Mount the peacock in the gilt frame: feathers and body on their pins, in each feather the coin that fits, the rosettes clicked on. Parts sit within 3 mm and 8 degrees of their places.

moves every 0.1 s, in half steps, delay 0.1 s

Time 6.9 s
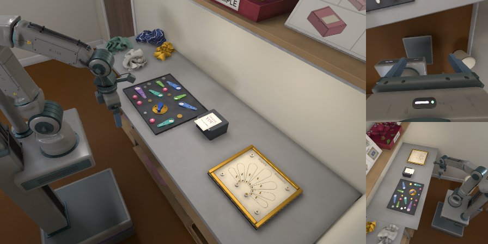C545 R436662418501600500547500412110e352578418

hold
B500500498
B500500492
B500500483
B500500474
B500500466
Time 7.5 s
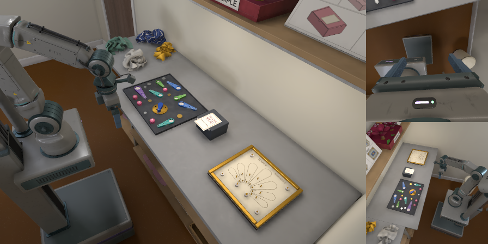C545 R436662416501600500544500410110e352578418

R500500498 B500500459
B500500452
B500500445
B500500439
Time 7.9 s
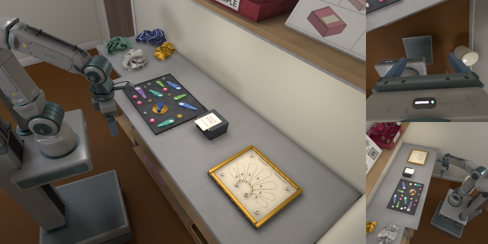C545 R435662407501600500535500406110e352578418

B500500433
B500500428
B500500424
B500500420
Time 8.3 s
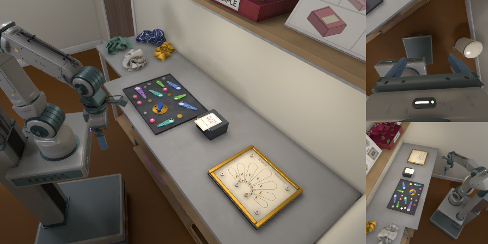C545 R431662389501600500514500401110e352578418

B500500417
B500500414
B500500413
B500500412
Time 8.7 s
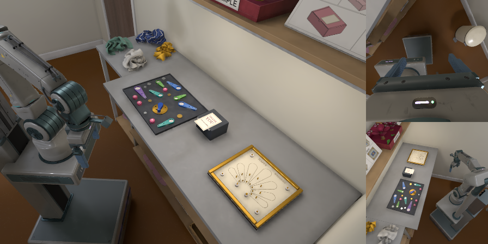C545 R422662370500600500490500401110e352578418

R499500498 B500500413
B500500414
B500500416
B500500419
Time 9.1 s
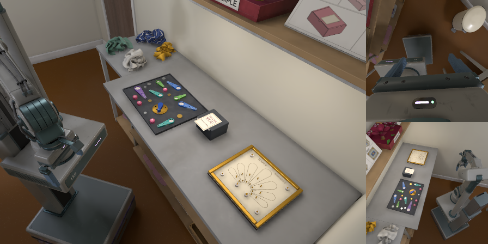C545 R410662356500600500468500405110e352578417

B500500422
B500500427
B500500431
R502500501 B500500438
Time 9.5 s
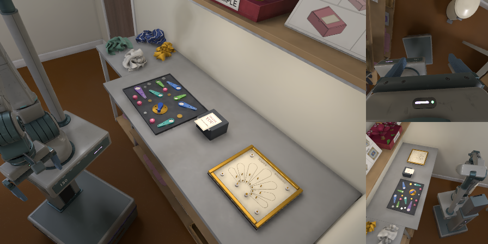C545 R393662343500600500445500416110e353578417

B500500444
B500500451
B500500457
B500500465
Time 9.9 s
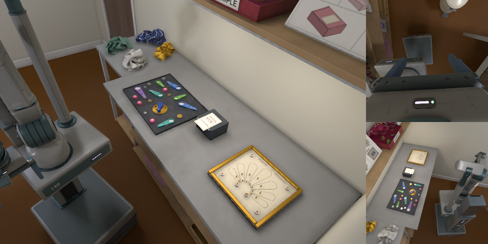C545 R382662338500600500434500425110e353578417

B500500473
B500500482
B500500490
R502500501 B503500495
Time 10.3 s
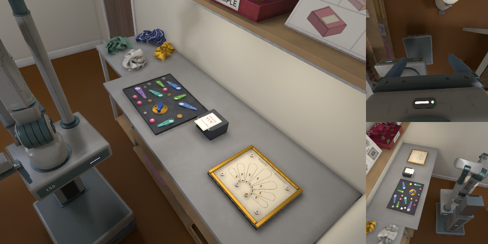C545 R375662335500600499428500431110e353578417

B515500490
B531499479
B546499468
B552498464
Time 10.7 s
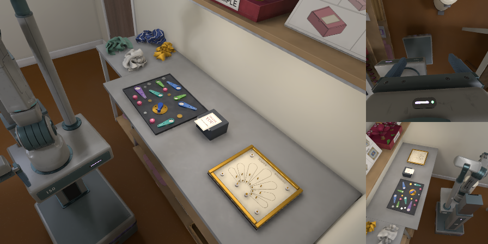C545 R377662329500600499425500434110e360578409

R498500499 B550498466
B541499472
R497498501 B526500484
R499498502 B510500496
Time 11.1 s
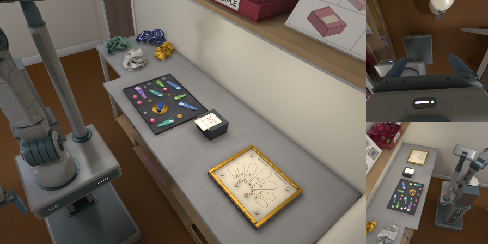C545 R382663311500600500419500441110e371578395

B501500504
B501500513
B505500521
B509500528
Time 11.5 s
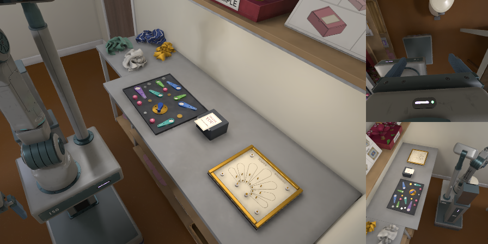C545 R384662311500600499420500440110e372578394

R502500501 B511500534
B513500540
B515501547
B517501553
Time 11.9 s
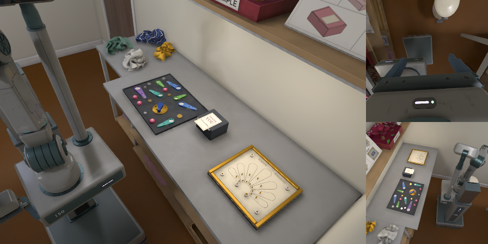C545 R394662309500600499425500434110e374578391

B518501558
B520501562
B522501567
B523501572
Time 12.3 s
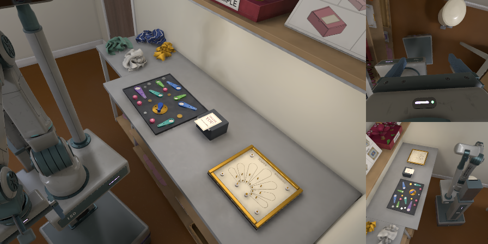C545 R415662309500600499439500421110e381578385

B524502577
R502500501 B525502581
B526502583
B527502584
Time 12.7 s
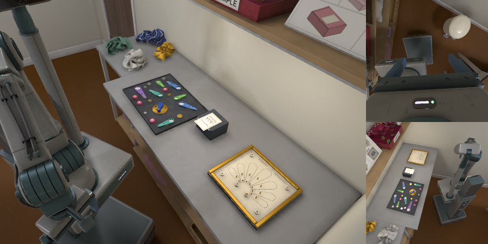C545 R441662313500600500458500409110e390578380

B527502587
B527503588
B528503588
B528503587
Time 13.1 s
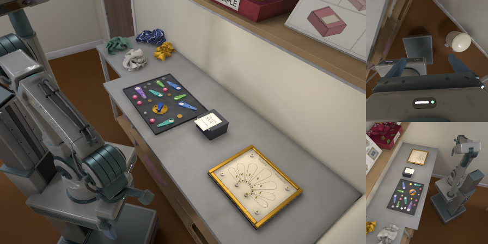C545 R463662324500600500479500402110e398578377

B528503585
B527503585
B526503582
B525503579
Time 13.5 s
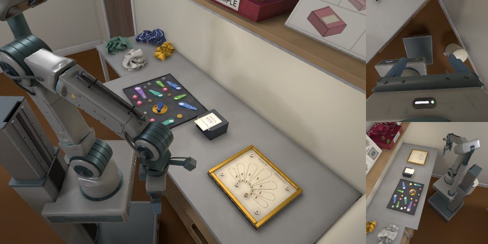C545 R487662341501600500505500400110e410578377

B525502576
B524502573
B523502569
B521502566
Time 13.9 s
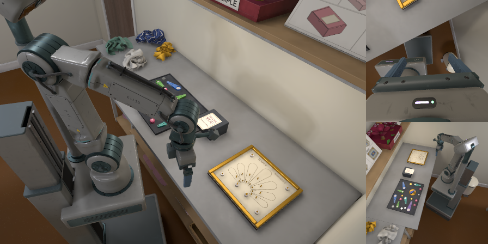C545 R505662364500600500530500405110e422578379

B519502561
B517502555
B516502550
R500500498 B514502543
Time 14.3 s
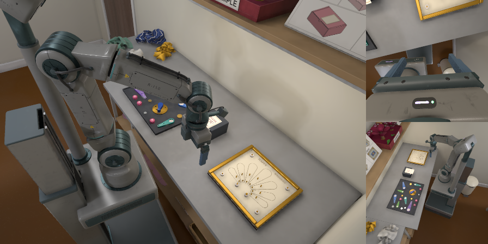C545 R513662382501600500546500411110e429578382

B512501537
B509501530
B507501525
B505501519
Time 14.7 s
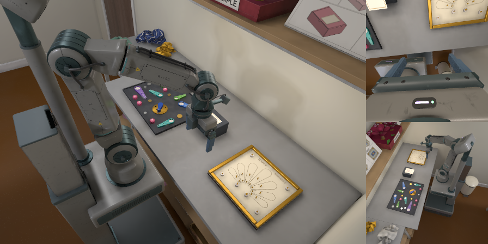C545 R517662393501600500555500417110e433578385

B503501512
hold
R499500498
hold
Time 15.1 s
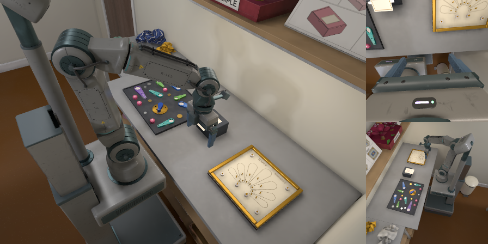C545 R517662396501600500557500418110e433578385

hold
hold
R500502506500498500500 B500500500
R499506518500496500500
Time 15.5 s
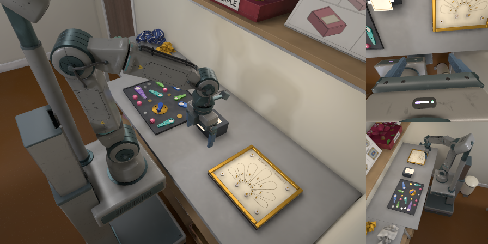C545 R517662396501600500557500418110e433578385

R495510546499488502500
R492510573499480502460
R490512601500474500460
R489516619501470498460
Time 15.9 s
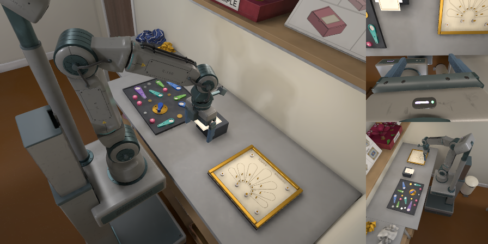C545 R516664404500600500564500423109e435578386

R486520627500468500460
R484524629500466500500
R483526630502466501500
R479530629502466501500
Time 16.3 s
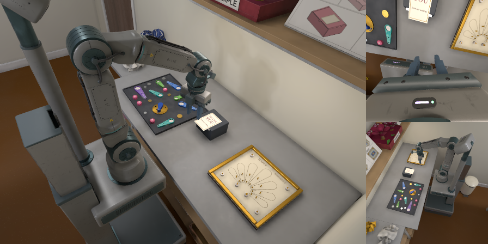C545 R513668430500600499580499440038e442577390

R478534627502466501500
R476538626502466501500
R472542627502466501500
R470544627500466500500
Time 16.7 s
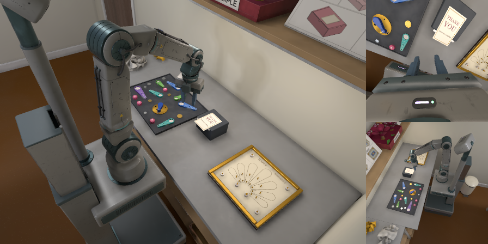C545 R507676460500600499593500464038e456578404

R467546624501466498500
R462548624502466499500
R458548623502466501500
R456548623502466501500
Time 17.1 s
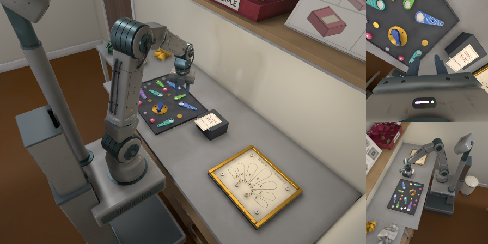C545 R499686487500600499599500488038e467584421

R453548620502466501500
R449546619502468501500
R447542620500468500500
R445540619500466500500
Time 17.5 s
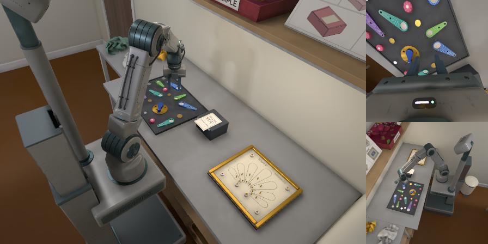C545 R490695509500600500600500509038e471591436

R442536616502466501500
R440532616502466501500
R438528615502466499500
R439526611502468499500
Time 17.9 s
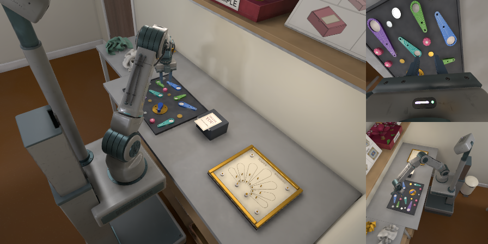C545 R476703536500600499593501536038e471609460

R447522597502472501500
R459520578502478501500
R474520549500486500500
R486520525500492500500
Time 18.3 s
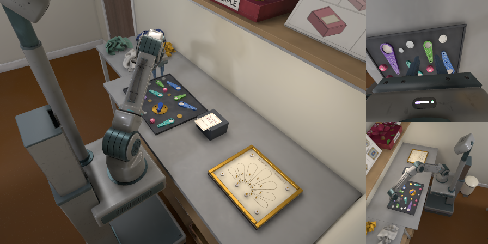C545 R466707554500600499586500552038e467621470

R495516509
R499512502
hold
R502502499
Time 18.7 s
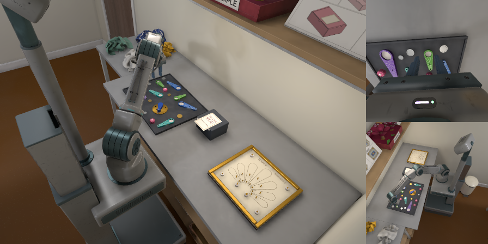C545 R464711557500600499584500555038e466626474

hold
hold
hold
hold
R502504499502498501500
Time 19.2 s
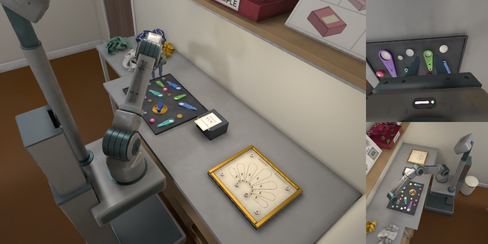C545 R464711557500600499584500555038e466626473

R502510499502496501500
R505518497500494500500
R504524499500492500500
R504528499500494500500
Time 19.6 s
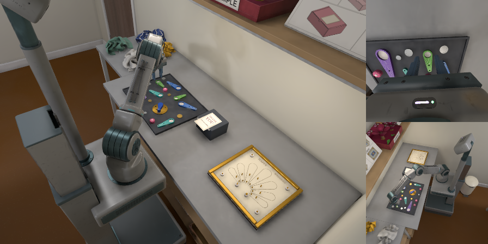C545 R465714557500600500582500557038e467626473

R502528499501496498500
R502526499
R500522500500498500500
R501516498
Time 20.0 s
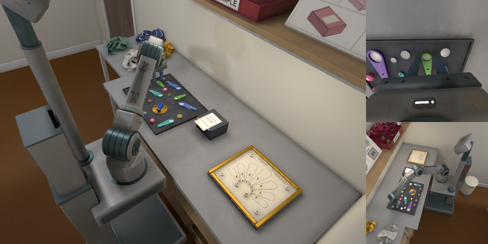C545 R466720557501600500580500560038e467629475

R500510500
hold
hold
R500500500500500500487
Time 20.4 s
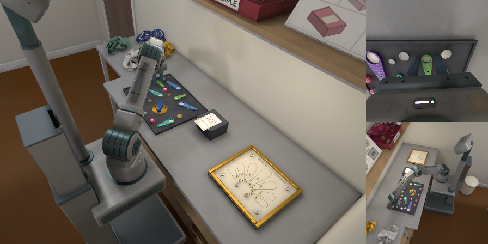C545 R466722557500600500580500560038e468629475

hold
hold
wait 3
R499490498
R499476498
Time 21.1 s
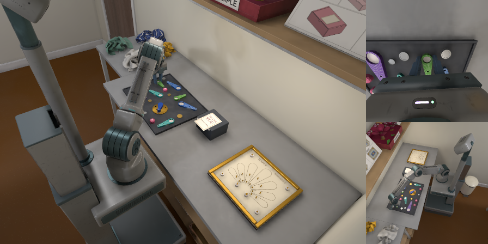C545 R466722557500600500580500560028e467629475

R502460492
R505452483
R511460453500502500500
R518474424500504500500
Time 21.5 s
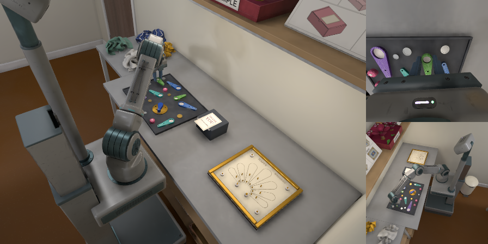C545 R466713554500600500580500560028e468621470

R526488395500504500500
R529496377500504500500
R532498368498504499500
R534500366498506501500
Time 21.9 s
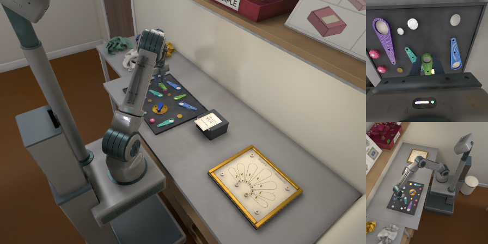C545 R472711532501600501582499558028e472604454

R536500369
R539500372498504499500
R540500374498504499500
R544500375500506500500
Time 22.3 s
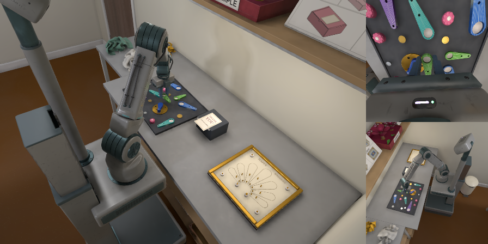C545 R479711508500600501583499555028e473595441

R548500376499506502500
R552500378
R557500383498504499500
R560500386498506499500
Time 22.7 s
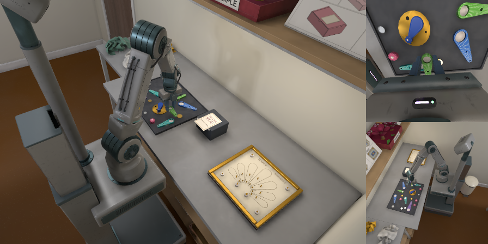C545 R489711482500600501585500552028e473587425

R564498387498506499500
R569500391500504500500
R573500392500504500500
R576500395500506500500
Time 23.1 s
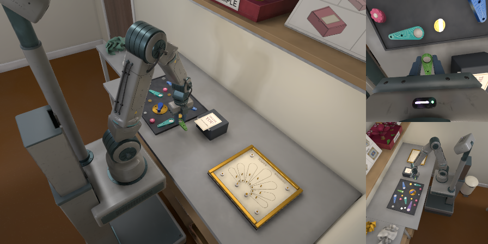C545 R502711458500600501587500549028e473583412

R579500398
R585500400498504499500
R589500401498506499500
R590500403
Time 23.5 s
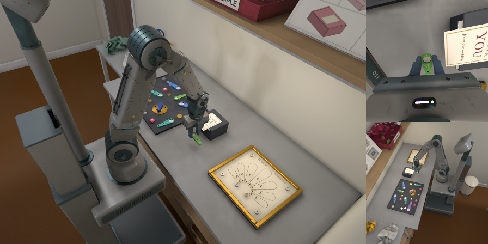C545 R522711434500600500589500546028e479583402

R592500406500504500500
R595498407500506500500
R597500407
R596500411499504498500
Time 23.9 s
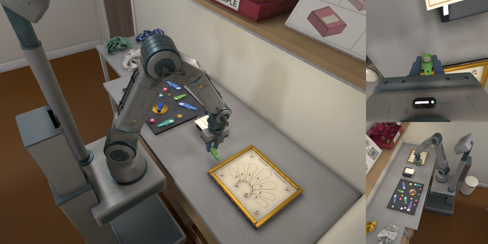C545 R542711414499600501591500542028e488587394

R584502424499504498500
R567504440501504498500
R542506462
R523506479
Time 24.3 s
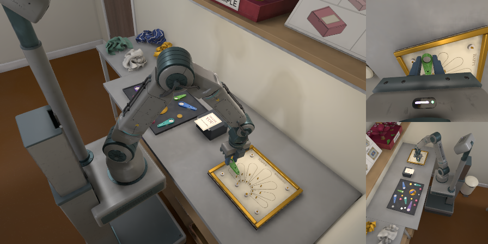C545 R558712399500600501592500540028e497592388

R506506493
hold
R500502500
hold
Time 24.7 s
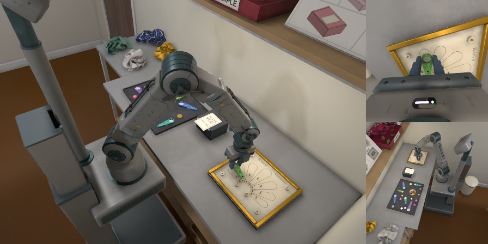C545 R560713397500600501592499540028e497592388

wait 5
R498502501
R496506501
R494510498499502502500
R494510498
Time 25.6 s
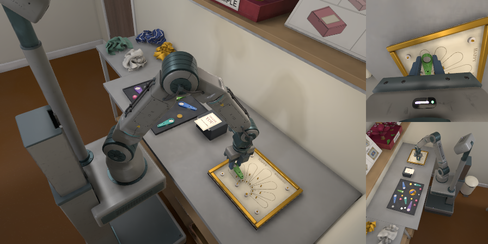C545 R559714397500600500592500539028e498593388

R494510498
R494510498
R494510498
R496510499
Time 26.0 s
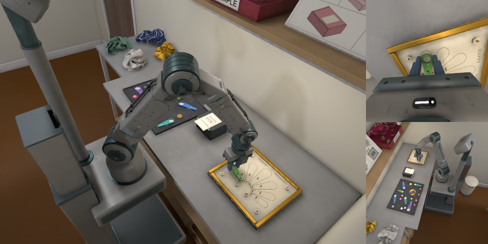C545 R558716397500600500592500539028e499593388

R498510499
R500512500
R500512500
R500510500
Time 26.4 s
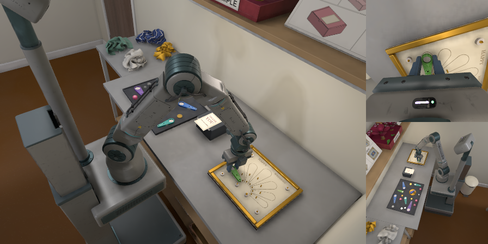C545 R558719397500600500592500539028e500594388

R500508500
R500506500
R500504500500500500510
R500502500500500500504
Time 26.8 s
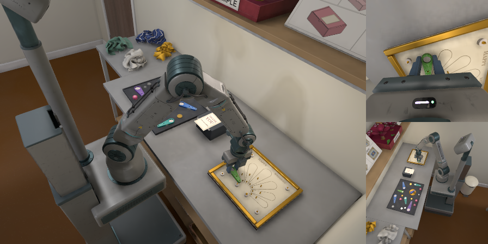C545 R558720397500600500592500539028e501595388

hold
hold
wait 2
R500488500
R499472502
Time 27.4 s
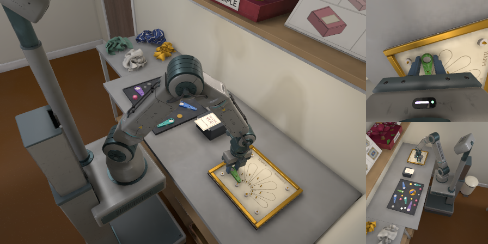C545 R558720397500600500592500539032e501595388

R494454505
R486446513
R466456532
R448474552500498500514
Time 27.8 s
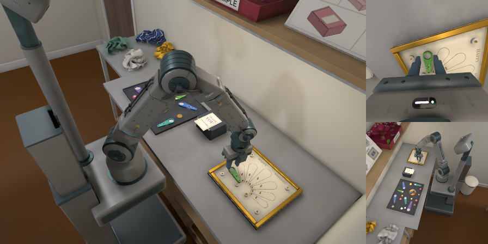C545 R556711399500600500592500539032e493589389

R425488572498496499500
R413496585
R407500592500496500500
R408500590
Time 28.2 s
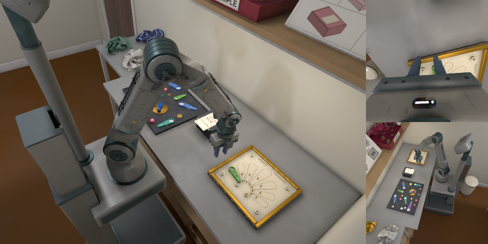C545 R542708412500600500591500541032e485585394

R408500590499496502500
R407500592
R408500594502496501500
R408500594502496501500
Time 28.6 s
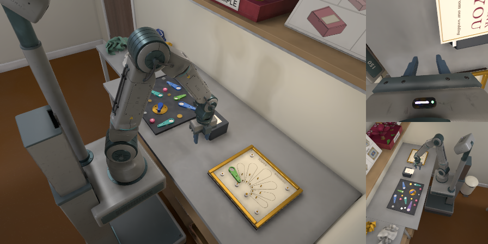C545 R520709434500600499590500543046e473581403

R410500595
R414500596500496500500
R414500596
R416500598499496502500
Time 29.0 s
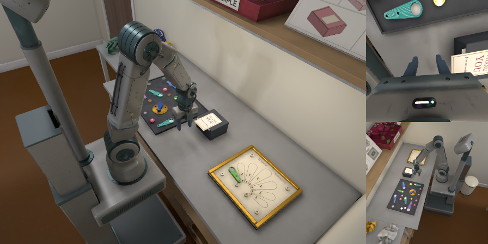C545 R501708454501600500589499546046e469581410

R417500601
R419500602502496501500
R419500602502496501500
R418500603502496501500
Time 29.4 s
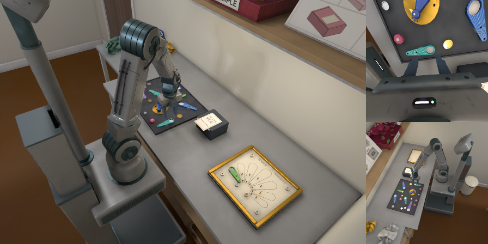C545 R485708472500600499588500547046e468583417

R420500604
R422500605500496500500
R424500605
R423500607502496501500
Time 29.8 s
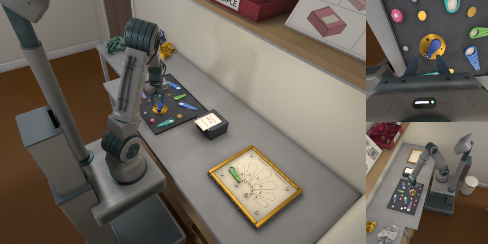C545 R466708497500600499587500550046e467590435

R423500607502496501500
R425500608
R427500608500498500500
R429500602502496501500
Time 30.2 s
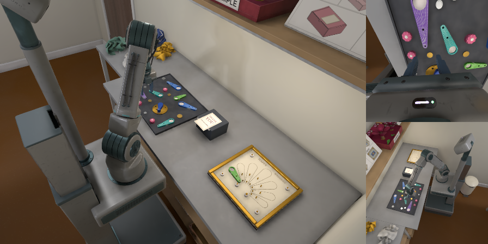C545 R452708516500600500586500552046e464596448

R439504591502496501500
R450510573
R470520546
R485524523
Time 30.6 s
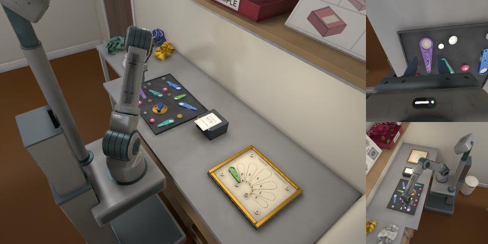C545 R437710537500600500585500553046e458609463

R496520507
R499514502
R500508500
hold
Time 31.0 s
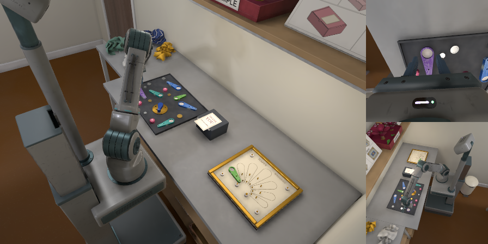C545 R436714538500600500584500554046e457611465

hold
hold
R502504499
R502512501
R502520501
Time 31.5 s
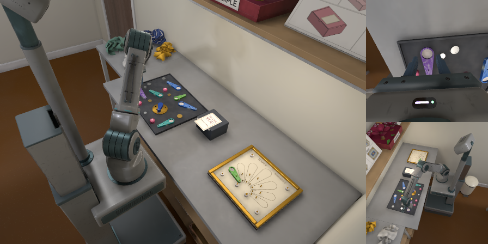C545 R436715538500600500584500553046e457612466

R500526500
R501526498
R500522500
R500516500
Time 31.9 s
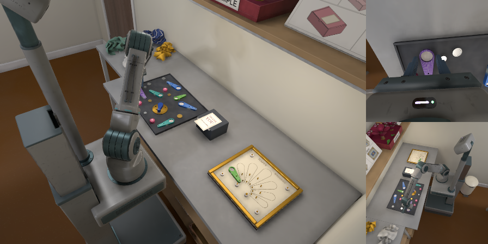C545 R437720539500600500585500553046e457614467

R498510499
hold
R500502500
R500500500500500500490
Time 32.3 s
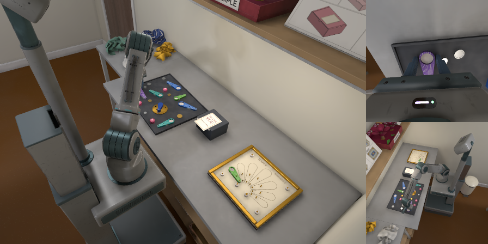C545 R436722539500600500585500553046e457615468

hold
hold
hold
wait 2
R501490498
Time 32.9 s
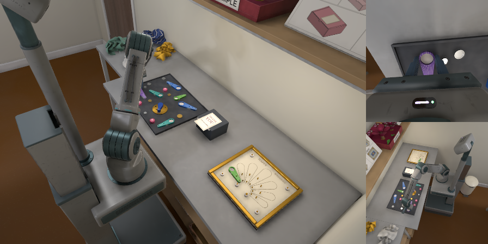C545 R436722539500600500585500553040e457615468

R502478499
R504464493500502500500
R511456484500504500500
R523462463500508500500
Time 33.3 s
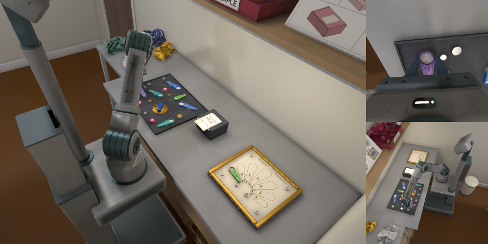C545 R437716538500600500585500553040e458612466

R539476438500514500500
R553488415500520500500
R564496400498524499500
R568500393498526499500
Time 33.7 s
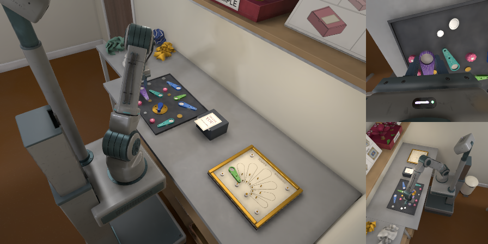C545 R448712521500600501591500541040e462600452

R570500393498524499500
R570498393500524500500
R572498396500526500500
R573500398498526501500
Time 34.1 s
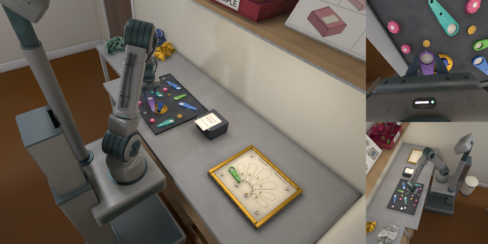C545 R461712501500600501597500526040e464592441

R575500399498524501500
R576500401500524500500
R576500401500526500500
R580500404498526499500
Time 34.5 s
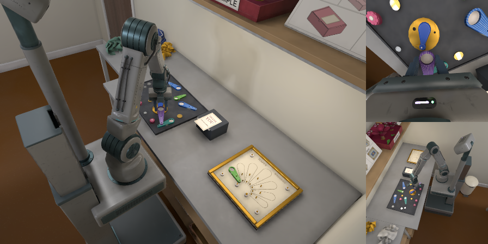C545 R479712478500600501600500505040e467585424

R583500407498526499500
R584500410498524499500
R586500412500524500500
R587500415500526500500
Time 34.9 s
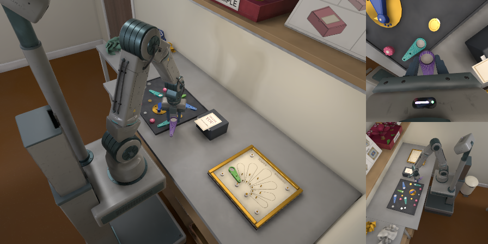C545 R494712461499600500599501489040e469583417

R588498417499526498500
R592500420499526498500
R594500421500524500500
R597500424500524500500
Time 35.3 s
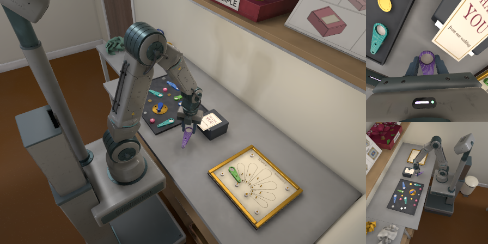C545 R514712444500600500595500470040e473582410

R598500426498526499500
R601500429498526499500
R603500430500526500500
R605500430501524498500
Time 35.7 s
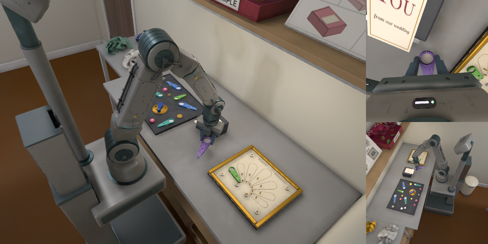C545 R535712428499600500588501453040e482585406

R607500433499524498500
R608500437498526499500
R609500438500526500500
R609500438501526498500
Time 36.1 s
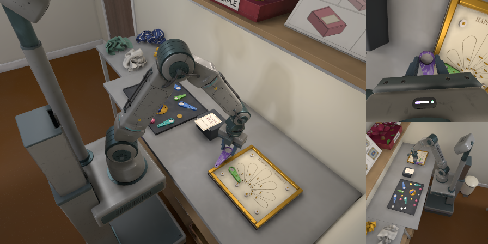C545 R560712413499600500577500436040e498593401

R611500438501526498500
R610500442500524500500
R608502444500524500500
R595504450499522498500
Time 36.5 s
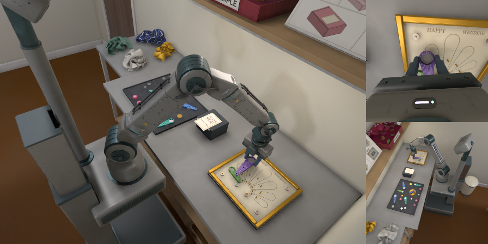C545 R584712400499600500564501423040e512603398

R576508459499518498500
R548512476501510498500
R524516488
R507514496500502500500
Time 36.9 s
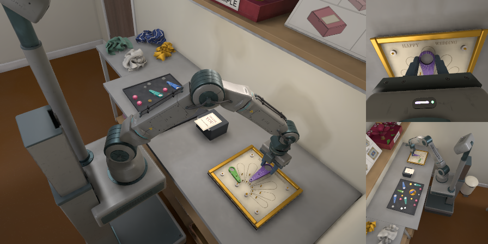C545 R595714394500600500557500418040e518610396

R502510501
hold
hold
R500500500
hold
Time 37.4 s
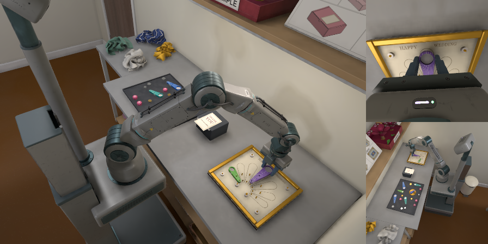C545 R595716394500600500557500418040e520612396

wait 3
R498502499
R498506501
R498510501
R500512500
R500512500
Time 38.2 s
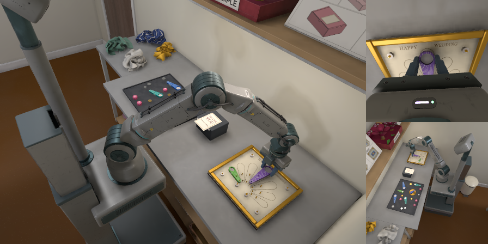C545 R595717394500600500557500418040e520613396

R500510500
R500510500
R500508500
R500506500
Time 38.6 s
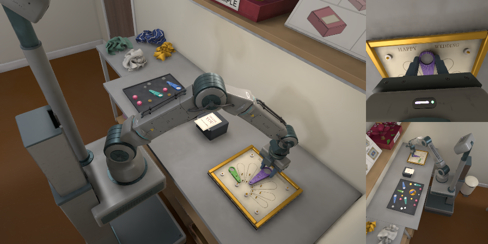C545 R595719394500600500557500418040e521614396

hold
R500502500500500500510
R500502500500500500504
hold
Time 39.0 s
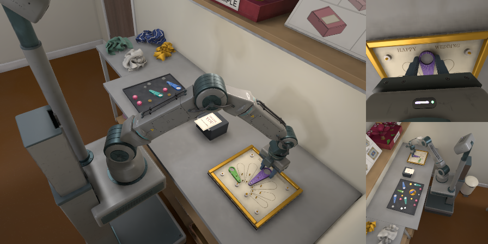C545 R595721394500600500557500418049e521614396

hold
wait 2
R500486500
R498472501
R494450505500496500500
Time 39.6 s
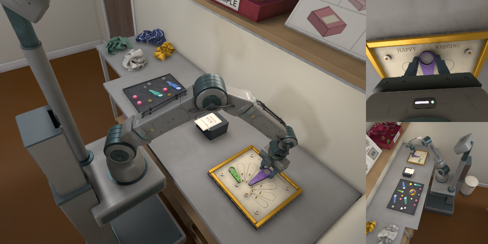C545 R595720394500600500557500418044e521614396

R488438513500492500500
R473440536500482500500
R452454559500470500500
R436464579500458500500
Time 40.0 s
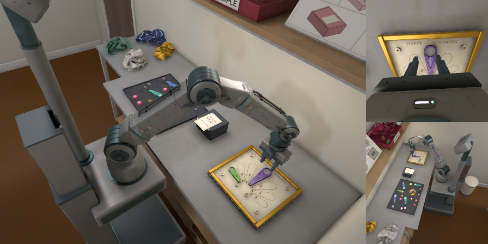C545 R592708398500600500562500421044e515607397

R423468592500450500500
R417472599500446500500
R417476601500446500500
R417484601499446502500
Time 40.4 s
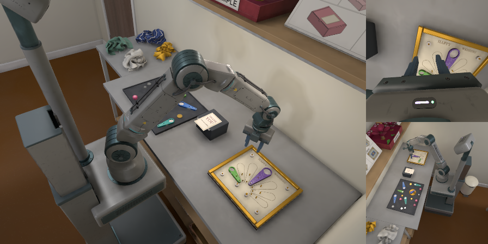C545 R577702416501600500585500447044e503597401

R417490601499446502500
R417496601500448500500
R417498599502448501500
R417500599501446502500
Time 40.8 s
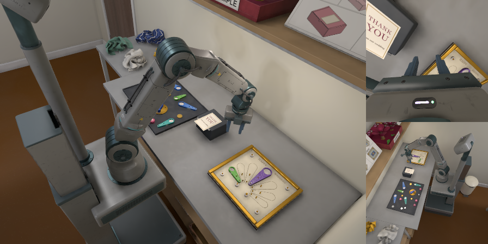C545 R559699437501600500599499483044e493591407

R417500599499446502500
R417500601500446500500
R417498601500446500500
R417498601502446501500
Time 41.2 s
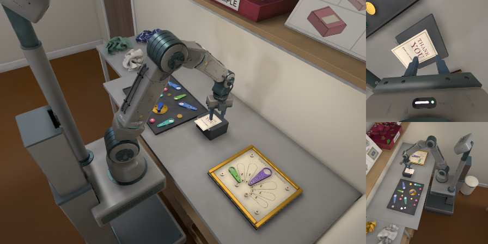C545 R539699461500600500596500528044e487589414

R417500601502448501500
R419500602500448500500
R419502600500446500500
R419506600500446500500
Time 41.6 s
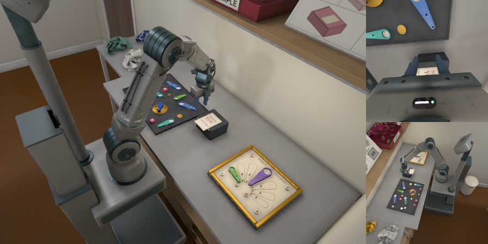C545 R524699480500600500581500558044e485589419

R420510596502448501500
R430522586501456502500
R445534568499466502500
R467548543500478500500
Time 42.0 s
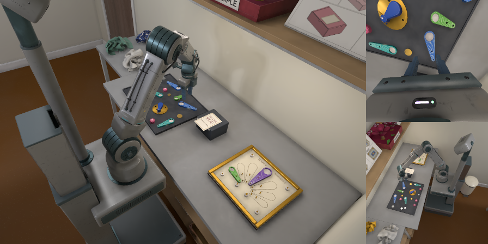C545 R507701500500600500555500584044e485594430

R483554522502488499500
R494548507502496501500
R498534499
R500518500
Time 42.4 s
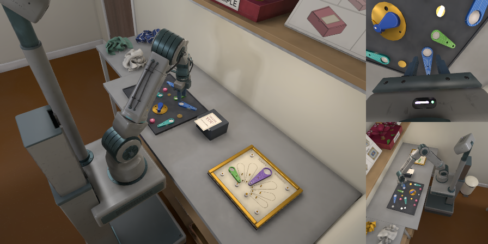C545 R502713506500600500545500589044e489600438

hold
R500500500
hold
hold
R502504501500502500500
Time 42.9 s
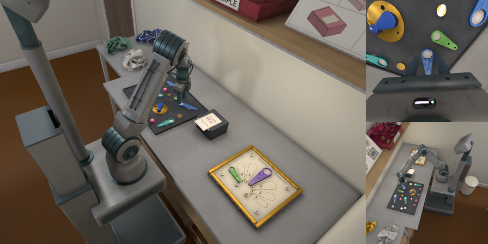C545 R502714506500600500545500589044e489600438

R502512499500506500500
R502520499
R500524500500504500500
R500526500
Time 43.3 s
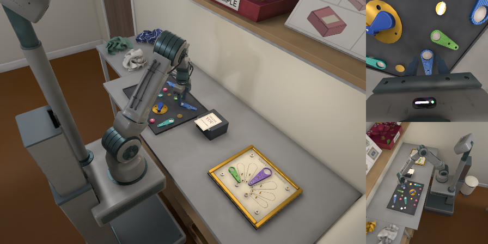C545 R502718506500600500548500588044e489602440

R500522500
R501516498
R500510500
R500506500
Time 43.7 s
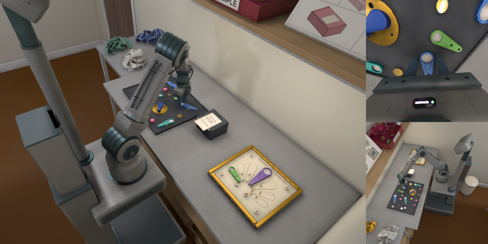C545 R503721506500600500548500587044e490603441

hold
hold
R500500500500500500488
hold
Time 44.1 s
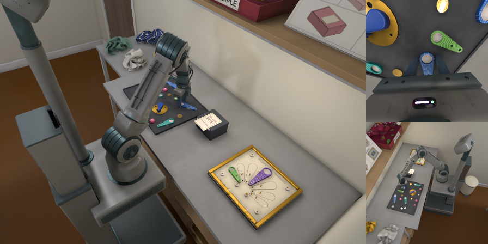C545 R503722506500600500548500588036e490604442

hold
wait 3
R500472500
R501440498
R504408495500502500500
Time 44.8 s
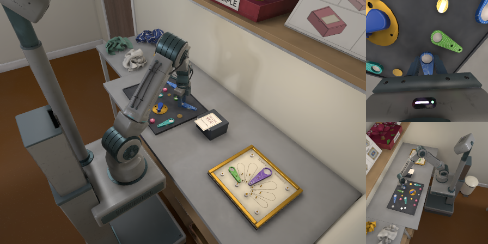C545 R503720506500600500548500588036e490603441

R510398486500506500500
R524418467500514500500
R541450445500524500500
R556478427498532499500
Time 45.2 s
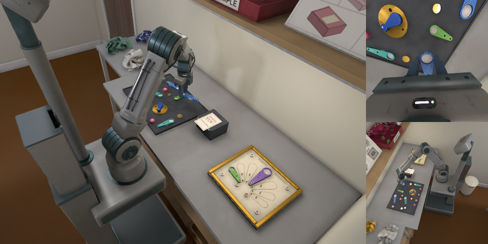C545 R505701502500600501553499585036e485594431

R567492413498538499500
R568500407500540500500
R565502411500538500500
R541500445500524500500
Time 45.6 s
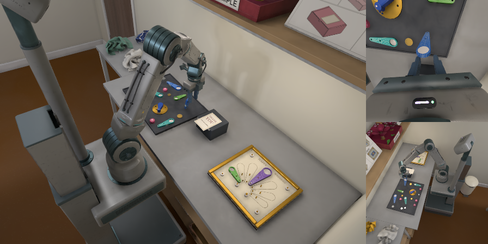C545 R520698483500600500575500566032e484589419

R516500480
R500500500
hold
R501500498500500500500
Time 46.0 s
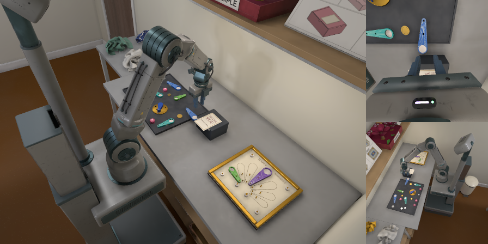C545 R523698478500600500580500560032e484589418

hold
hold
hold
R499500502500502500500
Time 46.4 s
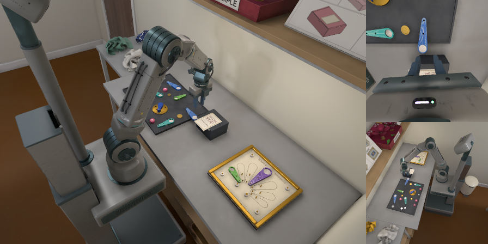C545 R524699478500600500580500560032e484589418

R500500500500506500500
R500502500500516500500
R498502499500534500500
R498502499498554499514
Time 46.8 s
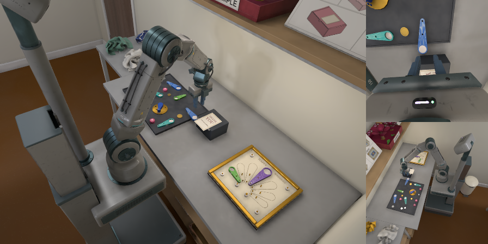C545 R523699478500600500587500549032e484589418

R496502499498572499500
R496500499500582500500
R497500497500584500500
R499500498500586500500
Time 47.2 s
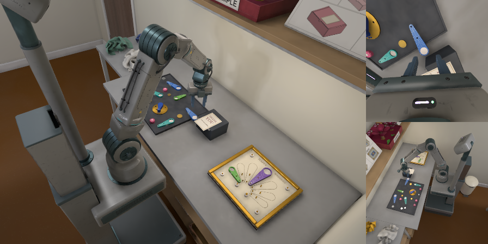C545 R523699478500600500600500503046e481588420

R498500499500586500500
R496500499500586500500
R497500497500586500500
R497500497500586500500
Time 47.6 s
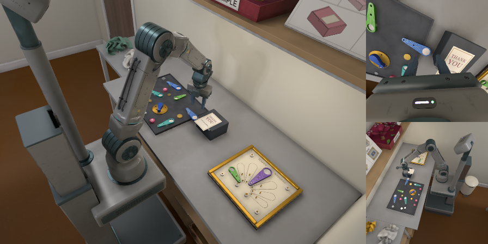C545 R522699477500600500578500438046e477587423

R496500499500586500500
R496500499500586500500
R496500499500586500500
R497500497498586499500
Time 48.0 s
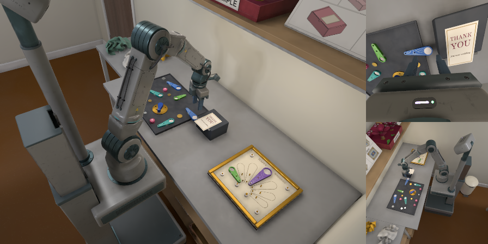C545 R521699477500600500527500404046e474587425

R496500499498586499500
R496500499500586500500
R496500499500588500500
R497502497500586500500
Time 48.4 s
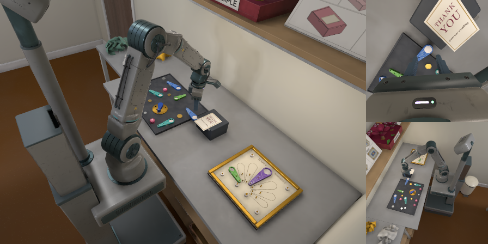C545 R521699477500600500472500404046e472587427

R496514499500586500500
R496530499500580500500
R498550499500568500500
R499558498500552500500
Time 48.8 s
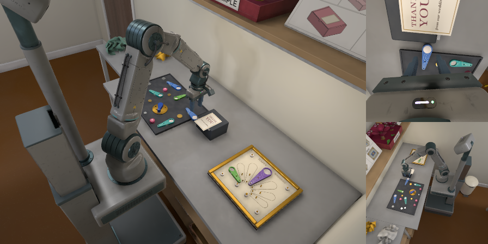C545 R520703477500600500423500436046e470588430

R501548498500532500500
R500530500500514500500
R498514499501504498500
hold
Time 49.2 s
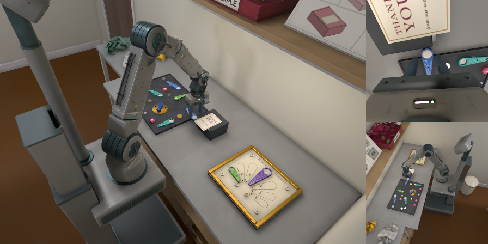C545 R520712477500600500412500453046e472591436

R500498500500500500500
hold
hold
R500502500498500499500
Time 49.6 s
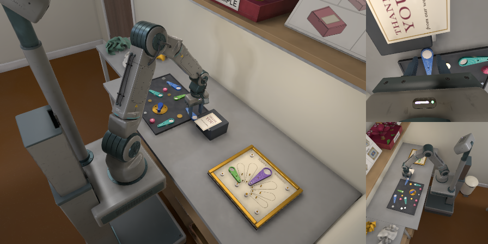C545 R520712477500600500411500454046e472591436

R500504500497500497500
R500512500493500496500
R500516500491500495500
R500518500493500496500
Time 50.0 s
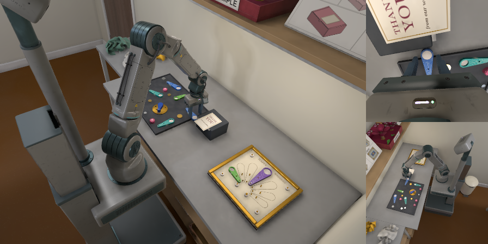C545 R520714477502600497411500454046e472592438

R500514500494500498500
hold
hold
R500500500
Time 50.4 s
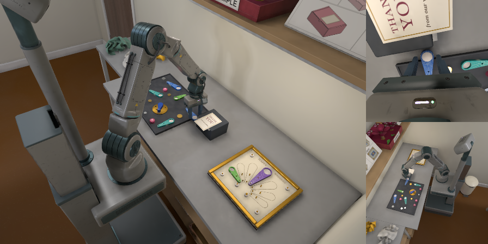C545 R520716477503600493411500454046e471594441

hold
R500502500
R500506500
R501510498
R500512500
R500510500
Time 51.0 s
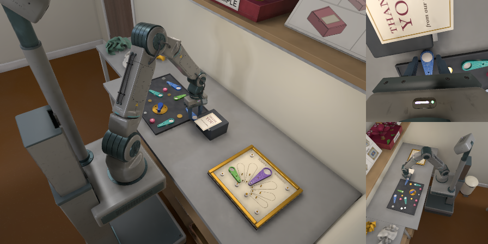C545 R520717477503600493411500454046e472595442

R500510500
R501508498
R501506498
hold
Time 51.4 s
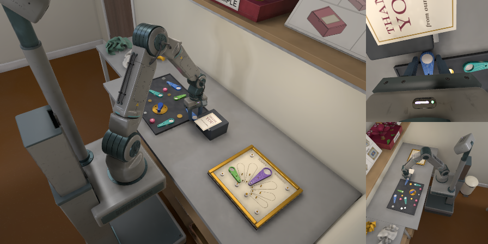C545 R520720477503600493411500454046e473596443

hold
R500500500500500500486
hold
hold
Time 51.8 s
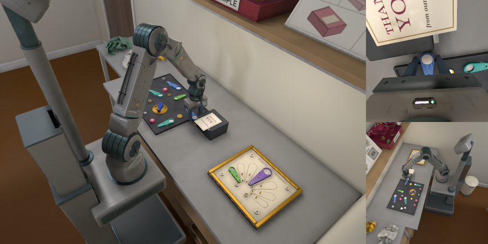C545 R520720476503600493411500454039e473596443

hold
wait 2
R500482500502500501500
R500468500504500501500
R500464500509500505500
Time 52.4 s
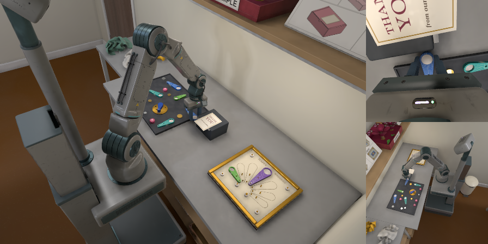C545 R520718477503600494411500454036e472594441

R500470500511500505500
R500470500509500505500
R498468499
R499452502
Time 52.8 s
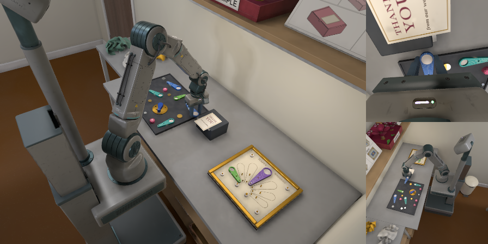C545 R520712476500600500411500454036e472591436

R500440500
R500444500
R502462499
R506482495498498499500
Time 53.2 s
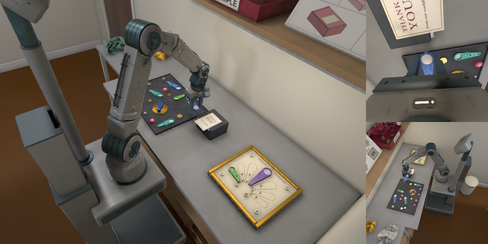C545 R520700477500600501411500453036e468587430

R510494486500496500500
R525498465500488500500
R543500444500480500500
R559500423500474500500
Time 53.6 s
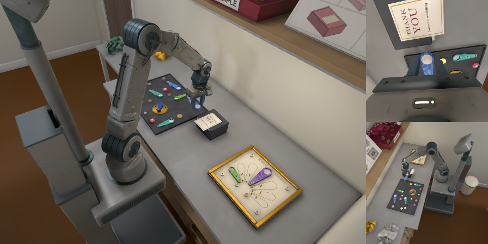C545 R522699473500600500413500450036e469587428

R570500410500468500500
R576500403500466500500
R576500403500466500500
R576500403500464500500
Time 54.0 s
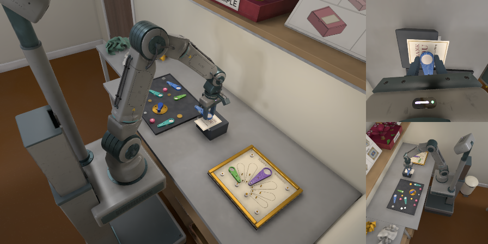C545 R539699453500600500428500430036e477587420

R576500403500464500500
R576500403500464500500
R578500404500466500500
R576500403500466500500
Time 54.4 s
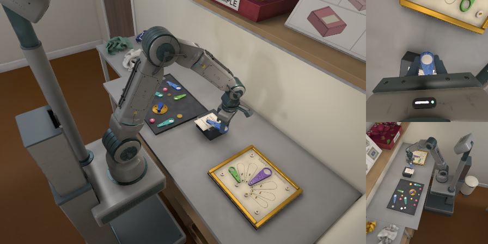C545 R555699433500600500449500414036e487589414

R576502403501464498500
R576506403499464498500
R578510404498464499500
R578520404500466500500
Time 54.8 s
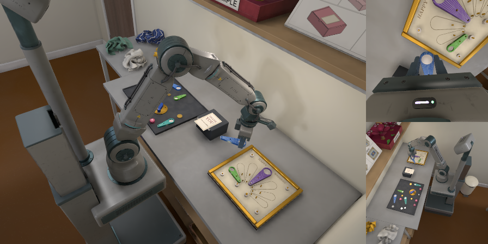C545 R569699415500600500469500405036e495592409

R576530401501466498500
R576538403501466498500
R573542406500466500500
R563544418500470500500
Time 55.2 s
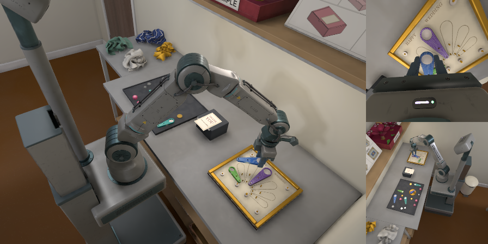C545 R585705394500600500494500400036e509602400

R550540435501476498500
R532534459501484498500
R516528480
R506520493
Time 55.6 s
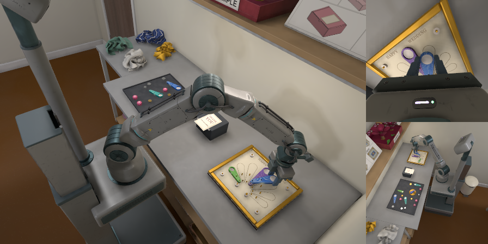C545 R596713380500600500512501401036e520612391

R500512500
hold
hold
hold
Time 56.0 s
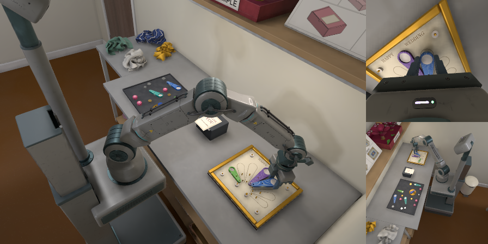C545 R597716379500600500512500401036e521614391

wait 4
R501500498500498500500
R502504499
R502508499
R500510500
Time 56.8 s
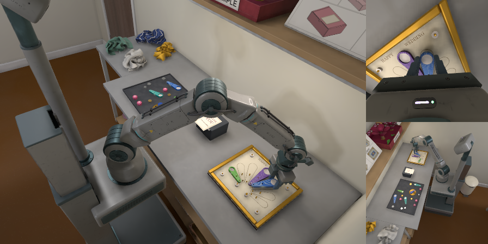C545 R597717379500600500513500401036e522615391

R500510500
R500510500
R500510500
R500510500
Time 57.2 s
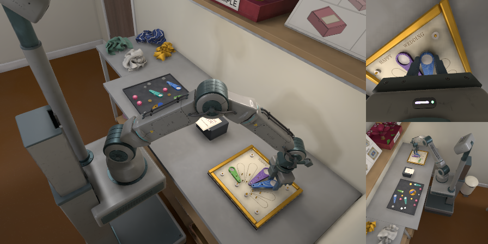C545 R597719379500600500513500401036e522616391

R500508500
hold
R500502500498500499510
R500502500498500499505
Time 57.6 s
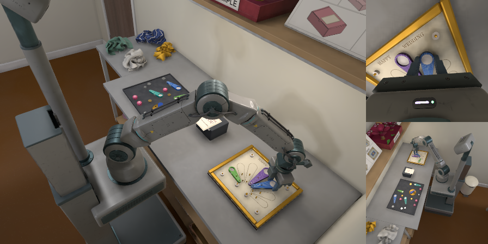C545 R597720379500600500513500401040e523616391

R500500500500500500500
hold
hold
hold
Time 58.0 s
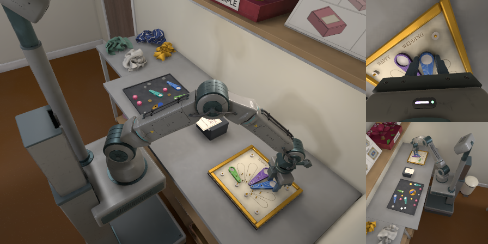C545 R597720379500600500513500401041e523616391

R500488500
R499474502
R494454507
R487446515500502500500
R469450535500506500500
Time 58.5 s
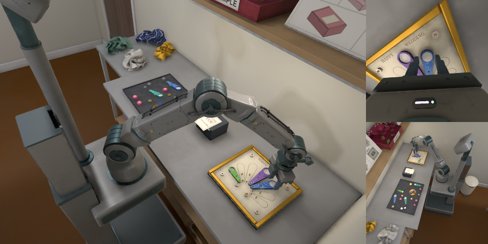C545 R596714380500600500513500401041e519611392

R450466557500508500500
R431474582500510500500
R419476595500512500500
R412474602499514502500
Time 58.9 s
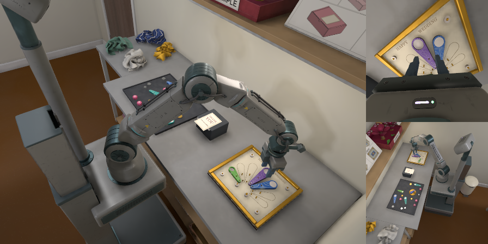C545 R585706393501600500506500400041e508600400

R411472601499514502500
R412474602500514500500
R411476601500514500500
R412484602499514502500
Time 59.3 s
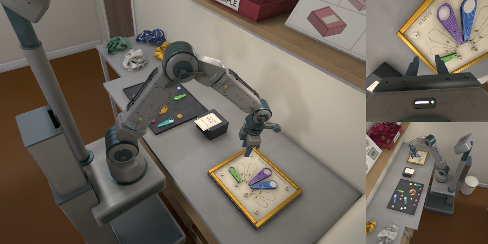C545 R566701415501600500496500400041e492590408

R412490602499514502500
R412496602500514500500
R412498602502514501500
R412500602502512501500
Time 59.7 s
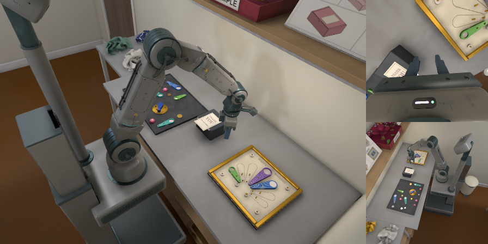C545 R550699433501600499487499401041e483587413

R412500602500512500500
R412500602499514502500
R413500600499514502500
R413500600500514500500
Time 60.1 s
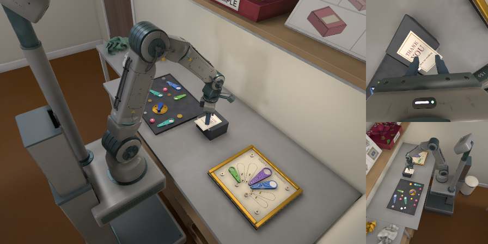C545 R531699455501600500478500403041e474585418

R412500602500514500500
R412502602502514501500
R414508602502514501500
R412514602500514500500
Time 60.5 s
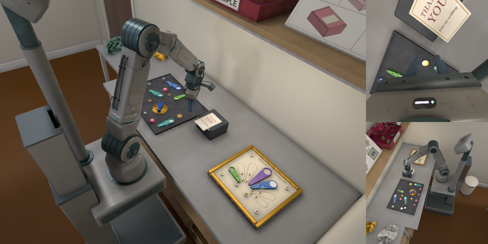C545 R512699476500600500468500405041e468585425

R412520602500514500500
R412526602500514500500
R412528602502514501500
R412528602502514501500
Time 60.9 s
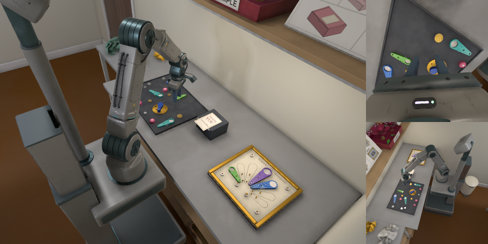C545 R491704500500600499457499410041e461591440

R416524597502514501500
R428520585500512500500
R443520569500508500500
R464524544502506501500
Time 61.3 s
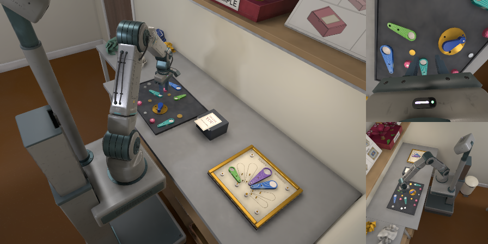C545 R476708518500600499450500414041e456597450

R482524520
R494520507
R499514502
hold
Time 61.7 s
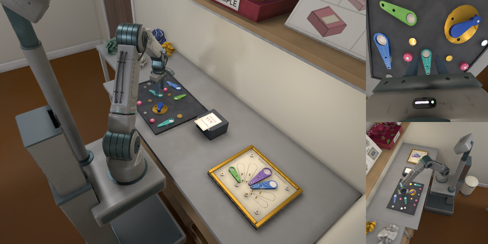C545 R471714524500600500447500415041e454601456

R501502498
hold
hold
R502506501
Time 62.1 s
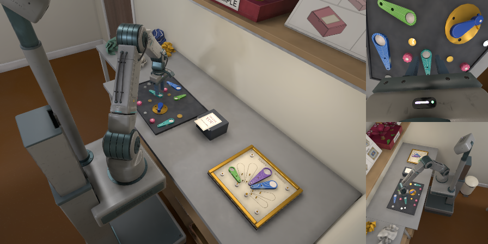C545 R471714524500600500447500415041e455601456

R501512502500502500500
R501520502
R501524502
R500524500
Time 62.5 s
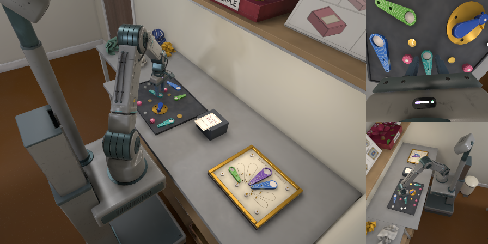C545 R471717524500600500446500416041e455603457

R500520500
R501516498
R501510498
R500504500
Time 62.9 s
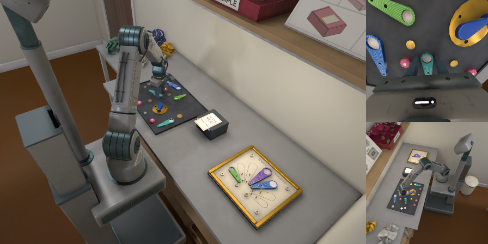C545 R471721524500600500447500416041e455605459

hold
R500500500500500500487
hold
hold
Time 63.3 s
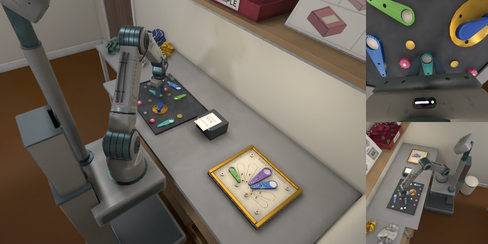C545 R471722524500600500447500416032e455605460

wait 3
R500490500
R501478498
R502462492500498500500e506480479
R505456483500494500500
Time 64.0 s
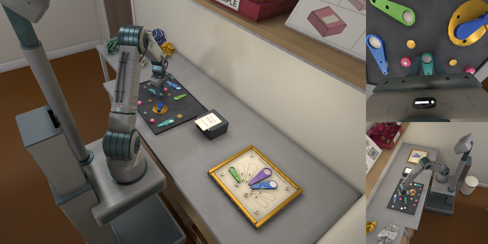C545 R471718524500600500447500415032e455603457

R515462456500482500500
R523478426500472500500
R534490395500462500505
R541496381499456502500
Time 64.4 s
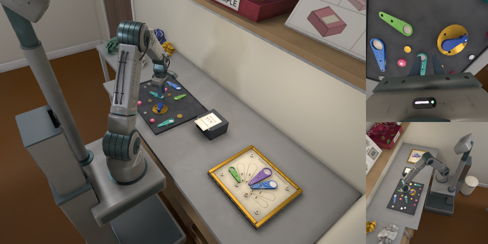C545 R475712513500600501460501408028e457597450

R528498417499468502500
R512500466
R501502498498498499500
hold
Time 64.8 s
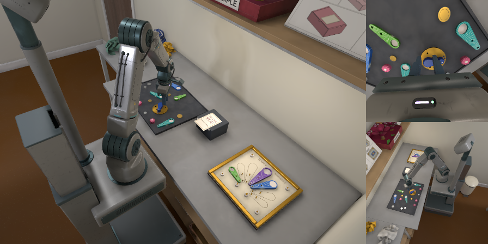C545 R480712499500600500477500403028e461591440

hold
R498496508500504500500
R494492521500508500500
R486486548500518500500
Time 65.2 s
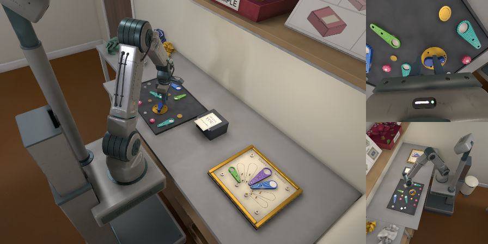C545 R479711501500600500475500403028e461591440

R477486572498528499514
R474492584498534499500
R475504580500532500500
R484516556502524499500
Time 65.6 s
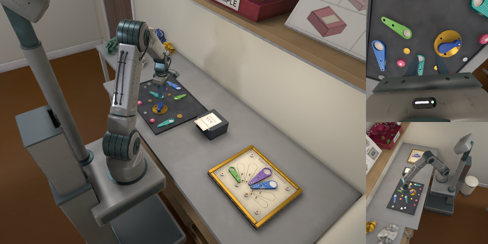C545 R475709515500600499457499410042e458595447

R491524531501512498500
R497520512500504500500
R501514504
hold
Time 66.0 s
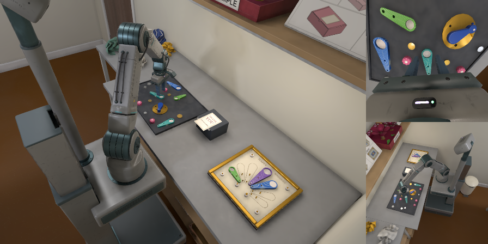C545 R473714521500600499449499414042e456600454

R501502498
hold
R500500500
R500502500
R500506500
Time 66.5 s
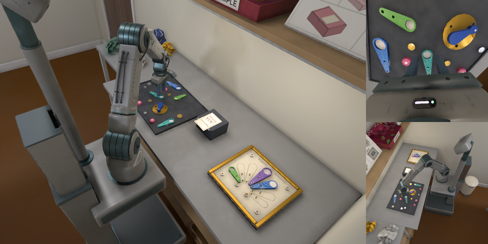C545 R473714521500600500449500414042e456600454

R500512500
R498518499
R498524499
R500524500
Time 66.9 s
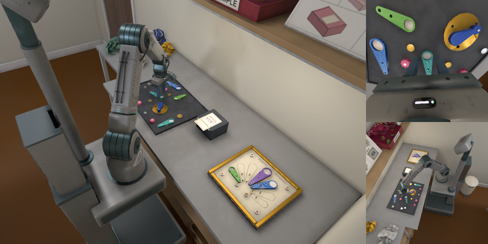C545 R473718521500600500450500414042e457602456

R500522500
R501516498
R500510500
R500504500
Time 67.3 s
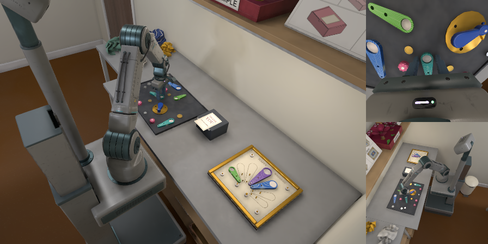C545 R473722521500600500450500414042e457603458

hold
R501500498500500500486
hold
hold
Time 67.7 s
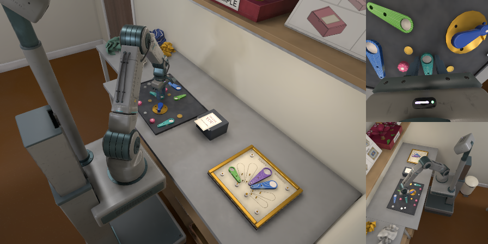C545 R473722521500600500450500414032e457603458

R500500500
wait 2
R500490500
R501478498
R502464492500496500500
R505456483500492500500
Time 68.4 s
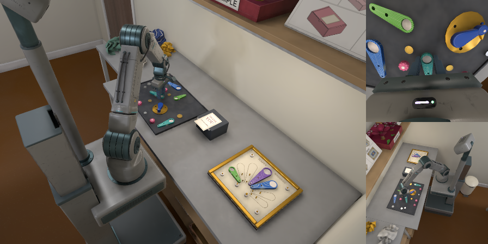C545 R473720521500600500450500414032e457602457

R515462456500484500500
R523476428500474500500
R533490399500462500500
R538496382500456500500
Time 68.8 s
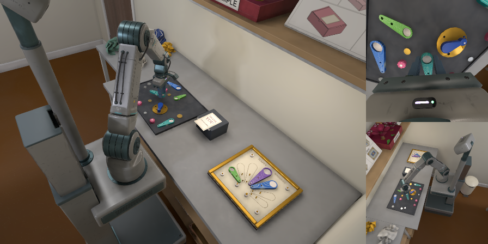C545 R476712512500600500460500408032e458595448

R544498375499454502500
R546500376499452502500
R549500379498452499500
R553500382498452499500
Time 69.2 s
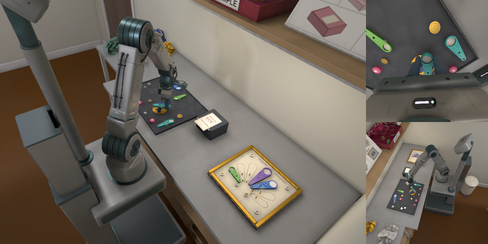C545 R485712487500600501492501400032e463587433

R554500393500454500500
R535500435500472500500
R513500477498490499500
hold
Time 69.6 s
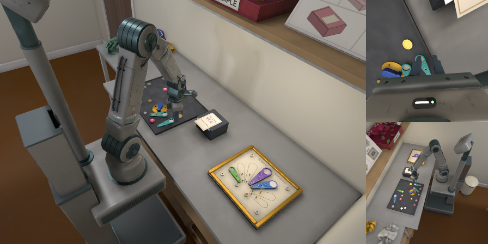C545 R495712466500600501522501402028e466583421

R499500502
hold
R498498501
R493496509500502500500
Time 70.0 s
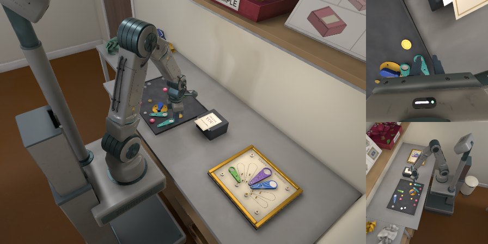C545 R495712466500600500522500402028e466583421

R482490520500506500500
R463486543500512500500
R447486560500518500514
R441492566500520500500
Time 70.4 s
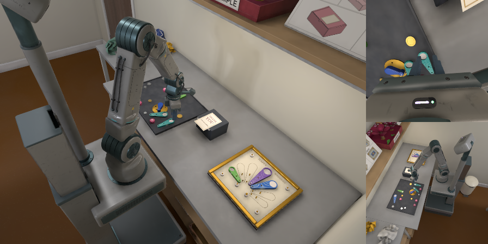C545 R489710472500600500516500401028e463583423

R448502558500516500500
R466512538500510500500
R484518518
R496514507502502501500
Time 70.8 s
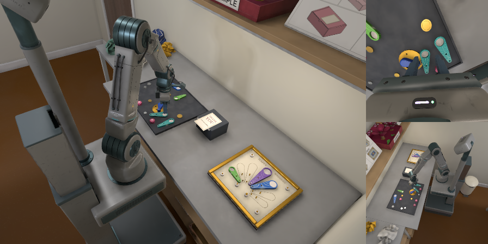C545 R480710482501600499506499400042e461585428

R499510502
hold
hold
hold
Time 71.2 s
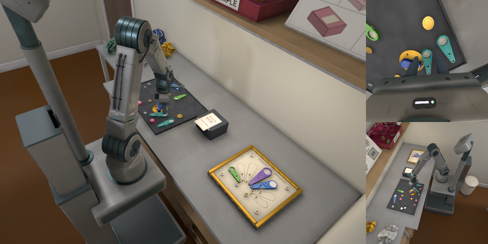C545 R480713483500600500505500400042e462586430

R501500498502500501500
R499502498508500500500
R499506498515500498500
R499510498521500498500
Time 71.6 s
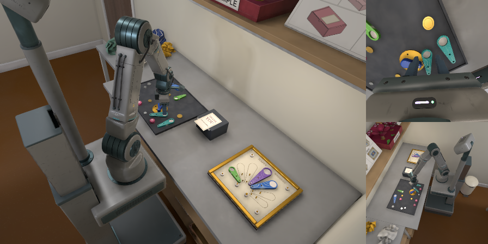C545 R480713483501600506505506400042e462585428

R500514500525500499500
R500514500525500499500
R500512500519498499500
R500508500511500499500
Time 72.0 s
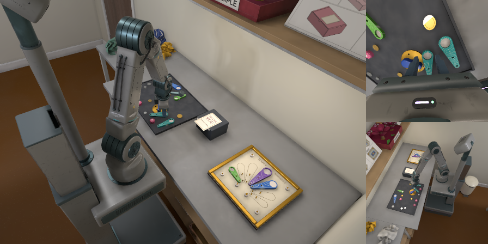C545 R480716483501598522506522403042e464584425

R500504500504500499500
hold
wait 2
R500502500
R500506500
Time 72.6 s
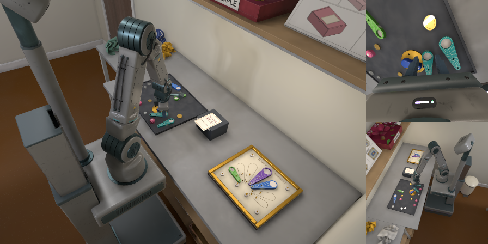C545 R480717483502597524506524403042e465584425

R499510502
R499512502
R499512502
R500510500
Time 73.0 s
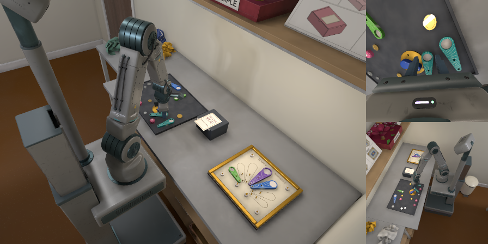C545 R480718483502597524506524403042e466585427

R500506500
hold
hold
R502500501502500501485
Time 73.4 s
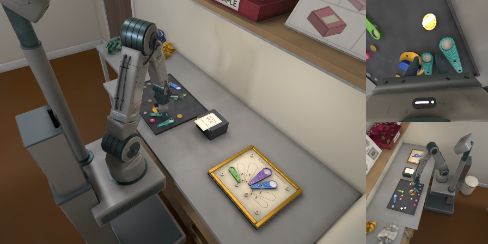C545 R479720483502597524506524403042e466586428

hold
R500500500500500500500
hold
hold
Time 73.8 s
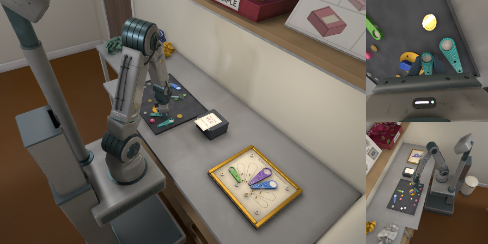C545 R480720483502597525506524403032e467586428

hold
R500488500
R500476500496500501500
R500468500483500501500
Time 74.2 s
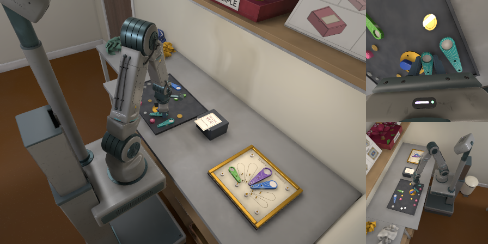C545 R480718483502597524506524403032e466586427

R500466500470500502500
R500472500466500503500
R503480497470500502500
R506490493483498501500
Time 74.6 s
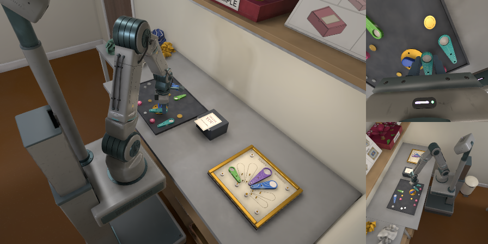C545 R480712483500600505506505400032e461585428

R510498486494494500500
R525500465500486500500
R543500446500476500500
R559500425500468500500
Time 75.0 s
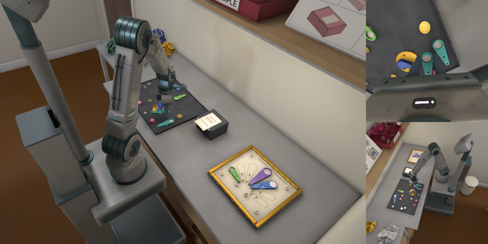C545 R483711478500600500513500401032e462585428

R569500412500462500500
R575500407500460500500
R578498408500460500500
R580500411500458500500
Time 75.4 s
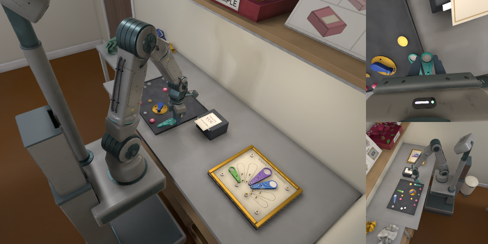C545 R500711458500600500543500410032e467582416

R582500411500458500500
R583500414500458500500
R584500416498458499500
R588500419498458499500
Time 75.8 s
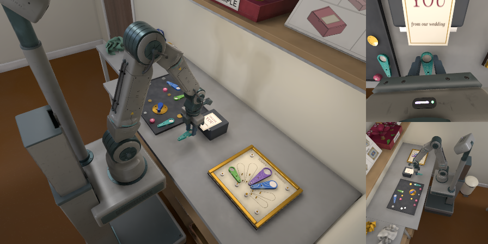C545 R516711442500600500565500424032e472582411

R589500422500458500500
R590500424500458500500
R594500425501458498500
R596500428501458498500
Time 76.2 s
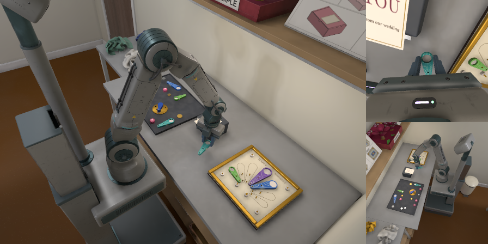C545 R535711425500600500585500447032e481585405

R598500428500458500500
R599498431500458500500
R596500434501460498500
R585504443501464498500
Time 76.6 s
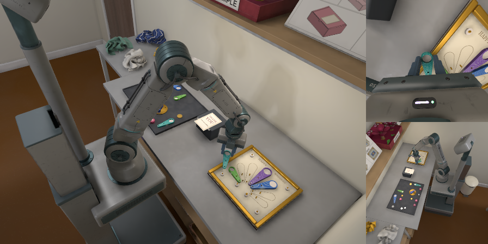C545 R556711410499600500597501475032e493590398

R567508455498472499500
R543512473498482499500
R522514488501490498500
R507512496
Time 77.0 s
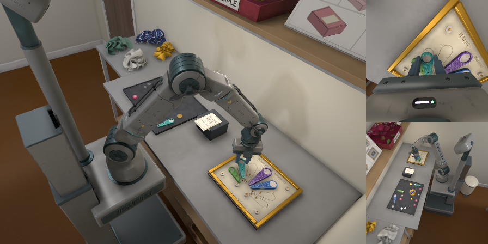C545 R568713402500600500600500493032e503596392

R500510500
hold
hold
R500500500
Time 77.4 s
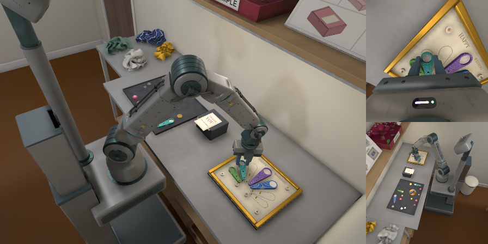C545 R568715402500600500600500493032e504597391

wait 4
R500502500
R500506500
R500508500
R500510500
R500512500
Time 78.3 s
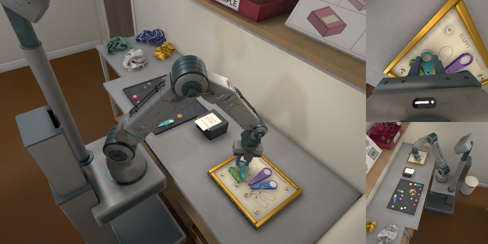C545 R569716402500600500600500493032e505597392

R500512500
R500510500
R500508500
R500506500
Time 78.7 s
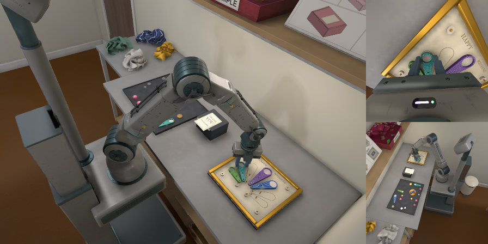C545 R569718402500600500600500493032e506598392

R500504500
R500502500500500500510
R500500500500500500505
hold
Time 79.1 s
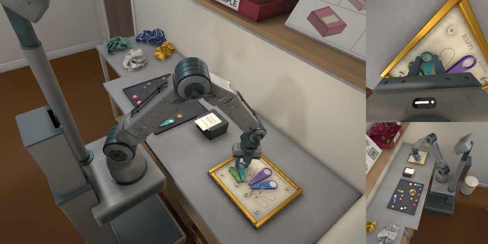C545 R569719402500600500600500493040e507599392

hold
hold
hold
R500484500
R500464500
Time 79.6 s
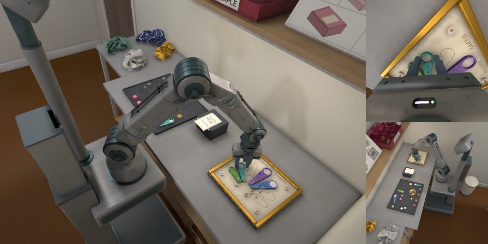C545 R569718402500600500600500493037e506598392

R496442505500498500500
R490430514500492500500
R477436537500480500500
R462450560499468502500
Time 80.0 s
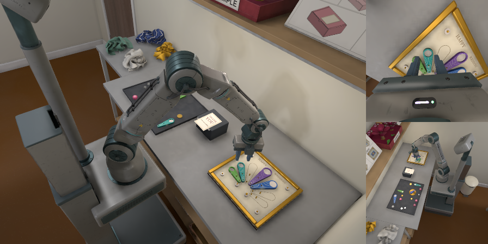C545 R567707404501600500600499497037e500594392

R449466583499458502500
R439476597500450500500
R433484603500444500500
R433490603500444500500
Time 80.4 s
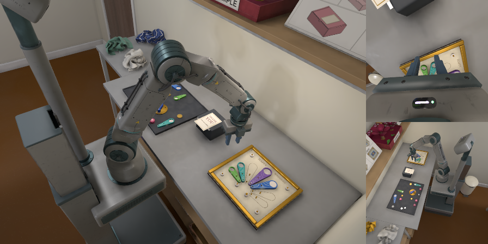C545 R554699425500600500594500534037e489587397

R435496604502446501500
R435498604502446501500
R435500604499444502500
R432500605499444502500
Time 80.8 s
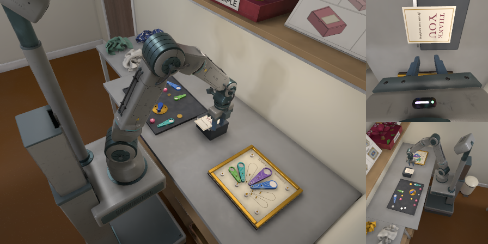C545 R542699444500600500576500565037e486586401

R434500606500444500500
R433500603502446501500
R435500604502446501500
R435500604502446501500
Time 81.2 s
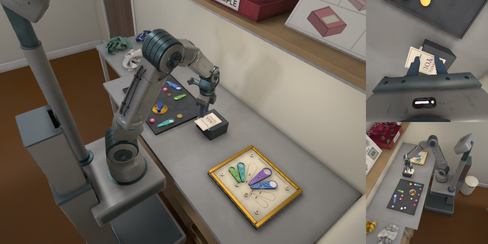C545 R527699466500600500544500590037e485587408

R434500606500444500500
R435500604500444500500
R435504604502446501500
R435508604502446501500
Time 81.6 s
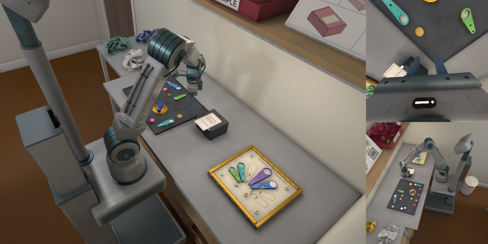C545 R512699490500600500500500600037e489592421

R435514604500446500500
R436520600500448500500
R444528588502454501500
R457534571502462501500
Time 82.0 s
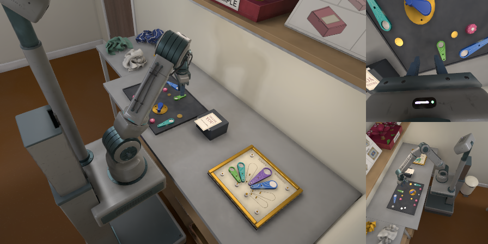C545 R498703511500600499463501593037e492600435

R473542544502476501500
R486546521500488500500
R496538507
R499526502
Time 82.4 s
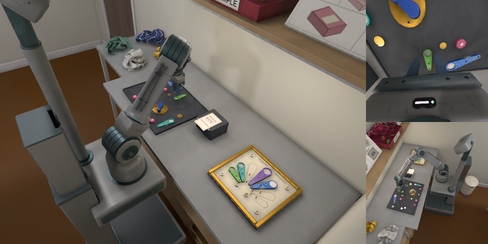C545 R494712517500600499452501588037e494607443

R501514498
hold
hold
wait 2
R502506501500498500500
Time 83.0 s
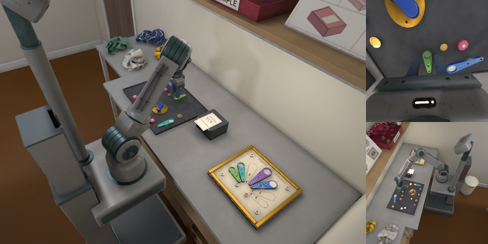C545 R494714517500600500453500588037e494607443

R503514503500496500500
R505522504
R504524501500498500500
R500524500
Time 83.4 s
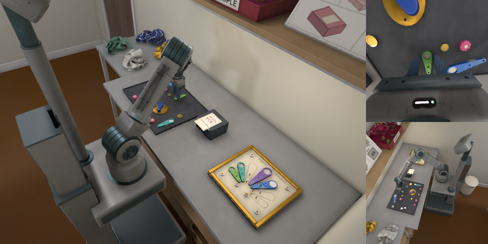C545 R495718518500600499451501587037e495610445

R498522499
R500518500
R500512500
hold
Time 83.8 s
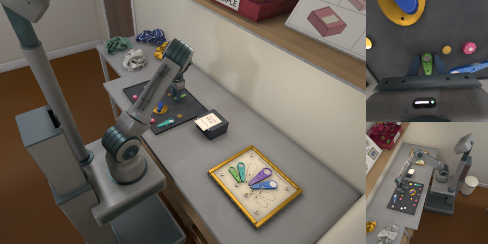C545 R495722518500600499451500587037e496611446

hold
R501500498500500500487
hold
hold
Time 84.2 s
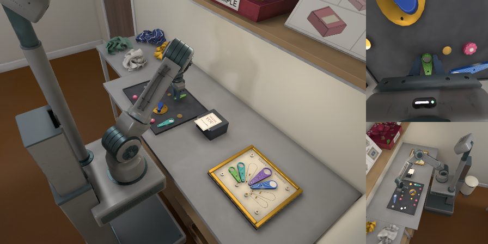C545 R495722518500600499451501587028e496612447

hold
hold
R500500500500500500495
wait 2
R500482500
R500460500
R504436495500504500500
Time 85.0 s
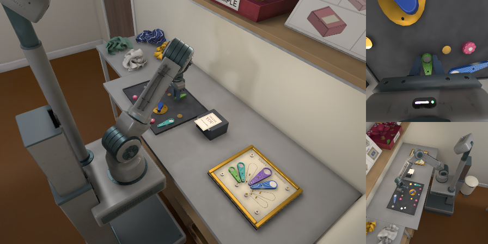C545 R495718518500600500451501587028e495610445

R508424488500510500500
R520428466500526500500
R529442444500544500500
R541456422500560500500
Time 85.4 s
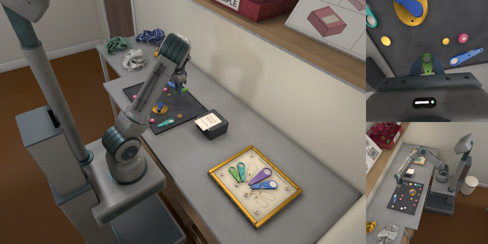C545 R499704511500600500468500595028e492600436

R549468410500572500500
R553478403499576502500
R553486401498578501500
R553494401498578499500
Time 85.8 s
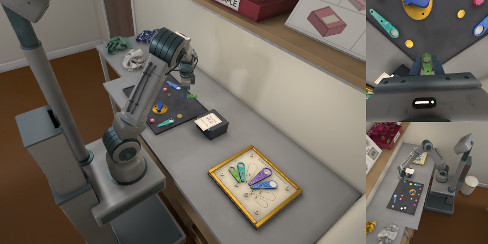C545 R508699494500600500514500599028e488593425

R553498401498578499500
R553500401500578500500
R555500403500578500500
R553500403498576499500
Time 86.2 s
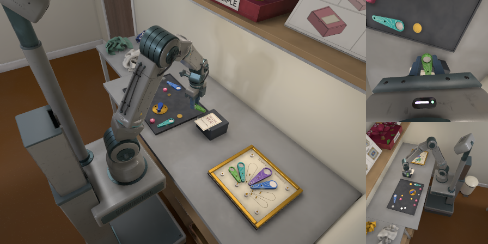C545 R519699473500600501566500575028e483587415

R553500403498576499500
R553500403498578499500
R553500403498578499500
R553500403500576500500
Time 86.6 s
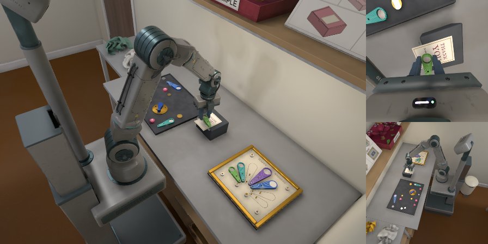C545 R531698453500600500596500528028e480584408

R553500403500576500500
R553500401498578499500
R555500403498578499500
R553504403498576499500
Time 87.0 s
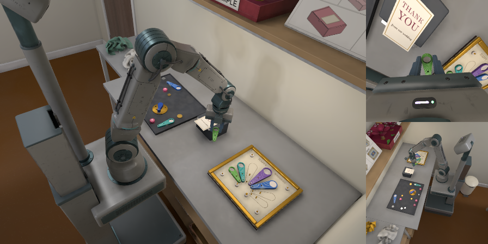C545 R542698432500600500596500472028e481584403

R553510403500576500500
R555518403500578500500
R555526403500578500500
R555534403498576499500
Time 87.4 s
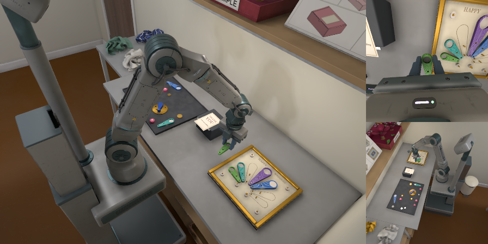C545 R555702409500600500560501420028e489587399

R553538403498576499500
R553536403498578499500
R553530401498578499500
R553520403500578500500
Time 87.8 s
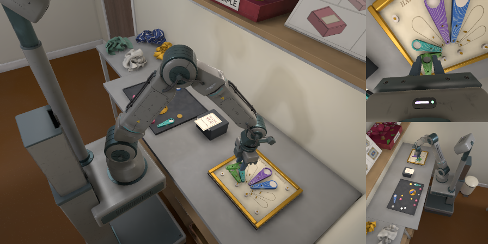C545 R565709391499600500515500401028e497592397

R553514403501578498500
R553506403499576498500
R552502407498574499500
R546504420500564500500
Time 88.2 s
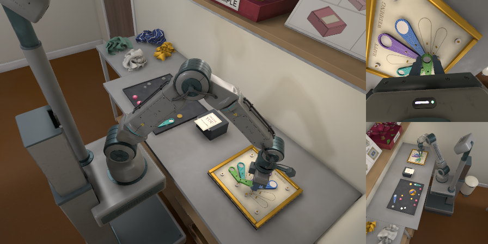C545 R577711371500600500459500409028e508600393

R536510433500552500500
R522516459498532499500
R510520480498516499500
R504518495500506500500
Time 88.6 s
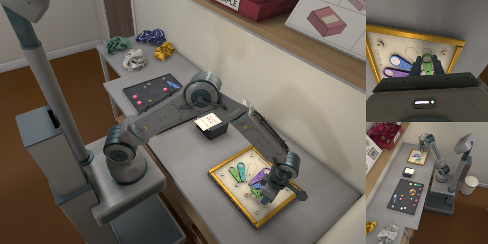C545 R583714359500600500432499426028e515607389

R501512498
R500506500
hold
hold
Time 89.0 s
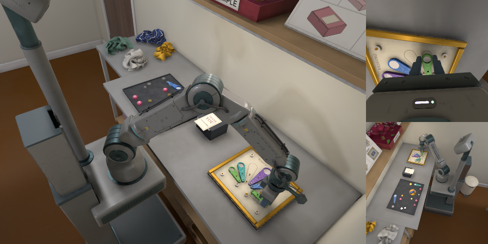C545 R584716358499600500431500428028e517609389

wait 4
R500502500
R502506501
R502512501
R500512500
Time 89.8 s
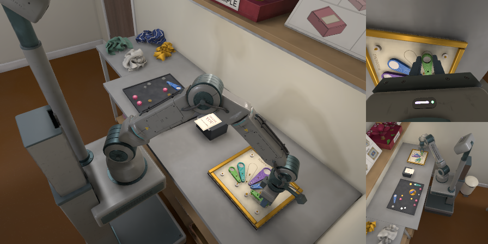C545 R584717358499600500431500427028e517609389

R500512500
R500510500
R500510500
R500508500
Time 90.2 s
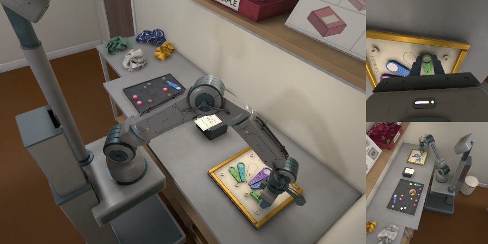C545 R584719358499600500431500427028e518610388

R500508500
hold
R500502500501500498510
R500502500500500500505
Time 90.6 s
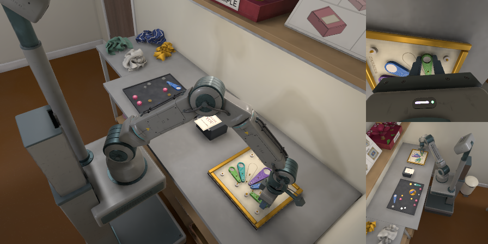C545 R584720358500600500431500427029e518611388

hold
hold
hold
hold
R500488500
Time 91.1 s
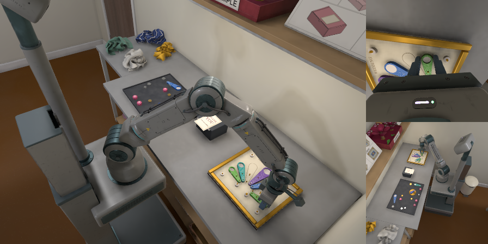C545 R584720358499600500431500427033e519611388

R499472502
R496454507
R491446516
R480454540
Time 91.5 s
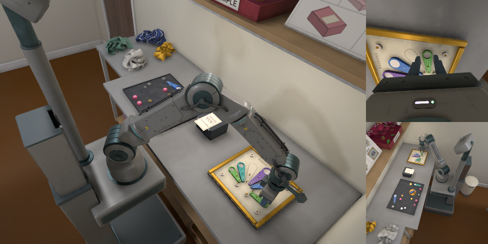C545 R583714359500600500431500427033e516608389

R468470568500500500513
R458484596
R449488612
R443486619
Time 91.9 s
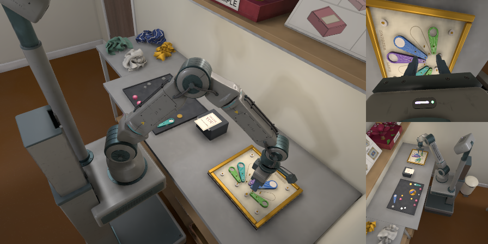C545 R575708378500600500431500427046e506598399

R443480619500498500500
R445476619
R444472621
R444474621
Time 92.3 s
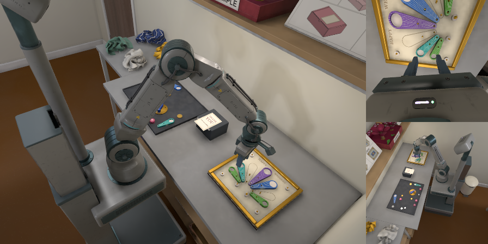C545 R564704400501600500432500427046e496592406

R445476619
R445484619499498502500
R445490619
R445496619
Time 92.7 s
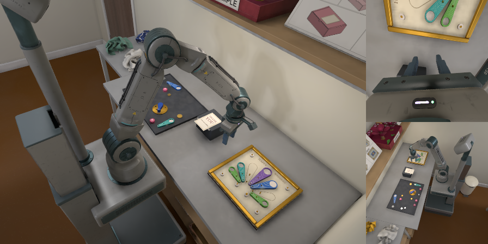C545 R552699426500600500432500426046e484587414

R445498619
R445500619
R444500621500498500500
R445500619
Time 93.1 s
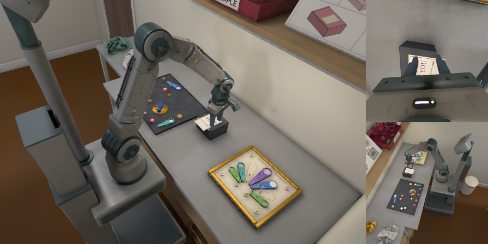C545 R540699451500600500432500426046e477587421

R445500619
R447500620
R445500619
R444502621
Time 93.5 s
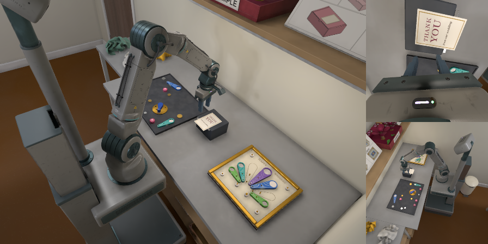C545 R528699476500600499433499426046e473589430

R445508619502498501500
R447514620
R447520620
R444526621
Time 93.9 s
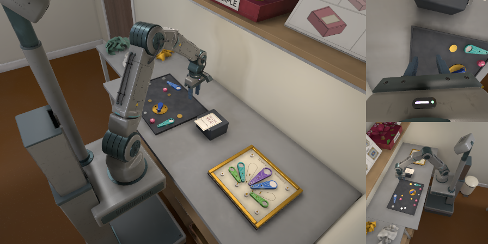C545 R515701505500600500434500425046e470596446

R445528619501498498500
R445526619
R446524616
R454522601
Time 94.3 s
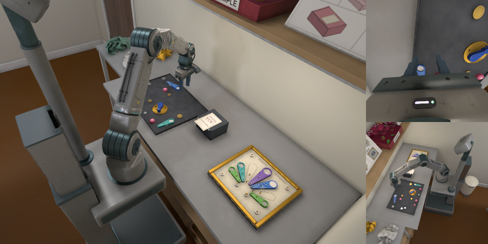C545 R504706527500600500434500425046e467605457

R465520579
R477522550
R488524526
R498520508
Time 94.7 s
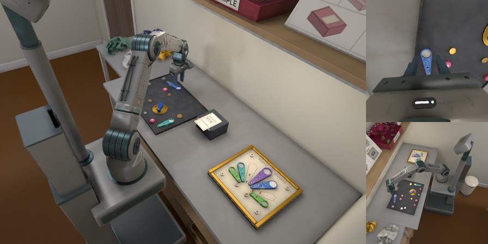C545 R497712542500600500434500425046e465617469

R502514501
hold
R500502500
hold
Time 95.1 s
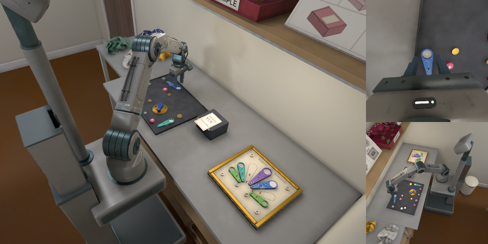C545 R497714542500600500434500425046e465618469

hold
R501506498500498500500
R500510500
R500518500
R498520499
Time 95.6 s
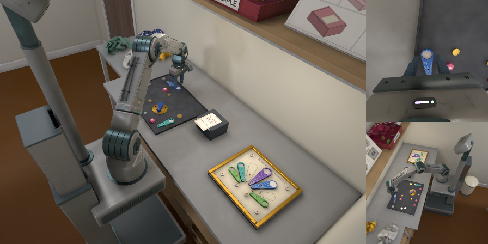C545 R497716542500600500435500424046e465619470

R498522499
R500520500
R500514500
R500508500
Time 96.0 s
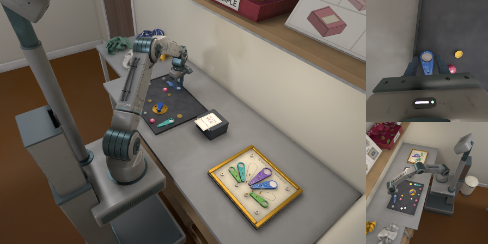C545 R497720542500600500435500424046e465621471

R500504500
hold
hold
R500498500500500500485
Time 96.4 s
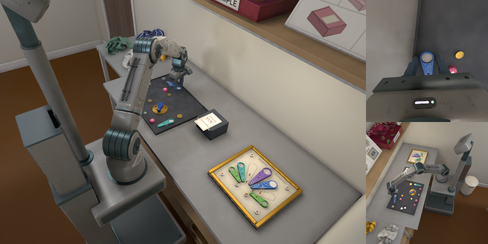C545 R497721542500600500435500424046e465621471

hold
hold
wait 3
R501492498
R501482498
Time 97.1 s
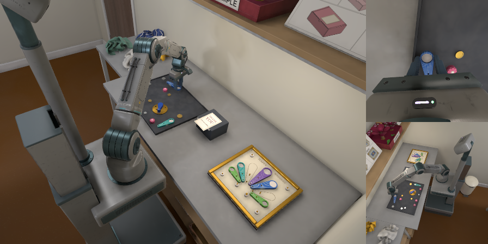C545 R497720542500600500435500424036e465621471

R504468493500498500500
R508460486499494502500
R523462463499486502500
R536468440500478500500
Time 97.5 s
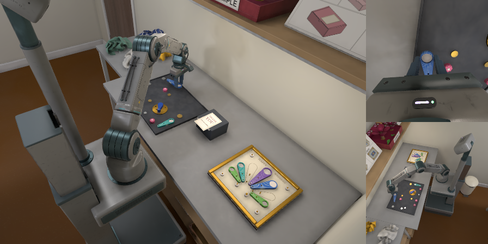C545 R498714540500600500437500422036e465618469

R550470414500470500500
R558466400500466500500
R564460394500462500500
R562456393499462502500
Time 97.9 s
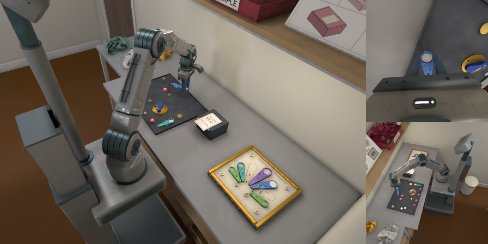C545 R511706519500600501459501409036e471603453

R562458393498462501500
R564466392498462499500
R563476391500462500500
R563484391500462500500
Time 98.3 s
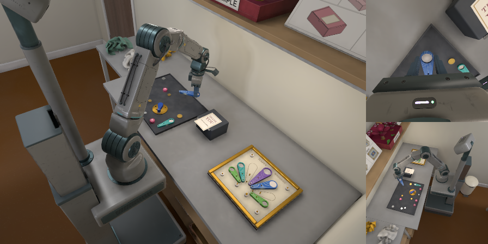C545 R523699499500600500483500401036e475596442

R564492393500462500500
R563496395500460500500
R564500393500460500500
R564500392500462500500
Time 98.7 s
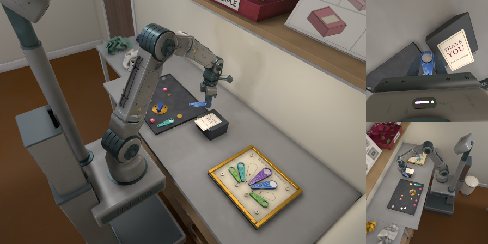C545 R536697477500600501511501401036e480591429

R562500393500462500500
R562500393498462499500
R564500394498462499500
R564500394500460500500
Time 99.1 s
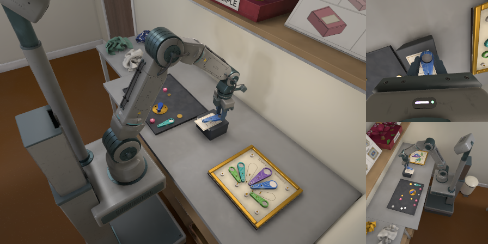C545 R552698451500600500541500409036e487590417

R564500392500460500500
R564500392500462500500
R564504394500462500500
R564510394500462500500
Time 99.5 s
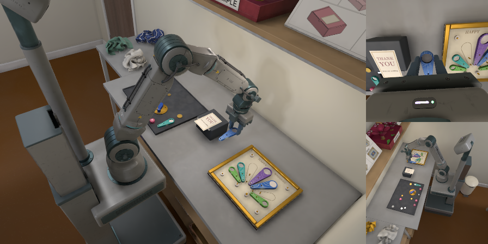C545 R564698432500600500562500422036e492591410

R562520393500462500500
R560530399500462500500
R553540411500466500500e549532452
R544548427499474498500e545534459
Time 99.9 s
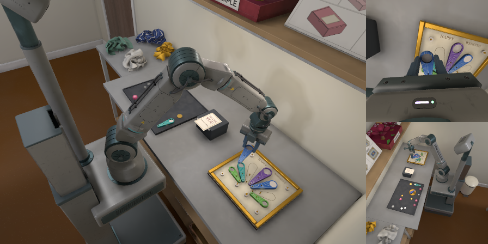C545 R578704408499600500583501444036e505598398

R528550454501484498500
R512548479501492498500
R504536495
R500524500
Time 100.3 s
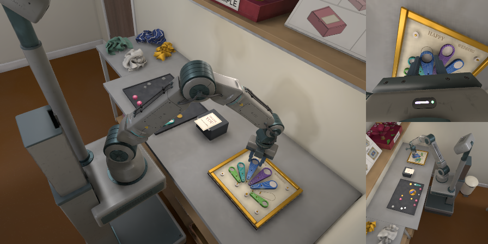C545 R582713401500600500587500450036e510602394

R500512500
R500504500
hold
hold
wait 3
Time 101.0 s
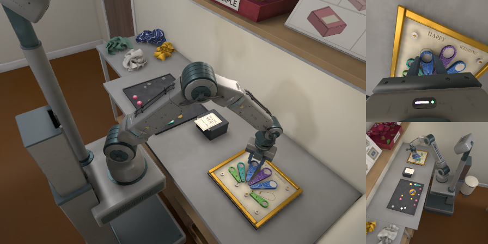C545 R582715401500600500587500450036e512603394

R500502500
R499504502
R499508502
R500510500
R500512500
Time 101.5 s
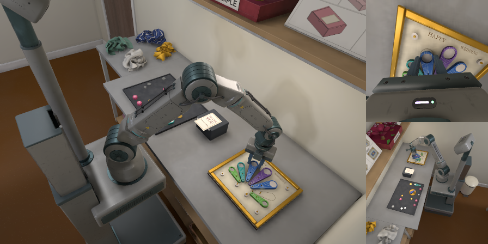C545 R582716401500600500587500450036e512604394

R500512500500498500500
R500510500
R500508500
R500506500
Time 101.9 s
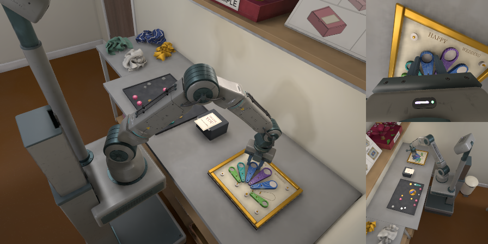C545 R582718401500600500587500451036e513605394

R500504500
R500502500500500500510
R500502500500500500504
hold
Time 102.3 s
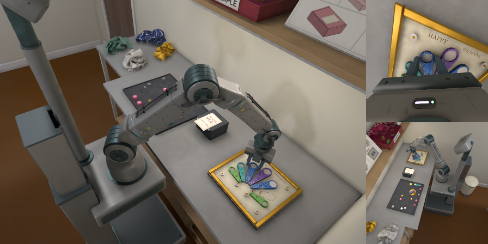C545 R582719401500600500587500451046e514605394

hold
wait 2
R500488500
R498474499
R493458502500502500500
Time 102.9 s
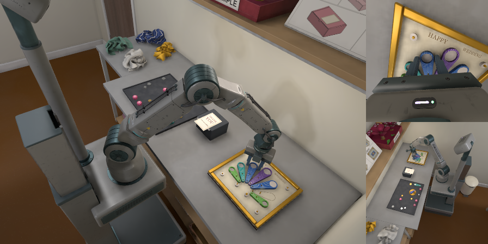C545 R582719401500600500587500451040e513605394

R483452508
R460460522499506502500
R433474537500508500503
R408488551500512500500
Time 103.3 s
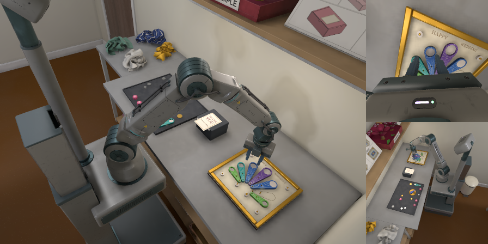C545 R578710403500600500586500449040e507599395

R394496557500514500500
R388500564499516502500
R388500565499516502500
R388498570500516500500
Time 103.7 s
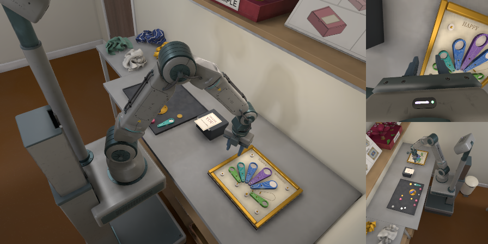C545 R557709415500600500581500441043e494590400

R392498571500516500500
R395500574499516502500
R397500576499516502500
R400500581500516500500
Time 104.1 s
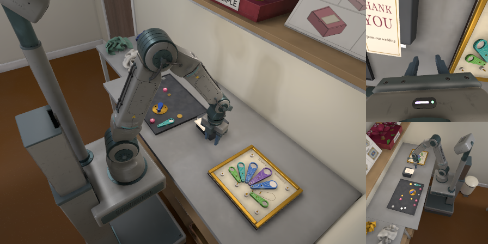C545 R531708432500600500572500431043e477583407

R401500584500516500500
R404500587499516502500
R408500590499516502500
R409500591502516501500
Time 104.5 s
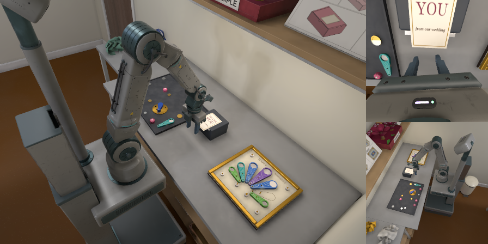C545 R513708447500600499565499424043e470582411

R412500589502516501500
R424504578500514500500
R439512566500512500500
R463520541
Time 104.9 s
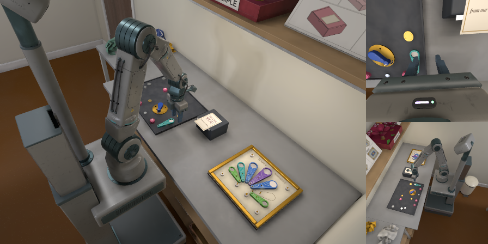C545 R494709466500600500556499417043e465582418

R482524520502504501500
R494522507
R498514501
R500506500
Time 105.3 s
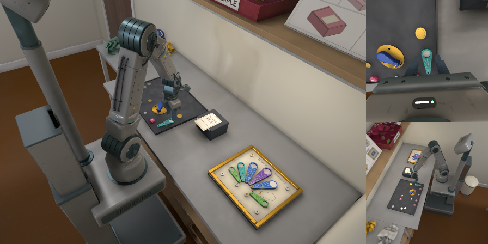C545 R489713472500600500553500415043e466584423

hold
hold
R500506500
R500510500
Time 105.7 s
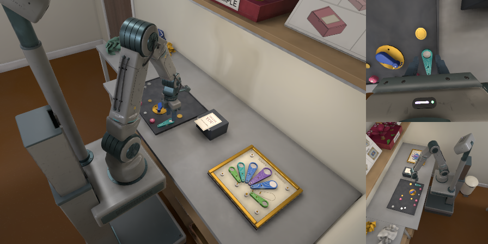C545 R489714472500600500553500415043e467585424

R500516500
R500520500
R500522500
R500520500
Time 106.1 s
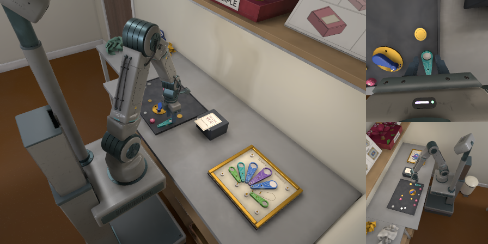C545 R489718472500600500553500415043e469586427

R500514500
R501508498
R500504500
hold
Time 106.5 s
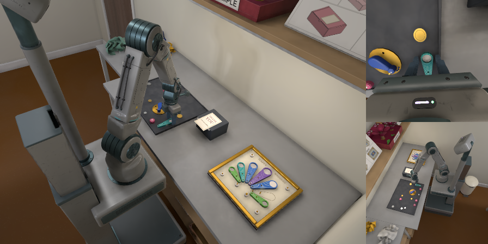C545 R489721472500600500553500415043e470587429

R500500500
R500500500500500500485
hold
R500500500
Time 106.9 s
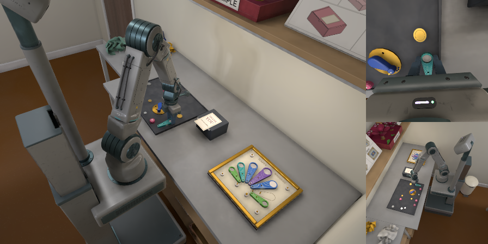C545 R489721472500600500553500415032e470587429

hold
R500500500500500500495
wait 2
R500488500
R501476498
R504460495
R512454487500502500500
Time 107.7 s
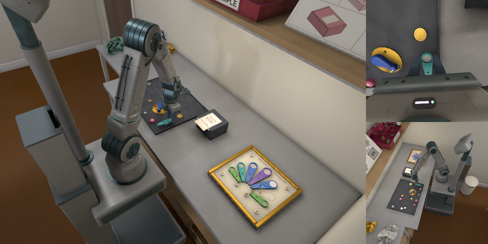C545 R489717471500600500553500415032e469586427

R530460469499508502500
R549476452499512502500
R567490432500516500500
R577496420500520500500
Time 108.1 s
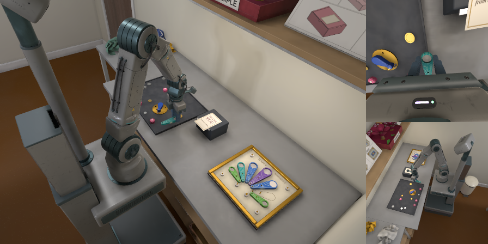C545 R497710464499600500547500412032e467583419

R583498414500520500500
R586500412498520499500
R586502412498520499500
R583500414498522499500
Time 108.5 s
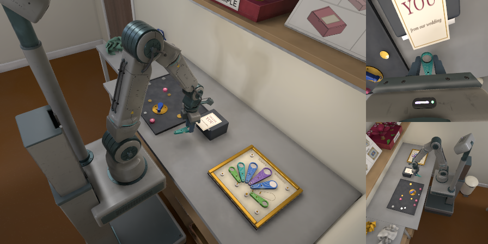C545 R516710444499600500532500405032e472583411

R583500414501522498500
R585500414501520498500
R586500412500520500500
R586500412498520499500
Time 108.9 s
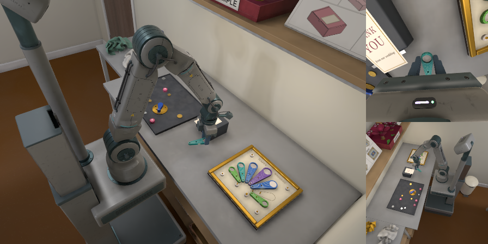C545 R532710428500600500519500402032e478584408

R585500414498520499500
R585500414500520500500
R586500412501520498500
R586500412501520498500
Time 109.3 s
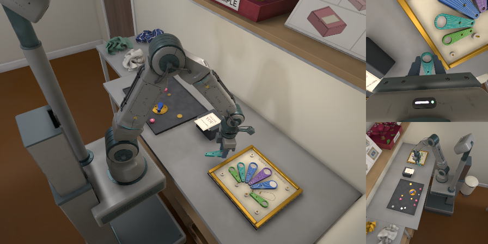C545 R553710407500600500503500400032e491589402

R585500414498522499500
R585500414498522499500
R585500414500520500500
R584500412501520498500
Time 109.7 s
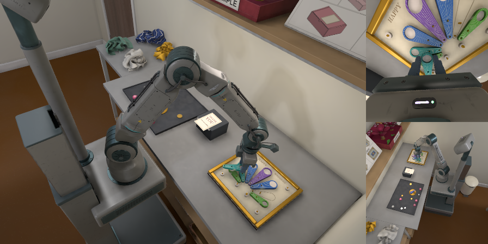C545 R568710391499600500489500401032e500594399

R586502412501520498500
R582502417498520499500
R571504427498518499500
R556508441501514498500
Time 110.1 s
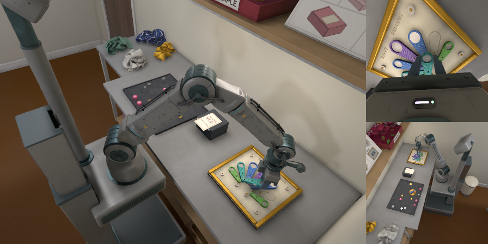C545 R588710372499600500473500404032e515606390

R536516462501508498500
R518522482
R506518495
R502512501
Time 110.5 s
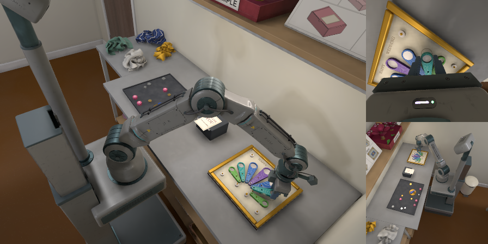C545 R593714366500600500470500405032e519612388

hold
hold
hold
hold
hold
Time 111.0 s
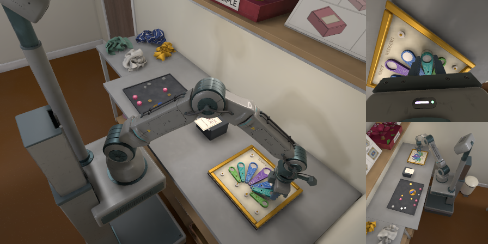C545 R593715366500600500470500405032e519612388

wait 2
R500502500501500502500
R500504500502500507500
R500508500502500509500
R500512500
R500510500
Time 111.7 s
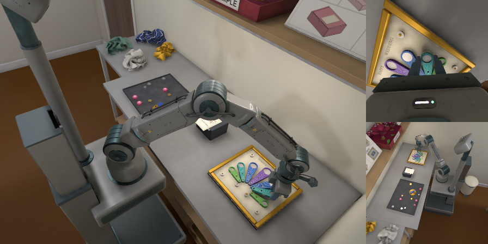C545 R593716366496600501470500405032e521614387

R500510500
R500510500
R500510500
R500506500
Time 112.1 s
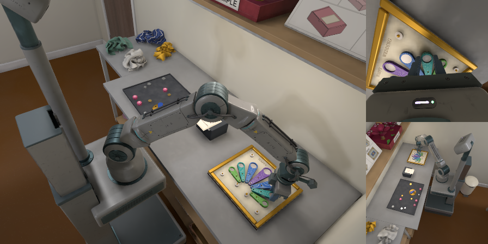C545 R593718366496600501470500405032e522616387

R499504502
R499502502500500500510
R500502500500500500505
hold
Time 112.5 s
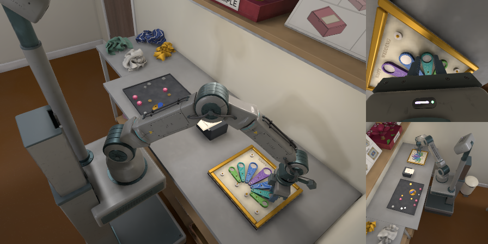C545 R593719367496600501470500405039e522616387

hold
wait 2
R500488500
R498474501501500498500
R494458505
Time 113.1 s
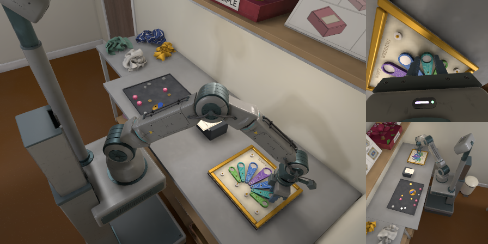C545 R593719366496600501470500405037e522616387

R487452511499504496500
R466460525497510495500
R442474544497516497500
R420488560499522498500
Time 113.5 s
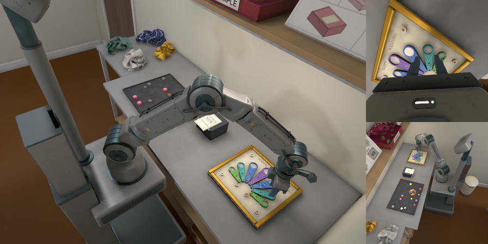C545 R589710369499600501467500406037e516608389

R405496570501526498500
R397498575500528500500
R399498577499528502500
R400500580499528502500
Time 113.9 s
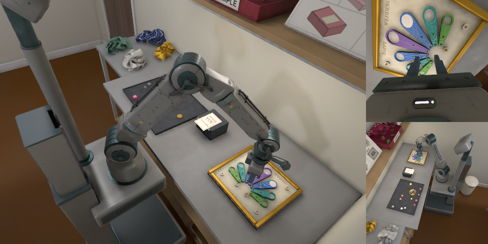C545 R568708385500600500448500414037e499593400

R400500580499528502500
R402500582500528500500
R405500583500528500500
R407500586499528502500
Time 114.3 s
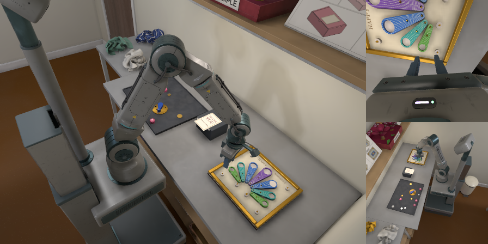C545 R547709402501600500432500427037e484586406

R411500587499528502500
R412500589500528500500
R414498590500528500500
R417498593499530502500
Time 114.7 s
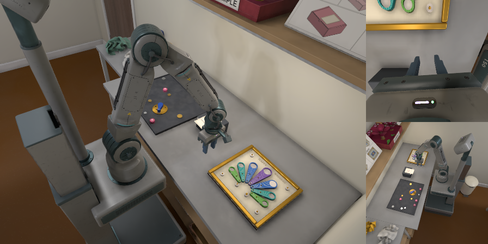C545 R528709420501600500419500442037e471582410

R420500596499530502500
R422500598500530500500
R424500599502528501500
R426500599502528501500
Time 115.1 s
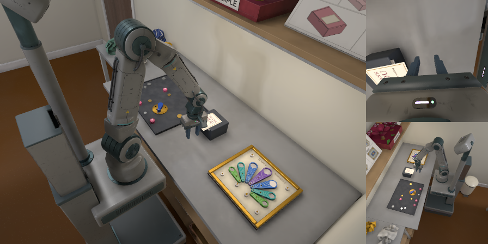C545 R513708438500600499409500458037e464581413

R429500602500530500500
R430500607500530500500
R432500607500528500500
R434500608502528501500
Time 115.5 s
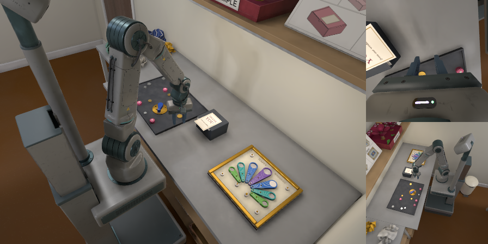C545 R495708462500600499402500480037e458582422

R436500608502530501500
R437500609500530500500
R441500606500528500500
R448504593502524501500
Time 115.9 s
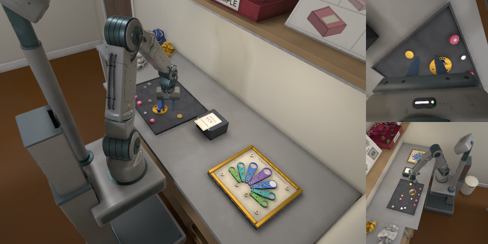C545 R483708482500600499400500499037e454585431

R458510575502520501500e489522545
R474520547500512500500e496520536
R487524523500506500500e492516529
R496522507e490512520
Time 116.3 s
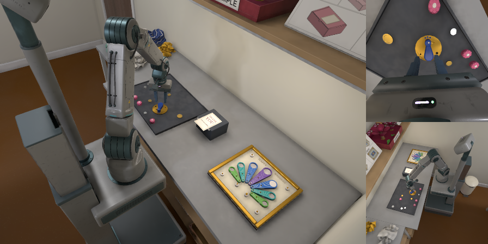C545 R474711498500600499401500513037e450590441

R499514502e490506512
hold
hold
hold
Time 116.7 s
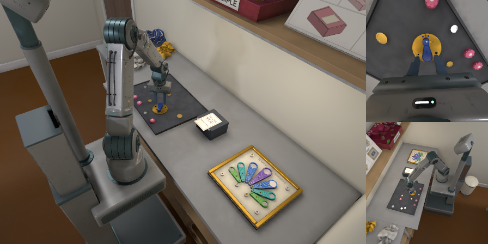C545 R473714500500600500401500514037e449592444

hold
R500504500
R499508498
R499512498
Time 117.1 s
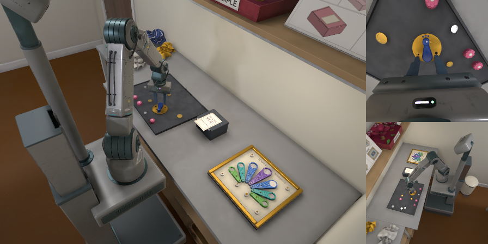C545 R473715499500600500401500514037e449592444

R499514498
R500516500
R500514500
R500510500
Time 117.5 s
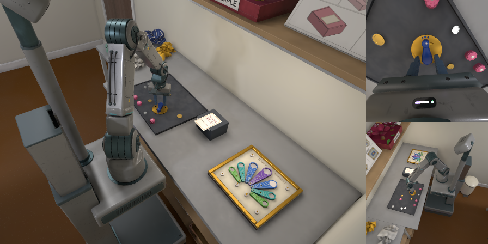C545 R473717499500600500401500514037e449593446

R500506500e494504507
Re493502504
hold
hold
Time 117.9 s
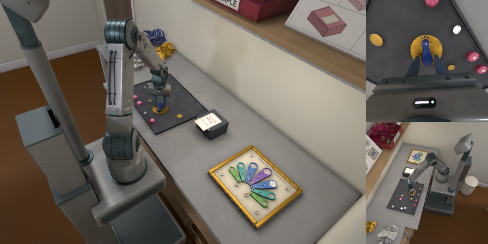C545 R473719499500600500401500514037e448594447

R501500498500500500488
hold
hold
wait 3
R500490500
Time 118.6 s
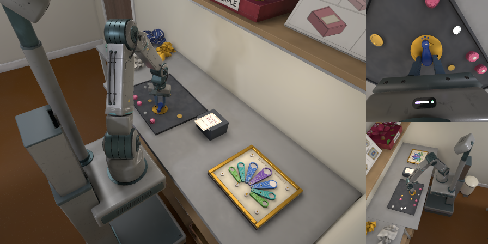C545 R473719499500600500401500514029e448594447

R500476500
R504460495500496500500
R509452484500492500500
R520460460500480500500
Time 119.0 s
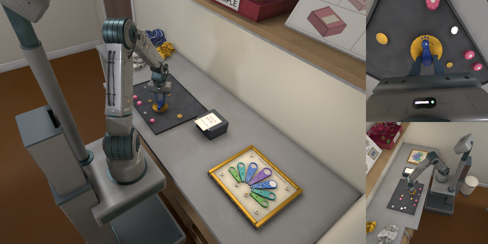C545 R474713498500600500401500512029e448592444

R533474435500470500500
R549488410500458500500
R557496396499450502500
R561500389499446502500
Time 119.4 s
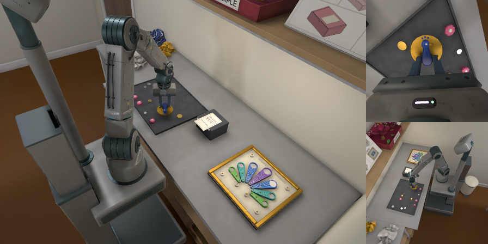C545 R483708481500600500402500482029e453584429

R562500387500446500500
R562500387500444500500
R563500389500444500500
R566500392500444500500
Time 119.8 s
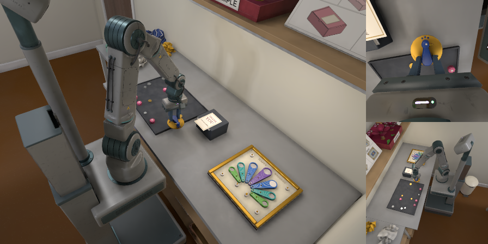C545 R497708457500600501416500446029e459581417

R568500393498446499500
R570498393498444499500
R570500393500444500500
R574500394500444500500
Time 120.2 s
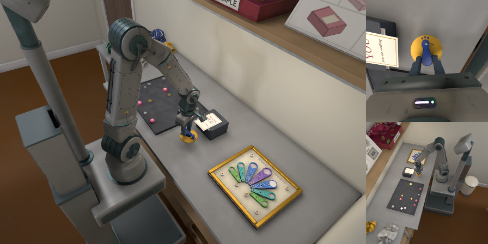C545 R512708435500600500444500417029e464580409

R575500397500444500500
R577500399498444499500
R579500400498444499500
R581500400500444500500
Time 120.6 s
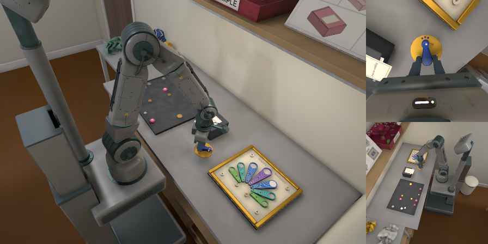C545 R526708415500600500476500403029e470581406

R583500401500444500500
R584500402501444498500
R584500403501446498500
R585500406501446498500
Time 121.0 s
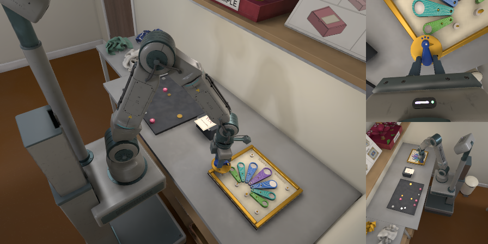C545 R546708392500600500520500402029e485586400

R583500407500446500500
R573502419500452500500
R558504436501462498500
R536506460499476498500
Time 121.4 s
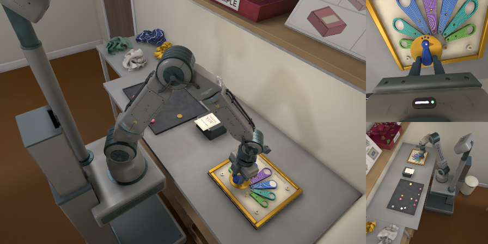C545 R561709375499600500552501415029e497592392

R518510480498488499500
R506510493
hold
hold
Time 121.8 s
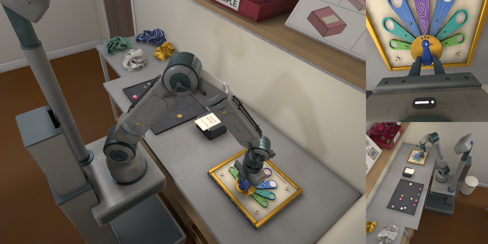C545 R563710372499600500557500418029e500594390

R499500502
hold
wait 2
R500502500
R500506500
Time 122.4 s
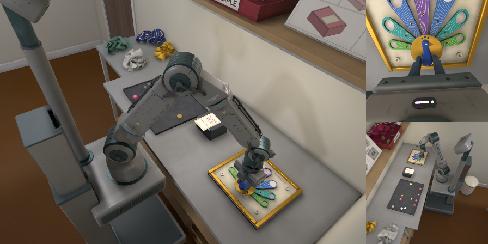C545 R563710373500600500556500417029e500594390

R500510500
R500512500
R500512500
R500510500
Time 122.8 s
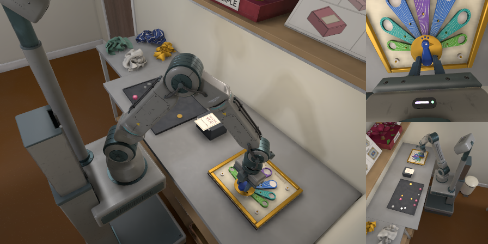C545 R563713373500600500556500417029e501594390

R500508500
R500506500
R500504500
R500504500501500498510
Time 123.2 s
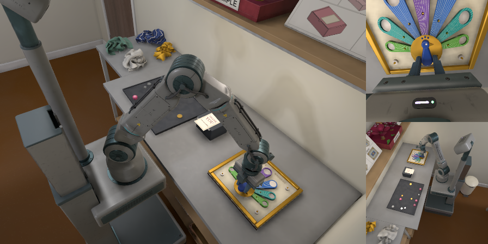C545 R564714373500600500556500417029e502595390

R500502500501500498507
hold
hold
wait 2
R500494500
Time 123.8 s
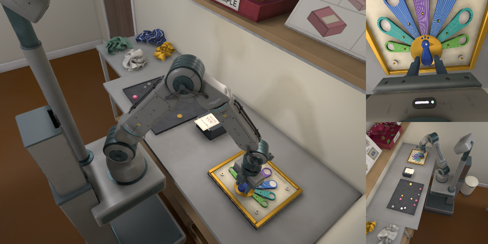C545 R564715373500600500556500417036e502595390

R499486502
R496476505
R488472513
R472476533499498502500
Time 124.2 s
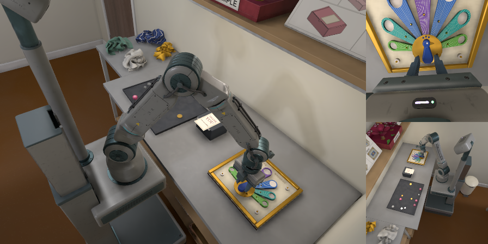C545 R563711373501600500556500417036e500594390

R455484556499496502504
R438494578500496500500
R428498592500496500500
R424500599500494500500
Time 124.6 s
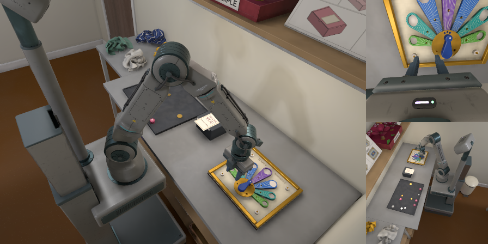C545 R553709386500600500558500419040e492589395

R425500603500494500500
R425500603502494501500
R428498604
R432500605499496502500
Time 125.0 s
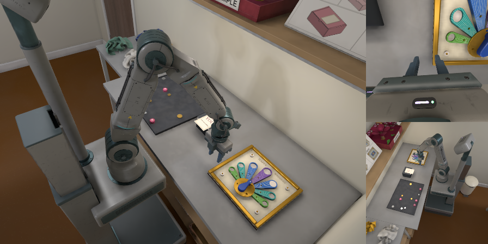C545 R536708408501600500562500421040e480584401

R434500606499494502500
R436500606500494500500
R439500610500494500500
R443500613
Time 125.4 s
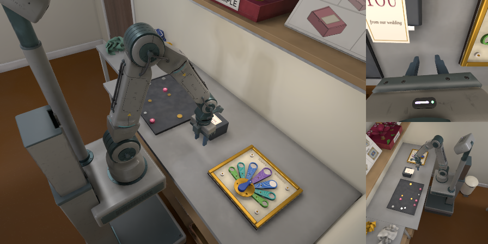C545 R521708433501600499565499424040e471582408

R447500614502496501500
R448500614502494501500
R450500615
R452500617500496500500
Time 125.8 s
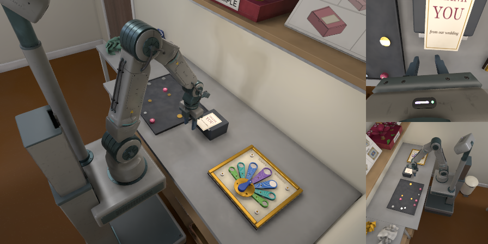C545 R511708454500600500567499426040e470582414

R453500613500494500500
R459506599
R469512579502496501500
R482518549
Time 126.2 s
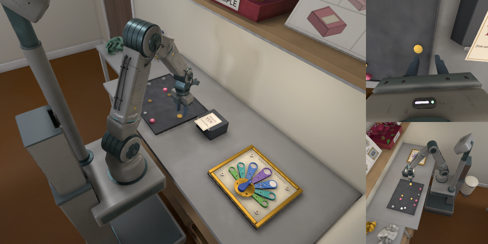C545 R501710478500600499570499428040e469586427

R493522525
R498520508
R499514502
R500508500
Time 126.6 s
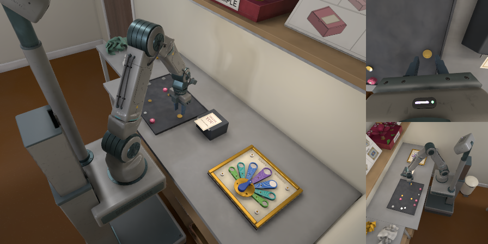C545 R500713482500600500570500428040e471588431

hold
hold
hold
R501504498
R501512498
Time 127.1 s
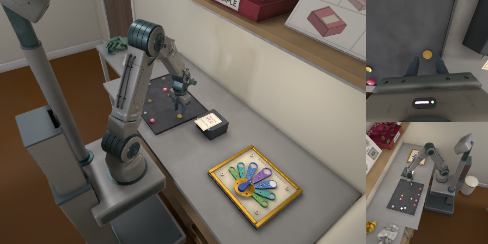C545 R500714482500600500570500429040e471589432

R502520499
R501524498
R501522498
R500518500
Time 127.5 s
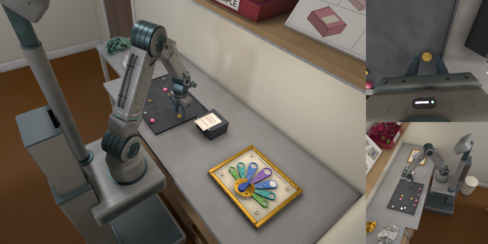C545 R500719481500600500570500429040e473591434

R500514500
R500512500
hold
hold
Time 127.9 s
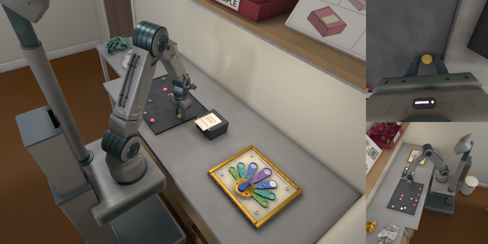C545 R500721481500600500570500429040e474592436

R500498500500500500486
hold
R500500500
hold
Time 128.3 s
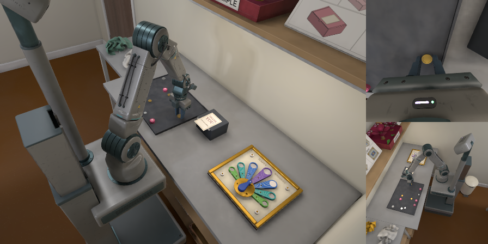C545 R500721481500600500570500429030e474592436

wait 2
R500490500
R501480498
R502466492
R507460481
R521466456
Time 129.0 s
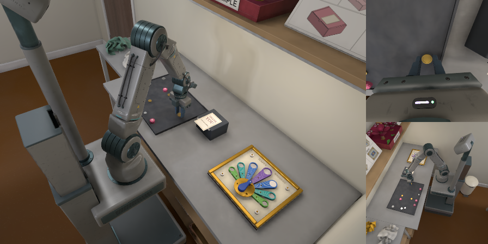C545 R500717481500600500570500429030e472590433

R534480426
R548492399
R556496385
R563498381
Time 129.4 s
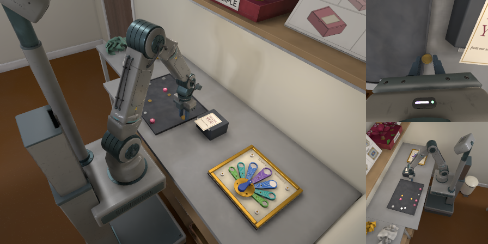C545 R508712464500600500570500429030e473585420

R567500382
R572500387
R577500393
R583500399500500500500
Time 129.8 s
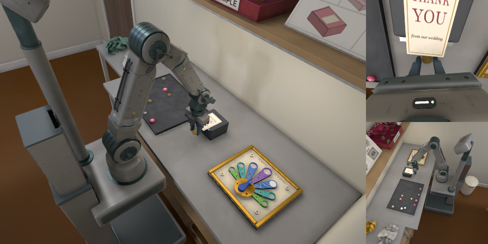C545 R521712442500600500570500429030e476584412

R588500405
R596500413
R602500421
R608500429
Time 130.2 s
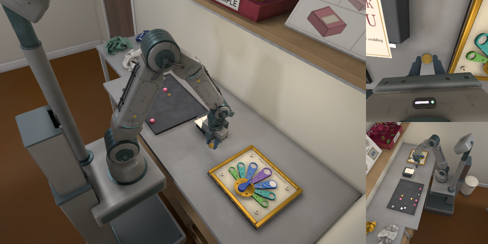C545 R540712422500600500570500429030e485586406

R614500435
R619500441
R624502444
R627500449
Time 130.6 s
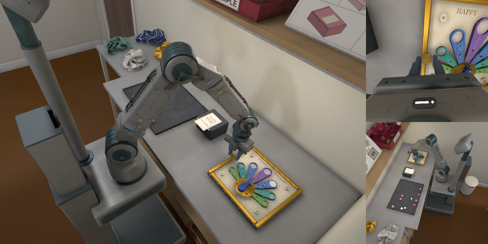C545 R567712406500600500570500429030e503597400

R627500455
R612502464
R591506472
R557508483
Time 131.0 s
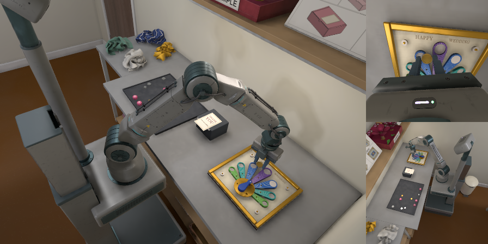C545 R591713398499600500570500429030e518610397

R529508492
R509506498
R502504501
hold
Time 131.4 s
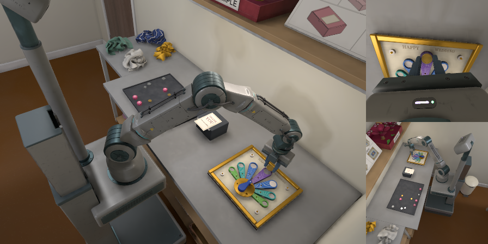C545 R597714396500600500570500429030e520613396

hold
hold
R498502499
R495504496
R491506493
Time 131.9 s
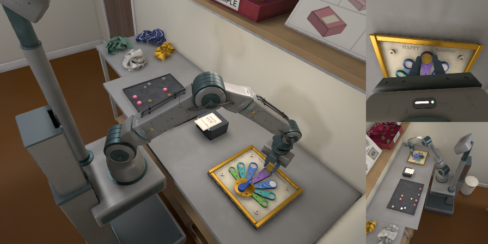C545 R597715396500600500570500429030e520613396

R491506493
R493506496
R496508499
R498510499
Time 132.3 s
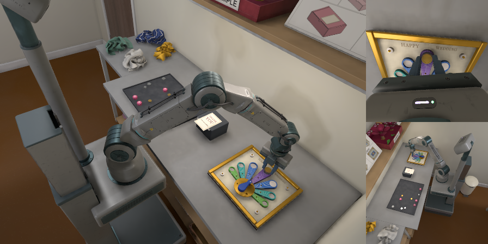C545 R596716395500600500570500429030e520612396

R500510500
R500508500
R500504500
R500502500500500500510
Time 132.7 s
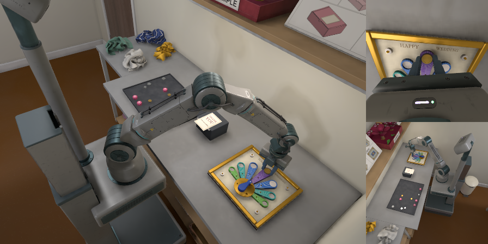C545 R596718395500600500570500429030e520613396

R500502500500500500505
hold
hold
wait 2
R500490500
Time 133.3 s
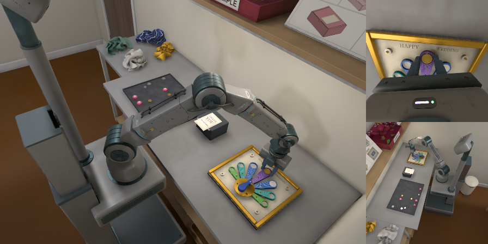C545 R596718395500600500570500429035e521613396

R499478502
R496460505
R488448513
R469448535
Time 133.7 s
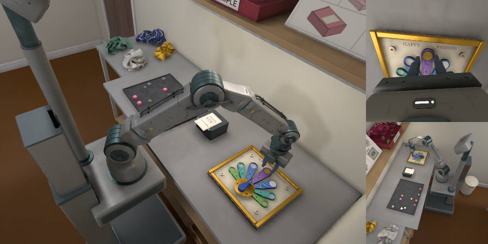C545 R594711396500600500570500429035e517609396

R452458557500498500497
R436466579499496502500
R424468592499496502500
R416472599500496500500
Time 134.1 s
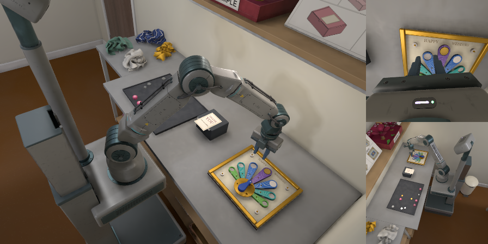C545 R584704408500600500571500430032e510602400

R415476600500496500500
R416484598499496502500
R417490599499496502500
R417494601502496501500
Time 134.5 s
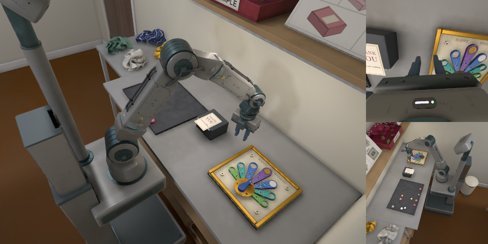C545 R566699429500600499573499432032e497593408

R417498601502496501500
R416500598500496500500
R417500599500496500500
R415500600499496502500
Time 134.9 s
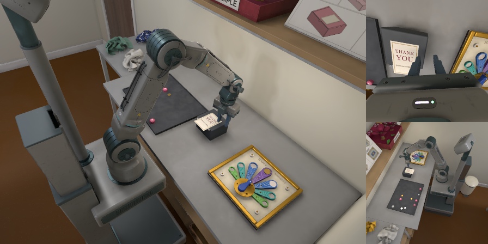C545 R548699450501600500575499434032e487589414

R417500601499496502500
R417500599500496500500
R417500599502496501500
R417500599502496501500
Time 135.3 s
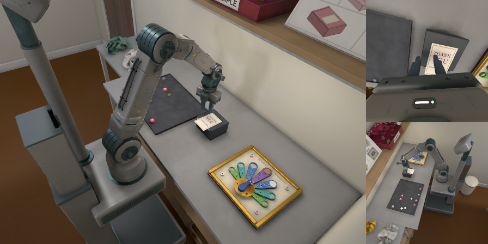C545 R528699474500600500577500436032e479588423

R417500601500496500500
R415502600500496500500
R417506601500496500500
R417514599
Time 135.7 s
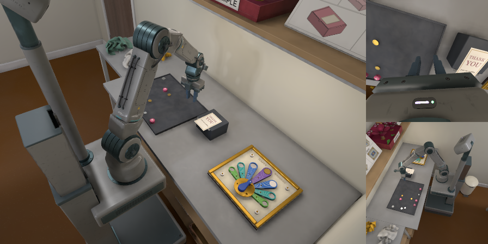C545 R512699493500600500579500438032e475589430

R417520601500496500500
R417526599
R420530596502496501500e476536568
R431532582502496501500
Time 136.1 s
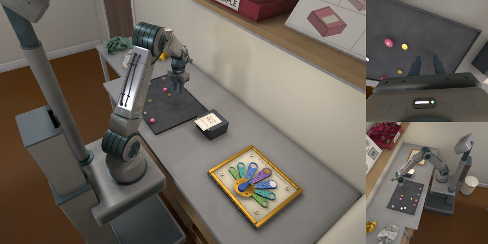C545 R495704514500600499580499440032e472595443

R443532567
R465534542
R483534522
R496526507
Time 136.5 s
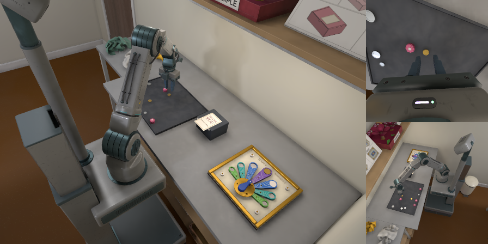C545 R484712526500600500581500441032e468604455

R500516500
hold
hold
hold
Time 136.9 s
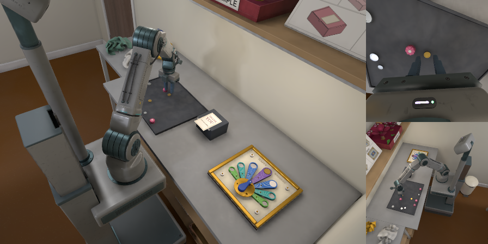C545 R484714526500600500581500441032e468604456

R500506500500498500500
R500512500
R500518500
R501522498
R501522498
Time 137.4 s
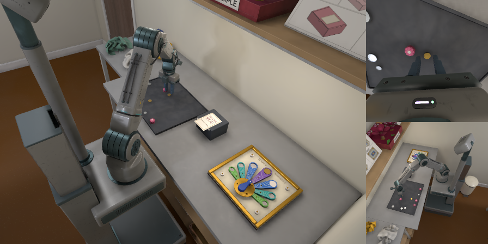C545 R484716526500600500582500442032e468605457

R500520500
R500516500
R500510500
R500504500
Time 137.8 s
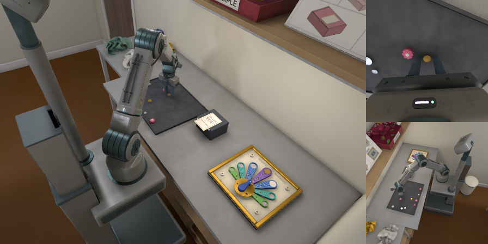C545 R484721526500600500581500442032e469607459

hold
R500500500500500500486
hold
hold
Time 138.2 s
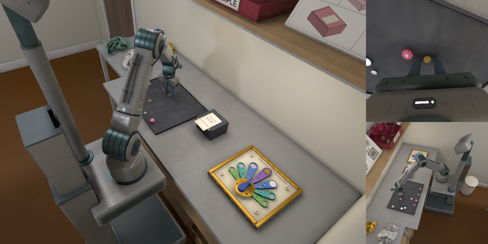C545 R484721526500600500581500442021e469607459

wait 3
R500486500
R501470498
R502448492
R506438481500502500500
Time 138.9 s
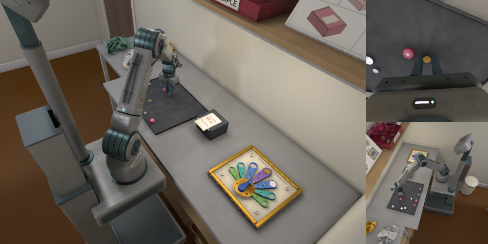C545 R484718526500600500581500442022e469606458

R515448456500506500500
R523468428499508502500
R533486401499512502500
R538496384498514499500
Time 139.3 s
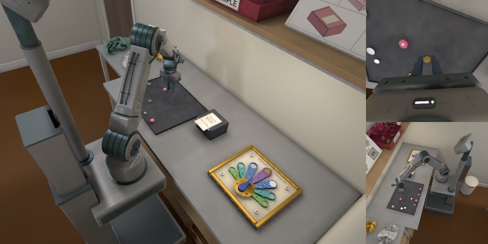C545 R487708517500600500579500439022e468598448

R542500377498514499500
R544500375500514500500
R546500376500514500500
R546498378498514499500
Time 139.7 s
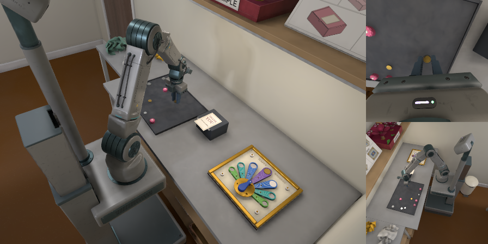C545 R496708493500600501573500431022e469589434

R549500381498516499500
R553500382500516500500
R555500383500514500500
R558500386498514499500
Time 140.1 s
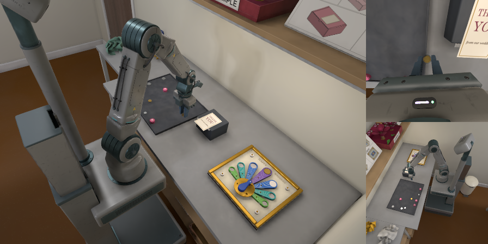C545 R506708467500600501565500424022e469584421

R561500390498514499500
R564500392499516502500
R568498393500516500500
R570500395498514499500
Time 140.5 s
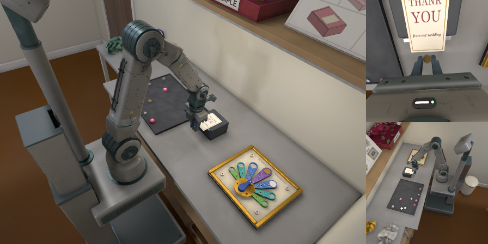C545 R521708441499600501555501416022e473582410

R575500399498514499500
R579500400500516500500
R582500403500516500500
R584500403498514499500
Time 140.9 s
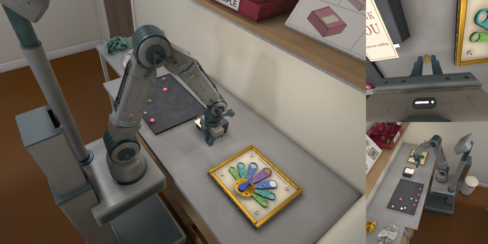C545 R535708422499600500547501412022e478584407

R587500406498514499500
R591500408501514498500
R594500411501514498500
R596500413500516500500
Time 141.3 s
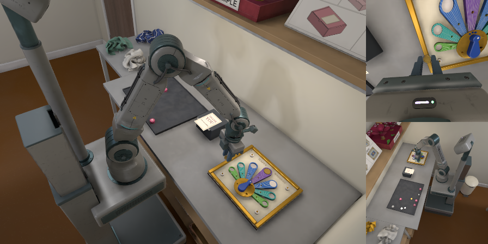C545 R556708400500600500536500407022e493590401

R598502414500516500500
R600502414499514498500
R601500417499514498500
R597500422500514500500
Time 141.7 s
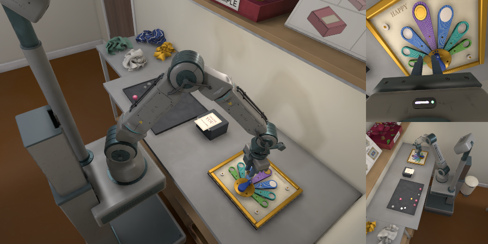C545 R574708384500600500527500404022e505597396

R586506431500512500500
R570514443501510498500
R543524465499508498500
R521530483
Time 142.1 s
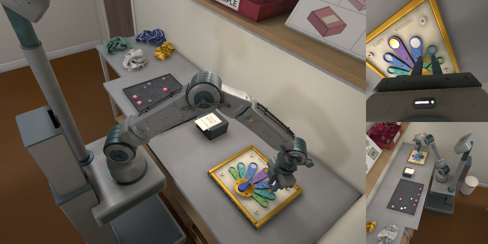C545 R594710368500600500518500402022e519611389

R507526496
R502518499
hold
R499502502
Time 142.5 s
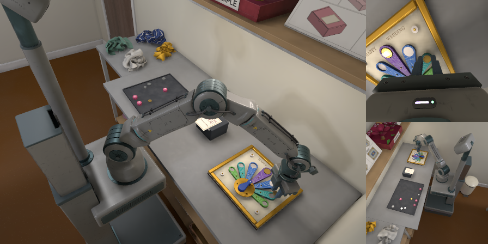C545 R595715367500600500517500401022e521614388

hold
hold
R498500499
R494502498
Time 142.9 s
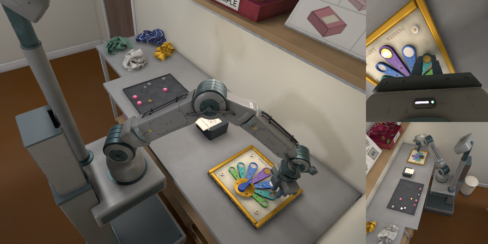C545 R595715367500600500517500401022e521614388

R492504498
R490504499
R490504499
R492506500
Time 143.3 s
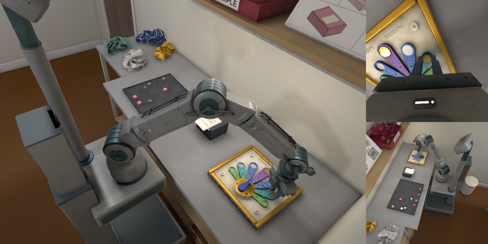C545 R593716367500600500517500401022e520613388

R496510499
R500510500
R500508500
R500506500
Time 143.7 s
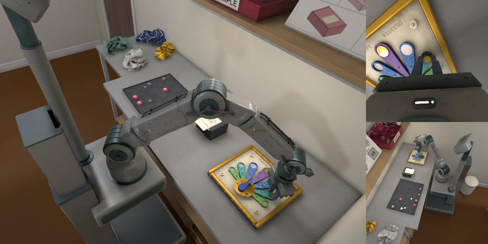C545 R593717366500600500517500401022e521613388

R500504500
R500502500500500500510
R500500500500500500505
hold
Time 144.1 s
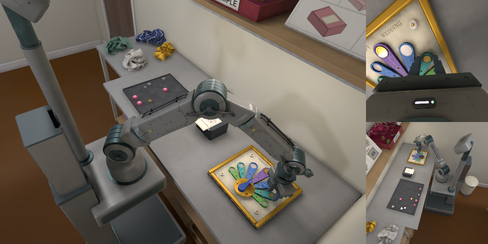C545 R593718366500600500517500401031e521614388

hold
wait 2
R500490500
R500478500
R494464505
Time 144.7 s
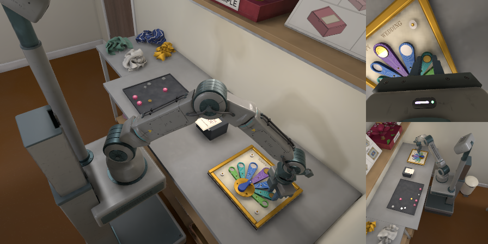C545 R593718366500600500517500401027e521613388

R488456513500498500500
R470462533500496500500
R449478556500494500500
R430490578500492500500
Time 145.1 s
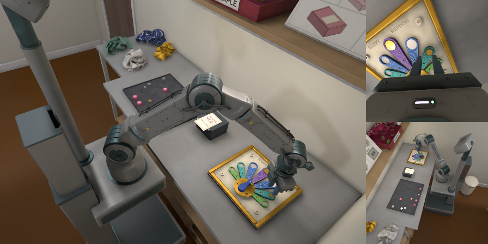C545 R590710369500600500518500402027e516608390

R416496588500490500500
R411498593500490500500
R409500592501490502500
R408500594501490502500
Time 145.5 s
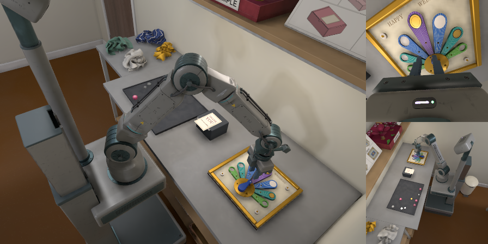C545 R574708387501600500524499403027e504596398

R409500592499488502500
R409498592500488500500
R408500590500490500500
R406500589500490500500
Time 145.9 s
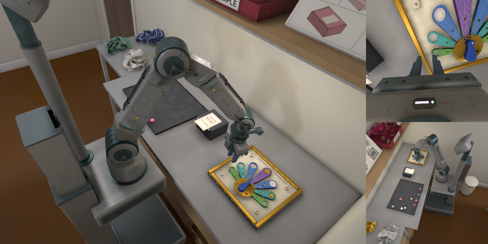C545 R554708407500600500532500405027e491589404

R406500589499490502500
R406500587501490502500
R405500585502488501500
R403500584500488500500
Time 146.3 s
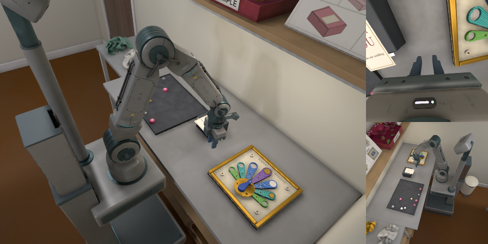C545 R532709427500600500540500408027e475583409

R403498584500490500500
R403500584499490502500
R402500582499490502500
R400500581500490500500
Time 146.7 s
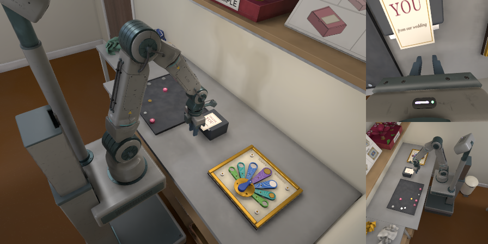C545 R513708443500600500546499411027e468581411

R398500579502490501500
R398500579501488502500
R398500579499488502500
R398500579500490500500
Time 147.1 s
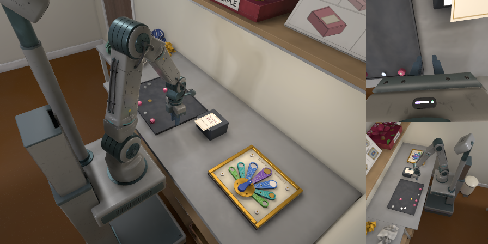C545 R492709460500600500553500415027e461581415

R397500577502490501500
R397500577502490501500
R400500573500490500500
R413504564500490500500
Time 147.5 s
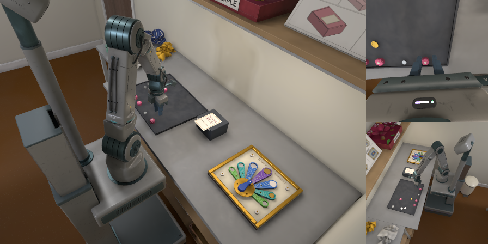C545 R470709476500600500559500419027e456582422

R429510550501492502500
R455518533
R479524517
R494520507500498500500
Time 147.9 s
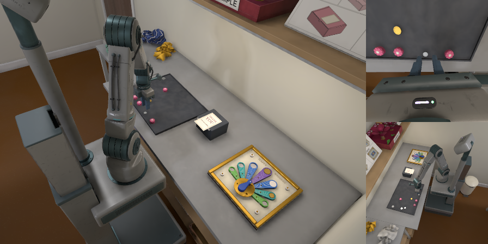C545 R454711487500600500563500423027e453585430

R500514500
R500506500
hold
hold
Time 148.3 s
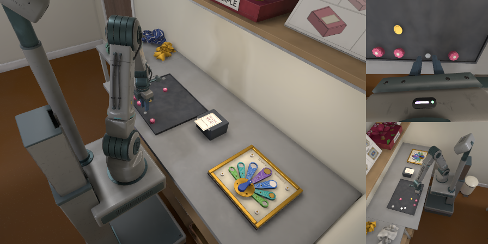C545 R454714488500600500564500423027e453586433

R499506496
R500512494
R500520494
R499522498
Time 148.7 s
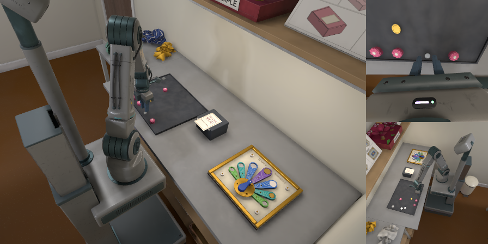C545 R453716487500600500564500423027e453586434

R499524498
R501520498
R500516500
R500510500
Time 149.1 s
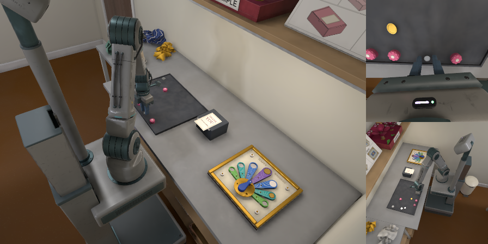C545 R453721487500600500564500423027e454589438

hold
hold
R500500500500500500487
hold
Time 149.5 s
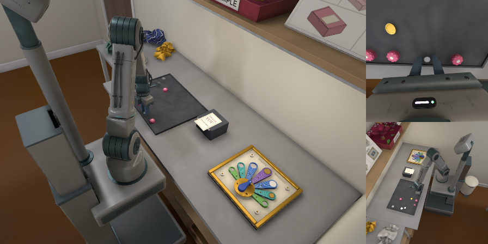C545 R453721487500600500564500423027e454589439

hold
hold
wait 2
R500486500
R501470498
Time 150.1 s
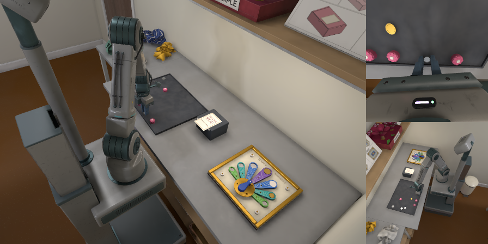C545 R453721487500600500564500423018e454589439

R506450495500502500500
R515440490500504500500
R538450476500508500500
R562468458500512500500
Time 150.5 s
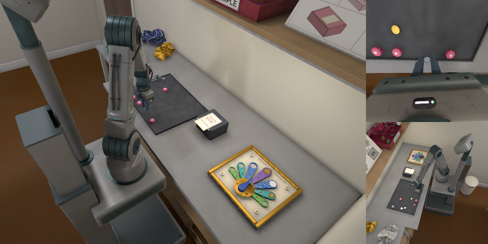C545 R457710484500600500562500421018e453584428

R586486441500516500500
R599496431500520500500
R605500426500520500500
R605500424500522500500
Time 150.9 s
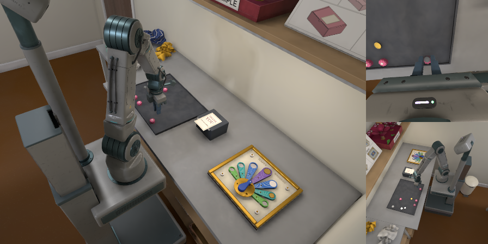C545 R474708473500600500552500415018e456581420

R606500422498522499500
R604500422498520499500
R602500421498520499500
R600500419501522498500
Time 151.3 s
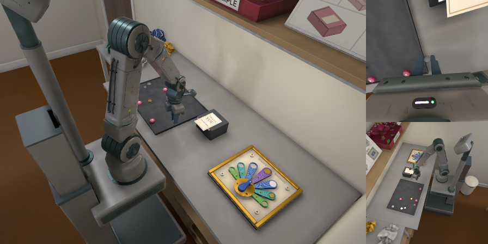C545 R499708454499600500537500407018e463580413

R600500419501522498500
R599500416500520500500
R598500414498520499500
R594500411498522499500
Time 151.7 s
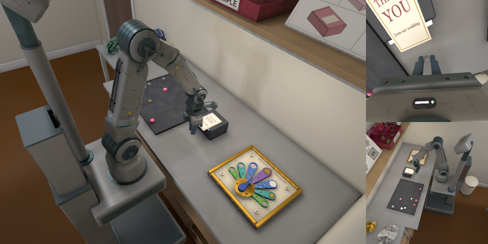C545 R517708439499600501524501403018e468581411

R592500410499522498500
R591500408501522498500
R589500407500520500500
R588500405500520500500
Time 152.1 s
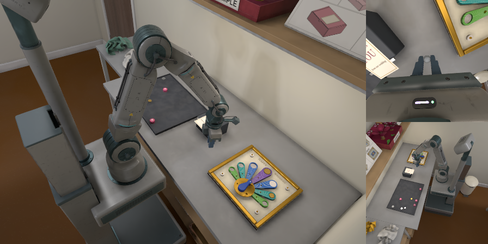C545 R537708420500600500508500400018e478583408

R586502402498522499500
R585500400498522499500
R583500399500522500500e559530482
R582500397501520498500
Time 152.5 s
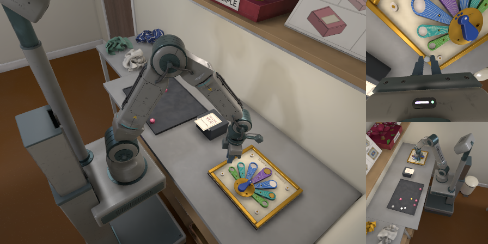C545 R555708399499600500493500400018e490588404

R580500394501520498500
R580500394498522499500
R578502394498522499500
R575502397501520498500
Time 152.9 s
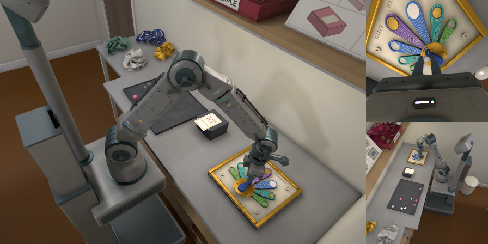C545 R572708377499600500478500403018e503596398

R564506408501518498500
R552512428500514500500
R534522456498508499500
R517530478499504498500
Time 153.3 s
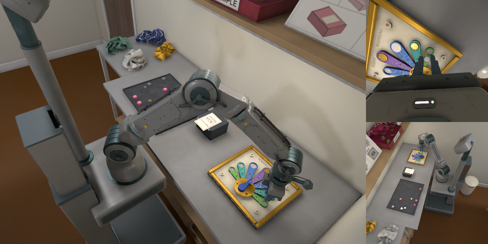C545 R585710359499600500466500406018e514606390

R505526491
R501518498
R499508502
hold
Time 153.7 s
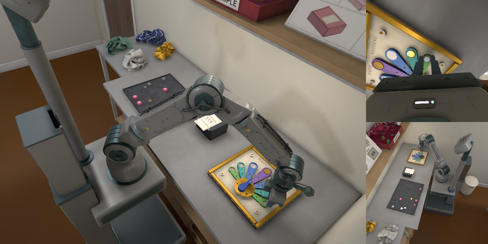C545 R586715357500600500465500406018e518610388

R499500502
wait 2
R496502501
R491504502
R491504504
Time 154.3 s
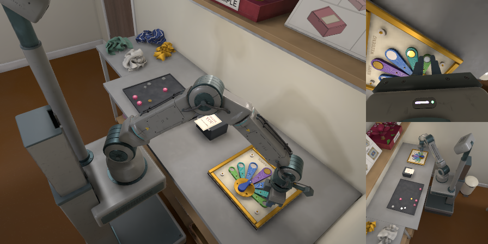C545 R586715358500600500465500406018e518610388

R491504504
R493508502
R498510501
R500510500
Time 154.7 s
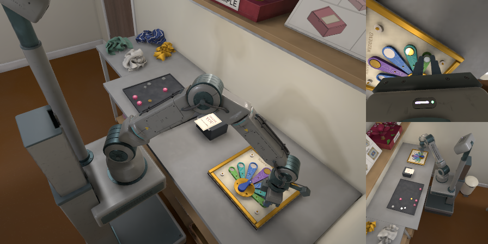C545 R584716358500600500465500406018e517609389

R500508500
hold
R499504502
R499502502500500500510
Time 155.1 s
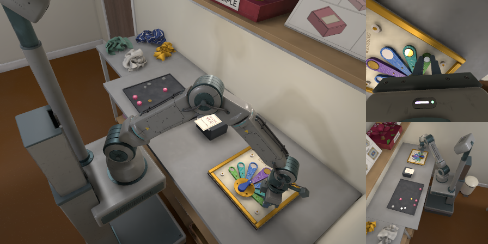C545 R584718358500600500465500406018e518610388

R500502500500500500506
hold
hold
R500500500
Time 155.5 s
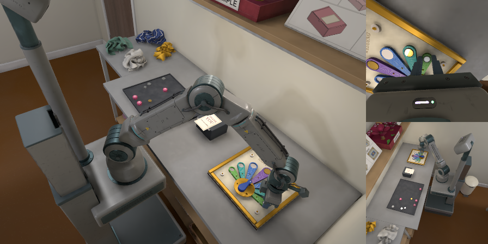C545 R584718358500600500465500406024e518610388

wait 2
R500490500
R499478502
R496464505
R488456513500496500500
R472462533500490500500
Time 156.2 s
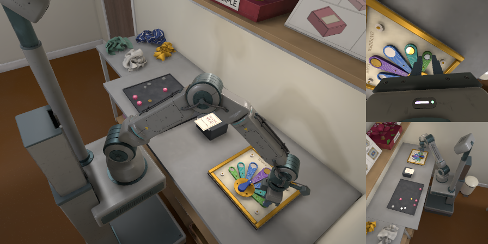C545 R584713359501600500466500406024e515606390

R452476557499484502508
R435490581499476502500
R424496592500472500500
R417498599500470500500
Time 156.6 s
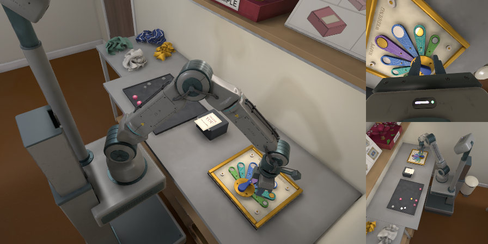C545 R575709370500600500476500403032e507599394

R417500601500470500500
R419500602501470502500
R417500601501472502500
R417500601500472500500
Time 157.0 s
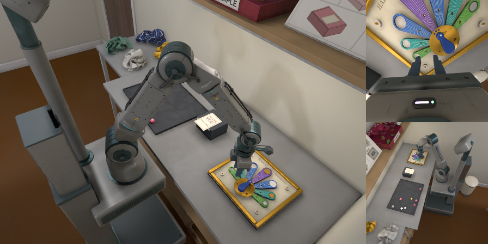C545 R557709391500600500498500400032e494590401

R417500601500470500500
R419498600500470500500
R419500600501470502500
R417500599501470502500
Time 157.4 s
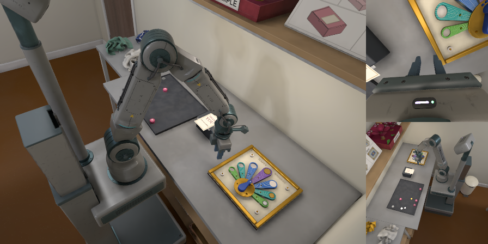C545 R540709412501600500519499402032e481584405

R419500602500472500500
R419498602500472500500
R417500599500470500500
R418500597502470501500
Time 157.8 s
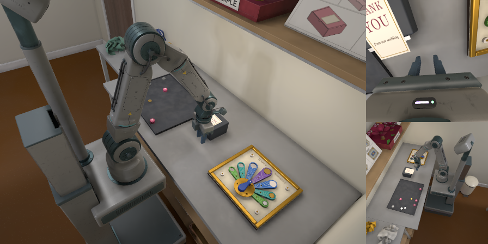C545 R520708436500600500542499409032e470582410

R419500600502470501500
R419500602499470502500
R419500602499470502500
R419500602502472501500
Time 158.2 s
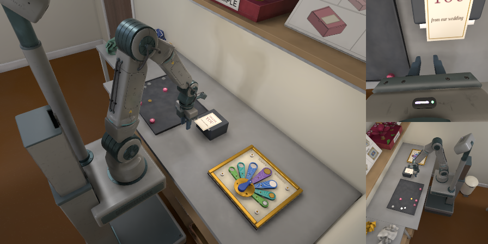C545 R505709454500600499559499419032e466581414

R419500600502472501500
R419500600500470500500
R419500602500470500500
R417500601502470501500
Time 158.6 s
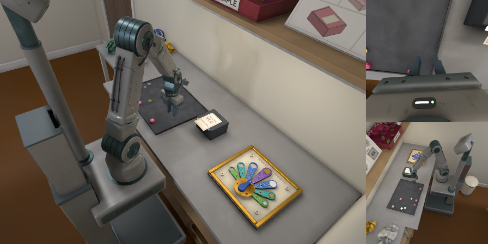C545 R488708475501600499575499433032e463583423

R417500599501470502500
R419500600501470502500
R422500598500472500500
R432504585500476500500
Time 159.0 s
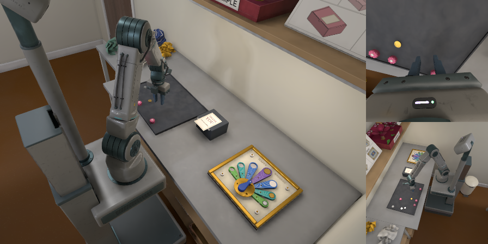C545 R470709496500600500587500451032e461588435

R445510568502480501500
R467518543502488501500
R483524522502494501500
R496522507
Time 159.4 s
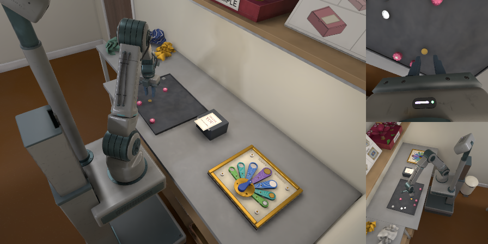C545 R458711511500600500594500465032e458593445

R500514500
R501506498500500500500
hold
hold
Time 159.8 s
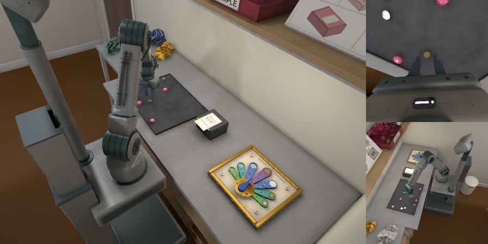C545 R457714512500600500594500465032e459595447

hold
R500506500
R500512500
R498520499
R499522498
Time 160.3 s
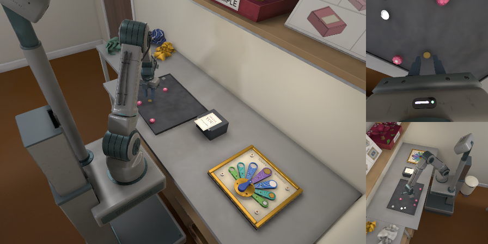C545 R457716512500600500594500465032e459596449

R501524498
R502520501
R500514500
R500510500
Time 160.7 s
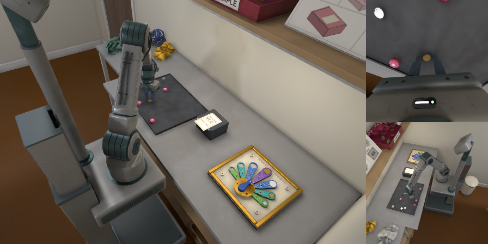C545 R457720512500600500594500465032e459598451

hold
hold
R500498500500500500486
hold
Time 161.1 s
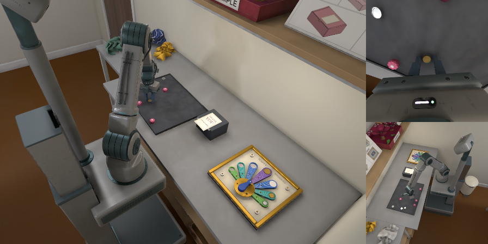C545 R457721512500600500594500465032e459598451

hold
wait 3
R500492500
R501484498
R504472493
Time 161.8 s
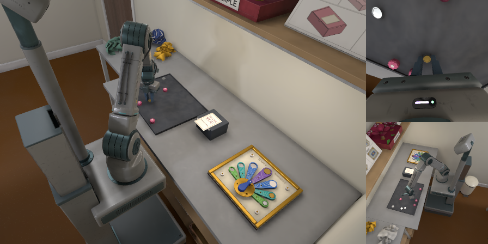C545 R457720512500600500594500465022e459597450

R509466484
R523470463
R539482436
R556492412
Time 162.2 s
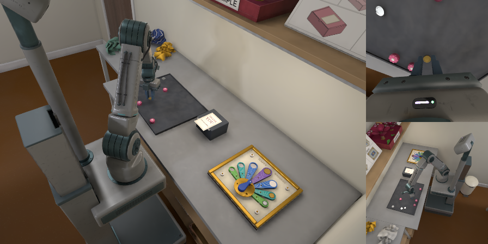C545 R460714506500600500594500465022e460592443

R565496396
R571498391
R573500392
R576500395
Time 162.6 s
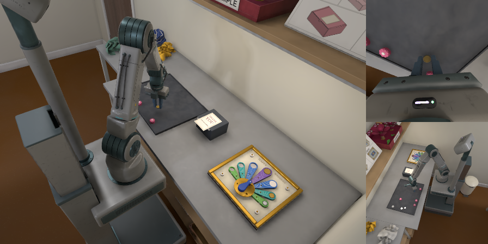C545 R473713488500600501594500465022e463587432

R578500395
R579500398
R581500400
R583500405
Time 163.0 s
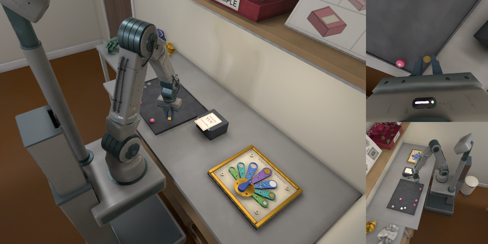C545 R489714466500600500594500465022e467583420

R587500406
R592500412
R595500415
R597500417
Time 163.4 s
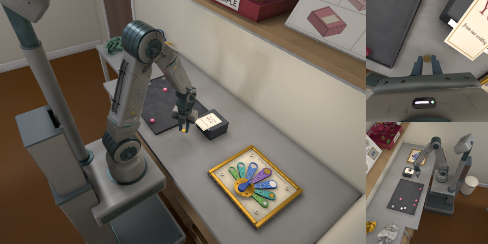C545 R508714446500600500594500465022e472582411

R598500420500500500500
R603500424
R607500425
R608500427
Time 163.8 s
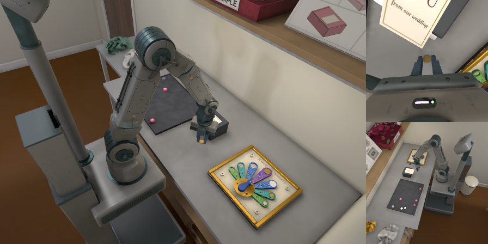C545 R529714429500600500594501465022e481585406

R610500430
R611502434
R608502435
R595504444
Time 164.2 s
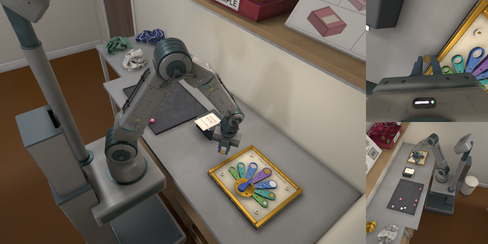C545 R555714413500600500594500465022e497592399

R577506456
R549506473
R525504486
hold
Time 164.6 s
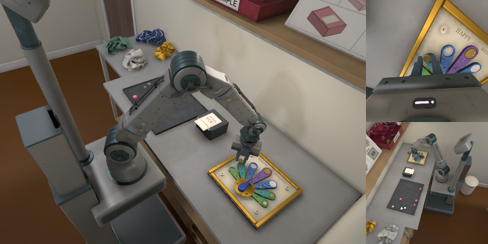C545 R569715405500600500594500465022e505597396

hold
hold
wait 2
R499502496
R496504491
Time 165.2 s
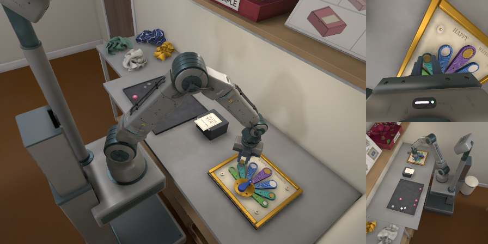C545 R569715404500600500594500465022e505597396

R496504491
R496504491
R498506493
R499508496
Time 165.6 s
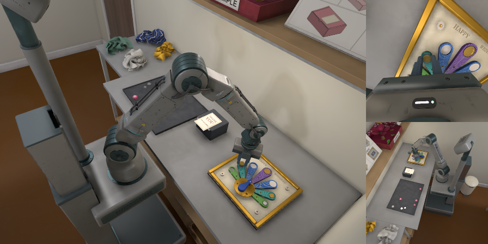C545 R569716402500600500594500465022e505597395

R500508500
R500508500
R500508500
R500504500500500500510
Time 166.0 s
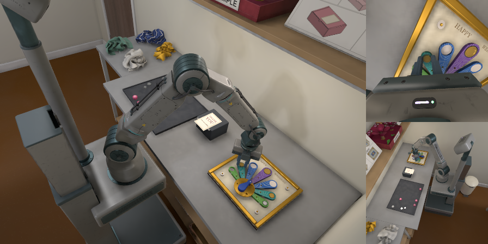C545 R569718402500600500594500465022e505598395

R500502500500500500506
hold
hold
hold
hold
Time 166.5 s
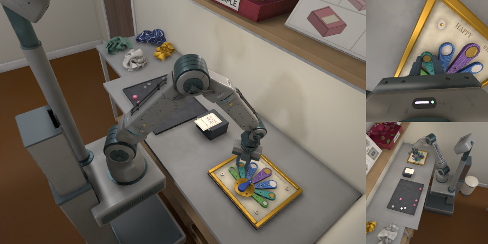C545 R569718402500600500594500465028e506598395

R500490500
R498478501
R493464504
R483456510
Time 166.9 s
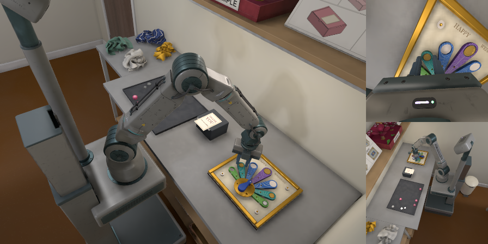C545 R568714402500600500594500465028e503596395

R459462526
R434476541
R411490558
R395496568
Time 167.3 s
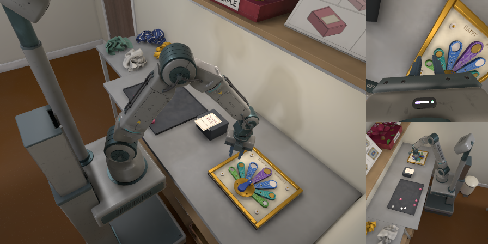C545 R558709409500600500594500465028e496591397

R387500574
R387500576
R391500577
R392500579
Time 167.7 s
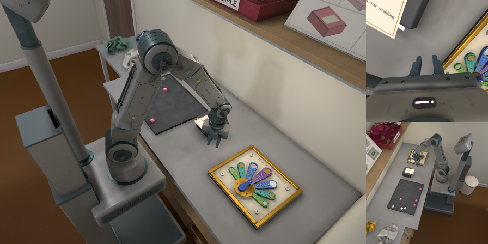C545 R535709424501600500594499465028e482584402

R395500582
R397500583
R402500586
R406500589
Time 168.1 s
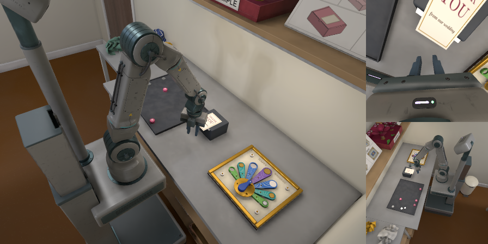C545 R513709441500600500594499465028e471581406

R409500592
R410500595
R416500598
R419500602
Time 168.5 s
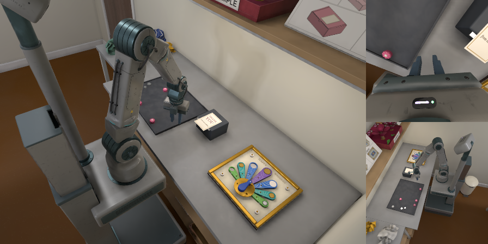C545 R493709461500600500594500465028e466581412

R424500605500500500500
R427500608
R431500611
R432500614
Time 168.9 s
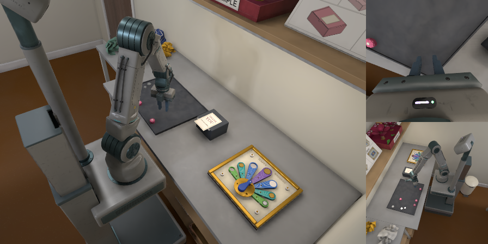C545 R477709483500600499594499465028e464584424

R435500617
R439500620
R440500620
R442500621
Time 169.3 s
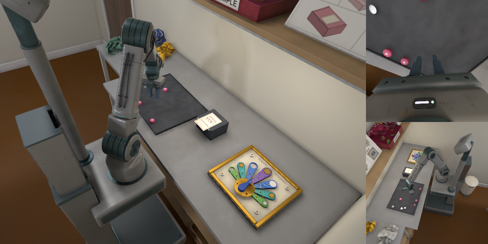C545 R463708508500600499594500465028e463591440

R446500622
R449500621
R455506606
R464510583
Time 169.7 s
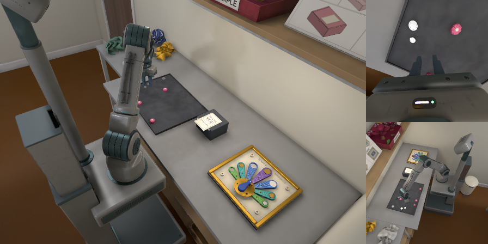C545 R450709535500600499594500465028e458606460

R479518552
R490522526
R497520510
R501514502
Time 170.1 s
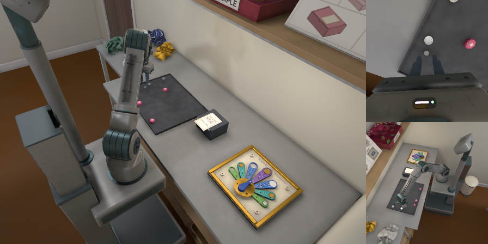C545 R447713543500600500594500465028e456612466

hold
hold
R500500500
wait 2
R498504499
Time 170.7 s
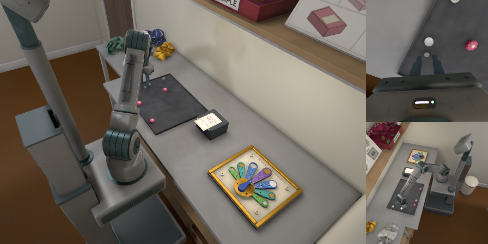C545 R447714543500600500594500465028e457613467

R498510499
R498520499
R500524500
R500524500
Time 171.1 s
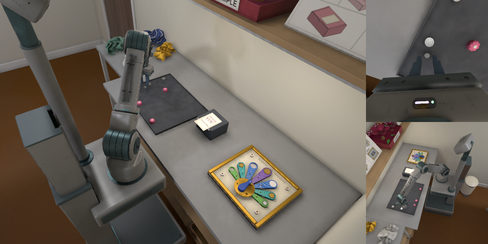C545 R447716543500600500594500465028e456614467

R501520498
R501514498
R500510500
hold
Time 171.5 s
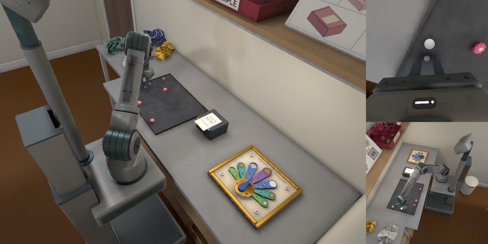C545 R447721543500600500594500465028e456615469

hold
R500498500500500500486
hold
hold
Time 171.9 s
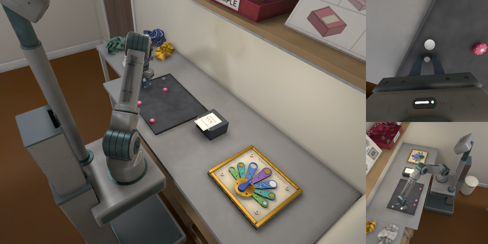C545 R447721543500600500594500465018e456616469

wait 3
R500492500
R501482498
R502468492
R509462484
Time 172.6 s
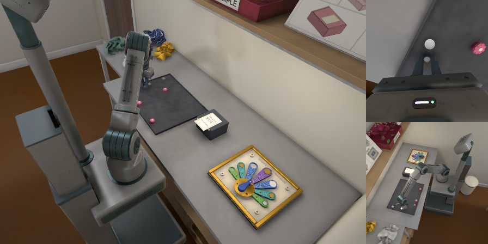C545 R447719543500600500594500465018e456615468

R523468463500498500500
R539480436500496500500
R554490414500496500500
R562496399500496500500
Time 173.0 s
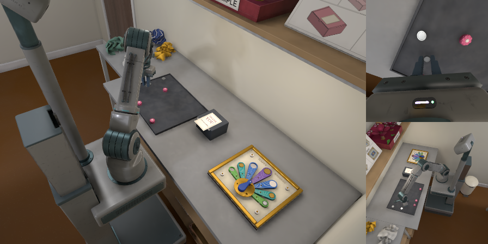C545 R451713536500600500594500467018e459607461

R566500392500494500500
R567500390498494499500
R567498390498494499500
R569498391
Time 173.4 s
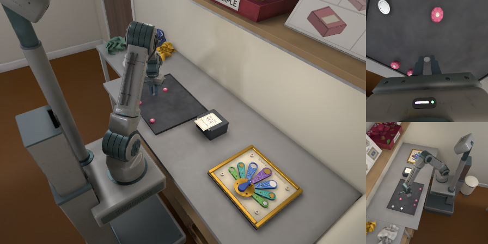C545 R467713511500600500596500471018e466594444

R571500391499496502500
R570500393499494502500
R572500396498494499500
R573500396498496499500
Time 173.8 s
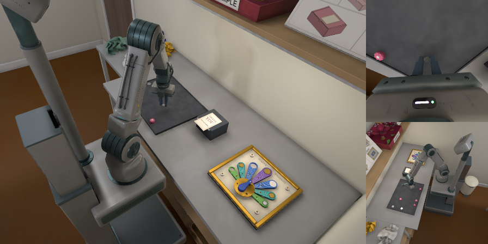C545 R480713491499600501597501474018e470589433

R573500396498496499500
R575500397500494500500
R577498399500494500500
R579500400500494500500
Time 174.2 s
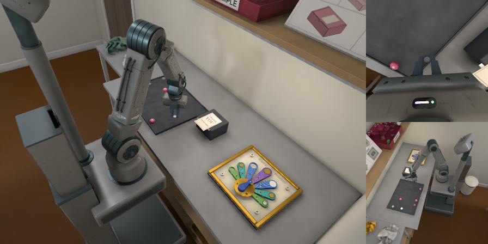C545 R498713467500600501598501478018e474584417

R579500400
R581500400498496499500
R582500403498494499500
R583500405500494500500
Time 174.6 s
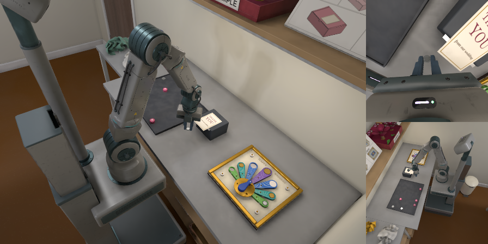C545 R513713448499600500598501481018e477584410

R583500405501494498500
R583500405501494498500
R585500406498494499500
R587500406498496499500
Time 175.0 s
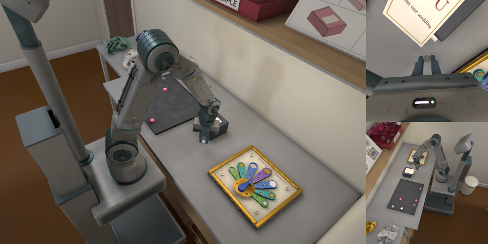C545 R530713428500600501599500485018e483585402

R587500406500496500500
R584500410500494500500
R575502422
R559504438499496498500
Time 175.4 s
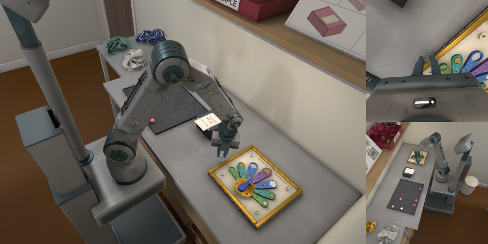C545 R551713406499600500599501490018e494590392

R536506460
R518506480
R506506493500500500500
R502504501
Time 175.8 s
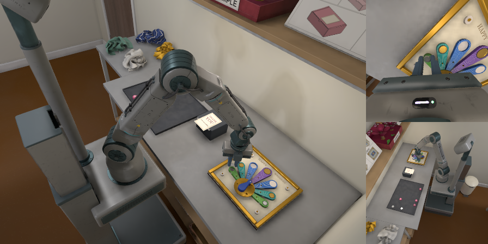C545 R558714399500600500600500491018e497592389

hold
hold
R498500499
hold
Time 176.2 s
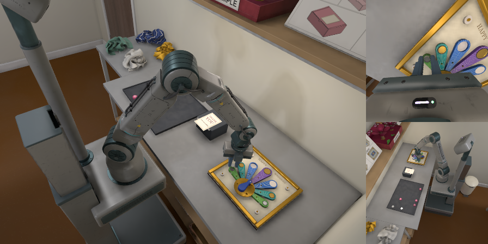C545 R558715399500600500600500491018e498592389

hold
hold
R501502498
R500504494
R499504489
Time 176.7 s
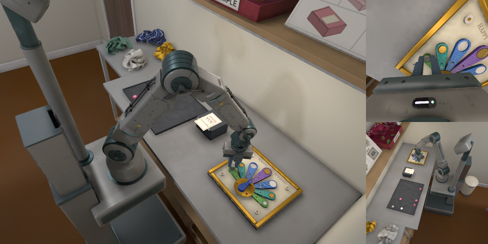C545 R558715399500600500600500491018e498592389

R499504489
R500506492
R499510496
R501510498
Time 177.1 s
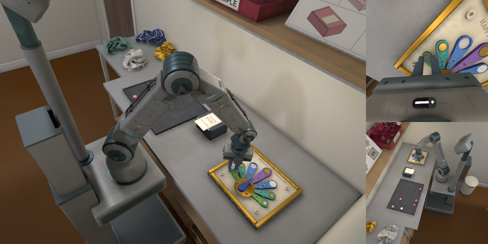C545 R558716397500600500600500491018e498593388

R500508500
R500506500
R500504500
R500502500500500500510
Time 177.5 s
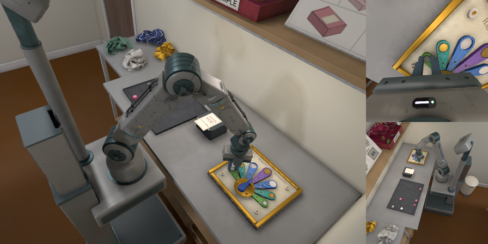C545 R558718397500600500600500491018e500594388

R500502500500500500506
hold
hold
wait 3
R500490500
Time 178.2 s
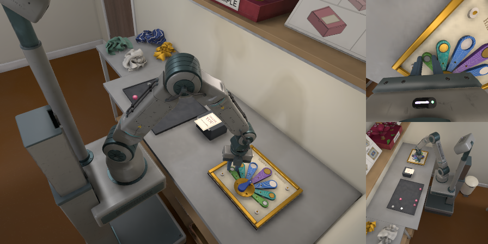C545 R558718397500600500600500491024e500594388

R500478500
R494462505
R486456513
R466464532500498500500
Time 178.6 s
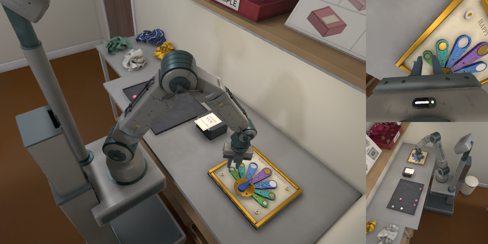C545 R556711398500600500600500491024e495590389

R447478553500498500512
R425490574500498500500
R413496587500496500500
R406498594
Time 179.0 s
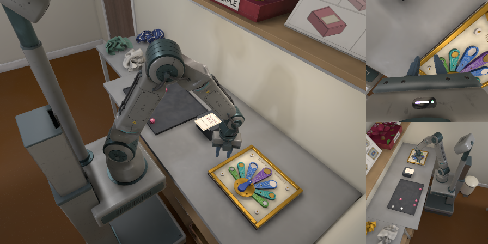C545 R544709409500600500600500492036e487586393

R406500594499496502500
R408500594499496502500
R410500597500496500500
R412500597
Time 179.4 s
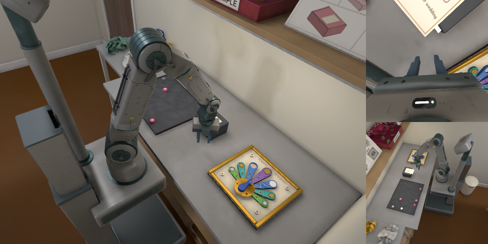C545 R525708430500600500600500495036e477582400

R414500598502496501500
R417500601
R420500604499496502500
R422500605499496502500
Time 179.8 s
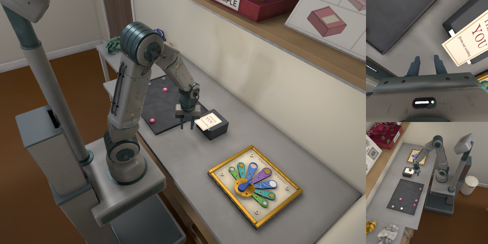C545 R506708451500600500600500497036e471581407

R426500606502496501500
R427500608502496501500
R429500611500496500500
R432502614
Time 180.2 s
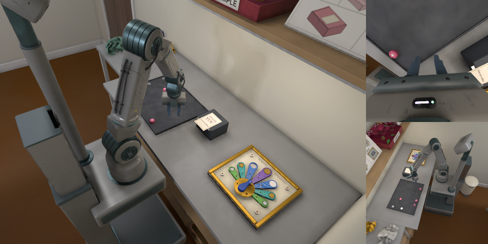C545 R490708473500600500600500500036e470583417

R434500612502496501500
R438500613502496501500
R440500616502496501500
R441500618500496500500
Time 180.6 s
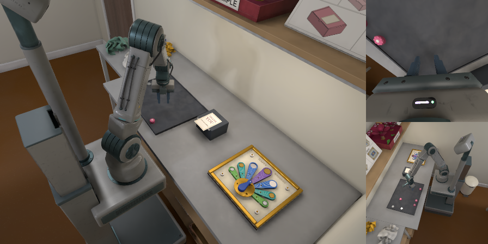C545 R476708497500600500600500503036e471588431

R442500621
R444500621502496501500
R446500622502496501500
R449500621
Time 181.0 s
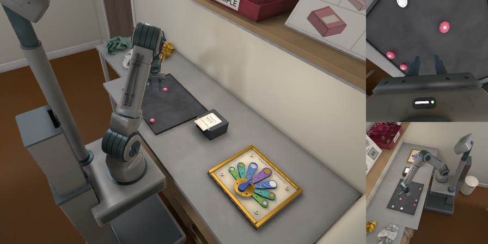C545 R463708526500600500600500506036e468601452

R451502619500498500500
R459506605502496501500
R468510582
R481516551502498501500
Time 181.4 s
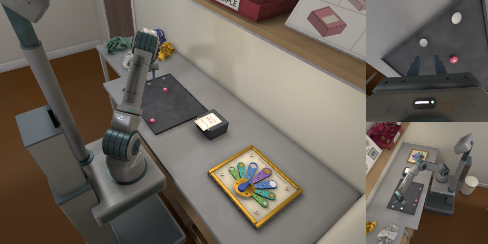C545 R454709546500600499600500508036e464612465

R490522526
R497520510
R499514504
hold
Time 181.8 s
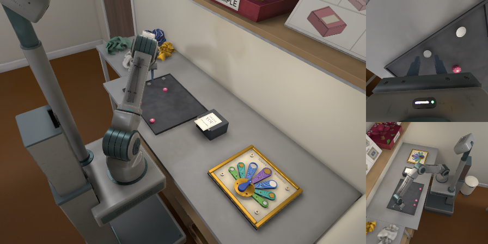C545 R452713551500600500600500508036e462620471

hold
hold
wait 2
R502506499
R502512499
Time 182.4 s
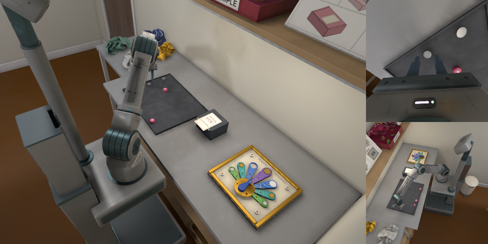C545 R452714551500600500600500508036e462620471

R502520499
R500522500
R500522500
R500520500
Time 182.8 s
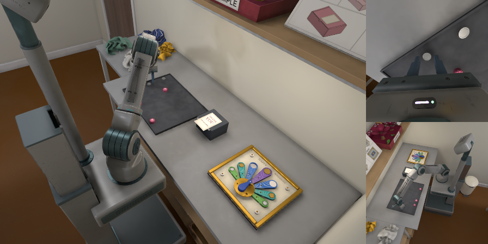C545 R452718551500600500600500508036e463621472

R500516500
R500512500
hold
hold
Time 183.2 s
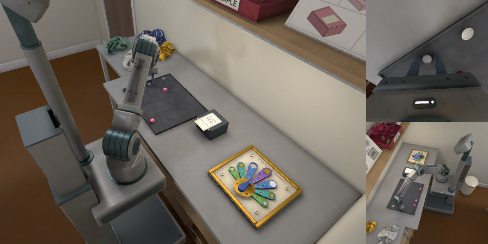C545 R452721551500600500600500508036e463623473

R501498498500500500486
hold
hold
hold
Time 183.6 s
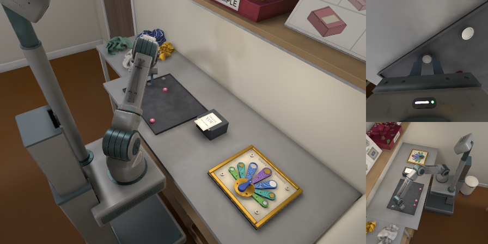C545 R452721551500600500600500508025e463623473

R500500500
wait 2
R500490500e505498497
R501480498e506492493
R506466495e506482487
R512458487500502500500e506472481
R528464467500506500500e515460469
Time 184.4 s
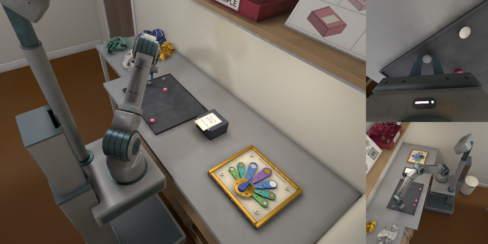C545 R453716550500600500600500508025e464619470

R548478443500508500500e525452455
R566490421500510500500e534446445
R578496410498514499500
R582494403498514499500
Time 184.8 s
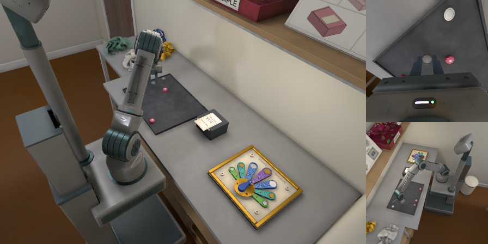C545 R464712537500600500600500502022e470608459

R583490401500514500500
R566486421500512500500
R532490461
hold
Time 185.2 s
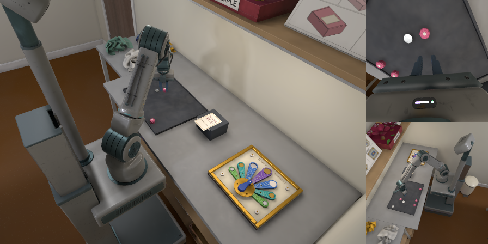C545 R479710520500600501600500492022e475600448

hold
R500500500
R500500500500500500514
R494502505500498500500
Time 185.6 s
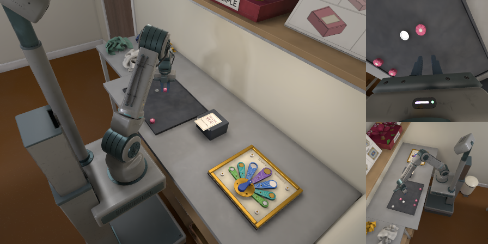C545 R479710520500600500600500492022e475600448

R488502511500496500500
R475506528500490500500
R460510547500484500500
R450514557500482500500
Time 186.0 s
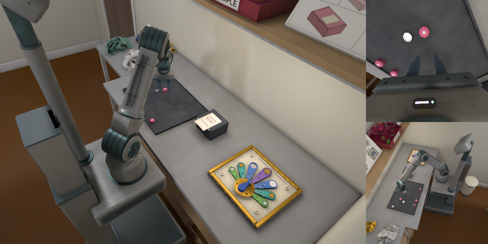C545 R477711523500600500600500496036e474602450

R450512558500482500500
R463510543500486500500
R476506524500492500500
R491502510
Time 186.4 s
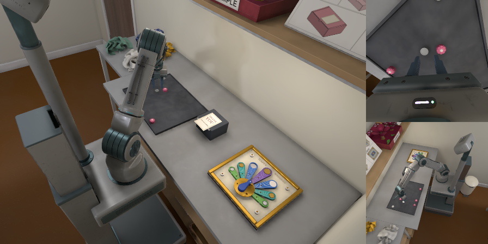C545 R467713534500600500600500508036e471608459

hold
hold
R501500498
hold
R500502500
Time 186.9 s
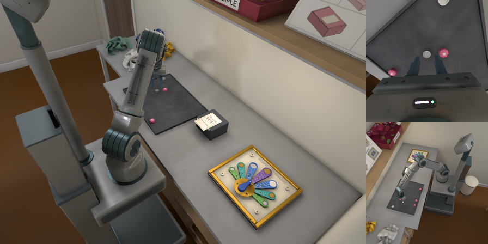C545 R465714535500600500600500509036e471609460

R500508500
R500514500
R501520498
R501524498
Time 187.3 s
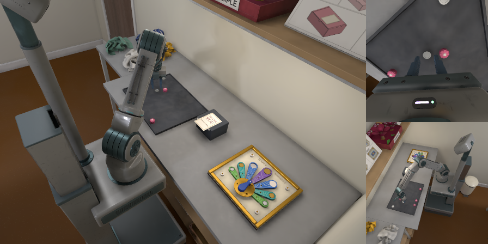C545 R465716535500600500600500509036e471610461

R500524500500498500500
R500520500
R500514500
R501510498
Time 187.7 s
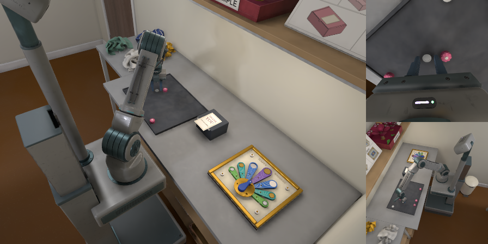C545 R465720535500600500599500510036e471612462

hold
hold
R500498500500500500486
hold
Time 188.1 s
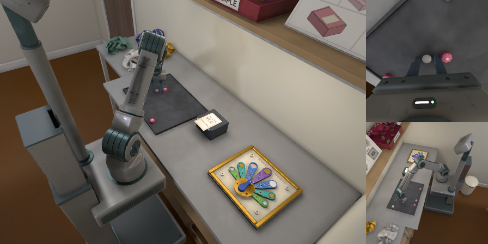C545 R466721535500600500599500510026e471612462

hold
R500500500
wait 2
R500490500
R501480498
R504466495
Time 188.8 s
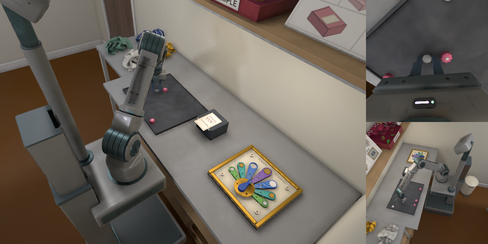C545 R465720535500600500599500510026e471612462

R512460487
R530464469
R547476447
R563486426
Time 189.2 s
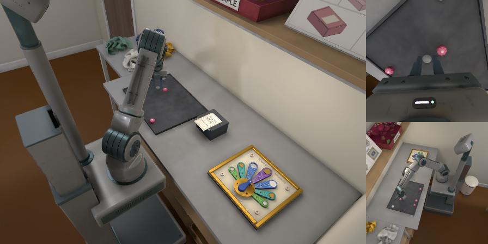C545 R470713530500600500599500510026e473605455

R574486415
R580480409
R581470407
R581462407
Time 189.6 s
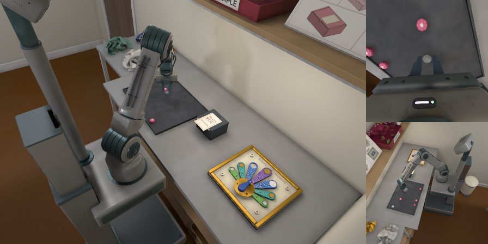C545 R485709513500600500599500510026e479596440

R581456407
R581460407
R580466409
R580476409
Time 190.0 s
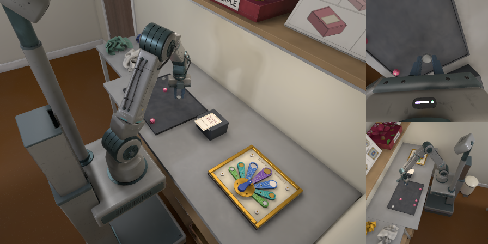C545 R501702495500600500599500510026e480590428

R580484409
R581492407
R583498407
R582500409
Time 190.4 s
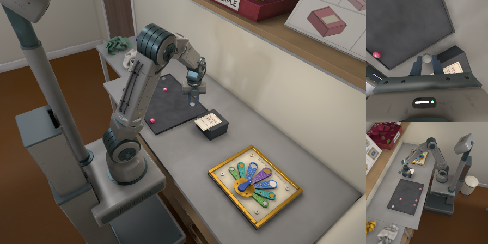C545 R520698474500600500599500510026e481586414

R582500409
R580500409
R581500407
R580500409
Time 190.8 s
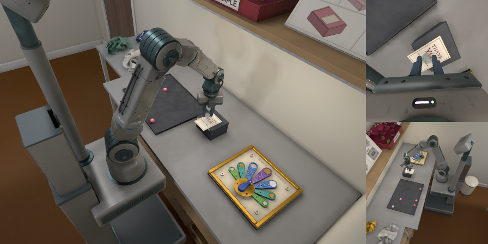C545 R535698457500600500599500510026e484586408

R582500409
R582500409
R581500407e537516459
R581504407
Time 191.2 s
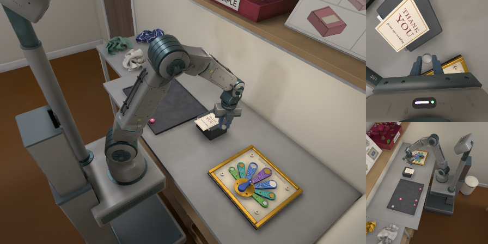C545 R555698435500600500599500510026e493589399

R583510407
R582522411
R577530412
R568540422
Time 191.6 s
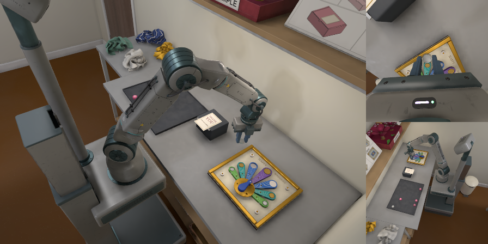C545 R570700418500600500599500510026e500594393

R555544439502502499500
R534546462
R516544480500500500500
R506534495
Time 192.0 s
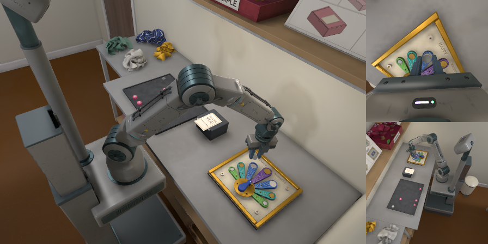C545 R582709405500600501600500509026e510602387

R502522501
R500510500
hold
hold
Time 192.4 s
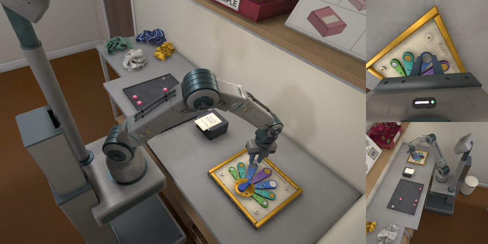C545 R583714404500600500600500510026e513605387

R498500501
R499502498
R498504493
R499504489
R498504491
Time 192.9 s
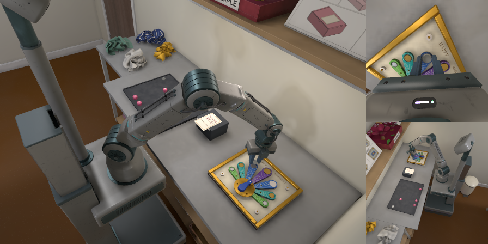C545 R582715404500600500600500510026e513605387

R500504494
R500506494
R499508496
R499510498
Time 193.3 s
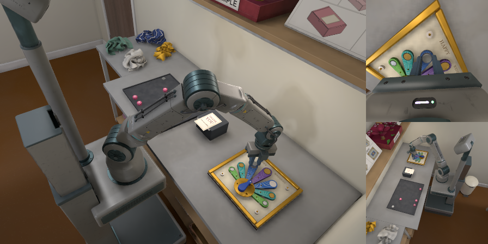C545 R582716402500600500600500510026e513605386

R500508500
R500506500
R500506500
R500504500500500500510
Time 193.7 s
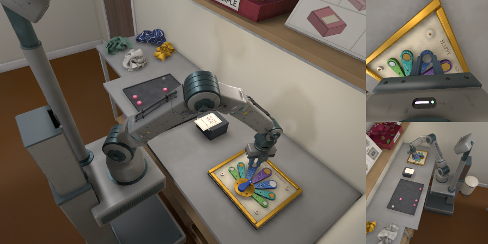C545 R582718402500600500600500510026e514606386

R500502500500500500506
hold
hold
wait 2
R500484500
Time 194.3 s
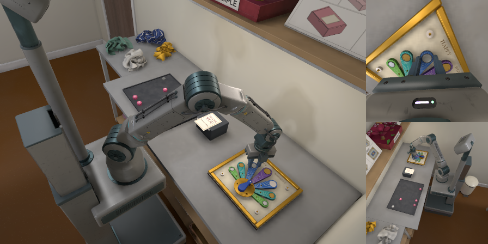C545 R582718402500600500600500510032e514606386

R499466502
R496446507
R489436516
R477440537
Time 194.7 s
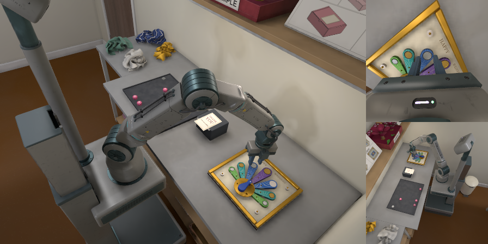C545 R582710403500600500600500510032e509601387

R460452561500498500504
R445466584500496500500
R436474600
R432484607500496500500
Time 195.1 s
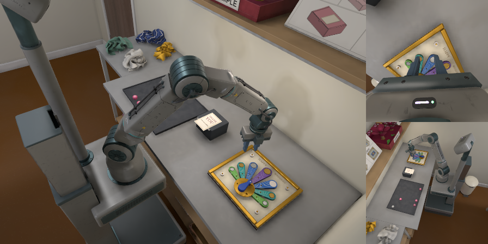C545 R572701416500600500599500511036e501594394

R431490609
R430496607500496500500
R430498607
R430500607500496500500
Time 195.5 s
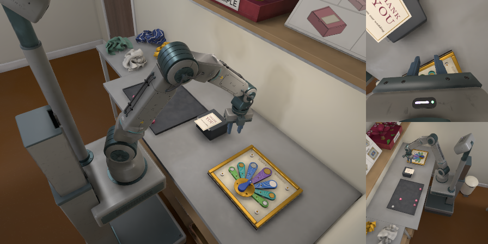C545 R557699439501600500599499514036e494590403

R430500607
R432500607500496500500
R432500607
R432500607501496502500
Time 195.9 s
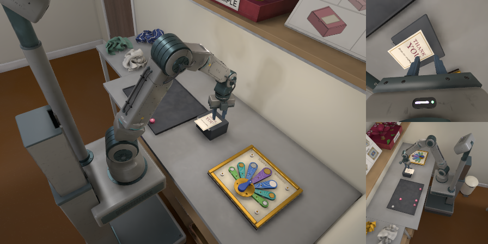C545 R544699459501600500599499516036e491590410

R430500607
R432500607500498500500
R429500609500496500500
R431502609
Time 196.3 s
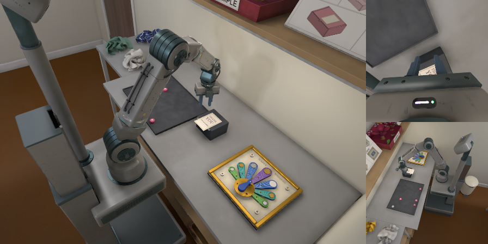C545 R530699482500600500598500518036e489592420

R432508607500496500500
R432514607
R430518607502496501500
R430524607502496501500
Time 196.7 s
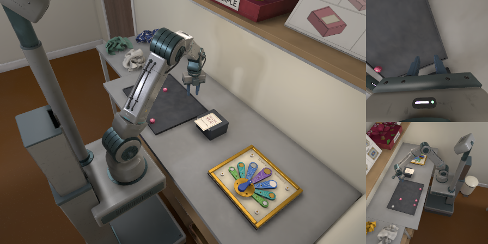C545 R515700504500600500598500521036e487597434

R432528607
R431528609500496500500
R432524607
R432516607
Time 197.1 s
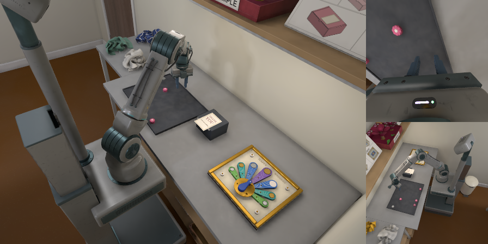C545 R500706527500600500597500523036e484607450

R432510607502496499500
R432504607
R433502603500496500500
R441506591
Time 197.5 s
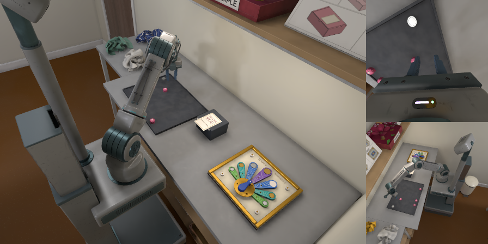C545 R485708550500600500597500525036e477621467

R454512574502498501500
R472516546
R487522523
R498520508
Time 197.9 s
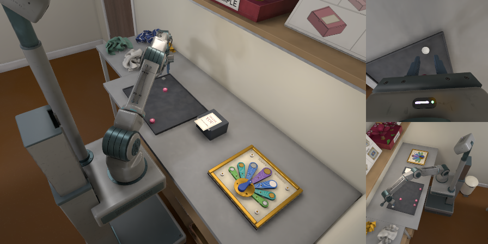C545 R474711565500600500596500527036e469637478

R499514502
hold
hold
R500500500
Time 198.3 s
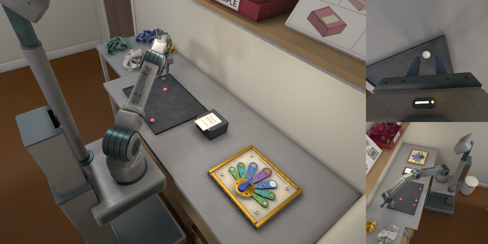C545 R474714566500600500596500527036e468640479

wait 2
R498504499
R498510499
R498520499
R499524498
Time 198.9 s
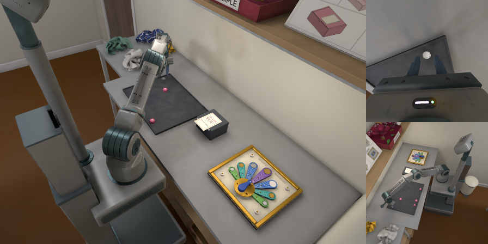C545 R474715566500600500596500527036e468640480

R499524498
R500520500
R500516500
R500510500
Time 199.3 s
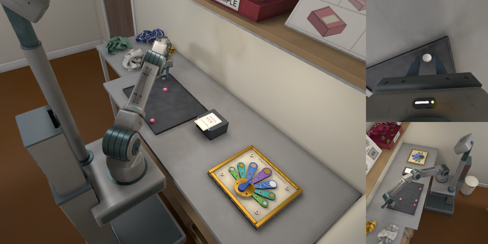C545 R474720566500600500596500527036e469641480

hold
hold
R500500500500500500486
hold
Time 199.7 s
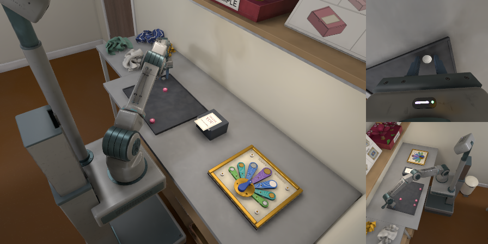C545 R474721566500600500596500527036e469642480

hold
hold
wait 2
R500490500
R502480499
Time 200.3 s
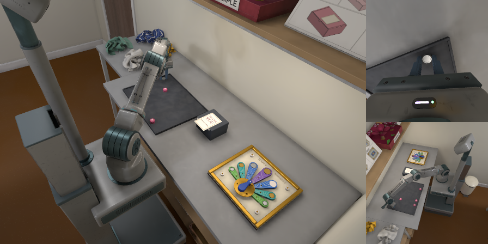C545 R473721566500600500596500527026e469642480

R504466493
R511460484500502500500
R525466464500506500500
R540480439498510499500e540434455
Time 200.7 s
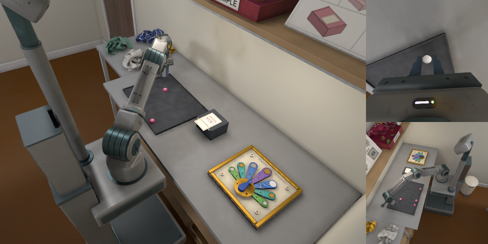C545 R476714562500600500597500525026e470634477

R556490414500514500500
R566494400500516500500
R570492393499516502500
R570490393498516501500
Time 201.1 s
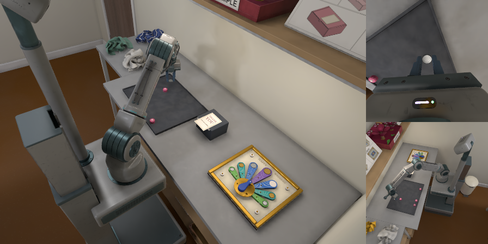C545 R487712546501600501599499516026e478621466

R570480393498518499500
R570470393500518500500
R571460391500516500500
R573456392498516499500
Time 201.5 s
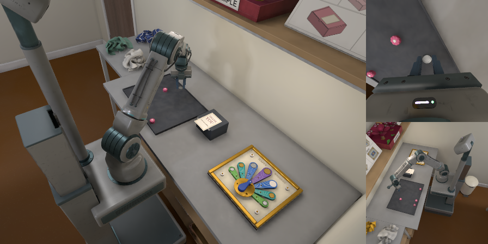C545 R502707523500600501600500503026e484607451

R570458393498518499500
R570464393499518502500
R572474394499518502500
R572484394500518500500
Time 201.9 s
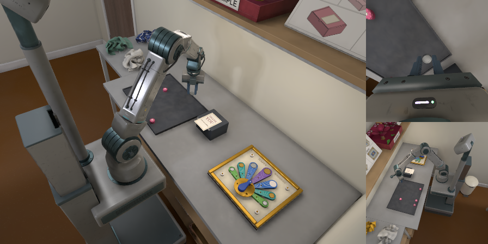C545 R518699501500600501600500490026e486596434

R570494395498516499500
R570498393498516499500
R572500394500518500500
R572498394500518500500
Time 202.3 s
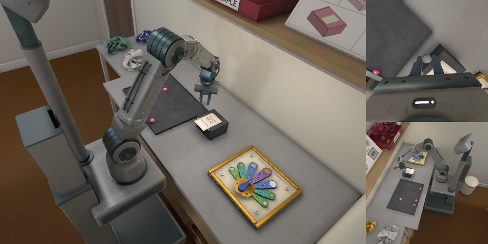C545 R535698476500600501597500476026e488591419

R570500393500516500500
R572500396500516500500
R572500394498518499500
R572500394498518499500
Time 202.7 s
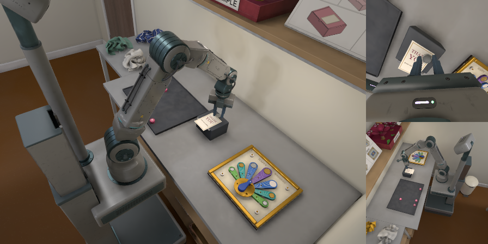C545 R548698456500600501594500466026e490590412

R570500393500518500500
R570500393500518500500
R570504393500516500500
R572512396500516500500
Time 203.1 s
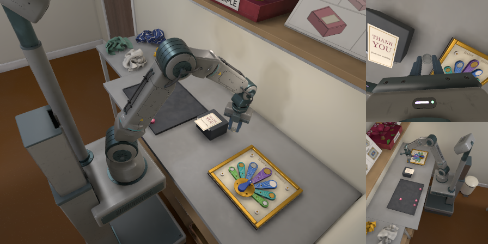C545 R563698434500600500589500454026e495591405

R572520394500518500500
R572530394498518499500
R572538396499518498500
R572544396501516498500
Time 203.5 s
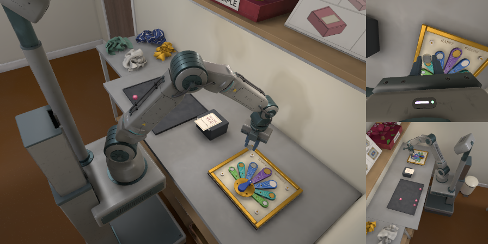C545 R581704409500600500581500442026e507599396

R570542393500516500500
R569536397500516500500
R560526413501516498500
R548518428501512498500
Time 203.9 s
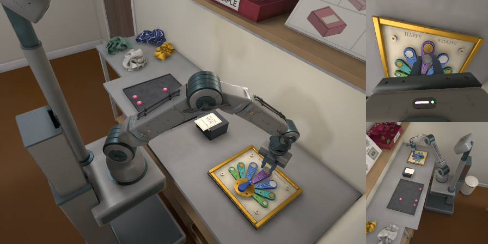C545 R595712388500600501574501433026e518610387

R530514454498508499500
R515512477498504499500
R506508495
R501504498
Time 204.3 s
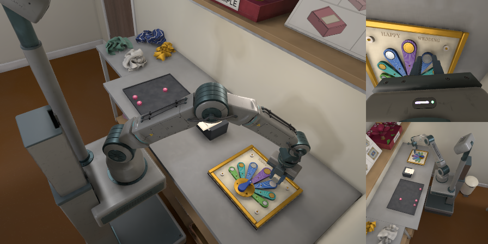C545 R599714381500600500572500430026e521614385

R500502500
hold
hold
R498500499
R495502496
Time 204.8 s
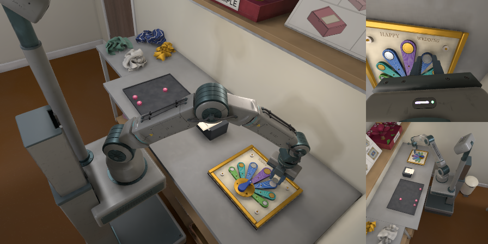C545 R599715381500600500572500430026e521615385

R491504493
R491506493
R493508494
R497508497
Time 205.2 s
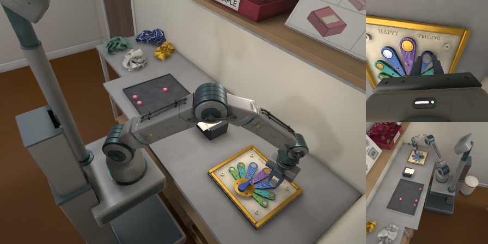C545 R598716380500600500572500430026e521614384

R498510499
R500510500
R500508500
hold
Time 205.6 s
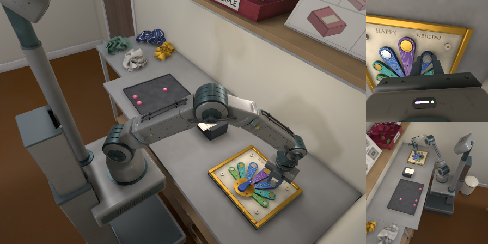C545 R598717380500600500572500430026e521615384

R498506499500500500510
R498506499500500500506
hold
hold
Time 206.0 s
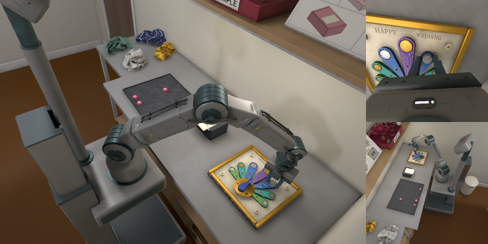C545 R597718380500600500572500430032e521615384

R500500500
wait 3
R500490500
R500478500
R494462505
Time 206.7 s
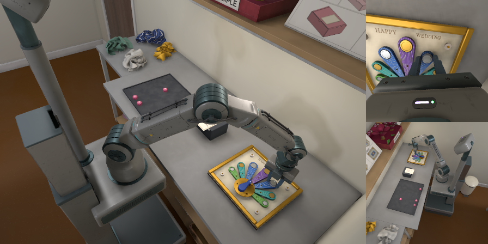C545 R597716380500600500572500430032e521614384

R486456513
R465464529500502500500
R441476547500502500504e456450514
R419488566500504500500
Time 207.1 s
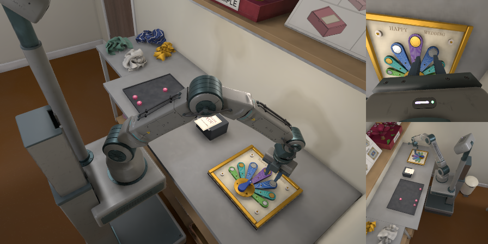C545 R590709386501600500571500430036e514606386

R406496575
R398500581499504502500
R395500582499504502500
R396500580500504500500
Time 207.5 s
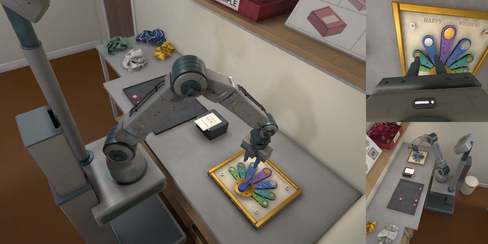C545 R572708400501600500569499428036e504597392

R396500580500504500500
R394498580501504502500
R392500577501504502500
R392500577500504500500
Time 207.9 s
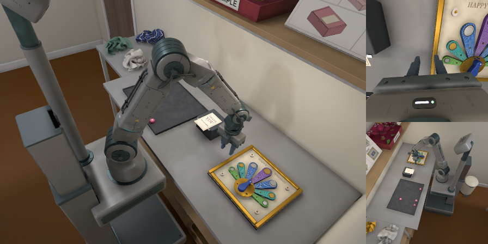C545 R547709418500600500567500425036e488587400

R392500577500504500500
R391498575499504502500
R392500573499504502500
R389500574500504500500
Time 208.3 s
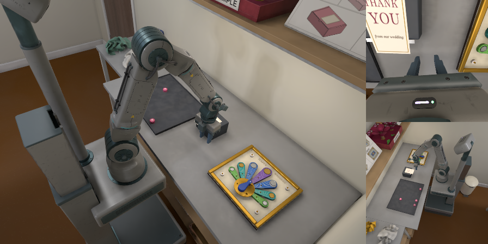C545 R524708434501600500564499423036e475582405

R387500574502504501500
R388500572502504501500
R388500570499504502500
R388500570499504502500
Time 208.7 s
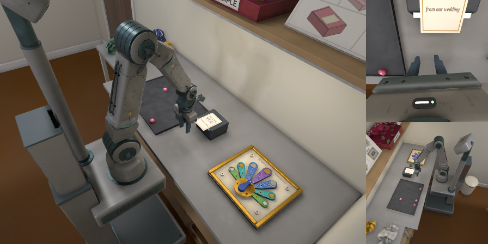C545 R503709448501600500562499422036e467580408

R386500569500504500500
R386500569502504501500
R389500568501504502500
R404506558501504502500
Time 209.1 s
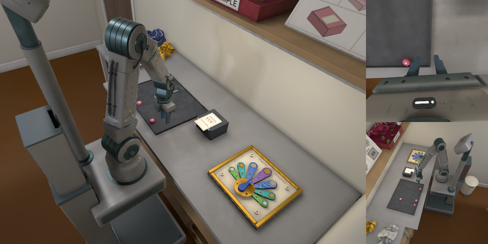C545 R479709462501600500560499420036e460580412

R424512547
R451518532500502500500
R477522516
R492522506
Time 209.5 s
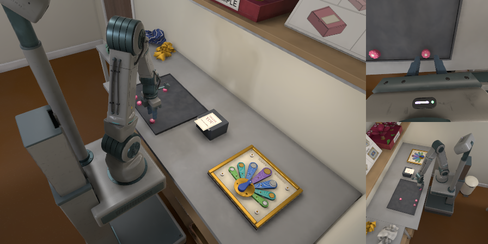C545 R464712471501600500558499419036e458582420

R498516501
hold
hold
hold
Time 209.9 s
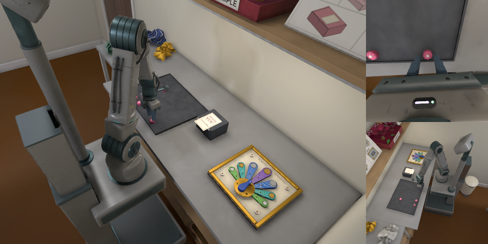C545 R464714471500600500559500419036e459582422

hold
R502506499
R502512499
R502518499
R500520500
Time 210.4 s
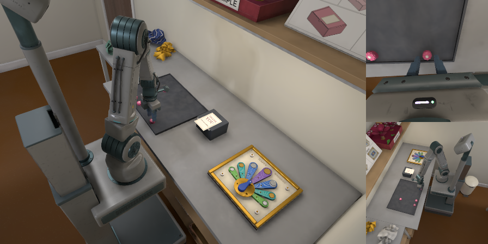C545 R464715471500600500558500419036e460583423

R500520500
R500518500
R500514500
R500508500
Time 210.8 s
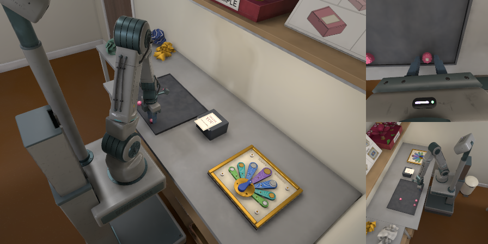C545 R464720471500600500558500419036e462585428

hold
hold
R500500500500500500481
hold
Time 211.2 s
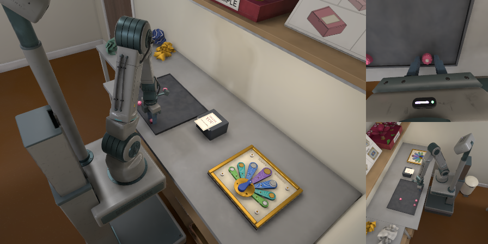C545 R464721471500600500558500419036e462585428

hold
hold
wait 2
R500486500
R502470499
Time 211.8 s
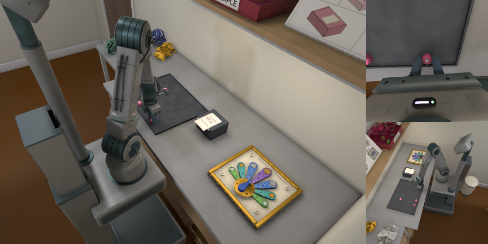C545 R464721471500600500558500419026e462585428

R507450496500502500500
R517440492500506500500
R541448481500510500500
R568468467499516502500
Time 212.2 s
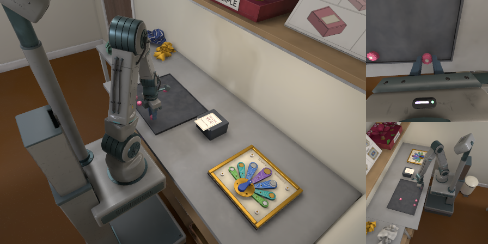C545 R466711470501600500557500418026e459581419

R594486454499524502500
R609496446500528500500
R615500439501530498500
R616500438501532498500
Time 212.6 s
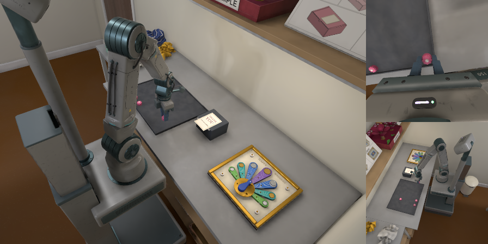C545 R484707461499600500544500410026e460580412

R612500435498532499500
R611500432498530499500
R608502429500530500500
R603500424501530498500
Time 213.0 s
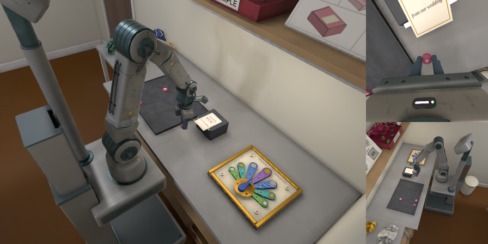C545 R511707446500600500520500402026e469581409

R598500420499530498500
R595500417498530499500
R589500413500530500500
R587500408500530500500e545514473
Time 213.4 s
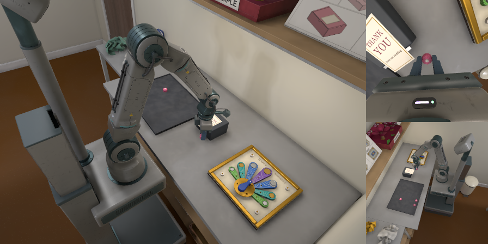C545 R529707431500600500500500400026e476583407

R580500402501530498500
R577500397498532499500
R572500394498532499500
R569500391500530500500
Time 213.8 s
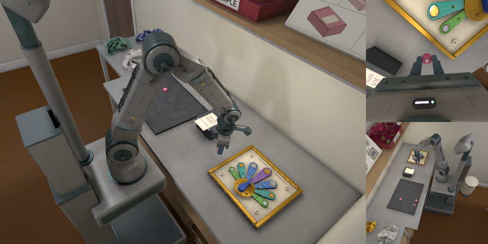C545 R547707411500600500478500402026e485586401

R564500385501530498500
R561500382501530498500
R558500379498530499500
R556500377498530499500
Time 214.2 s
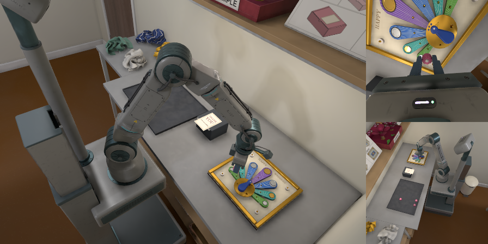C545 R561707387500600501457501410026e495590394

R553500374500530500500
R548502376500530500500
R542506391500526500500
R533512414499520498500
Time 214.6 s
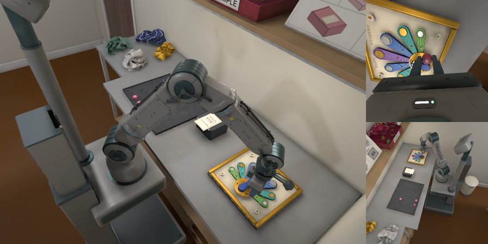C545 R572707361499600500438500421026e505598385

R520520445499512498500
R510526472498506499500
R505524491
R502518499
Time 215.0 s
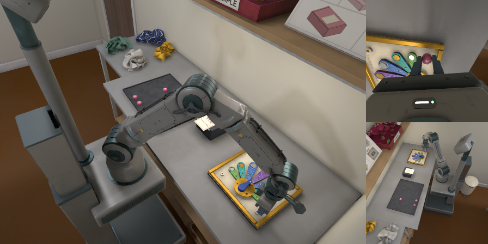C545 R577711348500600500430500428026e511604380

hold
R499502502
hold
hold
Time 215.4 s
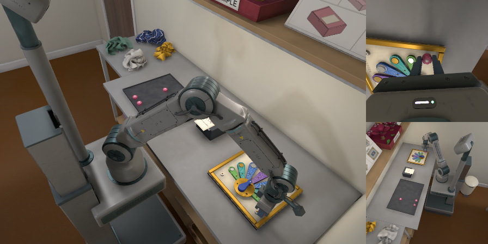C545 R577713347500600500430500428026e512605379

R494502505
R489504509
R486504513
R488504511
R491508508
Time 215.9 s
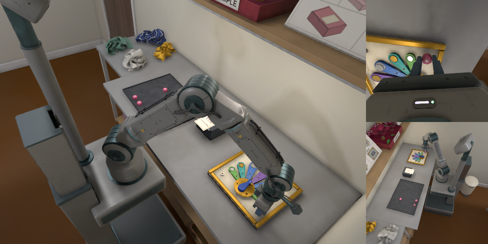C545 R575714349500600500430500428026e511604380

R497512503
R500512500
R500512500
R500510500
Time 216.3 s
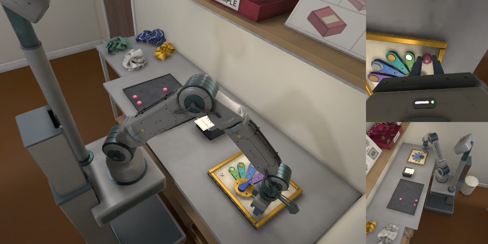C545 R575716350500600500430500428026e511604380

R500508500
R500512500
R500514500
hold
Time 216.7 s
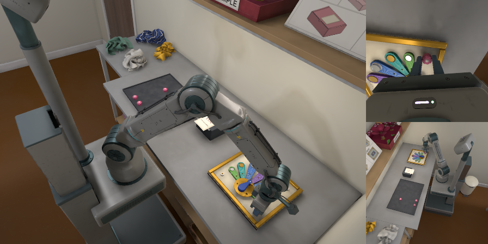C545 R575717350500600500430500428026e512605380

hold
R499506502
R499502502
R499500502
R499498502
hold
R499496502
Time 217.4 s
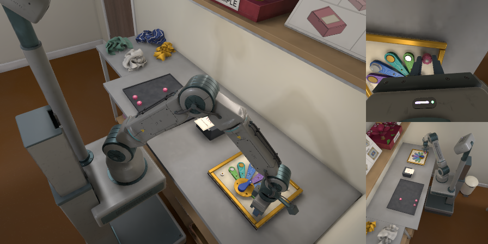C545 R575717350500600499430500428026e512604380

hold
hold
R500500500
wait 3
R500500500500500500510
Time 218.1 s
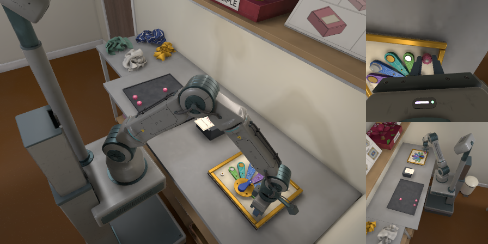C545 R575717350500600499430500428026e512605380

R500500500500500500507
hold
hold
R500496500
R499486502
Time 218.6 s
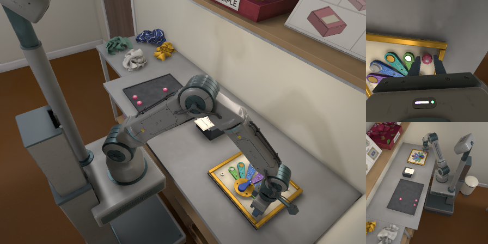C545 R575717350500600499430500428033e512605380

R499476504
R495466509502498501500
R488464521502494501500
R471472544500488500500
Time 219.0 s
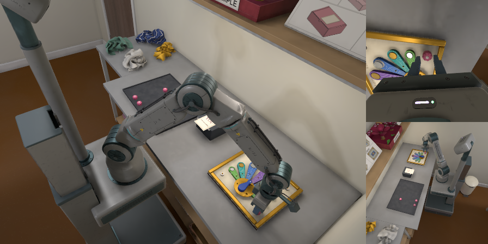C545 R574712351500600500431500428033e510602381

R455484570500480500503
R442494592500474500500
R435498602500470500500
R431500609500470500500
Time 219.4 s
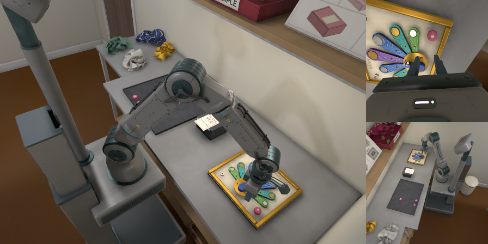C545 R566709364500600500441500420036e501595387

R431500609500470500500
R433500610500470500500
R435498610500468500500
R435498610500470500500
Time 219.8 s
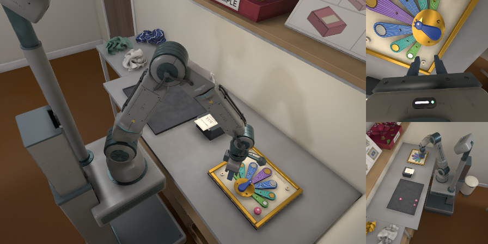C545 R551709387501600500460500408036e489587395

R433500610501470502500
R435500610501470502500
R437500611500468500500
R439500611500470500500
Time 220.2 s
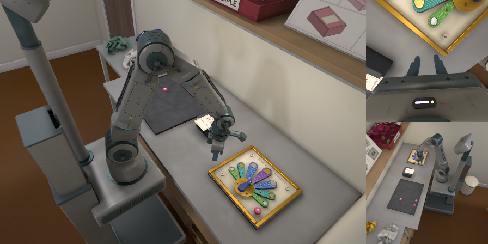C545 R537708410500600500481500402036e480584401

R439500611500470500500
R440500614502470501500
R440500614502470501500
R442500614499468502500
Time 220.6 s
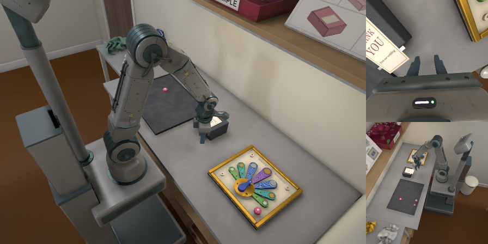C545 R522708437501600500506500400036e473582409

R444500615499468502500
R446500616502470501500
R446500616502470501500
R446500616500470500500
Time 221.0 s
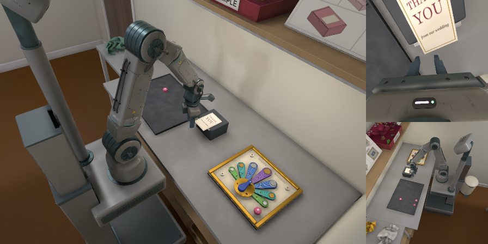C545 R510708461500600500529500404036e472584418

R448500616500470500500
R450500617502470501500
R449500619502468501500
R449500619500468500500e512532560
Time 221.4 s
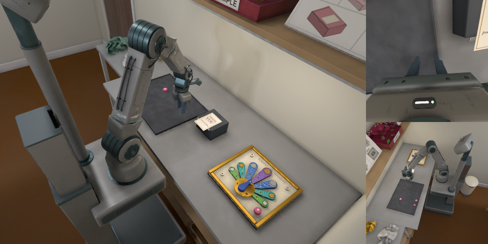C545 R500708483500600500547500412036e473587427

R451500619500470500500e511536563
R454500618502470501500
R451500619502470501500
R451500619502470501500
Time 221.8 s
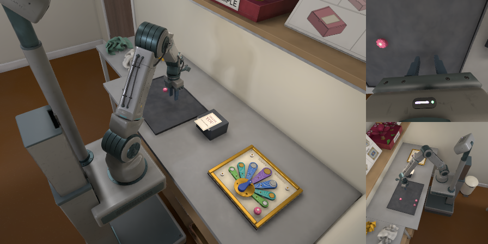C545 R490708508500600500565499424036e474595441

R455502612502472501500
R465508594500476500500
R473514571500482500500
R483520543502488501500
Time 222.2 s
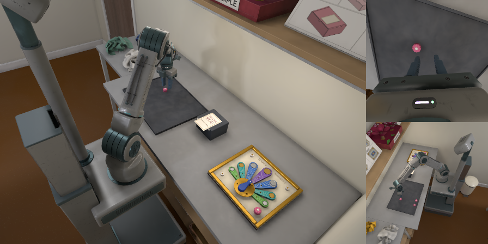C545 R479709532500600499580499440036e473608458

R493522519
R498518506
R499512502
hold
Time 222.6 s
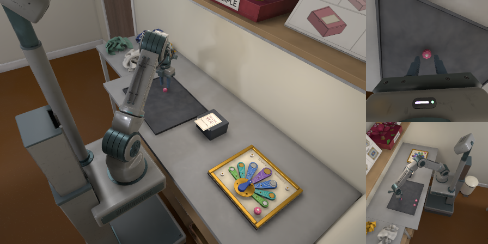C545 R478713537500600500582500443036e473611460

R501500498
hold
hold
R500504500
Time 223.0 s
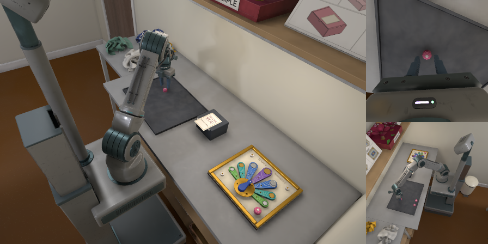C545 R478714537500600500582500443036e473611460

R500510500
R500518500
R499522498
R499522498
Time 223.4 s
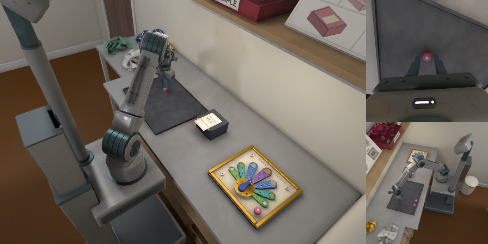C545 R478717537500600500582500443036e473612461

R500518500
R500514500
R500510500
hold
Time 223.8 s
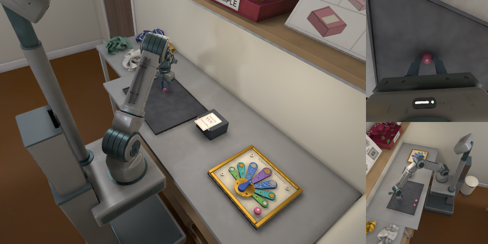C545 R478720537500600500582500443036e474614463

hold
R502498501500498500481
hold
R501500498500500500500
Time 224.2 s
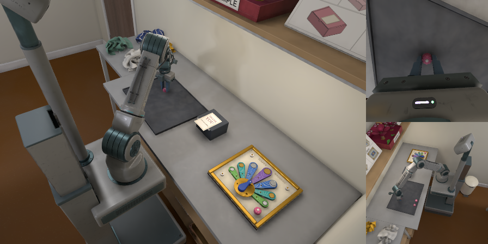C545 R478720537500600500583500444026e474614463

hold
hold
hold
R500490500
R500480500
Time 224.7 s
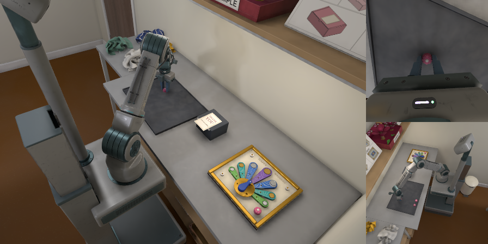C545 R478720536500600500583500444026e474613462

R502468494
R505462483500496500500
R515466456500492500500
R524478430500488500500
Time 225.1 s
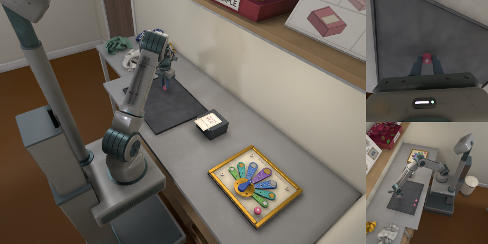C545 R478714534500600500584500445026e473610460

R532490403500482500500
R537496386500478500500
R542498377498478499500
R542500377498478499500
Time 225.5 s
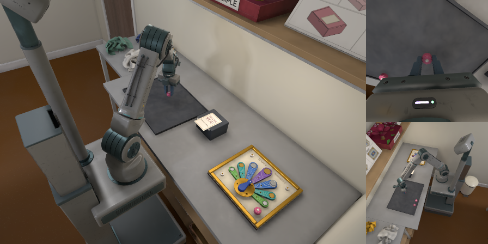C545 R486712513500600501590500457026e476600446

R544500377498478501500
R545500378499478502500
R547500378500478500500
R549500381500476500500
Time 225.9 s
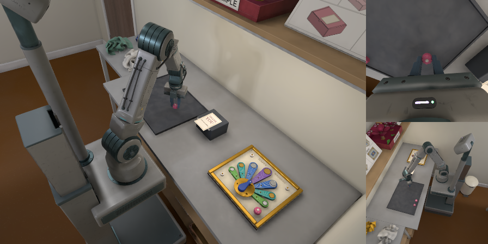C545 R495712487500600501596500472026e478591430

R549498381498476499500
R553500382498478499500
R554500384500478500500
R556500385500478500500
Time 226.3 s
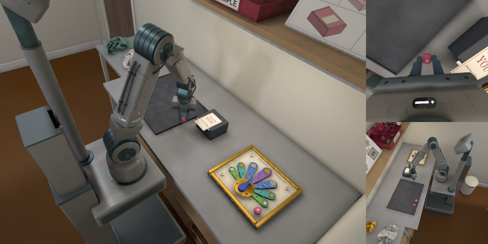C545 R508712459500600501600500491026e479585412

R558500386498476499500
R560500386498476499500e506496441
R562500387500476500500e510498443
R564498387500478500500e511500447
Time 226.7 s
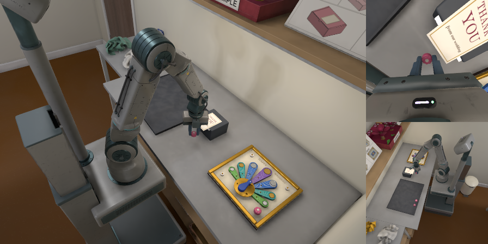C545 R519712438500600500600500506026e479584403

R563498389500478500500
R565500390498478499500
R567500390498476499500
R566500394500478500500
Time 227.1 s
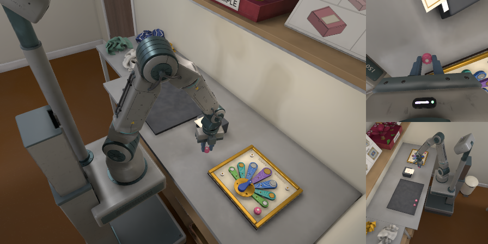C545 R532712415500600500598500522026e482584392

R558502408500480500500
R546504426501484498500
R530506454499490498500
R515506475
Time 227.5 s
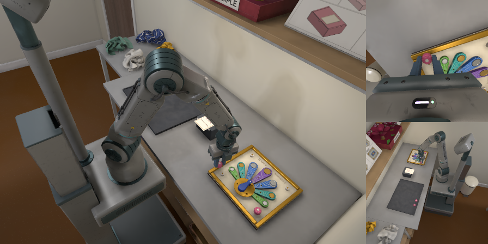C545 R544712397500600501594500534026e487587382

R506506493498498499500
R502504499
hold
hold
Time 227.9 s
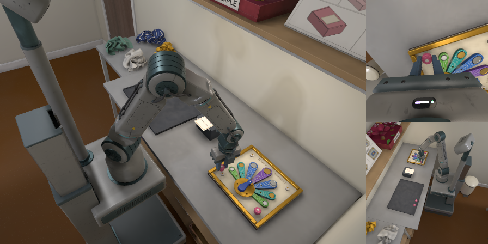C545 R545713395500600500593500536026e489588381

hold
R502502494
R504504487
R507504481
R507504481
R503508488
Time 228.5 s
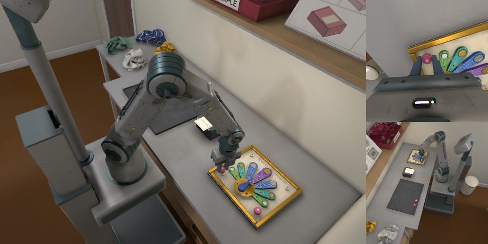C545 R546714393500600500593500536026e490589380

R501512496
R500512500
R500512500
R500510500
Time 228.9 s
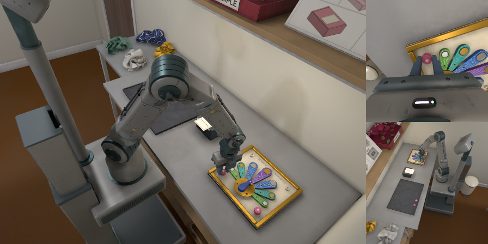C545 R547716391500600500593500536026e491590379

R500508500
R500510500
R500512500
hold
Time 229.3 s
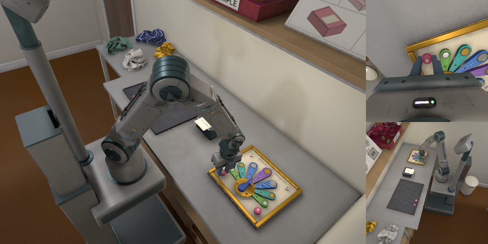C545 R546717391501600500593500536026e492590379

hold
R500508500
R500502500
R500498500
hold
R500496500
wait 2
R500500500
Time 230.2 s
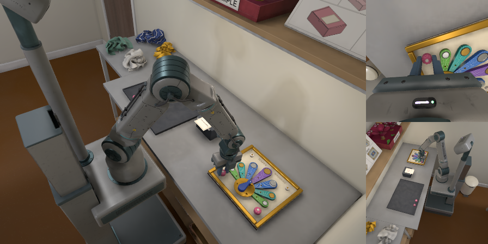C545 R546717391501600500593500536026e492590379

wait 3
R500500500500500500510
R500500500500500500507
hold
hold
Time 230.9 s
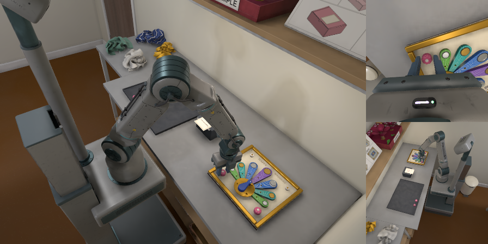C545 R546717391501600500593500536033e492590379

R500496500
R500486500
R498476501
R494466507500502500500
R486464521502504501500
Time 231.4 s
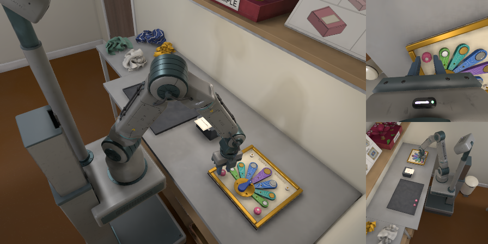C545 R546714391501600500593499536033e490589379

R472472546500508500500
R455486568499514502503
R443494590499518502500
R433498602500520500500
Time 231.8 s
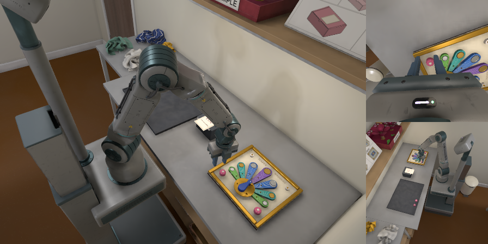C545 R541709400500600500595500530036e483585384

R428500606500520500500
R428500606500520500500
R426500604500520500500
R425500601502520501500
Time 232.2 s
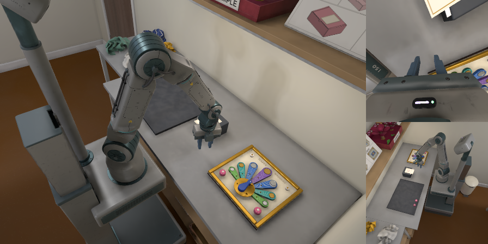C545 R526708422500600500599500516036e477582394

R423500601502520501500
R424500599500522500500
R420500598500522500500
R419500595502522501500
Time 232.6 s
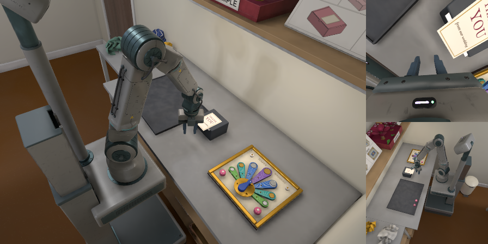C545 R510708443501600500600499501036e472581402

R417500593501520502500
R415500592499520502500
R413502592500522500500
R410502589502522501500
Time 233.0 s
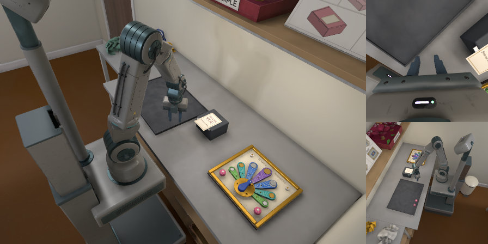C545 R492708463500600500599500486036e470582411

R408500588502520501500
R407500586500520500500
R405500585500522500500
R403500583502522501500e487520559
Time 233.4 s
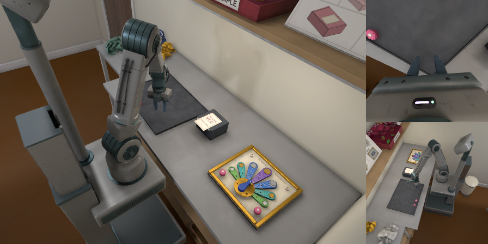C545 R470709484501600499595499469036e467585426

R404500581502520501500
R410502576502520501500
R421506565500518500500
R441512547500512500500
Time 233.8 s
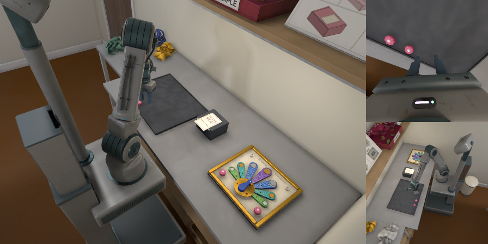C545 R452709498501600500590499457036e464589436

R465520527502506501500
R486524513502504501500
R497520503
R499512502
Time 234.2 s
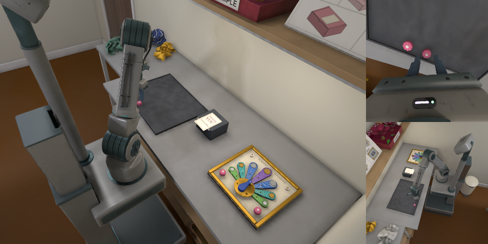C545 R443713505501600500587499451036e461593444

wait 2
R501500498
hold
R501502498
R500506500
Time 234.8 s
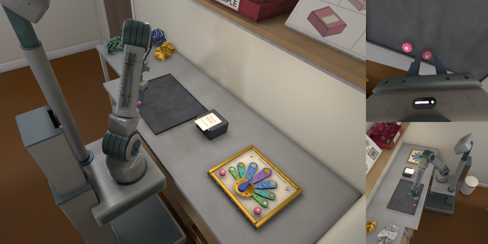C545 R443714505501600500587500451036e461594445

R500512500
R500518500
R501520498
R500520500
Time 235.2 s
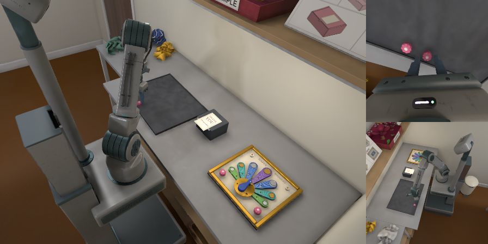C545 R443717505501600500587500451036e461595447

R500516500
R500512500
R500508500
hold
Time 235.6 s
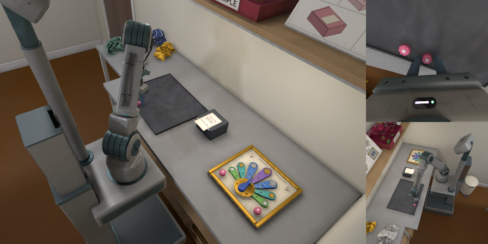C545 R443720505501600500587500451036e461597449

hold
R500498500499500502481
hold
hold
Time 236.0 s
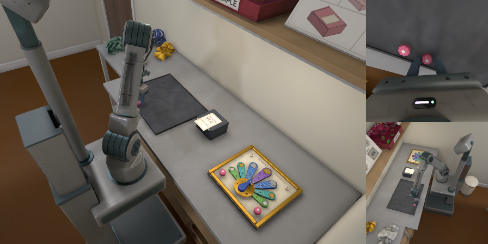C545 R443721505500600500587500451031e461597449

hold
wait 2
R501490498
R502480499
R506466495
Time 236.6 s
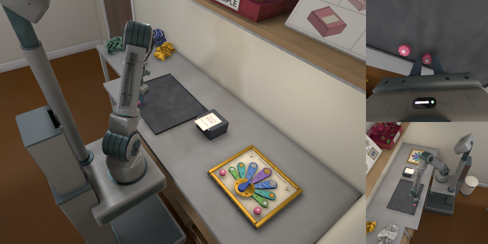C545 R443719505500600500587500451026e461596447

R512460489
R531466471500502500500
R553480453
R571490433500504500500
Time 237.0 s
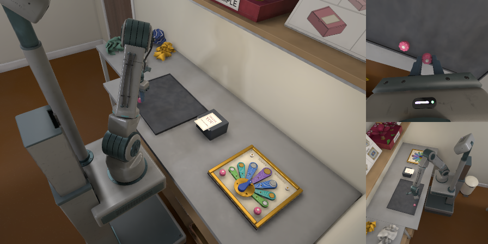C545 R448712501500600500587500450026e463591439

R585496422500506500500
R590500418500506500500
R592500418498506499500
R590500418498506499500
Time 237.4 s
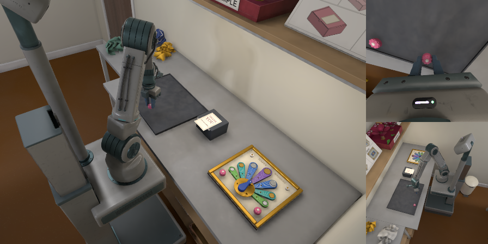C545 R463712487500600501585501448026e466587429

R592500418500506500500
R592500418500506500500
R594500419498506499500
R594498421499506498500
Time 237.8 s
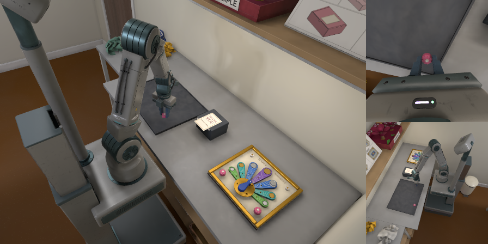C545 R485712468499600500583501444026e470583416

R593500423501506498500
R593500423500506500500
R595500423500506500500e531504463
R597500424498506499500
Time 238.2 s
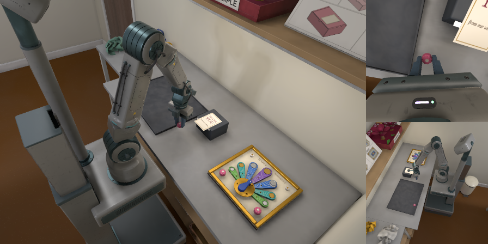C545 R503712454500600500580500440026e473583410

R597498424498506499500
R596500426500506500500
R598500428501506498500
R600500429501506498500
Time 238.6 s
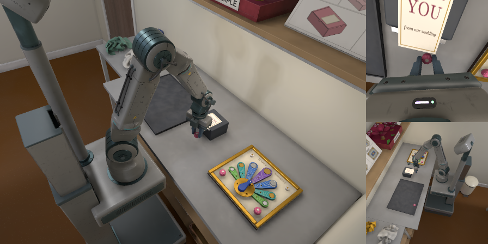C545 R526712436500600500577501437026e483585402

R600500429500506500500
R600500429500506500500
R600500429498506499500
R601500431499506498500
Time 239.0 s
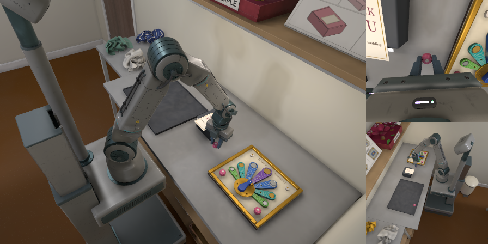C545 R544712423499600501575501434026e490588397

R603500432501506498500
R603500432500506500500
R603500432500506500500
R602500434
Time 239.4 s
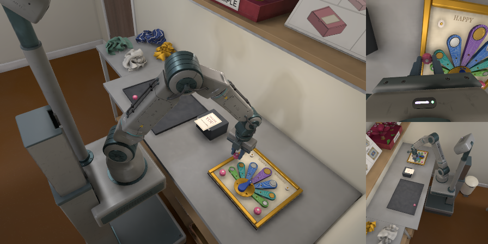C545 R566711408500600500572501431026e502595391

R602500434501506498500e556552464
R604500434499506498500
R604500434499506498500
R604500436500506500500
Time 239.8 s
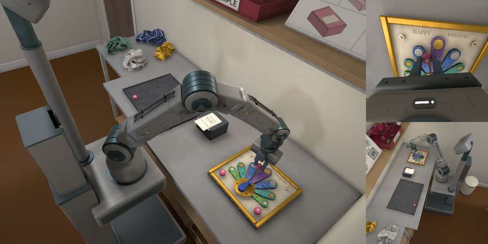C545 R588711394500600500569500428026e514606384

R601502438500506500500
R589502444501504498500
R570502458499504498500
R545504473
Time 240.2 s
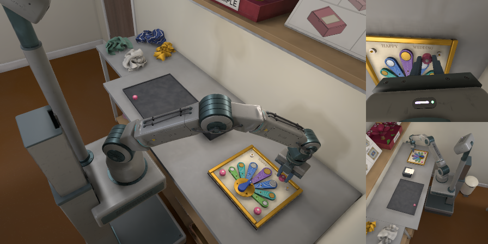C545 R608712381499600500567501425026e526623380

R524508488
R510506495
hold
hold
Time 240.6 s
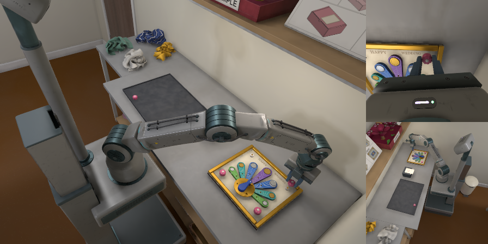C545 R615713378500600500566500425026e530630379

hold
R493502496
R486504492
R482506489
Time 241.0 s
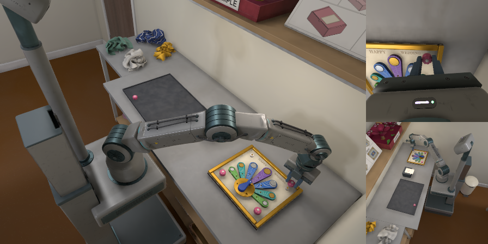C545 R614714377500600500566500425026e530630379

R484506489
R491510493
R497510497
R500512500
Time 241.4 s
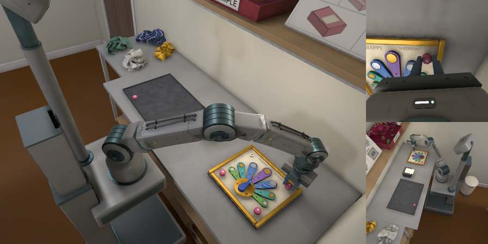C545 R611715375500600500566500425026e528627377

R500510500
R499510502
R499508502
R499510502
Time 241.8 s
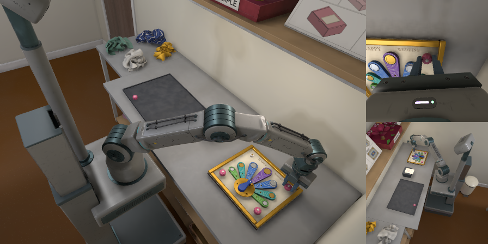C545 R611717375500600500566499425026e529628377

R500514500
R498512499502500501500
hold
hold
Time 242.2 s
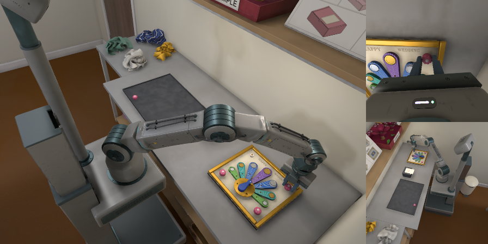C545 R612717375501600500566500425026e529628377

R500506500
R500502500
R500500500
R500498500
hold
hold
R500496500
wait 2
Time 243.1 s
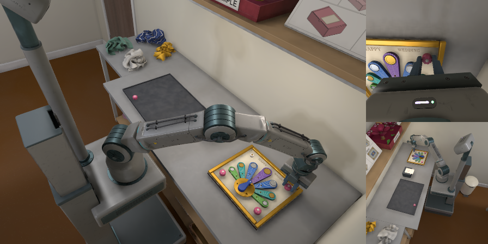C545 R612717375500600500566500424026e529628377

R500500500
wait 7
R500500500500500500510
R500500500500500500507
hold
hold
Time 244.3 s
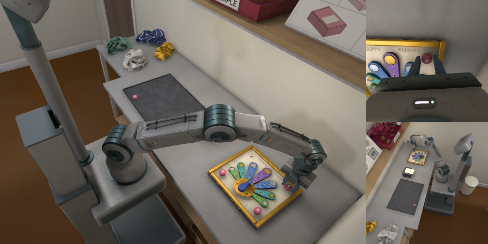C545 R612717375501600500566500424033e529628377

R500498500
R500488500
R498478501
R492466506
R482462512
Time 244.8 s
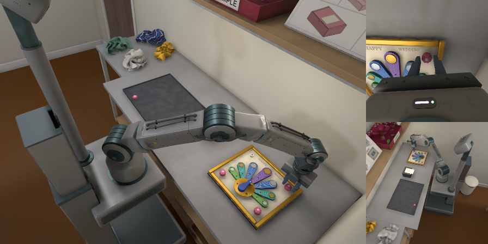C545 R612715375501600500566500424033e528627377

R459470528500498500500
R435482544500496500503
R414492561500494500500
R399496569499494502500
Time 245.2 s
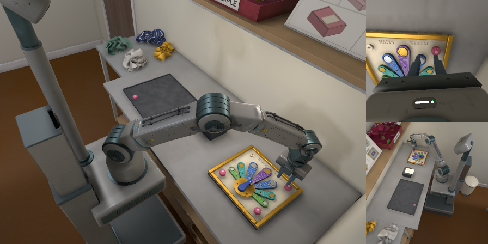C545 R601709382501600500567499426036e519612381

R392500573499494502500
R391500575500494500500
R392500577502494501500
R393498575501494502500
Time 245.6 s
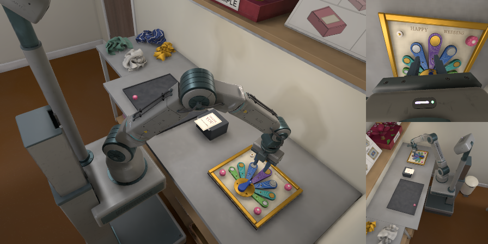C545 R582709395501600500570499428036e509601386

R393500575499494502500
R393500575499494502500
R394500578
R397500576500496500500
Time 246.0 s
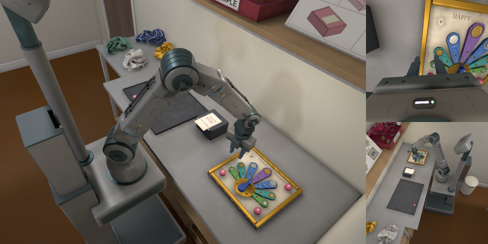C545 R559709411501600500573500431036e496591393

R396500578500494500500
R396498578499492502500
R398500579499494502500
R400500581502494501500
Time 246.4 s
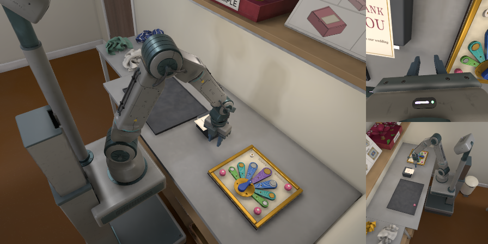C545 R537708428501600500575499434036e484585400

R398500581502494501500
R400500581499494502500
R402500582499494502500
R401500584500494500500
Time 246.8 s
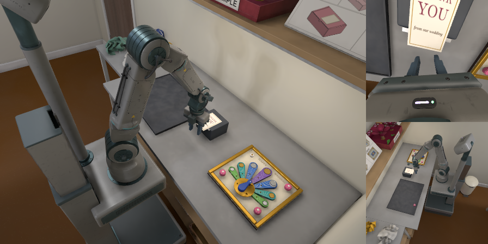C545 R513709447500600500579499438036e473582407

R401500584500494500500
R403500584
R405500585501494502500e494506534
R404500587501494502500
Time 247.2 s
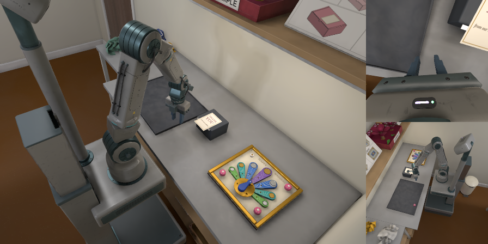C545 R495709462501600499580499441036e469582412

R406500589502494501500
R406500589500494500500
R406500589500494500500
R406500589500494500500
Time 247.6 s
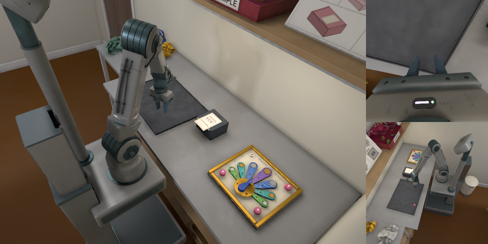C545 R472709483500600499583499445036e467586426

R406500589502494501500
R408500590502494501500
R409500591502494501500
R413502587500494500500
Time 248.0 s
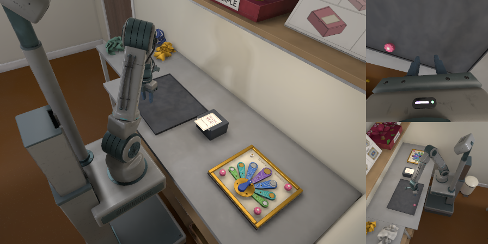C545 R454709500501600500585499448036e464590436

R422506575
R440512558501496502500
R465518536
R484522518
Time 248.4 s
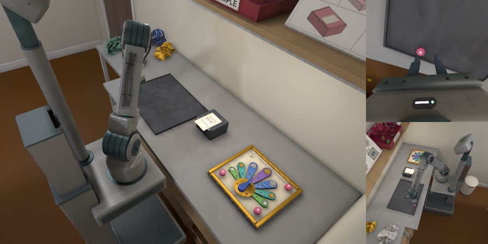C545 R437710515500600500587500451036e459597450

R494520507
R498514501
R501506498500500500500
hold
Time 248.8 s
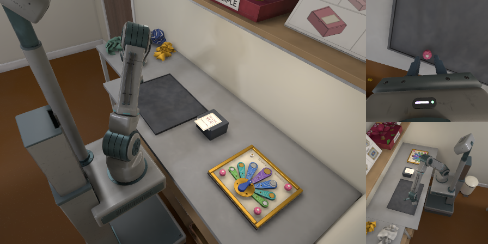C545 R435714518500600500587500451036e458600453

hold
R500500500
R500506500
R500512500e507506506
R501516498e506508508
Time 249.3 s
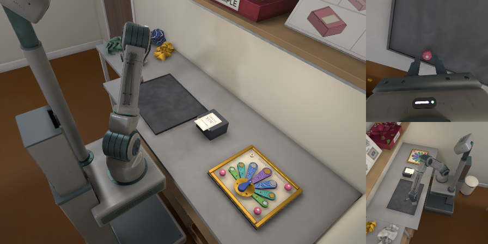C545 R435715518500600500587500451036e458600454

R501518498e504510509
R500520500
R500520500
R500514500
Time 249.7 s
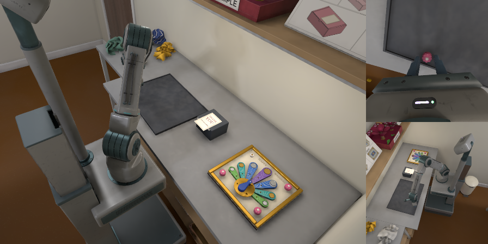C545 R435719518500600500587500451036e459602456

R500508500
hold
hold
R500500500500500500481
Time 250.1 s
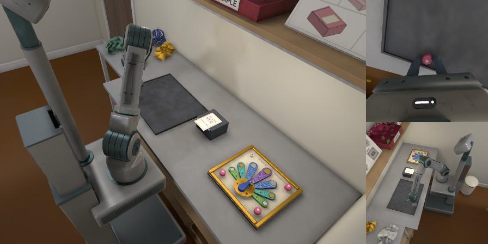C545 R435721518500600500587500451036e459603457

hold
hold
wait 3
R500490500
R501480498
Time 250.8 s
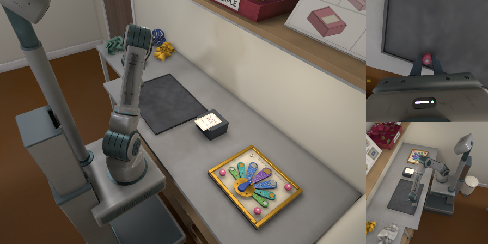C545 R435720518500600500587500451025e459603456

R506468495
R515462490
R536468475
R559478461
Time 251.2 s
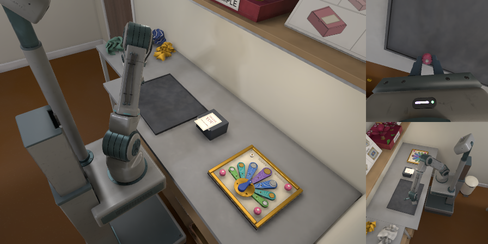C545 R439713515500600500587500451025e461598451

R583490445
R597496436
R603496430
R605490430
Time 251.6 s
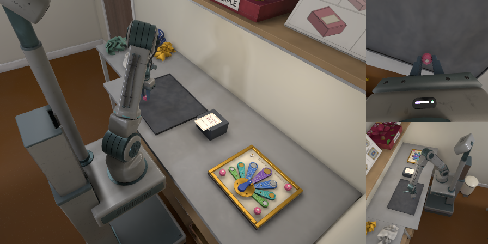C545 R455712505500600500587500451025e466594443

R605478430
R605468432
R603462430
R603458430
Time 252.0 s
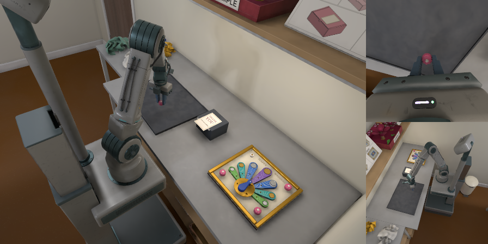C545 R480706489500600500587500451025e472587425

R605458430
R605464430
R605476432
R605484432
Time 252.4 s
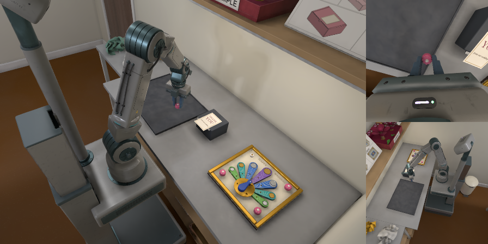C545 R500699476500600500587500451025e472584415

R605492432e530502467
R605498430
R605502430
R605500432
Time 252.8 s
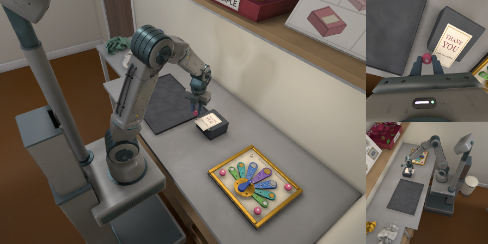C545 R522697461500600500587500451025e478584408

R605500432
R605500430
R605500430
R605500430
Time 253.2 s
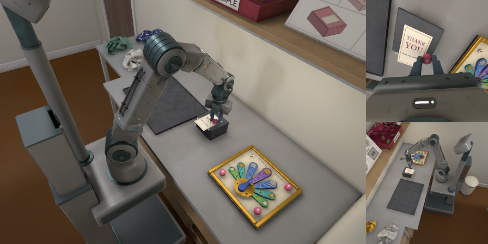C545 R544697447500600500587500451025e487587404

R605500432
R605502432
R605508432
R602516434
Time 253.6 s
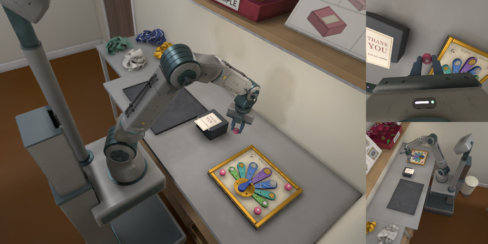C545 R570698431500600500587500452025e501595398

R587532442
R570546453
R544556471
R523556486
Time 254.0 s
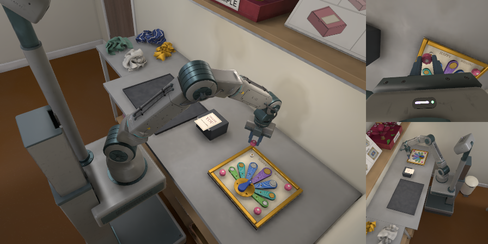C545 R584705421500600499587500451025e511603395

R507544498
R500528500502500501500
R499514502
R500504500
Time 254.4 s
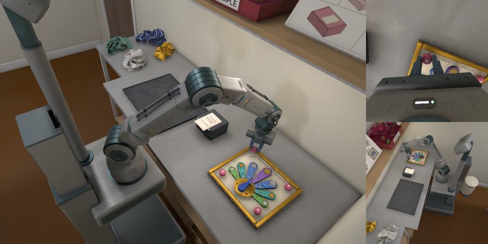C545 R586714420500600500587500451025e516608394

hold
hold
R494502492
R491504487
R490504483
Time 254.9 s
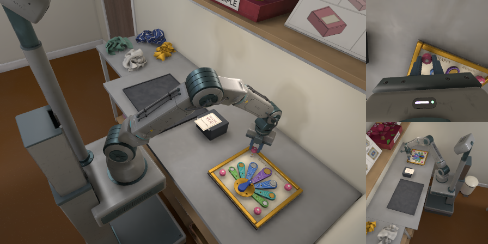C545 R585714419500600500587500451025e516607394

R492504483
R493506490
R497510497
R500512500
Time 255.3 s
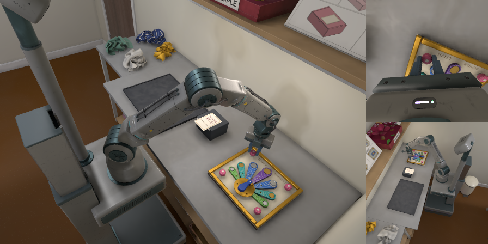C545 R584715417500600500587500451025e515607393

R500512500
R500510500
R500510500
R500514500
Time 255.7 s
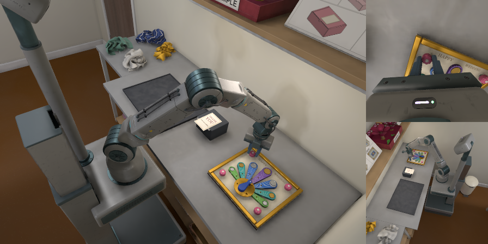C545 R584717417500600500587500451025e516608393

R500516500500500500500
hold
hold
R500508500
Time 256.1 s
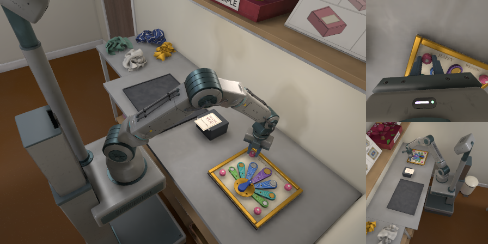C545 R584717417500600500587500451025e516608393

R500502500
R500498500
hold
R500496500
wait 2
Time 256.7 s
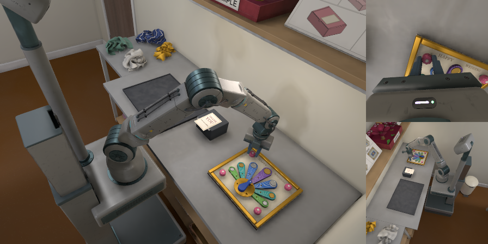C545 R584717417500600500587500451025e516608393

R500500500
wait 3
R500500500500500500510
R500500500500500500507
hold
hold
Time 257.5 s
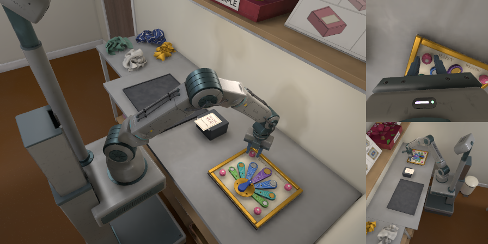C545 R584717417500600500587500451035e516608393

R500484500
R500442500
R499386498500502500500
R496328493500506500500
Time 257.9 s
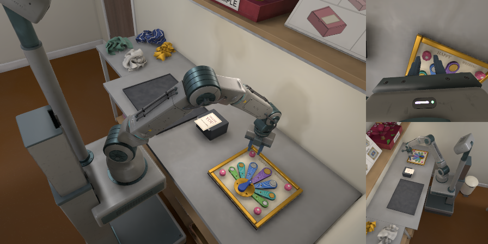C545 R584705416500600500587500451032e511603392

R488314484500516500500
R473356465500536500500
R458420444499556502540
R446470426499574502540
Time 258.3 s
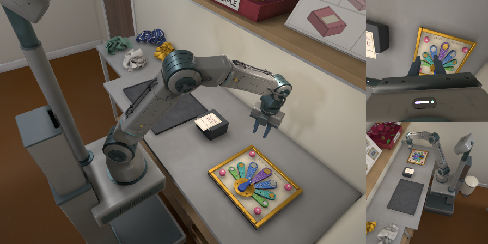C545 R580677411501600500577499436034e499593392

R440492418499584502540
R437500415500588500537
R440500418500582500500
R449500431499570502500
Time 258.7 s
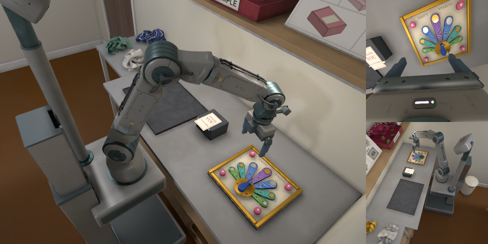C545 R566674392501600500520500402110e483585389

R461500447499554502500
R477502471499532502500
R489500487500514500500
hold
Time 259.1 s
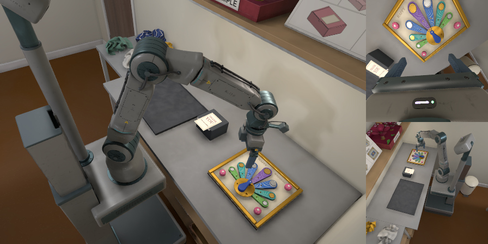C545 R560674385500600500494500400110e479583389

hold
hold
R506508500
R513518498
R535534493
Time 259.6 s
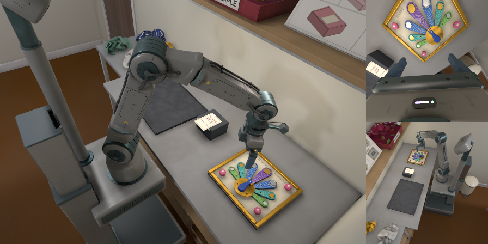C545 R561675385500600500493500400110e479583389

R557550491500500500460
R580568490500500500460
R593580487500500500460e602560479
R599588487500500500460e604572478
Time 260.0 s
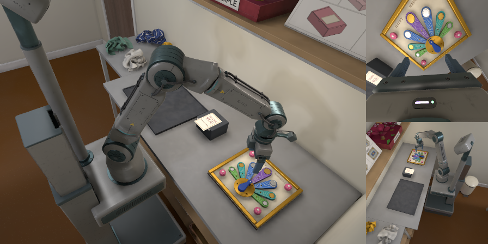C545 R572685383500600500493500400077e492589387

R598588484500500500466
R584578489
R567564490
R543544494
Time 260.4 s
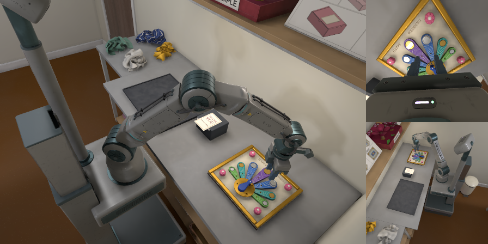C545 R593704380499600500493500400036e516609383

R522528496
R508512500
hold
hold
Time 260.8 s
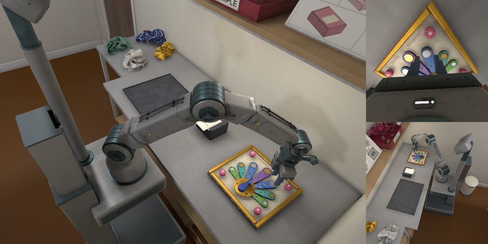C545 R597710379499600500493500400036e519612383

hold
hold
R500506500
R500512500
R498520501
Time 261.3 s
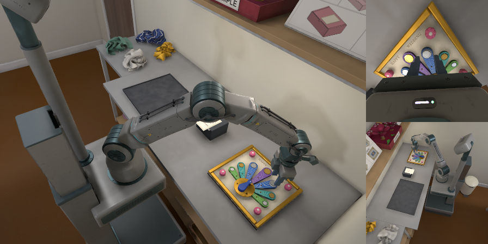C545 R598711380500600500493500400036e519612383

R498524501
R500526500
R500524500
R500516500
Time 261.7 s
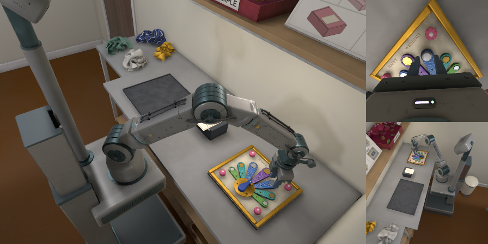C545 R597715380500600500493500400036e520614383

R500510500
hold
hold
R500500500500500500486
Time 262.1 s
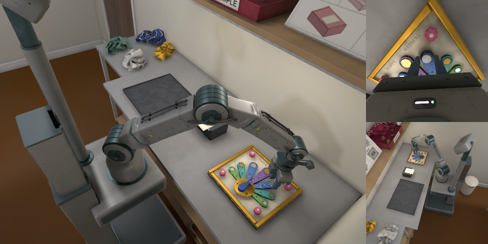C545 R597717380500600500493500400036e521615383

hold
hold
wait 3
R500494500
R499490502
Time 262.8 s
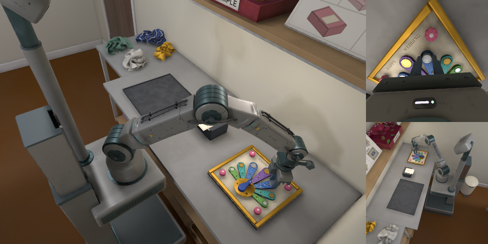C545 R597717380500600500493500400025e521615383

R494482505
R485480510
R464482525
R440488541
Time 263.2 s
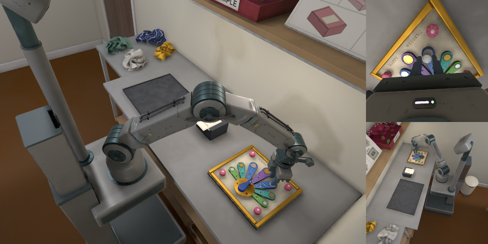C545 R595714381500600500493500400025e519612384

R419494558
R403498568
R396500572
R395498574500500500500
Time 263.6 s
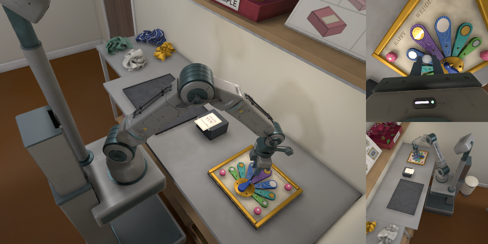C545 R575713395500600500493500400025e506599391

R395498574
R395500574
R397500575
R398500573
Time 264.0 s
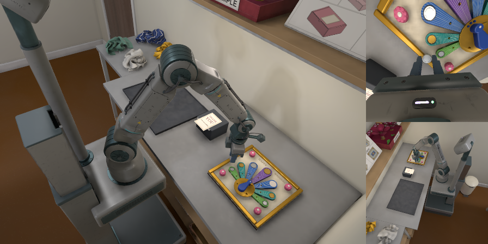C545 R553713411501600500493500400025e493590398

R396500572
R395500574
R397498575
R397498575
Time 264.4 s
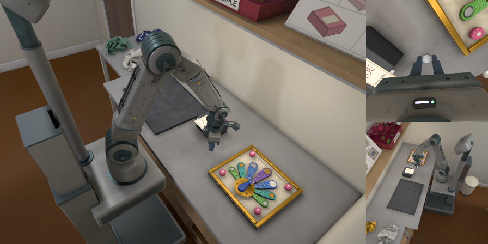C545 R534713424501600500493500400025e484586403

R397500575
R397500575
R400500573
R400500573
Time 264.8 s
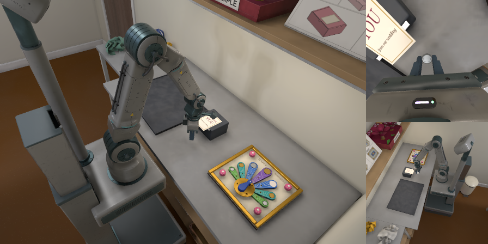C545 R509713442501600500493500400025e471582409

R399500575
R399500575500500500500
R400500573
R402502572e484504527
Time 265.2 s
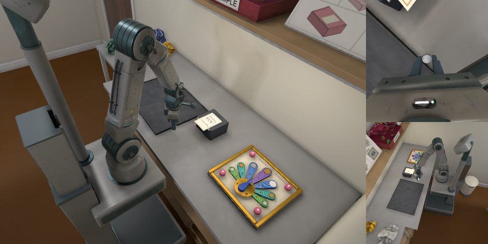C545 R490713456501600500493500400025e465581413

R415506563
R431512551
R457520533
R479528517
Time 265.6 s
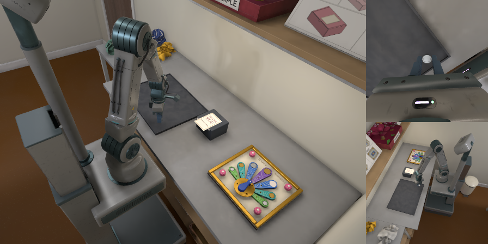C545 R473715469500600500493500400025e462583421

R494524505
R498518499
R500508500
hold
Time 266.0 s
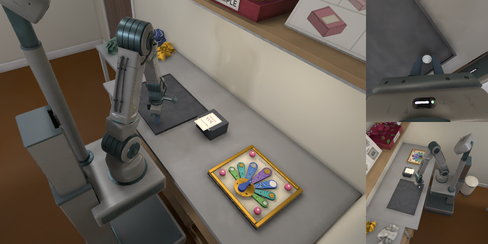C545 R472719469500600500493500400025e464584425

hold
hold
R502502501
R502506501
R500508500
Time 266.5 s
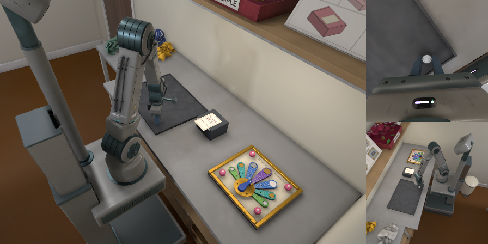C545 R472720469500600500493500400025e464585426

R501508498
R501508498
R500506500
R500504500500500500510
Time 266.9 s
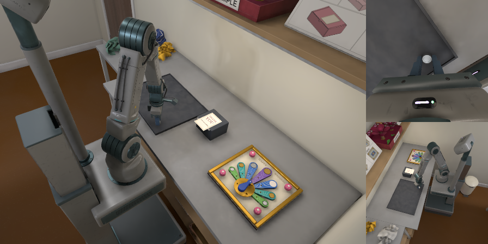C545 R472721469500600500493500400025e465585427

R500500500500500500508
hold
hold
hold
hold
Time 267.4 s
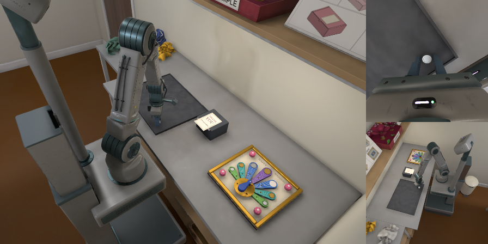C545 R472721469500600500493500400033e465586427

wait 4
R500486500
R501470498
R506452495
R517442490500498500500
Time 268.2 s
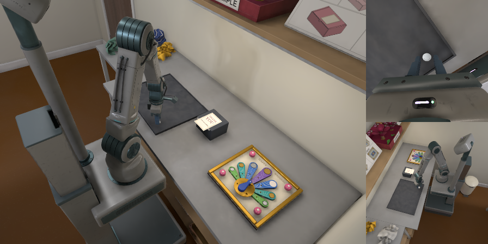C545 R472716469500600500493500400033e463583422

R543450475500492500500
R567470457498488499505
R592488441498486501500
R607496433499484502500
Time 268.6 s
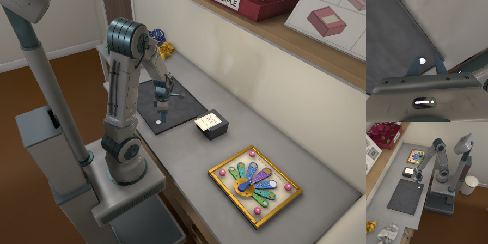C545 R485708461500600500501500400038e462580412

R613500424500482500500
R612500422500480500500
R607500418500480500500
R605500416501480498500
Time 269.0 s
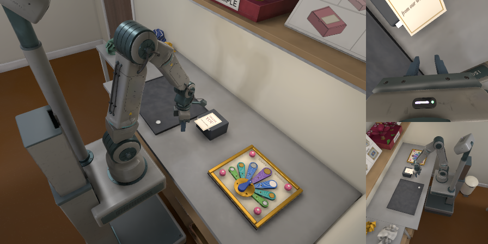C545 R506708447499600500512500401038e467581408

R601500410499480498500
R597500409498480499500
R592500406500480500500
R587500400501480498500
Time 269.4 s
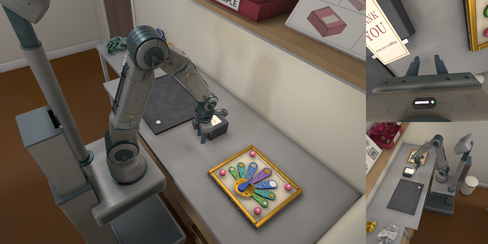C545 R527708428499600500526500403038e475582404

R582498397501480498500
R578500394498480499500
R575500390498482499500
R570500387500482500500
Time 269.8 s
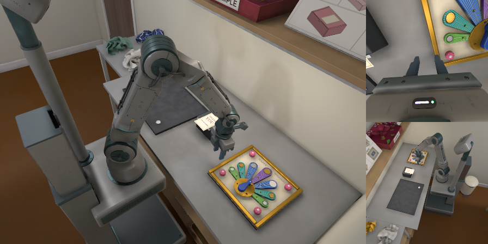C545 R547708403500600500541500409038e486586394

R566498386500482500500e539520445
R564498387501482498500
R553496401501484498500
R542494420498486499500
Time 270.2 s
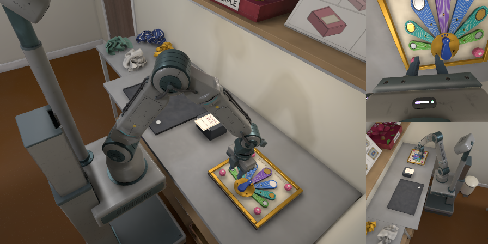C545 R559708382500600501551501414038e492590385

R527494449498490499500
R513496475
hold
hold
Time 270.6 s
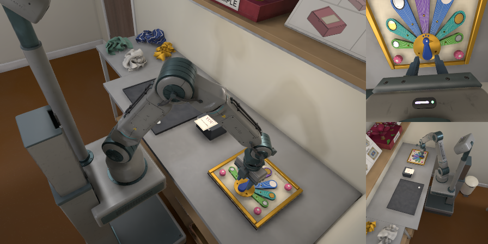C545 R563707373500600500556500417038e496592380

R500500500
hold
R500500500
R500506500
R502512501
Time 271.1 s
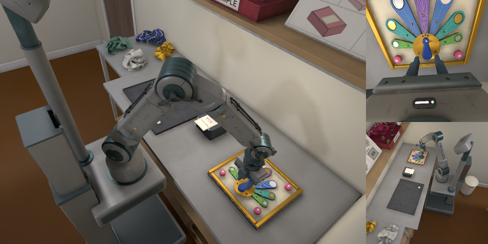C545 R564707373500600500556500417038e496592380

R502520501
R500526500
R498526499
R500522500
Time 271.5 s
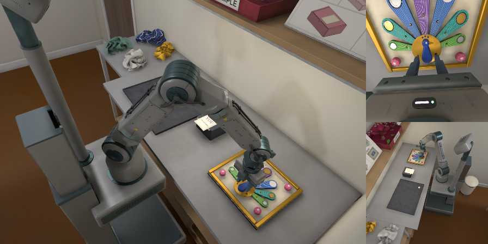C545 R564711373500600500556500417038e498594380

R500516500
R500512500
hold
hold
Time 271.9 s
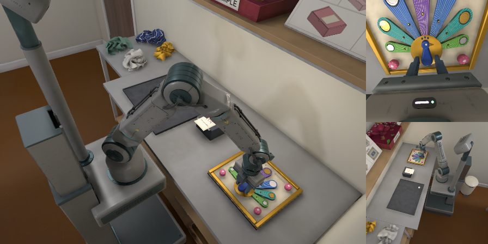C545 R564715373500600500556500417038e500595379

R500500500500500500487
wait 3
R500500500500500500496
hold
hold
R500498500
R500496500
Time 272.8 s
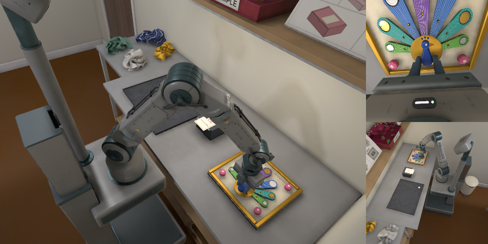C545 R564715373500600500556500417029e500595379

R500492500
R500490500
R500490500
R500490500
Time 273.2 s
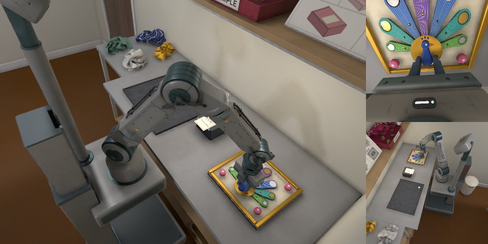C545 R564713373500600500556500417029e499595379

R500488500
R500488500
R500490500
hold
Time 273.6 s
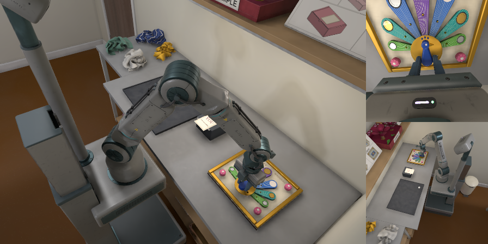C545 R564711373500600500556500417029e498594380

hold
hold
R500496500
R499490502
R496482505
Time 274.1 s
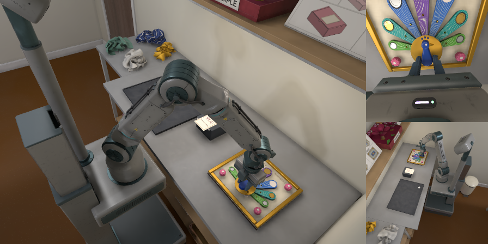C545 R564710373500600500556500417029e498594380

R488478513
R472482533
R453490555
R434496577
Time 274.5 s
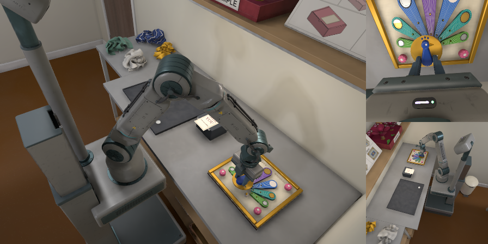C545 R560706377500600500556500417029e494591382

R424498591
R418498597
R417500599
R416500597
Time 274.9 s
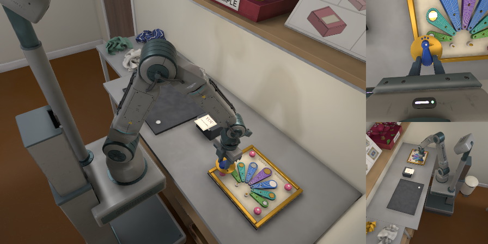C545 R544706396500600500556499417029e484585390

R416500597
R416498597
R417500595
R419500595
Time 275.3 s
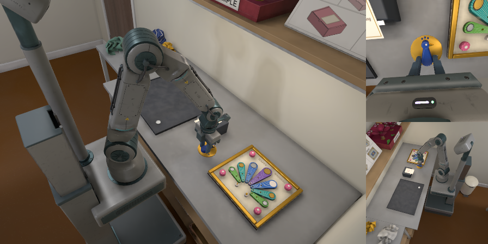C545 R526706417500600500556499417029e473581397

R419500595
R416498597
R414500596
R415500594
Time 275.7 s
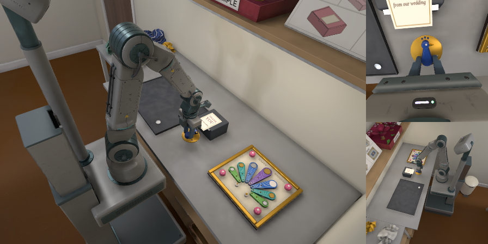C545 R508706437500600500556500417029e465579401

R415500594
R417500595
R416500597
R414500596
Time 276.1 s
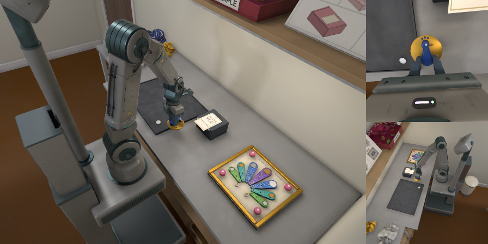C545 R487706459500600500556500417029e462580409

R415500594500500500500
R415498594e513514549
R417500593
R427510579
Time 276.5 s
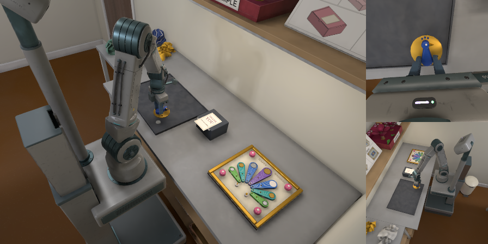C545 R469706479500600500556499417029e464583419

R442520563
R464534540
R482544520
R494540507
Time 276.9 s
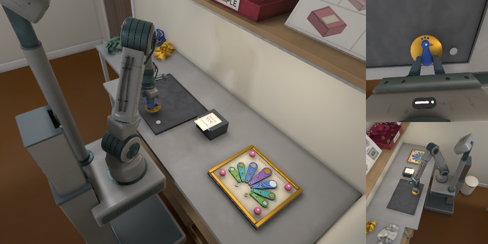C545 R460711488500600500556500417029e465586428

R499526502
R502512499
R501504498
hold
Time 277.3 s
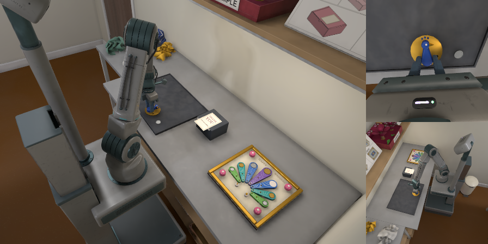C545 R460716488500600500556500417029e466589434

hold
hold
R502504501
R502508501
R500510500
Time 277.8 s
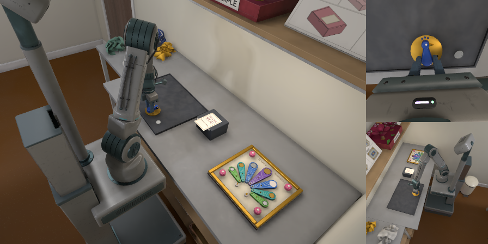C545 R460717488500600500556500417029e466589434

R500508500
R500506500
R500504500500500500510
R500502500
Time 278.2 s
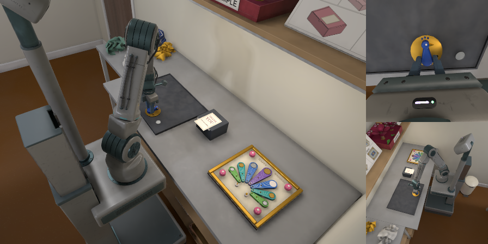C545 R460719488500600500556500417029e467590435

hold
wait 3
R500490500
R501476498
R506460493
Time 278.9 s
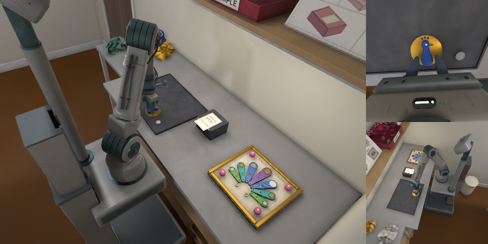C545 R460718488500600500556500417039e467590435

R512454487
R532462468500504500500
R553476447500506500503
R573488425500508500500
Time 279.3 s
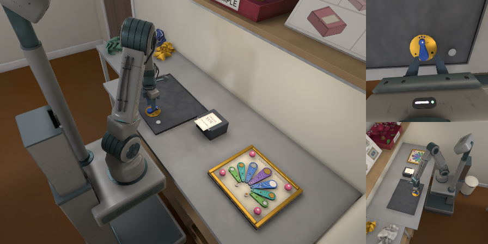C545 R463710485500600500555500416039e465585427

R588496413500508500500
R594500406500508500500
R595500407500510500500
R595500409500510500500
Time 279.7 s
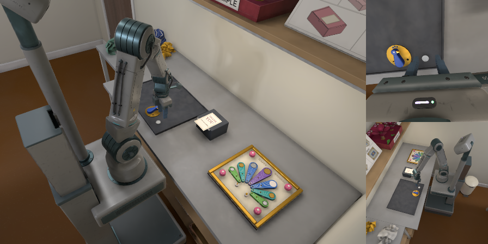C545 R483708465500600501549501413042e465581412

R597500409498510499500
R597500409498510499500
R598500412498510499500
R600500412500508500500
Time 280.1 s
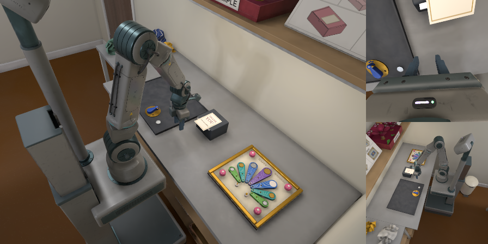C545 R501708449500600500543501410042e467580406

R601500415500508500500
R603500417499510498500e544512471
R603500417499510498500
R605500418500510500500
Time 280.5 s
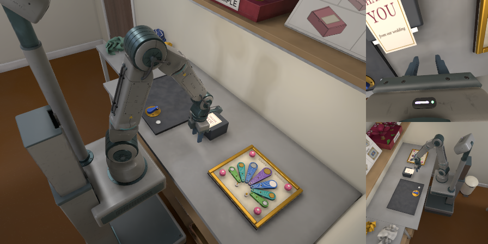C545 R523709431500600500537501407042e475582401

R606500420500510500500
R608500423498510499500
R608500423499508498500
R609500425501508498500
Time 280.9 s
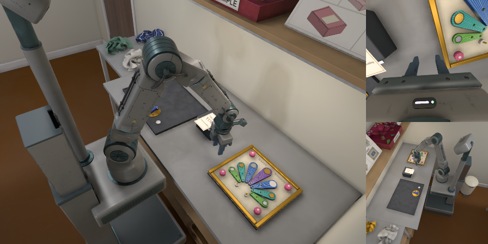C545 R548708412500600500530500405042e490588394

R609500425500510500500
R611500426500510500500
R610500428498510499500
R612500428499510498500
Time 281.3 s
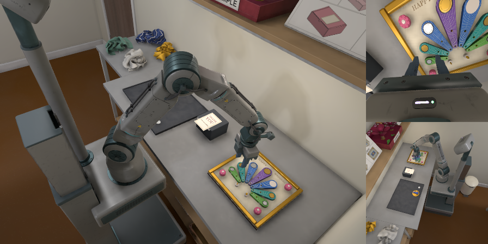C545 R568708398499600501524501403042e501595389

R609502431501508498500
R594504440501508498500
R575508451500506500500
R548512472498504499500
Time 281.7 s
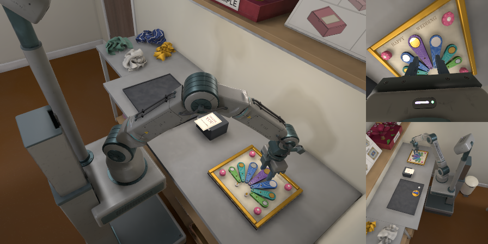C545 R591709384500600501518501402042e514607383

R525518486
R507516496501502498500
R502510499
hold
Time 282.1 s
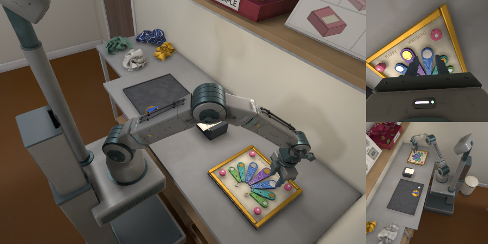C545 R597712379500600500516500401042e519613382

hold
hold
R500500500
R500502500
R500506500
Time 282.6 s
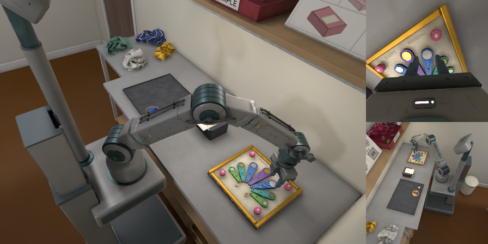C545 R597712380500600500516500401042e519613382

R498512499
R498520499
R498524499
R498524499
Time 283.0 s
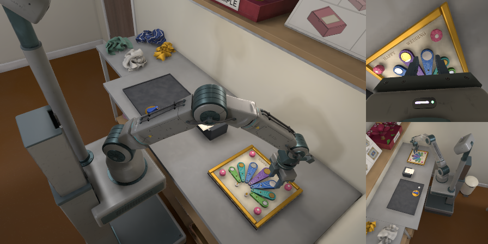C545 R597716380500600500516500401042e520614382

R500520500
R499516502
R499512502
hold
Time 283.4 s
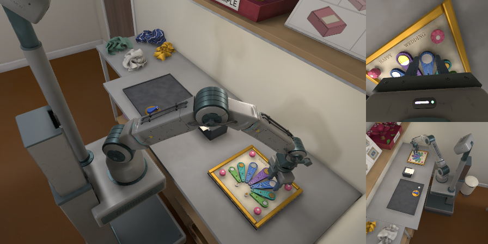C545 R597719380500600500516500401042e521616382

hold
R501500498500500500489
hold
hold
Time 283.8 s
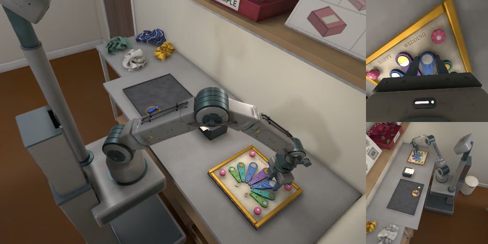C545 R597720380500600500516500401036e522616382

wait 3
R500498500
R500496500
R500492500
R500490500
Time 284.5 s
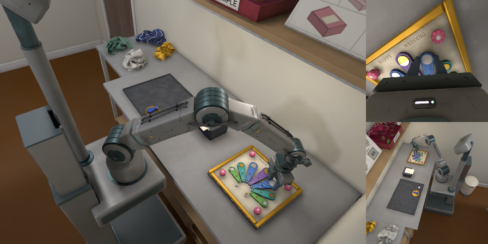C545 R597719380500600500515500401036e521616382

R500490500
R500488500
R500488500
R500488500
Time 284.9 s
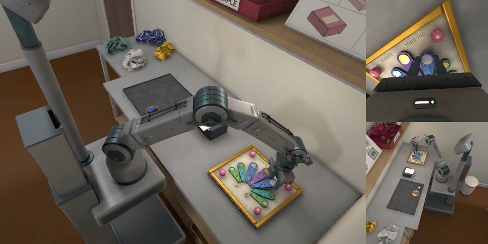C545 R597717380500600500515500401036e521615382

R500492500
hold
R500498500
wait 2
R500494500e498498493
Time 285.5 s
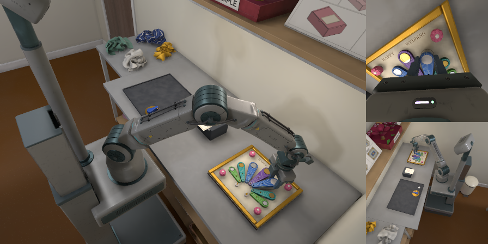C545 R597716380500600500516500401036e520614382

R499488502
R496480505
R489474516
R472474538
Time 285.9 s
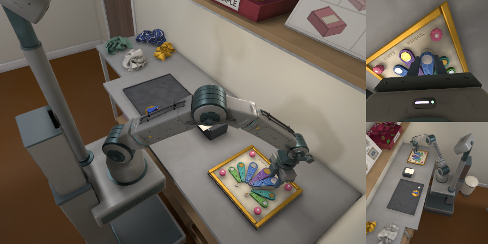C545 R597714380500600500515500401036e519613381

R458478561
R443478583
R433474597
R426466604
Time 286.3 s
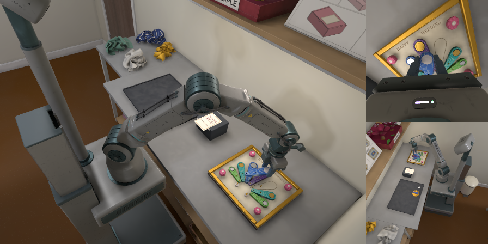C545 R587708394500600500516500401036e510602389

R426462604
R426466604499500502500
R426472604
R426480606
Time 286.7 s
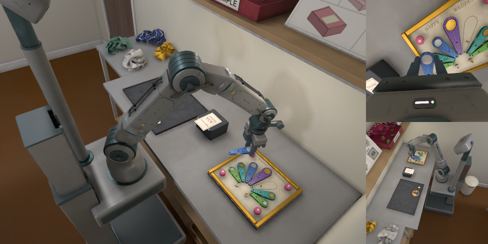C545 R573702413500600500515500401036e501595396

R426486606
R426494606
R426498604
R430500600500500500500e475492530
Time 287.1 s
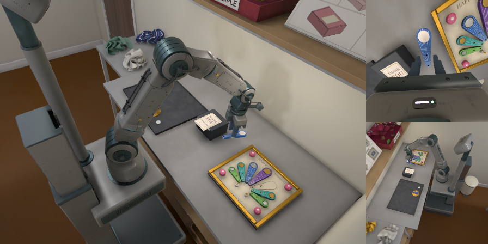C545 R557698435500600500515500401031e492590405

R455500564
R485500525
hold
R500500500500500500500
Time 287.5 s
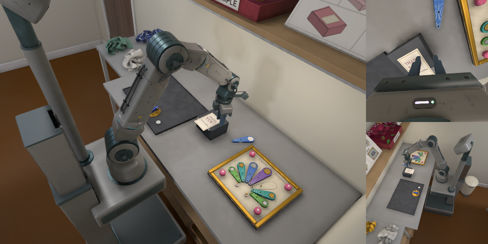C545 R548698449500600500515500401031e488589409

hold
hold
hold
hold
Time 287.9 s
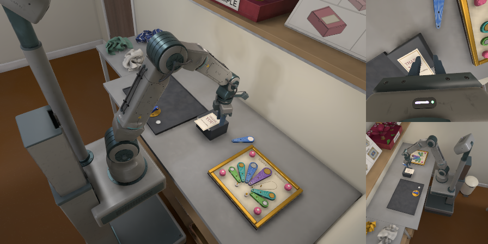C545 R548698449500600500515500401031e488589409

R504502499
R511504497
R531502494
R554500493500500500514
R578500489
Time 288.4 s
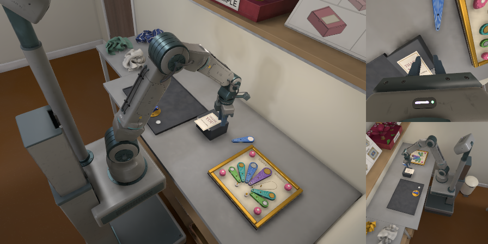C545 R550699449500600500515500401031e490590409

R596502486
R604500484
R606500485
R596506486
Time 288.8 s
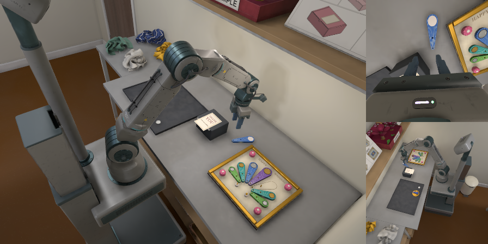C545 R569699446500600500515500401045e502597410

R580516490
R554540493
R528566496
R511572497
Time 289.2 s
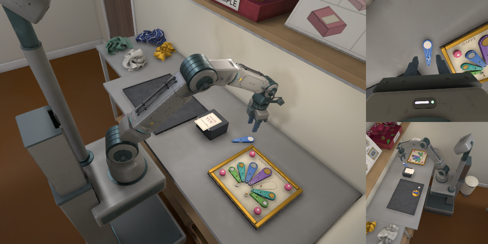C545 R586703444500600500515500401045e513608411

R502562499
R500538500
hold
hold
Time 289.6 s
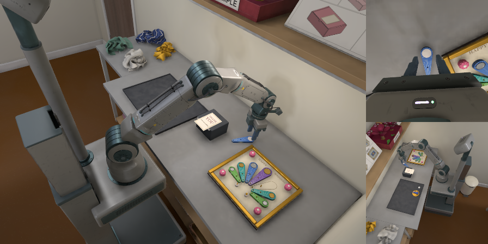C545 R587715444500600500515500401045e518613412

hold
R500506500500502500500
R502514501502504501500
R502522501
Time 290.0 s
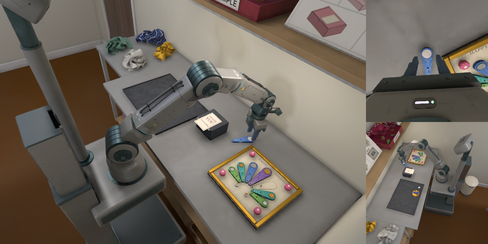C545 R587716444500600500515500401045e518613412

R502524501500502500500
R500524500
R500522500
R500518500
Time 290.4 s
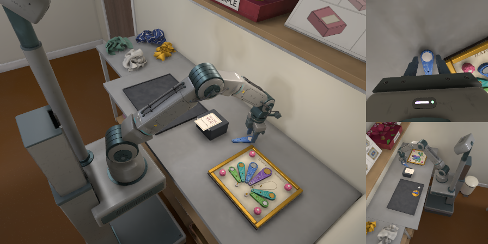C545 R588721444500600500513500401045e520616413

R500512500
hold
hold
R500500500500500500486
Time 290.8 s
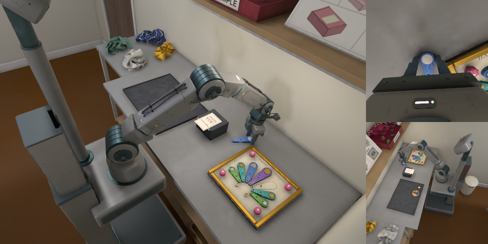C545 R588724444500600500513500401045e520617413

hold
hold
hold
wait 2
R500476500
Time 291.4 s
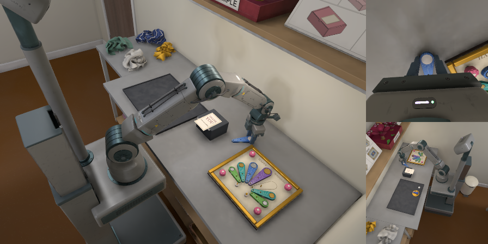C545 R588724444500600500513500401036e520617413

R500450500
R500410500
R498388499
R495400503
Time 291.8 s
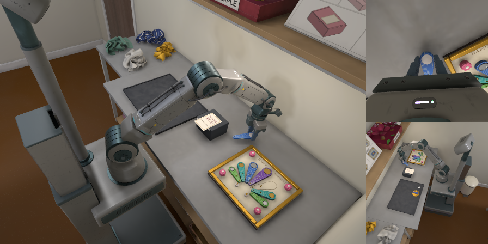C545 R588714444500600500513500401036e517613413

R485436510
R465472529e477476502
R443490546
R420500562
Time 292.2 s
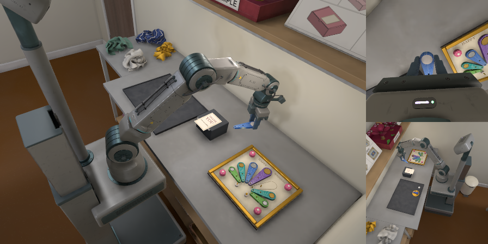C545 R583698448500600500513500401036e509604412

R406500573
R398500579
R398500579
R398500579
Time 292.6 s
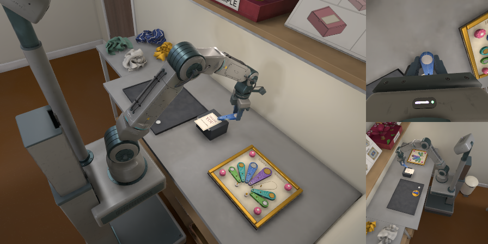C545 R563699463500600500513500401036e499597418

R398498579
R398498579
R400500580
R401500578
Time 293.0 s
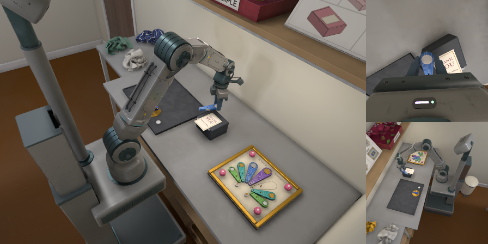C545 R541698480500600500513500401036e489594425

R399502577
R399506577
R403514576
R416530567e486514540
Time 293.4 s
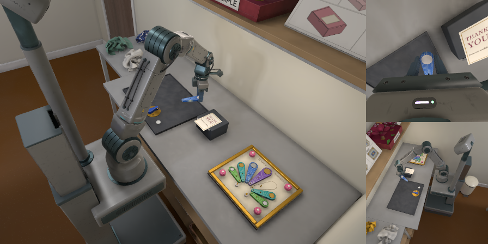C545 R520699496500600500513500401036e482594433

R433546553
R457566533
R479578517
R493570504500500500500
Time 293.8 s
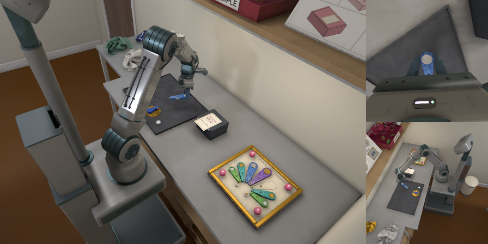C545 R507710506500600500513500401036e482599442

R500550500
R500524500
hold
hold
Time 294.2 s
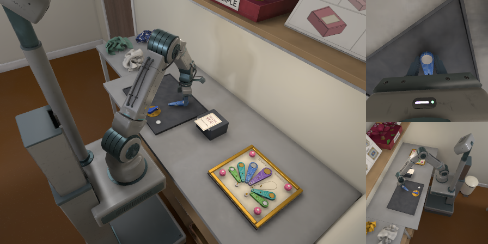C545 R507719506500600500513500401036e484602445

hold
R500502500
R500506500
R500508500
R500508500
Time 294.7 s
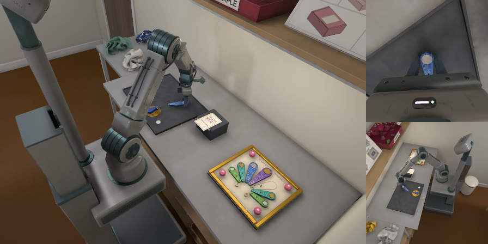C545 R507720506500600500513500401036e484603445

R500508500
R501506498
R501504498500500500510
R501502498500500500508
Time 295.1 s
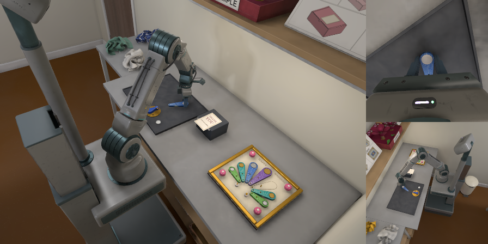C545 R507722506500600500513500401036e484603446

hold
hold
hold
hold
R502498501499500504500
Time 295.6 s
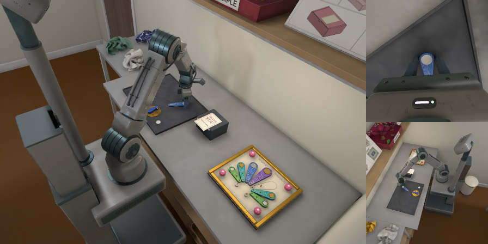C545 R507722506500600500513500401044e484603446

R502498501500500508500
R502498501498500514500
R502496501498498522500
R502494501496498530500
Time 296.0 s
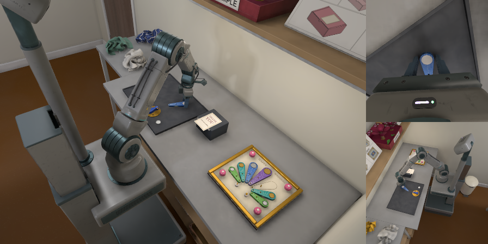C545 R507721506493600499513500401044e487604445

R502492501496500534500
R498490501495500538500
R496486499495498538500
R498486499495498532500
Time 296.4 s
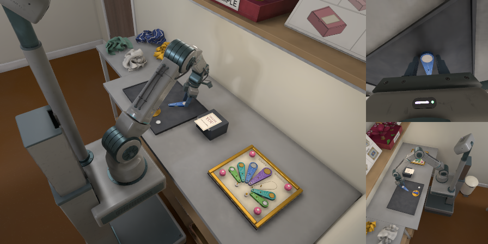C545 R507720506468594495514500401044e498611444

R498490499497500526500
R498492501499500518500
R500496500499500512500
R500496500498500506500
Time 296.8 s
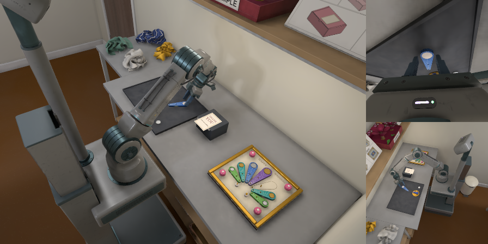C545 R507717506452587493515500401044e505618443

hold
hold
hold
R500502500
R498508499
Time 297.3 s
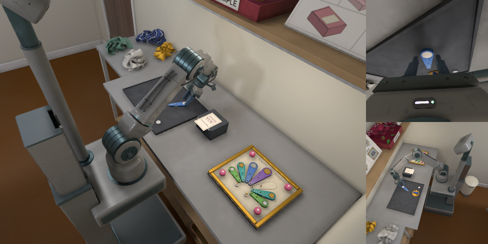C545 R507717506451587493515500401044e505618443

R496512499
R496512499
R496510499
R498508499
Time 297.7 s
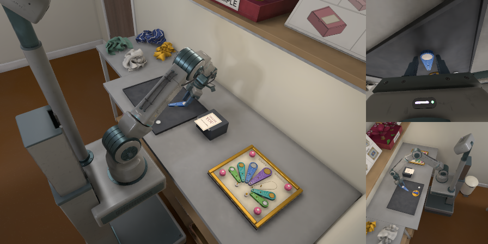C545 R506720506451587493515500401044e506619444

R498506499
hold
hold
R500500500500500500486
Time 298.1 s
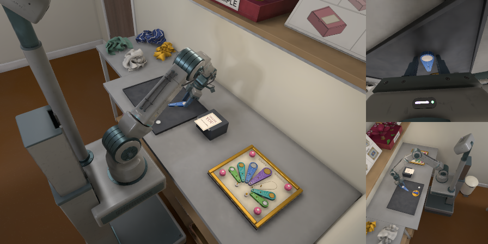C545 R506721506451587493515500401044e506619444

hold
hold
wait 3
R500492500
R500482500
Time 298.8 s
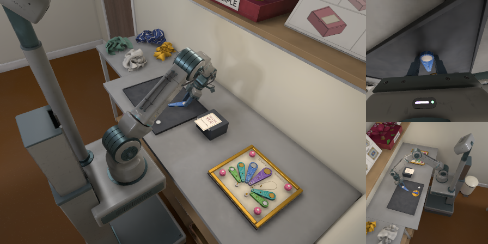C545 R506721506451587493515500401036e506619444

R500466500
R501456498
R501452498501500498500e490476483
R502456501502500494500
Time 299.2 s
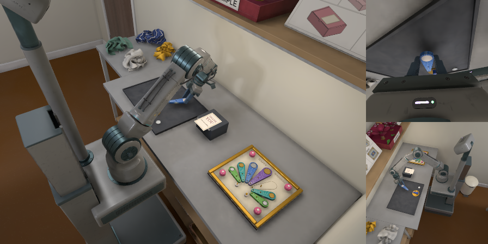C545 R506712506451587493515500401036e504615442

R502460501502500486500
R502464501502500478500
R504464501504500464500
R508464500506500450500
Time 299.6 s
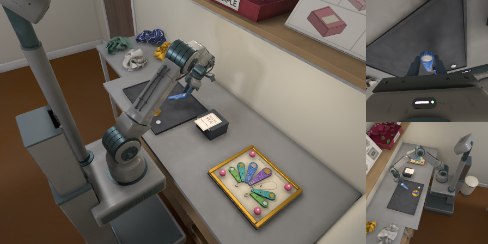C545 R507705506462592494515500401036e499609439

R508466500509500432500
R511472499511500420500
R513480499512498414500
R514486502512498414500
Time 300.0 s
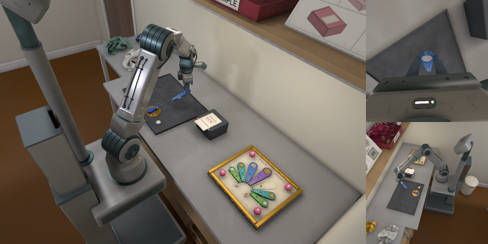C545 R509698506519598503515500401036e473592436

R512492501512500416500
R510498503511500418500e403504541
R510500503511500426500
R509502505509500438500
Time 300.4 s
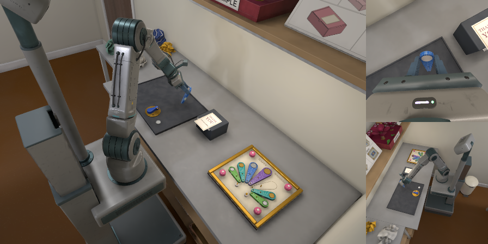C545 R511697506569572510515500401036e453591442

R507500504507500452500
R503500503506498464500
R502500501504500478500
R502500499501500490500
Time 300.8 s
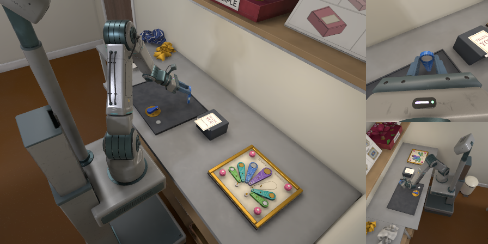C545 R512697507584552514516500401036e446596449

hold
hold
hold
R498502499
R498506499
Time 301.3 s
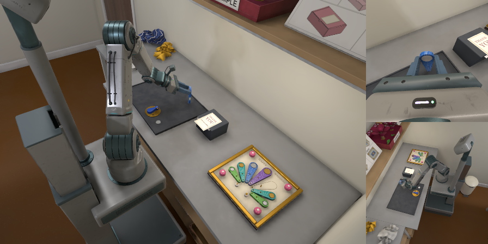C545 R512697507586550513515500401036e445597450

R498510499
R500510500
R500506500
R500504500
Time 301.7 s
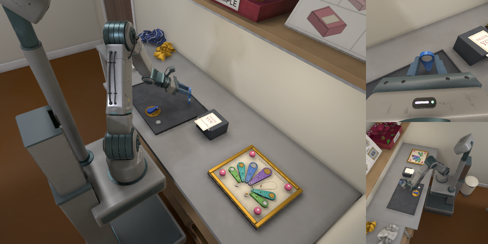C545 R512699507586550513515500401036e445598452

R500504500
R500506500
R500500500
hold
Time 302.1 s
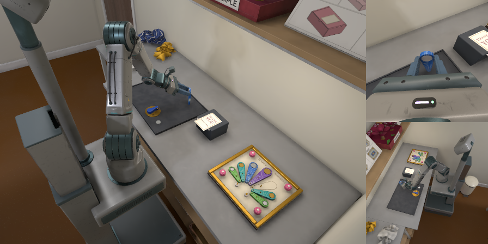C545 R512700507586549513515500401036e445598452

hold
hold
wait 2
R497500497
R491500495
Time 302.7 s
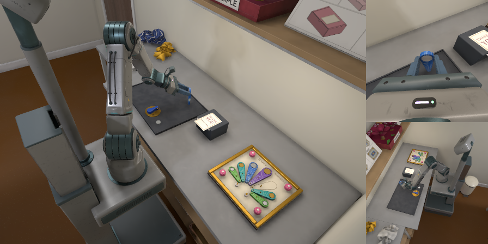C545 R512700507586550513515500401036e445598452

R485500496
R480502496
R476504497
R470506496
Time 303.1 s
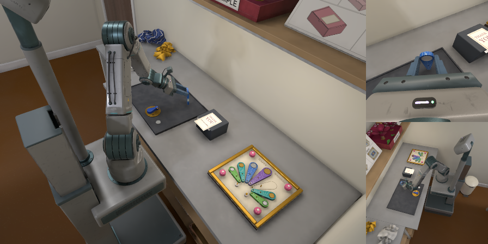C545 R508700506586549513515500401036e444597452

R462512493
R456518494499502504500
R454526493496502515500
R454534493494500529500
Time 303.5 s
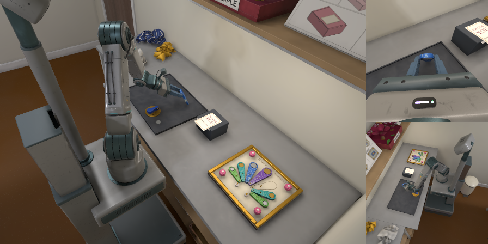C545 R498703505584552512515500401036e440597451

R459542490491500554500
R463546491489502576500
R470540496489502582500
R475536499492500579500
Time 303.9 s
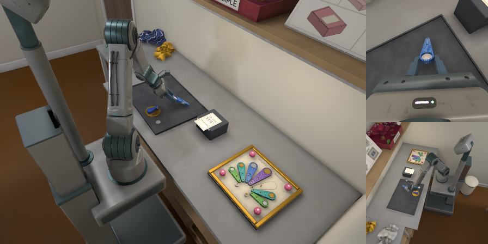C545 R491711503552585506514499401036e452593445

R481534501493500569500
R485530500494500559500
R489528501496500544500
R494522500497500530500
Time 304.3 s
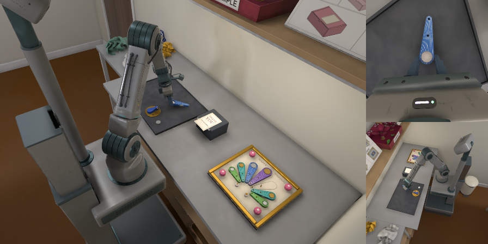C545 R488717503517599502515499401036e467594442

R498518501499500518500
R498512499499500510500
R500508500
R500504500499500502500
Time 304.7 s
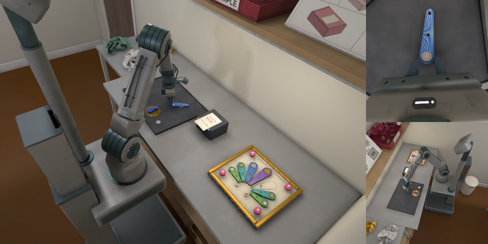C545 R487721503505600501515500401036e476598443

hold
hold
R500500500500500500510
hold
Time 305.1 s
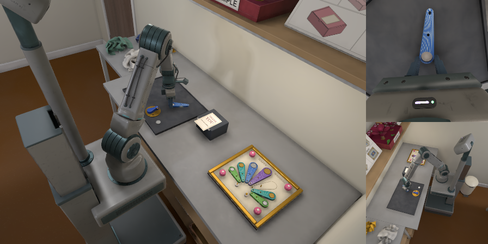C545 R487721503505600500515500401036e477598443

R502498501
R500490500500500506500
R498478499499500510500
R498466499
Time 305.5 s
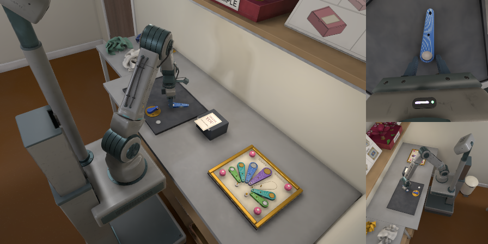C545 R487719503502600500515500401046e477598443

R498460499
R498472499
hold
R502500501
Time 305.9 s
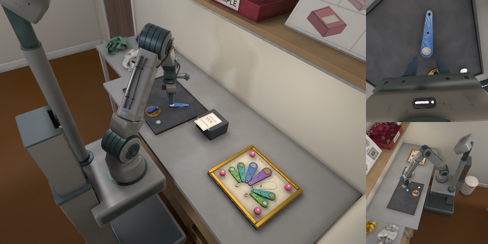C545 R487713503500600500515500401046e477595439

hold
hold
R500500500500496500500
R500500500500488500500
R502500501500470500500
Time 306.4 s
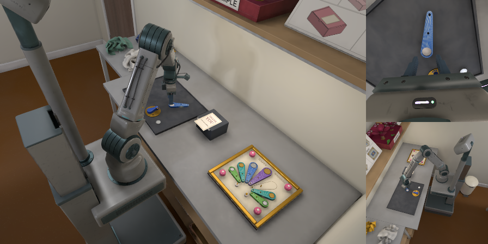C545 R487713503500600500516500401046e477595439

R502500501500452500500e523506492
R502500501499434502500
R502500499499422502500
R502502499500416500500
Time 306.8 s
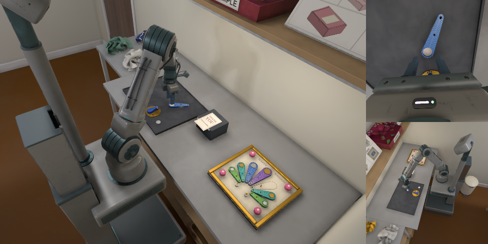C545 R487713503500600500553500415046e483597437

R502502501500414500500
R502500501500414500500
R504500501500414500500
R502502499500414500500
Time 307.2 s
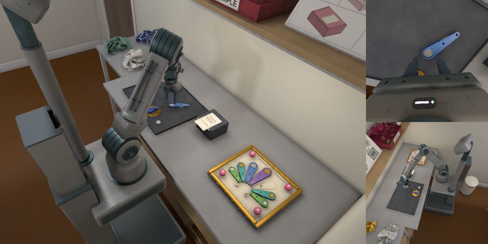C545 R488713503500600500593499462046e488599435

R502502499499414502500e539516488
R502502501499414502500
R504500501500414500500
R502502501502414501500
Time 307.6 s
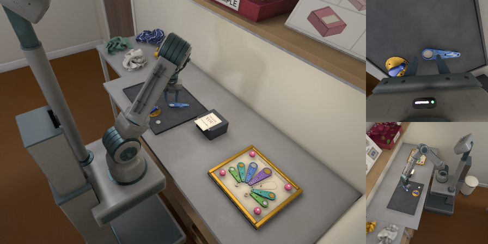C545 R488714503500600500597500524046e495602433

R502502499500414500500
R504502499500414500500
R502500501500414500500e536524490
R502500501500414500500
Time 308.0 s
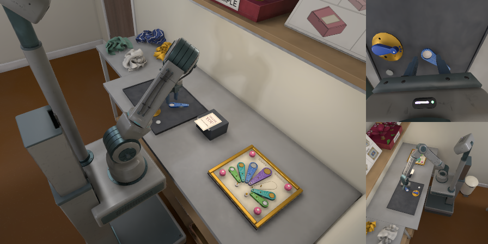C545 R489714503500600500564500576046e502606431

R502500501500418500500
R502500501500428500500
R502500499500442500500
R502502499500464500500
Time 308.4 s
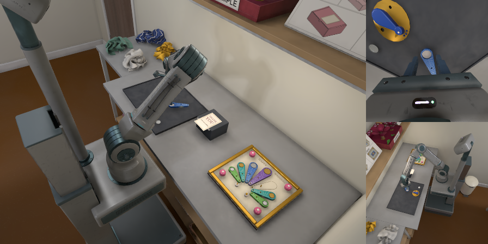C545 R489714503500600500519500598046e507610430

R500502500500482500500
hold
R500498500500498500500
hold
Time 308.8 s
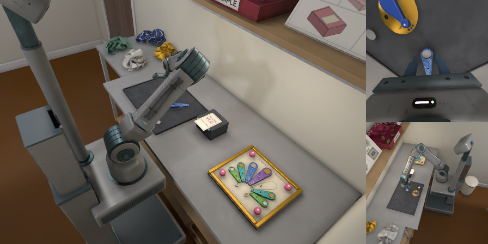C545 R489714503501600500501500600046e508611430

hold
R500506500
R500512500
R499520498
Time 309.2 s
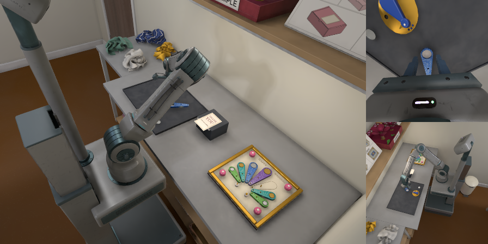C545 R489715503500600500501500600046e508611430

R499524498
R500526500
R500522500
R502516501
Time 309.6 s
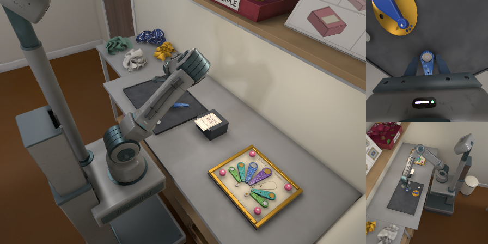C545 R489721503500600500501500600046e509614432

R500510500e508510500
hold
hold
hold
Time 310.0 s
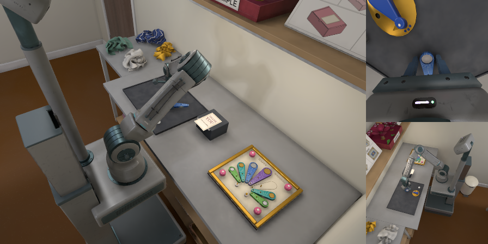C545 R489722503500600500501500600046e510615433

R500500500500500500486
hold
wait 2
R501500498500500500495
hold
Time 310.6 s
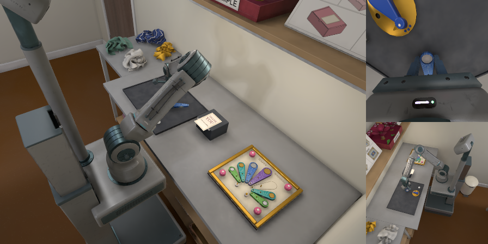C545 R489722503500600500501500600036e510615432

hold
hold
R500478500
R500454500
R506426495500504500500
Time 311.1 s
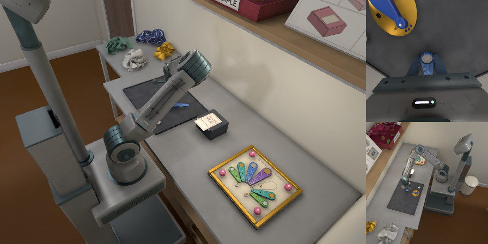C545 R489720503500600500501500600036e510614432

R512410487500510500500
R528418467500522500500
R545438446500536500500
R563462426499550502500e485460421
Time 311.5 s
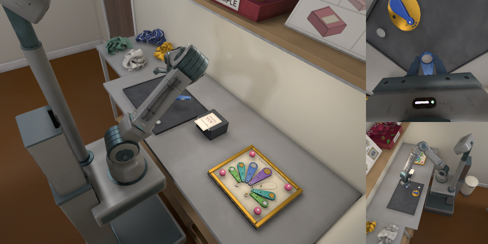C545 R493702498501600500512500599036e505602419

R573478413499560502500e484464418
R579492406500564500500e478466423
R580498404498566499500
R580500404498566499500
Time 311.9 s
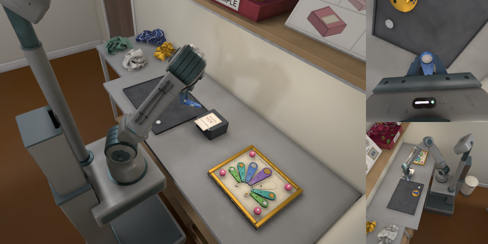C545 R507698483500600501548499588036e502597406

R581500405500566500500
R581500405500564500500
R581500407500564500500
R581500407498564499500e488494461
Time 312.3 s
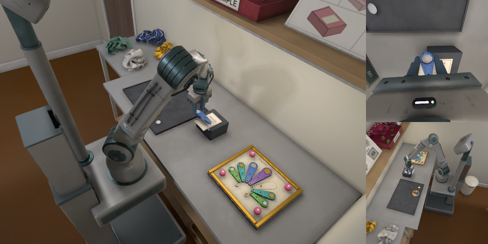C545 R526698460500600501586500551036e495591392

R581500407498566499500e494498463
R581500405500566500500
R581500405500564500500
R581500407498564499500
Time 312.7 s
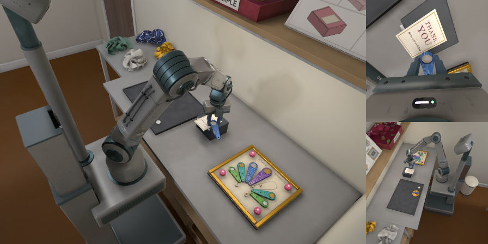C545 R541698443500600500599500511036e495591386

R579502406498566499500
R579504406500566500500
R580508404500564500500e525522470
R581518405498564499500e534528470
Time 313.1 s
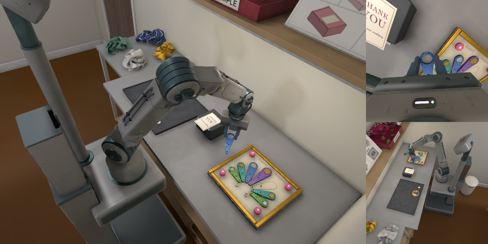C545 R561699421500600500591500458036e498594379

R581526407498564499500
R581532407500564500500
R581536407501566498500
R581536407499566498500
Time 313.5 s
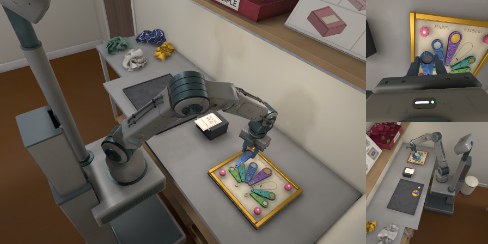C545 R578704401499600501562501421036e508603374

R578532410498562499500
R568526422500554500500
R554524436500542500500e533544480
R534522462499528498500e523532486
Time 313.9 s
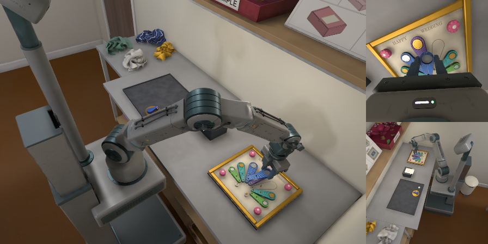C545 R593711383499600501523501403036e517613371

R518524480499514498500
R506520493
R501514498
R499506502500500500500
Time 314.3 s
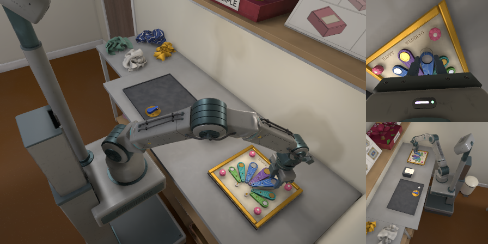C545 R597715379500600500514500401036e519616370

hold
hold
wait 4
R500502500499500502500
R502504501498500506500
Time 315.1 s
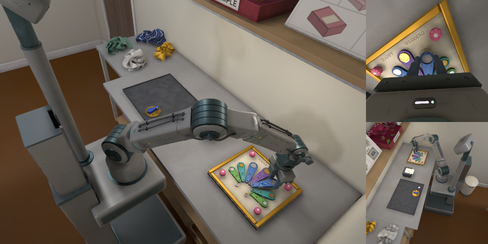C545 R597716379500600500514500401036e519616370

R502508501500500506500
R502510501
R500512500
R500512500
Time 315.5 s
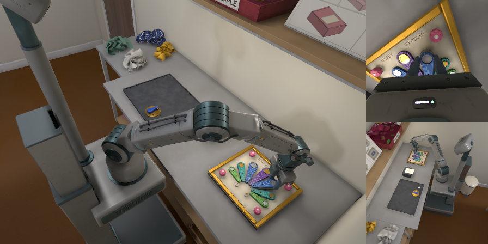C545 R597717379497600500514500401036e521619370

R500510500
R500508500
R499506502
hold
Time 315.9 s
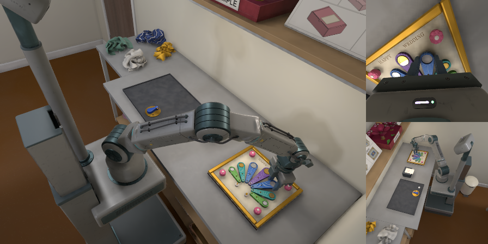C545 R597719379497600500514500401036e522619370

R498502499500500500510
R498502499500500500505
hold
hold
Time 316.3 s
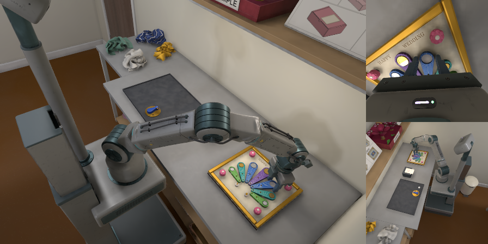C545 R597720379497600500514500401041e522620370

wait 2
R500488500
R500472500
R495454503499500498500
R485446510499498498500
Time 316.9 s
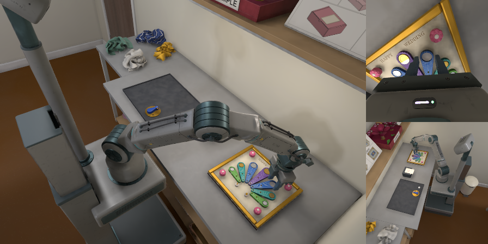C545 R597715379498600500514500401041e520617370

R461456526501496498500
R436474540501494498497
R413488556501492498500
R397494568501492498500
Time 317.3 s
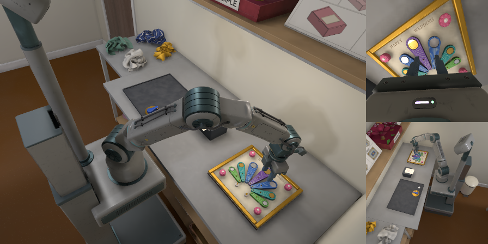C545 R587709385500600500517500401038e513608372

R390498572500490500500e438442526
R387500574500490500500e440448527
R387500574500490500500
R389500574501490502500
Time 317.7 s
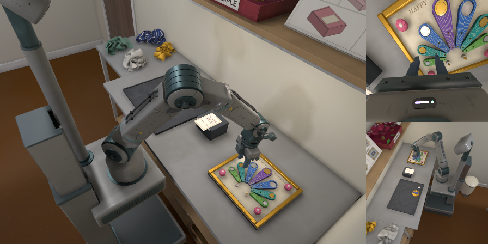C545 R561708402501600500525499403038e497593380

R391500577501490502500
R392500577499490502500
R392498579500490500500
R394500580500490500500
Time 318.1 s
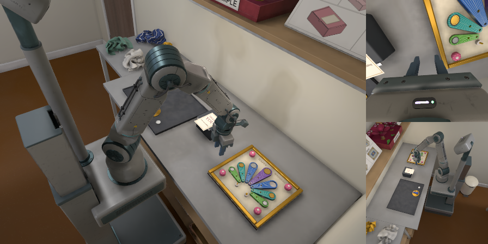C545 R538708419501600500532499405038e485586389

R396500580501490502500
R397500583501490502500
R399500583500490500500
R399500585500490500500e468492530
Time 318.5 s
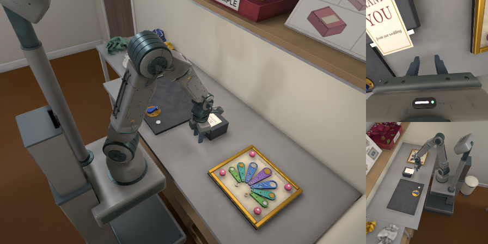C545 R519709434500600500538500407038e477583395

R400500588499490502500e479496529
R402500586501490502500e485498531
R404500589502490501500e491500537
R405500591500490500500e499504541
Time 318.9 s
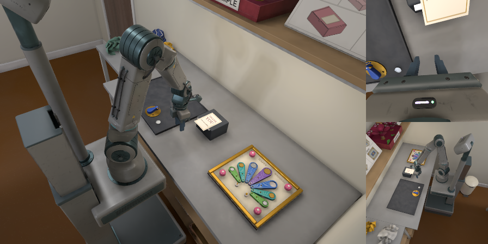C545 R497709452500600500544500410038e472581402

R405500593500490500500e505510547
R405500593501490502500
R406500594501490502500
R411500591502490501500
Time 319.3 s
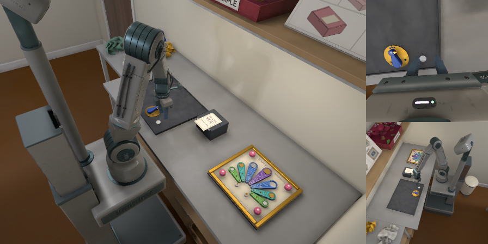C545 R477708471500600500551500414038e472583412

R421506579500492500500
R436510563500494500500
R461518541502496501500
R481522522
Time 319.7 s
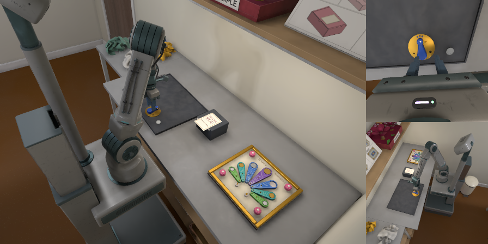C545 R461710487501600499555499417038e473587426

R494520507
R499516502
R500508500500498500500
hold
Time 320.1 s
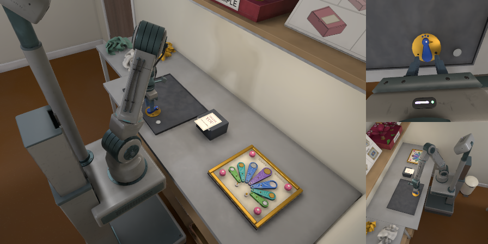C545 R460714488500600500556500417038e473590431

hold
R502502501
R502508501
R502512501
R500516500
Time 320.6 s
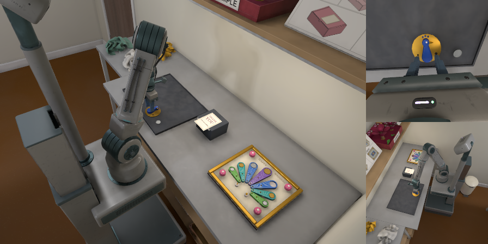C545 R460715488500600500556500417038e474590431

R500516500
R500514500
R501508498
R501506498
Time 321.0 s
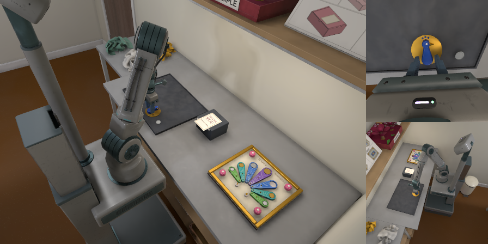C545 R460718488500600500556500417038e474592434

hold
hold
hold
R500500500500502500487
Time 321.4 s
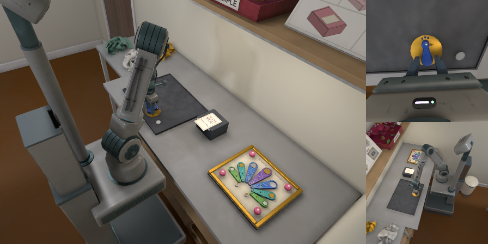C545 R460719488500600500556500417038e475592434

hold
hold
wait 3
R500488500
R501474498
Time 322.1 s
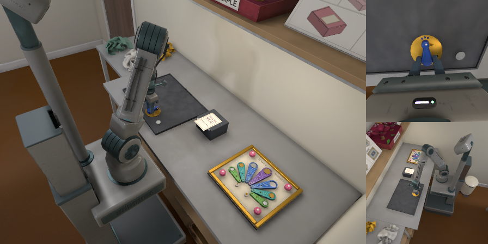C545 R460719488500600500556500417029e474592434

R506458495e500484465
R512450487e499478454
R530458467e495474444
R549474445e492476440
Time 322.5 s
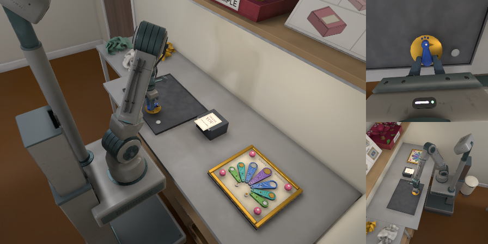C545 R462710486500600500556500417029e473587425

R567490428e492478435
R579498414
R585500406
R586500404
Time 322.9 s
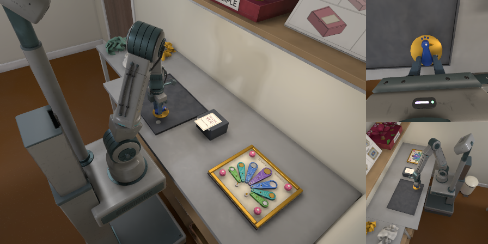C545 R474708473500600500556500417029e472583414

R585498406
R585498406
R585500406
R585500406
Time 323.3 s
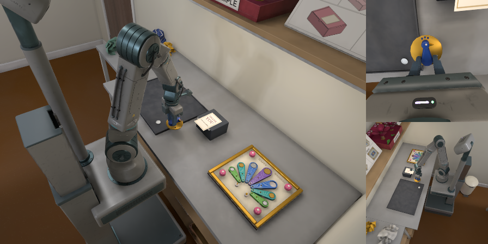C545 R493708453500600501556500417029e469581403

R585500406
R583500405
R584500403e526506460
R584498403499500502500e532510455
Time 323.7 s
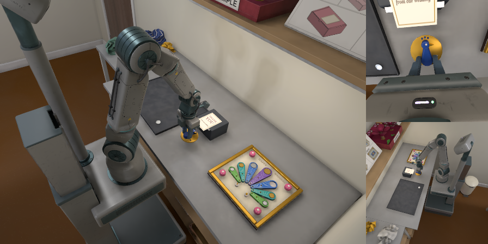C545 R511708433500600500556500417029e470580396

R586498404e534512456
R583500405e535514458
R583500405e536516456
R584500403e539520453
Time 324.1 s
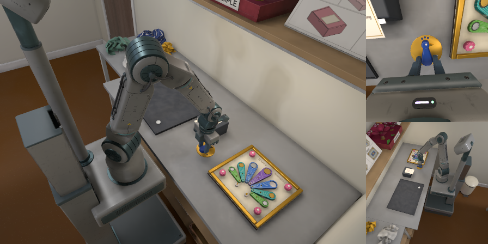C545 R529708413499600501556501417029e477583386

R584500403
R582500403
R581500405
R581500407
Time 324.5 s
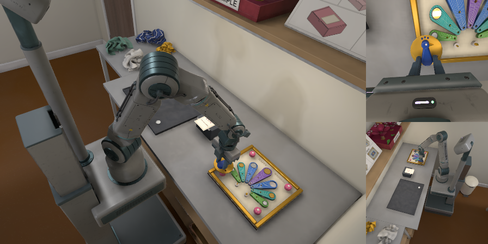C545 R546708393499600500556501417029e486588376

R569502418
R554504434
R534508460
R518512480
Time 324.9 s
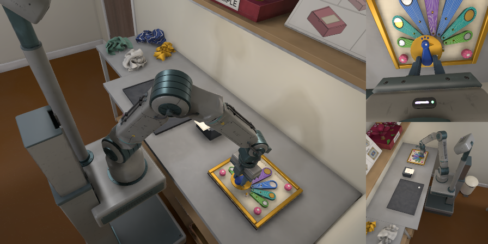C545 R561708375499600500556501417029e494594367

R506510493
R502506501501500498500e503504490
hold
hold
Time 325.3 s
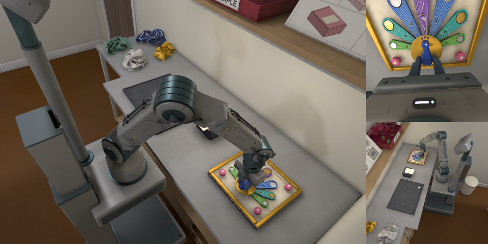C545 R563710373500600500556500417029e496596365

hold
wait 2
R500502500
R502504499500498500500
R502508499
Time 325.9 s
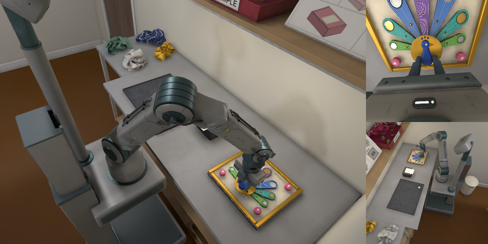C545 R564711373500600500556500417029e496596365

R500510500
R500510500
R500510500
R500510500
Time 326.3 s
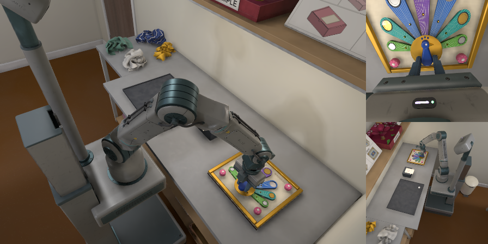C545 R564713373500600500556500417029e497597364

R500508500
R500506500
R500504500
R500502500500500500510
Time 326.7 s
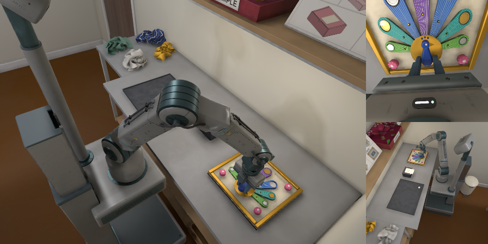C545 R564715373500600500556500417029e498598364

R500500500500500500507
hold
hold
hold
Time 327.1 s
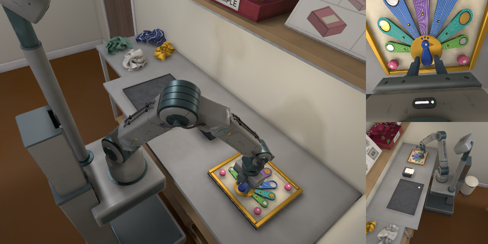C545 R564715373500600500556500417036e498598364

hold
R500494500
R499486502
R498476508
R493472519
R482476547500496500500
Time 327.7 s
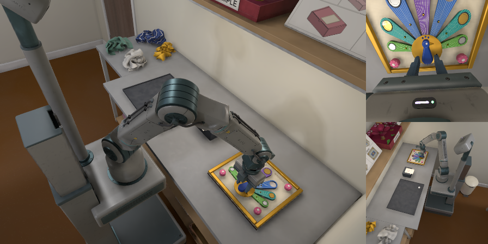C545 R564712373500600500556500417036e497597365

R472484577500494500500
R462494604500492500500
R451498619500490500500
R445500626500490500500
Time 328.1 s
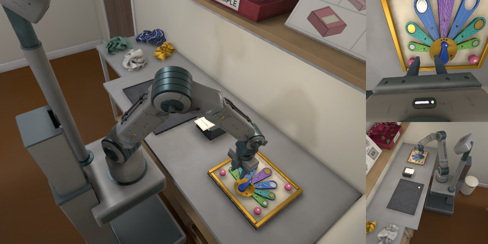C545 R558708388500600500559500419036e493592372

R441500627500490500500e488484551
R436500621499490502500e487488546
R432500614499490502500e484488547
R425500609500490500500e480486548
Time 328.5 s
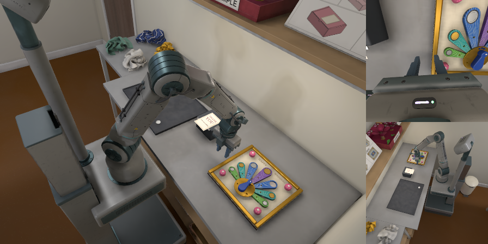C545 R544709417500600499566500425036e489588386

R418498605502490501500
R410500597502490501500
R403500591500490500500
R397500585500490500500
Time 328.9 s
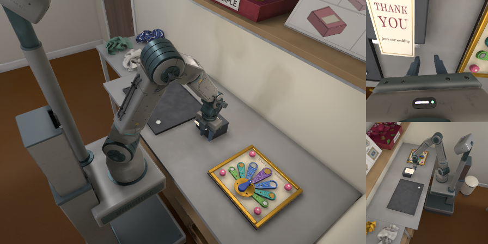C545 R528708436500600500570500429036e485586394

R392500579500490500500
R385500573502490501500
R378500569501490502500
R375498566499490502500e472494532
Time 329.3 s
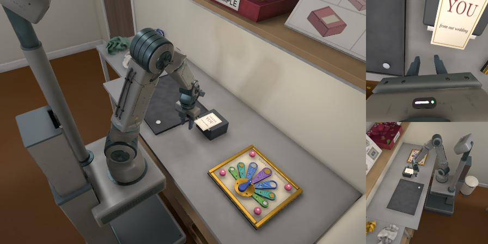C545 R505709453501600500575499434036e477583403

R378500563500490500500
R391506552502490501500
R412512539502492501500
R445518524
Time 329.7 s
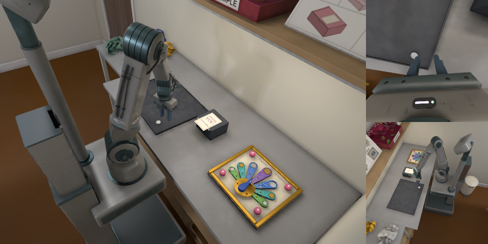C545 R477709467501600500580500441036e471583412

R471524513499498502500
R490522505
R498514501
R500506500
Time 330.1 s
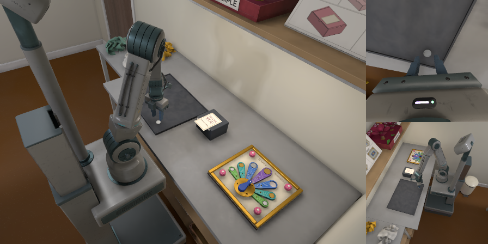C545 R472714469500600500581500442036e473584417

hold
hold
hold
R502506501
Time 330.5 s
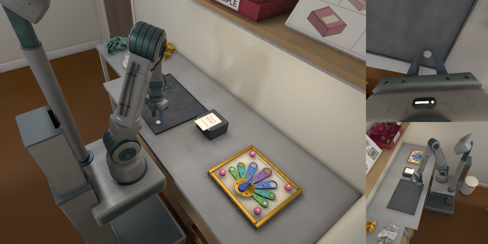C545 R472714469500600500581500442036e474585417

R504512499
R502520499
R501522498
R500522500
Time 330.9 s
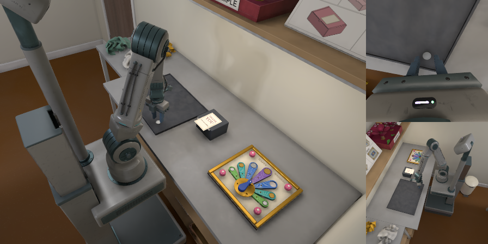C545 R472718469500600500581500442036e476586420

R500520500
R500516500
R500510500
hold
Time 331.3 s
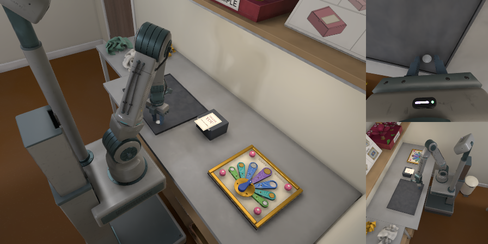C545 R472721469500600500581500442036e477588423

R500502500
hold
R502500501500500500486
hold
hold
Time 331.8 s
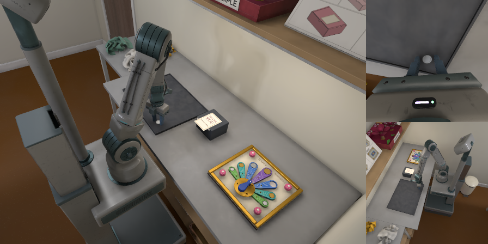C545 R472721469500600500581500442035e477588423

hold
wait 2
R500488500
R501474498
R506458495
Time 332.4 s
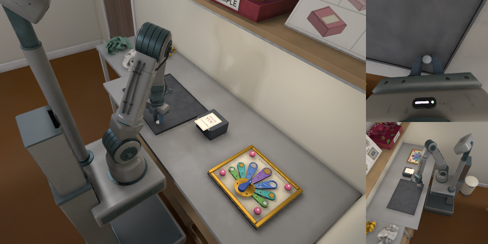C545 R472721469500600500581500442025e477587422

R513450489500502500500
R534458475
R558474456500502500500
R582490440500504500500e502492451
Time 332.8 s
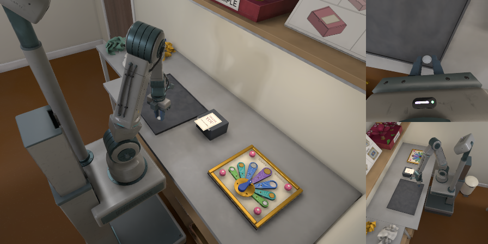C545 R477711466500600500581500441025e471582410

R593496429500504500500e512496451
R601498425500504500500
R603500424500504500500
R603500423498504499500
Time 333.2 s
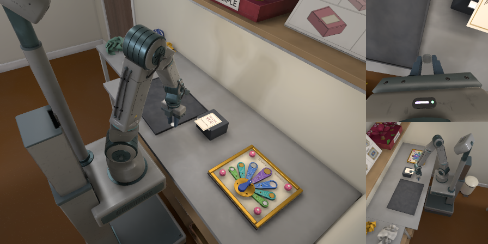C545 R495710453499600500579501439025e474582403

R605500424498504499500
R605500426501504498500
R604500426501504498500
R603500425499504498500
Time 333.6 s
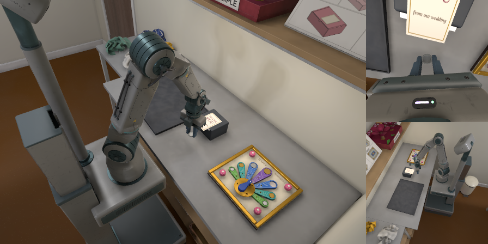C545 R519710435500600501577501436025e482584393

R605500426498504499500e546522457
R606500428500504500500e549526454
R606500428500504500500e548530456
R604500428501504498500e547532459
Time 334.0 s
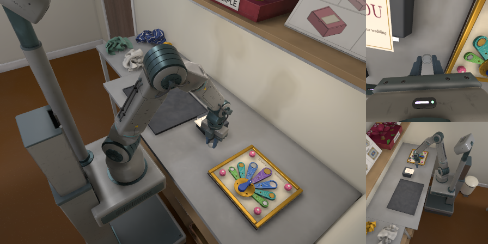C545 R542710420499600500575501434025e492590384

R606500428499506498500e547534459
R606500428
R605500430500504500500
R605500430500504500500
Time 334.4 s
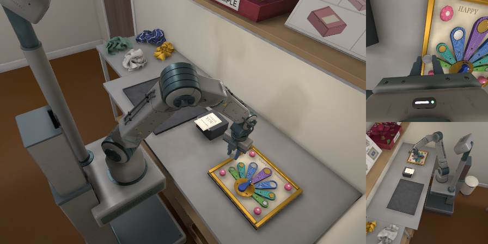C545 R564710405500600500573500432025e502598375

R606500428501504498500
R605500430501504498500
R602500434498504499500
R589506442498504499500
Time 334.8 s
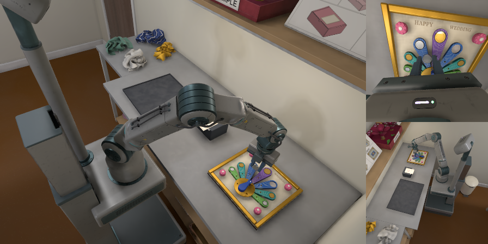C545 R583710391500600501571501430025e511606370

R571510454
R544514471501502498500
R523518486
R507518496
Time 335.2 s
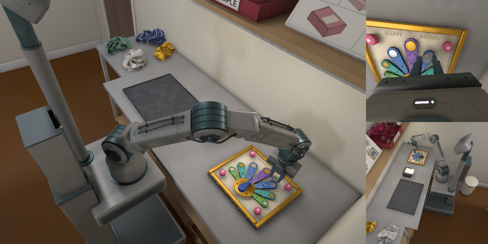C545 R599712381499600500570500429025e519617368

R502512499
hold
R499502502
Re500502494
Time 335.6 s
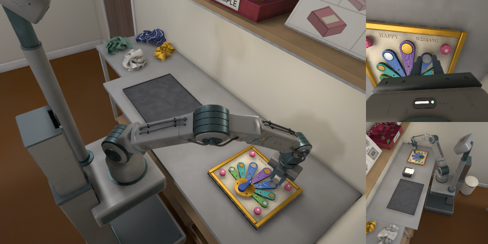C545 R600715381500600500570500428025e521619368

hold
hold
hold
R497502497
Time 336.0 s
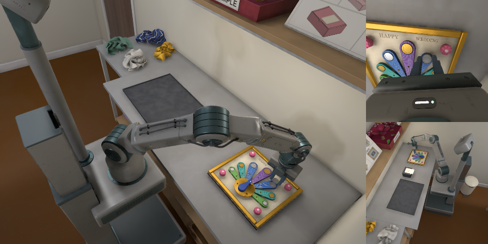C545 R600715381500600500570500428025e521620367

R493504494
R491504493
R491504493
R493506494
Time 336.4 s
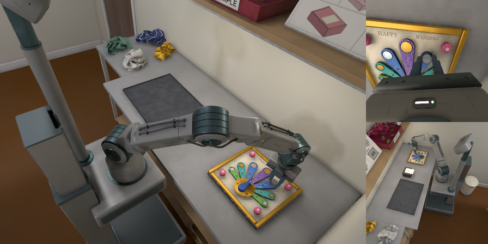C545 R598716380500600500570500428025e520619366

R497508497
R500510500
R500508500
R500506500
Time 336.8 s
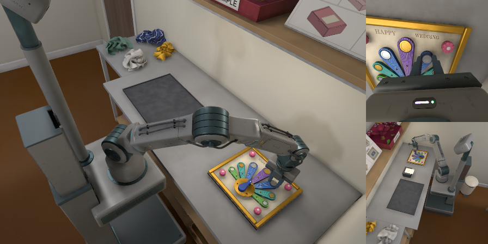C545 R598717379500600500570500428025e520619366

R500504500
R500504500500500500510
R500502500500500500505
hold
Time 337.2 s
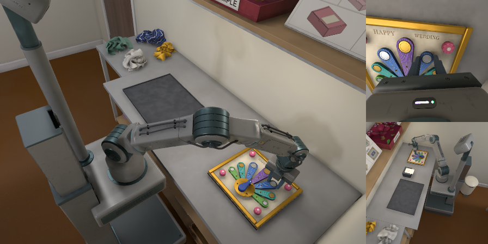C545 R598718379500600500570500428035e520620366

hold
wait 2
R500454500
R500402500
R494334500500504500500
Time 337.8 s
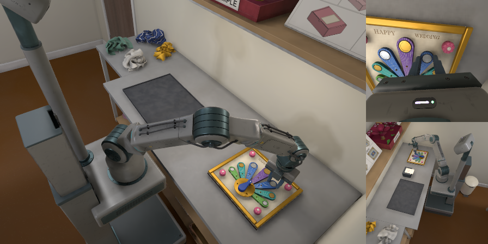C545 R598715379500600500570500428030e520618366

R485304502500510500500e443432517
R465334507500522500500e437432517
R441398510500536500540e435434517
R419454512499552502540
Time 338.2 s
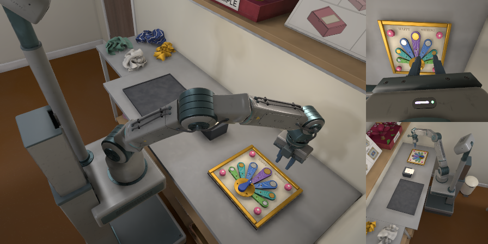C545 R594680380501600500564500423030e508605369

R405484512499562502540
R400498515499564502540
R402502514500562500539
R414500511500556500500
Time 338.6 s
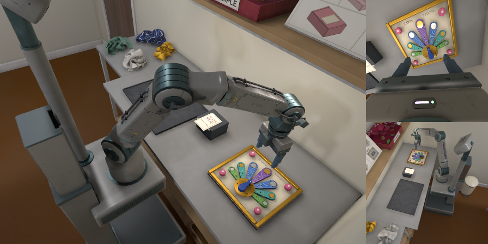C545 R573674383500600500522500402109e487588376

R431500509499544502500
R459500507499528502500
R480500505501514502500
R491500502
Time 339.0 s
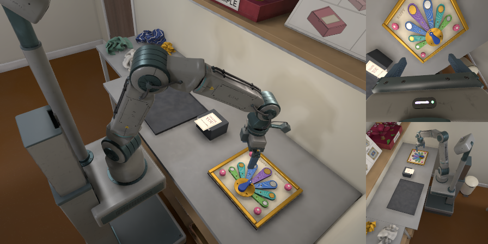C545 R561674384500600500495500400109e479584380

R498500499500500500500
hold
hold
hold
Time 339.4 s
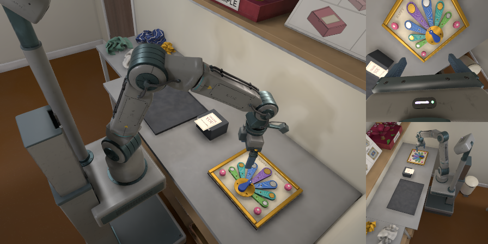C545 R560674385500600500493500400109e478584381

hold
hold
hold
hold
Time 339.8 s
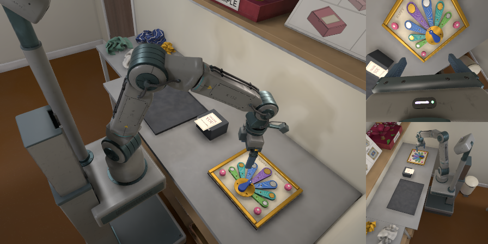C545 R560674385500600500493500400109e478584381

hold
hold
hold
hold
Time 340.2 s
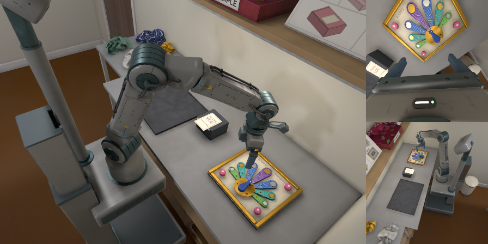C545 R560674385500600500493500400109e478584381

done
